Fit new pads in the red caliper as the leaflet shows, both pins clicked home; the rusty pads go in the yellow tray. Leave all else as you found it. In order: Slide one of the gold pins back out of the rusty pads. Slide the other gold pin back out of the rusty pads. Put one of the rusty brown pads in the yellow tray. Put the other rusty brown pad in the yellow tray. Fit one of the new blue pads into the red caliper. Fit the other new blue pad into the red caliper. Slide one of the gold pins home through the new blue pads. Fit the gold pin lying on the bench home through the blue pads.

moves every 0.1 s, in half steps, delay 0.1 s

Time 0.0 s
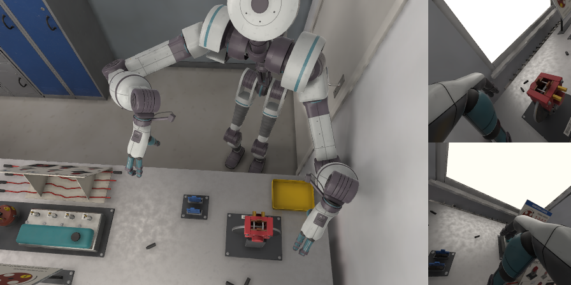C563 R428761370500600500455500411119t521486652i530630654m506630655e383763476 L576783305500600500545500589119t521513652i530370654m506370654e621820382

hold
Ri499500500m500498500
Ri497500500m500476498
Ri494500500m501446482
Ri493500499m502434454
Rm502453449
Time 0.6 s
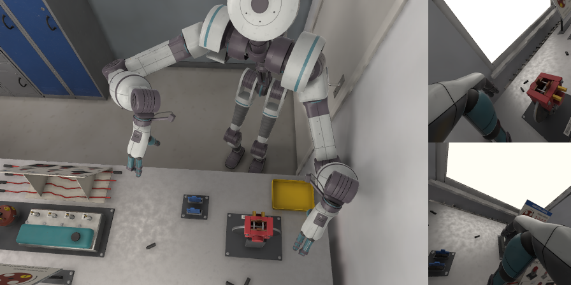C563 R428761370500600500455500411095t521486652i524628654m507575634e383763476 L576783305500600500545500589119t521513652i530370654m506370654e621820382

Rm502480464
hold
Rm500498492
Rm500499494
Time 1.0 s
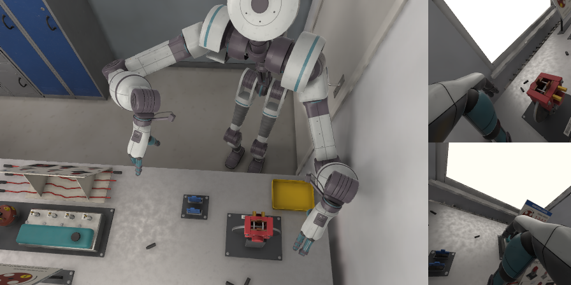C563 R428761370500600500455500411083t521486652i522625654m508555598e383763476 L576783305500600500545500589119t521513652i530370654m506370654e621820382

B499498500
Rm500500498 B495493500
B490486500
B485479500
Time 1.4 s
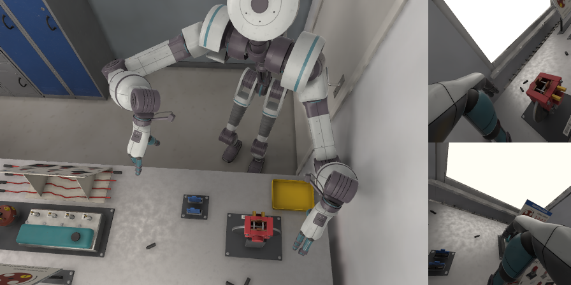C563 R428762371500600500455500411083t521486652i522625654m508554593e382763477 L576783306500600500545500589119t521513652i530370654m506370654e621820383

B481473500
B478468499
B475465499
B474463500
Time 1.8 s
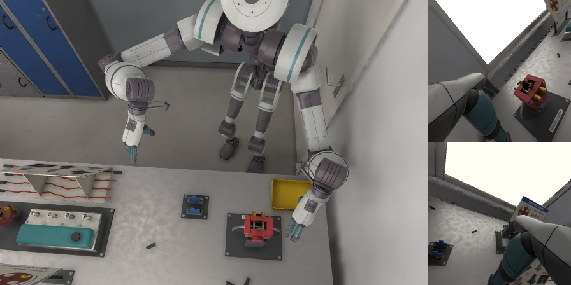C563 R421761384500600500455500411083t521486652i522625654m508554593e376763488 L569783318500600500545500589119t521513652i530370654m506370654e615820393

B474463500
B475465500
B477468499
B481472500
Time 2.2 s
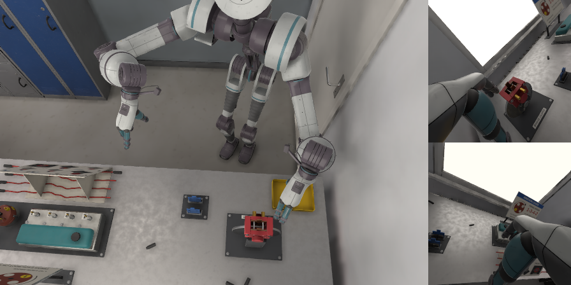C563 R411761402500600500455500411083t521486652i522625654m508554593e366763507 L559782336500600500545500589119t521513652i530370654m506370654e605820413

B485477500
B489484500
B494492500
hold
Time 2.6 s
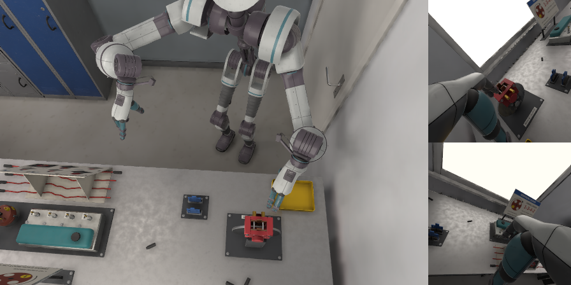C563 R407761409500600500455500411083t521486652i522625654m508554593e363763514 L555782344501600500545500589119t521513652i530370654m506370654e601820420

hold
hold
hold
hold
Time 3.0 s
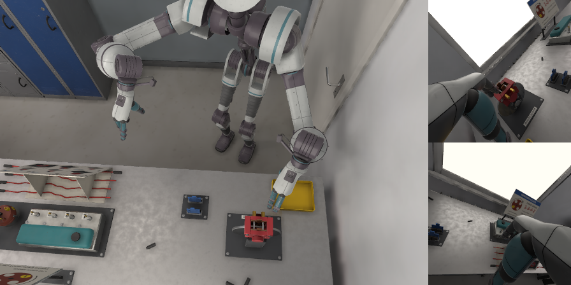C563 R408761408500600500455500411083t521486652i522625654m508554593e362764515 L556783343500600500545500589119t521513652i530370654m506370654e601820420

hold
hold
hold
hold
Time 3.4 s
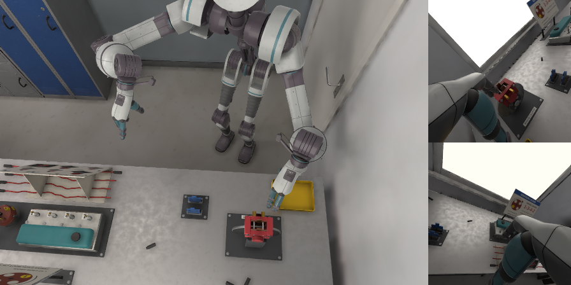C563 R408761409500600500455500411083t521486652i522625654m508554593e362763515 L556782343500600500545500589119t521513652i530370654m506370654e601820420

hold
Rt500502501i499498501 L487492493495500503500e515494499
R500498500t500505501i499494500 L472484485487500506500e531486500
R500498500t500508501i500491500 L450470471478500513500e542480499
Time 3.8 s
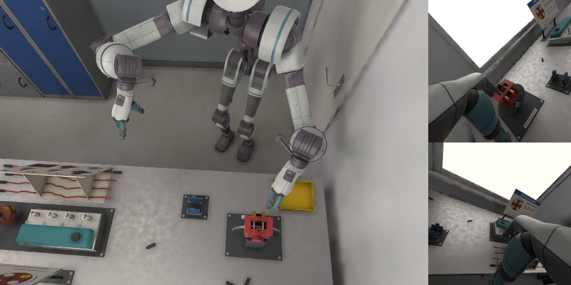C563 R407761409500600500455500411080t521488652i521622655m508554593e362763515 L553781342499600496545504589119t521514652i530370654m506370654e604819420

Rt500511501i500490500 L430456463468500521500e513492498
Rt500512501i500490500 L409434456457502526500
Ri500490500 L394414457449502532500
Rt500505499i500490500 L390396463445502534500
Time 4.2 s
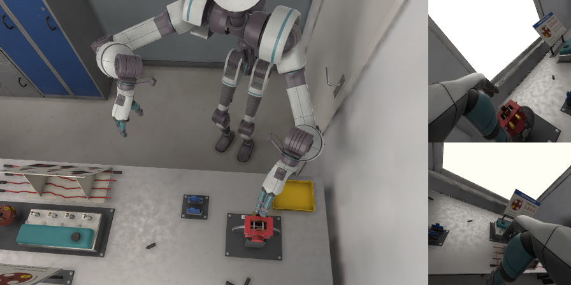C563 R408761409500600500455500411059t522502654i521609655m508554593e362763515 L536769332484594471543533584119t521514652i530370654m506370654e601818418

Rt500506499i500490500 L397384473444500535500
Rt500508499i500489500 L408374486443500533500
Rt499510500i500489500 L416368497443500533500e411520500
Rt500510500i501489500 L425364511445500534500e408518503
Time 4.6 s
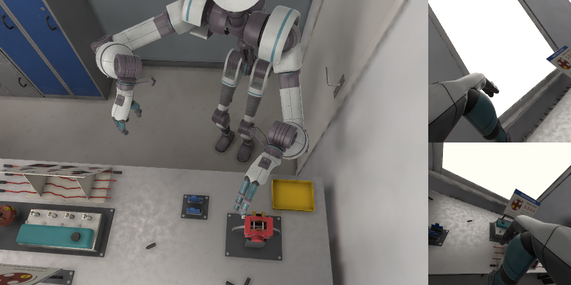C563 R407761409500600500455500411046t522509653i521597655m508554593e362763515 L519747327468576443534565567119t521514652i530370654m506370654e589821417

Rt500511500i501489500 L433362522445500534500e407516506
Rt500510500i501489500 L442356536445500534500
Rt500510500i501490500 L452358546445500534500
Rt500510500i500495500 L462358559445500534500
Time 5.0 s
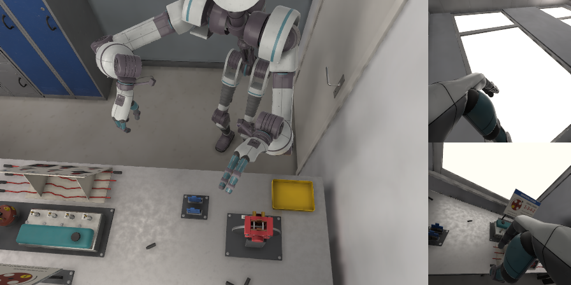C563 R407761409500600500455500411027t521522653i523584655m508554593e362763515 L505718331455543422517590539119t521514652i530370654m506370654e571823416

Rt500511500i500497500 L471362568447498533500e416502511
Rt500511500 L480364577447498533500e445494501
Rt500504499i501493499m500500499 L487370587449498532500e472488489
Rt500499500i500499500m500501500 L496376596449498532500e480486487
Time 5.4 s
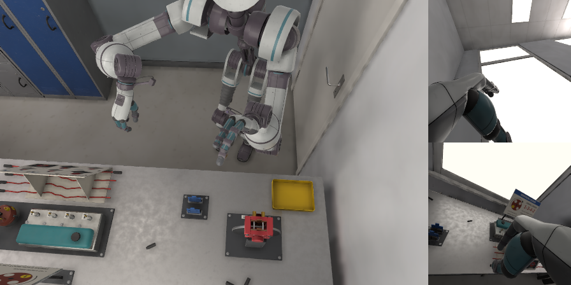C563 R407761409500600500455500411012t521534653i523579655m508554593e362763515 L499689345450503413497600505119t521514652i530370654m506370654e556822417

Rt500501500m500500501 L503384601451498531500e463486494
Rt500504499i500498499m500500501 L506400598454498529500e436492507
Rt501512497i502489497m500500496 L507422586463498525500e421496517
Rt500502500i500502500m501500500 L505448564473498518500
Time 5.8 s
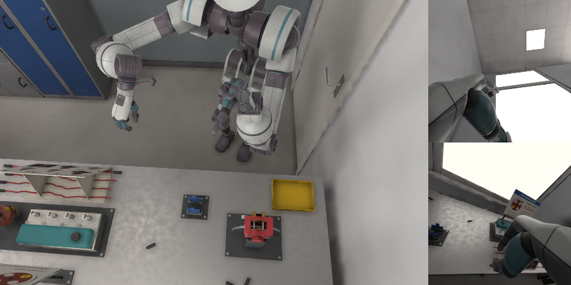C563 R408761409500600500455500411008t521537653i524576654m508554593e362763515 L500666364455467417478594474119t521514652i530370654m506370654e550819415

Rt500501500i500501500m501500500 L506464544481498512500
Rt500496502i499507502m500500502 L508482521488498508500
Rt500498501
Rt500498501
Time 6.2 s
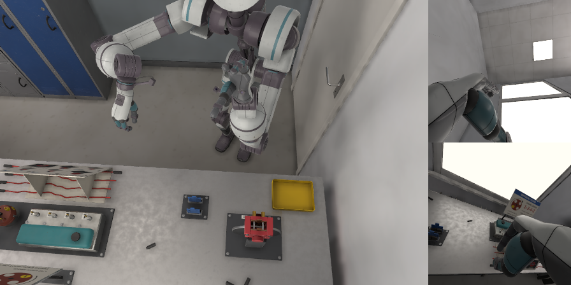C563 R407761409500600500455500411007t522538653i524577654m509554592e362763515 L501660372459455421472589464119t521514652i530370654m506370654e539819418

hold
L498500501
hold
hold
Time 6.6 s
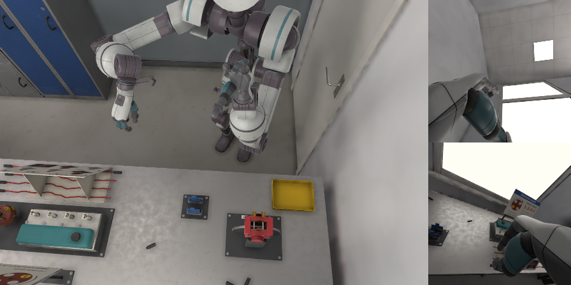C563 R408761409500600500455500411009t521537653i524578655m509554593e362763515 L501660372459454421471589463119t521514652i530370654m506370654e538819418

hold
L498500501
hold
hold
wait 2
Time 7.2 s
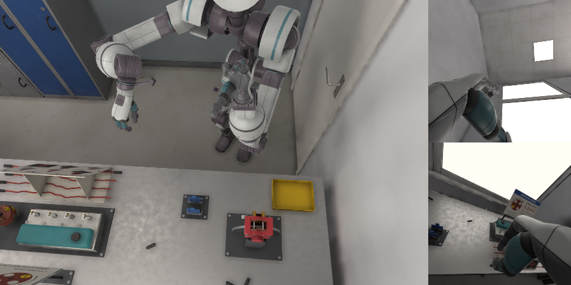C563 R407761409500600500455500411009t521537653i524578655m509554593e362763515 L501660372459454421471589463119t521514652i530370654m506370654e538819418

B500500503
B500500513
B500500527
L504500498 B500500542
B500500554
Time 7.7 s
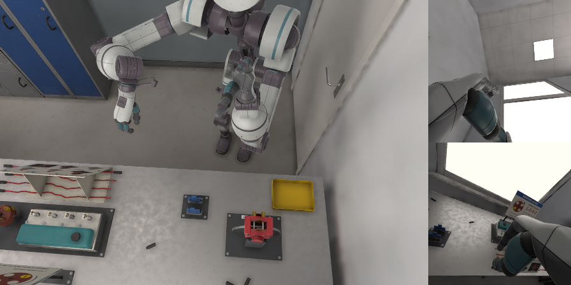C563 R411761405500600500458500409009t521537653i524578655m509554593e363763509 L506659372461454420473589462119t521514652i530370654m506370654e542819419

B500500565
B500500574
B500500579
B499500581
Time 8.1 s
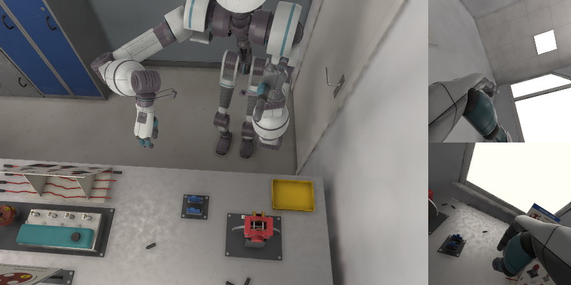C563 R435761387500600500474500403009t521537653i524578655m509554593e370763482 L534660370476454415479589458119t521514652i530370654m506370654e561819423

B499500581
B500500577
B500499571
B500499561
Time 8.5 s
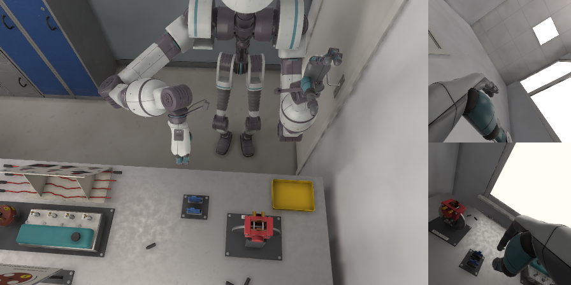C563 R474761369500600500499500400009t521537653i524578655m509554593e389763441 L575659377497454411490589455119t521514652i530370654m506370654e590819436

B500500550
L496498502500500500500 B500500536
B500500522
hold
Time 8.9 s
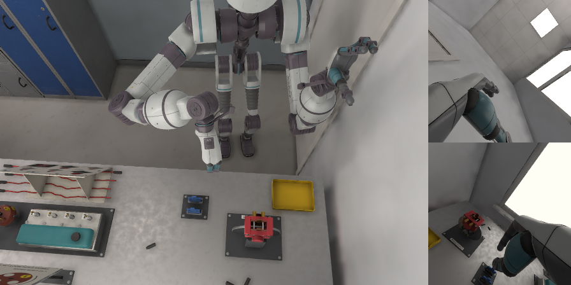C563 R495761364500600500511500401009t521537653i524578655m509554593e399763428 L593659384508454411496589454119t521514652i530370654m506370654e600819443

hold
hold
hold
hold
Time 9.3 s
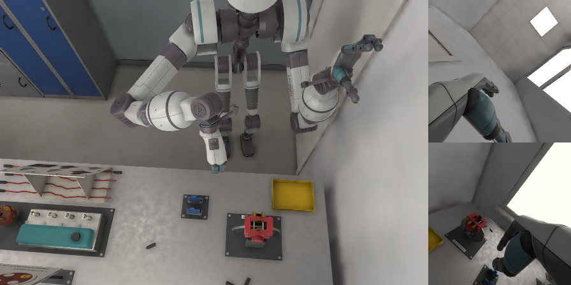C563 R497761364500600500512500401009t521537653i524578655m509554593e401763427 L595659385509454412497589454119t521514652i530370654m506370654e601819444

hold
R500494500e496486501 L502494502
R500474502498500500500e485450510 L499474508498500500500e484478500
R498448504496500499500e479412522 L496450516496500499500e469456506
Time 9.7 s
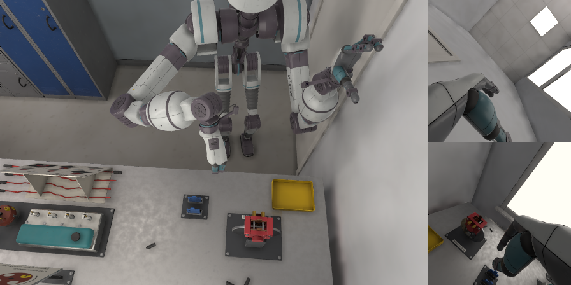C563 R497761364500600500512500401009t521537653i524578655m509554593e400763427 L595659385509454411496589454119t521514652i530370654m506370654e601819444

R499430506496500499500e480394528 L496434518e462440513
R497438506e486400532 L498440512e467440520
R500454502e490416531 L502456498e470450528
R501480496e494434533 L504478486e471464541
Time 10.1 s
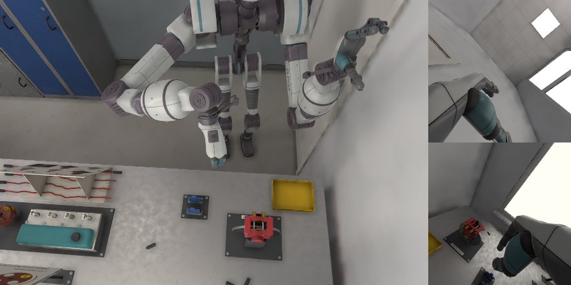C563 R497747365500600498512498401009t521537653i524578655m509554593e397740433 L595646388509452413497588452119t521514652i530370654m506370654e593805446

R501506492504500499500e497464524 L503506474504500501500e477486535
R501520494e499490510 L501516478e487502521
L500516486504500501500e496508503
hold
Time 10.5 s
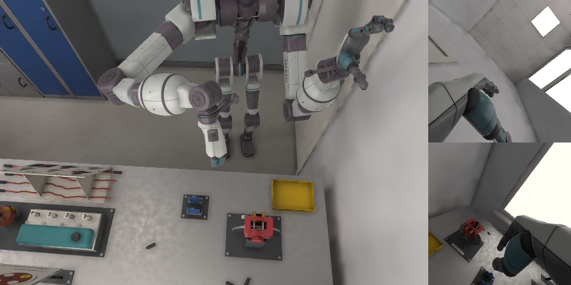C563 R497749364500600501512501401009t521537653i524578655m509554593e396736436 L595647384509454412497589454119t521514652i530370654m506370654e590805452

hold
hold
hold
R502498500
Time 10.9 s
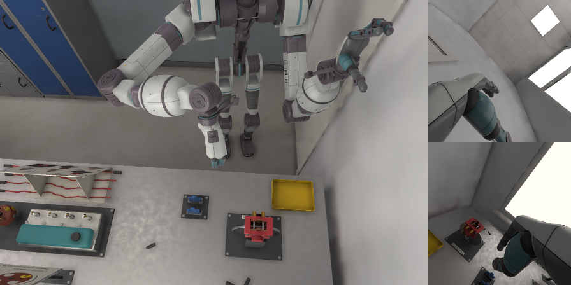C563 R497748364500600500512500401009t521537653i524578655m509554593e396735436 L595646385509454412496589454119t521514652i530370654m506370654e590804451

R506502499502500496500
R514506500503500492500 L500500498
R522510503504500488500e500502500
R528512506504500486500e500502500
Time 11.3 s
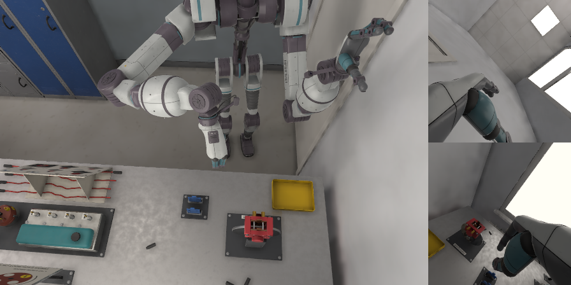C563 R498748364503600501512501401009t521537653i524578655m509554593e396736435 L595646385509454412496589454119t521514652i530370654m506370654e590804451

R533514508506500483500e500506500
R541516509509500477500e502512500
R547518510511502473500e502514500
R553518513512502469500e502514502
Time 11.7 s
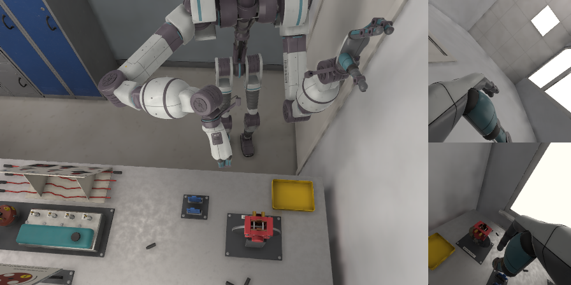C563 R507752366516598507512505401009t521537653i524578655m509554593e397738435 L595646385509454412496589454119t521514652i530370654m506370654e590804451

R557518515514504468500e502516502
R562516518517504464500e502518502
R566514521521506460500e502520502
R570512523526508455500e501522504
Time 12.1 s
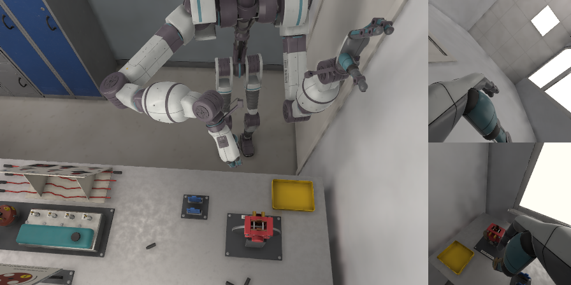C563 R518755369535593515512512401009t521537653i524578655m509554593e397740435 L595646385509454412496588454119t521514652i530370654m506370654e590804451

R572506523528510453500e501524504
R571502525533512450500e501526506
R569498525537512448500e501528506
R568492523541516445500e501530508
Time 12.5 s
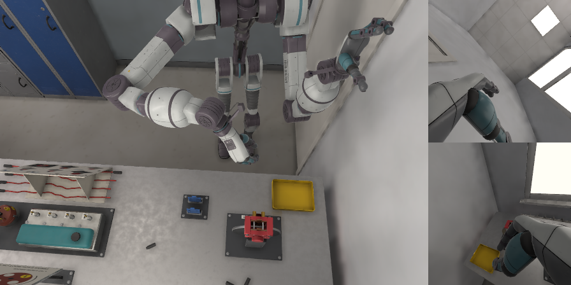C563 R533755375562573528511527405009t521537653i524578655m509554593e398744436 L595646385509454412496589454119t521514652i530370654m506370654e590804451

R564486518546518443500e503530508
R561480514550520442500e503532508
R554476507556522441500e503534508
R546474500560524439500e503536508
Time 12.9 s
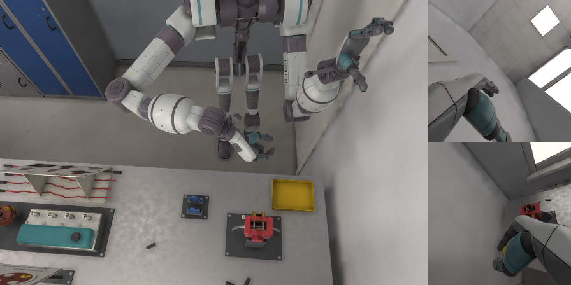C563 R547751379586535537515551415009t521537653i524578655m509554593e399750437 L595646385509454412496588453119t521514652i530370654m506370654e590804451

R536470488564526438500e503536510
R525470479570526438500e505536511
R516474468577526437500e507536511
R510478457579526437500e509534507
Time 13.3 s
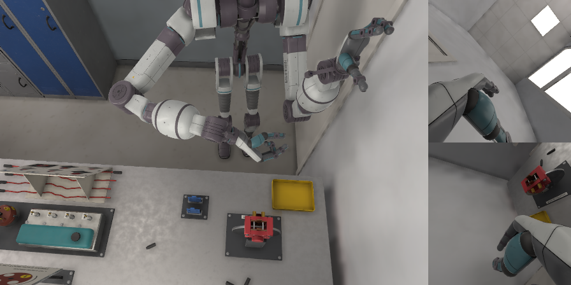C563 R555743377595483525529575440009t521537653i524578655m509554593e400757438 L595646385509454412496588454119t521514652i530370654m506370654e590804451

R506478450578522441500e512524502
R506476452571516449500e515512492
R510474455562512458500e518500484
R514478457557508463500e521494480
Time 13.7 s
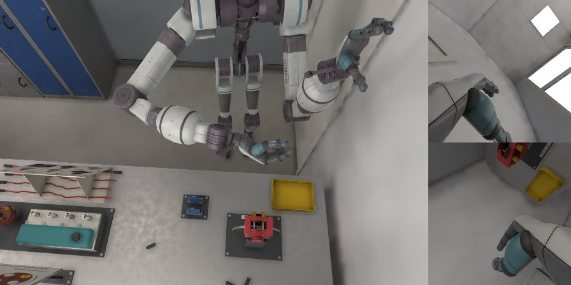C563 R557736367582443491554581477009t521537653i524578655m509554593e402761438 L595646385509454412496588454119t521514652i530370654m506370654e590804451

R516478458555506467500e521488476
R514482453554506471500e521484476
R512494451556508473500e523484477
R513498449556510473500e523482477
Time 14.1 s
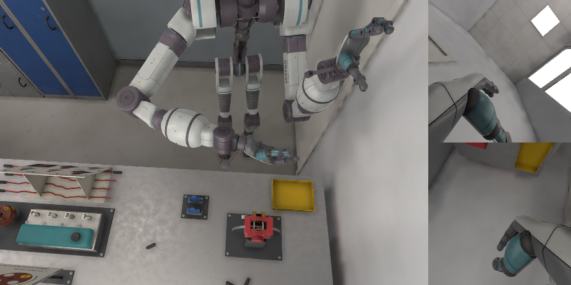C563 R559732357566435463571570504009t521537653i524578655m509554593e407760434 L595646385509454412496589454119t521514652i530370654m506370654e590804451

R513508449558510475500
R514518451557510477500
R514524453559510479500
R514530455559510481500e523474477
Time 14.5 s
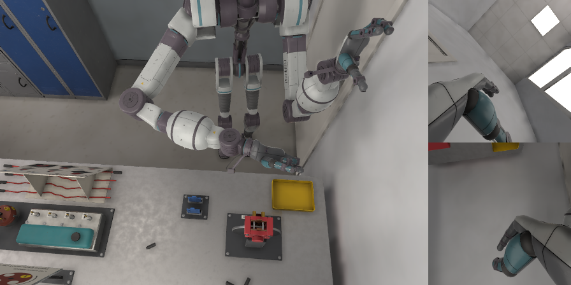C563 R561734344551448432584548525009t521537653i524578655m509554593e413756428 L595646385509454412496588454119t521514652i530370654m506370654e590804451

R516536458561510484500e523474477
R516546466560510486500e523476477
R516550470560510488500e523474477
R517554476560510490500e523474479
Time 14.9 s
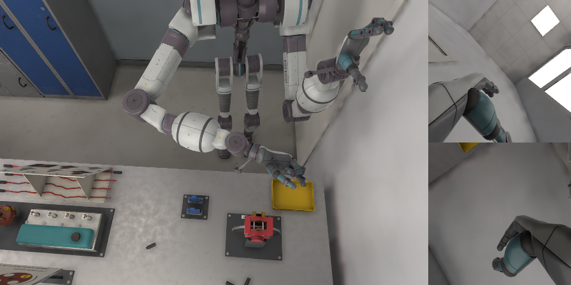C563 R564744335541476412590526535009t521537653i524578655m509554593e418752424 L595646385509454412496589454119t521514652i530370654m506370654e590804451

R516554484562512492500e523472479
R517560492561512494500e523472481
R518562500559510495500e523472481
R517560506557508497500e522472483
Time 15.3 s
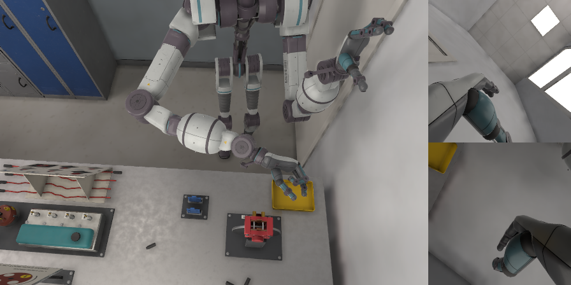C563 R567757332533512407594506534009t521537653i524578655m509554593e423747420 L595646385509454412496588454119t521514652i530370654m506370654e590804451

R516558514557508497500e522472483
R518558520557508499500e522472483
R517552526557508499500
R514550530554508501500
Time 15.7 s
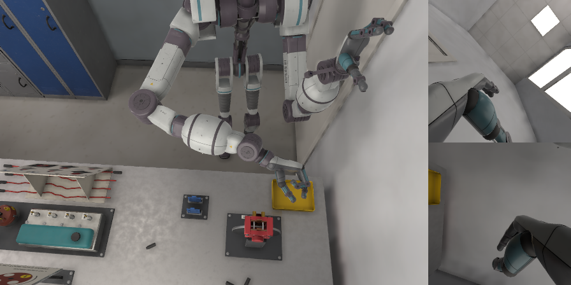C563 R570769335529542414595494529009t521537653i524578655m509554593e426744418 L595646385509454412496588454119t521514652i530370654m506370654e590804451

R510544530554510505500
R499538522551512511500e526478485
R483522506544516516500e526488487
R471510492534516520500e523498491
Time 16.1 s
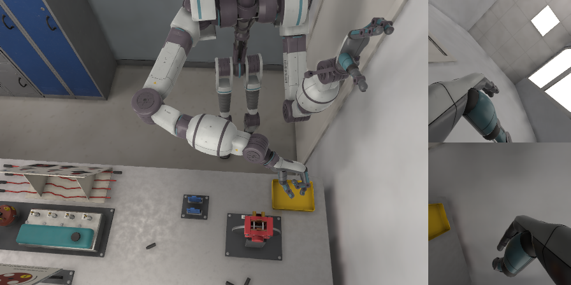C563 R571779341522571433597488519009t521537653i524578655m509554593e430739415 L595646385509454412496588453119t521514652i530370654m506370654e590804451

R464498485525514521500e521502491
R460494483522514521500e519502494
R458494484520514521500e517504494
R459492487516512518500e517504496
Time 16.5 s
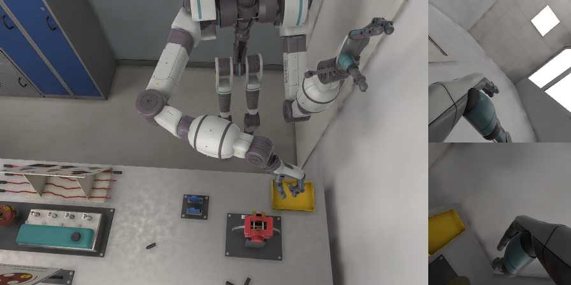C563 R563781340505585447600499508009t521537653i524578655m509554593e435739413 L595646385509454412496589454119t521514652i530370654m506370654e590804451

R459492491516510518500e515506496
R462492495516510516500e515504496
R464490497514510516500e515502496
R468492500514508514500e513504496
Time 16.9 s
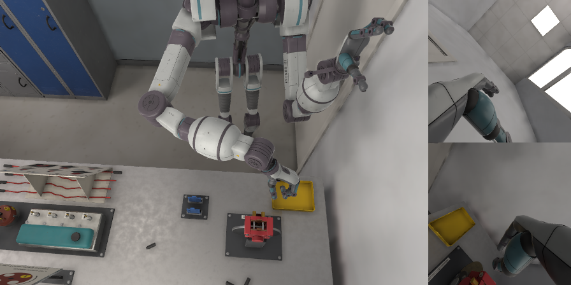C563 R554779338489591459599512501009t521537653i524578655m509554593e438741413 L595646385509454412496588454119t521514652i530370654m506370654e590804451

R470490500513506512500e513504496
R472494500513506512500e511502495
R473492503511506511500e510500497
R477494503511504509500e510502497
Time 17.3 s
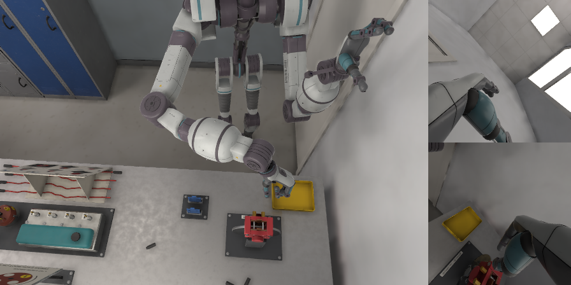C563 R547778339480592467598520498009t521537653i524578655m509554593e440741412 L595646385509454412496588453119t521514652i530370654m506370654e590804451

R481494504509504507500e508502499
R483494504509504507500e508502497
R485496504507502505500e506500499
R490496503505502505500e504500499
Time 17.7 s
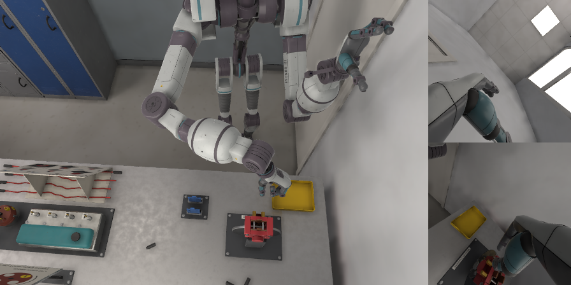C563 R543777340476593473597525497009t521537653i524578655m509554593e441742412 L595646385509454412496588454119t521514652i530370654m506370654e590804451

R494496501
hold
R498500500502500500500
hold
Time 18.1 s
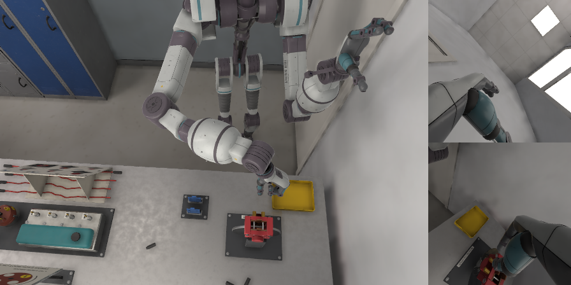C563 R542776340473593475596527497009t521537653i524578655m509554593e441742412 L595646385509454412496588454119t521514652i530370654m506370654e590804451

hold
hold
R500502500
R503512494499500504500
R508526487501500508500
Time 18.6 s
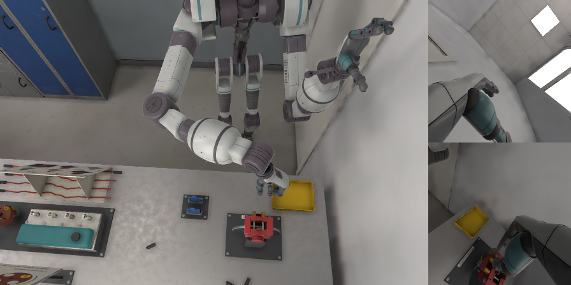C563 R542776340473593476596527497009t521537653i524578655m509554593e441742412 L595646385509454412496588454119t521514652i530370654m506370654e590804451

R515548474500500516500
R521564462501500520500
R526576457501498524500
R524574457501498524500
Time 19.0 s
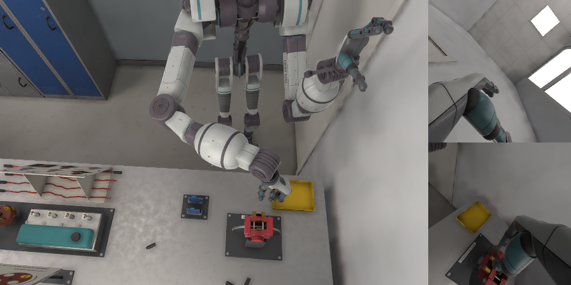C563 R544784336465591477593535497009t521537653i524578655m509554593e450742410 L595646385509454412496588454119t521514652i530370654m506370654e590804451

R518558466499500520500
R511536479500500512500
R503516490499500506500
hold
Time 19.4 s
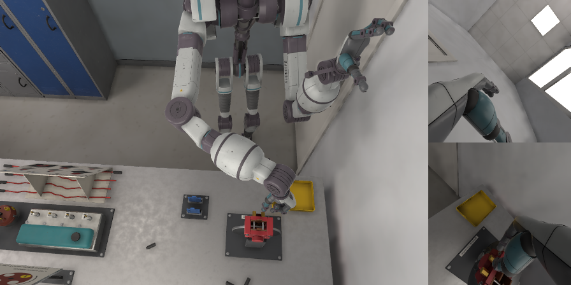C563 R547796329453586478588548498009t521537653i524578655m509554593e463743408 L595646385509454412496589454119t521514652i530370654m506370654e590804451

hold
hold
hold
R498506498
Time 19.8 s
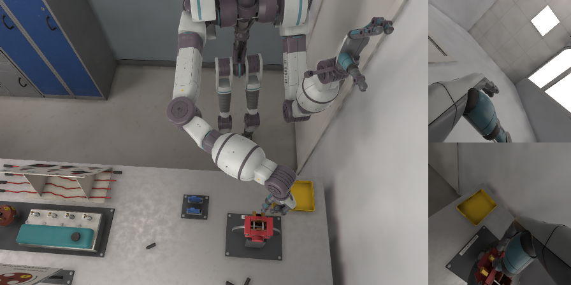C563 R547797328452585477588548498009t521537653i524578655m509554593e464743408 L595646385509454412496588454119t521514652i530370654m506370654e590804451

R494514497
R489524495
R485530492
R485528492
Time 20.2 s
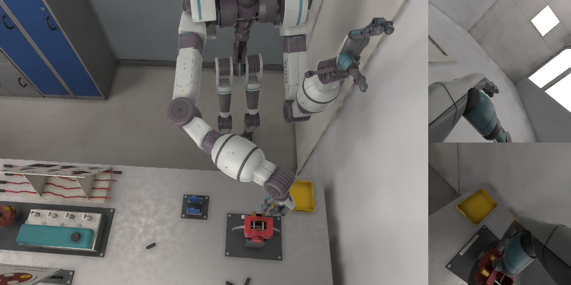C563 R546799328452585477587548498009t521537653i524578655m509554593e464745408 L595646385509454412496588454119t521514652i530370654m506370654e590804451

R487524492
R491516495
R494510497
hold
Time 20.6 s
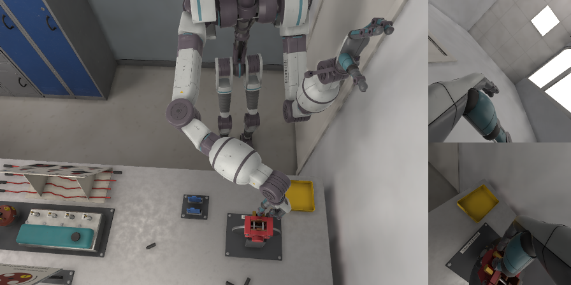C563 R543804326453585477588548498009t522537653i524578655m509554593e463747408 L595646385509454412496588454119t521514652i530370654m506370654e590804451

Rt499500500
Rt499504500i500497500
Rt499506500i500495500
R500502500i500495500
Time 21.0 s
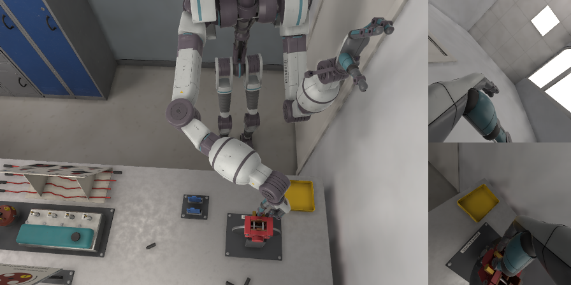C563 R543804326452585477588548498005t523540654i524576655m509554593e463747409 L595646385509454412496588454119t521514652i530370654m506370654e590804451

Rt499501500i501495500
Ri501495500
Ri501495500
Rt500507498i501495498
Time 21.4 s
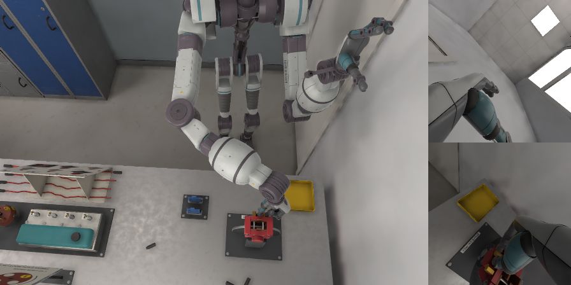C563 R543805326453585477588548498002t522540654i525571656m509554593e463747409 L595646385509454412496588454119t521514652i530370654m506370654e590804451

Rt501518495i502487495m500500497
Rt502528490i504478490m500499496
Rt501522493i503482493
Rt501517495i502486495m500500496
Rt501519493i502483493m500500496
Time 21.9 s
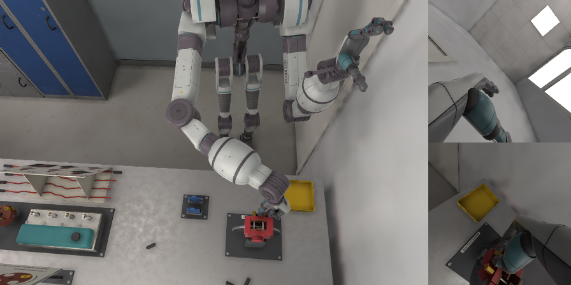C563 R543805326453585477588548498000t523543653i526570655m509554589e462747409 L595646385509454412496588454119t521514652i530370654m506370654e590804451

Rt501522492i503481492m500500496
Rt502525491i504478491m500500496
Rt502527490i504476489m500500496
Rm500500496
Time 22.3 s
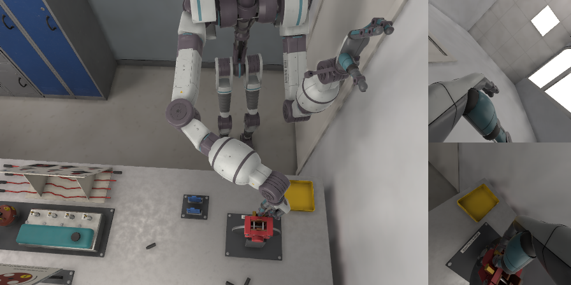C563 R543804326452585477588548498000t523543653i528570655m509554583e462747409 L595646385509454412496588454119t521514652i530370654m506370654e590804451

Rt501526490i501475489m500501497
R501500504m500501498
R501500508
R500500512i504476490m500501499e488496500
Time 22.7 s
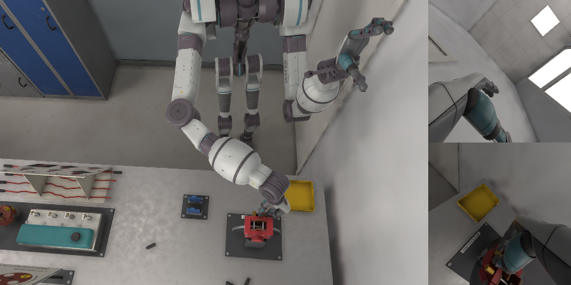C563 R543805327452585477587548498000t522543653i524570654m509555580e462747409 L595646385509454412496588454119t521514652i530370654m506370654e590804451

R503500523e484498502
R504498531e479502503
R505498539e477506505
R505498541e477506505
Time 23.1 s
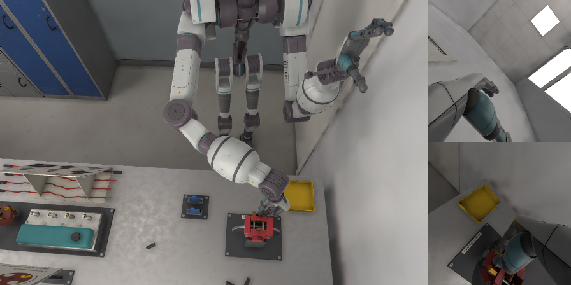C563 R543805330452585477588548497000t521544653i524571655m509556579e458747409 L595646384509454412496589454119t521514652i530370654m506370654e590804451

R507500543e479508505
R505502541t506526490i505475489e481508506
R505506537e485508506
R504506529
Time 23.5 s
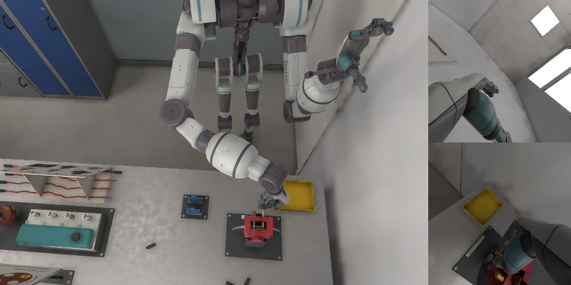C563 R543805337452585477588548497000t522544653i524571655m509556579e455749410 L595646384509454412496589454119t521514652i530370654m506370654e590804451

R502508516
R501508506
hold
R500502500
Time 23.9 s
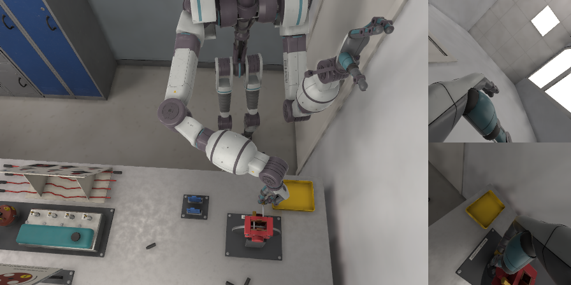C563 R544806340452585477587548498000t523544653i524571655m509556579e454750410 L595646385509454412496588454119t521514652i530370654m506370654e590804451

hold
hold
hold
Rt501513496i502487495
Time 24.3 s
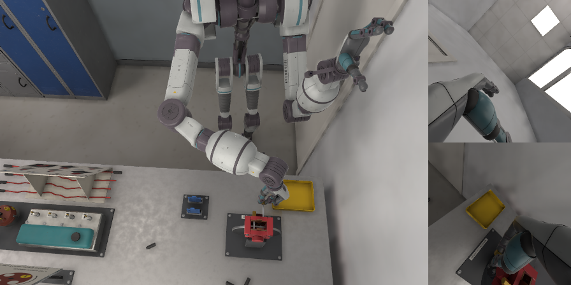C563 R544806340452585477588548498000t523544653i524571655m509556579e454750410 L595646385509454412496588453119t521514652i530370654m506370654e590804451

Rt501500500i500499500
Rt500499500i500501500
hold
Rt500500499
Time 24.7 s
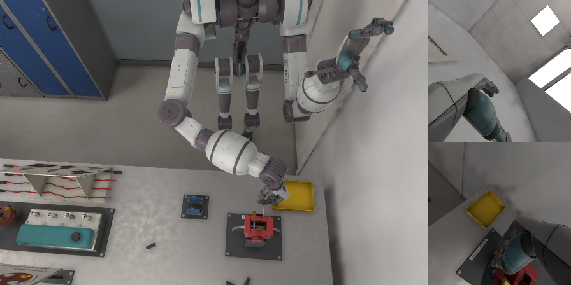C563 R544806340452585477588548498002t523542653i524572655m509556579e454750410 L595646385509454412496588454119t521514652i530370654m506370654e590804451

Rt500499500i500500499
Rt500496500i499505500m500500501
Rt499494500i499507500m500501504
Rt499496500m500500506
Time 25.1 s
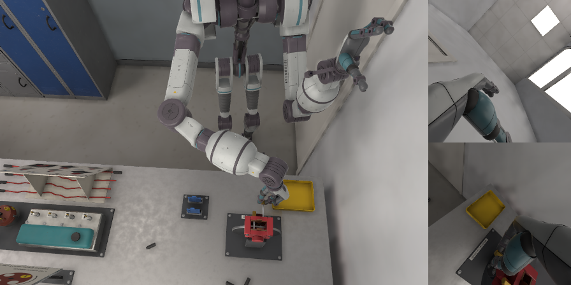C563 R544806340453585477588548498006t523539653i524576655m509556579e454750410 L595646385509454412496588454119t521514652i530370654m506370654e590804451

Rt499499500i500502500m500499505
R502496500m500498509
R506490503m500499507
R509480505501500496500m500500506
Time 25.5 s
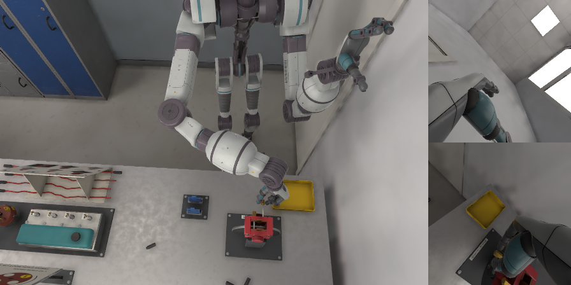C563 R544806340452585477588548498010t522537653i524579655m509554589e454749410 L595646385509454412496588454119t521514652i530370654m506370654e590804451

R511470505499500494500
R504466502500500486500
R495468495499500478500
R479476489498500469500
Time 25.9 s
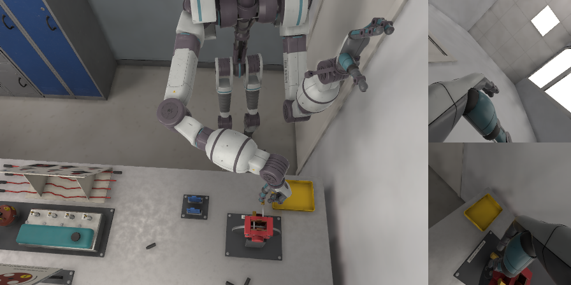C563 R546801341456587477590544498010t522537653i524579655m509554592e453749410 L595646385509454412496588453119t521514652i530370654m506370654e590804451

R472482486497500463500
R466484484497500461500
R466486482497500459500
R468488484497500461500
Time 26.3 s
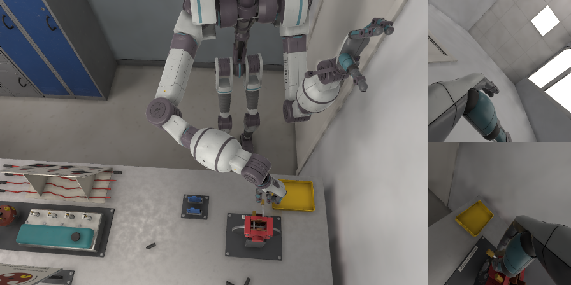C563 R541796338481595475598519497009t522537653i524579655m509555592e437755416 L595646385509454412496589454119t521514652i530370654m506370654e590804451

R468494484497500461500e441536537
R468496484497500461500
R464502483497500459500
R464508483497500459500
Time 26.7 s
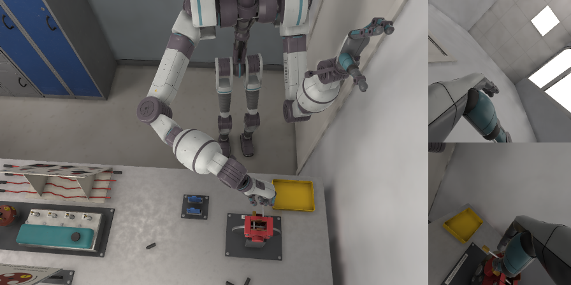C563 R537795335506596474600493497009t522537653i524579655m509555592e427763424 L595646385509454412496588454119t521514652i530370654m506370654e590804451

R464510483497500461500
R468508484497500463500
R470510484497500463500
R473510487498500469500
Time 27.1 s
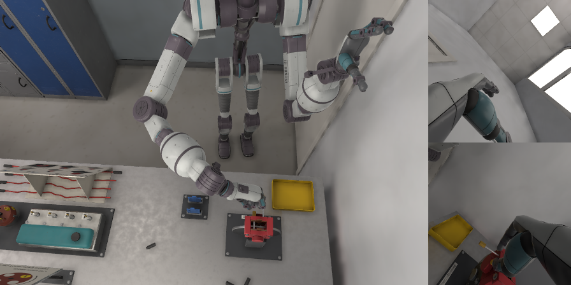C563 R531796331531591472594467497009t522537653i524579655m509555592e421773431 L595646385509454412496588454119t521514652i530370654m506370654e590804451

R479508491499500478500
R489504495500500488500
R496504498499500494500
hold
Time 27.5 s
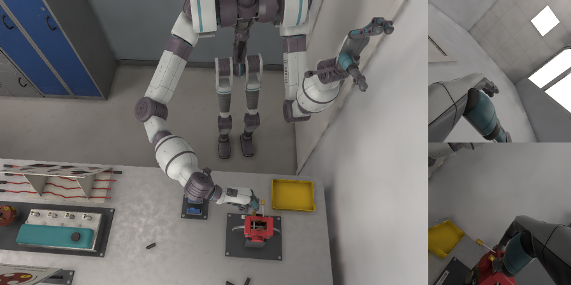C563 R528796330543586472589455498009t522537653i524579655m509555592e421778434 L595646385509454412496588454119t521514652i530370654m506370654e590804451

hold
hold
R504506499
R508512497
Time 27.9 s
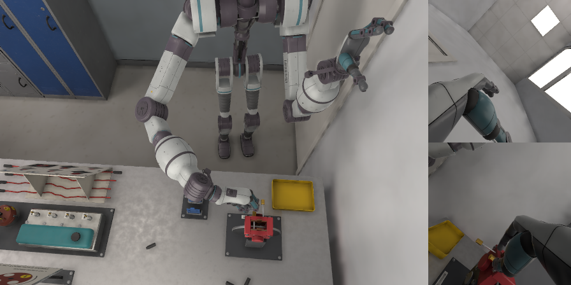C563 R528797330544585471589454498009t522537653i524579655m509555592e421779435 L595646385509454412496588454119t521514652i530370654m506370654e590804451

R513522494
R515528490500500502500
R515528492e515502492
R515524494
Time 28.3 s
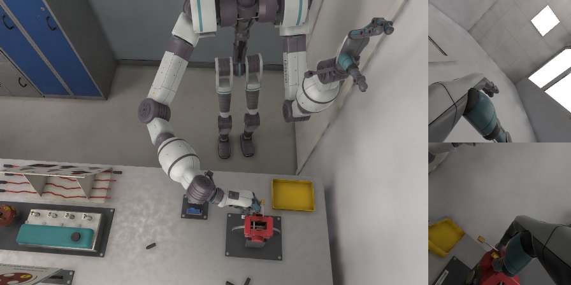C563 R531802328543586472589454498009t522537653i524579655m509555592e425780434 L595646385509454412496589454119t521514652i530370654m506370654e590804451

R507516495
R504510497
hold
R502500498
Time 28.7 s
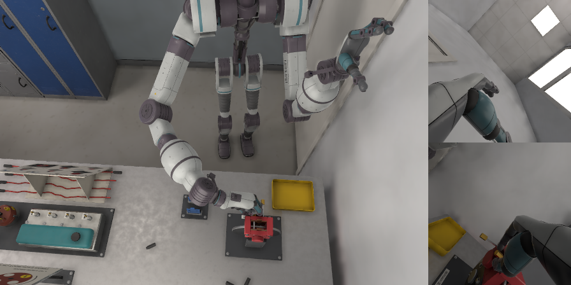C563 R532804327543586472589454498009t522537653i524579655m509555592e426781433 L595646385509454412496588454119t521514652i530370654m506370654e590804451

Rt499501500i500499500
Rt499504500i500495500
Rt499504500
R500500500t499501500i501495500
Rt499498500i501495500
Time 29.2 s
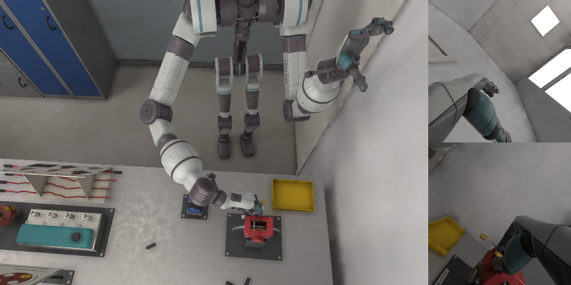C563 R532804327543586471589455498004t523540653i524574655m509555592e426781433 L595646385509454412496588454119t521514652i530370654m506370654e590804451

Ri501495500
Ri500495500
Rt499503499i500497499
Rt500510497i501491496m500500497
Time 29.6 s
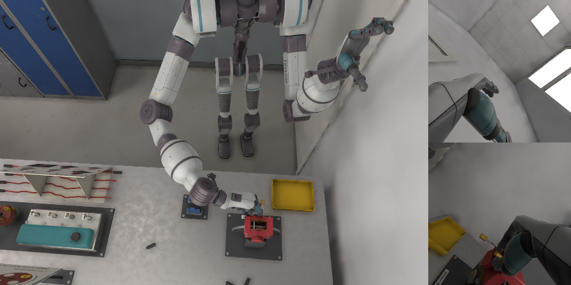C563 R532804327543586471589454498004t522538653i524570655m509555592e426781433 L595646385509454412496588454119t521514652i530370654m506370654e590804451

Rt500513497i502489496m500499496
hold
Rm500500496
Ri502489496m500500496
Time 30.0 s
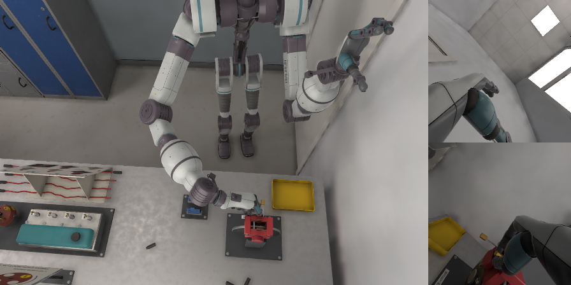C563 R532804327543586471589454498000t522541653i525569655m509554589e426781433 L595646385509454412496588454119t521514652i530370654m506370654e590804451

Rt500510497m500500496
Rm500500496
Rt500513496i502487495m500500496
Rt501517494i503483493m500500496
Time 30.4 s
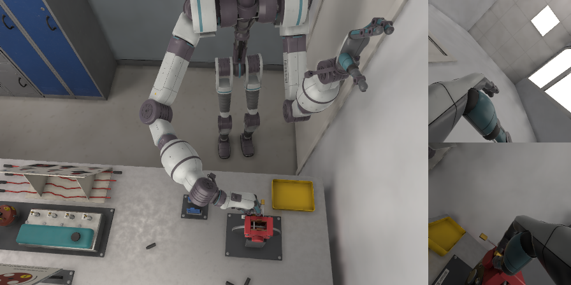C563 R532804327543586471589454498000t522541653i525569655m509554583e426781433 L595646385509454412496588454119t521514652i530370654m506370654e590804451

Rt501520494i503480492m500501497
Rt502522493i504478491m500501498
Rt502524491i505476489m500502498
Rm500501499
hold
R500500502
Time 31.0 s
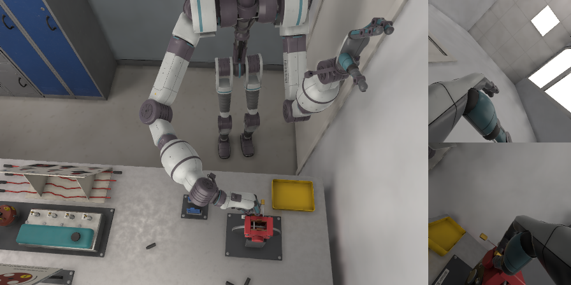C563 R532804327543586471589454498000t522542653i524569654m509556579e426781433 L595646385509454412496588454119t521514652i530370654m506370654e590804451

R499500506
R501500510
R502500518
R502498529
R503498539
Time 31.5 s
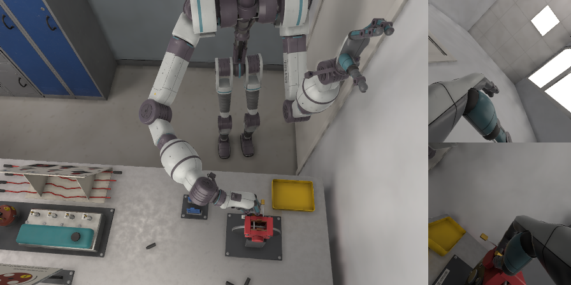C563 R532804328543586471589455498000t521542652i524569654m509556579e425781434 L595646384509454412496589454119t521514652i530370654m506370654e590804451

R505498543
R504500545
R504500545
R505502541
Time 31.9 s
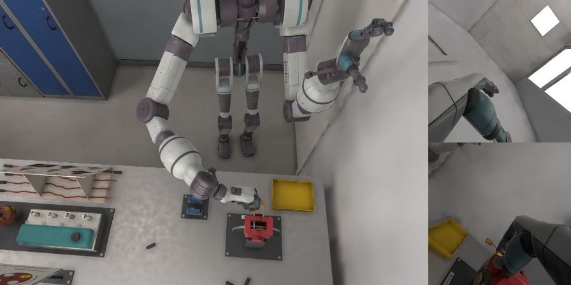C563 R532804334543586471589455497000t521542652i524569654m509556579e421782437 L595646384509454412496589454119t521514652i530370654m506370654e590804451

R505506537
R503508525
R500510512e491500505
R499510504
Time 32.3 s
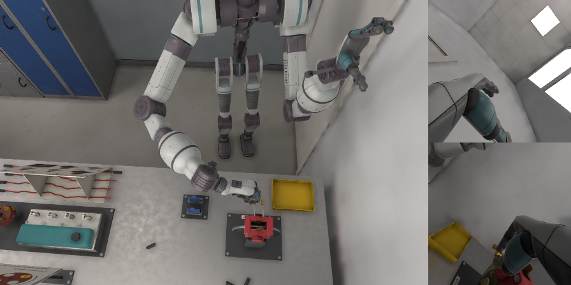C563 R533805341543586471589455498000t522542652i524569654m509556579e417784441 L595646385509454412496588453119t521514652i530370654m506370654e590804451

hold
Rt503518494i503481492m500500499
Rt502511497i502488495
Rt503509498i502490497
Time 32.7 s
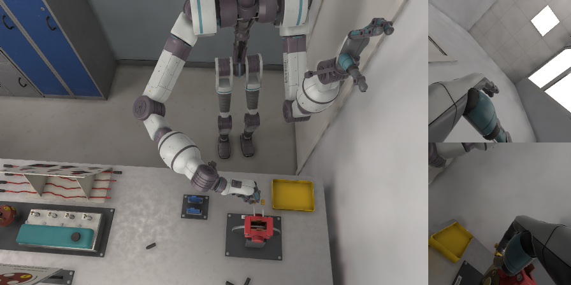C563 R533806341543586471589455498000t522542652i524569654m509556578e417783441 L595646385509454412496588454119t521514652i530370654m506370654e590804451

Rt502507498i501491497
Rt501503499i501496499
R500500500t500501500i500500499
Rt499500500i500501500
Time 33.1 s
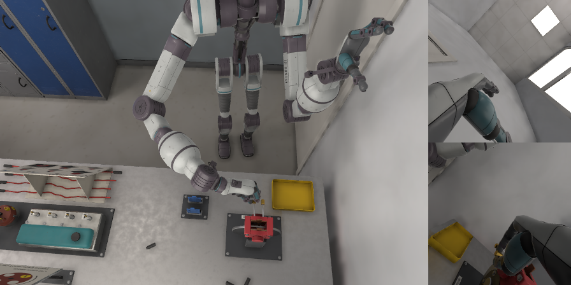C563 R533806342543586471589455498001t522541653i524570655m509556578e417784441 L595646385509454412496588454119t521514652i530370654m506370654e590804451

hold
Rt500500499i500501500
Rt500498499i499502499
Rt500496499i499504499
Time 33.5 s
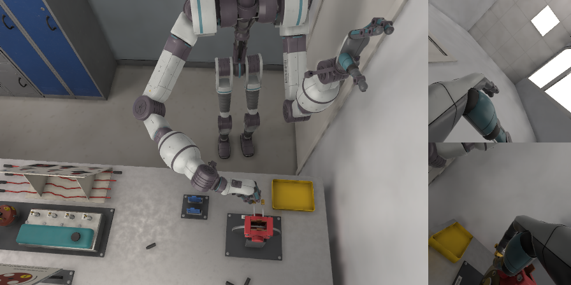C563 R533806342543586471589455498003t521540653i524572655m509556578e417784441 L595646385509454412496588454119t521514652i530370654m506370654e590804451

hold
Rt500498501i499504501m500499505
Rt500500501i499503501
R498492504m500499510
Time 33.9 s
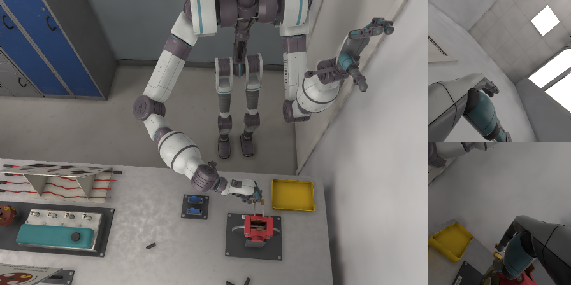C563 R533806342543586471589455498009t521536652i524576654m509556579e417784441 L595646385509454412496588454119t521514652i530370654m506370654e590804451

R493484505i500501500m500500506
R490468503504506501500m500500503
R490460499510516503500m500500503
R498454484517530508500
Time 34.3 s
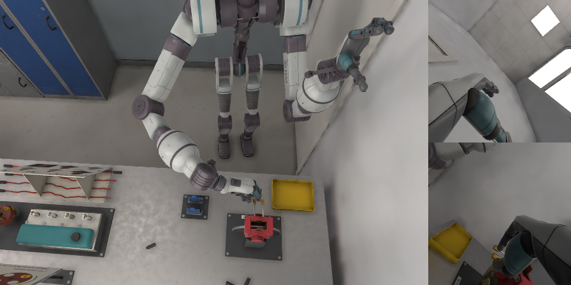C563 R532802342542586472589455495009t521537653i523578655m509555587e414780440 L595646385509454412496588454119t521514652i530370654m506370654e590804451

R508458471523542511500
R519460458527552511500m500500503e525466461
R522464452528558514500i500499500m500500503e546480457
R522468454527562511500t500504500i500497500
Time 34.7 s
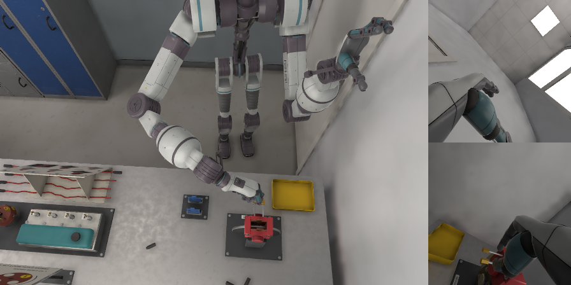C563 R533794336527593476586465462009t521537653i523579655m509554591e418773433 L595646385509454412496588453119t521514652i530370654m506370654e590804451

R518472458521564511500i501495499
R513484465517566506500t500499500i500499500
R510492471514566504500t500501500i500500501
R507498475510568501500t501504499i501496499m500500499
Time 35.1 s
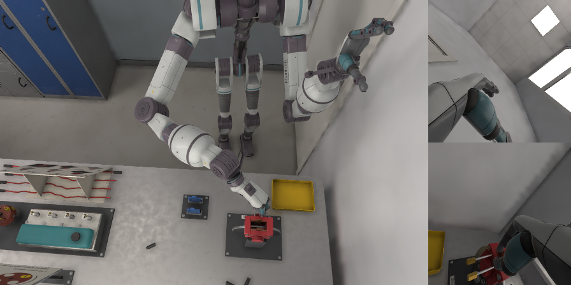C563 R535790328513598483562479424006t521539653i524575655m509554593e428771427 L595646385509454412496588454119t521514652i530370654m506370654e590804451

R507498475508568503500t500499501i500499500m499500500
R507500475508570503500t500499501i500499500
R507500475508568503500t500504499i500495499m500500499
R507502475508566503500t500501500i500501500m500500501
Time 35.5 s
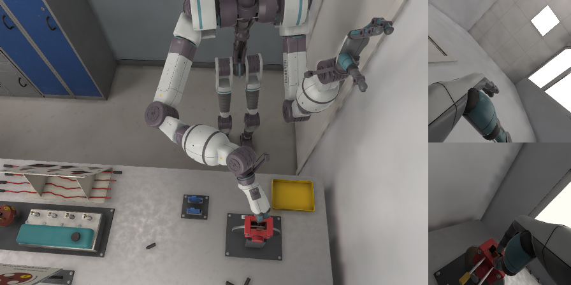C563 R536790323505599486521485403005t521539653i524574655m508554592e441773422 L595646385509454412496588454119t521514652i530370654m506370654e590804451

R507502477510562503500e580486470
R506502483508550503500m500500501
R504500488504534502500
R501502496502518502500
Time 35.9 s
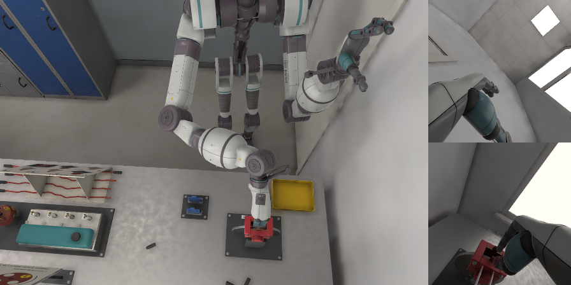C563 R537789319501599490486490401003t521541653i524575655m508554593e452771418 L595646385509454412496588454119t521514652i530370654m506370654e590804451

hold
hold
hold
R500502500
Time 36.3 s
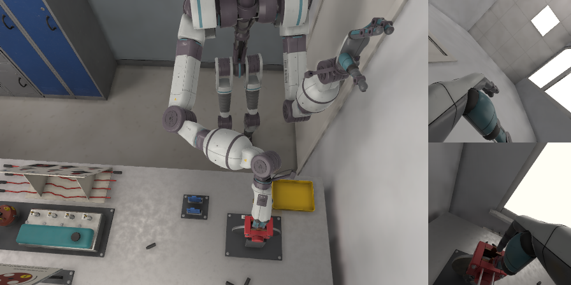C563 R537790319499600491478491403004t521540653i524575655m508554593e455771418 L595646385509454412496588454119t521514652i530370654m506370654e590804451

hold
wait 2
R498502500
hold
hold
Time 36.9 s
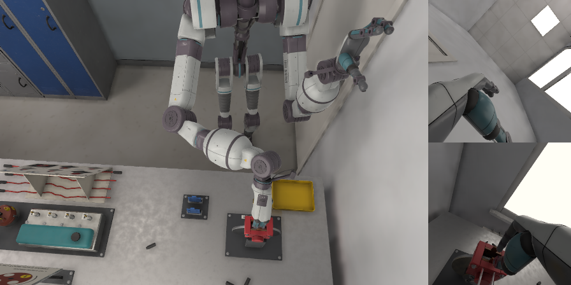C563 R536790319499600491478491403004t521540653i524575655m508554593e455771418 L595646385509454412496588454119t521514652i530370654m506370654e590804451

hold
R500504500
R498512500
R498522500
R496528499
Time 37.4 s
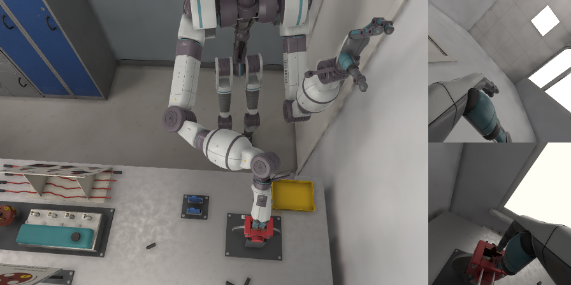C563 R536792319499600491478491403004t521540653i524575655m508554593e455771418 L595646385509454412496588454119t521514652i530370654m506370654e590804451

R498528500
R498526500
R500518500
R500512500
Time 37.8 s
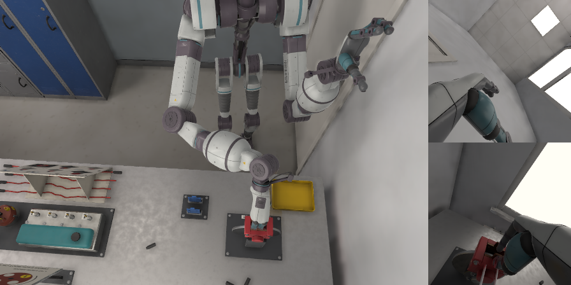C563 R536797319499600491478491403004t521540653i524575655m508554593e454774419 L595646385509454412496588454119t521514652i530370654m506370654e590804451

R500506500
hold
Rt500502500i500499500
Rt500505500i500496500
Rt500505500
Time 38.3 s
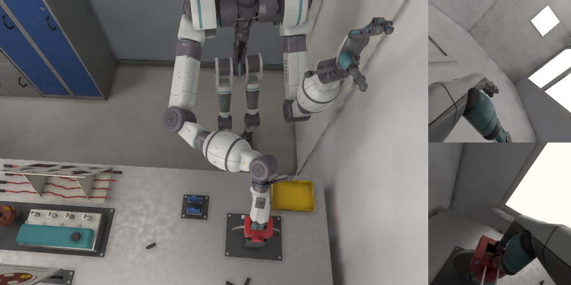C563 R536798319499600491478491403003t521541653i524574655m508554593e454775420 L595646385509454412496588454119t521514652i530370654m506370654e590804451

Rt500505500i500496500
Rt500505500i500496500
Rt500505500i500496500
Rt500501500
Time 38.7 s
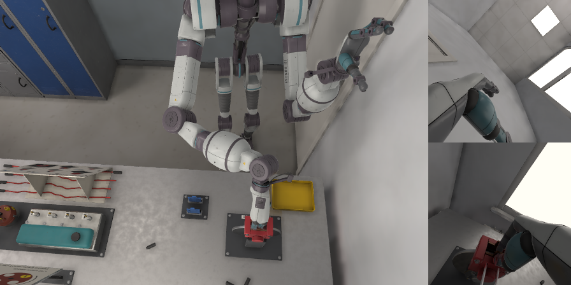C563 R536798319499600491478491403000t521547654i524570655m508554593e454775420 L595646385509454412496588454119t521514652i530370654m506370654e590804451

Rt501507497i501493497m500500498
Rt501514495i502486495m500499496
Rt502520492i503482492
R500500498m500500496
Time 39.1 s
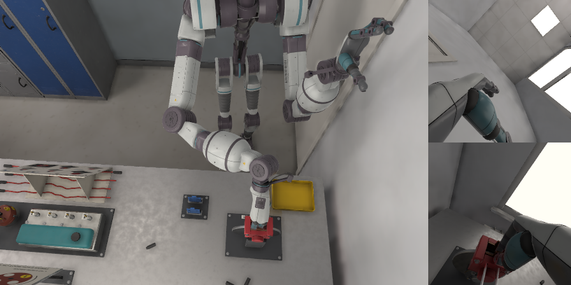C563 R536798319499600491478491403000t521548653i525568655m508554591e454775420 L595646385509454412496588454119t521514652i530370654m506370654e590804451

R501500496i503482493m500500496
R499500494m500500496
R499498494m500500496
R499498494
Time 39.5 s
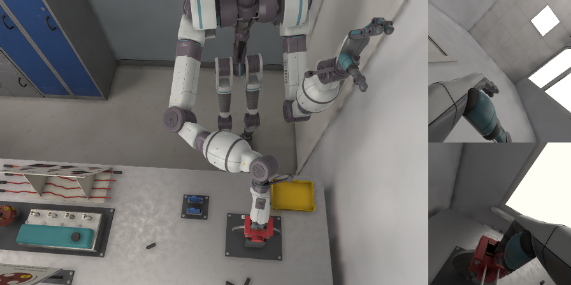C563 R536798318499600491478491403000t521549653i525568655m508554586e454774420 L595646385509454412496588454119t521514652i530370654m506370654e590804451

R501496496m500500496
R500492498
R500486500m500500497
R500484502m500501498
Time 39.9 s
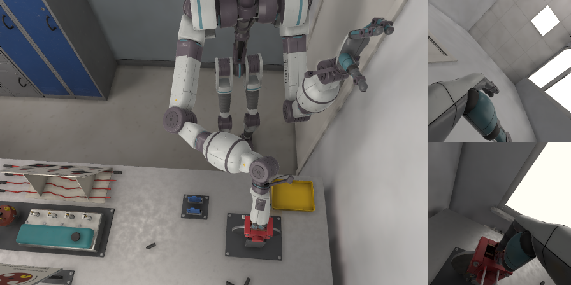C563 R536797317499600491478491403000t521549653i525568655m508554581e455774419 L595646385509454412496588454119t521514652i530370654m506370654e590804451

R501486506
R501488510t503518493m500502498
R501492510
R501494510
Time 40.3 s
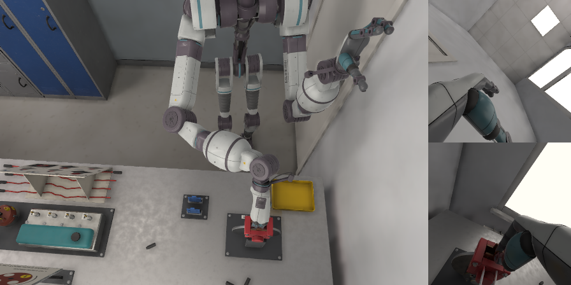C563 R536795318499600491478491403000t521549653i525568655m508555579e455773419 L595646385509454412496588454119t521514652i530370654m506370654e590804451

R501498508502500500500e496494499
R501496506
R499496504
hold
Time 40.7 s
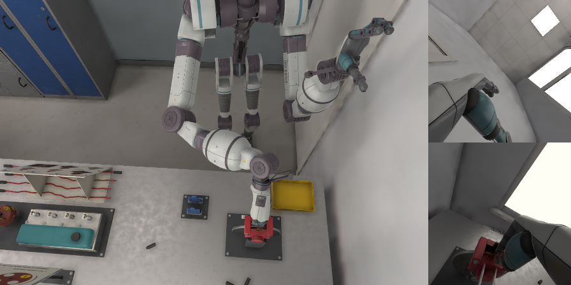C563 R536794320499600491478491403000t521549653i525568655m509556578e454773419 L595646385509454412496588453119t521514652i530370654m506370654e590804451

hold
hold
R500492498
R501482494
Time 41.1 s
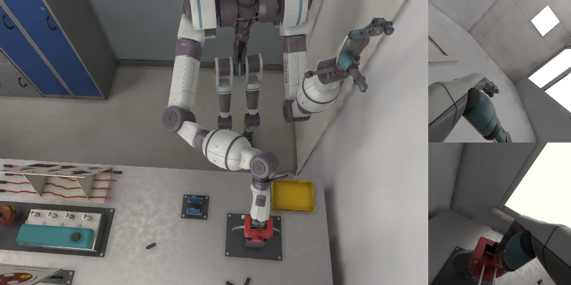C563 R536794320499600491478491403000t521549653i525568655m509556578e454773419 L595646385509454412496589454119t521514652i530370654m506370654e590804451

R501458492
R499440490
R499424492
R502422498e507458481
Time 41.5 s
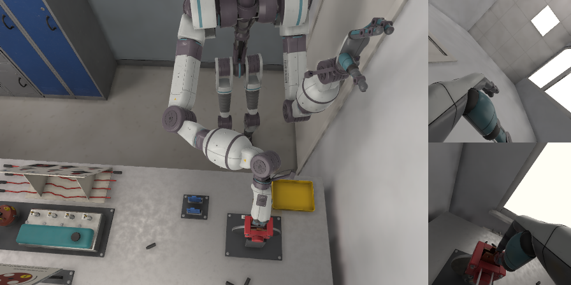C563 R536786318499600491478491403000t521549653i525568655m509556578e455768416 L595646385509454412496588453119t521514652i530370654m506370654e590804451

R515430506
R532446516
R563470530
R585484541
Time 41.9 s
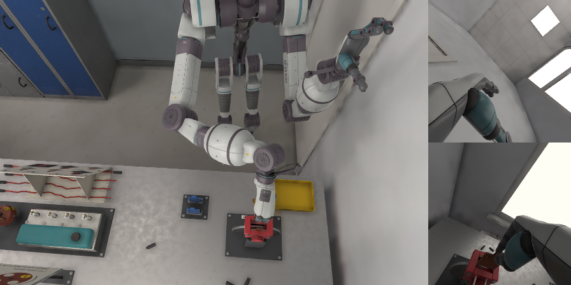C563 R539774319499600491478491403000t521549653i525568655m509556578e458763414 L595646385509454412496588453119t521514652i530370654m506370654e590804451

R601496549
R604502552e567500494
R602508553498494502500e557504499
R594514554494488501500e544514504
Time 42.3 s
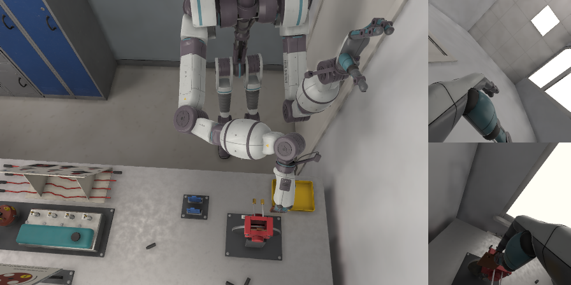C563 R557772328499600491478491403000t521549653i525568655m509556578e470763413 L595646385509454412496588454119t521514652i530370654m506370654e590804451

R584526555488478498500e521530511
R575538556484472498500e500540516
R568544555482468498500e485544520
R563552557480468495500e481548524
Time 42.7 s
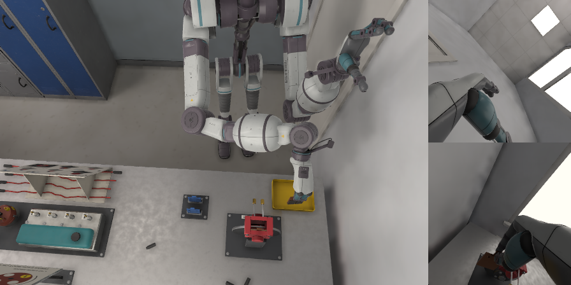C563 R576778341501598482494482402000t521549653i525568655m509556578e475770415 L595646385509454412496588454119t521514652i530370654m506370654e590804451

R552568553478470495500e472556529
R540584549479474493500e465566534
R529600544479480491500e460572541
R523606541477484489500e460572545
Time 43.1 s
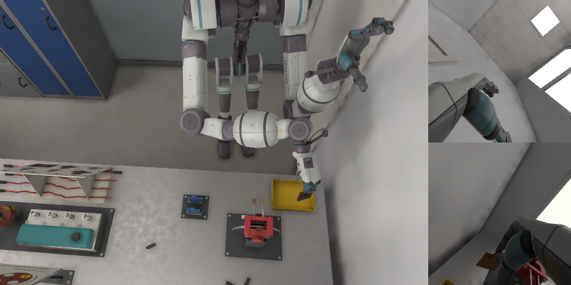C563 R586792350509595469512468406000t521549653i525568655m509556578e469782422 L595646385509454412496589454119t521514652i530370654m506370654e590804451

R519610541477484491500e461570549
R519612543477484491500e467568552
R519608541477486491500e471564553
R518600537479486491500e478558550
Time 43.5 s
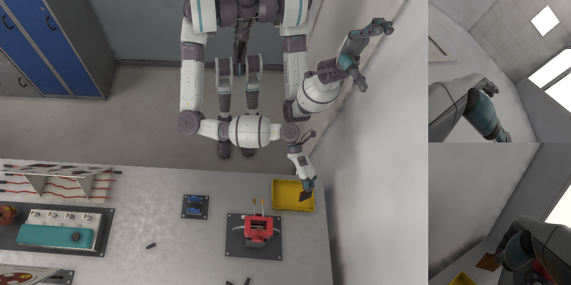C563 R591814358518588456519453413000t521549652i525568655m509556578e463795431 L595646385509454412496589454119t521514652i530370654m506370654e590804451

R515578528483488494500e485544538
R508552519489492495500e489530527
R503522508t504518494e494512513
hold
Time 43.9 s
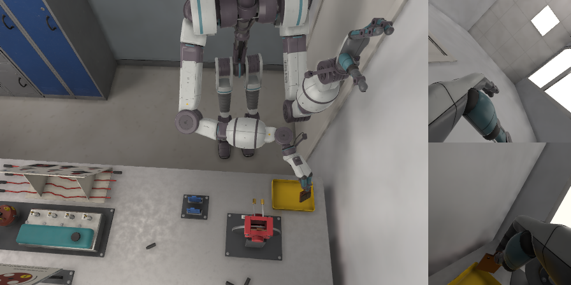C563 R594827363525582449522444420000t521549652i525568655m509556578e461802437 L595646385509454412496588453119t521514652i530370654m506370654e590804451

hold
hold
hold
R498508502494500497500
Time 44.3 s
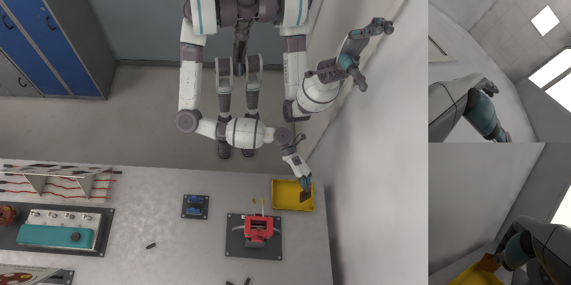C563 R594828363525582449522444420000t521549653i525568655m509556578e461801437 L595646385509454412496588454119t521514652i530370654m506370654e590804451

R495520505489500495500
R491544511479500491500
R488556513473500489500e490546547
R488566515472500486500e491546551
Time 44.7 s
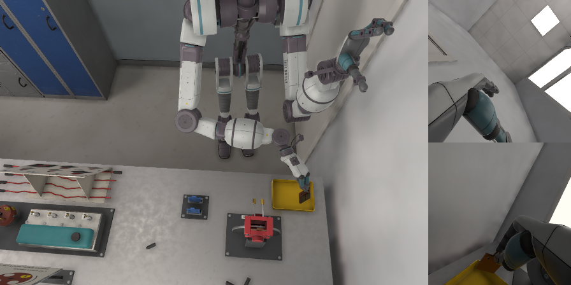C563 R593831363528578443520438424000t521549653i525568655m509556578e459805441 L595646385509454412496589454119t521514652i530370654m506370654e590804451

R490564513472500486500e498540546
R495554509475500489500
R497544508483500492500
R499530504489500495500
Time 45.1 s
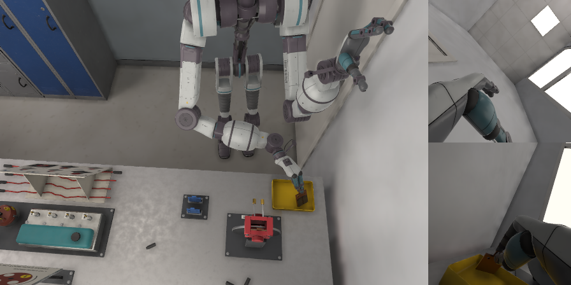C563 R591844365534562430513423438000t521549653i525568655m509556578e459814451 L595646385509454412496589454119t521514652i530370654m506370654e590804451

R498520502492500497500
hold
hold
hold
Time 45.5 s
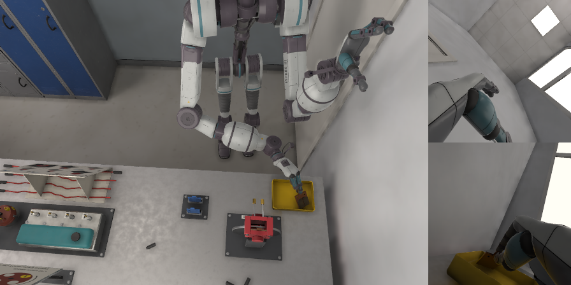C563 R591848366536558427512420442000t521549653i525568655m509556578e460816453 L595646385509454412496588454119t521514652i530370654m506370654e590804451

R500502498
hold
Rt502509497i502490497
Rt500501500i500499500
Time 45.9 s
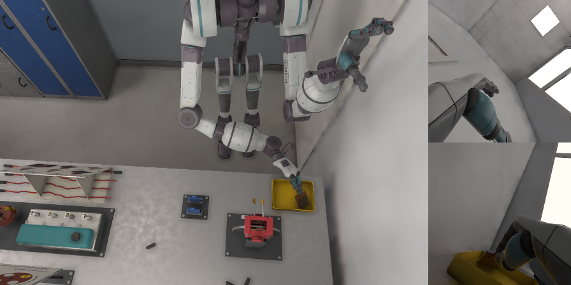C563 R591848366535558427512420442000t521549653i525568655m509556578e460816453 L595646385509454412496588454119t521514652i530370654m506370654e590804451

Rt500499500i500501500
hold
Rt500500499i500501499
Rt501500500i500501500
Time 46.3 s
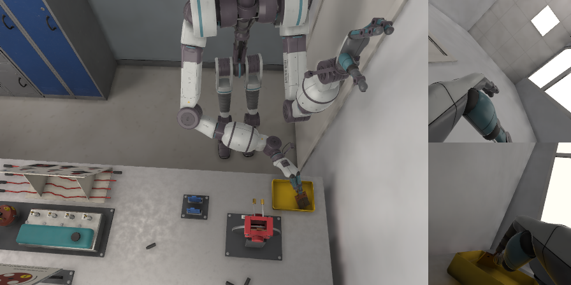C563 R591848366535558427512420442000t521546653i525569655m509556578e460816453 L595646385509454412496588454119t521514652i530370654m506370654e590804451

Rt500496500i499505500m500500501
Rt500494500i499506500m500500502
Rt500494500m500499505
Rm500498510
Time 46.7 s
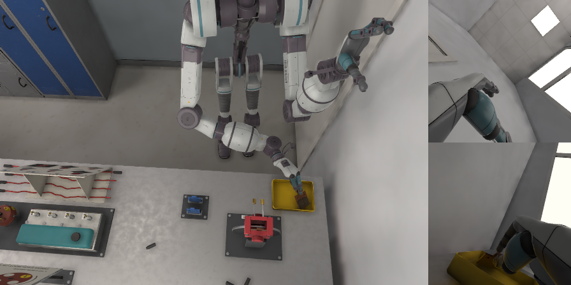C563 R591848366535558427512420442004t521541653i524574655m509556580e460816453 L595646385509454412496588454119t521514652i530370654m506370654e590804451

R498498502t501498500m500499506
R497494506m500498506
R495484511504500501500t501497499i500503500m500499504
R494472515510502503500m500499504
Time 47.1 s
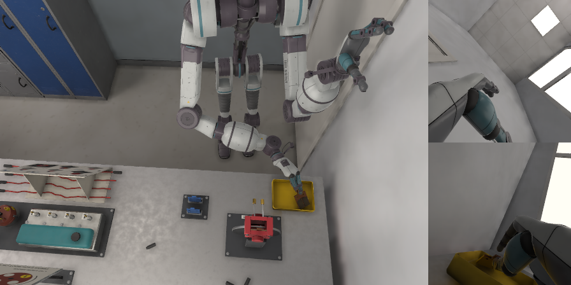C563 R591847366535559427512420441007t521537653i524576655m509554589e459816453 L595646385509454412496588454119t521514652i530370654m506370654e590804451

R495456509517504506500m500501503e488486486
R499444504525508511500t500501500e497478473
R495430491528510514500t500502500e505470462
R490426485533512512500t500502501e509466459
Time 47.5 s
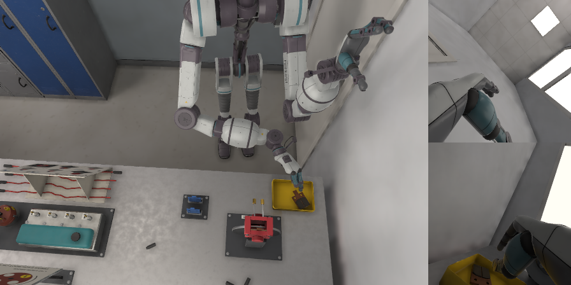C563 R589838368529569434513429431010t522536653i524579655m509554592e457813451 L595646385509454412496588453119t521514652i530370654m506370654e590804451

R478416471531516510500e512460453
R469406460531518510500e517456450
R461404455529520510500e519454448
R460402451527520508500e523450446
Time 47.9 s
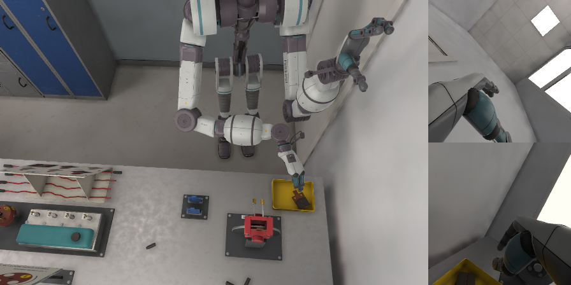C563 R583820361516585449509448415009t522537653i524579655m509554592e460804440 L595646385509454412496588454119t521514652i530370654m506370654e590804451

R460404449527522508500e527448447
R457406446527524508500e533444450
R451414441525524507500e532444454
R444422434524526505500e528446457
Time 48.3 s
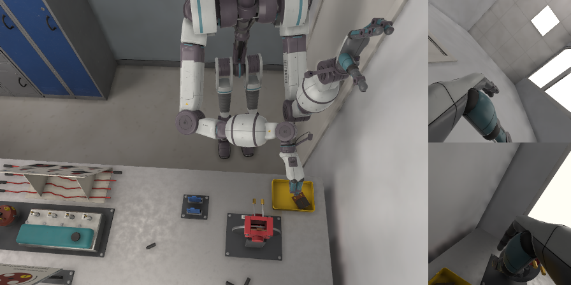C563 R574802351506593464498464407009t522537653i524579655m509554592e465793430 L595646385509454412496588453119t521514652i530370654m506370654e590804451

R436438429524526503500e521450460
R431446425522526501500e517450464
R429456422518522500500e506452469
R426468420514516502500
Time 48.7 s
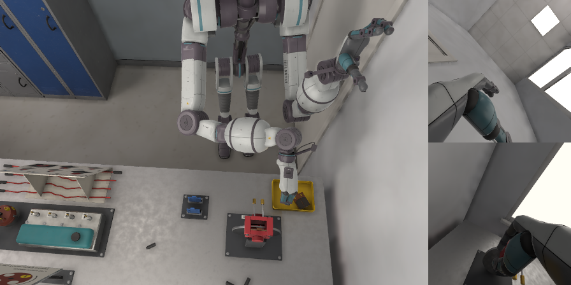C563 R562792339500597477483477404009t522537653i524579655m509554592e468786424 L595646385509454412496588454119t521514652i530370654m506370654e590804451

R422488419512510502500
R420494417510504499500
R422498419508502499500
R423502424508500499500e473470489
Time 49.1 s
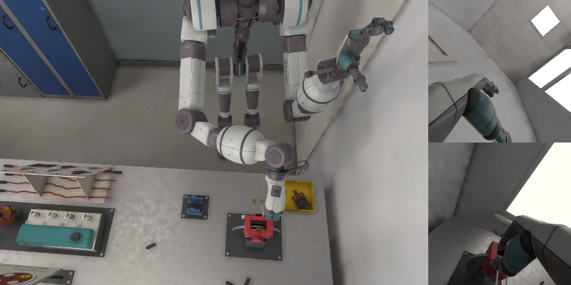C563 R545789321499599487478487403009t522537653i524579655m509554592e465777420 L595646385509454412496588454119t521514652i530370654m506370654e590804451

R435504437506500501500e477472489
R454500454502500500500
R475502475500500500500
hold
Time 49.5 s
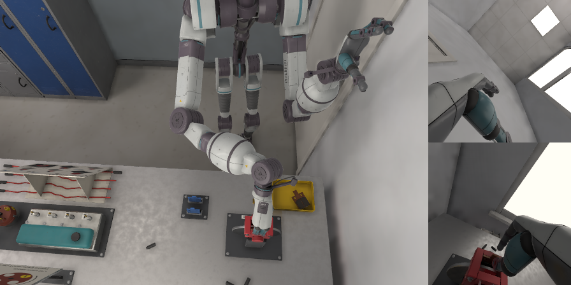C563 R535790311498600491478491403009t522537653i524579655m509554592e462773418 L595646385509454412496589454119t521514652i530370654m506370654e590804451

hold
R500500500500500500500
hold
hold
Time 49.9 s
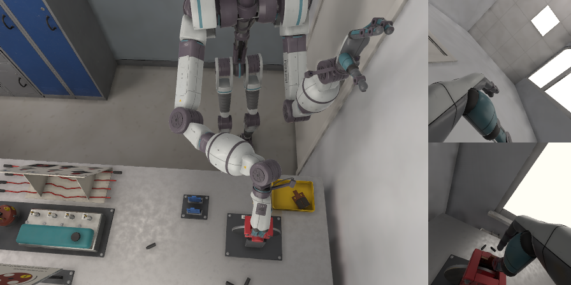C563 R535790311499600491478491403009t522537653i524579655m509554592e462773418 L595646385509454412496588454119t521514652i530370654m506370654e590804451

hold
hold
R500506500
R500512500
R502522500
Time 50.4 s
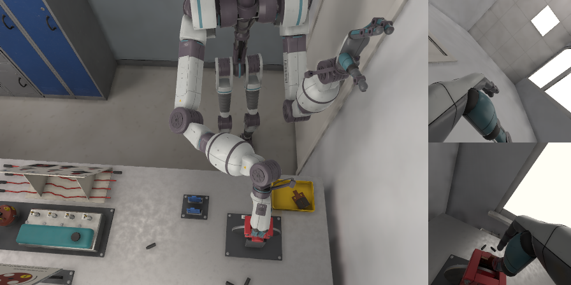C563 R535791311499600491478491403009t522537653i524579655m509554592e462773418 L595646385509454412496588454119t521514652i530370654m506370654e590804451

R502526500
R502530500
R500528500
R500520500
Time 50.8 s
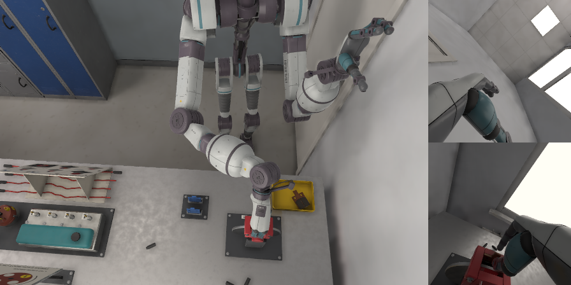C563 R535796311499600491478491403009t522537653i524579655m509554592e462775419 L595646385509454412496588454119t521514652i530370654m506370654e590804451

R500510500
hold
hold
Rt500502500
Rt499506500i500496501
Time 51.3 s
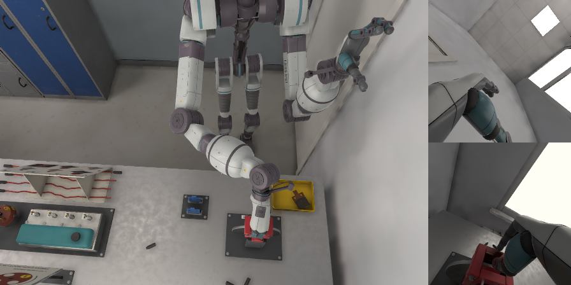C563 R535798311499600491478491403008t522538653i524579655m509554592e462777420 L595646385509454412496588454119t521514652i530370654m506370654e590804451

hold
Rt499506500i500495500
Rt500505500i501494500
Rt500505500i501493500
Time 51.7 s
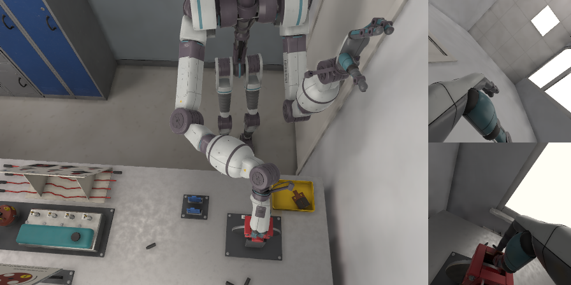C563 R535798311499600491478491403000t521545654i524573655m509554592e462777420 L595646385509454412496588454119t521514652i530370654m506370654e590804451

Rt500505500i501493500
Rt500505499i501494499
Rt501507498i501492497m500500499
R500502500t502514495i503485494m500500496
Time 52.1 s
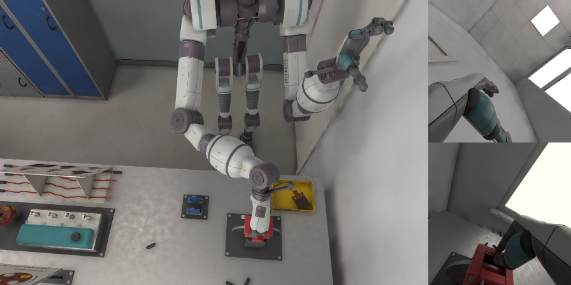C563 R535798311499600491478491403000t521547654i525569656m509554592e462777420 L595646385509454412496588454119t521514652i530370654m506370654e590804451

R500500500t503520492i504479491
R500496500m500500496
R500490500m500500496
R502480502t501519493m500500496
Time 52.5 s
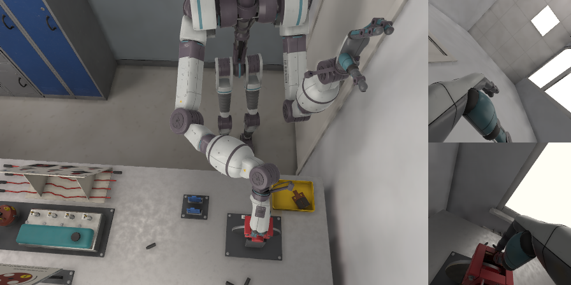C563 R535798311498600491478491403000t522549653i528568655m509554588e462777420 L595646385509454412496588454119t521514652i530370654m506370654e590804451

R502474502m500500496
R502478502
R500486500t502519493m500500496
hold
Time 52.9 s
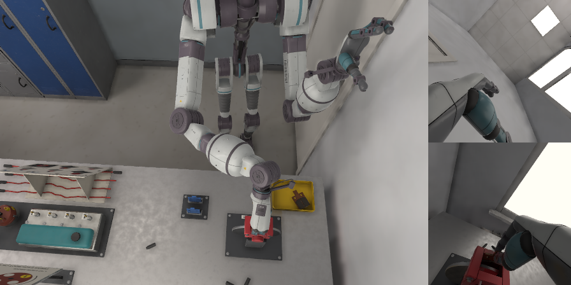C563 R535794311499600491478490403000t522549653i528567655m509554583e462775419 L595646385509454412496588454119t521514652i530370654m506370654e590804451

R500496500
Rt503519493m500501498
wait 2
R500490500
R500480500
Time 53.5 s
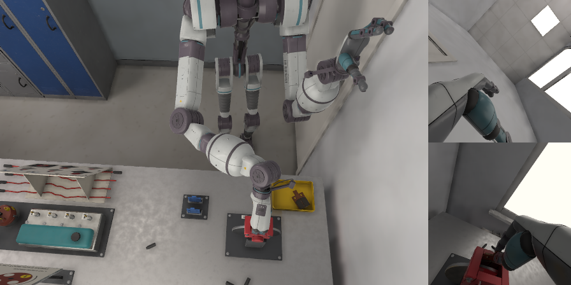C563 R535793311499600491478491403000t522549653i528567655m509555579e462775419 L595646385509454412496588454119t521514652i530370654m506370654e590804451

R500456500e495478489
R502438502e498470486
R500422502e500464484
R505422505e506464485
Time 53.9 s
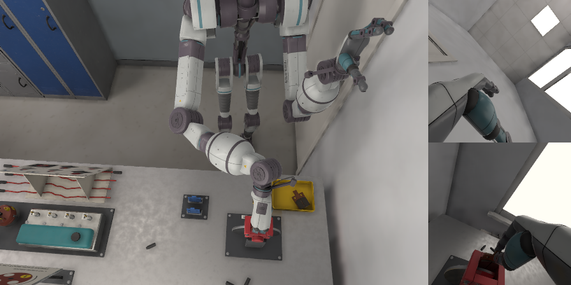C563 R535786311499600490478490403000t522549653i528567655m509555579e462771417 L595646385509454412496589454119t521514652i530370654m506370654e590804451

R516438516t504520493
R534456531
R554478547
R573486560500498500500
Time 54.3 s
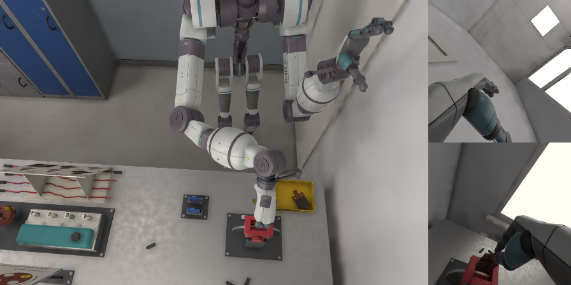C563 R538774314499600491478491403000t522549653i528567655m509555579e464766415 L595646385509454412496589454119t521514652i530370654m506370654e590804451

R584498571
R583502573500498500500e538514505
R576510570496492499500
R564520567492486499500
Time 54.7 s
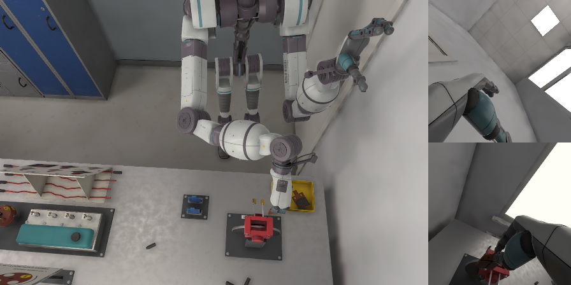C563 R554772327499599490479490403000t522549653i528567655m509555579e471769415 L595646385509454412496588454119t521514652i530370654m506370654e590804451

R552534563488476498500t505519493
R543538558486470498500
R538546553482468498500
R534554553480468497500e454550532
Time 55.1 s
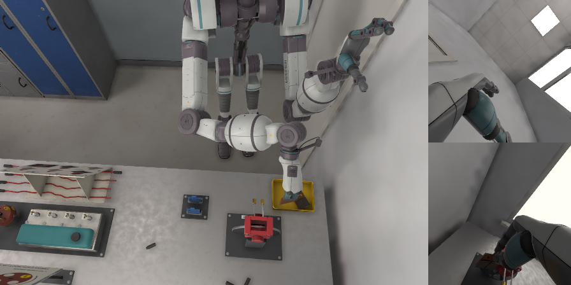C563 R566779341502598481496481402000t522549653i528567655m509555579e468780421 L595646385509454412496588454119t521514652i530370654m506370654e590804451

R526572552480472495500e447556540
R518584547479478493500e444560547
R511598544479482491500t505520492e444568557
R507604541477484491500e445568564
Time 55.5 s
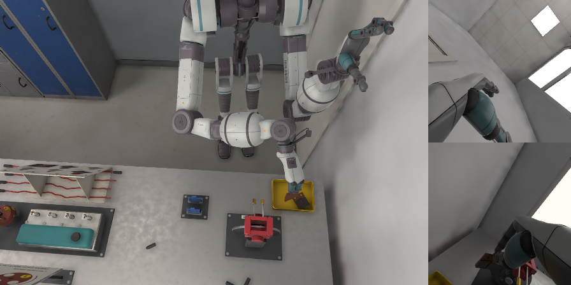C563 R571793351510594468512467406000t522549653i528567655m509555579e458791430 L595646385509454412496589454119t521514652i530370654m506370654e590804451

R507608541477484491500e449566566
R507610541477484491500e453562569
R507606539479486491500t506520493e459558567
R505596537481488492500e468552562
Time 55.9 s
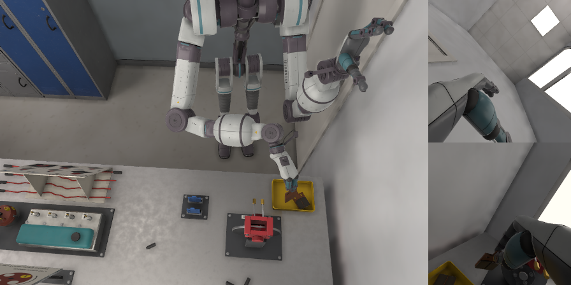C563 R573812357518588456518454413000t523549653i528567655m509555579e450801439 L595646385509454412496589454119t521514652i530370654m506370654e590804451

R504572529485490494500e476538549
R504548519489492495500e484524534
R503520508
hold
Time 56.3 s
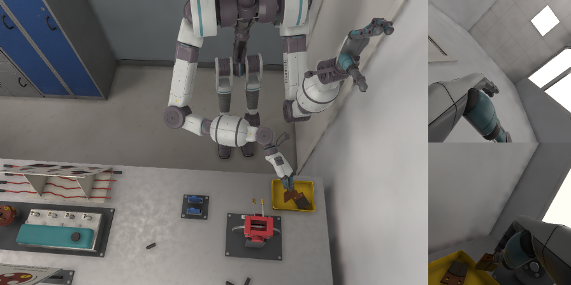C563 R574827363525582448522443421000t523549653i528568655m509555579e445809450 L595646385509454412496588453119t521514652i530370654m506370654e590804451

hold
hold
hold
R500500500t507520492i500480492
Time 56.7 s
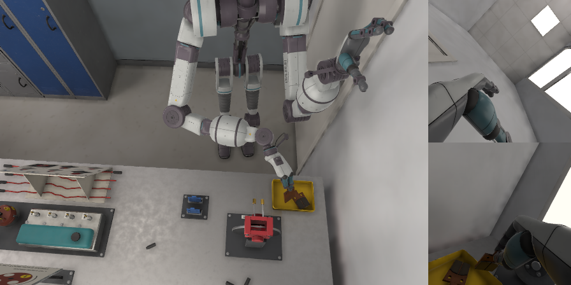C563 R574828363526582448522443421000t523549653i528568655m509555579e445809450 L595646385509454412496588454119t521514652i530370654m506370654e590804451

R498504502496500499500
R498514504492500497500
R495532509485500494500i503481493
R492550515477502489500e495544558
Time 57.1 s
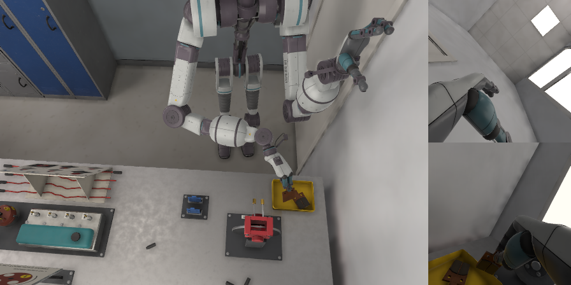C563 R574829363526580447522441422000t523549653i524568655m509555579e445811451 L595646385509454412496589454119t521514652i530370654m506370654e590804451

R490562519472502486500e497550570
R490564519472500486500
R492556515475500489500t507519493i504480492
R497550510481500492500
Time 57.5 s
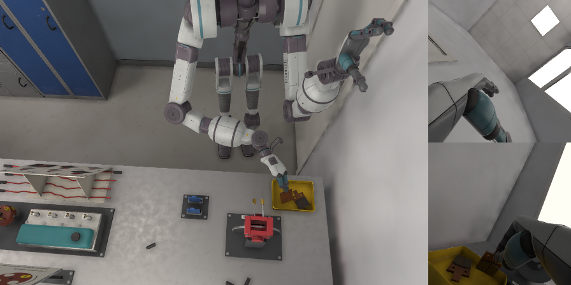C563 R572839366532568434516428433000t523549653i524569656m509555579e444819463 L595646385509454412496589454119t521514652i530370654m506370654e590804451

R499538506485500494500
R500526502491500495500
R500516502494500497500
hold
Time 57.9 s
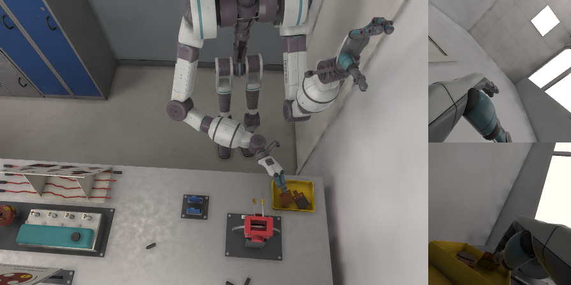C563 R572847367535559427512420441000t524549653i527568655m509555579e446824471 L595646385509454412496588454119t521514652i530370654m506370654e590804451

hold
R500502498
hold
R500502498t504515495i501485494
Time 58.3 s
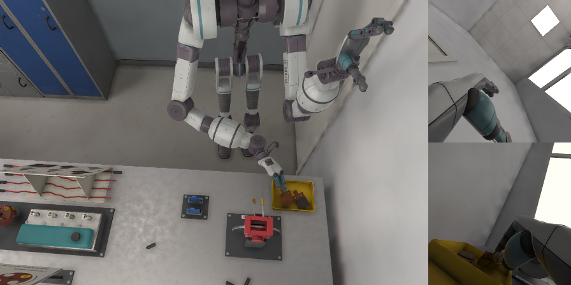C563 R572847367535558427512420442000t524549653i527568655m509555579e446824471 L595646385509454412496588454119t521514652i530370654m506370654e590804451

Rt501505498i500495498
Rt500499500i500501500
hold
Rt501500500i500501500
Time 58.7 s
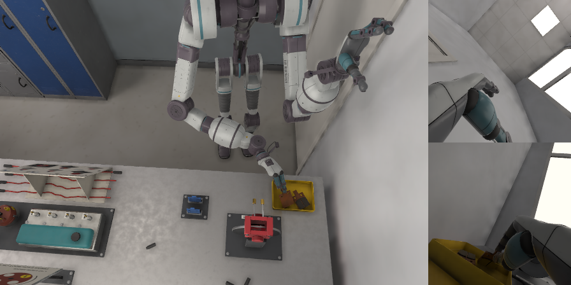C563 R572848367535558427512420442000t523547653i527569655m509555579e446824471 L595646385509454412496589454119t521514652i530370654m506370654e590804451

Rt501500500i500501500
Rt501498500i500503500
Rt500493499i499507499m500499504
Rt499493499i498505499m500499508
Rt498494499i498503500m500498509
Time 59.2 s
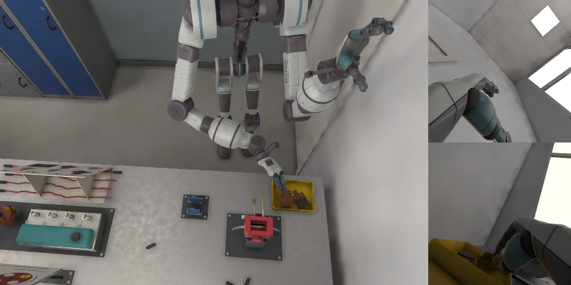C563 R572848367535558427512420442002t523542653i526574655m509555581e446824471 L595646385509454412496588454119t521514652i530370654m506370654e590804451

Rt498497500m500500508
R498496504t498499500i499500500m500501506
R495490509502500500500t499497500i499503500
R492478513506502503500t499498500i499503500e484494496
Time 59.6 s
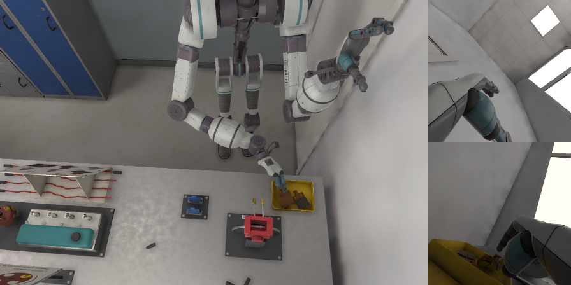C563 R572847367535559427512420441009t521536653i524576655m509555592e445824471 L595646385509454412496588454119t521514652i530370654m506370654e590804451

R494464513511504505500m500500501e485490488
R495450505521506509500t500501500e491484477
R494444501529508512500t500502500e496478465
R478444499530510514500t501503500e489474460
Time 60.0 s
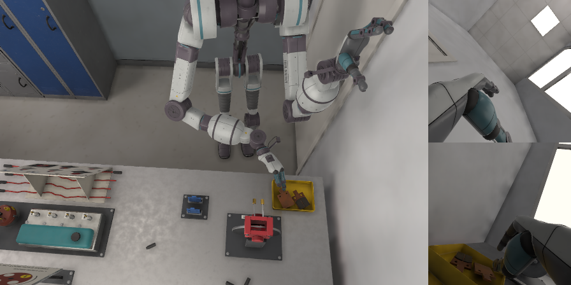C563 R570840369530567432513427433011t521535653i524578655m509555593e443823469 L595646385509454412496588453119t521514652i530370654m506370654e590804451

R457456503530512514500e480474465
R427464503528516514500e465474477
R409468504527518511500e455474486
R397472505525520511500e450474494
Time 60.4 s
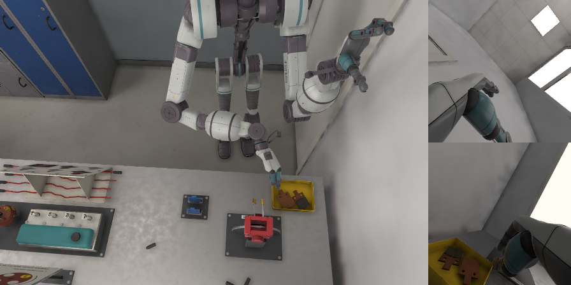C563 R560832370518582445512443419009t521537653i524578655m509555593e440818463 L595646385509454412496588453119t521514652i530370654m506370654e590804451

R393478504525520513500e450474494
R391476500523522513500e452472494
R392478496523522511500e452470494
R392484490523520507500e452470496
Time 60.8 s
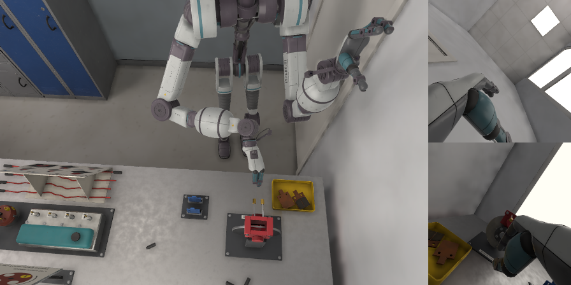C563 R535828372503591459504459409009t521537653i524578655m509555593e427811462 L595646385509454412496588454119t521514652i530370654m506370654e590804451

R390486480522518505500e448468497
R389490472520516501500e445468501
R389490466518516498500e445466503
R390494464518516498500e447464503
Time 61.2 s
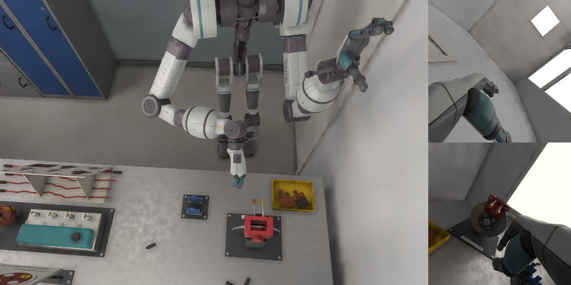C563 R513826367499596472494472404009t521538653i523578655m509555593e416804462 L595646385509454412496589454119t521514652i530370654m506370654e590804451

R392494464518516498500e451464504
R392494464519516496500e453464506
R392496464517514496500e455464506
R398500461514512498500e459466505
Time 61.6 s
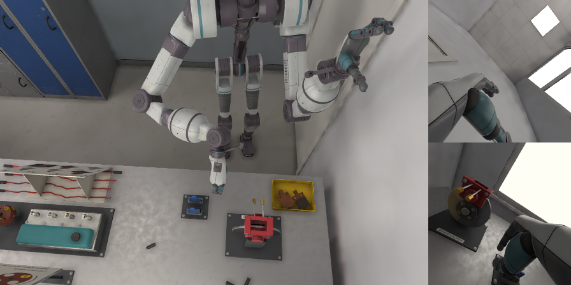C563 R492825360499599484483484403009t521538653i523578655m509555593e406797463 L595646385509454412496588453119t521514652i530370654m506370654e590804451

R407506458512510498500e467472502
R418510449e476476499
R425516442504504501500
R435520441
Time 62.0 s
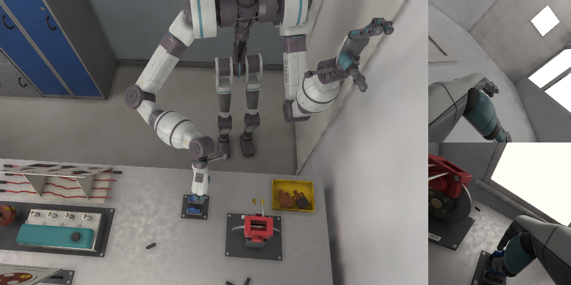C563 R476827352499600490479490403009t521537653i523578655m509555593e401793464 L595646385509454412496589454119t521514652i530370654m506370654e590804451

R442520446
R455516460498500500500
R469510474
R485504488
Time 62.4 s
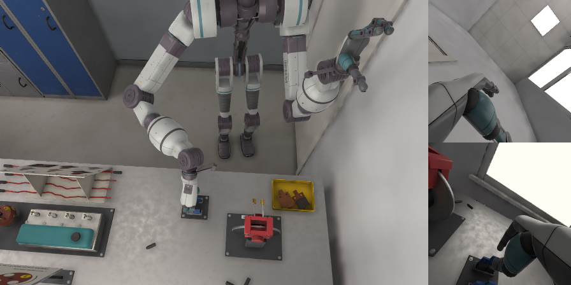C563 R465830342499600491478491403009t521538653i523578655m509555593e400791463 L595646385509454412496589454119t521514652i530370654m506370654e590804451

hold
hold
hold
hold
R500506500
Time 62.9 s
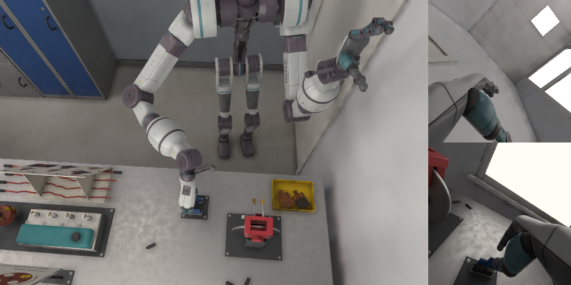C563 R465831341499600491478491403009t521537653i523578655m509555593e399791463 L595646385509454412496588454119t521514652i530370654m506370654e590804451

R500514500
R500524500
R500530500502500498500
R500530500
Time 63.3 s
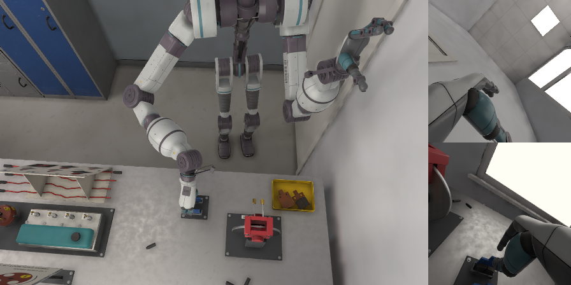C563 R465833341499600491478491403009t521537653i523578655m509555593e400791463 L595646385509454412496588454119t521514652i530370654m506370654e590804451

R500526500
R502518500
R502512500
hold
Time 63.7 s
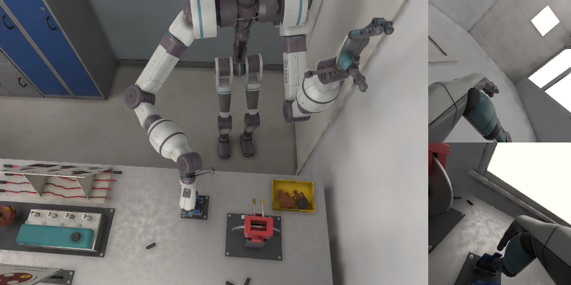C563 R465838341499600492478492403009t521537653i523578655m509555593e401793464 L595646385509454412496589454119t521514652i530370654m506370654e590804451

hold
Rt500501500i500498500
Rt500504500i501494500
hold
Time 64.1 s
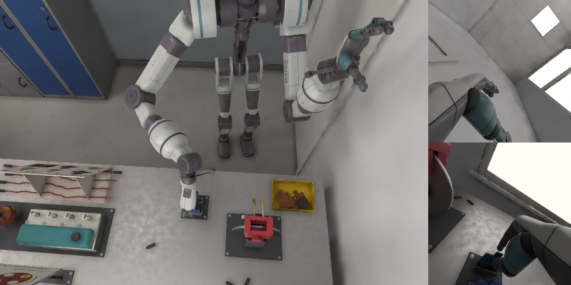C563 R465839341499600492478492403008t521538653i524577655m509555593e401793464 L595646385509454412496588454119t521514652i530370654m506370654e590804451

Rt500504500i501494500
Rt500504500i500494500
Rt500504500i500494500
Rt500504500i501494500
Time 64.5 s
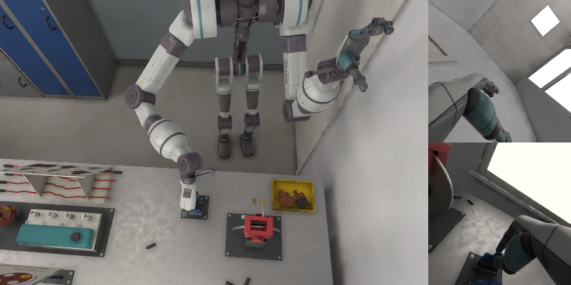C563 R465839341499600492478492403000t522543653i524570655m509555593e401793464 L595646385509454412496588454119t521514652i530370654m506370654e590804451

Rt500504500
Rt500502499i501495498
Rt501509497i502489496m500500497
Rt501515494i502484493m500499496
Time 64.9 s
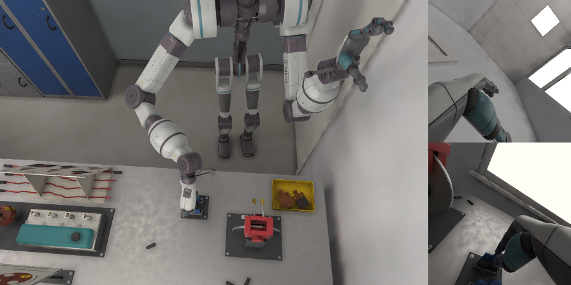C563 R465839341499600492478492403000t522545653i525566655m509555593e401793464 L595646385509454412496588454119t521514652i530370654m506370654e590804451

Rt502517494i503483493
R500498500m500500496
R500494500m500500496
R500488500m500500496
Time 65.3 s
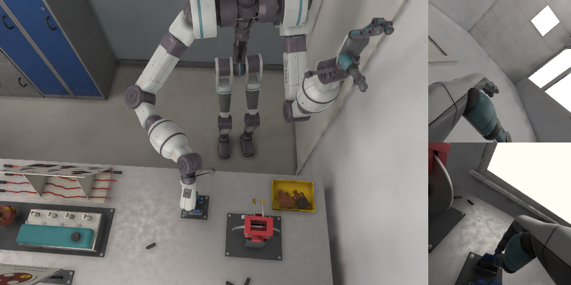C563 R465839341499600492478492403000t522546653i526565655m509554588e401793464 L595646385509454412496588454119t521514652i530370654m506370654e590804451

R500484500m500500496e493488495
R500484500
R500488500m500500496
hold
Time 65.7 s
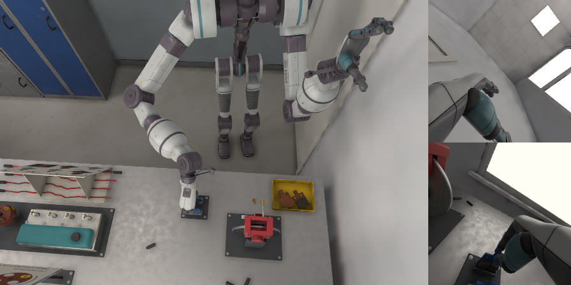C563 R465837341499600491478491403000t522546653i527565655m509554583e400792464 L595646385509454412496588453119t521514652i530370654m506370654e590804451

Rm500501497
R500498502
hold
R500494500
R500486500
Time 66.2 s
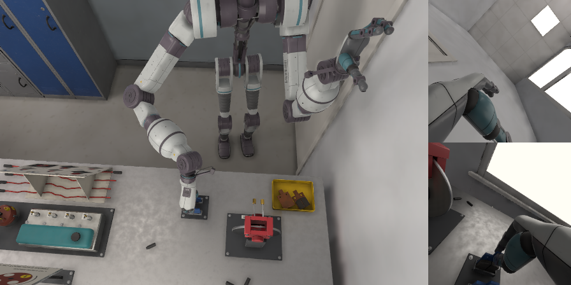C563 R465836341499600492478492403000t522546653i527565655m509555579e400792463 L595646385509454412496588454119t521514652i530370654m506370654e590804451

R500464500
R500438500
R500414500
R504398501t503517495i501484494m500501499
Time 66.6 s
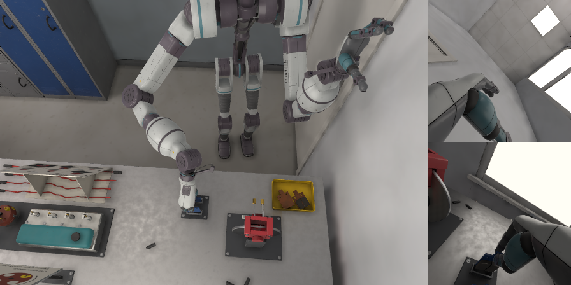C563 R465828341499600491478491403000t522546653i527565655m509555579e399790462 L595646385509454412496588453119t521514652i530370654m506370654e590804451

R513392496e500466466
R528392489e514468453
R541396481e527472443
R553402477e542478437
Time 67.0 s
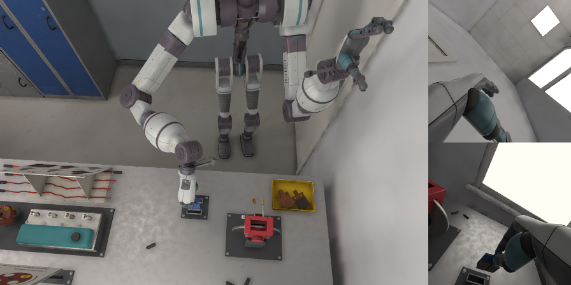C563 R469805340500600491478491403000t521546653i525565655m509556579e401783454 L595646385509454412496588454119t521514652i530370654m506370654e590804451

R560402473500500502500e551476432
R566404472e555472430
R570414471
R577424467
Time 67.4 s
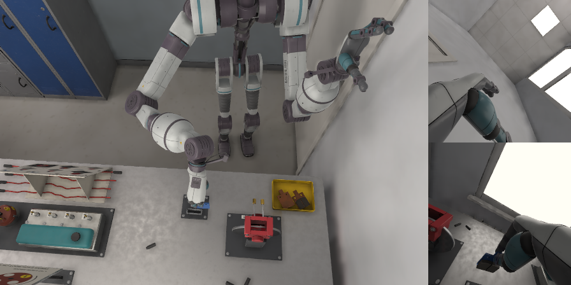C563 R480788335499600491478491403000t521546653i525566655m509556579e409779443 L595646385509454412496588453119t521514652i530370654m506370654e590804451

R585434465
R590444461
R594460462498500504500
R595472464497500506500
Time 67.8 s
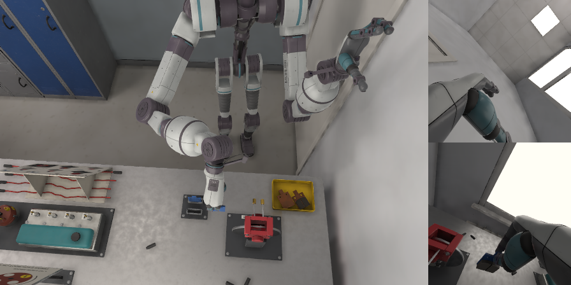C563 R497776328499600491478491403000t521546653i525566655m509556579e424774430 L595646385509454412496588454119t521514652i530370654m506370654e590804451

R595486466497500510500e581474454
R593498468496500512500e580476460
R593504470496498514500e581478464
R593508470496498512500e585482469
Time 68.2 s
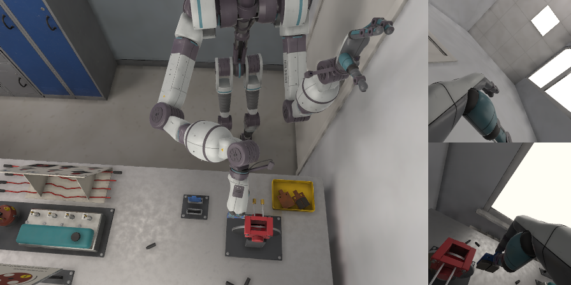C563 R515774321492599490479488403000t521546653i525566655m509556579e441769420 L595646385509454412496588454119t521514652i530370654m506370654e590804451

R591508469496500512500e584480472
R586506471495500511500e582478476
R574506475495500511500e571480481
R553504483t505516494
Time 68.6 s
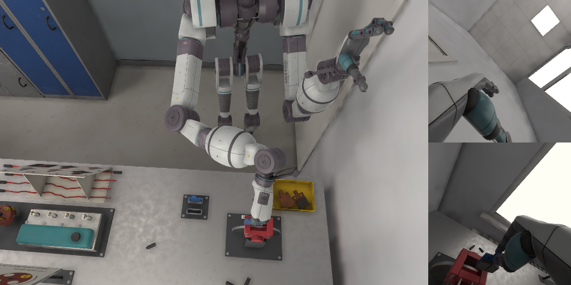C563 R533775315484598488480485403000t521546653i525565655m509556579e459765414 L595646385509454412496588454119t521514652i530370654m506370654e590804451

R529502492498500504500
hold
R500500500
hold
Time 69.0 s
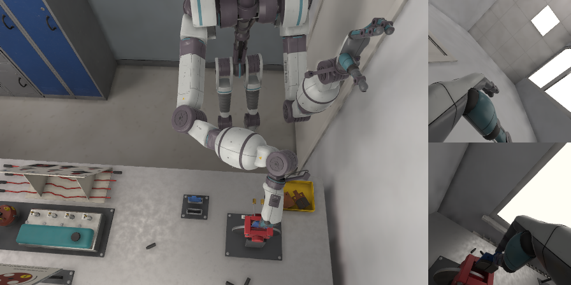C563 R538776313481597487481483403000t522546653i525565655m509556579e466763413 L595646385509454412496588454119t521514652i530370654m506370654e590804451

R500500500
hold
hold
hold
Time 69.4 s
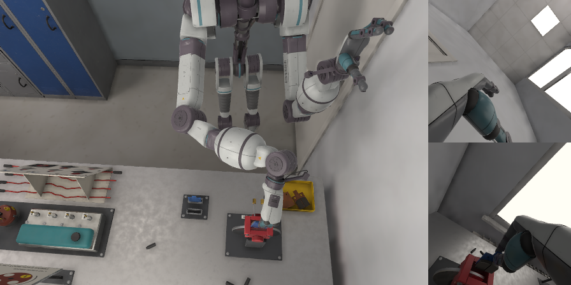C563 R538776313481597486481483403000t522546653i525565655m509556579e466763413 L595646385509454412496588454119t521514652i530370654m506370654e590804451

R500496502
hold
hold
hold
hold
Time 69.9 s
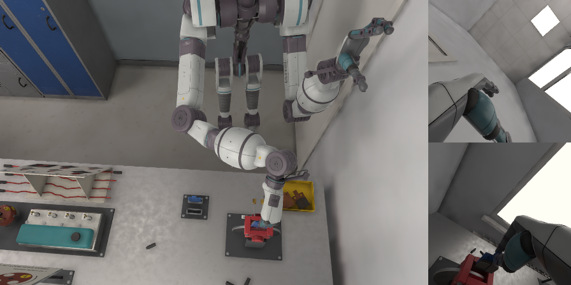C563 R538776313481597486481483403000t522546653i525565655m509556579e466763413 L595646385509454412496588454119t521514652i530370654m506370654e590804451

R502502500
R502508500500500502500
R502512500499498504500
R502512500499498504500
R500510500499500504500
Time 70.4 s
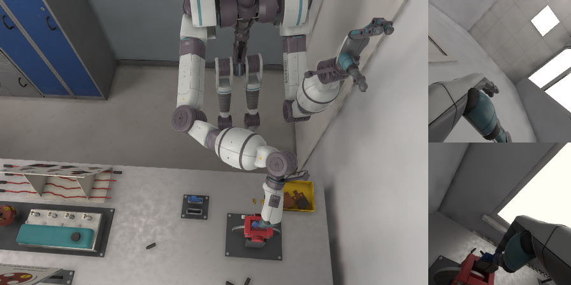C563 R539777313480597486481483403000t522546653i525565655m509556579e466763413 L595646385509454412496589454119t521514652i530370654m506370654e590804451

R502510500
R504508501
R508502501500500498500
R510498499499500496500
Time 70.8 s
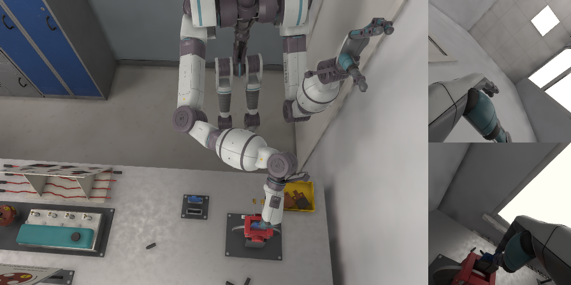C563 R539780313479597486482482403000t522546653i525565655m509556579e467764413 L595646385509454412496589454119t521514652i530370654m506370654e590804451

R506496501499500492500
R496498501498500486500
R488498502496500481500
R481500504496500481500
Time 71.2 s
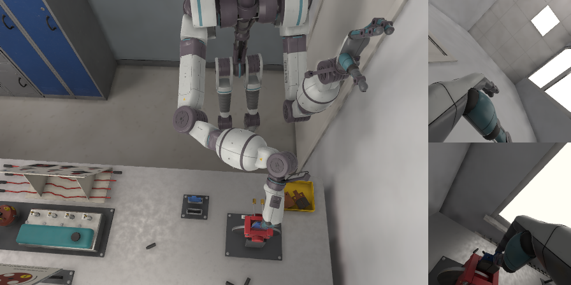C563 R540780313486598485480482404000t522546653i525565655m509556579e465767415 L595646385509454412496588454119t521514652i530370654m506370654e590804451

R485502504494498483500
R489504505492500485500
R493510507491500489500
R493508505495500493500
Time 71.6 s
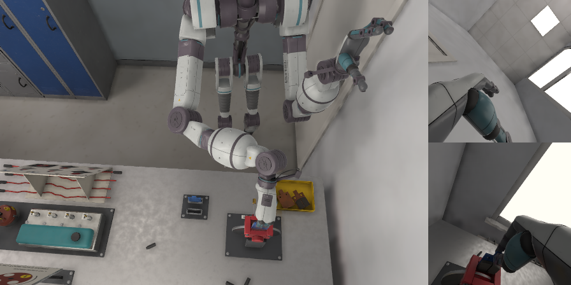C563 R538780313496598482479481404000t522546653i525565655m509556579e460771417 L595646385509454412496588454119t521514652i530370654m506370654e590804451

R492508501499500496500e483504506
R490506497501500496500
R493506495
R497504492498500498500
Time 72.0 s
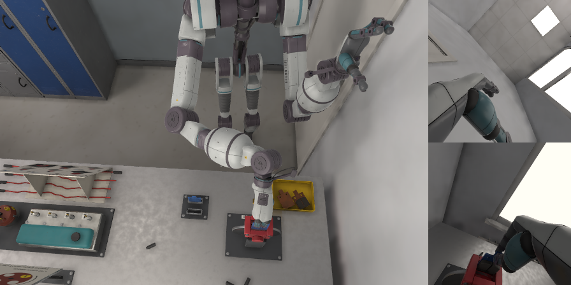C563 R536782314499598479478480405000t522546653i525565655m509556579e457773418 L595646385509454412496588453119t521514652i530370654m506370654e590804451

R499500490496500499500
R501502492
R500506498
R500510502498500500500
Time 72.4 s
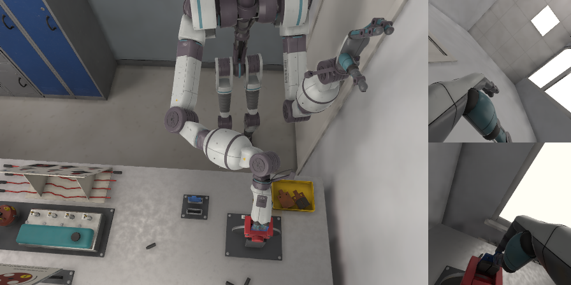C563 R536783312500598478478479405000t522546653i525565655m509556579e457773419 L595646385509454412496588454119t521514652i530370654m506370654e590804451

R500510502496500499500
R502512502
R502512502
R500512500502500500500
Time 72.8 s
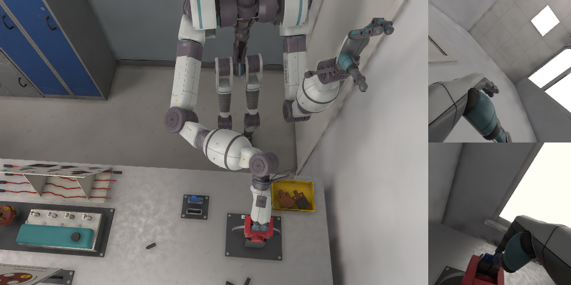C563 R536785312500597477478477405000t522546653i525565655m509556579e456775419 L595646385509454412496588454119t521514652i530370654m506370654e590804451

R500510498504500501500
R501510496506500499500
R501508496508500499500
R499510496508500499500
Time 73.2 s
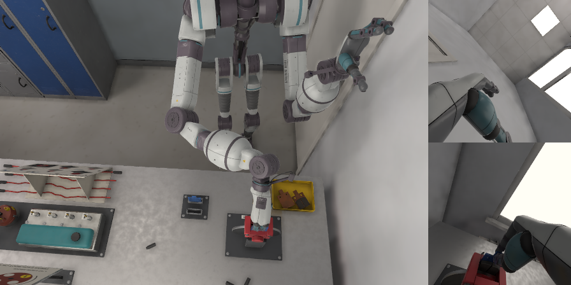C563 R536788312500598479478480405000t522546653i525565655m509556579e457775420 L595646385509454412496588454119t521514652i530370654m506370654e590804451

R499510496508500499500
R500512498
R500510498504500501500
R500510500
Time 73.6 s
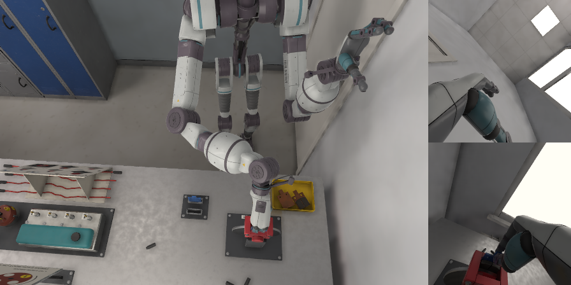C563 R536790311501599484478485404000t522546653i525565655m509556579e458775419 L595646385509454412496589454119t521514652i530370654m506370654e590804451

R500510500502500500500
R500512500
R500512498502500498500
R500510498504500499500
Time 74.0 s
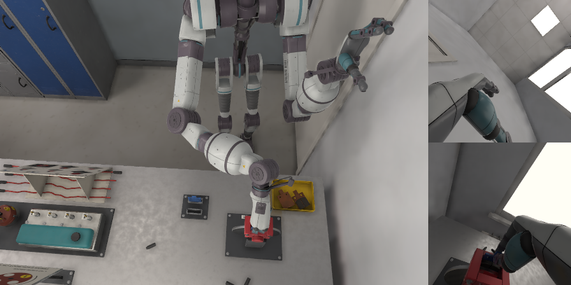C563 R536793311500599486478486403000t522546653i525565655m509556579e459776419 L595646385509454412496589454119t521514652i530370654m506370654e590804451

R500510500
R500510500502500500500
R500512500502500500500
R500510498504500501500
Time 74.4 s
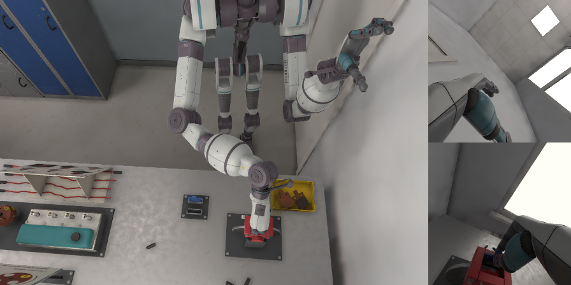C563 R536795311501599488478488403000t522546653i525565655m509556579e459776420 L595646385509454412496588454119t521514652i530370654m506370654e590804451

R500508498
R500508500
hold
R500500500
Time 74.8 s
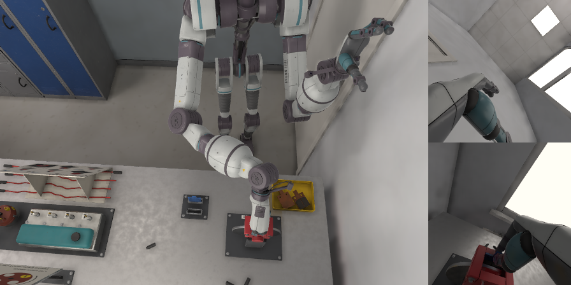C563 R536798311500599490478490403000t522546653i525565655m509556579e460776420 L595646385509454412496589454119t521514652i530370654m506370654e590804451

hold
hold
Rt502513495i502487495
Rt501505498i501495498
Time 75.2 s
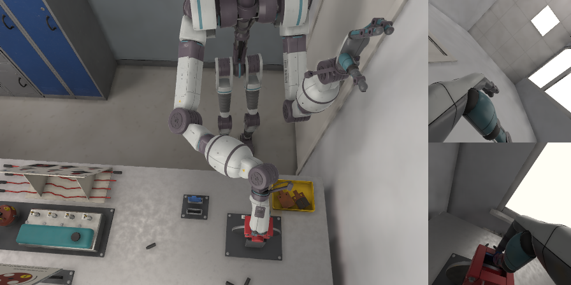C563 R536798310500599489478490403000t522546653i525565655m509556579e460776420 L595646385509454412496588454119t521514652i530370654m506370654e590804451

Rt501500500i500501500
Rt501500500
R500500500t501500500i500501500
Rt500499500
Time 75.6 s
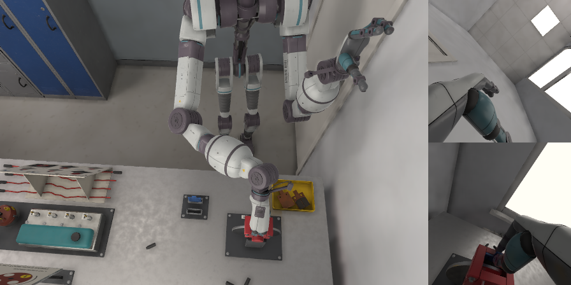C563 R536798310500599489478490403000t522544653i525567655m509556579e460776420 L595646385509454412496588454119t521514652i530370654m506370654e590804451

Rt500497500i500502500
Rt500493500i499508499m500499503
Rt500492500i498514500m500500507
Rt500495500i499509500m500499509
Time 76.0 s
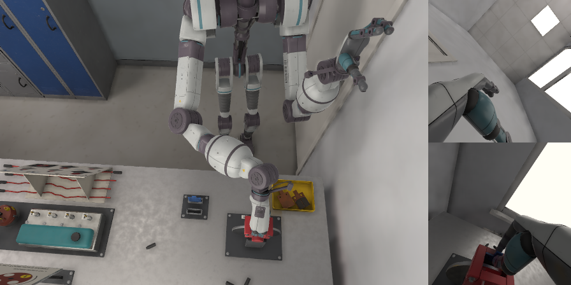C563 R536798310500599489478490403004t522540653i524572655m509555580e460776420 L595646385509454412496589454119t521514652i530370654m506370654e590804451

Rt499499500m500500504
Ri500499500m500498505
R500498500m500499505
R500490500
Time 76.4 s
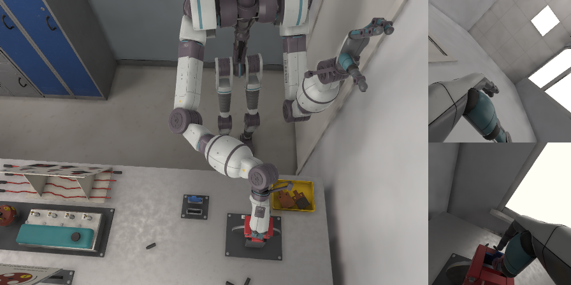C563 R536798310500599489478490403009t521537653i524579655m509554588e460776420 L595646385509454412496588454119t521514652i530370654m506370654e590804451

R498480502500498500500m500500503e493486495
R491468507500488500500m500501502e474486497
R480462514498478502500e451490504
R462468525494460503500
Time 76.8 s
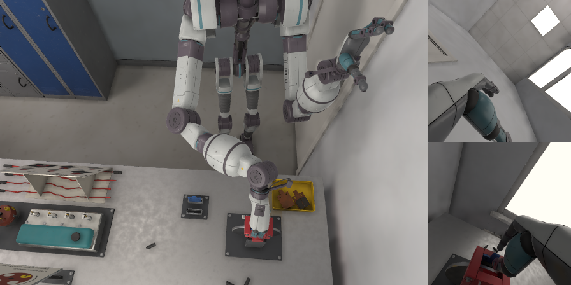C563 R535793311501599489483489402009t521537653i523578655m509554593e458774419 L595646385509454412496588453119t521514652i530370654m506370654e590804451

R449474534489444505500
R436482540489432507500
R434488542489428507500
R434490542491428507500
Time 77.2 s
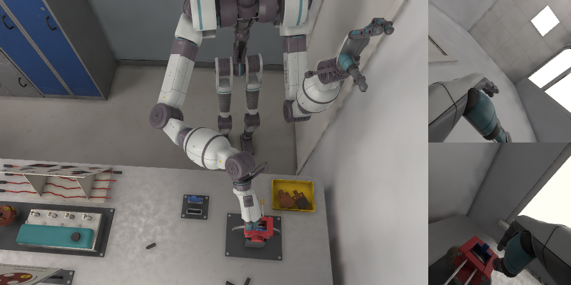C563 R525789318501598482522483404009t521537653i523578655m509555593e439775424 L595646385509454412496588454119t521514652i530370654m506370654e590804451

R436492540491428507500
R436494540491428509500e400468542
R436498540493428509500
R436504540495428511500
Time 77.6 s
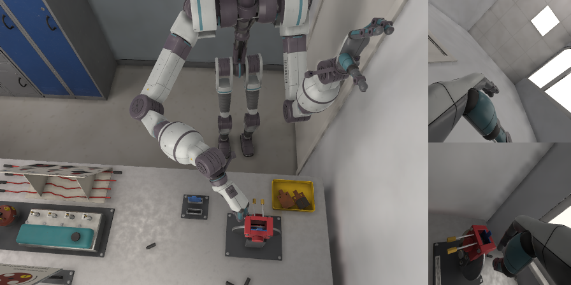C563 R513788325504597476566480427009t521537653i523578655m509555593e418772433 L595646385509454412496588454119t521514652i530370654m506370654e590804451

R439516538496426514500
R441528537498426514500
R445532533498428514500
R447538534500428516500
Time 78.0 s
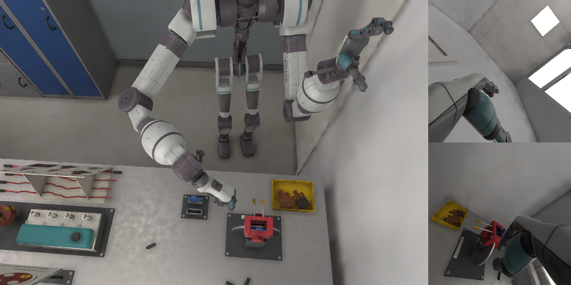C563 R501791333507597475594486469009t521537653i523578655m509555593e406767438 L595646385509454412496588454119t521514652i530370654m506370654e590804451

R445540533502428518500
R447540534502428518500
R447540534504428519500
R449544534505428521500
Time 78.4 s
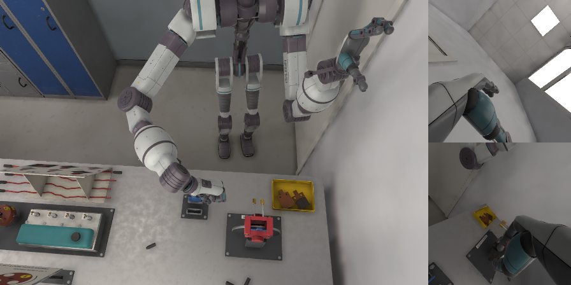C563 R489799341507597477597498524009t521537653i523578655m509555593e406765437 L595646385509454412496588454119t521514652i530370654m506370654e590804451

R450544532505428521500
R454546532505428521500
R452546532508428519500
R452544532508428519500e523482475
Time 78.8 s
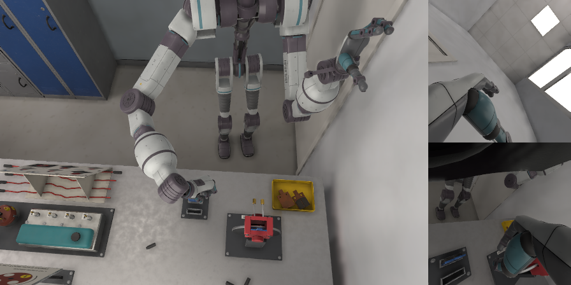C563 R479808347505598482574508567009t521537653i523578655m509555593e411763433 L595646385509454412496589454119t521514652i530370654m506370654e590804451

R452546532508430519500e521480476
R456550531508432519500e511468477
R460554527508438519500e505456478
R467562520506454515500e504470484
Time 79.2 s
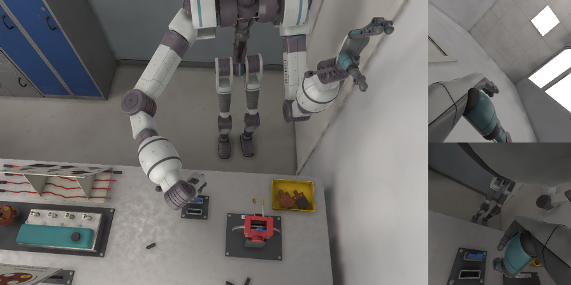C563 R469818354501599488535511593009t521537653i523578655m509555593e412758429 L595646385509454412496589454119t521514652i530370654m506370654e590804451

R478566511503472508500e509498493
R491558507501486504500e512514498
R498546504
R500520500
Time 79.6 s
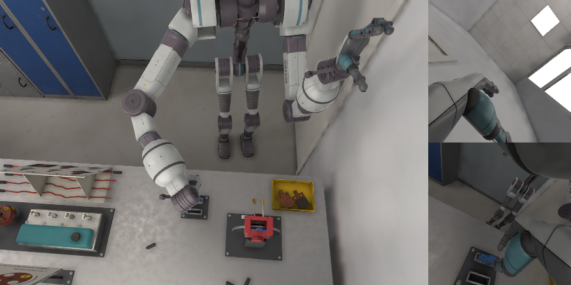C563 R467829355499599489521511597009t521537653i523578655m509555593e414758429 L595646385509454412496588454119t521514652i530370654m506370654e590804451

hold
hold
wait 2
R500502500
R498502500
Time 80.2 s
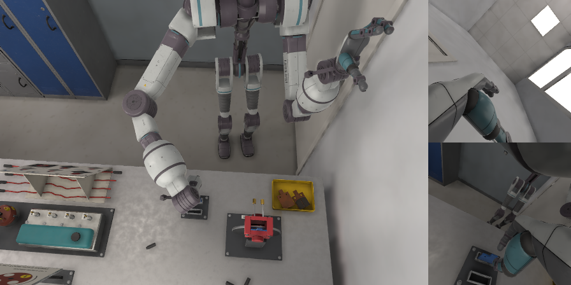C563 R467830355499599489521511597009t521537653i523578655m509555593e414759429 L595646385509454412496588454119t521514652i530370654m506370654e590804451

R498502500
hold
hold
R502506502
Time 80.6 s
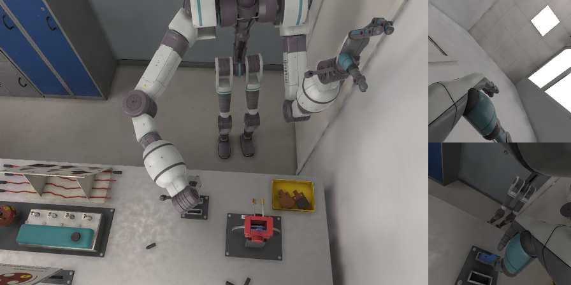C563 R466831355499599489521511597009t521537653i523578655m509555593e414759429 L595646385509454412496588454119t521514652i530370654m506370654e590804451

R502512502
R503522504
R504528502
R504530502
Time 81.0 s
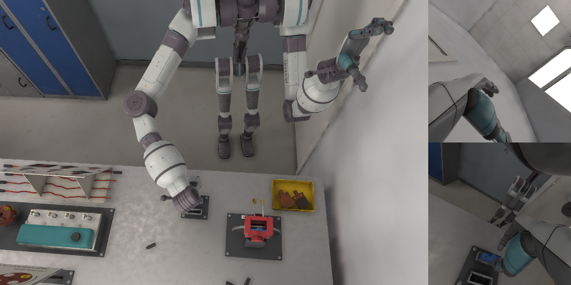C563 R467834356499599489521511597009t521537653i523578655m509555593e414760429 L595646385509454412496588454119t521514652i530370654m506370654e590804451

R502526502
R502518502
R502512502
hold
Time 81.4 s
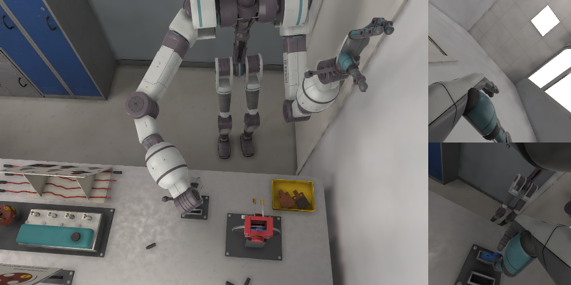C563 R467838356499599489521511597009t521537653i523578655m509555593e415762429 L595646385509454412496588454119t521514652i530370654m506370654e590804451

R500502500
Ri500498500
Rt500504500i500495500
Ri501495500
Rt500504500i501494500
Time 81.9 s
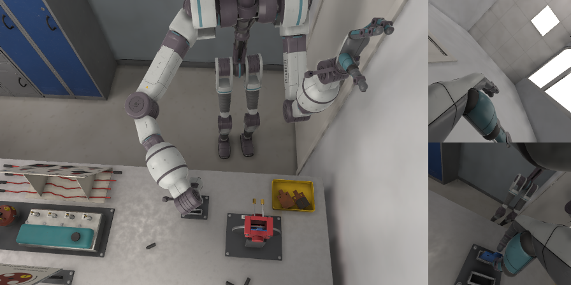C563 R467839356499599489521511597005t521539653i524575655m509555593e415763429 L595646385509454412496588454119t521514652i530370654m506370654e590804451

Rt500503500i501494500
Rt500503500i500494500
Rt500503500i501494500
Rt500504501
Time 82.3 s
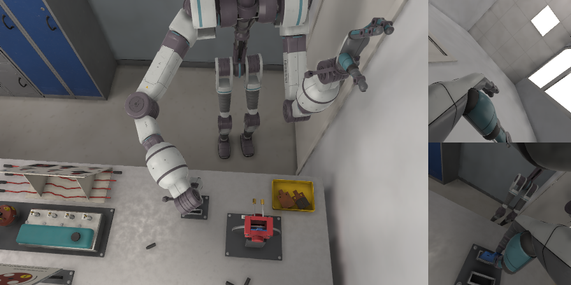C563 R467839356499599489521511597000t522543653i525568656m509555593e415763429 L595646385509454412496588454119t521514652i530370654m506370654e590804451

Rt500499500
Rt501505498i501492497m500500498
Rt501512496i502486495m500499496
Rt502518494i503483493
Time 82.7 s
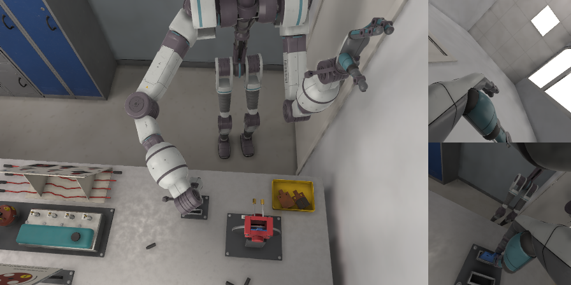C563 R467839356499599489521511597000t522543653i525565655m509555592e415763429 L595646385509454412496588454119t521514652i530370654m506370654e590804451

Rm500500496
R500494500t502517494i503483493m500500496
R500488500m500500496
R500484498500500502500m500500496
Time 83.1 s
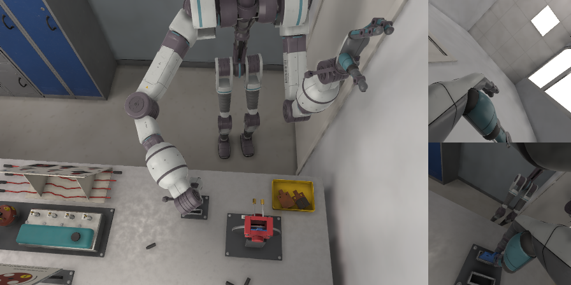C563 R467838356499599489521511597000t522545653i527565655m509554586e415762429 L595646385509454412496588454119t521514652i530370654m506370654e590804451

R500484500
R500488500m500500496
hold
Rm500500497
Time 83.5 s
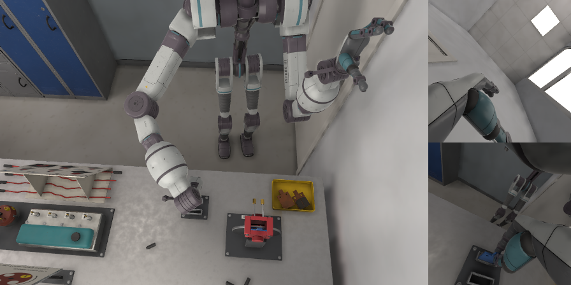C563 R467836356498599489521511597000t522545653i527565655m509554582e415762429 L595646385509454412496588454119t521514652i530370654m506370654e590804451

Rm500501497
R500500500500500500500
R500494500
R500486500
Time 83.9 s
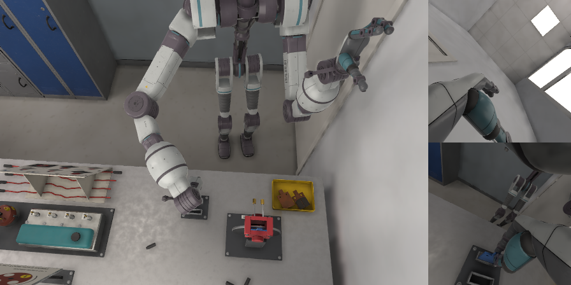C563 R467836356498599490522511597000t522545653i527565655m509555579e415762429 L595646385509454412496588454119t521514652i530370654m506370654e590804451

R500466500
R500440500e486472496
R502414500500502500500e481450493
R502400498500504500500t504516495m500501500e479436491
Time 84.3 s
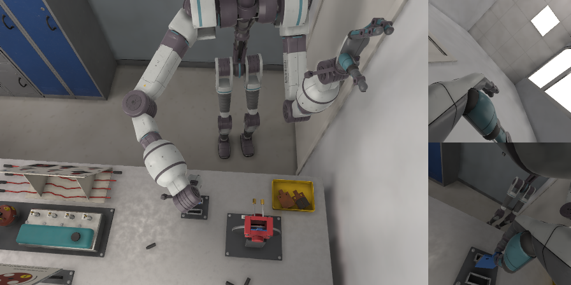C563 R467825356498599489522511597000t521546652i527565655m509555579e413756429 L595646385509454412496588454119t521514652i530370654m506370654e590804451

R509400495499514496500e480444495
R515408492499528492500e482464502
R524422487498546488500e481482508
R531432480496558485500e476490513
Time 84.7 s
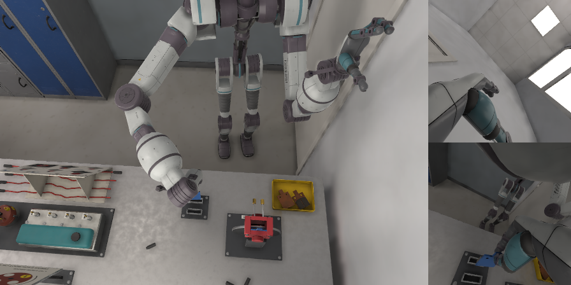C563 R470807355500599488539511591000t522546652i527565655m509556579e409748429 L595646385509454412496588454119t521514652i530370654m506370654e590804451

R535438476494566483500e469494520
R537440477494570481500e467500524
R539440479494572481500e466510530
R537438479494570481500e464510532
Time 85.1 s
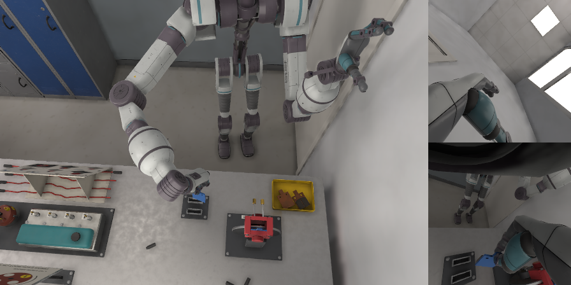C563 R477797350503599484573509568000t522546652i527565655m509556579e405747431 L595646385509454412496588454119t521514652i530370654m506370654e590804451

R539442479495570479500e464504532
R540444475495570479500
R544446473497570479500t505516495
R548454472499570480500
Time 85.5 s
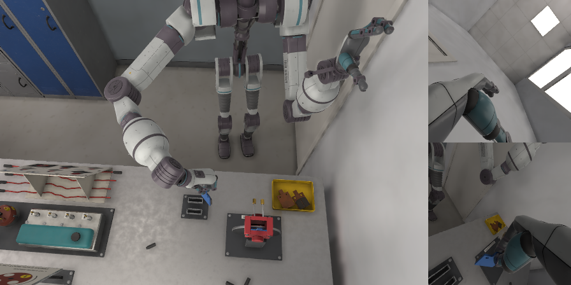C563 R486784345505598479598499519000t522546652i527565655m509556579e397748438 L595646385509454412496588453119t521514652i530370654m506370654e590804451

R554460471499570480500
R557462467499570480500e487492508
R559464467498570482500
R559468467500570482500
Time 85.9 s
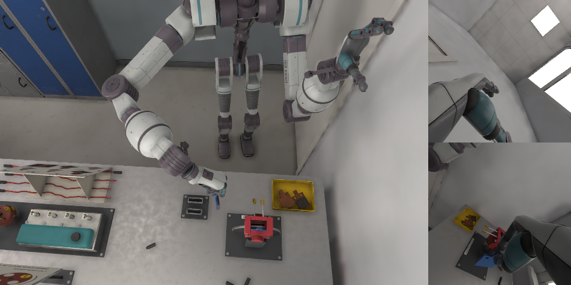C563 R495778339506597478597488477000t522546653i527565655m509556579e396747439 L595646385509454412496588454119t521514652i530370654m506370654e590804451

R561472467502570482500
R561480465502572484500
R565488464504572486500
R567498462506572487500
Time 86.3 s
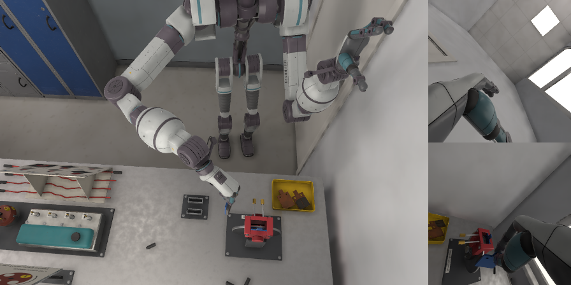C563 R507773333505597478573481434000t522546653i527565655m509556579e399746435 L595646385509454412496588453119t521514652i530370654m506370654e590804451

R570502461507570491500t506516494
R570502461507570495500
R572502459508570501500e616500432
R574506459509568507500e636488429
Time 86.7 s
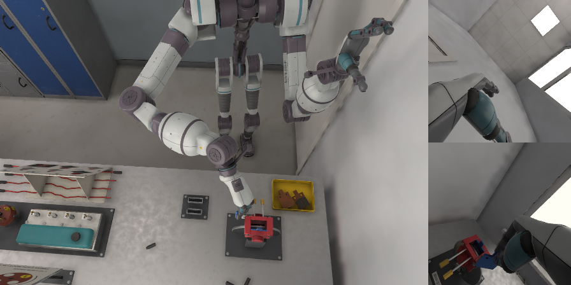C563 R520773325502599483533483407000t523546652i527565655m509556579e415749425 L595646385509454412496588454119t521514652i530370654m506370654e590804451

R576508459510564515500e654478429
R576510461510560519500e665472437
R565508466510550519500e649462451
R547504476506536517500e613460468
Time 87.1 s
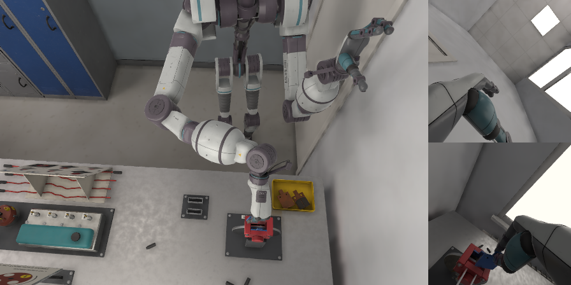C563 R534776318489599493492492401000t523546652i527565655m509556579e443745412 L595646385509454412496589454119t521514652i530370654m506370654e590804451

R526500487502522512500e569472483
Re531488492
hold
hold
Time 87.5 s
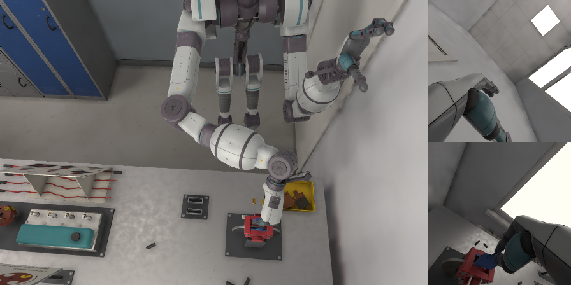C563 R538776316482598498479494402000t523546652i527565655m509556579e459740408 L595646385509454412496589454119t521514652i530370654m506370654e590804451

hold
hold
hold
R502498500
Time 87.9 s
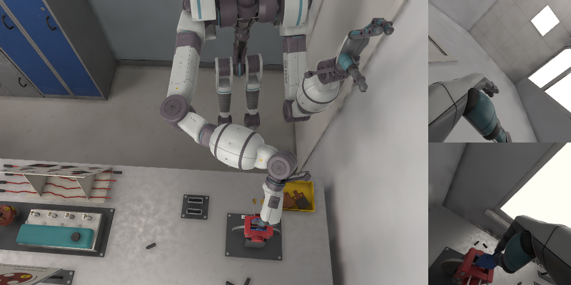C563 R538776316482598497479493402000t523546652i527565655m509556579e459740408 L595646385509454412496588454119t521514652i530370654m506370654e590804451

R502498500
hold
hold
Rt506516495
hold
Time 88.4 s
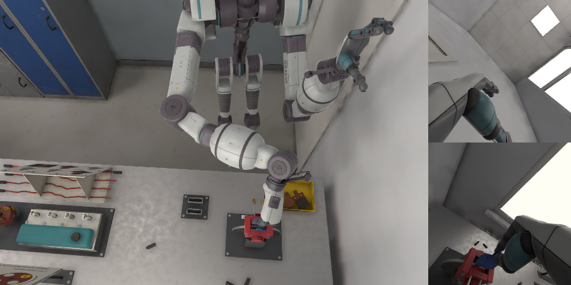C563 R538776315482598497479493402000t523546652i527565655m509556579e459740408 L595646385509454412496588454119t521514652i530370654m506370654e590804451

R500498500500502500500
R500498502498506504500
R499498506495510505500
R501504506495508505500
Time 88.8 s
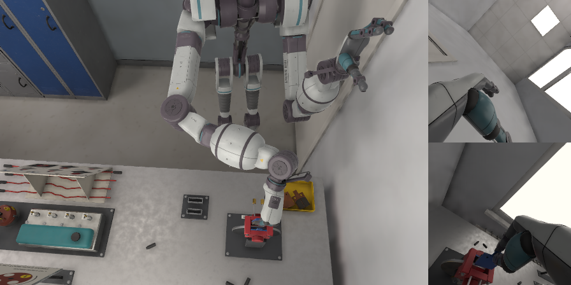C563 R538776315481598497478493403000t524546653i527565655m509556579e460740408 L595646385509454412496588454119t521514652i530370654m506370654e590804451

R500508502
R500512500
R498510500
R500510500
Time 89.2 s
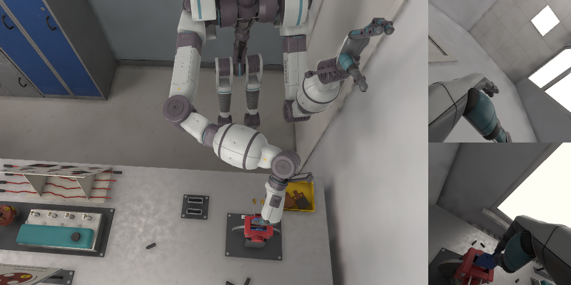C563 R538778316479598496474490404000t524546653i527565655m509556579e461741408 L595646385509454412496589454119t521514652i530370654m506370654e590804451

R500510500
R504506501500500498500
R508500501499500494500
R510496499499500492500
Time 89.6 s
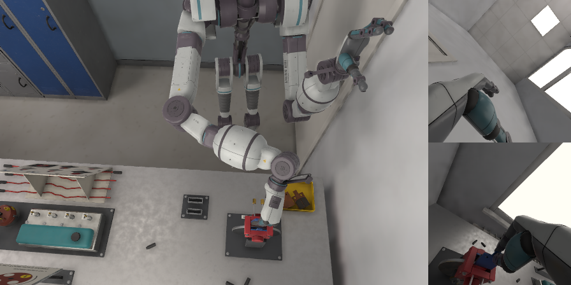C563 R539780316479598496474491404000t524546653i527565655m509556579e461742408 L595646385509454412496589454119t521514652i530370654m506370654e590804451

R502498500499500490500
R492500499500500486500
R484500500500500482500t507516494
R484500500503500480500
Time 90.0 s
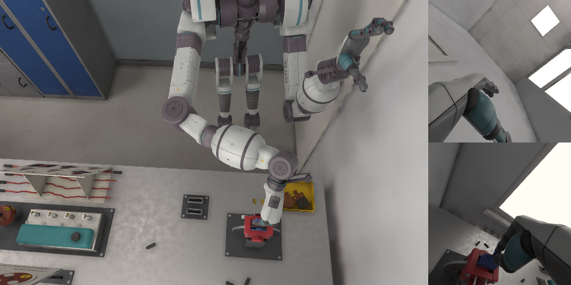C563 R539780316486599496474492404000t524546653i527565655m509556579e459744408 L595646385509454412496588454119t521514652i530370654m506370654e590804451

R486502498504502482500
R490504497506500485500
R492508497505500489500
R492508499503500492500e483504504
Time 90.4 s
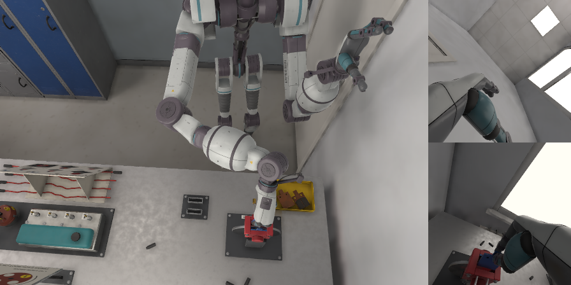C563 R537780316498600498473498404000t524546652i527565655m509556579e453747410 L595646385509454412496588454119t521514652i530370654m506370654e590804451

R492508501e485502504
R493506505501500496500e485504504
R497502508
R498502512502500498500
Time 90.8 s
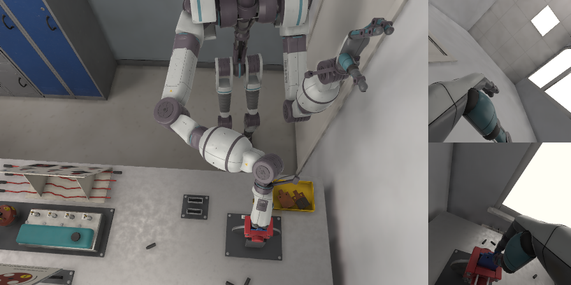C563 R535782316502600500473500404000t524546652i527565655m509556579e450748411 L595646385509454412496588454119t521514652i530370654m506370654e590804451

R500502512
R501504508502500500500
R500510502502500500500
R500512498504500501500
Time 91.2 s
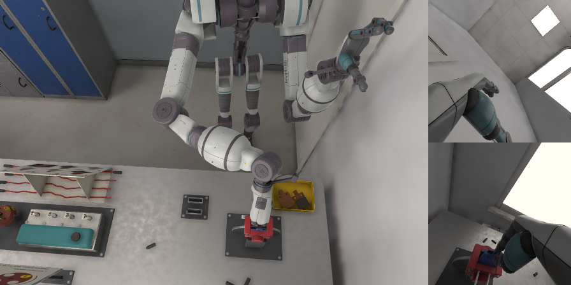C563 R535783318502600501473501404000t524546652i527565655m509556579e450749411 L595646385509454412496588454119t521514652i530370654m506370654e590804451

R500512498
R500510498
R500510500
R499514504498500500500
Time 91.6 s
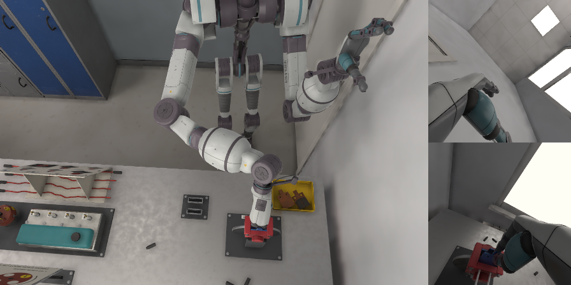C563 R535785317502600502473503404000t524546652i527565655m509556579e450749411 L595646385509454412496588454119t521514652i530370654m506370654e590804451

R501518504496500499500
R500500498502500500500
R499498494
hold
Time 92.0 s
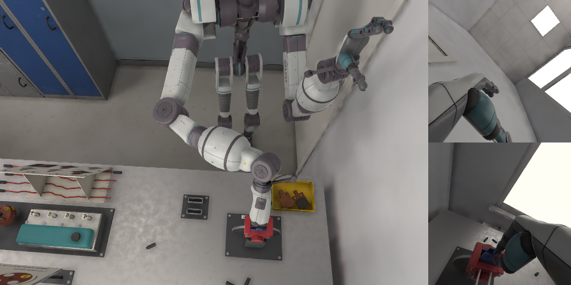C563 R535785318502600502473502404000t525545653i527564655m509556579e450750411 L595646385509454412496589454119t521514652i530370654m506370654e590804451

hold
hold
R500500502
hold
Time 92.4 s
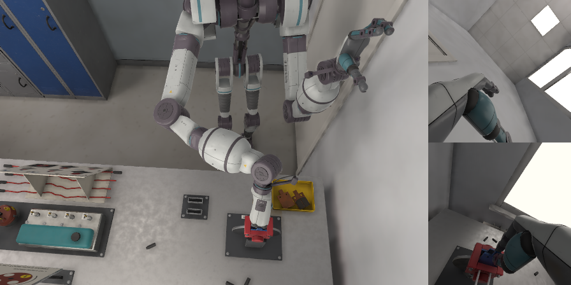C563 R535785317502600503473503404000t525545653i527564655m509556579e451750411 L595646385509454412496588454119t521514652i530370654m506370654e590804451

R500498498
R502494498500500502500
R504486499497500506500
R508476499493500509500
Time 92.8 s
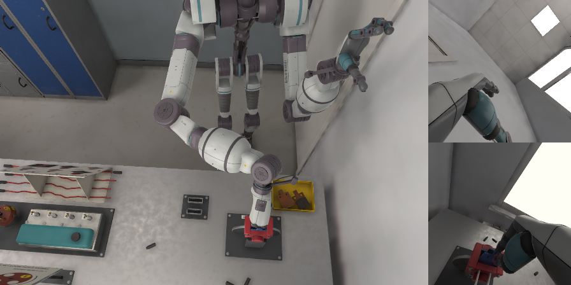C563 R535785317501600502473502404000t525545653i527564655m509556579e451749411 L595646385509454412496589454119t521514652i530370654m506370654e590804451

R510470497492500513500
R510470499492500515500
R510472497493500519500
R510476497495500522500
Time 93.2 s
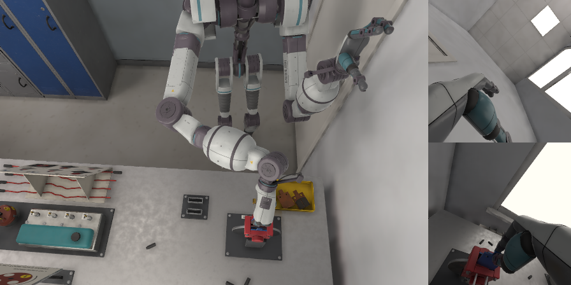C563 R537780316492600497473495404000t525545653i527564655m509556579e455745409 L595646385509454412496588453119t521514652i530370654m506370654e590804451

R510480499499500520500
R508484501500500516500
R504492501501500510500t504517494i500484494
hold
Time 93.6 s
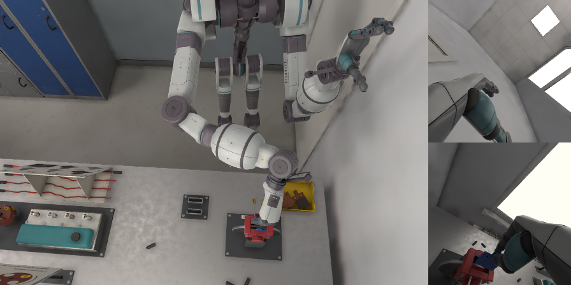C563 R538776316480598496474491404000t525545653i527564655m509556579e460741408 L595646385509454412496588454119t521514652i530370654m506370654e590804451

hold
hold
hold
R500498500500498500500
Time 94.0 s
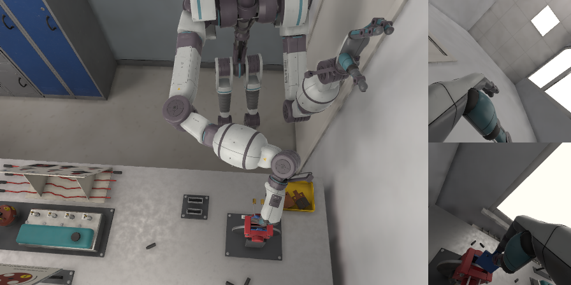C563 R538776316479598496474490404000t525545653i525565655m509556579e461741408 L595646385509454412496588454119t521514652i530370654m506370654e590804451

R500498500500494500500
R500498500502488500500
R500498502502482500500e477494503
R500498500502476498500
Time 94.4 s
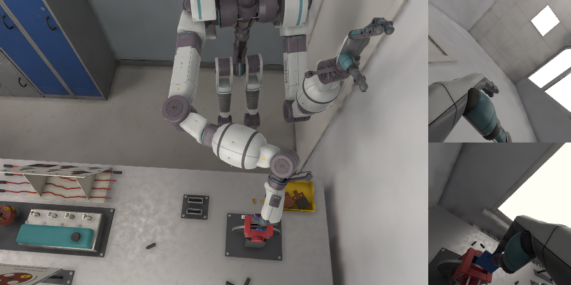C563 R538776316478598495478491403000t525545653i525565655m509556579e460741408 L595646385509454412496588454119t521514652i530370654m506370654e590804451

R498498500504474499500
R498500500504476499500t503517494i503484494
R500500502502482498500
R500500500500490498500
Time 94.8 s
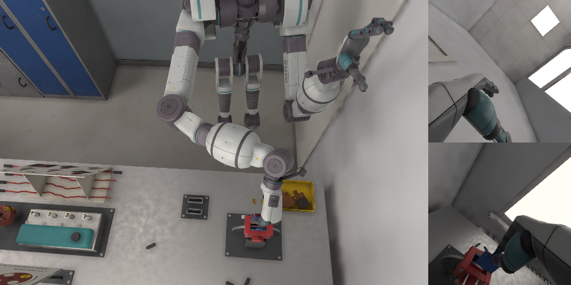C563 R538776316480598494494493400000t525545653i525565655m509556579e454740408 L595646385509454412496589454119t521514652i530370654m506370654e590804451

R500504500
R500508500
R500512502
R500512500
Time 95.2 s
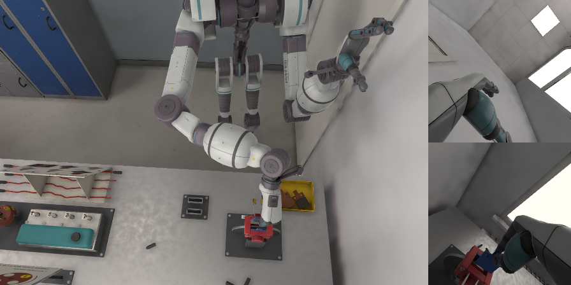C563 R538777316481598494499493400000t525545652i526565655m509556579e453741409 L595646385509454412496588454119t521514652i530370654m506370654e590804451

R500512500t502517495
R502508500
R506504501500500498500
R510500499501500496500
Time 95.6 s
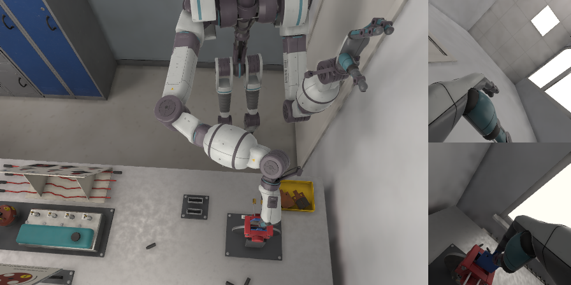C563 R538780316481598494498493400000t524546653i525565655m509556579e453743409 L595646385509454412496589454119t521514652i530370654m506370654e590804451

R508498499499500492500
R500498500500500488500
R488498500500500484500
R482498500502500482500
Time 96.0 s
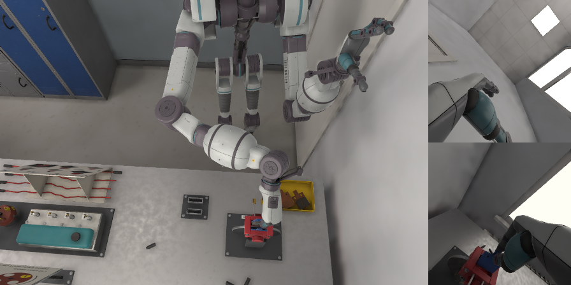C563 R539780316487599494498493400000t524546653i525565655m509556579e451745410 L595646385509454412496589454119t521514652i530370654m506370654e590804451

R484500500502500482500e466510510
R488504498504500484500e475508509
R492506497506500487500t501516494i502483493
R490508497505500489500
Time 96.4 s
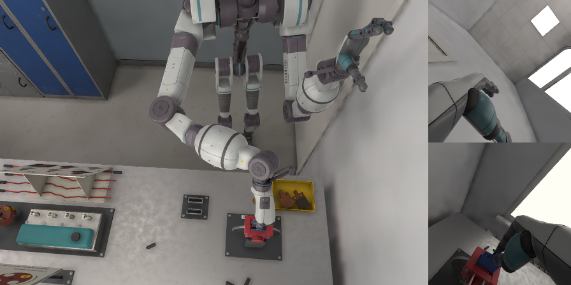C563 R537780316497600495497495400000t524546653i525565655m509556579e446746411 L595646385509454412496589454119t521514652i530370654m506370654e590804451

R490508501
R490510503501500496500
R495506505
R497504508500500498500
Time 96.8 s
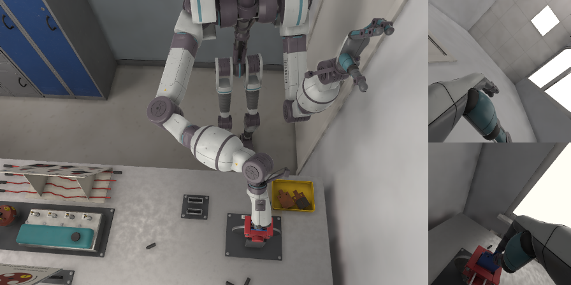C563 R535782315502600498497498400000t523546653i525565655m509556579e444748412 L595646385509454412496589454119t521514652i530370654m506370654e590804451

R500500512502500498500
R500500512
R501502510502500500500
R499508504502500500500
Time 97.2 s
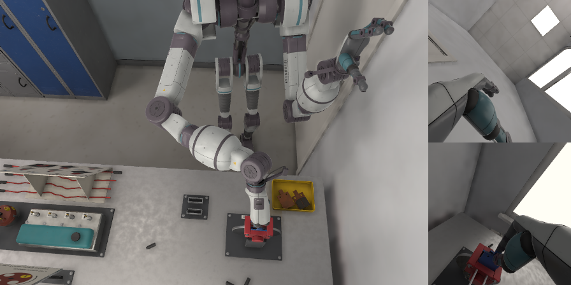C563 R535783317503600499497499400000t523546653i525565655m509556579e442749413 L595646385509454412496588454119t521514652i530370654m506370654e590804451

R500510500
R500510498504500501500
R500510498
R500510498
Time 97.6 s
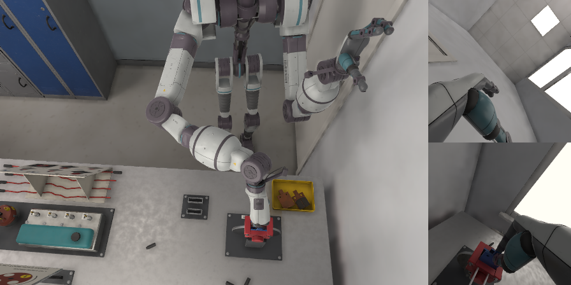C563 R535785318503600501497501400000t523546653i525565655m509556579e443750413 L595646385509454412496589454119t521514652i530370654m506370654e590804451

R500512500498500500500
R499516504496500499500
R500500498500500500500
R499498496504500501500
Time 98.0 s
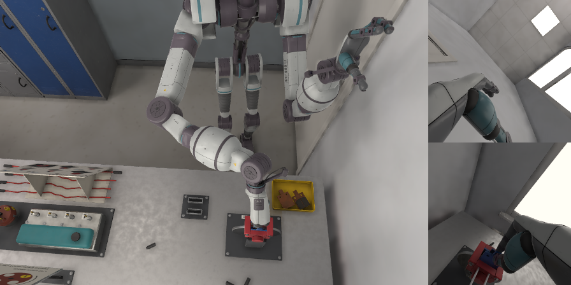C563 R535786318503600499497499400000t523546653i525565655m509556579e443751414 L595646385509454412496588453119t521514652i530370654m506370654e590804451

Rt501517494
hold
hold
R500500502
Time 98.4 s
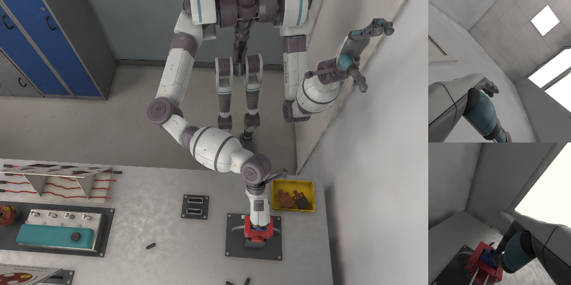C563 R535785317503600501497501400000t523546653i525565655m509556579e443751413 L595646384509454412496589454119t521514652i530370654m506370654e590804451

hold
R500498498
R502494498500498502500
R504488499497498506500
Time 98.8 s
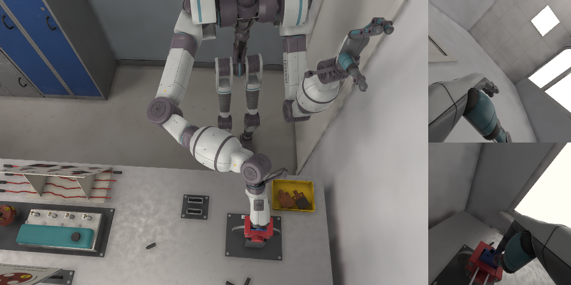C563 R535785317503600501497501400000t523546653i525565655m509556579e443751413 L595646385509454412496588454119t521514652i530370654m506370654e590804451

R506480499493500509500
R508472497493500511500
R510472497492500513500
R510472497494500517500
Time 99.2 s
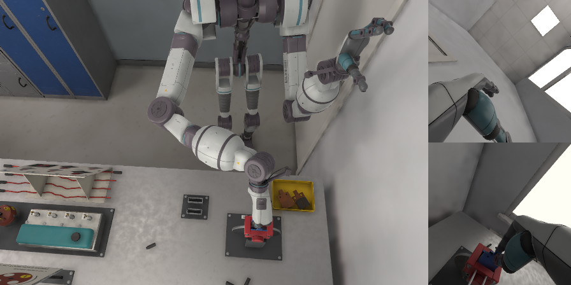C563 R536782317498600497498497400000t523546653i525565655m509556579e445748412 L595646385509454412496588453119t521514652i530370654m506370654e590804451

R510474497495500522500t500516495
R510476497497500522500
R510484499500500518500
R506490501500500512500
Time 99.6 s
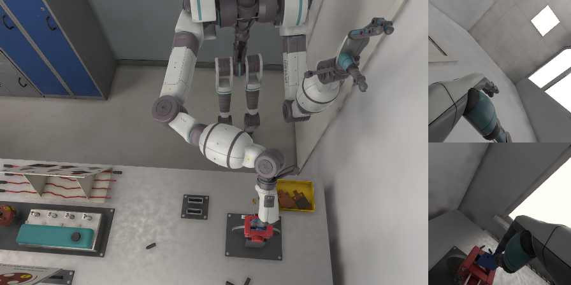C563 R537777316485599494499493400000t522546653i525565655m509556579e451743410 L595646385509454412496588453119t521514652i530370654m506370654e590804451

hold
hold
hold
hold
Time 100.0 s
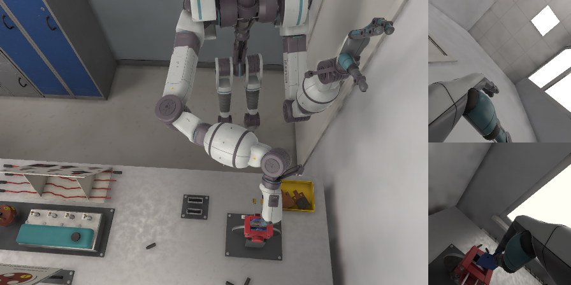C563 R538776316480598494499493400000t522546653i525565655m509556579e453742409 L595646385509454412496588454119t521514652i530370654m506370654e590804451

hold
R500500500500504500500
R502500500500512498500
R502500500500520498500
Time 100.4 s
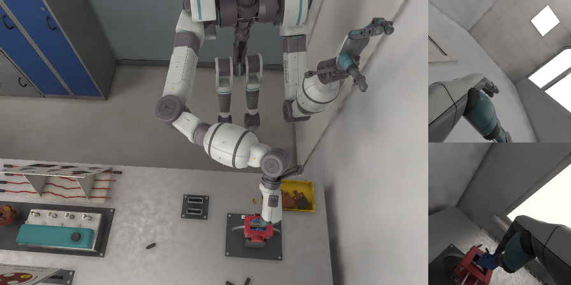C563 R538776316480598494498493400000t522546653i525565655m509556579e453742409 L595646385509454412496588454119t521514652i530370654m506370654e590804451

R502498500500526498500e527492495
R502498498500522498500
R502498498500516500500
R500504500500508500500
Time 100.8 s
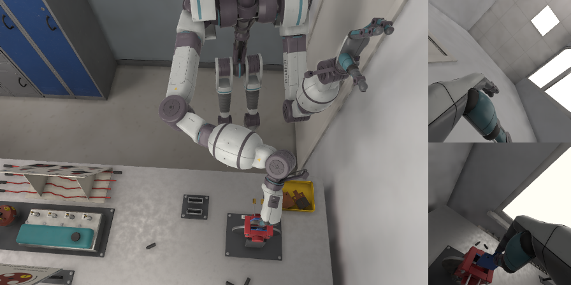C563 R538776316481598497483494402000t522546653i525565655m509556579e458741408 L595646385509454412496588453119t521514652i530370654m506370654e590804451

R500510502
R500510500
R500512500
R502510500
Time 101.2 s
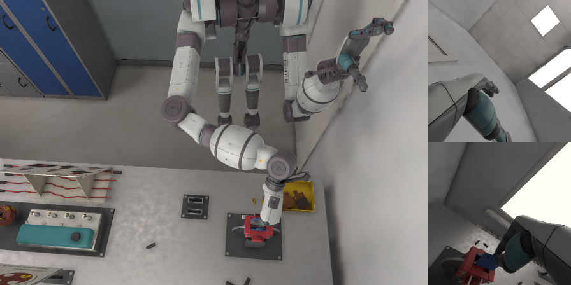C563 R538778316481598498480494402000t522546653i525565655m509556579e459742408 L595646385509454412496588454119t521514652i530370654m506370654e590804451

R502510500
R506504501500500498500
R508502501501500496500
R510498499499500494500
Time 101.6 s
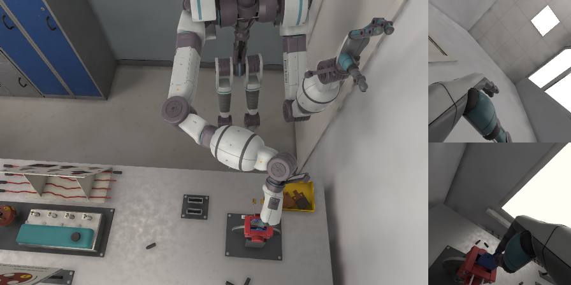C563 R539780316482598498480494402000t522546653i525565655m509556579e459743408 L595646385509454412496588454119t521514652i530370654m506370654e590804451

R500498500500500488500
R492498501500500484500
R482498500500500482500
R484500500502500482500
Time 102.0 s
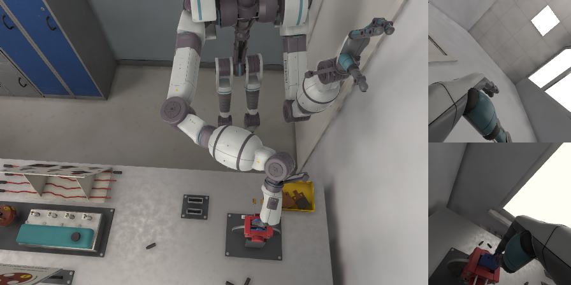C563 R539780316489599498479495402000t522546653i525565655m509556579e457745409 L595646385509454412496588454119t521514652i530370654m506370654e590804451

R486504498504500482500
R490506497506500485500
R490508497505502489500
R492508499503500492500
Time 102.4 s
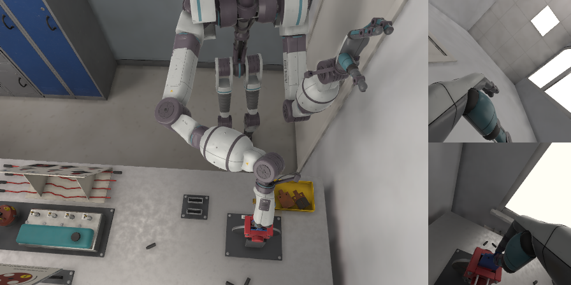C563 R537781315501600501479501402000t522546653i525565655m509556579e451748411 L595646385509454412496589454119t521514652i530370654m506370654e590804451

R492508501501500496500e485502504
R493506505500500498500
R497502508
R498502512502500498500t502517494
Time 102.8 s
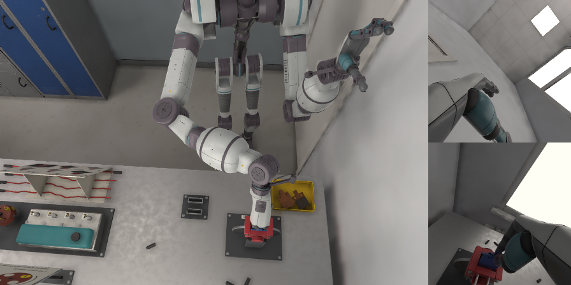C563 R536783316504600502479502402000t522546653i525565655m509556579e450749411 L595646385509454412496588454119t521514652i530370654m506370654e590804451

R500500512
R500500512502500500500
R501504508502500500500
R500508502504500501500
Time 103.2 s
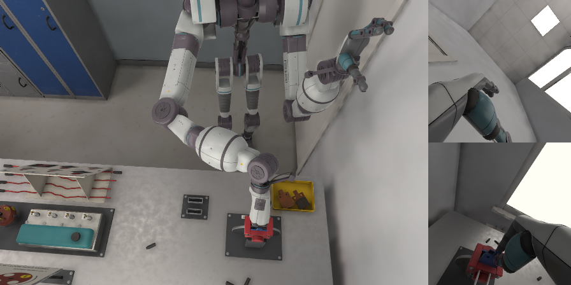C563 R536783318504600503479504402000t522546653i525565655m509556579e448750412 L595646385509454412496588454119t521514652i530370654m506370654e590804451

R500510498
R500510498
R500512500502500500500
R500510500
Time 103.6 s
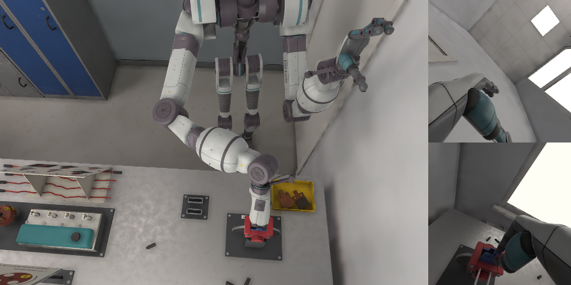C563 R535786318504600504479505402000t522546653i525565655m509556579e449751412 L595646385509454412496589454119t521514652i530370654m506370654e590804451

R500510500498500500500
R500510502494500499500
R499512504492500499500
R499510504492500501500
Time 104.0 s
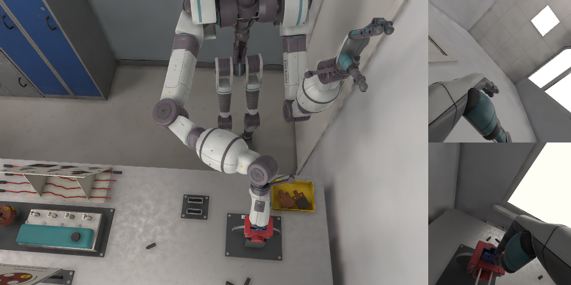C563 R535788318504600503478504402000t522546653i525565655m509556579e449752412 L595646385509454412496588454119t521514652i530370654m506370654e590804451

R502510502492500501500
R502510502494500501500
R500512502496500499500
R500512502496500499500
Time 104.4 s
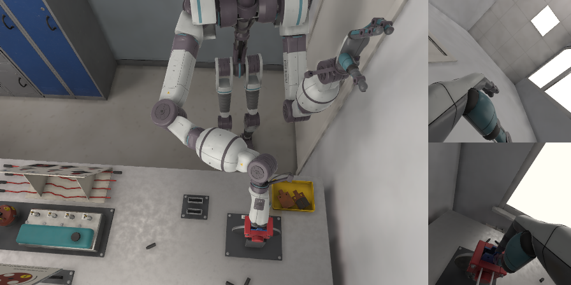C563 R536790318504600498478499402000t522546653i525565655m509556579e447754413 L595646385509454412496588454119t521514652i530370654m506370654e590804451

R500512502
R500512502496500499500
R500510502
R500510502e494500501
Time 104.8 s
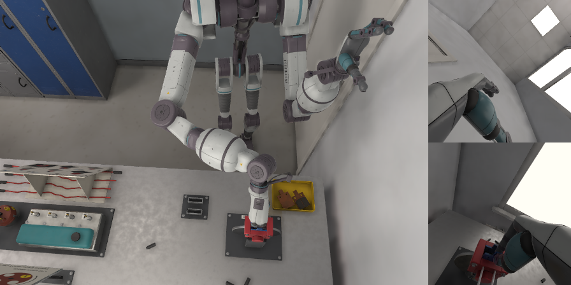C563 R535793318504600496478496402000t522546653i525565655m509556579e446756414 L595646385509454412496589454119t521514652i530370654m506370654e590804451

R500510502498500502500
R500510502496500501500
R500510502
R500510502498500500500
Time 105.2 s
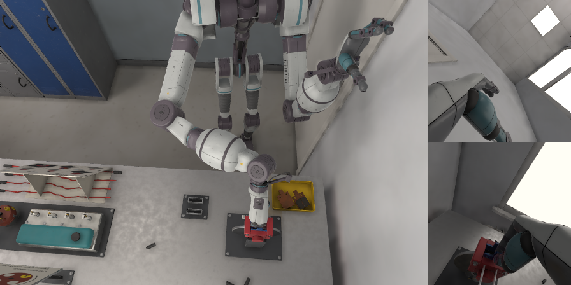C563 R536796319503600493478494403000t522546653i525565655m509556579e445757415 L595646385509454412496589454119t521514652i530370654m506370654e590804451

R500510502498500500500
R500512502496500499500
R500508502
hold
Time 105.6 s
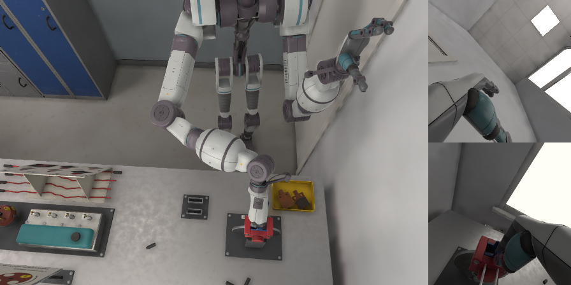C563 R535798319503600492478493403000t522546653i525565655m509556579e444758415 L595646385509454412496588454119t521514652i530370654m506370654e590804451

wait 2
R500502500t501511496i502489496
Rt500503499i500497499
Rt500499500i500501500
hold
Rt500499500
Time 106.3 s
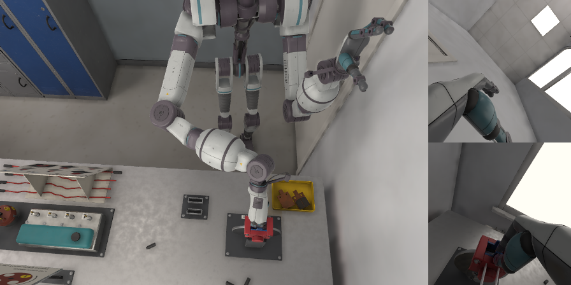C563 R535798319503600491478492403000t522545653i525567655m509556579e444759416 L595646385509454412496588454119t521514652i530370654m506370654e590804451

R500500500t500498500i500500499
Rt500495500i499503499
Rt500492500i499510499m500499505
Rt500492501i499510500m500500506
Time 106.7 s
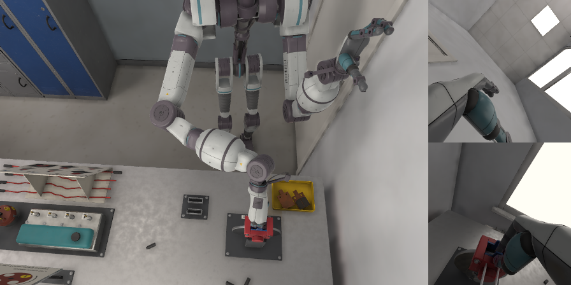C563 R535798319503600491478492403000t522543652i525569654m509556579e444759416 L595646385509454412496589454119t521514652i530370654m506370654e590804451

Rt500493501i499506500m500499509
R500498500t500498501i500502501m500500505
R500490498t500502500
R500480500500498502500t500501500i499504501m500500503
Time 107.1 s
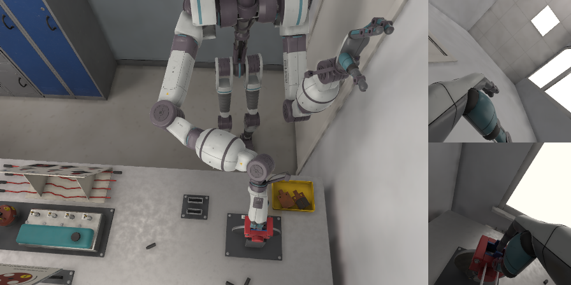C563 R535798319503600491478492403009t522536653i524576655m509555588e444759416 L595646385509454412496588454119t521514652i530370654m506370654e590804451

R499468504498490504500t500501500
R499466510497478506500m500500503
R498470516495464507500m500500502e461480505
R499480520495458509500m500500502e455480508
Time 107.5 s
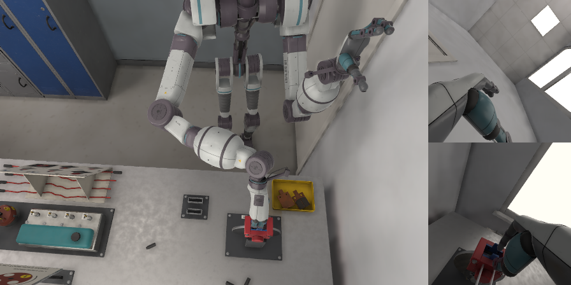C563 R535792320501599490488490401010t522537653i523580655m509555591e442757415 L595646385509454412496588454119t521514652i530370654m506370654e590804451

R498488518495464507500i500499500
R498494512497476506500m500499501
hold
hold
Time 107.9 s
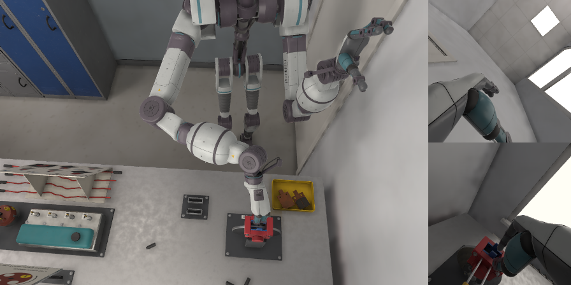C563 R535790323499599486511487401009t522537653i523579655m509554593e435754417 L595646385509454412497588454119t521514652i530370654m506370654e590804451

hold
hold
hold
hold
hold
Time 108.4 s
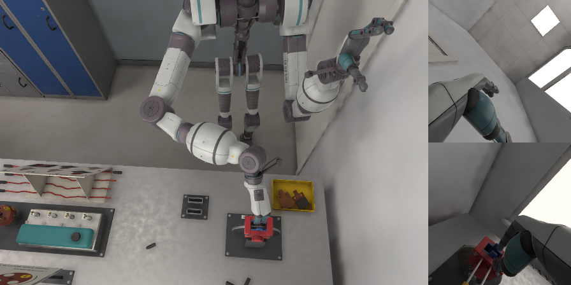C563 R535790323499599487511487401009t522537653i523579655m509554593e435754417 L595646385509454412496588454119t521514652i530370654m506370654e590804451

R498500500
hold
hold
hold
R500500502502490500500
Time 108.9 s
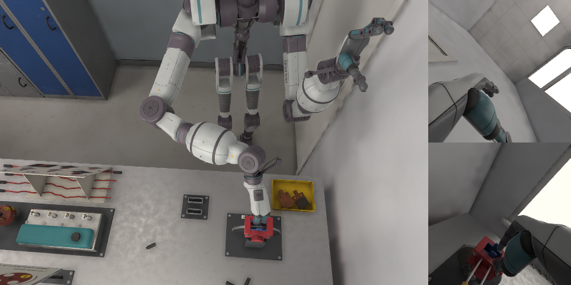C563 R535790323499599487511487401009t522537653i523579655m509554593e434754417 L595646385509454412496588454119t521514652i530370654m506370654e590804451

R499502506502480500500
R498500512504466502500
R498502518506452503500
R497500520508442503500
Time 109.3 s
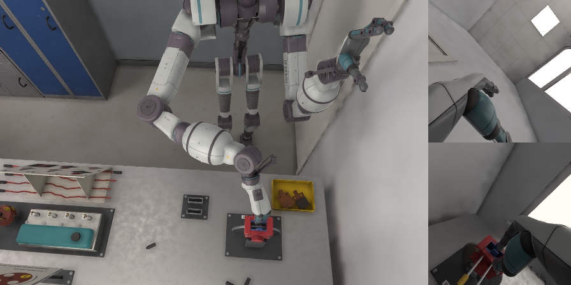C563 R535790325499599489527489404009t522537653i523579655m509554593e432753418 L595646385509454412496589454119t521514652i530370654m506370654e590804451

R497502520508438503500
R499500520510436501500e479482505
R497500520510434501500
R499500520508434501500
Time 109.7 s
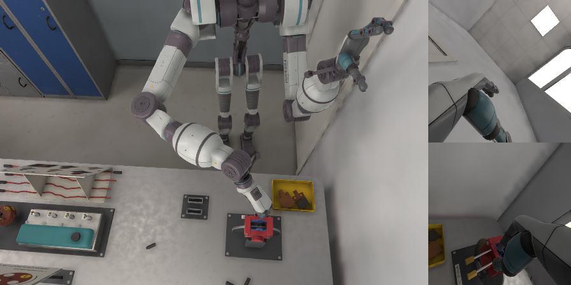C563 R534791329500600494565496424009t522537653i523579655m509554593e426751420 L595646385509454412496588454119t521514652i530370654m506370654e590804451

R497504522506436499500i500501500
R493508525499444492500t500498500i500503500
R487514527490454483500
R480524532481464471500t500498500
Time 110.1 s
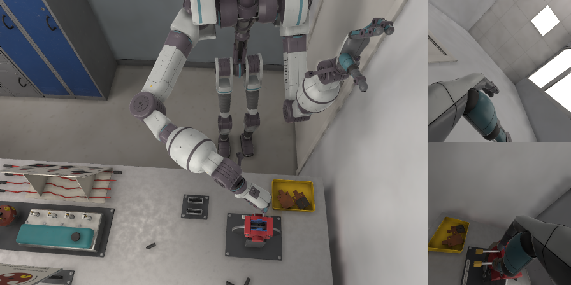C563 R534792334504600495590494456010t522536653i523580655m509554593e425751420 L595646385509454412496589454119t521514652i530370654m506370654e590804451

R474530533475472460500
R469532534470476454500
R469536534468478452500
R472536531470480454500
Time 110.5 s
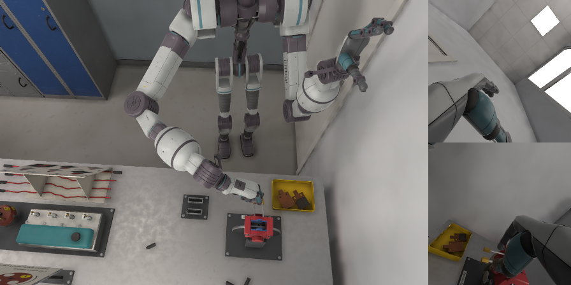C563 R529797341536591479590460481012t521535653i523582655m509554593e411770436 L595646385509454412497589454119t521514652i530370654m506370654e590804451

R476536527473482458500
R484526518478488467500e501578557
R488520513485492478500
R493508505493496489500
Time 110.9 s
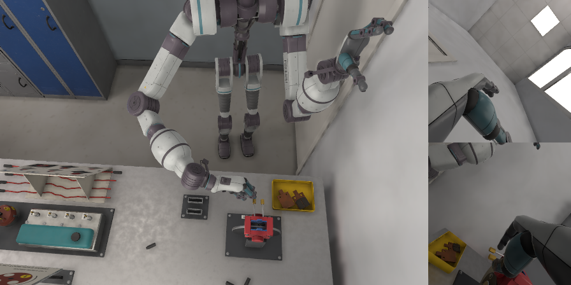C563 R527802344557577471580440496012t521535653i523582655m509554593e409784447 L595646385509454412496589454119t521514652i530370654m506370654e590804451

R498506504499498496500
hold
hold
hold
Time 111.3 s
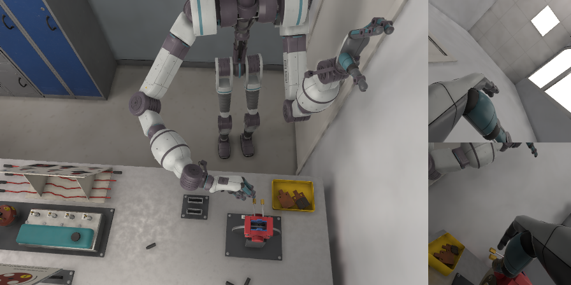C563 R526802345560575470578437498012t521535653i523582655m509554593e410787449 L595646385509454412496588454119t521514652i530370654m506370654e590804451

R504506497501500496500
R511512495499498490500
R519524492500498486500
R526528489498498484500
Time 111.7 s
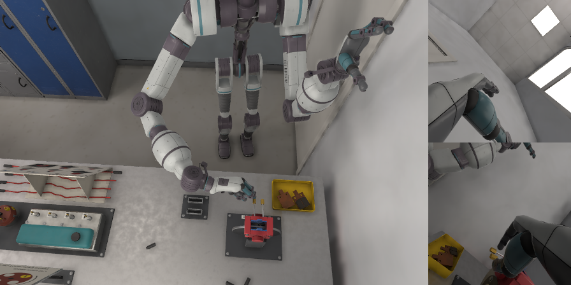C563 R528804344563572471575434499012t521535653i523582655m509554593e412789450 L595646385509454412496589454119t521514652i530370654m506370654e590804451

R524530487498500486500
R522524489499500490500
R515514494
R510508497
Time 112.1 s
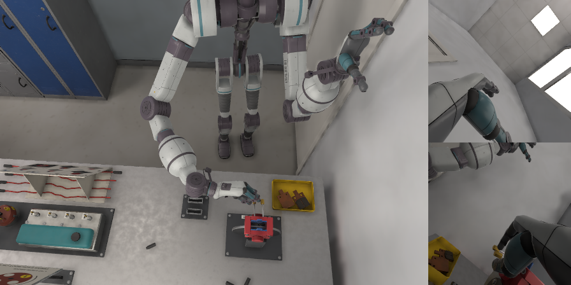C563 R532809342569566471569427499012t521535653i523582655m509554593e420797451 L595646385509454412496589454119t521514652i530370654m506370654e590804451

hold
hold
hold
Rt500504500i500494500
Rt500506500i501493500
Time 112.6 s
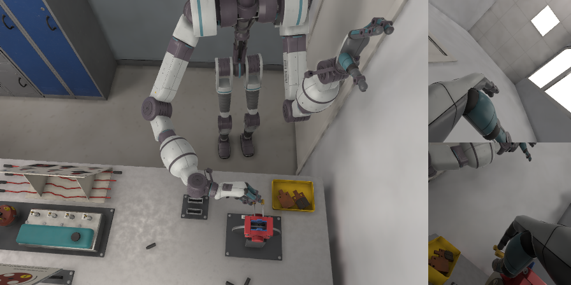C563 R533809342569566471569427499013t521535653i523582655m509554593e422798450 L595646385509454412496588454119t521514652i530370654m506370654e590804451

Ri500498499
Rt500505500
R500502498t500505500
Rt500505500
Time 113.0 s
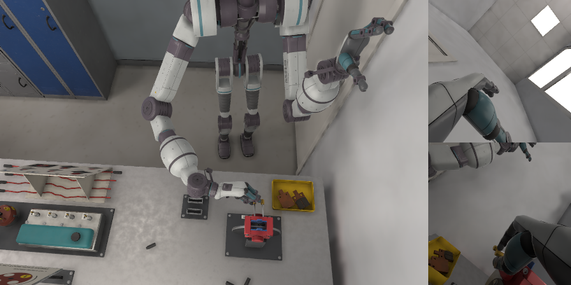C563 R533809342569566471569427499006t522541653i523580655m509554593e422798450 L595646385509454412496588454119t521514652i530370654m506370654e590804451

Rt500505500i500499500
Rt500505500
Rt500505500
Rt500505500
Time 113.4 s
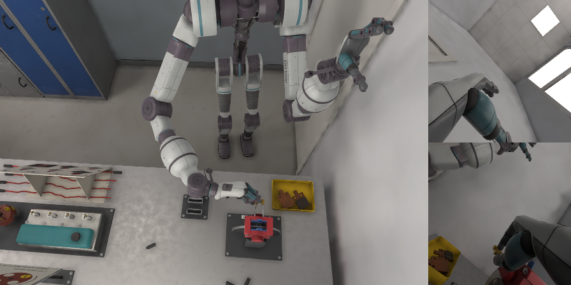C563 R533809342569566471569427499000t522546654i523580655m509554593e422798450 L595646385509454412496588454119t521514652i530370654m506370654e590804451

Rt500505498i501493499m500500499
Rm500500498
Ri501494498m500500497
Rt500504499i501495499m500500497
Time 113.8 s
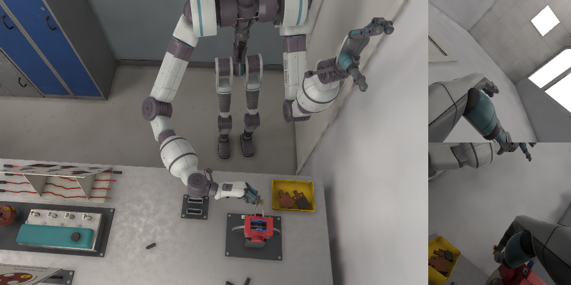C563 R533809342569566471569427499000t522552652i524575655m509554591e422798450 L595646385509454412496588454119t521514652i530370654m506370654e590804451

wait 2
Ri500497499
hold
Ri500496499
Rt500502499i500497499
Rt500501500i500499500
Rt500499500i500501500
hold
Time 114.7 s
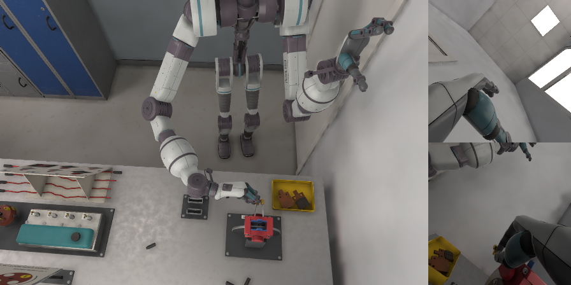C563 R533809342569566471569428499000t522552653i524576655m509554589e422798450 L595646385509454412496588454119t521514652i530370654m506370654e590804451

Rt500499500i500501500
Rt500498500i500501500
Rt500497500i499503500
Rt500491500i499507500m500500501
Rt500488500m500500503
hold
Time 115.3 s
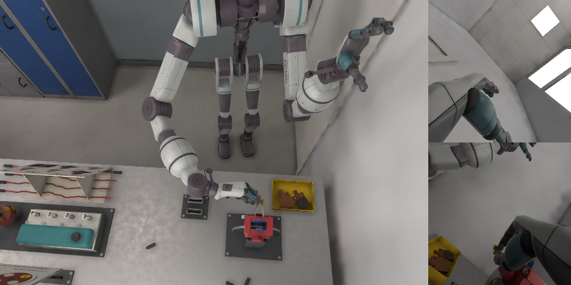C563 R533809342569566471569428499001t522546653i523581655m509554589e422798450 L595646385509454412496588454119t521514652i530370654m506370654e590804451

Ri500501500m499500502
R502502500i500499500m499500501
Rt500501501i500499500m500500501
R502502498t500503501i500496500
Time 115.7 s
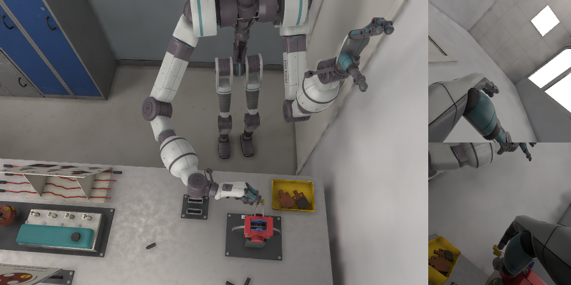C563 R534809342569566471569428499009t522538653i523582655m508554592e422798450 L595646385509454412496588454119t521514652i530370654m506370654e590804451

Ri500501500
Rt500505500
Rt500505500
Rt500505500
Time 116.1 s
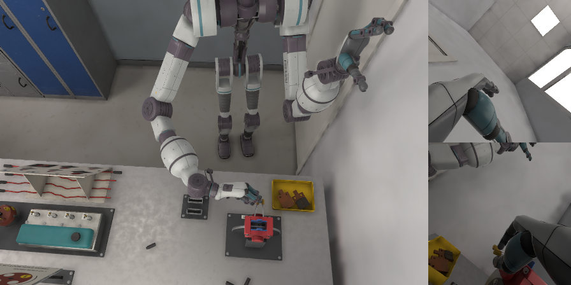C563 R534810341569566471569428499005t522543653i523583655m509554593e422798450 L595646385509454412496588454119t521514652i530370654m506370654e590804451

Rt500504500
Rt500504500
Rt500504500
Rt500504500
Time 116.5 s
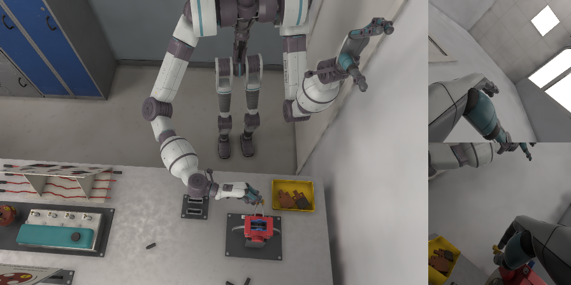C563 R534810341569566471569428499000t522548654i523583655m509554593e422798450 L595646385509454412496588454119t521514652i530370654m506370654e590804451

Rt500505498i501494499m500500499
Rt501514494i502484496m500500497
Rt502522490i504476492m500499496
Rt502520491i503479493m500500496
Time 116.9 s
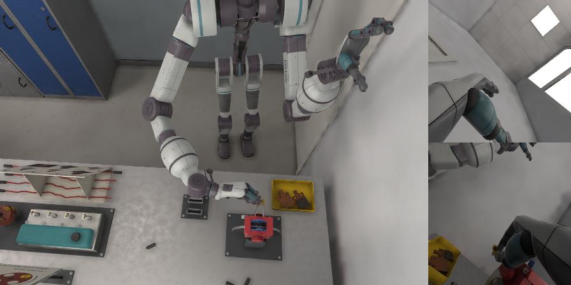C563 R534810341569566471569428499000t522557650i524574653m509554591e422798450 L595646385509454412496588454119t521514652i530370654m506370654e590804451

Rt501514494i502486495m500500496
Rt499491503i499507503m500501504
Rt499492503i499505503
hold
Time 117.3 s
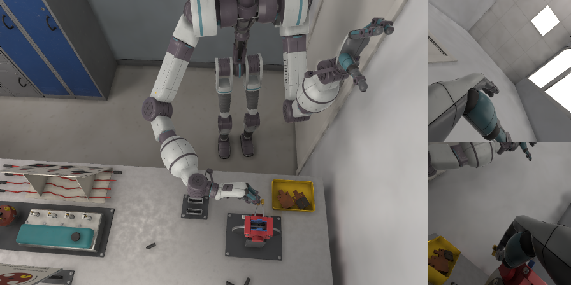C563 R534810341569566471569428499000t522555651i524575654m509554590e422798450 L595646385509454412496588454119t521514652i530370654m506370654e590804451

Ri500498501
Ri501495500
Ri501494500
Rt500501500i501493500
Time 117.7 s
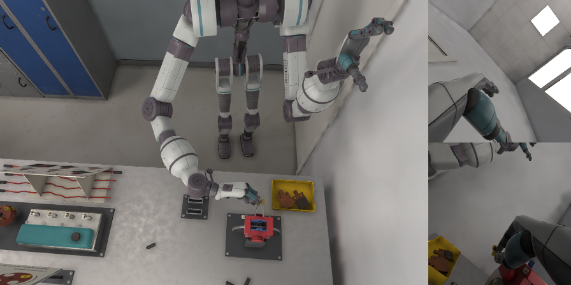C563 R534810341569566471569428499000t521550653i524573656m509555593e422798450 L595646385509454412496588454119t521514652i530370654m506370654e590804451

Ri500494500
Rt500499500i500495499
Rt501510497i502488496m500500499
Rt503521492i504479491m500499496
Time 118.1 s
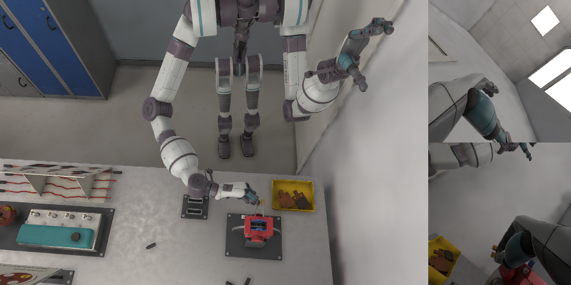C563 R534810341569566471569428499000t521551653i525567655m509555592e422798450 L595646385509454412496588454119t521514652i530370654m506370654e590804451

Rt503523491i504478490
Rt502514495i502486495m500500496
Rt501511496i501490496m500500498
Rt500499498i499499498m500500501
Rt500487500i499511500m500500505
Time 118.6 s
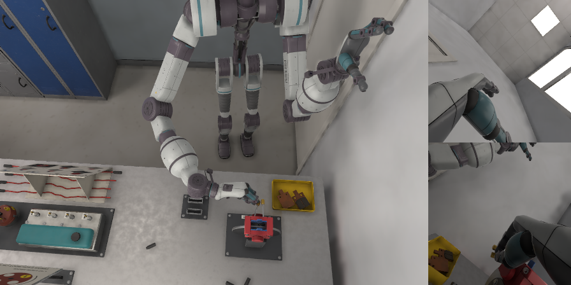C563 R534810341569566471569428499000t521552653i526566655m509554588e422798450 L595646385509454412496588454119t521514652i530370654m506370654e590804451

Rt500483500i498515501
Rt500486501i498513501
hold
Rt500499501i499501500
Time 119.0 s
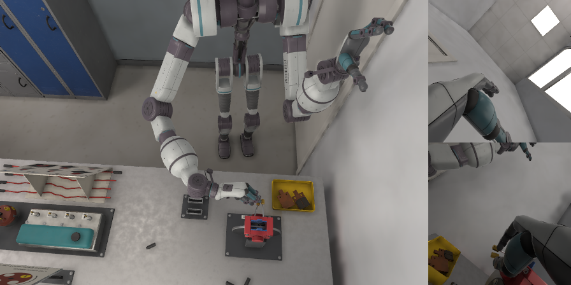C563 R534810341569566471569428499009t521537652i525580655m509554592e422798450 L595646385509454412496588454119t521514652i530370654m506370654e590804451

Ri499499500
R496498501t500501500
R491492505
R483482508500500502500
R479472507501502506500
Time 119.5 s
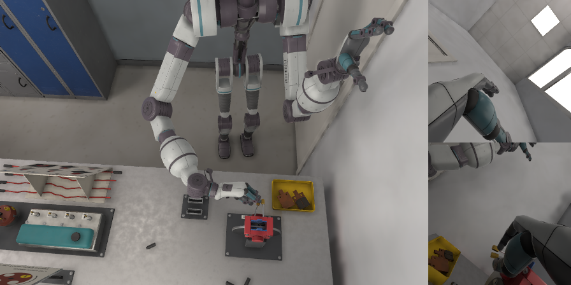C563 R533809342569566471569428499010t521536653i523580655m509554592e421798450 L595646385509454412496588454119t521514652i530370654m506370654e590804451

R486464502504502513500e460452485
R499464496509504521500
R509464489512504530500
R518468486514504534500
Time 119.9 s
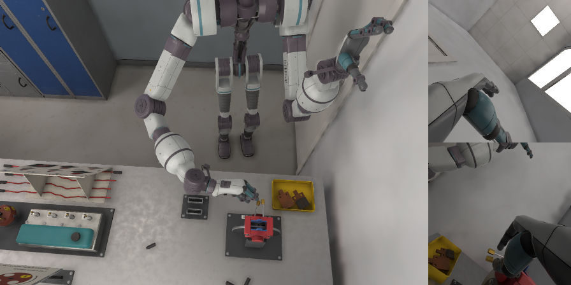C563 R530802342561574472576436495010t521536653i523580655m509554592e413785445 L595646385509454412497588453119t521514652i530370654m506370654e590804451

R520468482516504536500
R522468483516506536500t500501500
R520466482514506536500
R520468482514506536500
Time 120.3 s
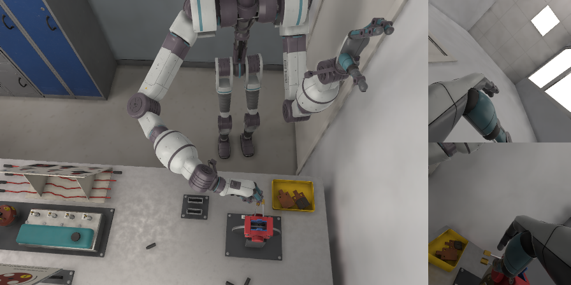C563 R533798339542588478588454488010t521537653i523580655m509554592e414772436 L595646385509454412496588453119t521514652i530370654m506370654e590804451

R523468481514506536500
R523470481515506538500e548420440
R522472483514508536500e551424446
R516476482512516530500
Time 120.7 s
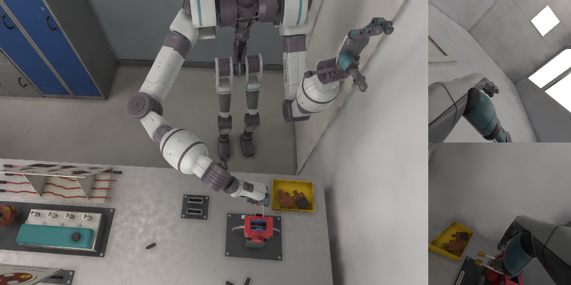C563 R536793336519597485596479481009t521537653i523580655m509554592e421757424 L595646385509454412496588453119t521514652i530370654m506370654e590804451

R512480481510528519500
R506488483505542509500
R500496482502554502500
R496498481499562496500
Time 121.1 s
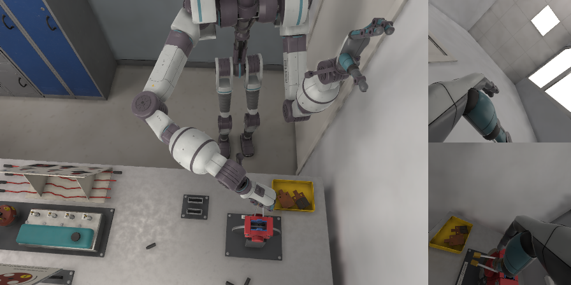C563 R538789333501600491593495463009t521537653i523580655m509554592e428748418 L595646385509454412496588454119t521514652i530370654m506370654e590804451

R496500481495564493500
R496502481495564493500
R498502482495564493500e504506499
R498502482495566491500e515508496
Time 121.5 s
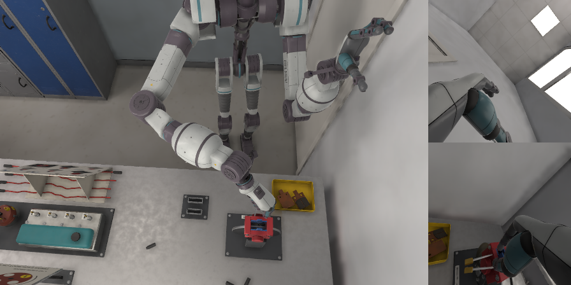C563 R537789329500599490568493427009t521537653i523580655m509554592e426747419 L595646385509454412496588454119t521514652i530370654m506370654e590804451

R498504484495564493500e523512493
R498502484497562494500e532516490
R498502486497552496500e534514490
R501502490496536498500e527510491
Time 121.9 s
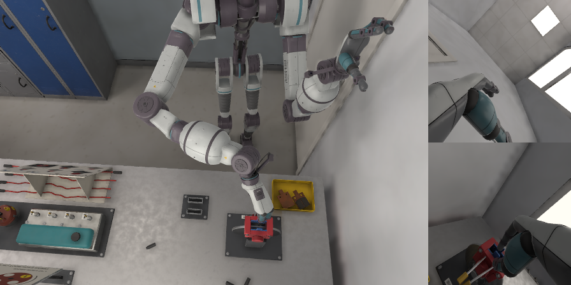C563 R536789325500599488530488405009t521537653i523580655m509554592e430749417 L595646385509454412496588454119t521514652i530370654m506370654e590804451

R499500494498522500500
hold
hold
hold
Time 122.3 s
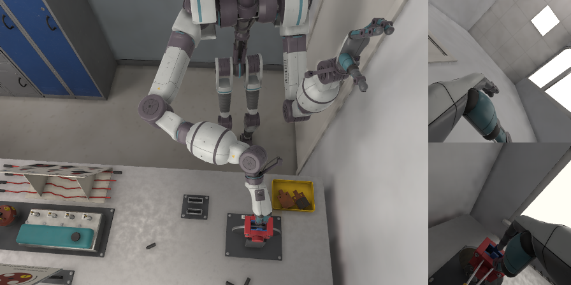C563 R536790323500599487512487402009t521537653i523580655m509554592e434751416 L595646385509454412496589454119t521514652i530370654m506370654e590804451

hold
hold
hold
R500500502500492500500
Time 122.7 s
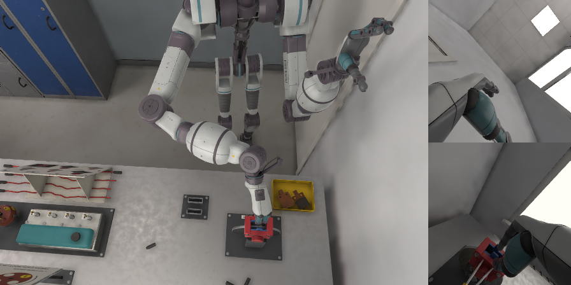C563 R536790323499599487512487402009t521537653i523580655m509554592e434751416 L595646385509454412496588454119t521514652i530370654m506370654e590804451

R499500506502480500500
R496502514504462502500
R496502518506448503500
R493504521508440503500
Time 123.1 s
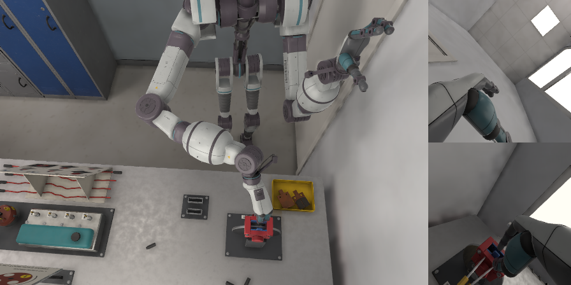C563 R536790325500599488529489405009t521537653i523580655m509554592e431750417 L595646385509454412496588454119t521514652i530370654m506370654e590804451

R495502522510434503500e471482508
R495504522510432503500e479482505
R495502522510432503500
R495504522508434501500
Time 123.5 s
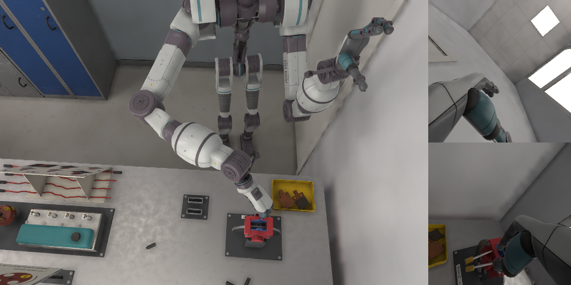C563 R535791330500600494568495427009t521537653i523580655m509554592e425747419 L595646385509454412496588453119t521514652i530370654m506370654e590804451

R495506524504438497500t500497500i499502500
R491514525496448487500
R487522527485460474500i500502500
R482534530477470461500
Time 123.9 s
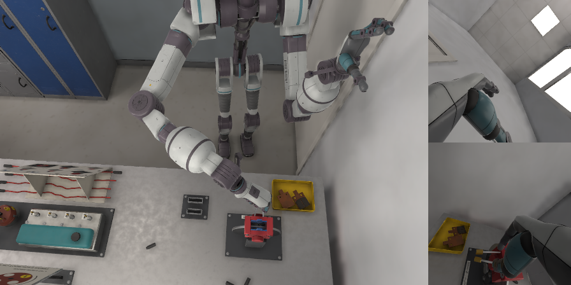C563 R534792334506600494591492459012t521535653i523581655m509554593e424749420 L595646385509454412496589454119t521514652i530370654m506370654e590804451

R480542530472476454500
R480544530470480450500
R480544528470482450500e461606582
R483546526470484450500e484612581
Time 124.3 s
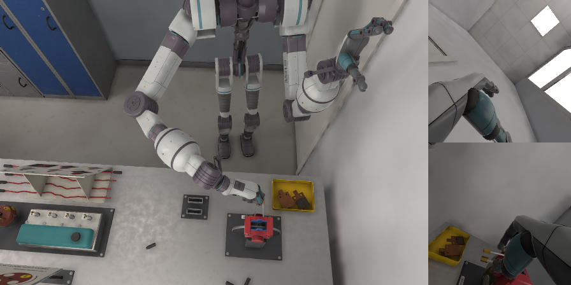C563 R532799340538590480588458479013t521534653i523582655m509554593e413767433 L595646385509454412497589454119t521514652i530370654m506370654e590804451

R483544522472484454500
R488536519477488463500
R492526513483492474500
R497512506492496485500
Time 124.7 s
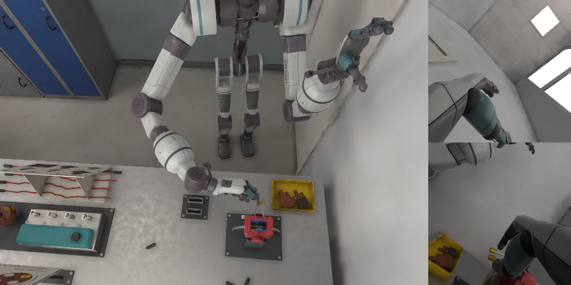C563 R530806344564571470574432496013t521534653i523582655m509554593e412788448 L595646385509454412496589454119t521514652i530370654m506370654e590804451

R500506502
hold
hold
hold
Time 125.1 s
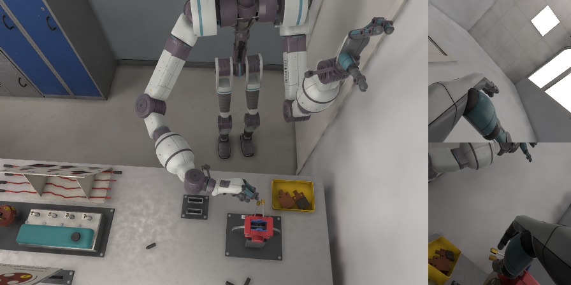C563 R530807344567568470570429499013t521534653i523582655m509554593e415793451 L595646385509454412496588454119t521514652i530370654m506370654e590804451

hold
R506504497
R513510494
R523520491498498500500
R528524489
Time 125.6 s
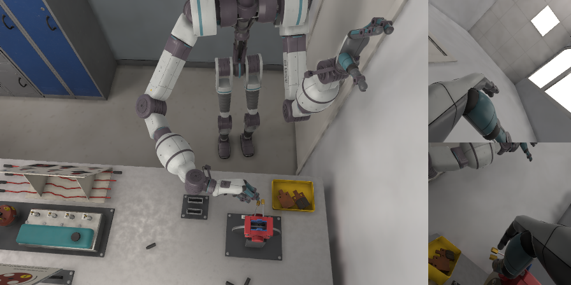C563 R531807344567568470570429499013t521534653i523582655m509554593e416794450 L595646385509454412496588454119t521514652i530370654m506370654e590804451

R528522489
R521518491
R515514492500500500500
R513518494t500501500i499499500
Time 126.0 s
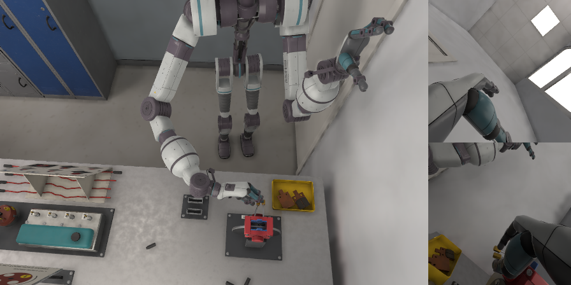C563 R536811342568567470570429500013t521534653i524581655m509554593e421796449 L595646385509454412496588453119t521514652i530370654m506370654e590804451

R511518493t500504500i500497500
hold
Rt500504500i500502500
Rt500503500
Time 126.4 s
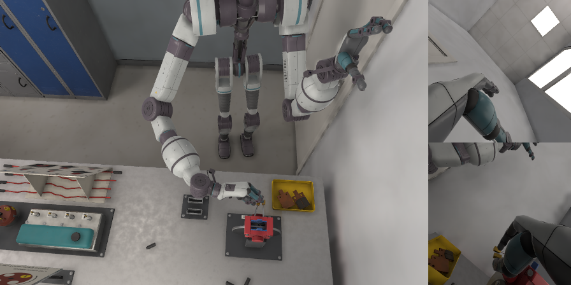C563 R536811342569566470569428501009t521537653i523580655m509554593e423797449 L594646386509454412496588453119t521514652i530370654m506370654e590804451

Rt500503500
Rt500503500i499503501
Rt500503500i499504501
Rt500503500
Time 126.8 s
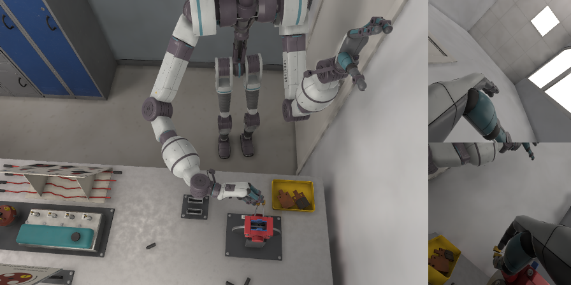C563 R536811342569566470569428501006t521542653i523582654m509554593e423797449 L594646386509454412497588453119t521514652i530370654m506370654e590804451

Rt500503500
Rt500503500
Rt500503500
Rt500503500
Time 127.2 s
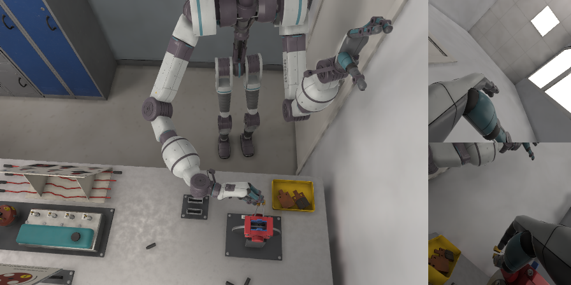C563 R536811342569566470569428501003t522545653i523582654m509554593e423797449 L594646386509454412497588453119t521514652i530370654m506370654e590804451

Rt500503500
Rt500503500
Rt500503500
Rt500503500
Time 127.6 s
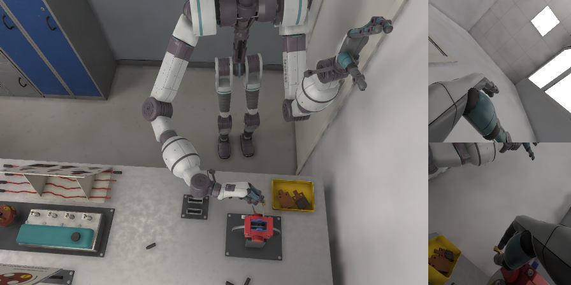C563 R536811342569566470569428501000t522549653i523582654m509554593e423797449 L595646386509454412497588453119t521514652i530370654m506370654e590804451

Rt500501500
Rt500503499i500497500m500500499
Rm500500498
Rt500502499m500500497
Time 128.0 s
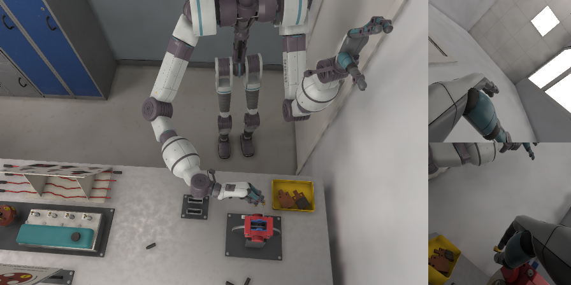C563 R536811342569566470569428501000t522552652i523581654m509554592e423797449 L595646386509454412497588453119t521514652i530370654m506370654e590804451

Rt500501499m500500497
Ri500499500
hold
hold
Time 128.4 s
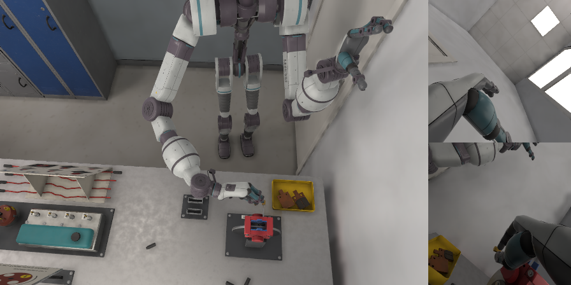C563 R536811342569566470569428501000t522553651i523581654m509554589e423797449 L595646386509454412497588453119t521514652i530370654m506370654e590804451

hold
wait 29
R502504496500500500500
hold
hold
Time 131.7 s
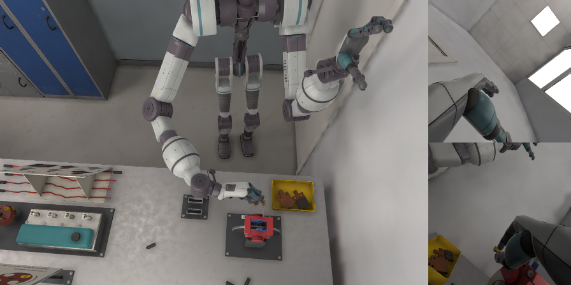C563 R536811342570565470568427501000t522553651i523581654m509554589e423798449 L595646385509454412496588454119t521514652i530370654m506370654e590804451

hold
hold
hold
R500500498500500500500
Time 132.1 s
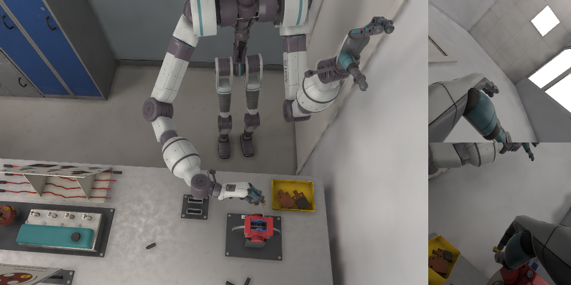C563 R537810341570565470569427501000t522553651i523580654m509554589e423798449 L595645385509454412496588453119t521514652i530370654m506370654e590804451

hold
R500502500
Rt500501500i500498500m500500499
Ri500499500
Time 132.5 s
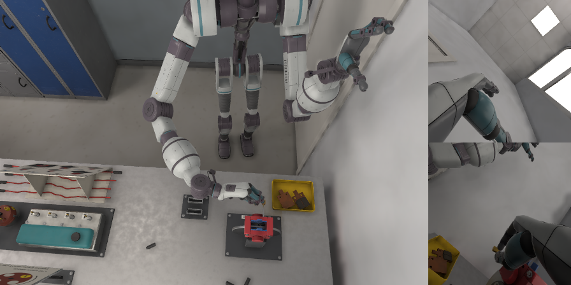C563 R537810341570565470569427502000t522553651i523580654m509554589e423798449 L595646385509454412496588453119t521514652i530370654m506370654e590804451

hold
Rt500502500i501498500
Ri501497499
Ri500497499
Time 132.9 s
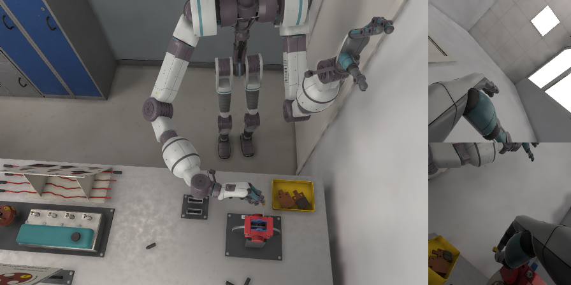C563 R537810341570565470569427501000t522554651i523579654m509554588e423798449 L595646385509454412496588453119t521514652i530370654m506370654e590804451

Rt499494501i499499500m500500502
Rt499485502i499501501m499500503
Rt499483501
Rt500488501i500501501m500500503
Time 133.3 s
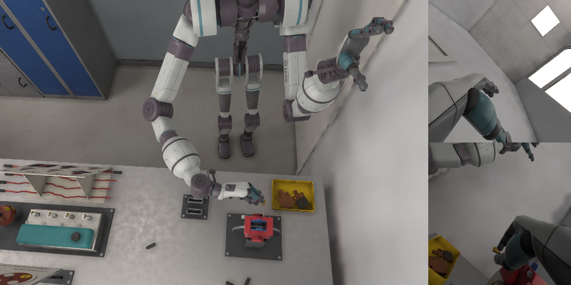C563 R537810341570565470569427501000t521546653i523579654m509554590e423798449 L595646385509454412496588453119t521514652i530370654m506370654e590804451

Rm500500503
R500504500
R498506502502502502500
R492502503503502506500
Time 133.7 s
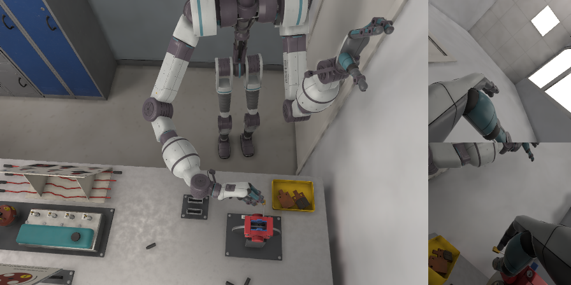C563 R536811341569565470569427501009t521537653i523580655m508554593e423798449 L595646385509454412496588453119t521514652i530370654m506370654e590804451

R483486506505502509500
R481470504506502513500
R492458497507504521500
R503458490510504530500
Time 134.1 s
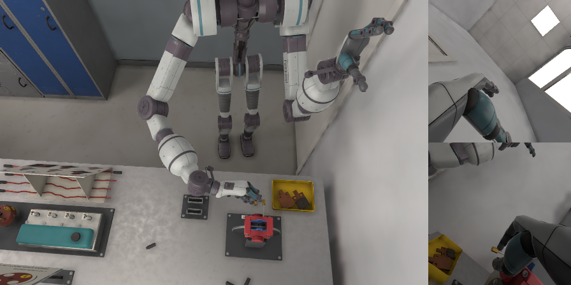C563 R533807342564571471574432498009t521537653i523580655m508554593e418794448 L595646385509454412496588453119t521514652i530370654m506370654e590804451

R510462487514504534500
R514464486516506534500e488396438
R514464484516506536500
R514460482514506536500
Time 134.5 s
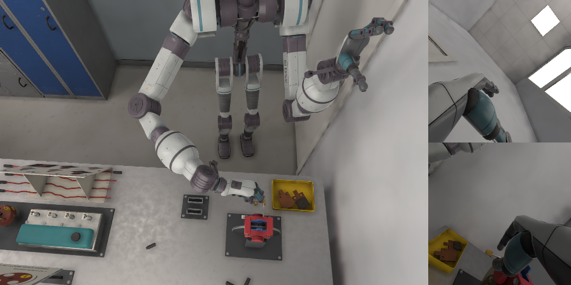C563 R535800339542588477588454488009t521537653i523580655m508554593e414770435 L595646385509454412496588453119t521514652i530370654m506370654e590804451

R514464484514506536500
R514464484516506536500
R514464482516506536500
R514466482514510534500
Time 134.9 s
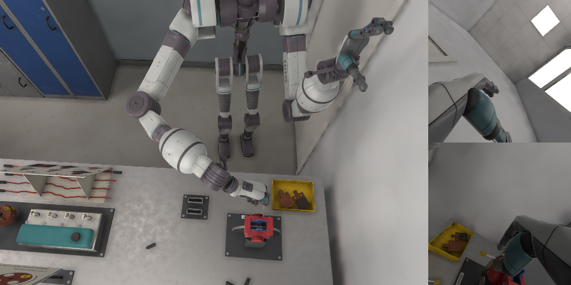C563 R536794337521596484595476482009t521537653i523580655m508554593e418759427 L595646385509454412496588453119t521514652i530370654m506370654e590804451

R512472483512518530500
R508476483509528521500
R502484482505542509500e506462487
R500496482500552500500
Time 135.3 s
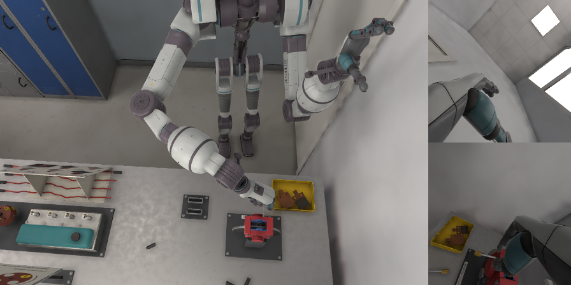C563 R537789333502599490594495467009t521537653i523580655m508554593e426747419 L595646385509454412496588453119t521514652i530370654m506370654e590804451

R496500481499560496500
R496500481497564494500
R496502481495564491500
R498504484495564491500
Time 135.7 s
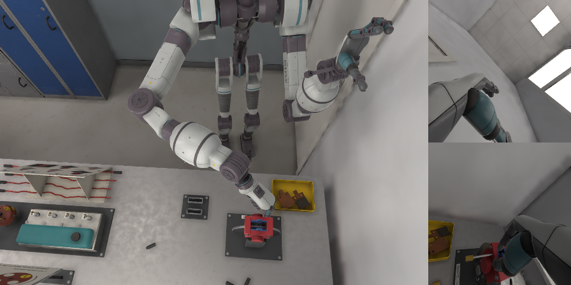C563 R537789329500599489568492428009t521537653i523580655m508554593e425744419 L595646385509454412496588453119t521514652i530370654m506370654e590804451

R498504484495564491500
R498502482495564493500e523512491
R498502482497562494500e532512488
R500502486497552496500e534510488
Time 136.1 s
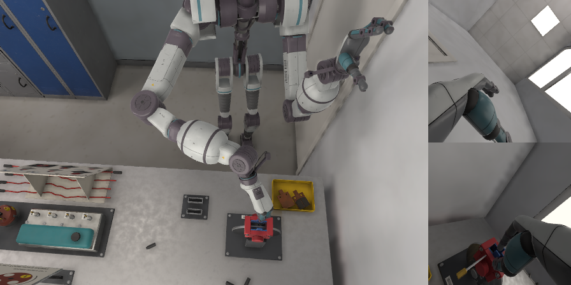C563 R536789325500599487535488407009t521537653i523580655m508554593e427746418 L595646385509454412496588454119t521514652i530370654m506370654e590804451

R499502490496538498500
R501502496498522500500
R500504500500510500500
hold
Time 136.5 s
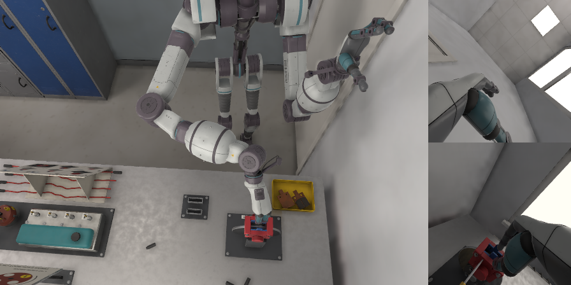C563 R536789323499599486512486402009t521537653i523580655m508554593e433748416 L595646385509454412496588454119t521514652i530370654m506370654e590804451

hold
R500502500
hold
hold
hold
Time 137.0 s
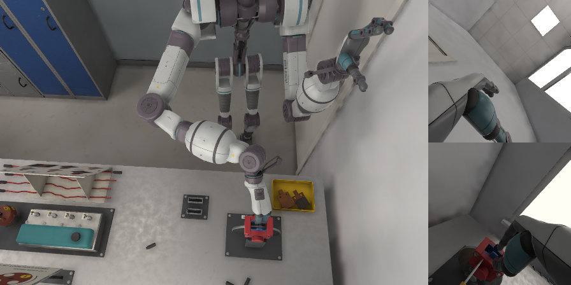C563 R536789323499599486512486402009t521537653i523580655m508554593e433748416 L595646385509454412496588454119t521514652i530370654m506370654e590804451

R502500500
hold
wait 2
R501502504500492502500t500498500i500502500
R501502508500480502500
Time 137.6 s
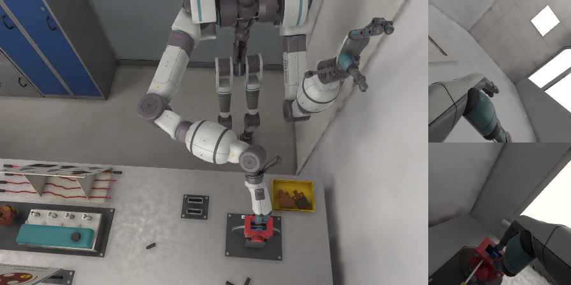C563 R536789323499599486512486402009t521537653i523580655m508554593e433748416 L595646385509454412496588454119t521514652i530370654m506370654e590804451

R502502516499462504500t500498500
R501502522501450506500
R503504527501440510500e464482512
R505504527503434510500e466478510
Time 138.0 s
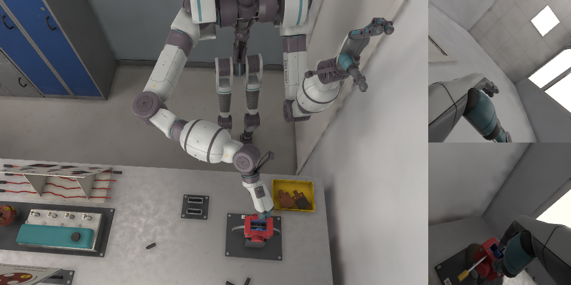C563 R537790327499599486539487409012t521535653i523582655m508554593e429748418 L595646385509454412496588454119t521514652i530370654m506370654e590804451

R506504529503432510500e473480507
R508506529503432508500e483486504
R510512530502434512500e496488499
R514518530500438516500e511490495
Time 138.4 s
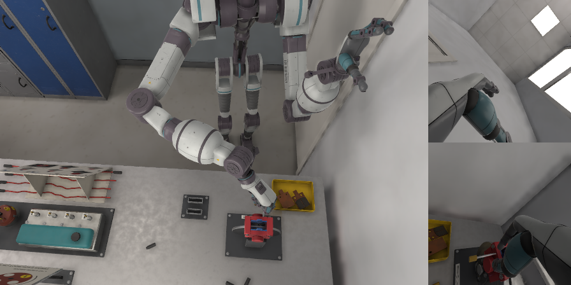C563 R538791334497599485580494440012t521535653i523582655m508554593e424743419 L595646385509454412496588453119t521514652i530370654m506370654e590804451

R524528533499440520500e524496489
R528532534497442524500e532498484
R528534534497444524500e537498482
R526532530497448524500
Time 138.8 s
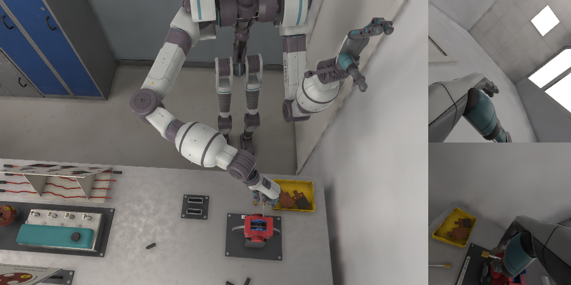C563 R542797339490598481596504472012t521535653i523582655m508554593e427743417 L595646385509454412496589454119t521514652i530370654m506370654e590804451

R519522523498462518500
R514516518498474512500
R503508508499488506500
hold
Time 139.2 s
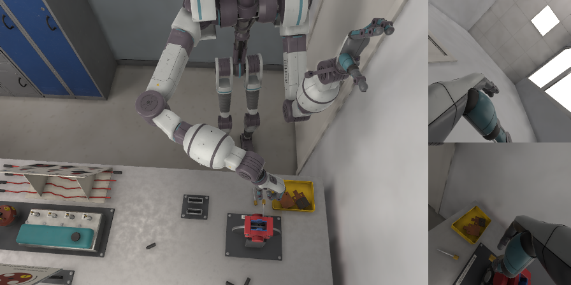C563 R545801344485596475599515496012t521535653i523582655m508554593e433742415 L595646385509454412496589454119t521514652i530370654m506370654e590804451

hold
hold
hold
R500508498
R499516494
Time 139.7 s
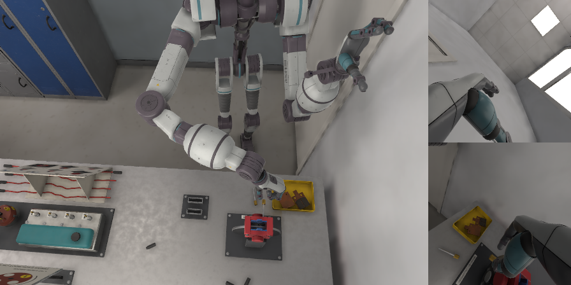C563 R545801344485596475599515497012t521535653i523582655m508554593e433742415 L595646385509454412496588454119t521514652i530370654m506370654e590804451

R497528492
R497532490502500500500
R497532490
R497528492
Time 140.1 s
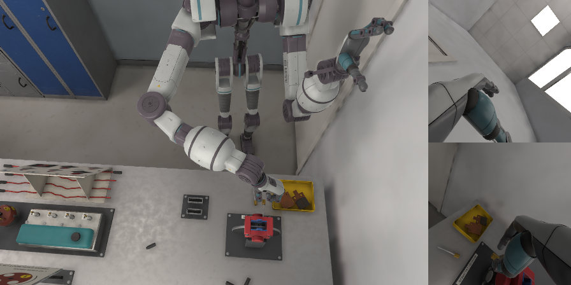C563 R545806342484596476599515497012t521535653i523582655m508554593e435746415 L595646385509454412496589454119t521514652i530370654m506370654e590804451

R497518496
R498512498
hold
hold
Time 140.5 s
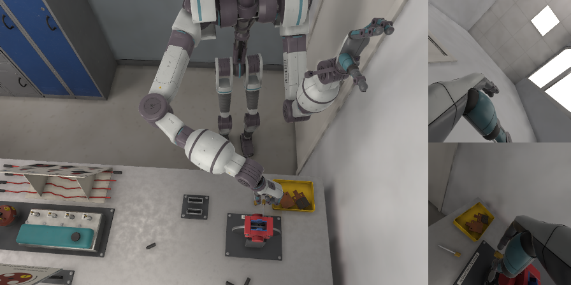C563 R545810341484596476599515497012t521535653i523582655m508554593e435747415 L595646385509454412496588454119t521514652i530370654m506370654e590804451

hold
Rt500504500i500495500
Rt500506500i500494500
Ri500494500
Rt500505500i501493500
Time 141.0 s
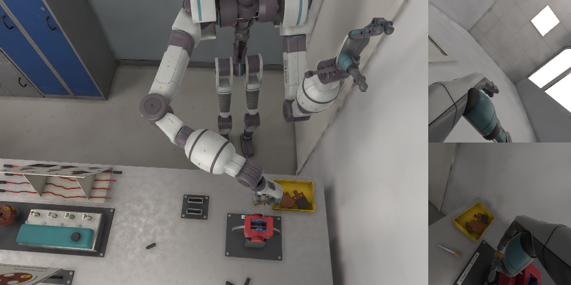C563 R545810341484596476599515497008t521538653i523578655m508554593e435747415 L595646385509454412496588454119t521514652i530370654m506370654e590804451

Rt500505500i501494500
Rt500502500i501493500
Rt500505498i501493498m500500499
Rt501515495i502484494m500500497
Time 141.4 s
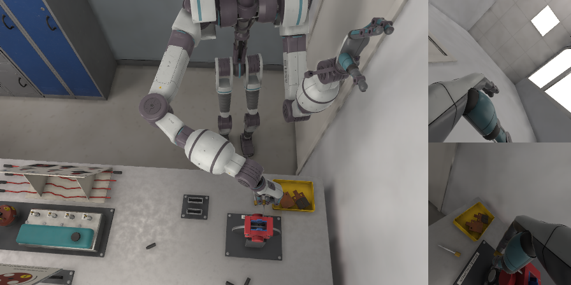C563 R545810341484596476599515497002t522541654i524572656m508554593e435747415 L595646385509454412496588454119t521514652i530370654m506370654e590804451

Rt502526490i504476489m500499496
Rt503528489i505475488m500500496
Rt503528489i505474489m500500496
R500500500m500500496
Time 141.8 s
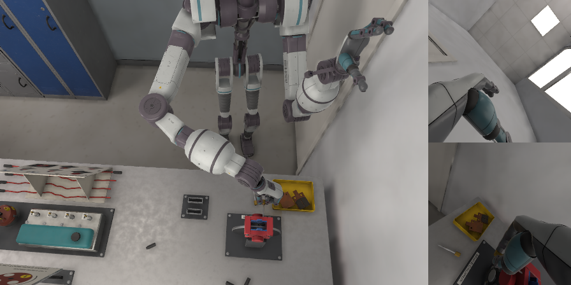C563 R544810341484596476599515497000t522543653i524570655m508554589e435747415 L595646385509454412496588454119t521514652i530370654m506370654e590804451

Rt503527490m500500496
Rm500500496
hold
Rm500500496
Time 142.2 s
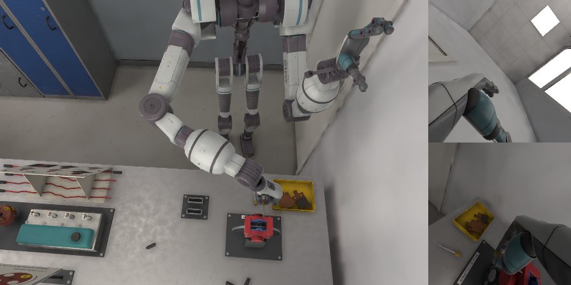C563 R544810341484596476599515497000t522543653i524570655m508554584e435747415 L595646385509454412496588454119t521514652i530370654m506370654e590804451

R500498500
R500494500
R498488500m500501498
R496484498
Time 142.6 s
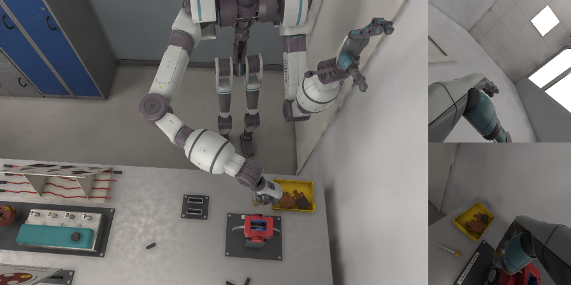C563 R544810341484596476599515497000t522543653i524570655m508554580e435747415 L595646385509454412496588454119t521514652i530370654m506370654e590804451

R495482495
R497482494e498484498
R497484490
R498488484
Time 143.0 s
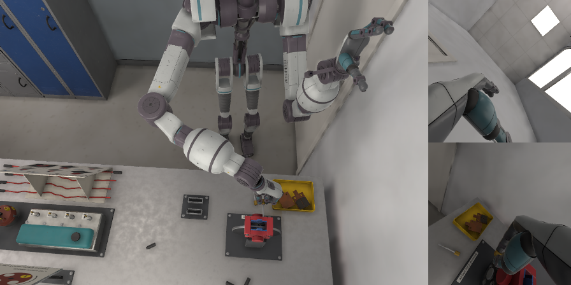C563 R543806340484596476599515497000t521543653i524570655m508555579e435744415 L595646385509454412496588454119t521514652i530370654m506370654e590804451

R499494480
R499498476
R497498475
R499498478
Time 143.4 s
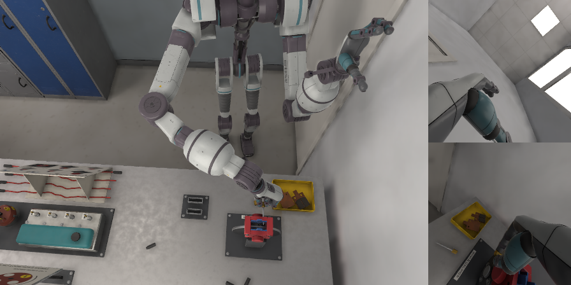C563 R543805336484596477599515497000t521543653i524570655m508555579e437744414 L595646385509454412496588454119t521514652i530370654m506370654e590804451

R500498484
R502498488498498500500
hold
hold
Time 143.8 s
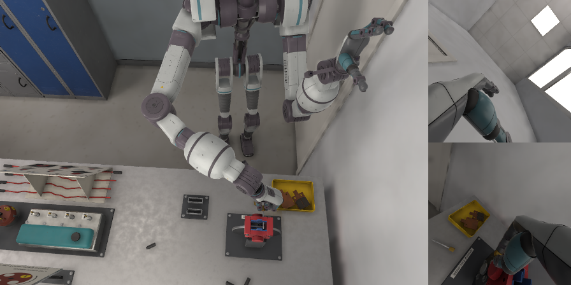C563 R543805333485596477599515497000t521543653i524570655m508555579e439744413 L595646385509454412496588454119t521514652i530370654m506370654e590804451

hold
R500498498500500502500
R501498494499500504500
R502498488499500506500
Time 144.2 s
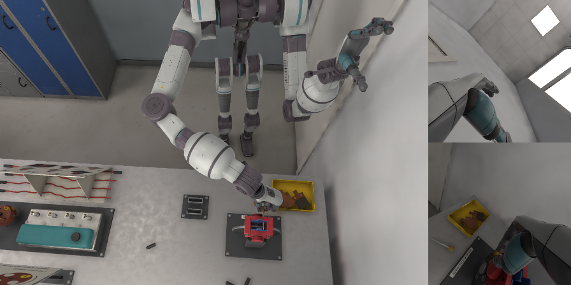C563 R543805332484596477599516497000t521543653i524570655m508555579e440744413 L595646385509454412496588454119t521514652i530370654m506370654e590804451

R502498484499500508500
R503500480500500512500
R503500478500500512500
R499500474500500512500
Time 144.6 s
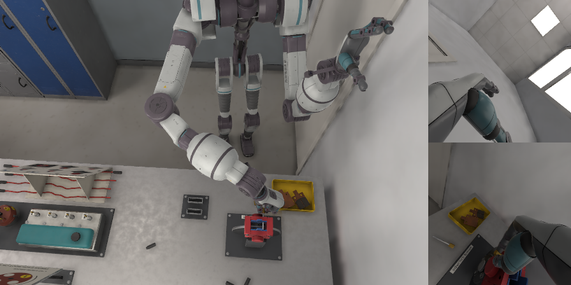C563 R543804330479595477598521497000t522543653i524570655m508555579e443742412 L595646385509454412496588453119t521514652i530370654m506370654e590804451

R499500474499500510500
R499500478499500508500
R500502484499500506500
R499502490
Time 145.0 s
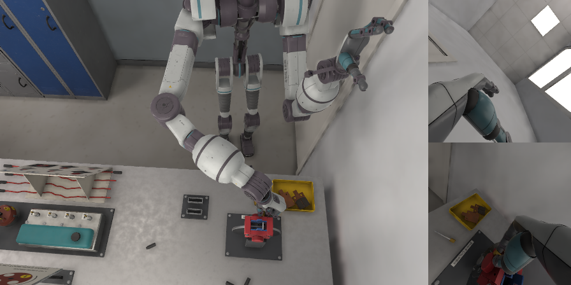C563 R543804326472593478596528497000t523543653i524569655m508555579e450740410 L595646385509454412496588454119t521514652i530370654m506370654e590804451

hold
hold
hold
R497500490
R498500488
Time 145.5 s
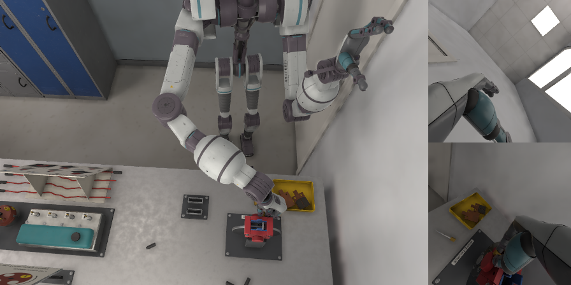C563 R543804326472593477596529497000t523542653i525569655m508555579e450740409 L595646385509454412496588453119t521514652i530370654m506370654e590804451

R498502486
R498502486
hold
R498502488
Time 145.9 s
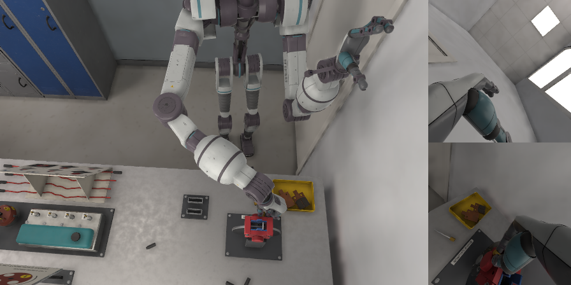C563 R543804326471593478596529497000t525542653i525569655m508555579e451740409 L595646386509454412496588453119t521514652i530370654m506370654e590804451

hold
Rt498527490i504475489m500501499
hold
R497504492t498514496i501487495
R498504498t498500500i496499499m500499501
R498504502t498499500i496500500
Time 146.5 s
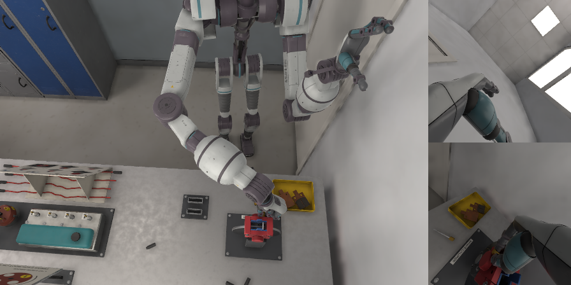C563 R543804325472593478596529497000t528542653i529570655m508556578e451740409 L595646385509454412496588453119t521514652i530370654m506370654e590804451

Ri498500500
R500500500
R502496502t499500499
R503488510t499497499i499503499e490488501
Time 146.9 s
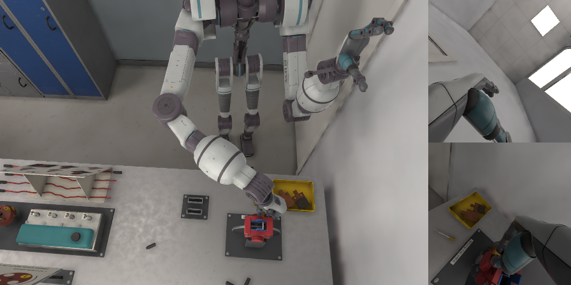C563 R543804325472593477596529497002t526540654i525571656m508555579e450740409 L595646385509454412496588454119t521514652i530370654m506370654e590804451

R503480525502500496500t497493500i498510499m500501504e479486503
R499478540505498491500t496489500i497515499m500499505
R495486558508498485500t497489500i498514500m500497506
R489502569511496479500t498490500i499511500m500499507
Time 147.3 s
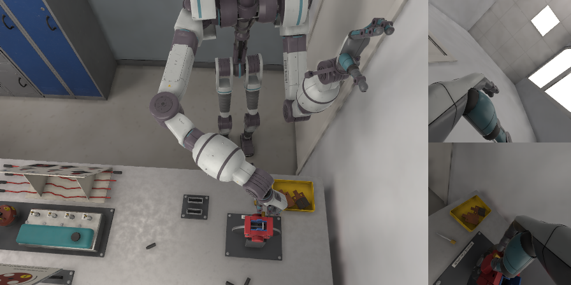C563 R544801330474594478596526498014t524534653i523580654m509555583e447738410 L595646385509454412496588453119t521514652i530370654m506370654e590804451

R484516575513496475500t499491500i499509500
R485526571515494474500t499490500i499509500m500501505
R490536565517492476500t499491500i499508500e450544530
R497538552516492482500t500495500m500500503e469538522
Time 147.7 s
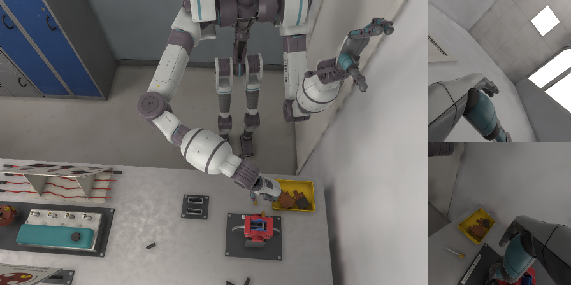C563 R541804346491599486600509503034t521520653i521595655m509554590e430748417 L595646385509454412496589454119t521514652i530370654m506370654e590804451

R499530536514494488500i500503500e482528514
R501518520509496493500
R499508508
hold
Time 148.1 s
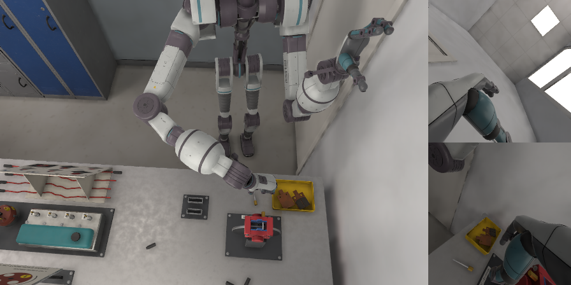C563 R541809353499600493600502507040t522516653i521599655m509554593e428752419 L595646385509454412496589454119t521514652i530370654m506370654e590804451

hold
hold
hold
Rt500497501i500505501
Rt500488501i500515501
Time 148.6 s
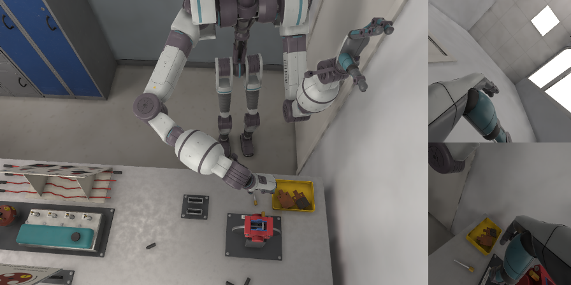C563 R541809353499600494600501507040t522516653i521599655m509554593e428752419 L595646385509454412496588454119t521514652i530370654m506370654e590804451

Rt500479500i500522500
Rt500477498i500520498
Rt500482498i500515497
Rt500490498
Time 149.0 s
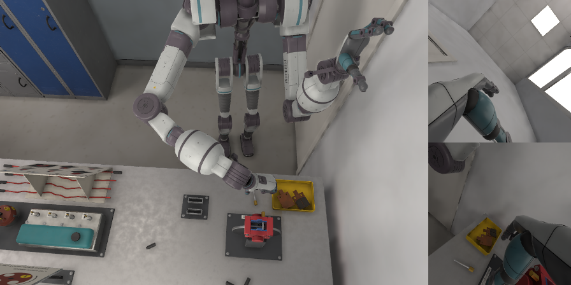C563 R541809353499600494600501507071t522497654i521621655m509554593e428752419 L595646385509454412496588454119t521514652i530370654m506370654e590804451

hold
hold
Rt500499500
hold
hold
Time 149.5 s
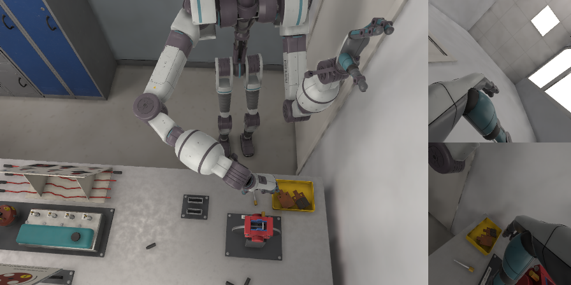C563 R541809353499600494600501507085t521486652i521629653m509554593e428752419 L595646385509454412496588454119t521514652i530370654m506370654e590804451

R500506500t500507502i501499501
R500516500t500510502i500496502
R500532500t500511501i500492502
R500542500500498500500t500509500i500490501
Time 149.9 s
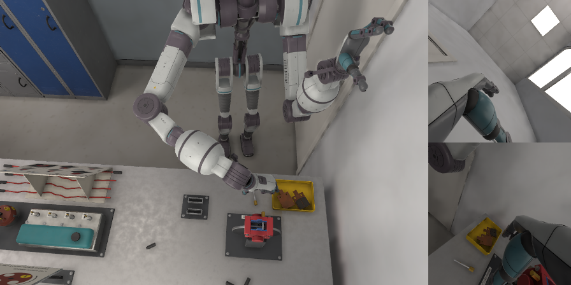C563 R541810353499600494600501507079t522492653i522628653m509554593e428752419 L595646385509454412496588454119t521514652i530370654m506370654e590804451

R500550500t500509499i500490500
R500554500t500510500i500490500
R498554500t500510500i500491500
R500556502500498500500t500509498i500490500e507522505
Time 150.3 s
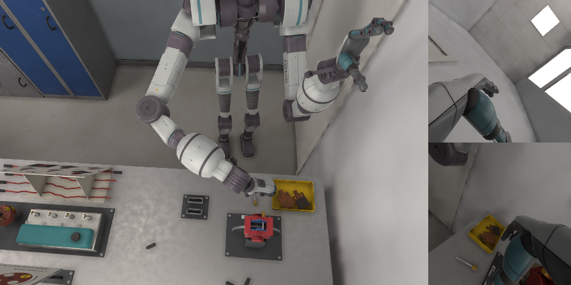C563 R541819353499600494600501508059t522504653i521614654m509554593e429757420 L595646385509454412496589454119t521514652i530370654m506370654e590804451

R500556502t501510491i500489494e510520503
R500554500t502511485i501489488e510522503
R500556500t502509483i502491484e509526505
R498556500500500500500t501507488i503492486e511526505
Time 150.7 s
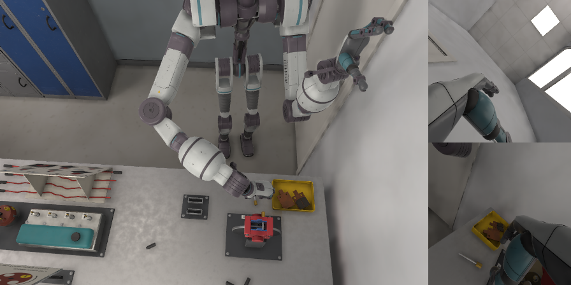C563 R541832353499600494600501509035t523520642i522597646m509554593e432763421 L595646385509454412496589454119t521514652i530370654m506370654e590804451

R498554500t500507494i502491492e513524506
R500554502500498500500t500506498i502491497e513524506
R500558502t500506500i501495500e515526506
R500556500t500506500i500495500e513526506
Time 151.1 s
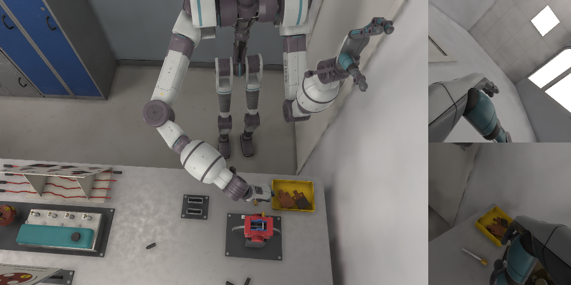C563 R541841353499600495600501510022t524528633i525587635m509554593e434767422 L595646385509454412496588454119t521514652i530370654m506370654e590804451

R498550498500500500500t500500499i500495499m500500499e513524506
R500546500t500497500i500499500m500501500e514522504
R500538502t501500500i500500501e512516504
R500524500500500500500t500503501i500501501m500500501e508510503
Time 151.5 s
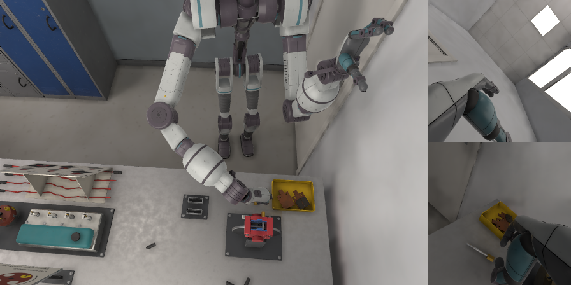C563 R541852353499600496599501510017t524530633i526582634m509554592e437772424 L595646385509454412496589454119t521514652i530370654m506370654e590804451

R500510500t500503500
Rt500505498i501494498m500500498
Rt500501500i500499500m500501500
Rt500501500i500501500m500500501
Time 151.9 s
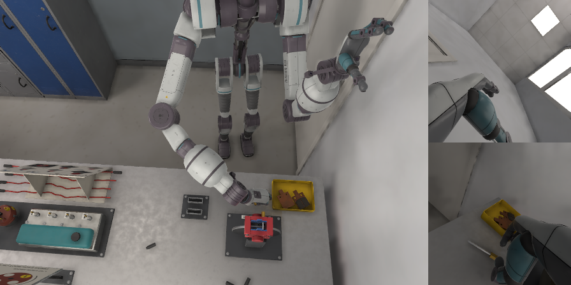C563 R541855353499600496599501510014t524533633i526581635m509554592e438773424 L595646385509454412496589454119t521514652i530370654m506370654e590804451

Rm500500501
hold
R500502500500500498500
R500506498501500496500
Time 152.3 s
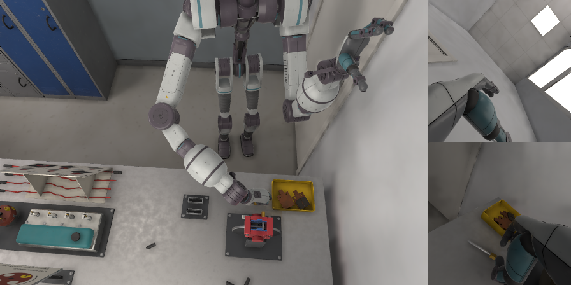C563 R541855353500600496599501510014t524534633i526582635m509555593e438773424 L595646385509454412496588454119t521514652i530370654m506370654e590804451

R500510498501500492500
R500512498501500490500
R500512498501500492500
R500512500
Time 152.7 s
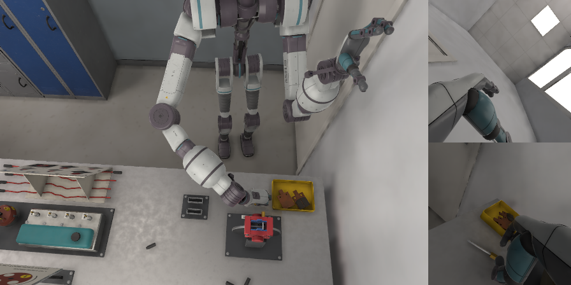C563 R541858353505600497599495510014t524534633i526582635m509555593e438776426 L595646385509454412496589454119t521514652i530370654m506370654e590804451

R502510500498500498500
R500514500
R500514500
R500512500
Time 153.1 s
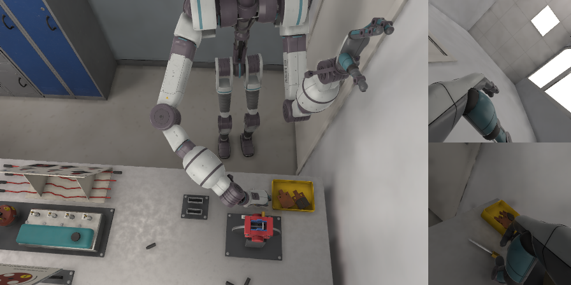C563 R542860353506600496599494510014t524534633i526582635m509555593e438778426 L595646385509454412496588454119t521514652i530370654m506370654e590804451

R500512500
R500512500
R500510500
R502510500
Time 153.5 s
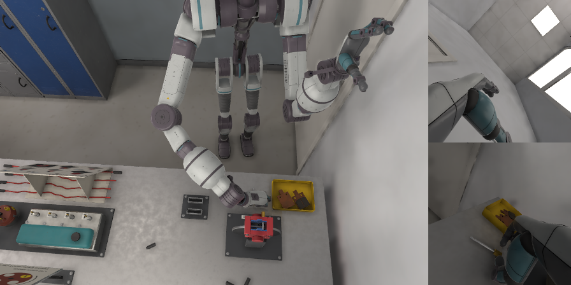C563 R541862353506600496599494510014t524534633i526582635m509555593e439779427 L595646385509454412496588454119t521514652i530370654m506370654e590804451

R500512500
R500512500
R500512500
R500512500
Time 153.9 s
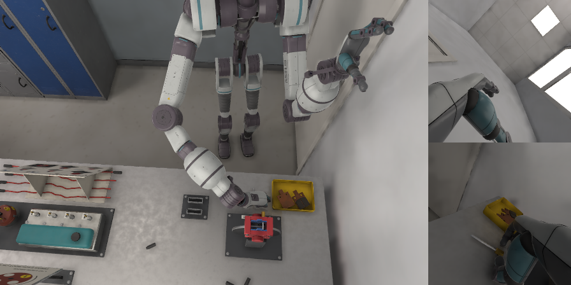C563 R542864353506600496599494510014t524534633i526582635m509555593e440780427 L595646385509454412496589454119t521514652i530370654m506370654e590804451

R500512500
R500500500
Rt500499501
hold
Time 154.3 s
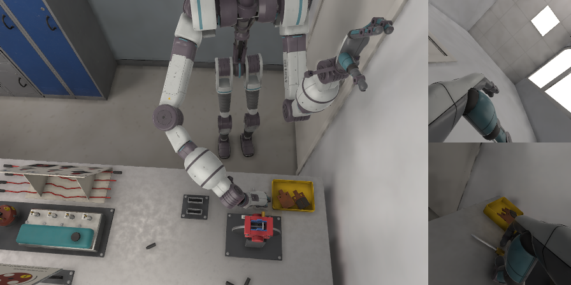C563 R542865353506600496599494510013t524535633i526582635m509555593e440780427 L595646385509454412496589454119t521514652i530370654m506370654e590804451

Rt500499501
hold
hold
Rt500501500i500499500
Rt500505500i500495500
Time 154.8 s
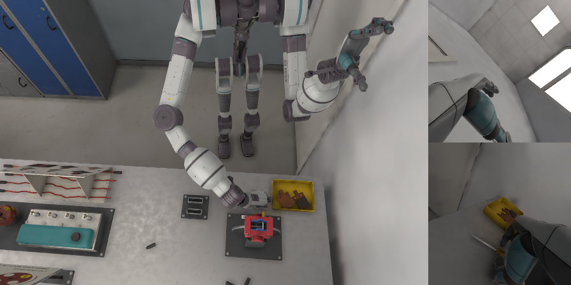C563 R542864353506600496599494510014t524534633i526582635m509555593e440780427 L595646385509454412496588454119t521514652i530370654m506370654e590804451

hold
Ri501495500
Ri501495500
Ri501495500
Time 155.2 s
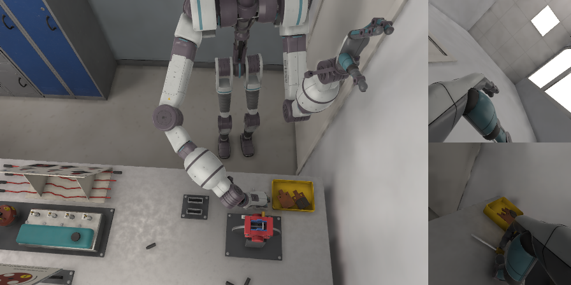C563 R542865353506600496599494510007t524539633i526577635m509555593e440780427 L595646385509454412496588454119t521514652i530370654m506370654e590804451

Rt500501500i500495500
Rt500503500i500495500
Rt500504500i500495500
Rt500501499i500499499
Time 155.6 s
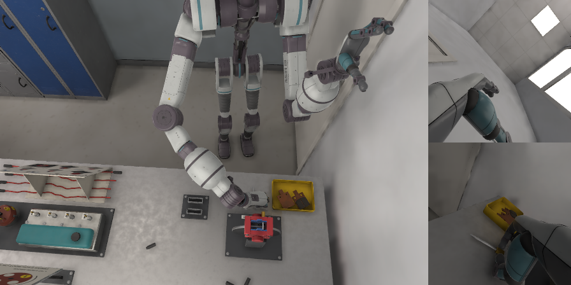C563 R542865353506600496599494510003t524540633i527572635m509555593e440780427 L595646385509454412496588454119t521514652i530370654m506370654e590804451

Rt500502498i500498498m500500498
R500504500m500499496
Rt501504499i501496499
Rm500500496
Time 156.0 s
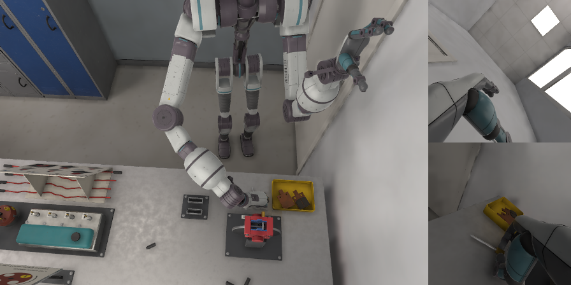C563 R542865353506600496599494510002t524540633i527571635m509554591e440780427 L595646385509454412496588454119t521514652i530370654m506370654e590804451

Rm500500496
Ri500497499m500500496
hold
Rm500501498
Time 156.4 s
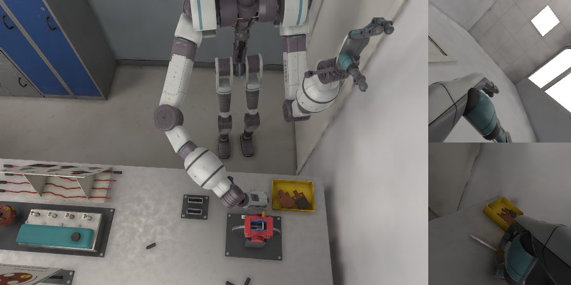C563 R542865353506600496599494510001t524541633i527570635m509554586e440780427 L595646385509454412496588454119t521514652i530370654m506370654e590804451

hold
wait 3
R500500500
R500496500
R500488500
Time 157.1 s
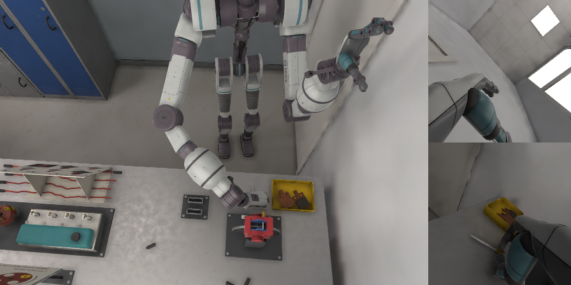C563 R542864353506600496599494510002t524541633i527570635m509555584e440780427 L595646385509454412496588454119t521514652i530370654m506370654e590804451

R500478500
R499466504t500504499i500497499
R499456506t500504499i501496498m500500499
R499450508t500504499i501495498m500500497
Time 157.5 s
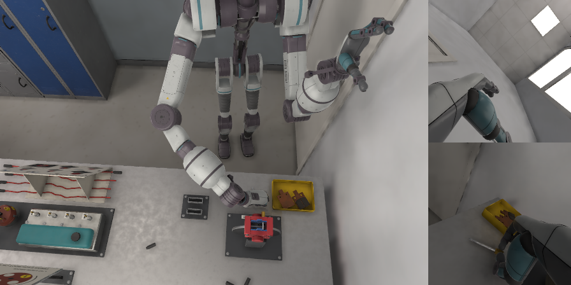C563 R542860353506600496599494510000t525542633i527570636m509555584e438779427 L595646385509454412496588453119t521514652i530370654m506370654e590804451

R499450506t500505498
R499462506i501494497m500501497
R499474504
R500488502e494490497
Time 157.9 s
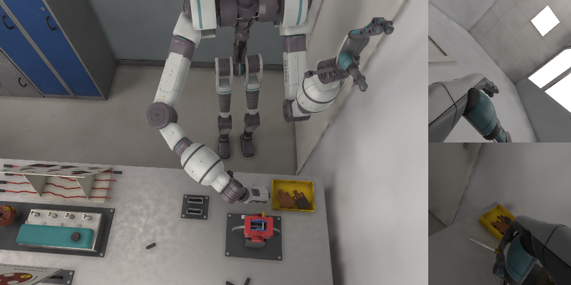C563 R541851355506600496599495510000t525543633i527570636m509556580e434775426 L595646385509454412496588453119t521514652i530370654m506370654e590804451

Re499492496
hold
hold
hold
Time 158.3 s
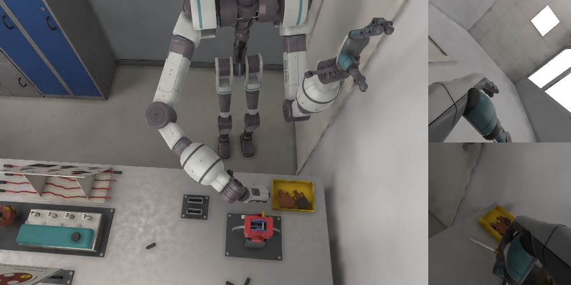C563 R542850355506600496599494510000t525543633i527570636m509556580e434774426 L595646385509454412496588454119t521514652i530370654m506370654e590804451

R500496502500506500500
R499492504502514500500
R497484508502528500500
R497478510500538502500
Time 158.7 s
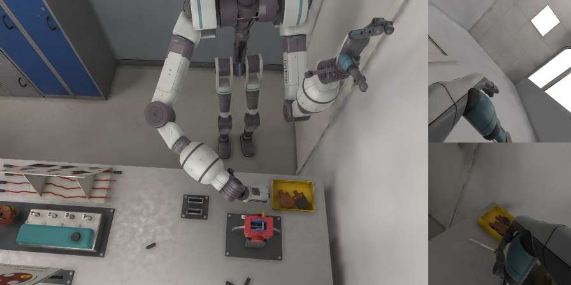C563 R541849355505600496600495504000t525543633i527570636m509556580e432774426 L595646385509454412496588454119t521514652i530370654m506370654e590804451

R495474511500546502500
R496472512500548502500
R496472514500550502500
R498472512500550502500e469482508
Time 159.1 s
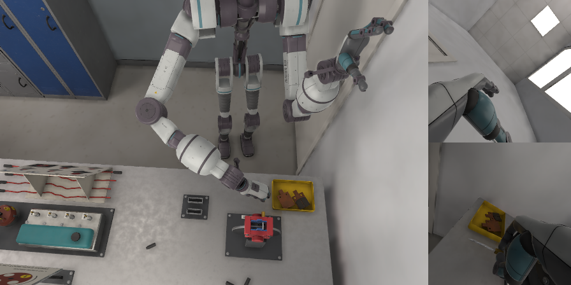C563 R540844357502600495596497473000t525543633i527570636m509556580e424770428 L595646385509454412496588453119t521514652i530370654m506370654e590804451

R496474512500550500500
R497474510498550498500
R495474511498550498500
R497472510498550498500
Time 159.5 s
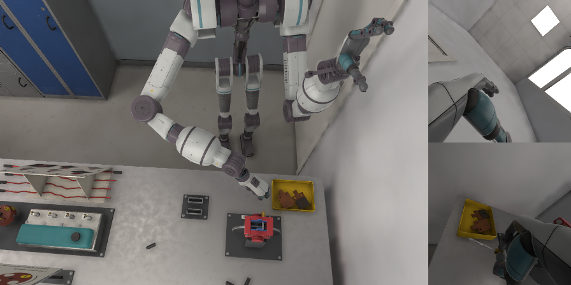C563 R539838359500600494578497438000t525543633i527570636m509556580e418770431 L595646385509454412496588454119t521514652i530370654m506370654e590804451

R497472510499550496500
R497474508499550496500
R495476507498550498500e511522507
R495474505498550498500
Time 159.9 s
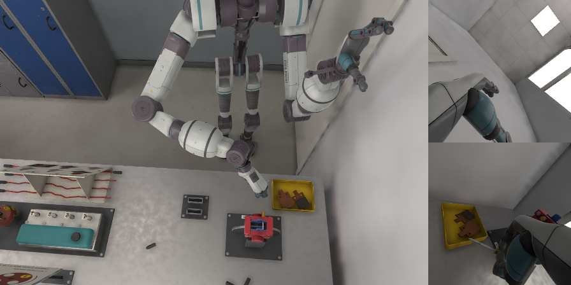C563 R538833361501600493556494417000t525543633i527570636m509556580e418774434 L595646385509454412496588454119t521514652i530370654m506370654e590804451

R498474504498550498500
R498476504498550498500
R498478504500550498500
R496476501500550498500e536516488
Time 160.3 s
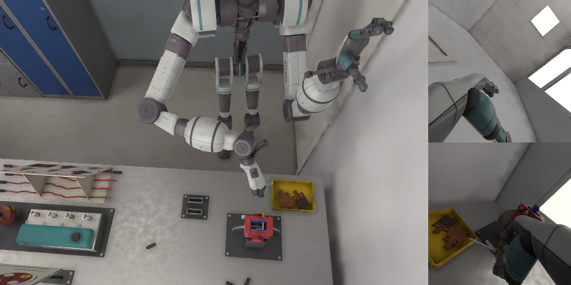C563 R537827361501600492520492402000t525543633i527570636m509556580e423780434 L595646385509454412496588454119t521514652i530370654m506370654e590804451

R496476501501548496500
R498476502501548492500
R496476503502548488500
R496478503502548486500
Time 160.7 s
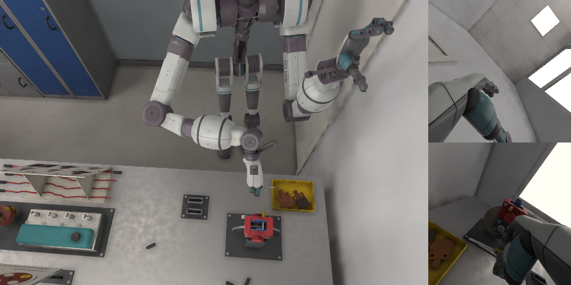C563 R537822361504600491491492401000t525543633i527570636m509556580e428782433 L595646385509454412496588454119t521514652i530370654m506370654e590804451

R496478503504548486500e535518496
R498478502504548486500e537516495
R498478502504546486500e539516495
R498482500506546485500e541520497
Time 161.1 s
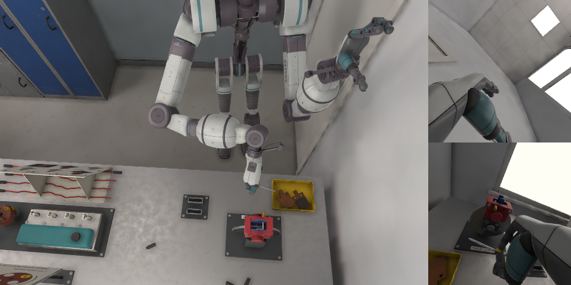C563 R536817362512599490458496409000t525543633i527570636m509556580e434786433 L595646385509454412496588453119t521514652i530370654m506370654e590804451

R496482498508546485500
R497480494508548485500
R497482494510546485500
R499484494510546483500e545512494
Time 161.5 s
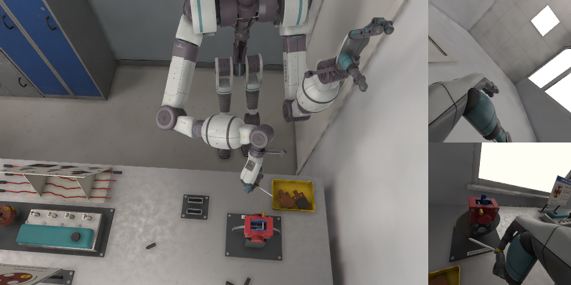C563 R536813361520597488432505427000t525543633i527570636m509556580e442790433 L595646385509454412496588454119t521514652i530370654m506370654e590804451

R497484492510546483500e523480477
R497484490510544483500e498438455
R495486489512542485500e486418450
R493492489514542486500e489428458
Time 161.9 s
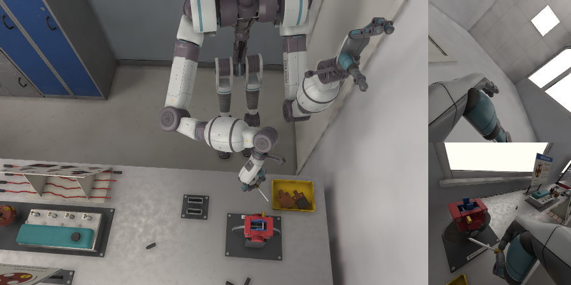C563 R535809358529595486413520456000t525543633i527570636m509556580e445783427 L595646385509454412496588453119t521514652i530370654m506370654e590804451

R495494489514542484500e498446469
R498498488514540484500e503462478
R498496486514538484500t499504499i501493496m500500499e506472483
R498496488514538484500e508480487
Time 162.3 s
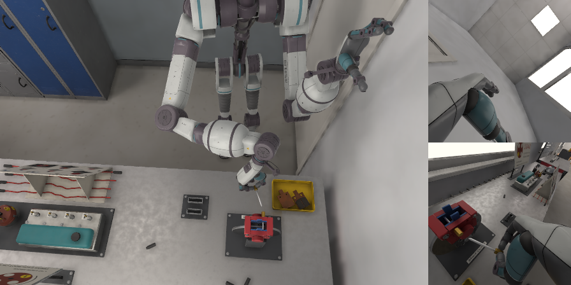C563 R535809356535593486407533484000t525543633i527570636m509556579e446774422 L595646385509454412496588453119t521514652i530370654m506370654e590804451

R496496485514536484500e509488491
R496496483512532485500e511492493
R497498477507522491500e513494494
R497500473505512495500e513494494
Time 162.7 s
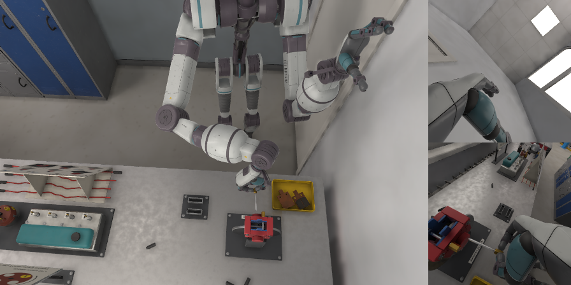C563 R535808353540590484409542506000t524542634i527569636m509556579e447773421 L595646385509454412496588453119t521514652i530370654m506370654e590804451

R499500476502504498500
R498498482
R499500492
hold
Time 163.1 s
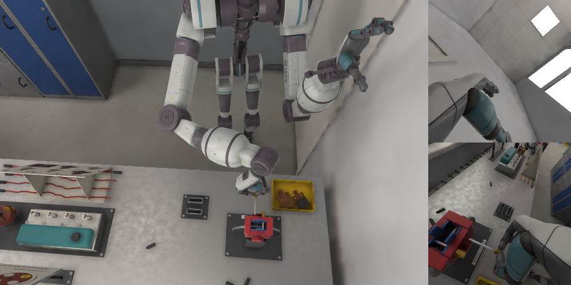C563 R534808349541590485410542510000t524542634i527569636m509556579e449772420 L595646385509454412496589454119t521514652i530370654m506370654e590804451

hold
hold
hold
Rt501507497i502492495
R498500500500502500500t501508497i502491495
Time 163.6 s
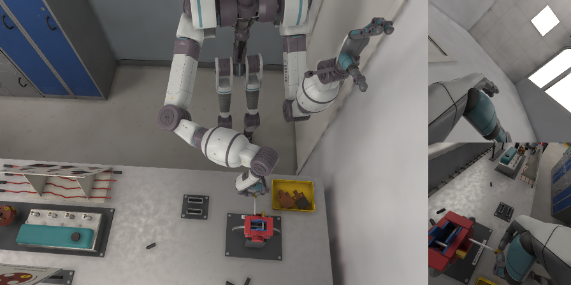C563 R534808349541590485410542509000t524542634i527569636m509556579e449772420 L595646385509454412496588454119t521514652i530370654m506370654e590804451

Rt500509497
R496498498i502490495
hold
R498498498
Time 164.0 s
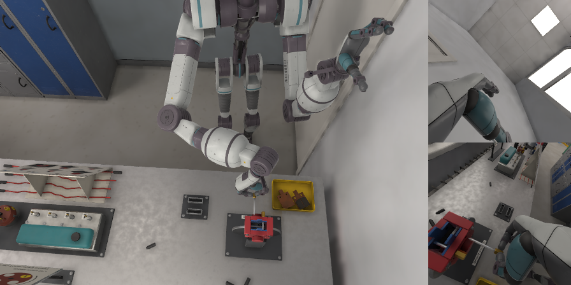C563 R534808348541590484410542510000t525543634i528569636m509556579e449771420 L595646385509454412496588454119t521514652i530370654m506370654e590804451

R501500496
R499500492
R499500490
R500500488
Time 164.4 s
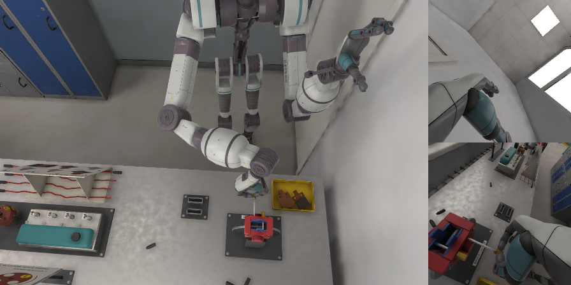C563 R534808348541590484410542510000t525543634i528569636m509556579e449771420 L595646385509454412496588454119t521514652i530370654m506370654e590804451

R500500488
R500500488
R499500490
R499500490
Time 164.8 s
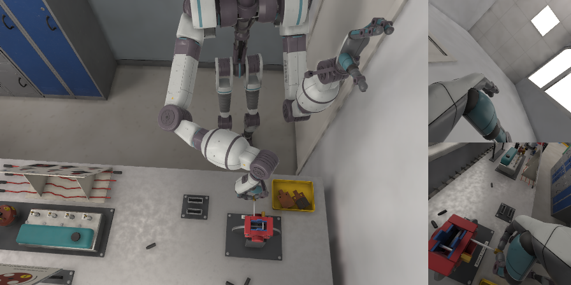C563 R534808345541590484410542510000t525543634i528569636m509556579e450770419 L595646385509454412496588454119t521514652i530370654m506370654e590804451

R498500488
R498500488
R498500488
R500498488
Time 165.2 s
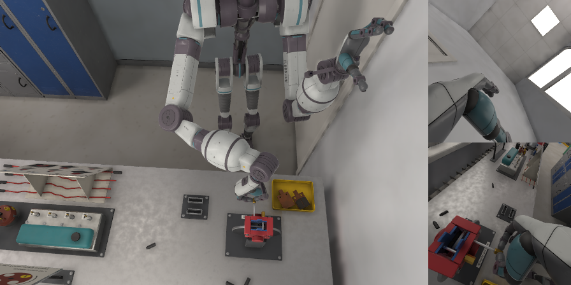C563 R533808343541590484410542510000t525543634i528569636m509556579e451770418 L595646385509454412496588454119t521514652i530370654m506370654e590804451

R500498488
R499500490
R499500492
R499500494
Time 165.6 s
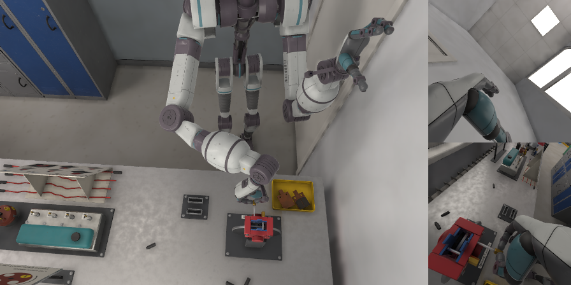C563 R533808340541590484410542510000t525543634i528569636m509556579e452769418 L595646385509454412496588454119t521514652i530370654m506370654e590804451

hold
R500500498
R500500498
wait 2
R499500496t501509496i501489493
R499500494t501511495i501487492
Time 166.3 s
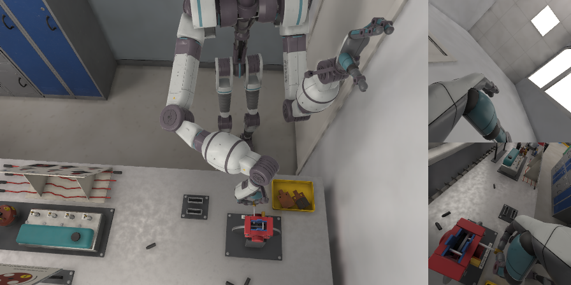C563 R533808340541590484410542510000t525543634i528569636m509556579e453769418 L595646385509454412496588454119t521514652i530370654m506370654e590804451

R499500490
R500500486
R499500480
R499500478
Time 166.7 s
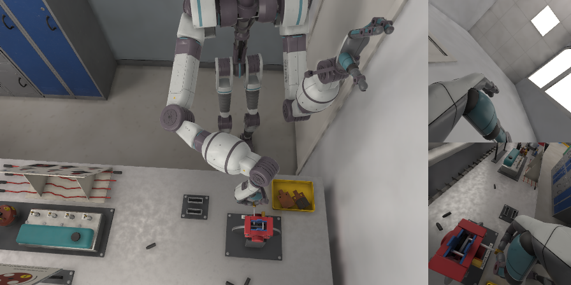C563 R533807338541590484410542510000t524543634i527569636m509556579e454768417 L595646385509454412496588453119t521514652i530370654m506370654e590804451

R497502477
R497500475
R495502473500502502500e509484491
R497502473
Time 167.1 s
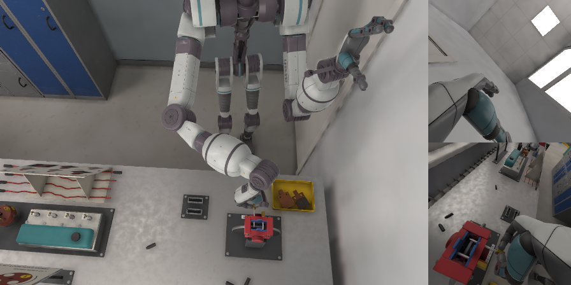C563 R533807335541590484410542510000t522543634i527569636m509556579e455767416 L595646386509454412496588453119t521514652i530370654m506370654e590804451

R497502473
R497500475
R497502477t505511495
R497502477
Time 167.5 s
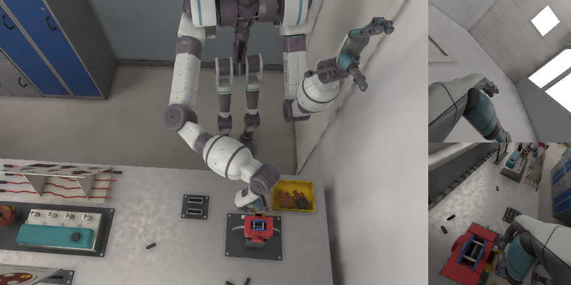C563 R533807331540590484410542511000t522543633i527569636m509556579e457765415 L595646385509454412496588453119t521514652i530370654m506370654e590804451

R498502482
R500502486
R499502490
hold
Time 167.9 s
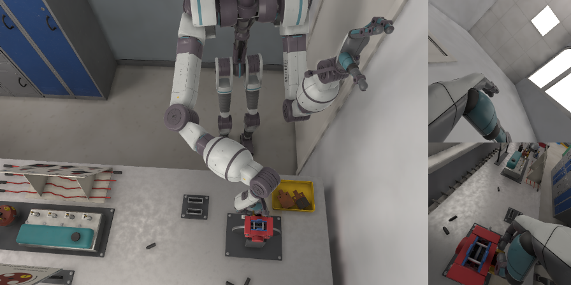C563 R532807328540590484410542511000t522543633i527569636m509556579e458764414 L595646385509454412496588453119t521514652i530370654m506370654e590804451

hold
hold
R499502494
R499502490
hold
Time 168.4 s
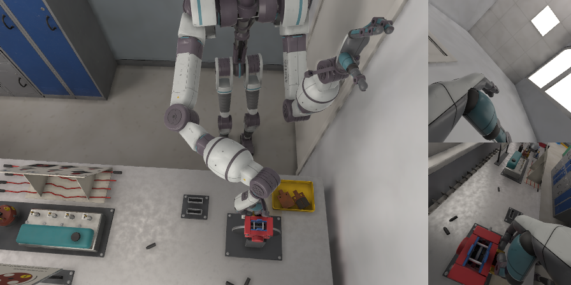C563 R532807328540590484410542511000t522543633i527569636m509556579e458764414 L595646385509454412496588453119t521514652i530370654m506370654e590804451

R499502490
R497502490t506511495
hold
hold
R499502494t505508497i502490494
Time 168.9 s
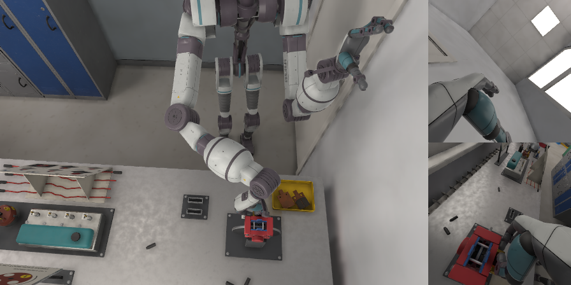C563 R532807328540590484410542511000t522543633i527569636m509556579e459763414 L595646386509454412496588453119t521514652i530370654m506370654e590804451

R498502498t502503499i501496498
R498502500t500499500i500501500
hold
R498498502t500499500
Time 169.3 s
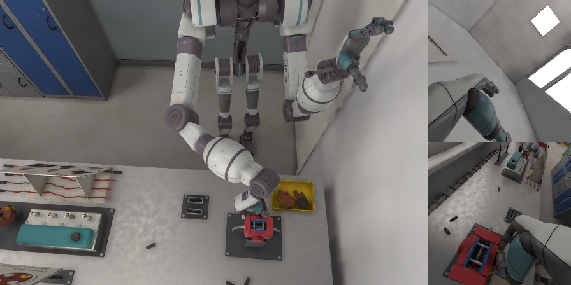C563 R532807328540590483410542511000t522542634i527570636m509556579e458764414 L595646385509454412496588454119t521514652i530370654m506370654e590804451

R495490505t500499500i500502500
R491478511t500497500i499504500
R488466519500498500500t501493501i499508500m500499504
R486454528498496502500t502491500i499510499m500498508e466488502
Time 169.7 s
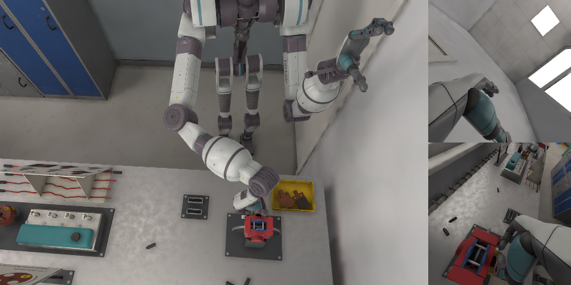C563 R531805329540590484410542511004t522540634i527573636m509556579e457763414 L595646385509454412496588454119t521514652i530370654m506370654e590804451

R485448536494492501500t502500499i500501499m500498509e457488505
R488442547490488503500t501500499i500501499m500500509e447482505
R491438553487484504500t501498500i500503500e435462504
R493438558487484504500t500492502i499508500m500501504e430440499
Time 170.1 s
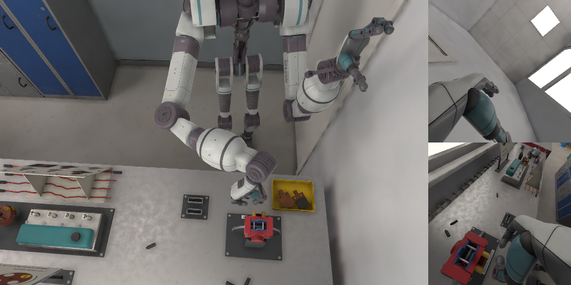C563 R528794337539590481409541503010t524536633i526578635m509554590e449761415 L595646385509454412496588453119t521514652i530370654m506370654e590804451

R491440553487484504500t501491501i499510500m500500502e437440502
R493454541492488503500t500490502i499510499e455456504
R496472528496492501500t496489508i498510505e471470502
R498488512500496500500t496489513i497509509
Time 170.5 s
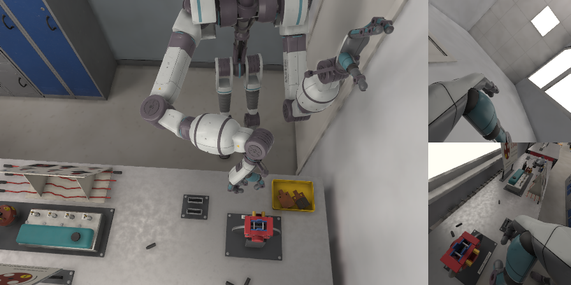C563 R526783347539589476408538490030t523523637i525592636m509554593e435749416 L595646385509454412496588453119t521514652i530370654m506370654e590804452

R499496504t498491514i497510515
Rt501490510i498506513
Rt502490506i499509509
Rt502490502i500510503
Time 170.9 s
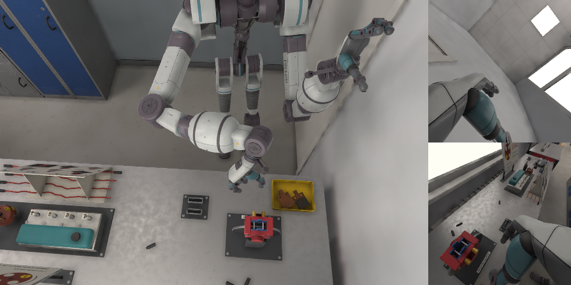C563 R526782347539589477408538490050t522509652i521604653m509554593e435749416 L595646385509454412496588454119t521514652i530370654m506370654e590804451

Rt502489501i500512501
Rt502488500i500512500
Rt500489500i501507501
Rt498489499i501507500
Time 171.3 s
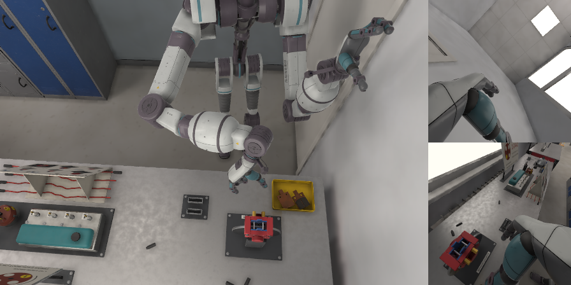C563 R526782347539589477408538490069t524497653i521618654m509554593e435749416 L595646385509454412496588454119t521514652i530370654m506370654e590804451

R500498500t497492498i500509498
Ri500509498
hold
hold
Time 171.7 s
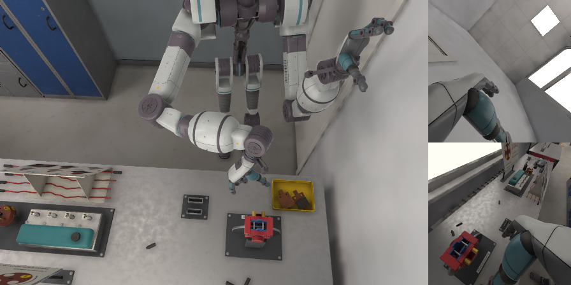C563 R526782347539589477408538490084t521487652i522629653m509554593e435749416 L595646385509454412496588454119t521514652i530370654m506370654e590804451

Rt500499500
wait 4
Rt506504502i500503499m500500501
Rt540528503i503516493m499499518
Rt569564488i509534481m497536555
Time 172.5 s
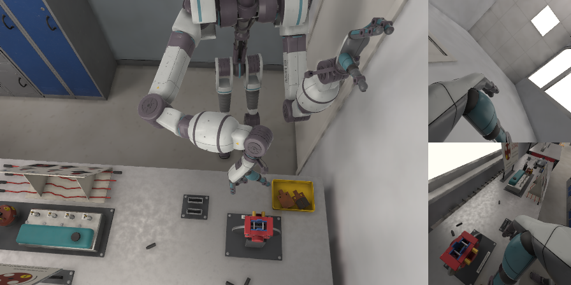C563 R526782347539589477408538490085t522487652i522630653m509554593e435749416 L595646385509454412496588454119t521514652i530370654m506370654e590804451

Rt566596463i511540472m497600553
Rt522606443i511528478m499625515
Rt482582452i508513487m501592481
R500500500i504507493m501538478
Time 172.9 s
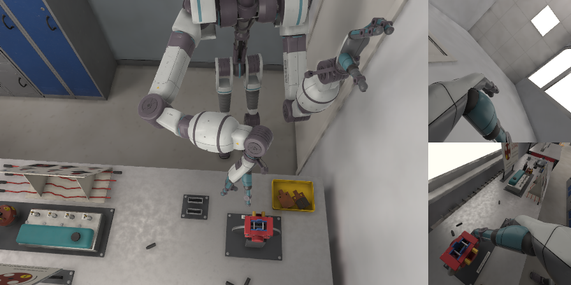C563 R526782347539589477408538490054t602583619i533668630m505645654e435749416 L595646385509454412496588454119t521514652i530370654m506370654e590804451

Rt488512493i500501499m500507494
Rt495493507i493476518m499474516
Rt493475515i489433533m499416519
Rt480459514i491404525m501383478
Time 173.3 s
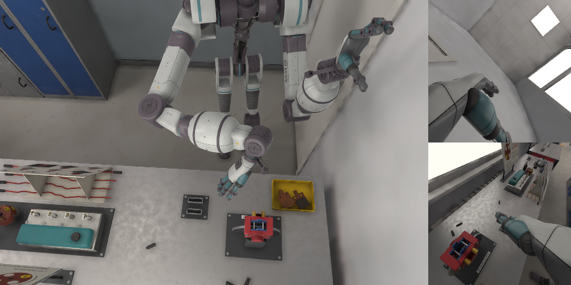C563 R526782347539589477408538490027t577623596i534666632m506676638e435749416 L595646385509454412496588454119t521514652i530370654m506370654e590804451

Rt466449503i497416507m503407445
Rt464454493i500452496m502459446
Rt474470492i501483496
Rt488488496i500496499m501499492
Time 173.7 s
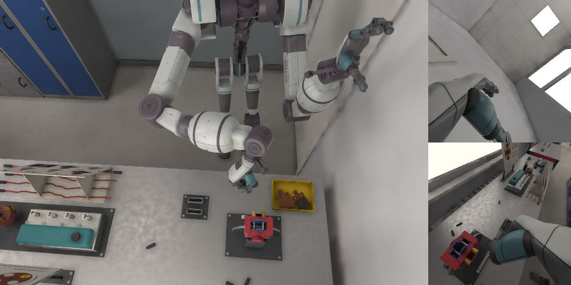C563 R527782347539589477408538490000t541562607i525563655m508555598e435749416 L595646385509454412496588454119t521514652i530370654m506370654e590804451

Rt496498496i501496499m500500497
R502502500496498501500t498499498m500500498
R506506501491496507500t498499498
R514512502482492514500
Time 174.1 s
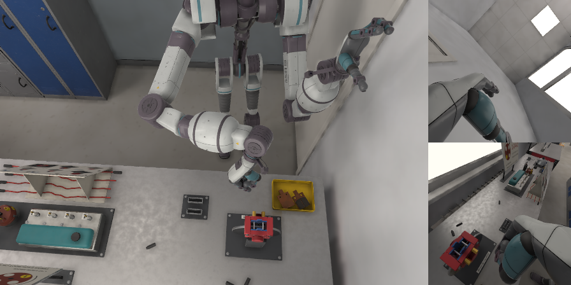C563 R527782347539589476408537488000t531555601i526562654m508555593e435749416 L595646385509454412496588454119t521514652i530370654m506370654e590804451

R522518501471486521500t499500499
R528524502462482527500
R530528502456480531500e513494494
R532532502454480530500e517494492
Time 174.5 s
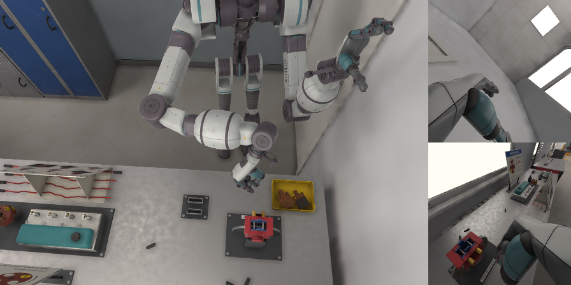C563 R530785347530588464406522476000t530554600i526561654m508555593e436748415 L595646385509454412496588454119t521514652i530370654m506370654e590804451

R532532504454480530500e519498492
R530534502456480531500e525502493
R527534497456480531500e527504493
R525540491458482527500e527506493
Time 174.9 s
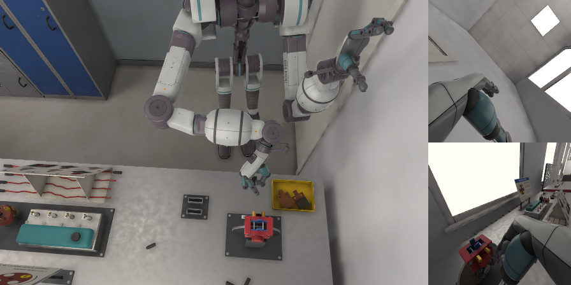C563 R535791346519578441409492460000t530554600i526561654m508555593e440748414 L595646385509454412496588454119t521514652i530370654m506370654e590804451

R520550482462484525500e529512494
R515552474467486522500e526524499
R512552469471486521500e519542507
R508546473476488515500e513550512
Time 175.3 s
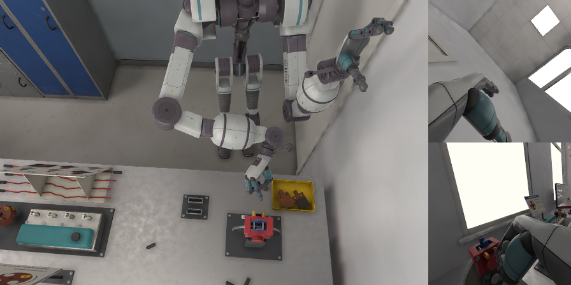C563 R539799342514564424418465455000t530555600i526561654m508555593e446750413 L595646385509454412496588454119t521514652i530370654m506370654e590804451

R505536480483492510500e507544511
R502518488489496505500e503528508
hold
R500504500
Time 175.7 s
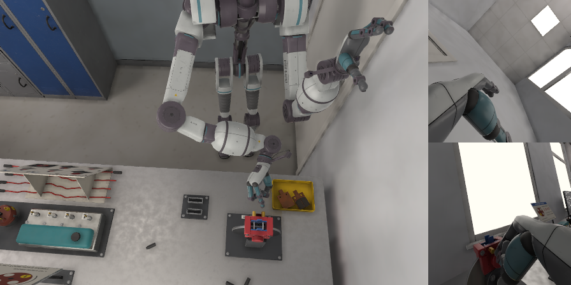C563 R541806338514555417424453456000t530555600i526561654m508555593e448758415 L595646385509454412496588454119t521514652i530370654m506370654e590804451

hold
hold
hold
hold
R500500498
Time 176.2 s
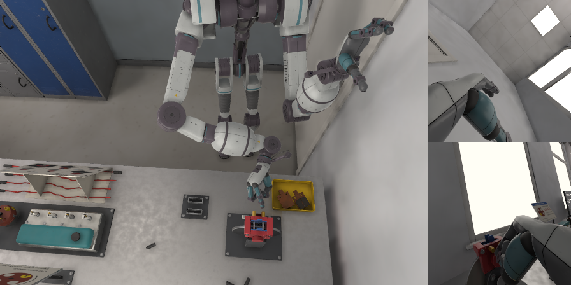C563 R541806338514554417424453456000t530555600i526561654m508555593e448758415 L595646385509454412496588454119t521514652i530370654m506370654e590804451

Re497512506
R499500496e495520509
R497502494e495524509
R497502490e495516505
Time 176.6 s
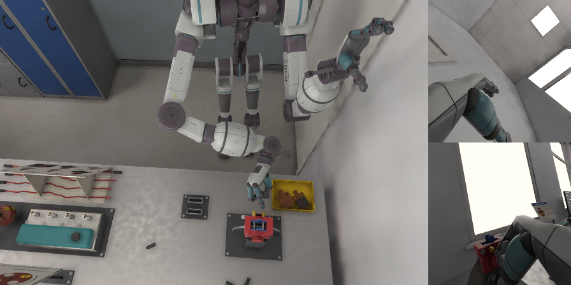C563 R541806337514555417424453456000t530555600i526561654m508555593e447760415 L595646385509454412496588454119t521514652i530370654m506370654e590804451

R498502488500500500500e498508504
R498500488
R497498490
R499502492
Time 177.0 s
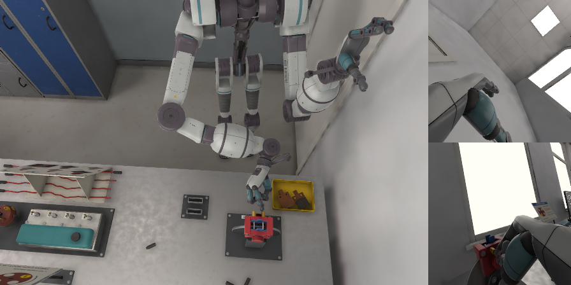C563 R540806335514555417424453456000t530554600i526560654m508555593e447762416 L595646385509454412496588453119t521514652i530370654m506370654e590804451

R500500488
R500500484
R500500482
R501500480i499503501
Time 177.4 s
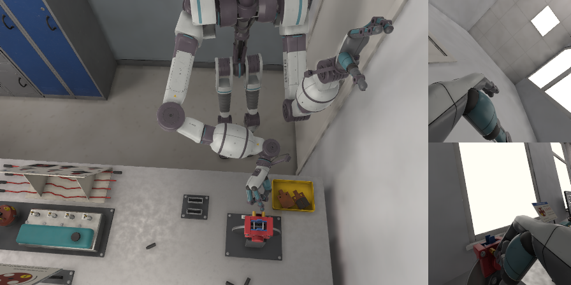C563 R540806334514555417424453456000t530554600i526557653m508555593e447762416 L595646385509454412496588453119t521514652i530370654m506370654e590804451

R501502478
R501502478i499506502
R500504498
R502504498i498509503
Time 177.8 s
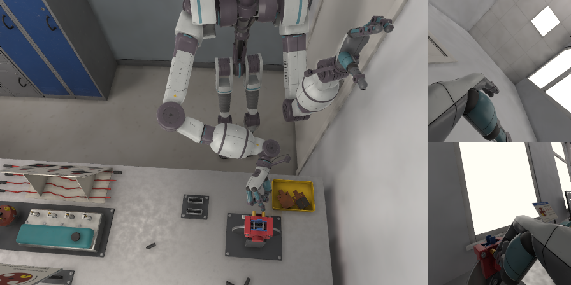C563 R540806333515555418424453455000t530553600i527556652m508555593e447763417 L595645386509454412496588453119t521514652i530370654m506370654e590804451

R501504494i498508503
Ri498508502
hold
Ri498509503
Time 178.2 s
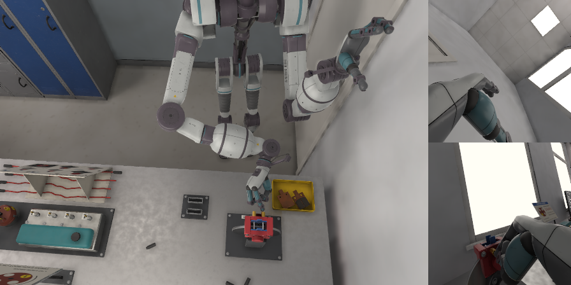C563 R540806334514555417424453456000t530554600i526558653m508555593e447763417 L595646385509454412496588453119t521514652i530370654m506370654e590804451

Ri498511504
hold
R500502488i498508502
R498502486i498508502
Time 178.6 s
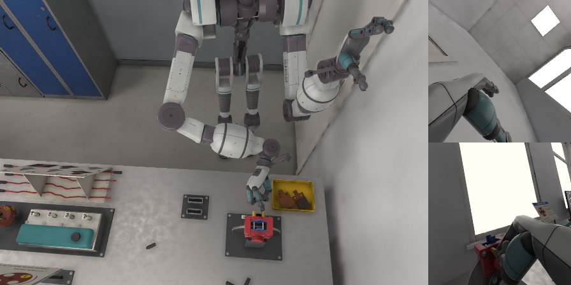C563 R541806334514555418424453455000t530554600i526559653m508555593e447763417 L595646385509454412496588453119t521514652i530370654m506370654e590804451

R496502481
R497502479
R497502477i498510503
R497502475
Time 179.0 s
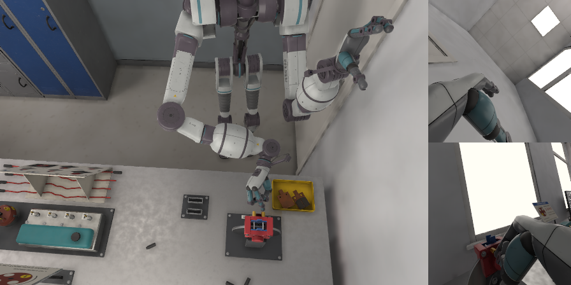C563 R540806334514555418424453455000t530553600i526556653m508555593e447763417 L595645386509454412496588453119t521514652i530370654m506370654e590804451

R499502474i498512503
hold
R501504474i497515504
R501504494
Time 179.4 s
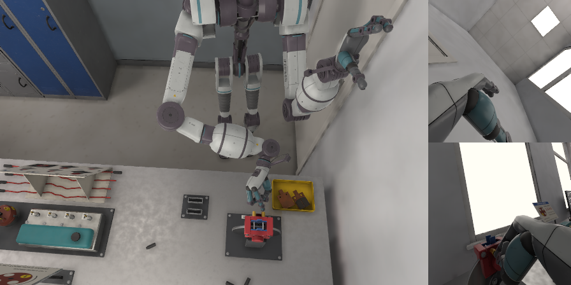C563 R540806333515555418424453455000t529553600i527555652m508555593e447763417 L595645386509454412496588453119t521514652i530370654m506370654e590804451

hold
R499504490i497514504
Ri497514504
hold
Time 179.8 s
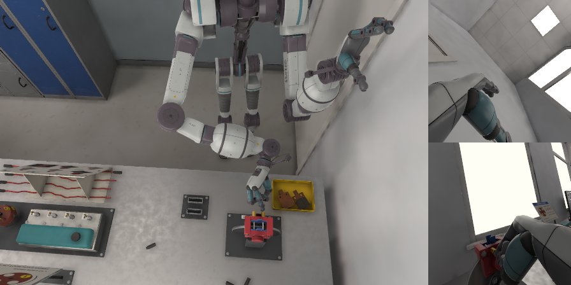C563 R540806334515555417424453455000t530554600i526559653m508555593e447764417 L595646385509454412496588453119t521514652i530370654m506370654e590804451

hold
R501502494i498511503
R500498502502502500500i498512503
R498492512504502499500i498512503
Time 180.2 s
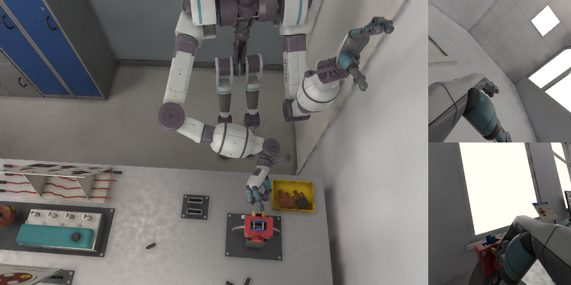C563 R541806334514555417424453455000t530555600i526561654m508555593e447764417 L595646385509454412496588453119t521514652i530370654m506370654e590804451

R493482523511502495500i498509502
R486466528519504490500i498507502e476480499
R481450526530506488500i500497500
R477438519538508485500i501493499
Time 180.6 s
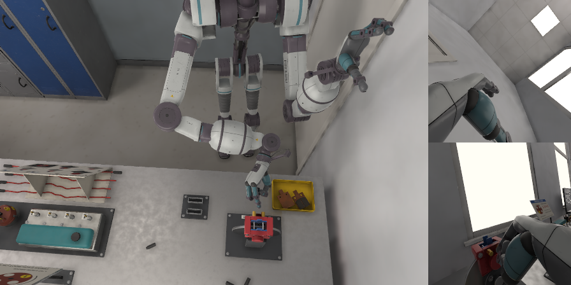C563 R539802339515561423421460453000t530555600i524573657m508555593e444763417 L595646385509454412496588454119t521514652i530370654m506370654e590804451

R474438517546508484500i501492498e468468500
R472438515547508482500i501491498e472466498
R472434513547508482500e476466497
R474440513544508484500e482472498
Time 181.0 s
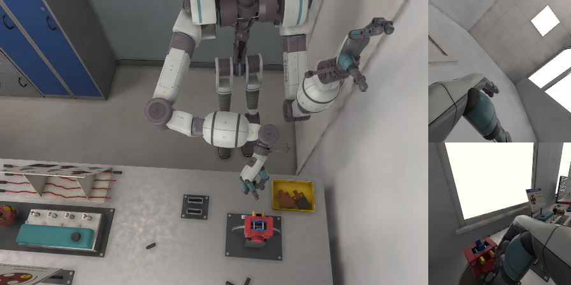C563 R534790343520580443415484449000t530555600i526561654m508555593e437756417 L595646385509454412496588453119t521514652i530370654m506370654e590804451

R476444511540506485500e488476496
R481458508532506488500e492480497
R485472504521504493500i500499500
R494488503510502497500
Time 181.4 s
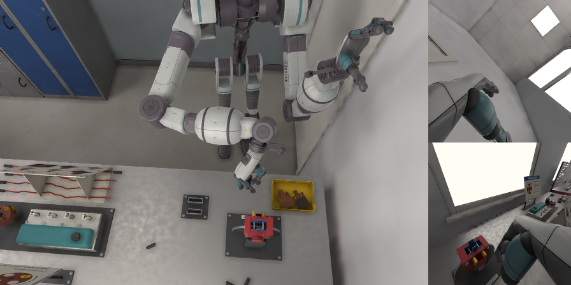C563 R530781346526589463413505452000t530555600i526560654m508555593e434752417 L595646385509454412496588454119t521514652i530370654m506370654e590804451

Ri500499500
R500500500502500500500
hold
hold
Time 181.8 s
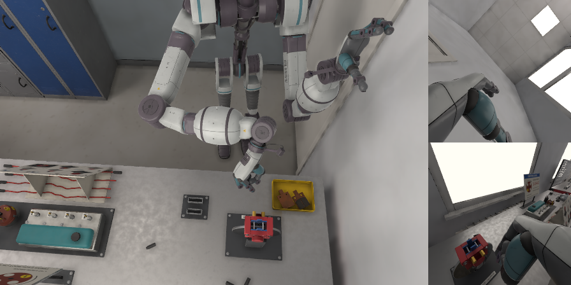C563 R529780346526590466412507452000t530554600i526560654m508555593e434751417 L595646385509454412496588454119t521514652i530370654m506370654e590804451

Rt500501502i500503501m500500501
Rt499498521i498521505m500501514
Rt496478546i497544505m498514539
Rt493443549i502556500m497549555
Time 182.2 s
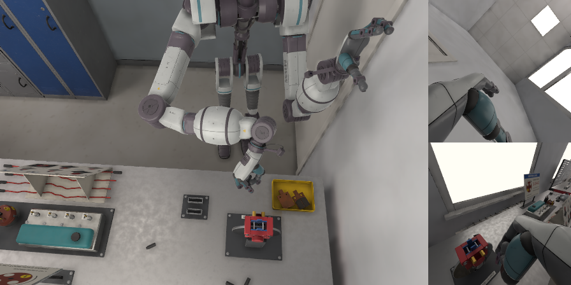C563 R529780346526590466412507452000t529554613i525572657m508554602e434751417 L595646385509454412496588454119t521514652i530370654m506370654e590804451

Rt494439530i504549496m498565545
Rt496457507i506530495m500552520
Rt498480497m501527502
Rm500515499
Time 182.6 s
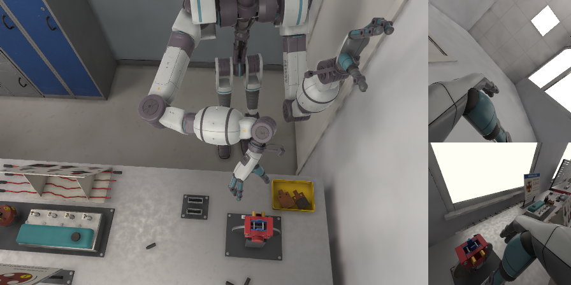C563 R529780346526590466412507452113t522491653i529628654m506621655e434751417 L595646385509454412496588454119t521514652i530370654m506370654e590804451

hold
hold
hold
hold
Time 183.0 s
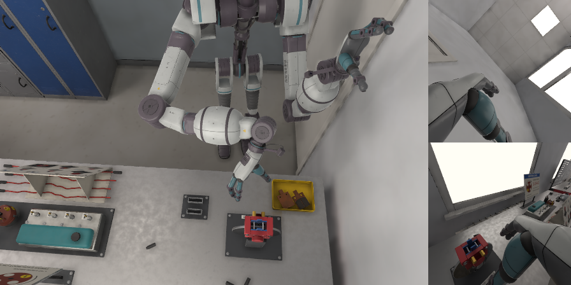C563 R529780346526590466412507452119t521487652i530629654m506630654e434751417 L595646385509454412496588454119t521514652i530370654m506370654e590804451

hold
hold
hold
hold
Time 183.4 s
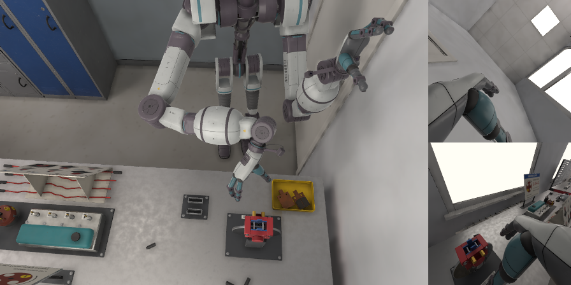C563 R529780346526590466412507452119t521487652i530629654m506630654e434751417 L595646385509454412496588454119t521514652i530370654m506370654e590804451

hold
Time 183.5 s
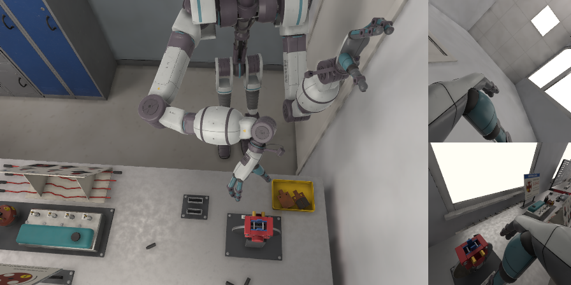C563 R529780346526590466412507452119t521487652i530629654m506630654e434751417 L595646385509454412496588454119t521514652i530370654m506370654e590804451

hold
hold
hold
hold
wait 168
done
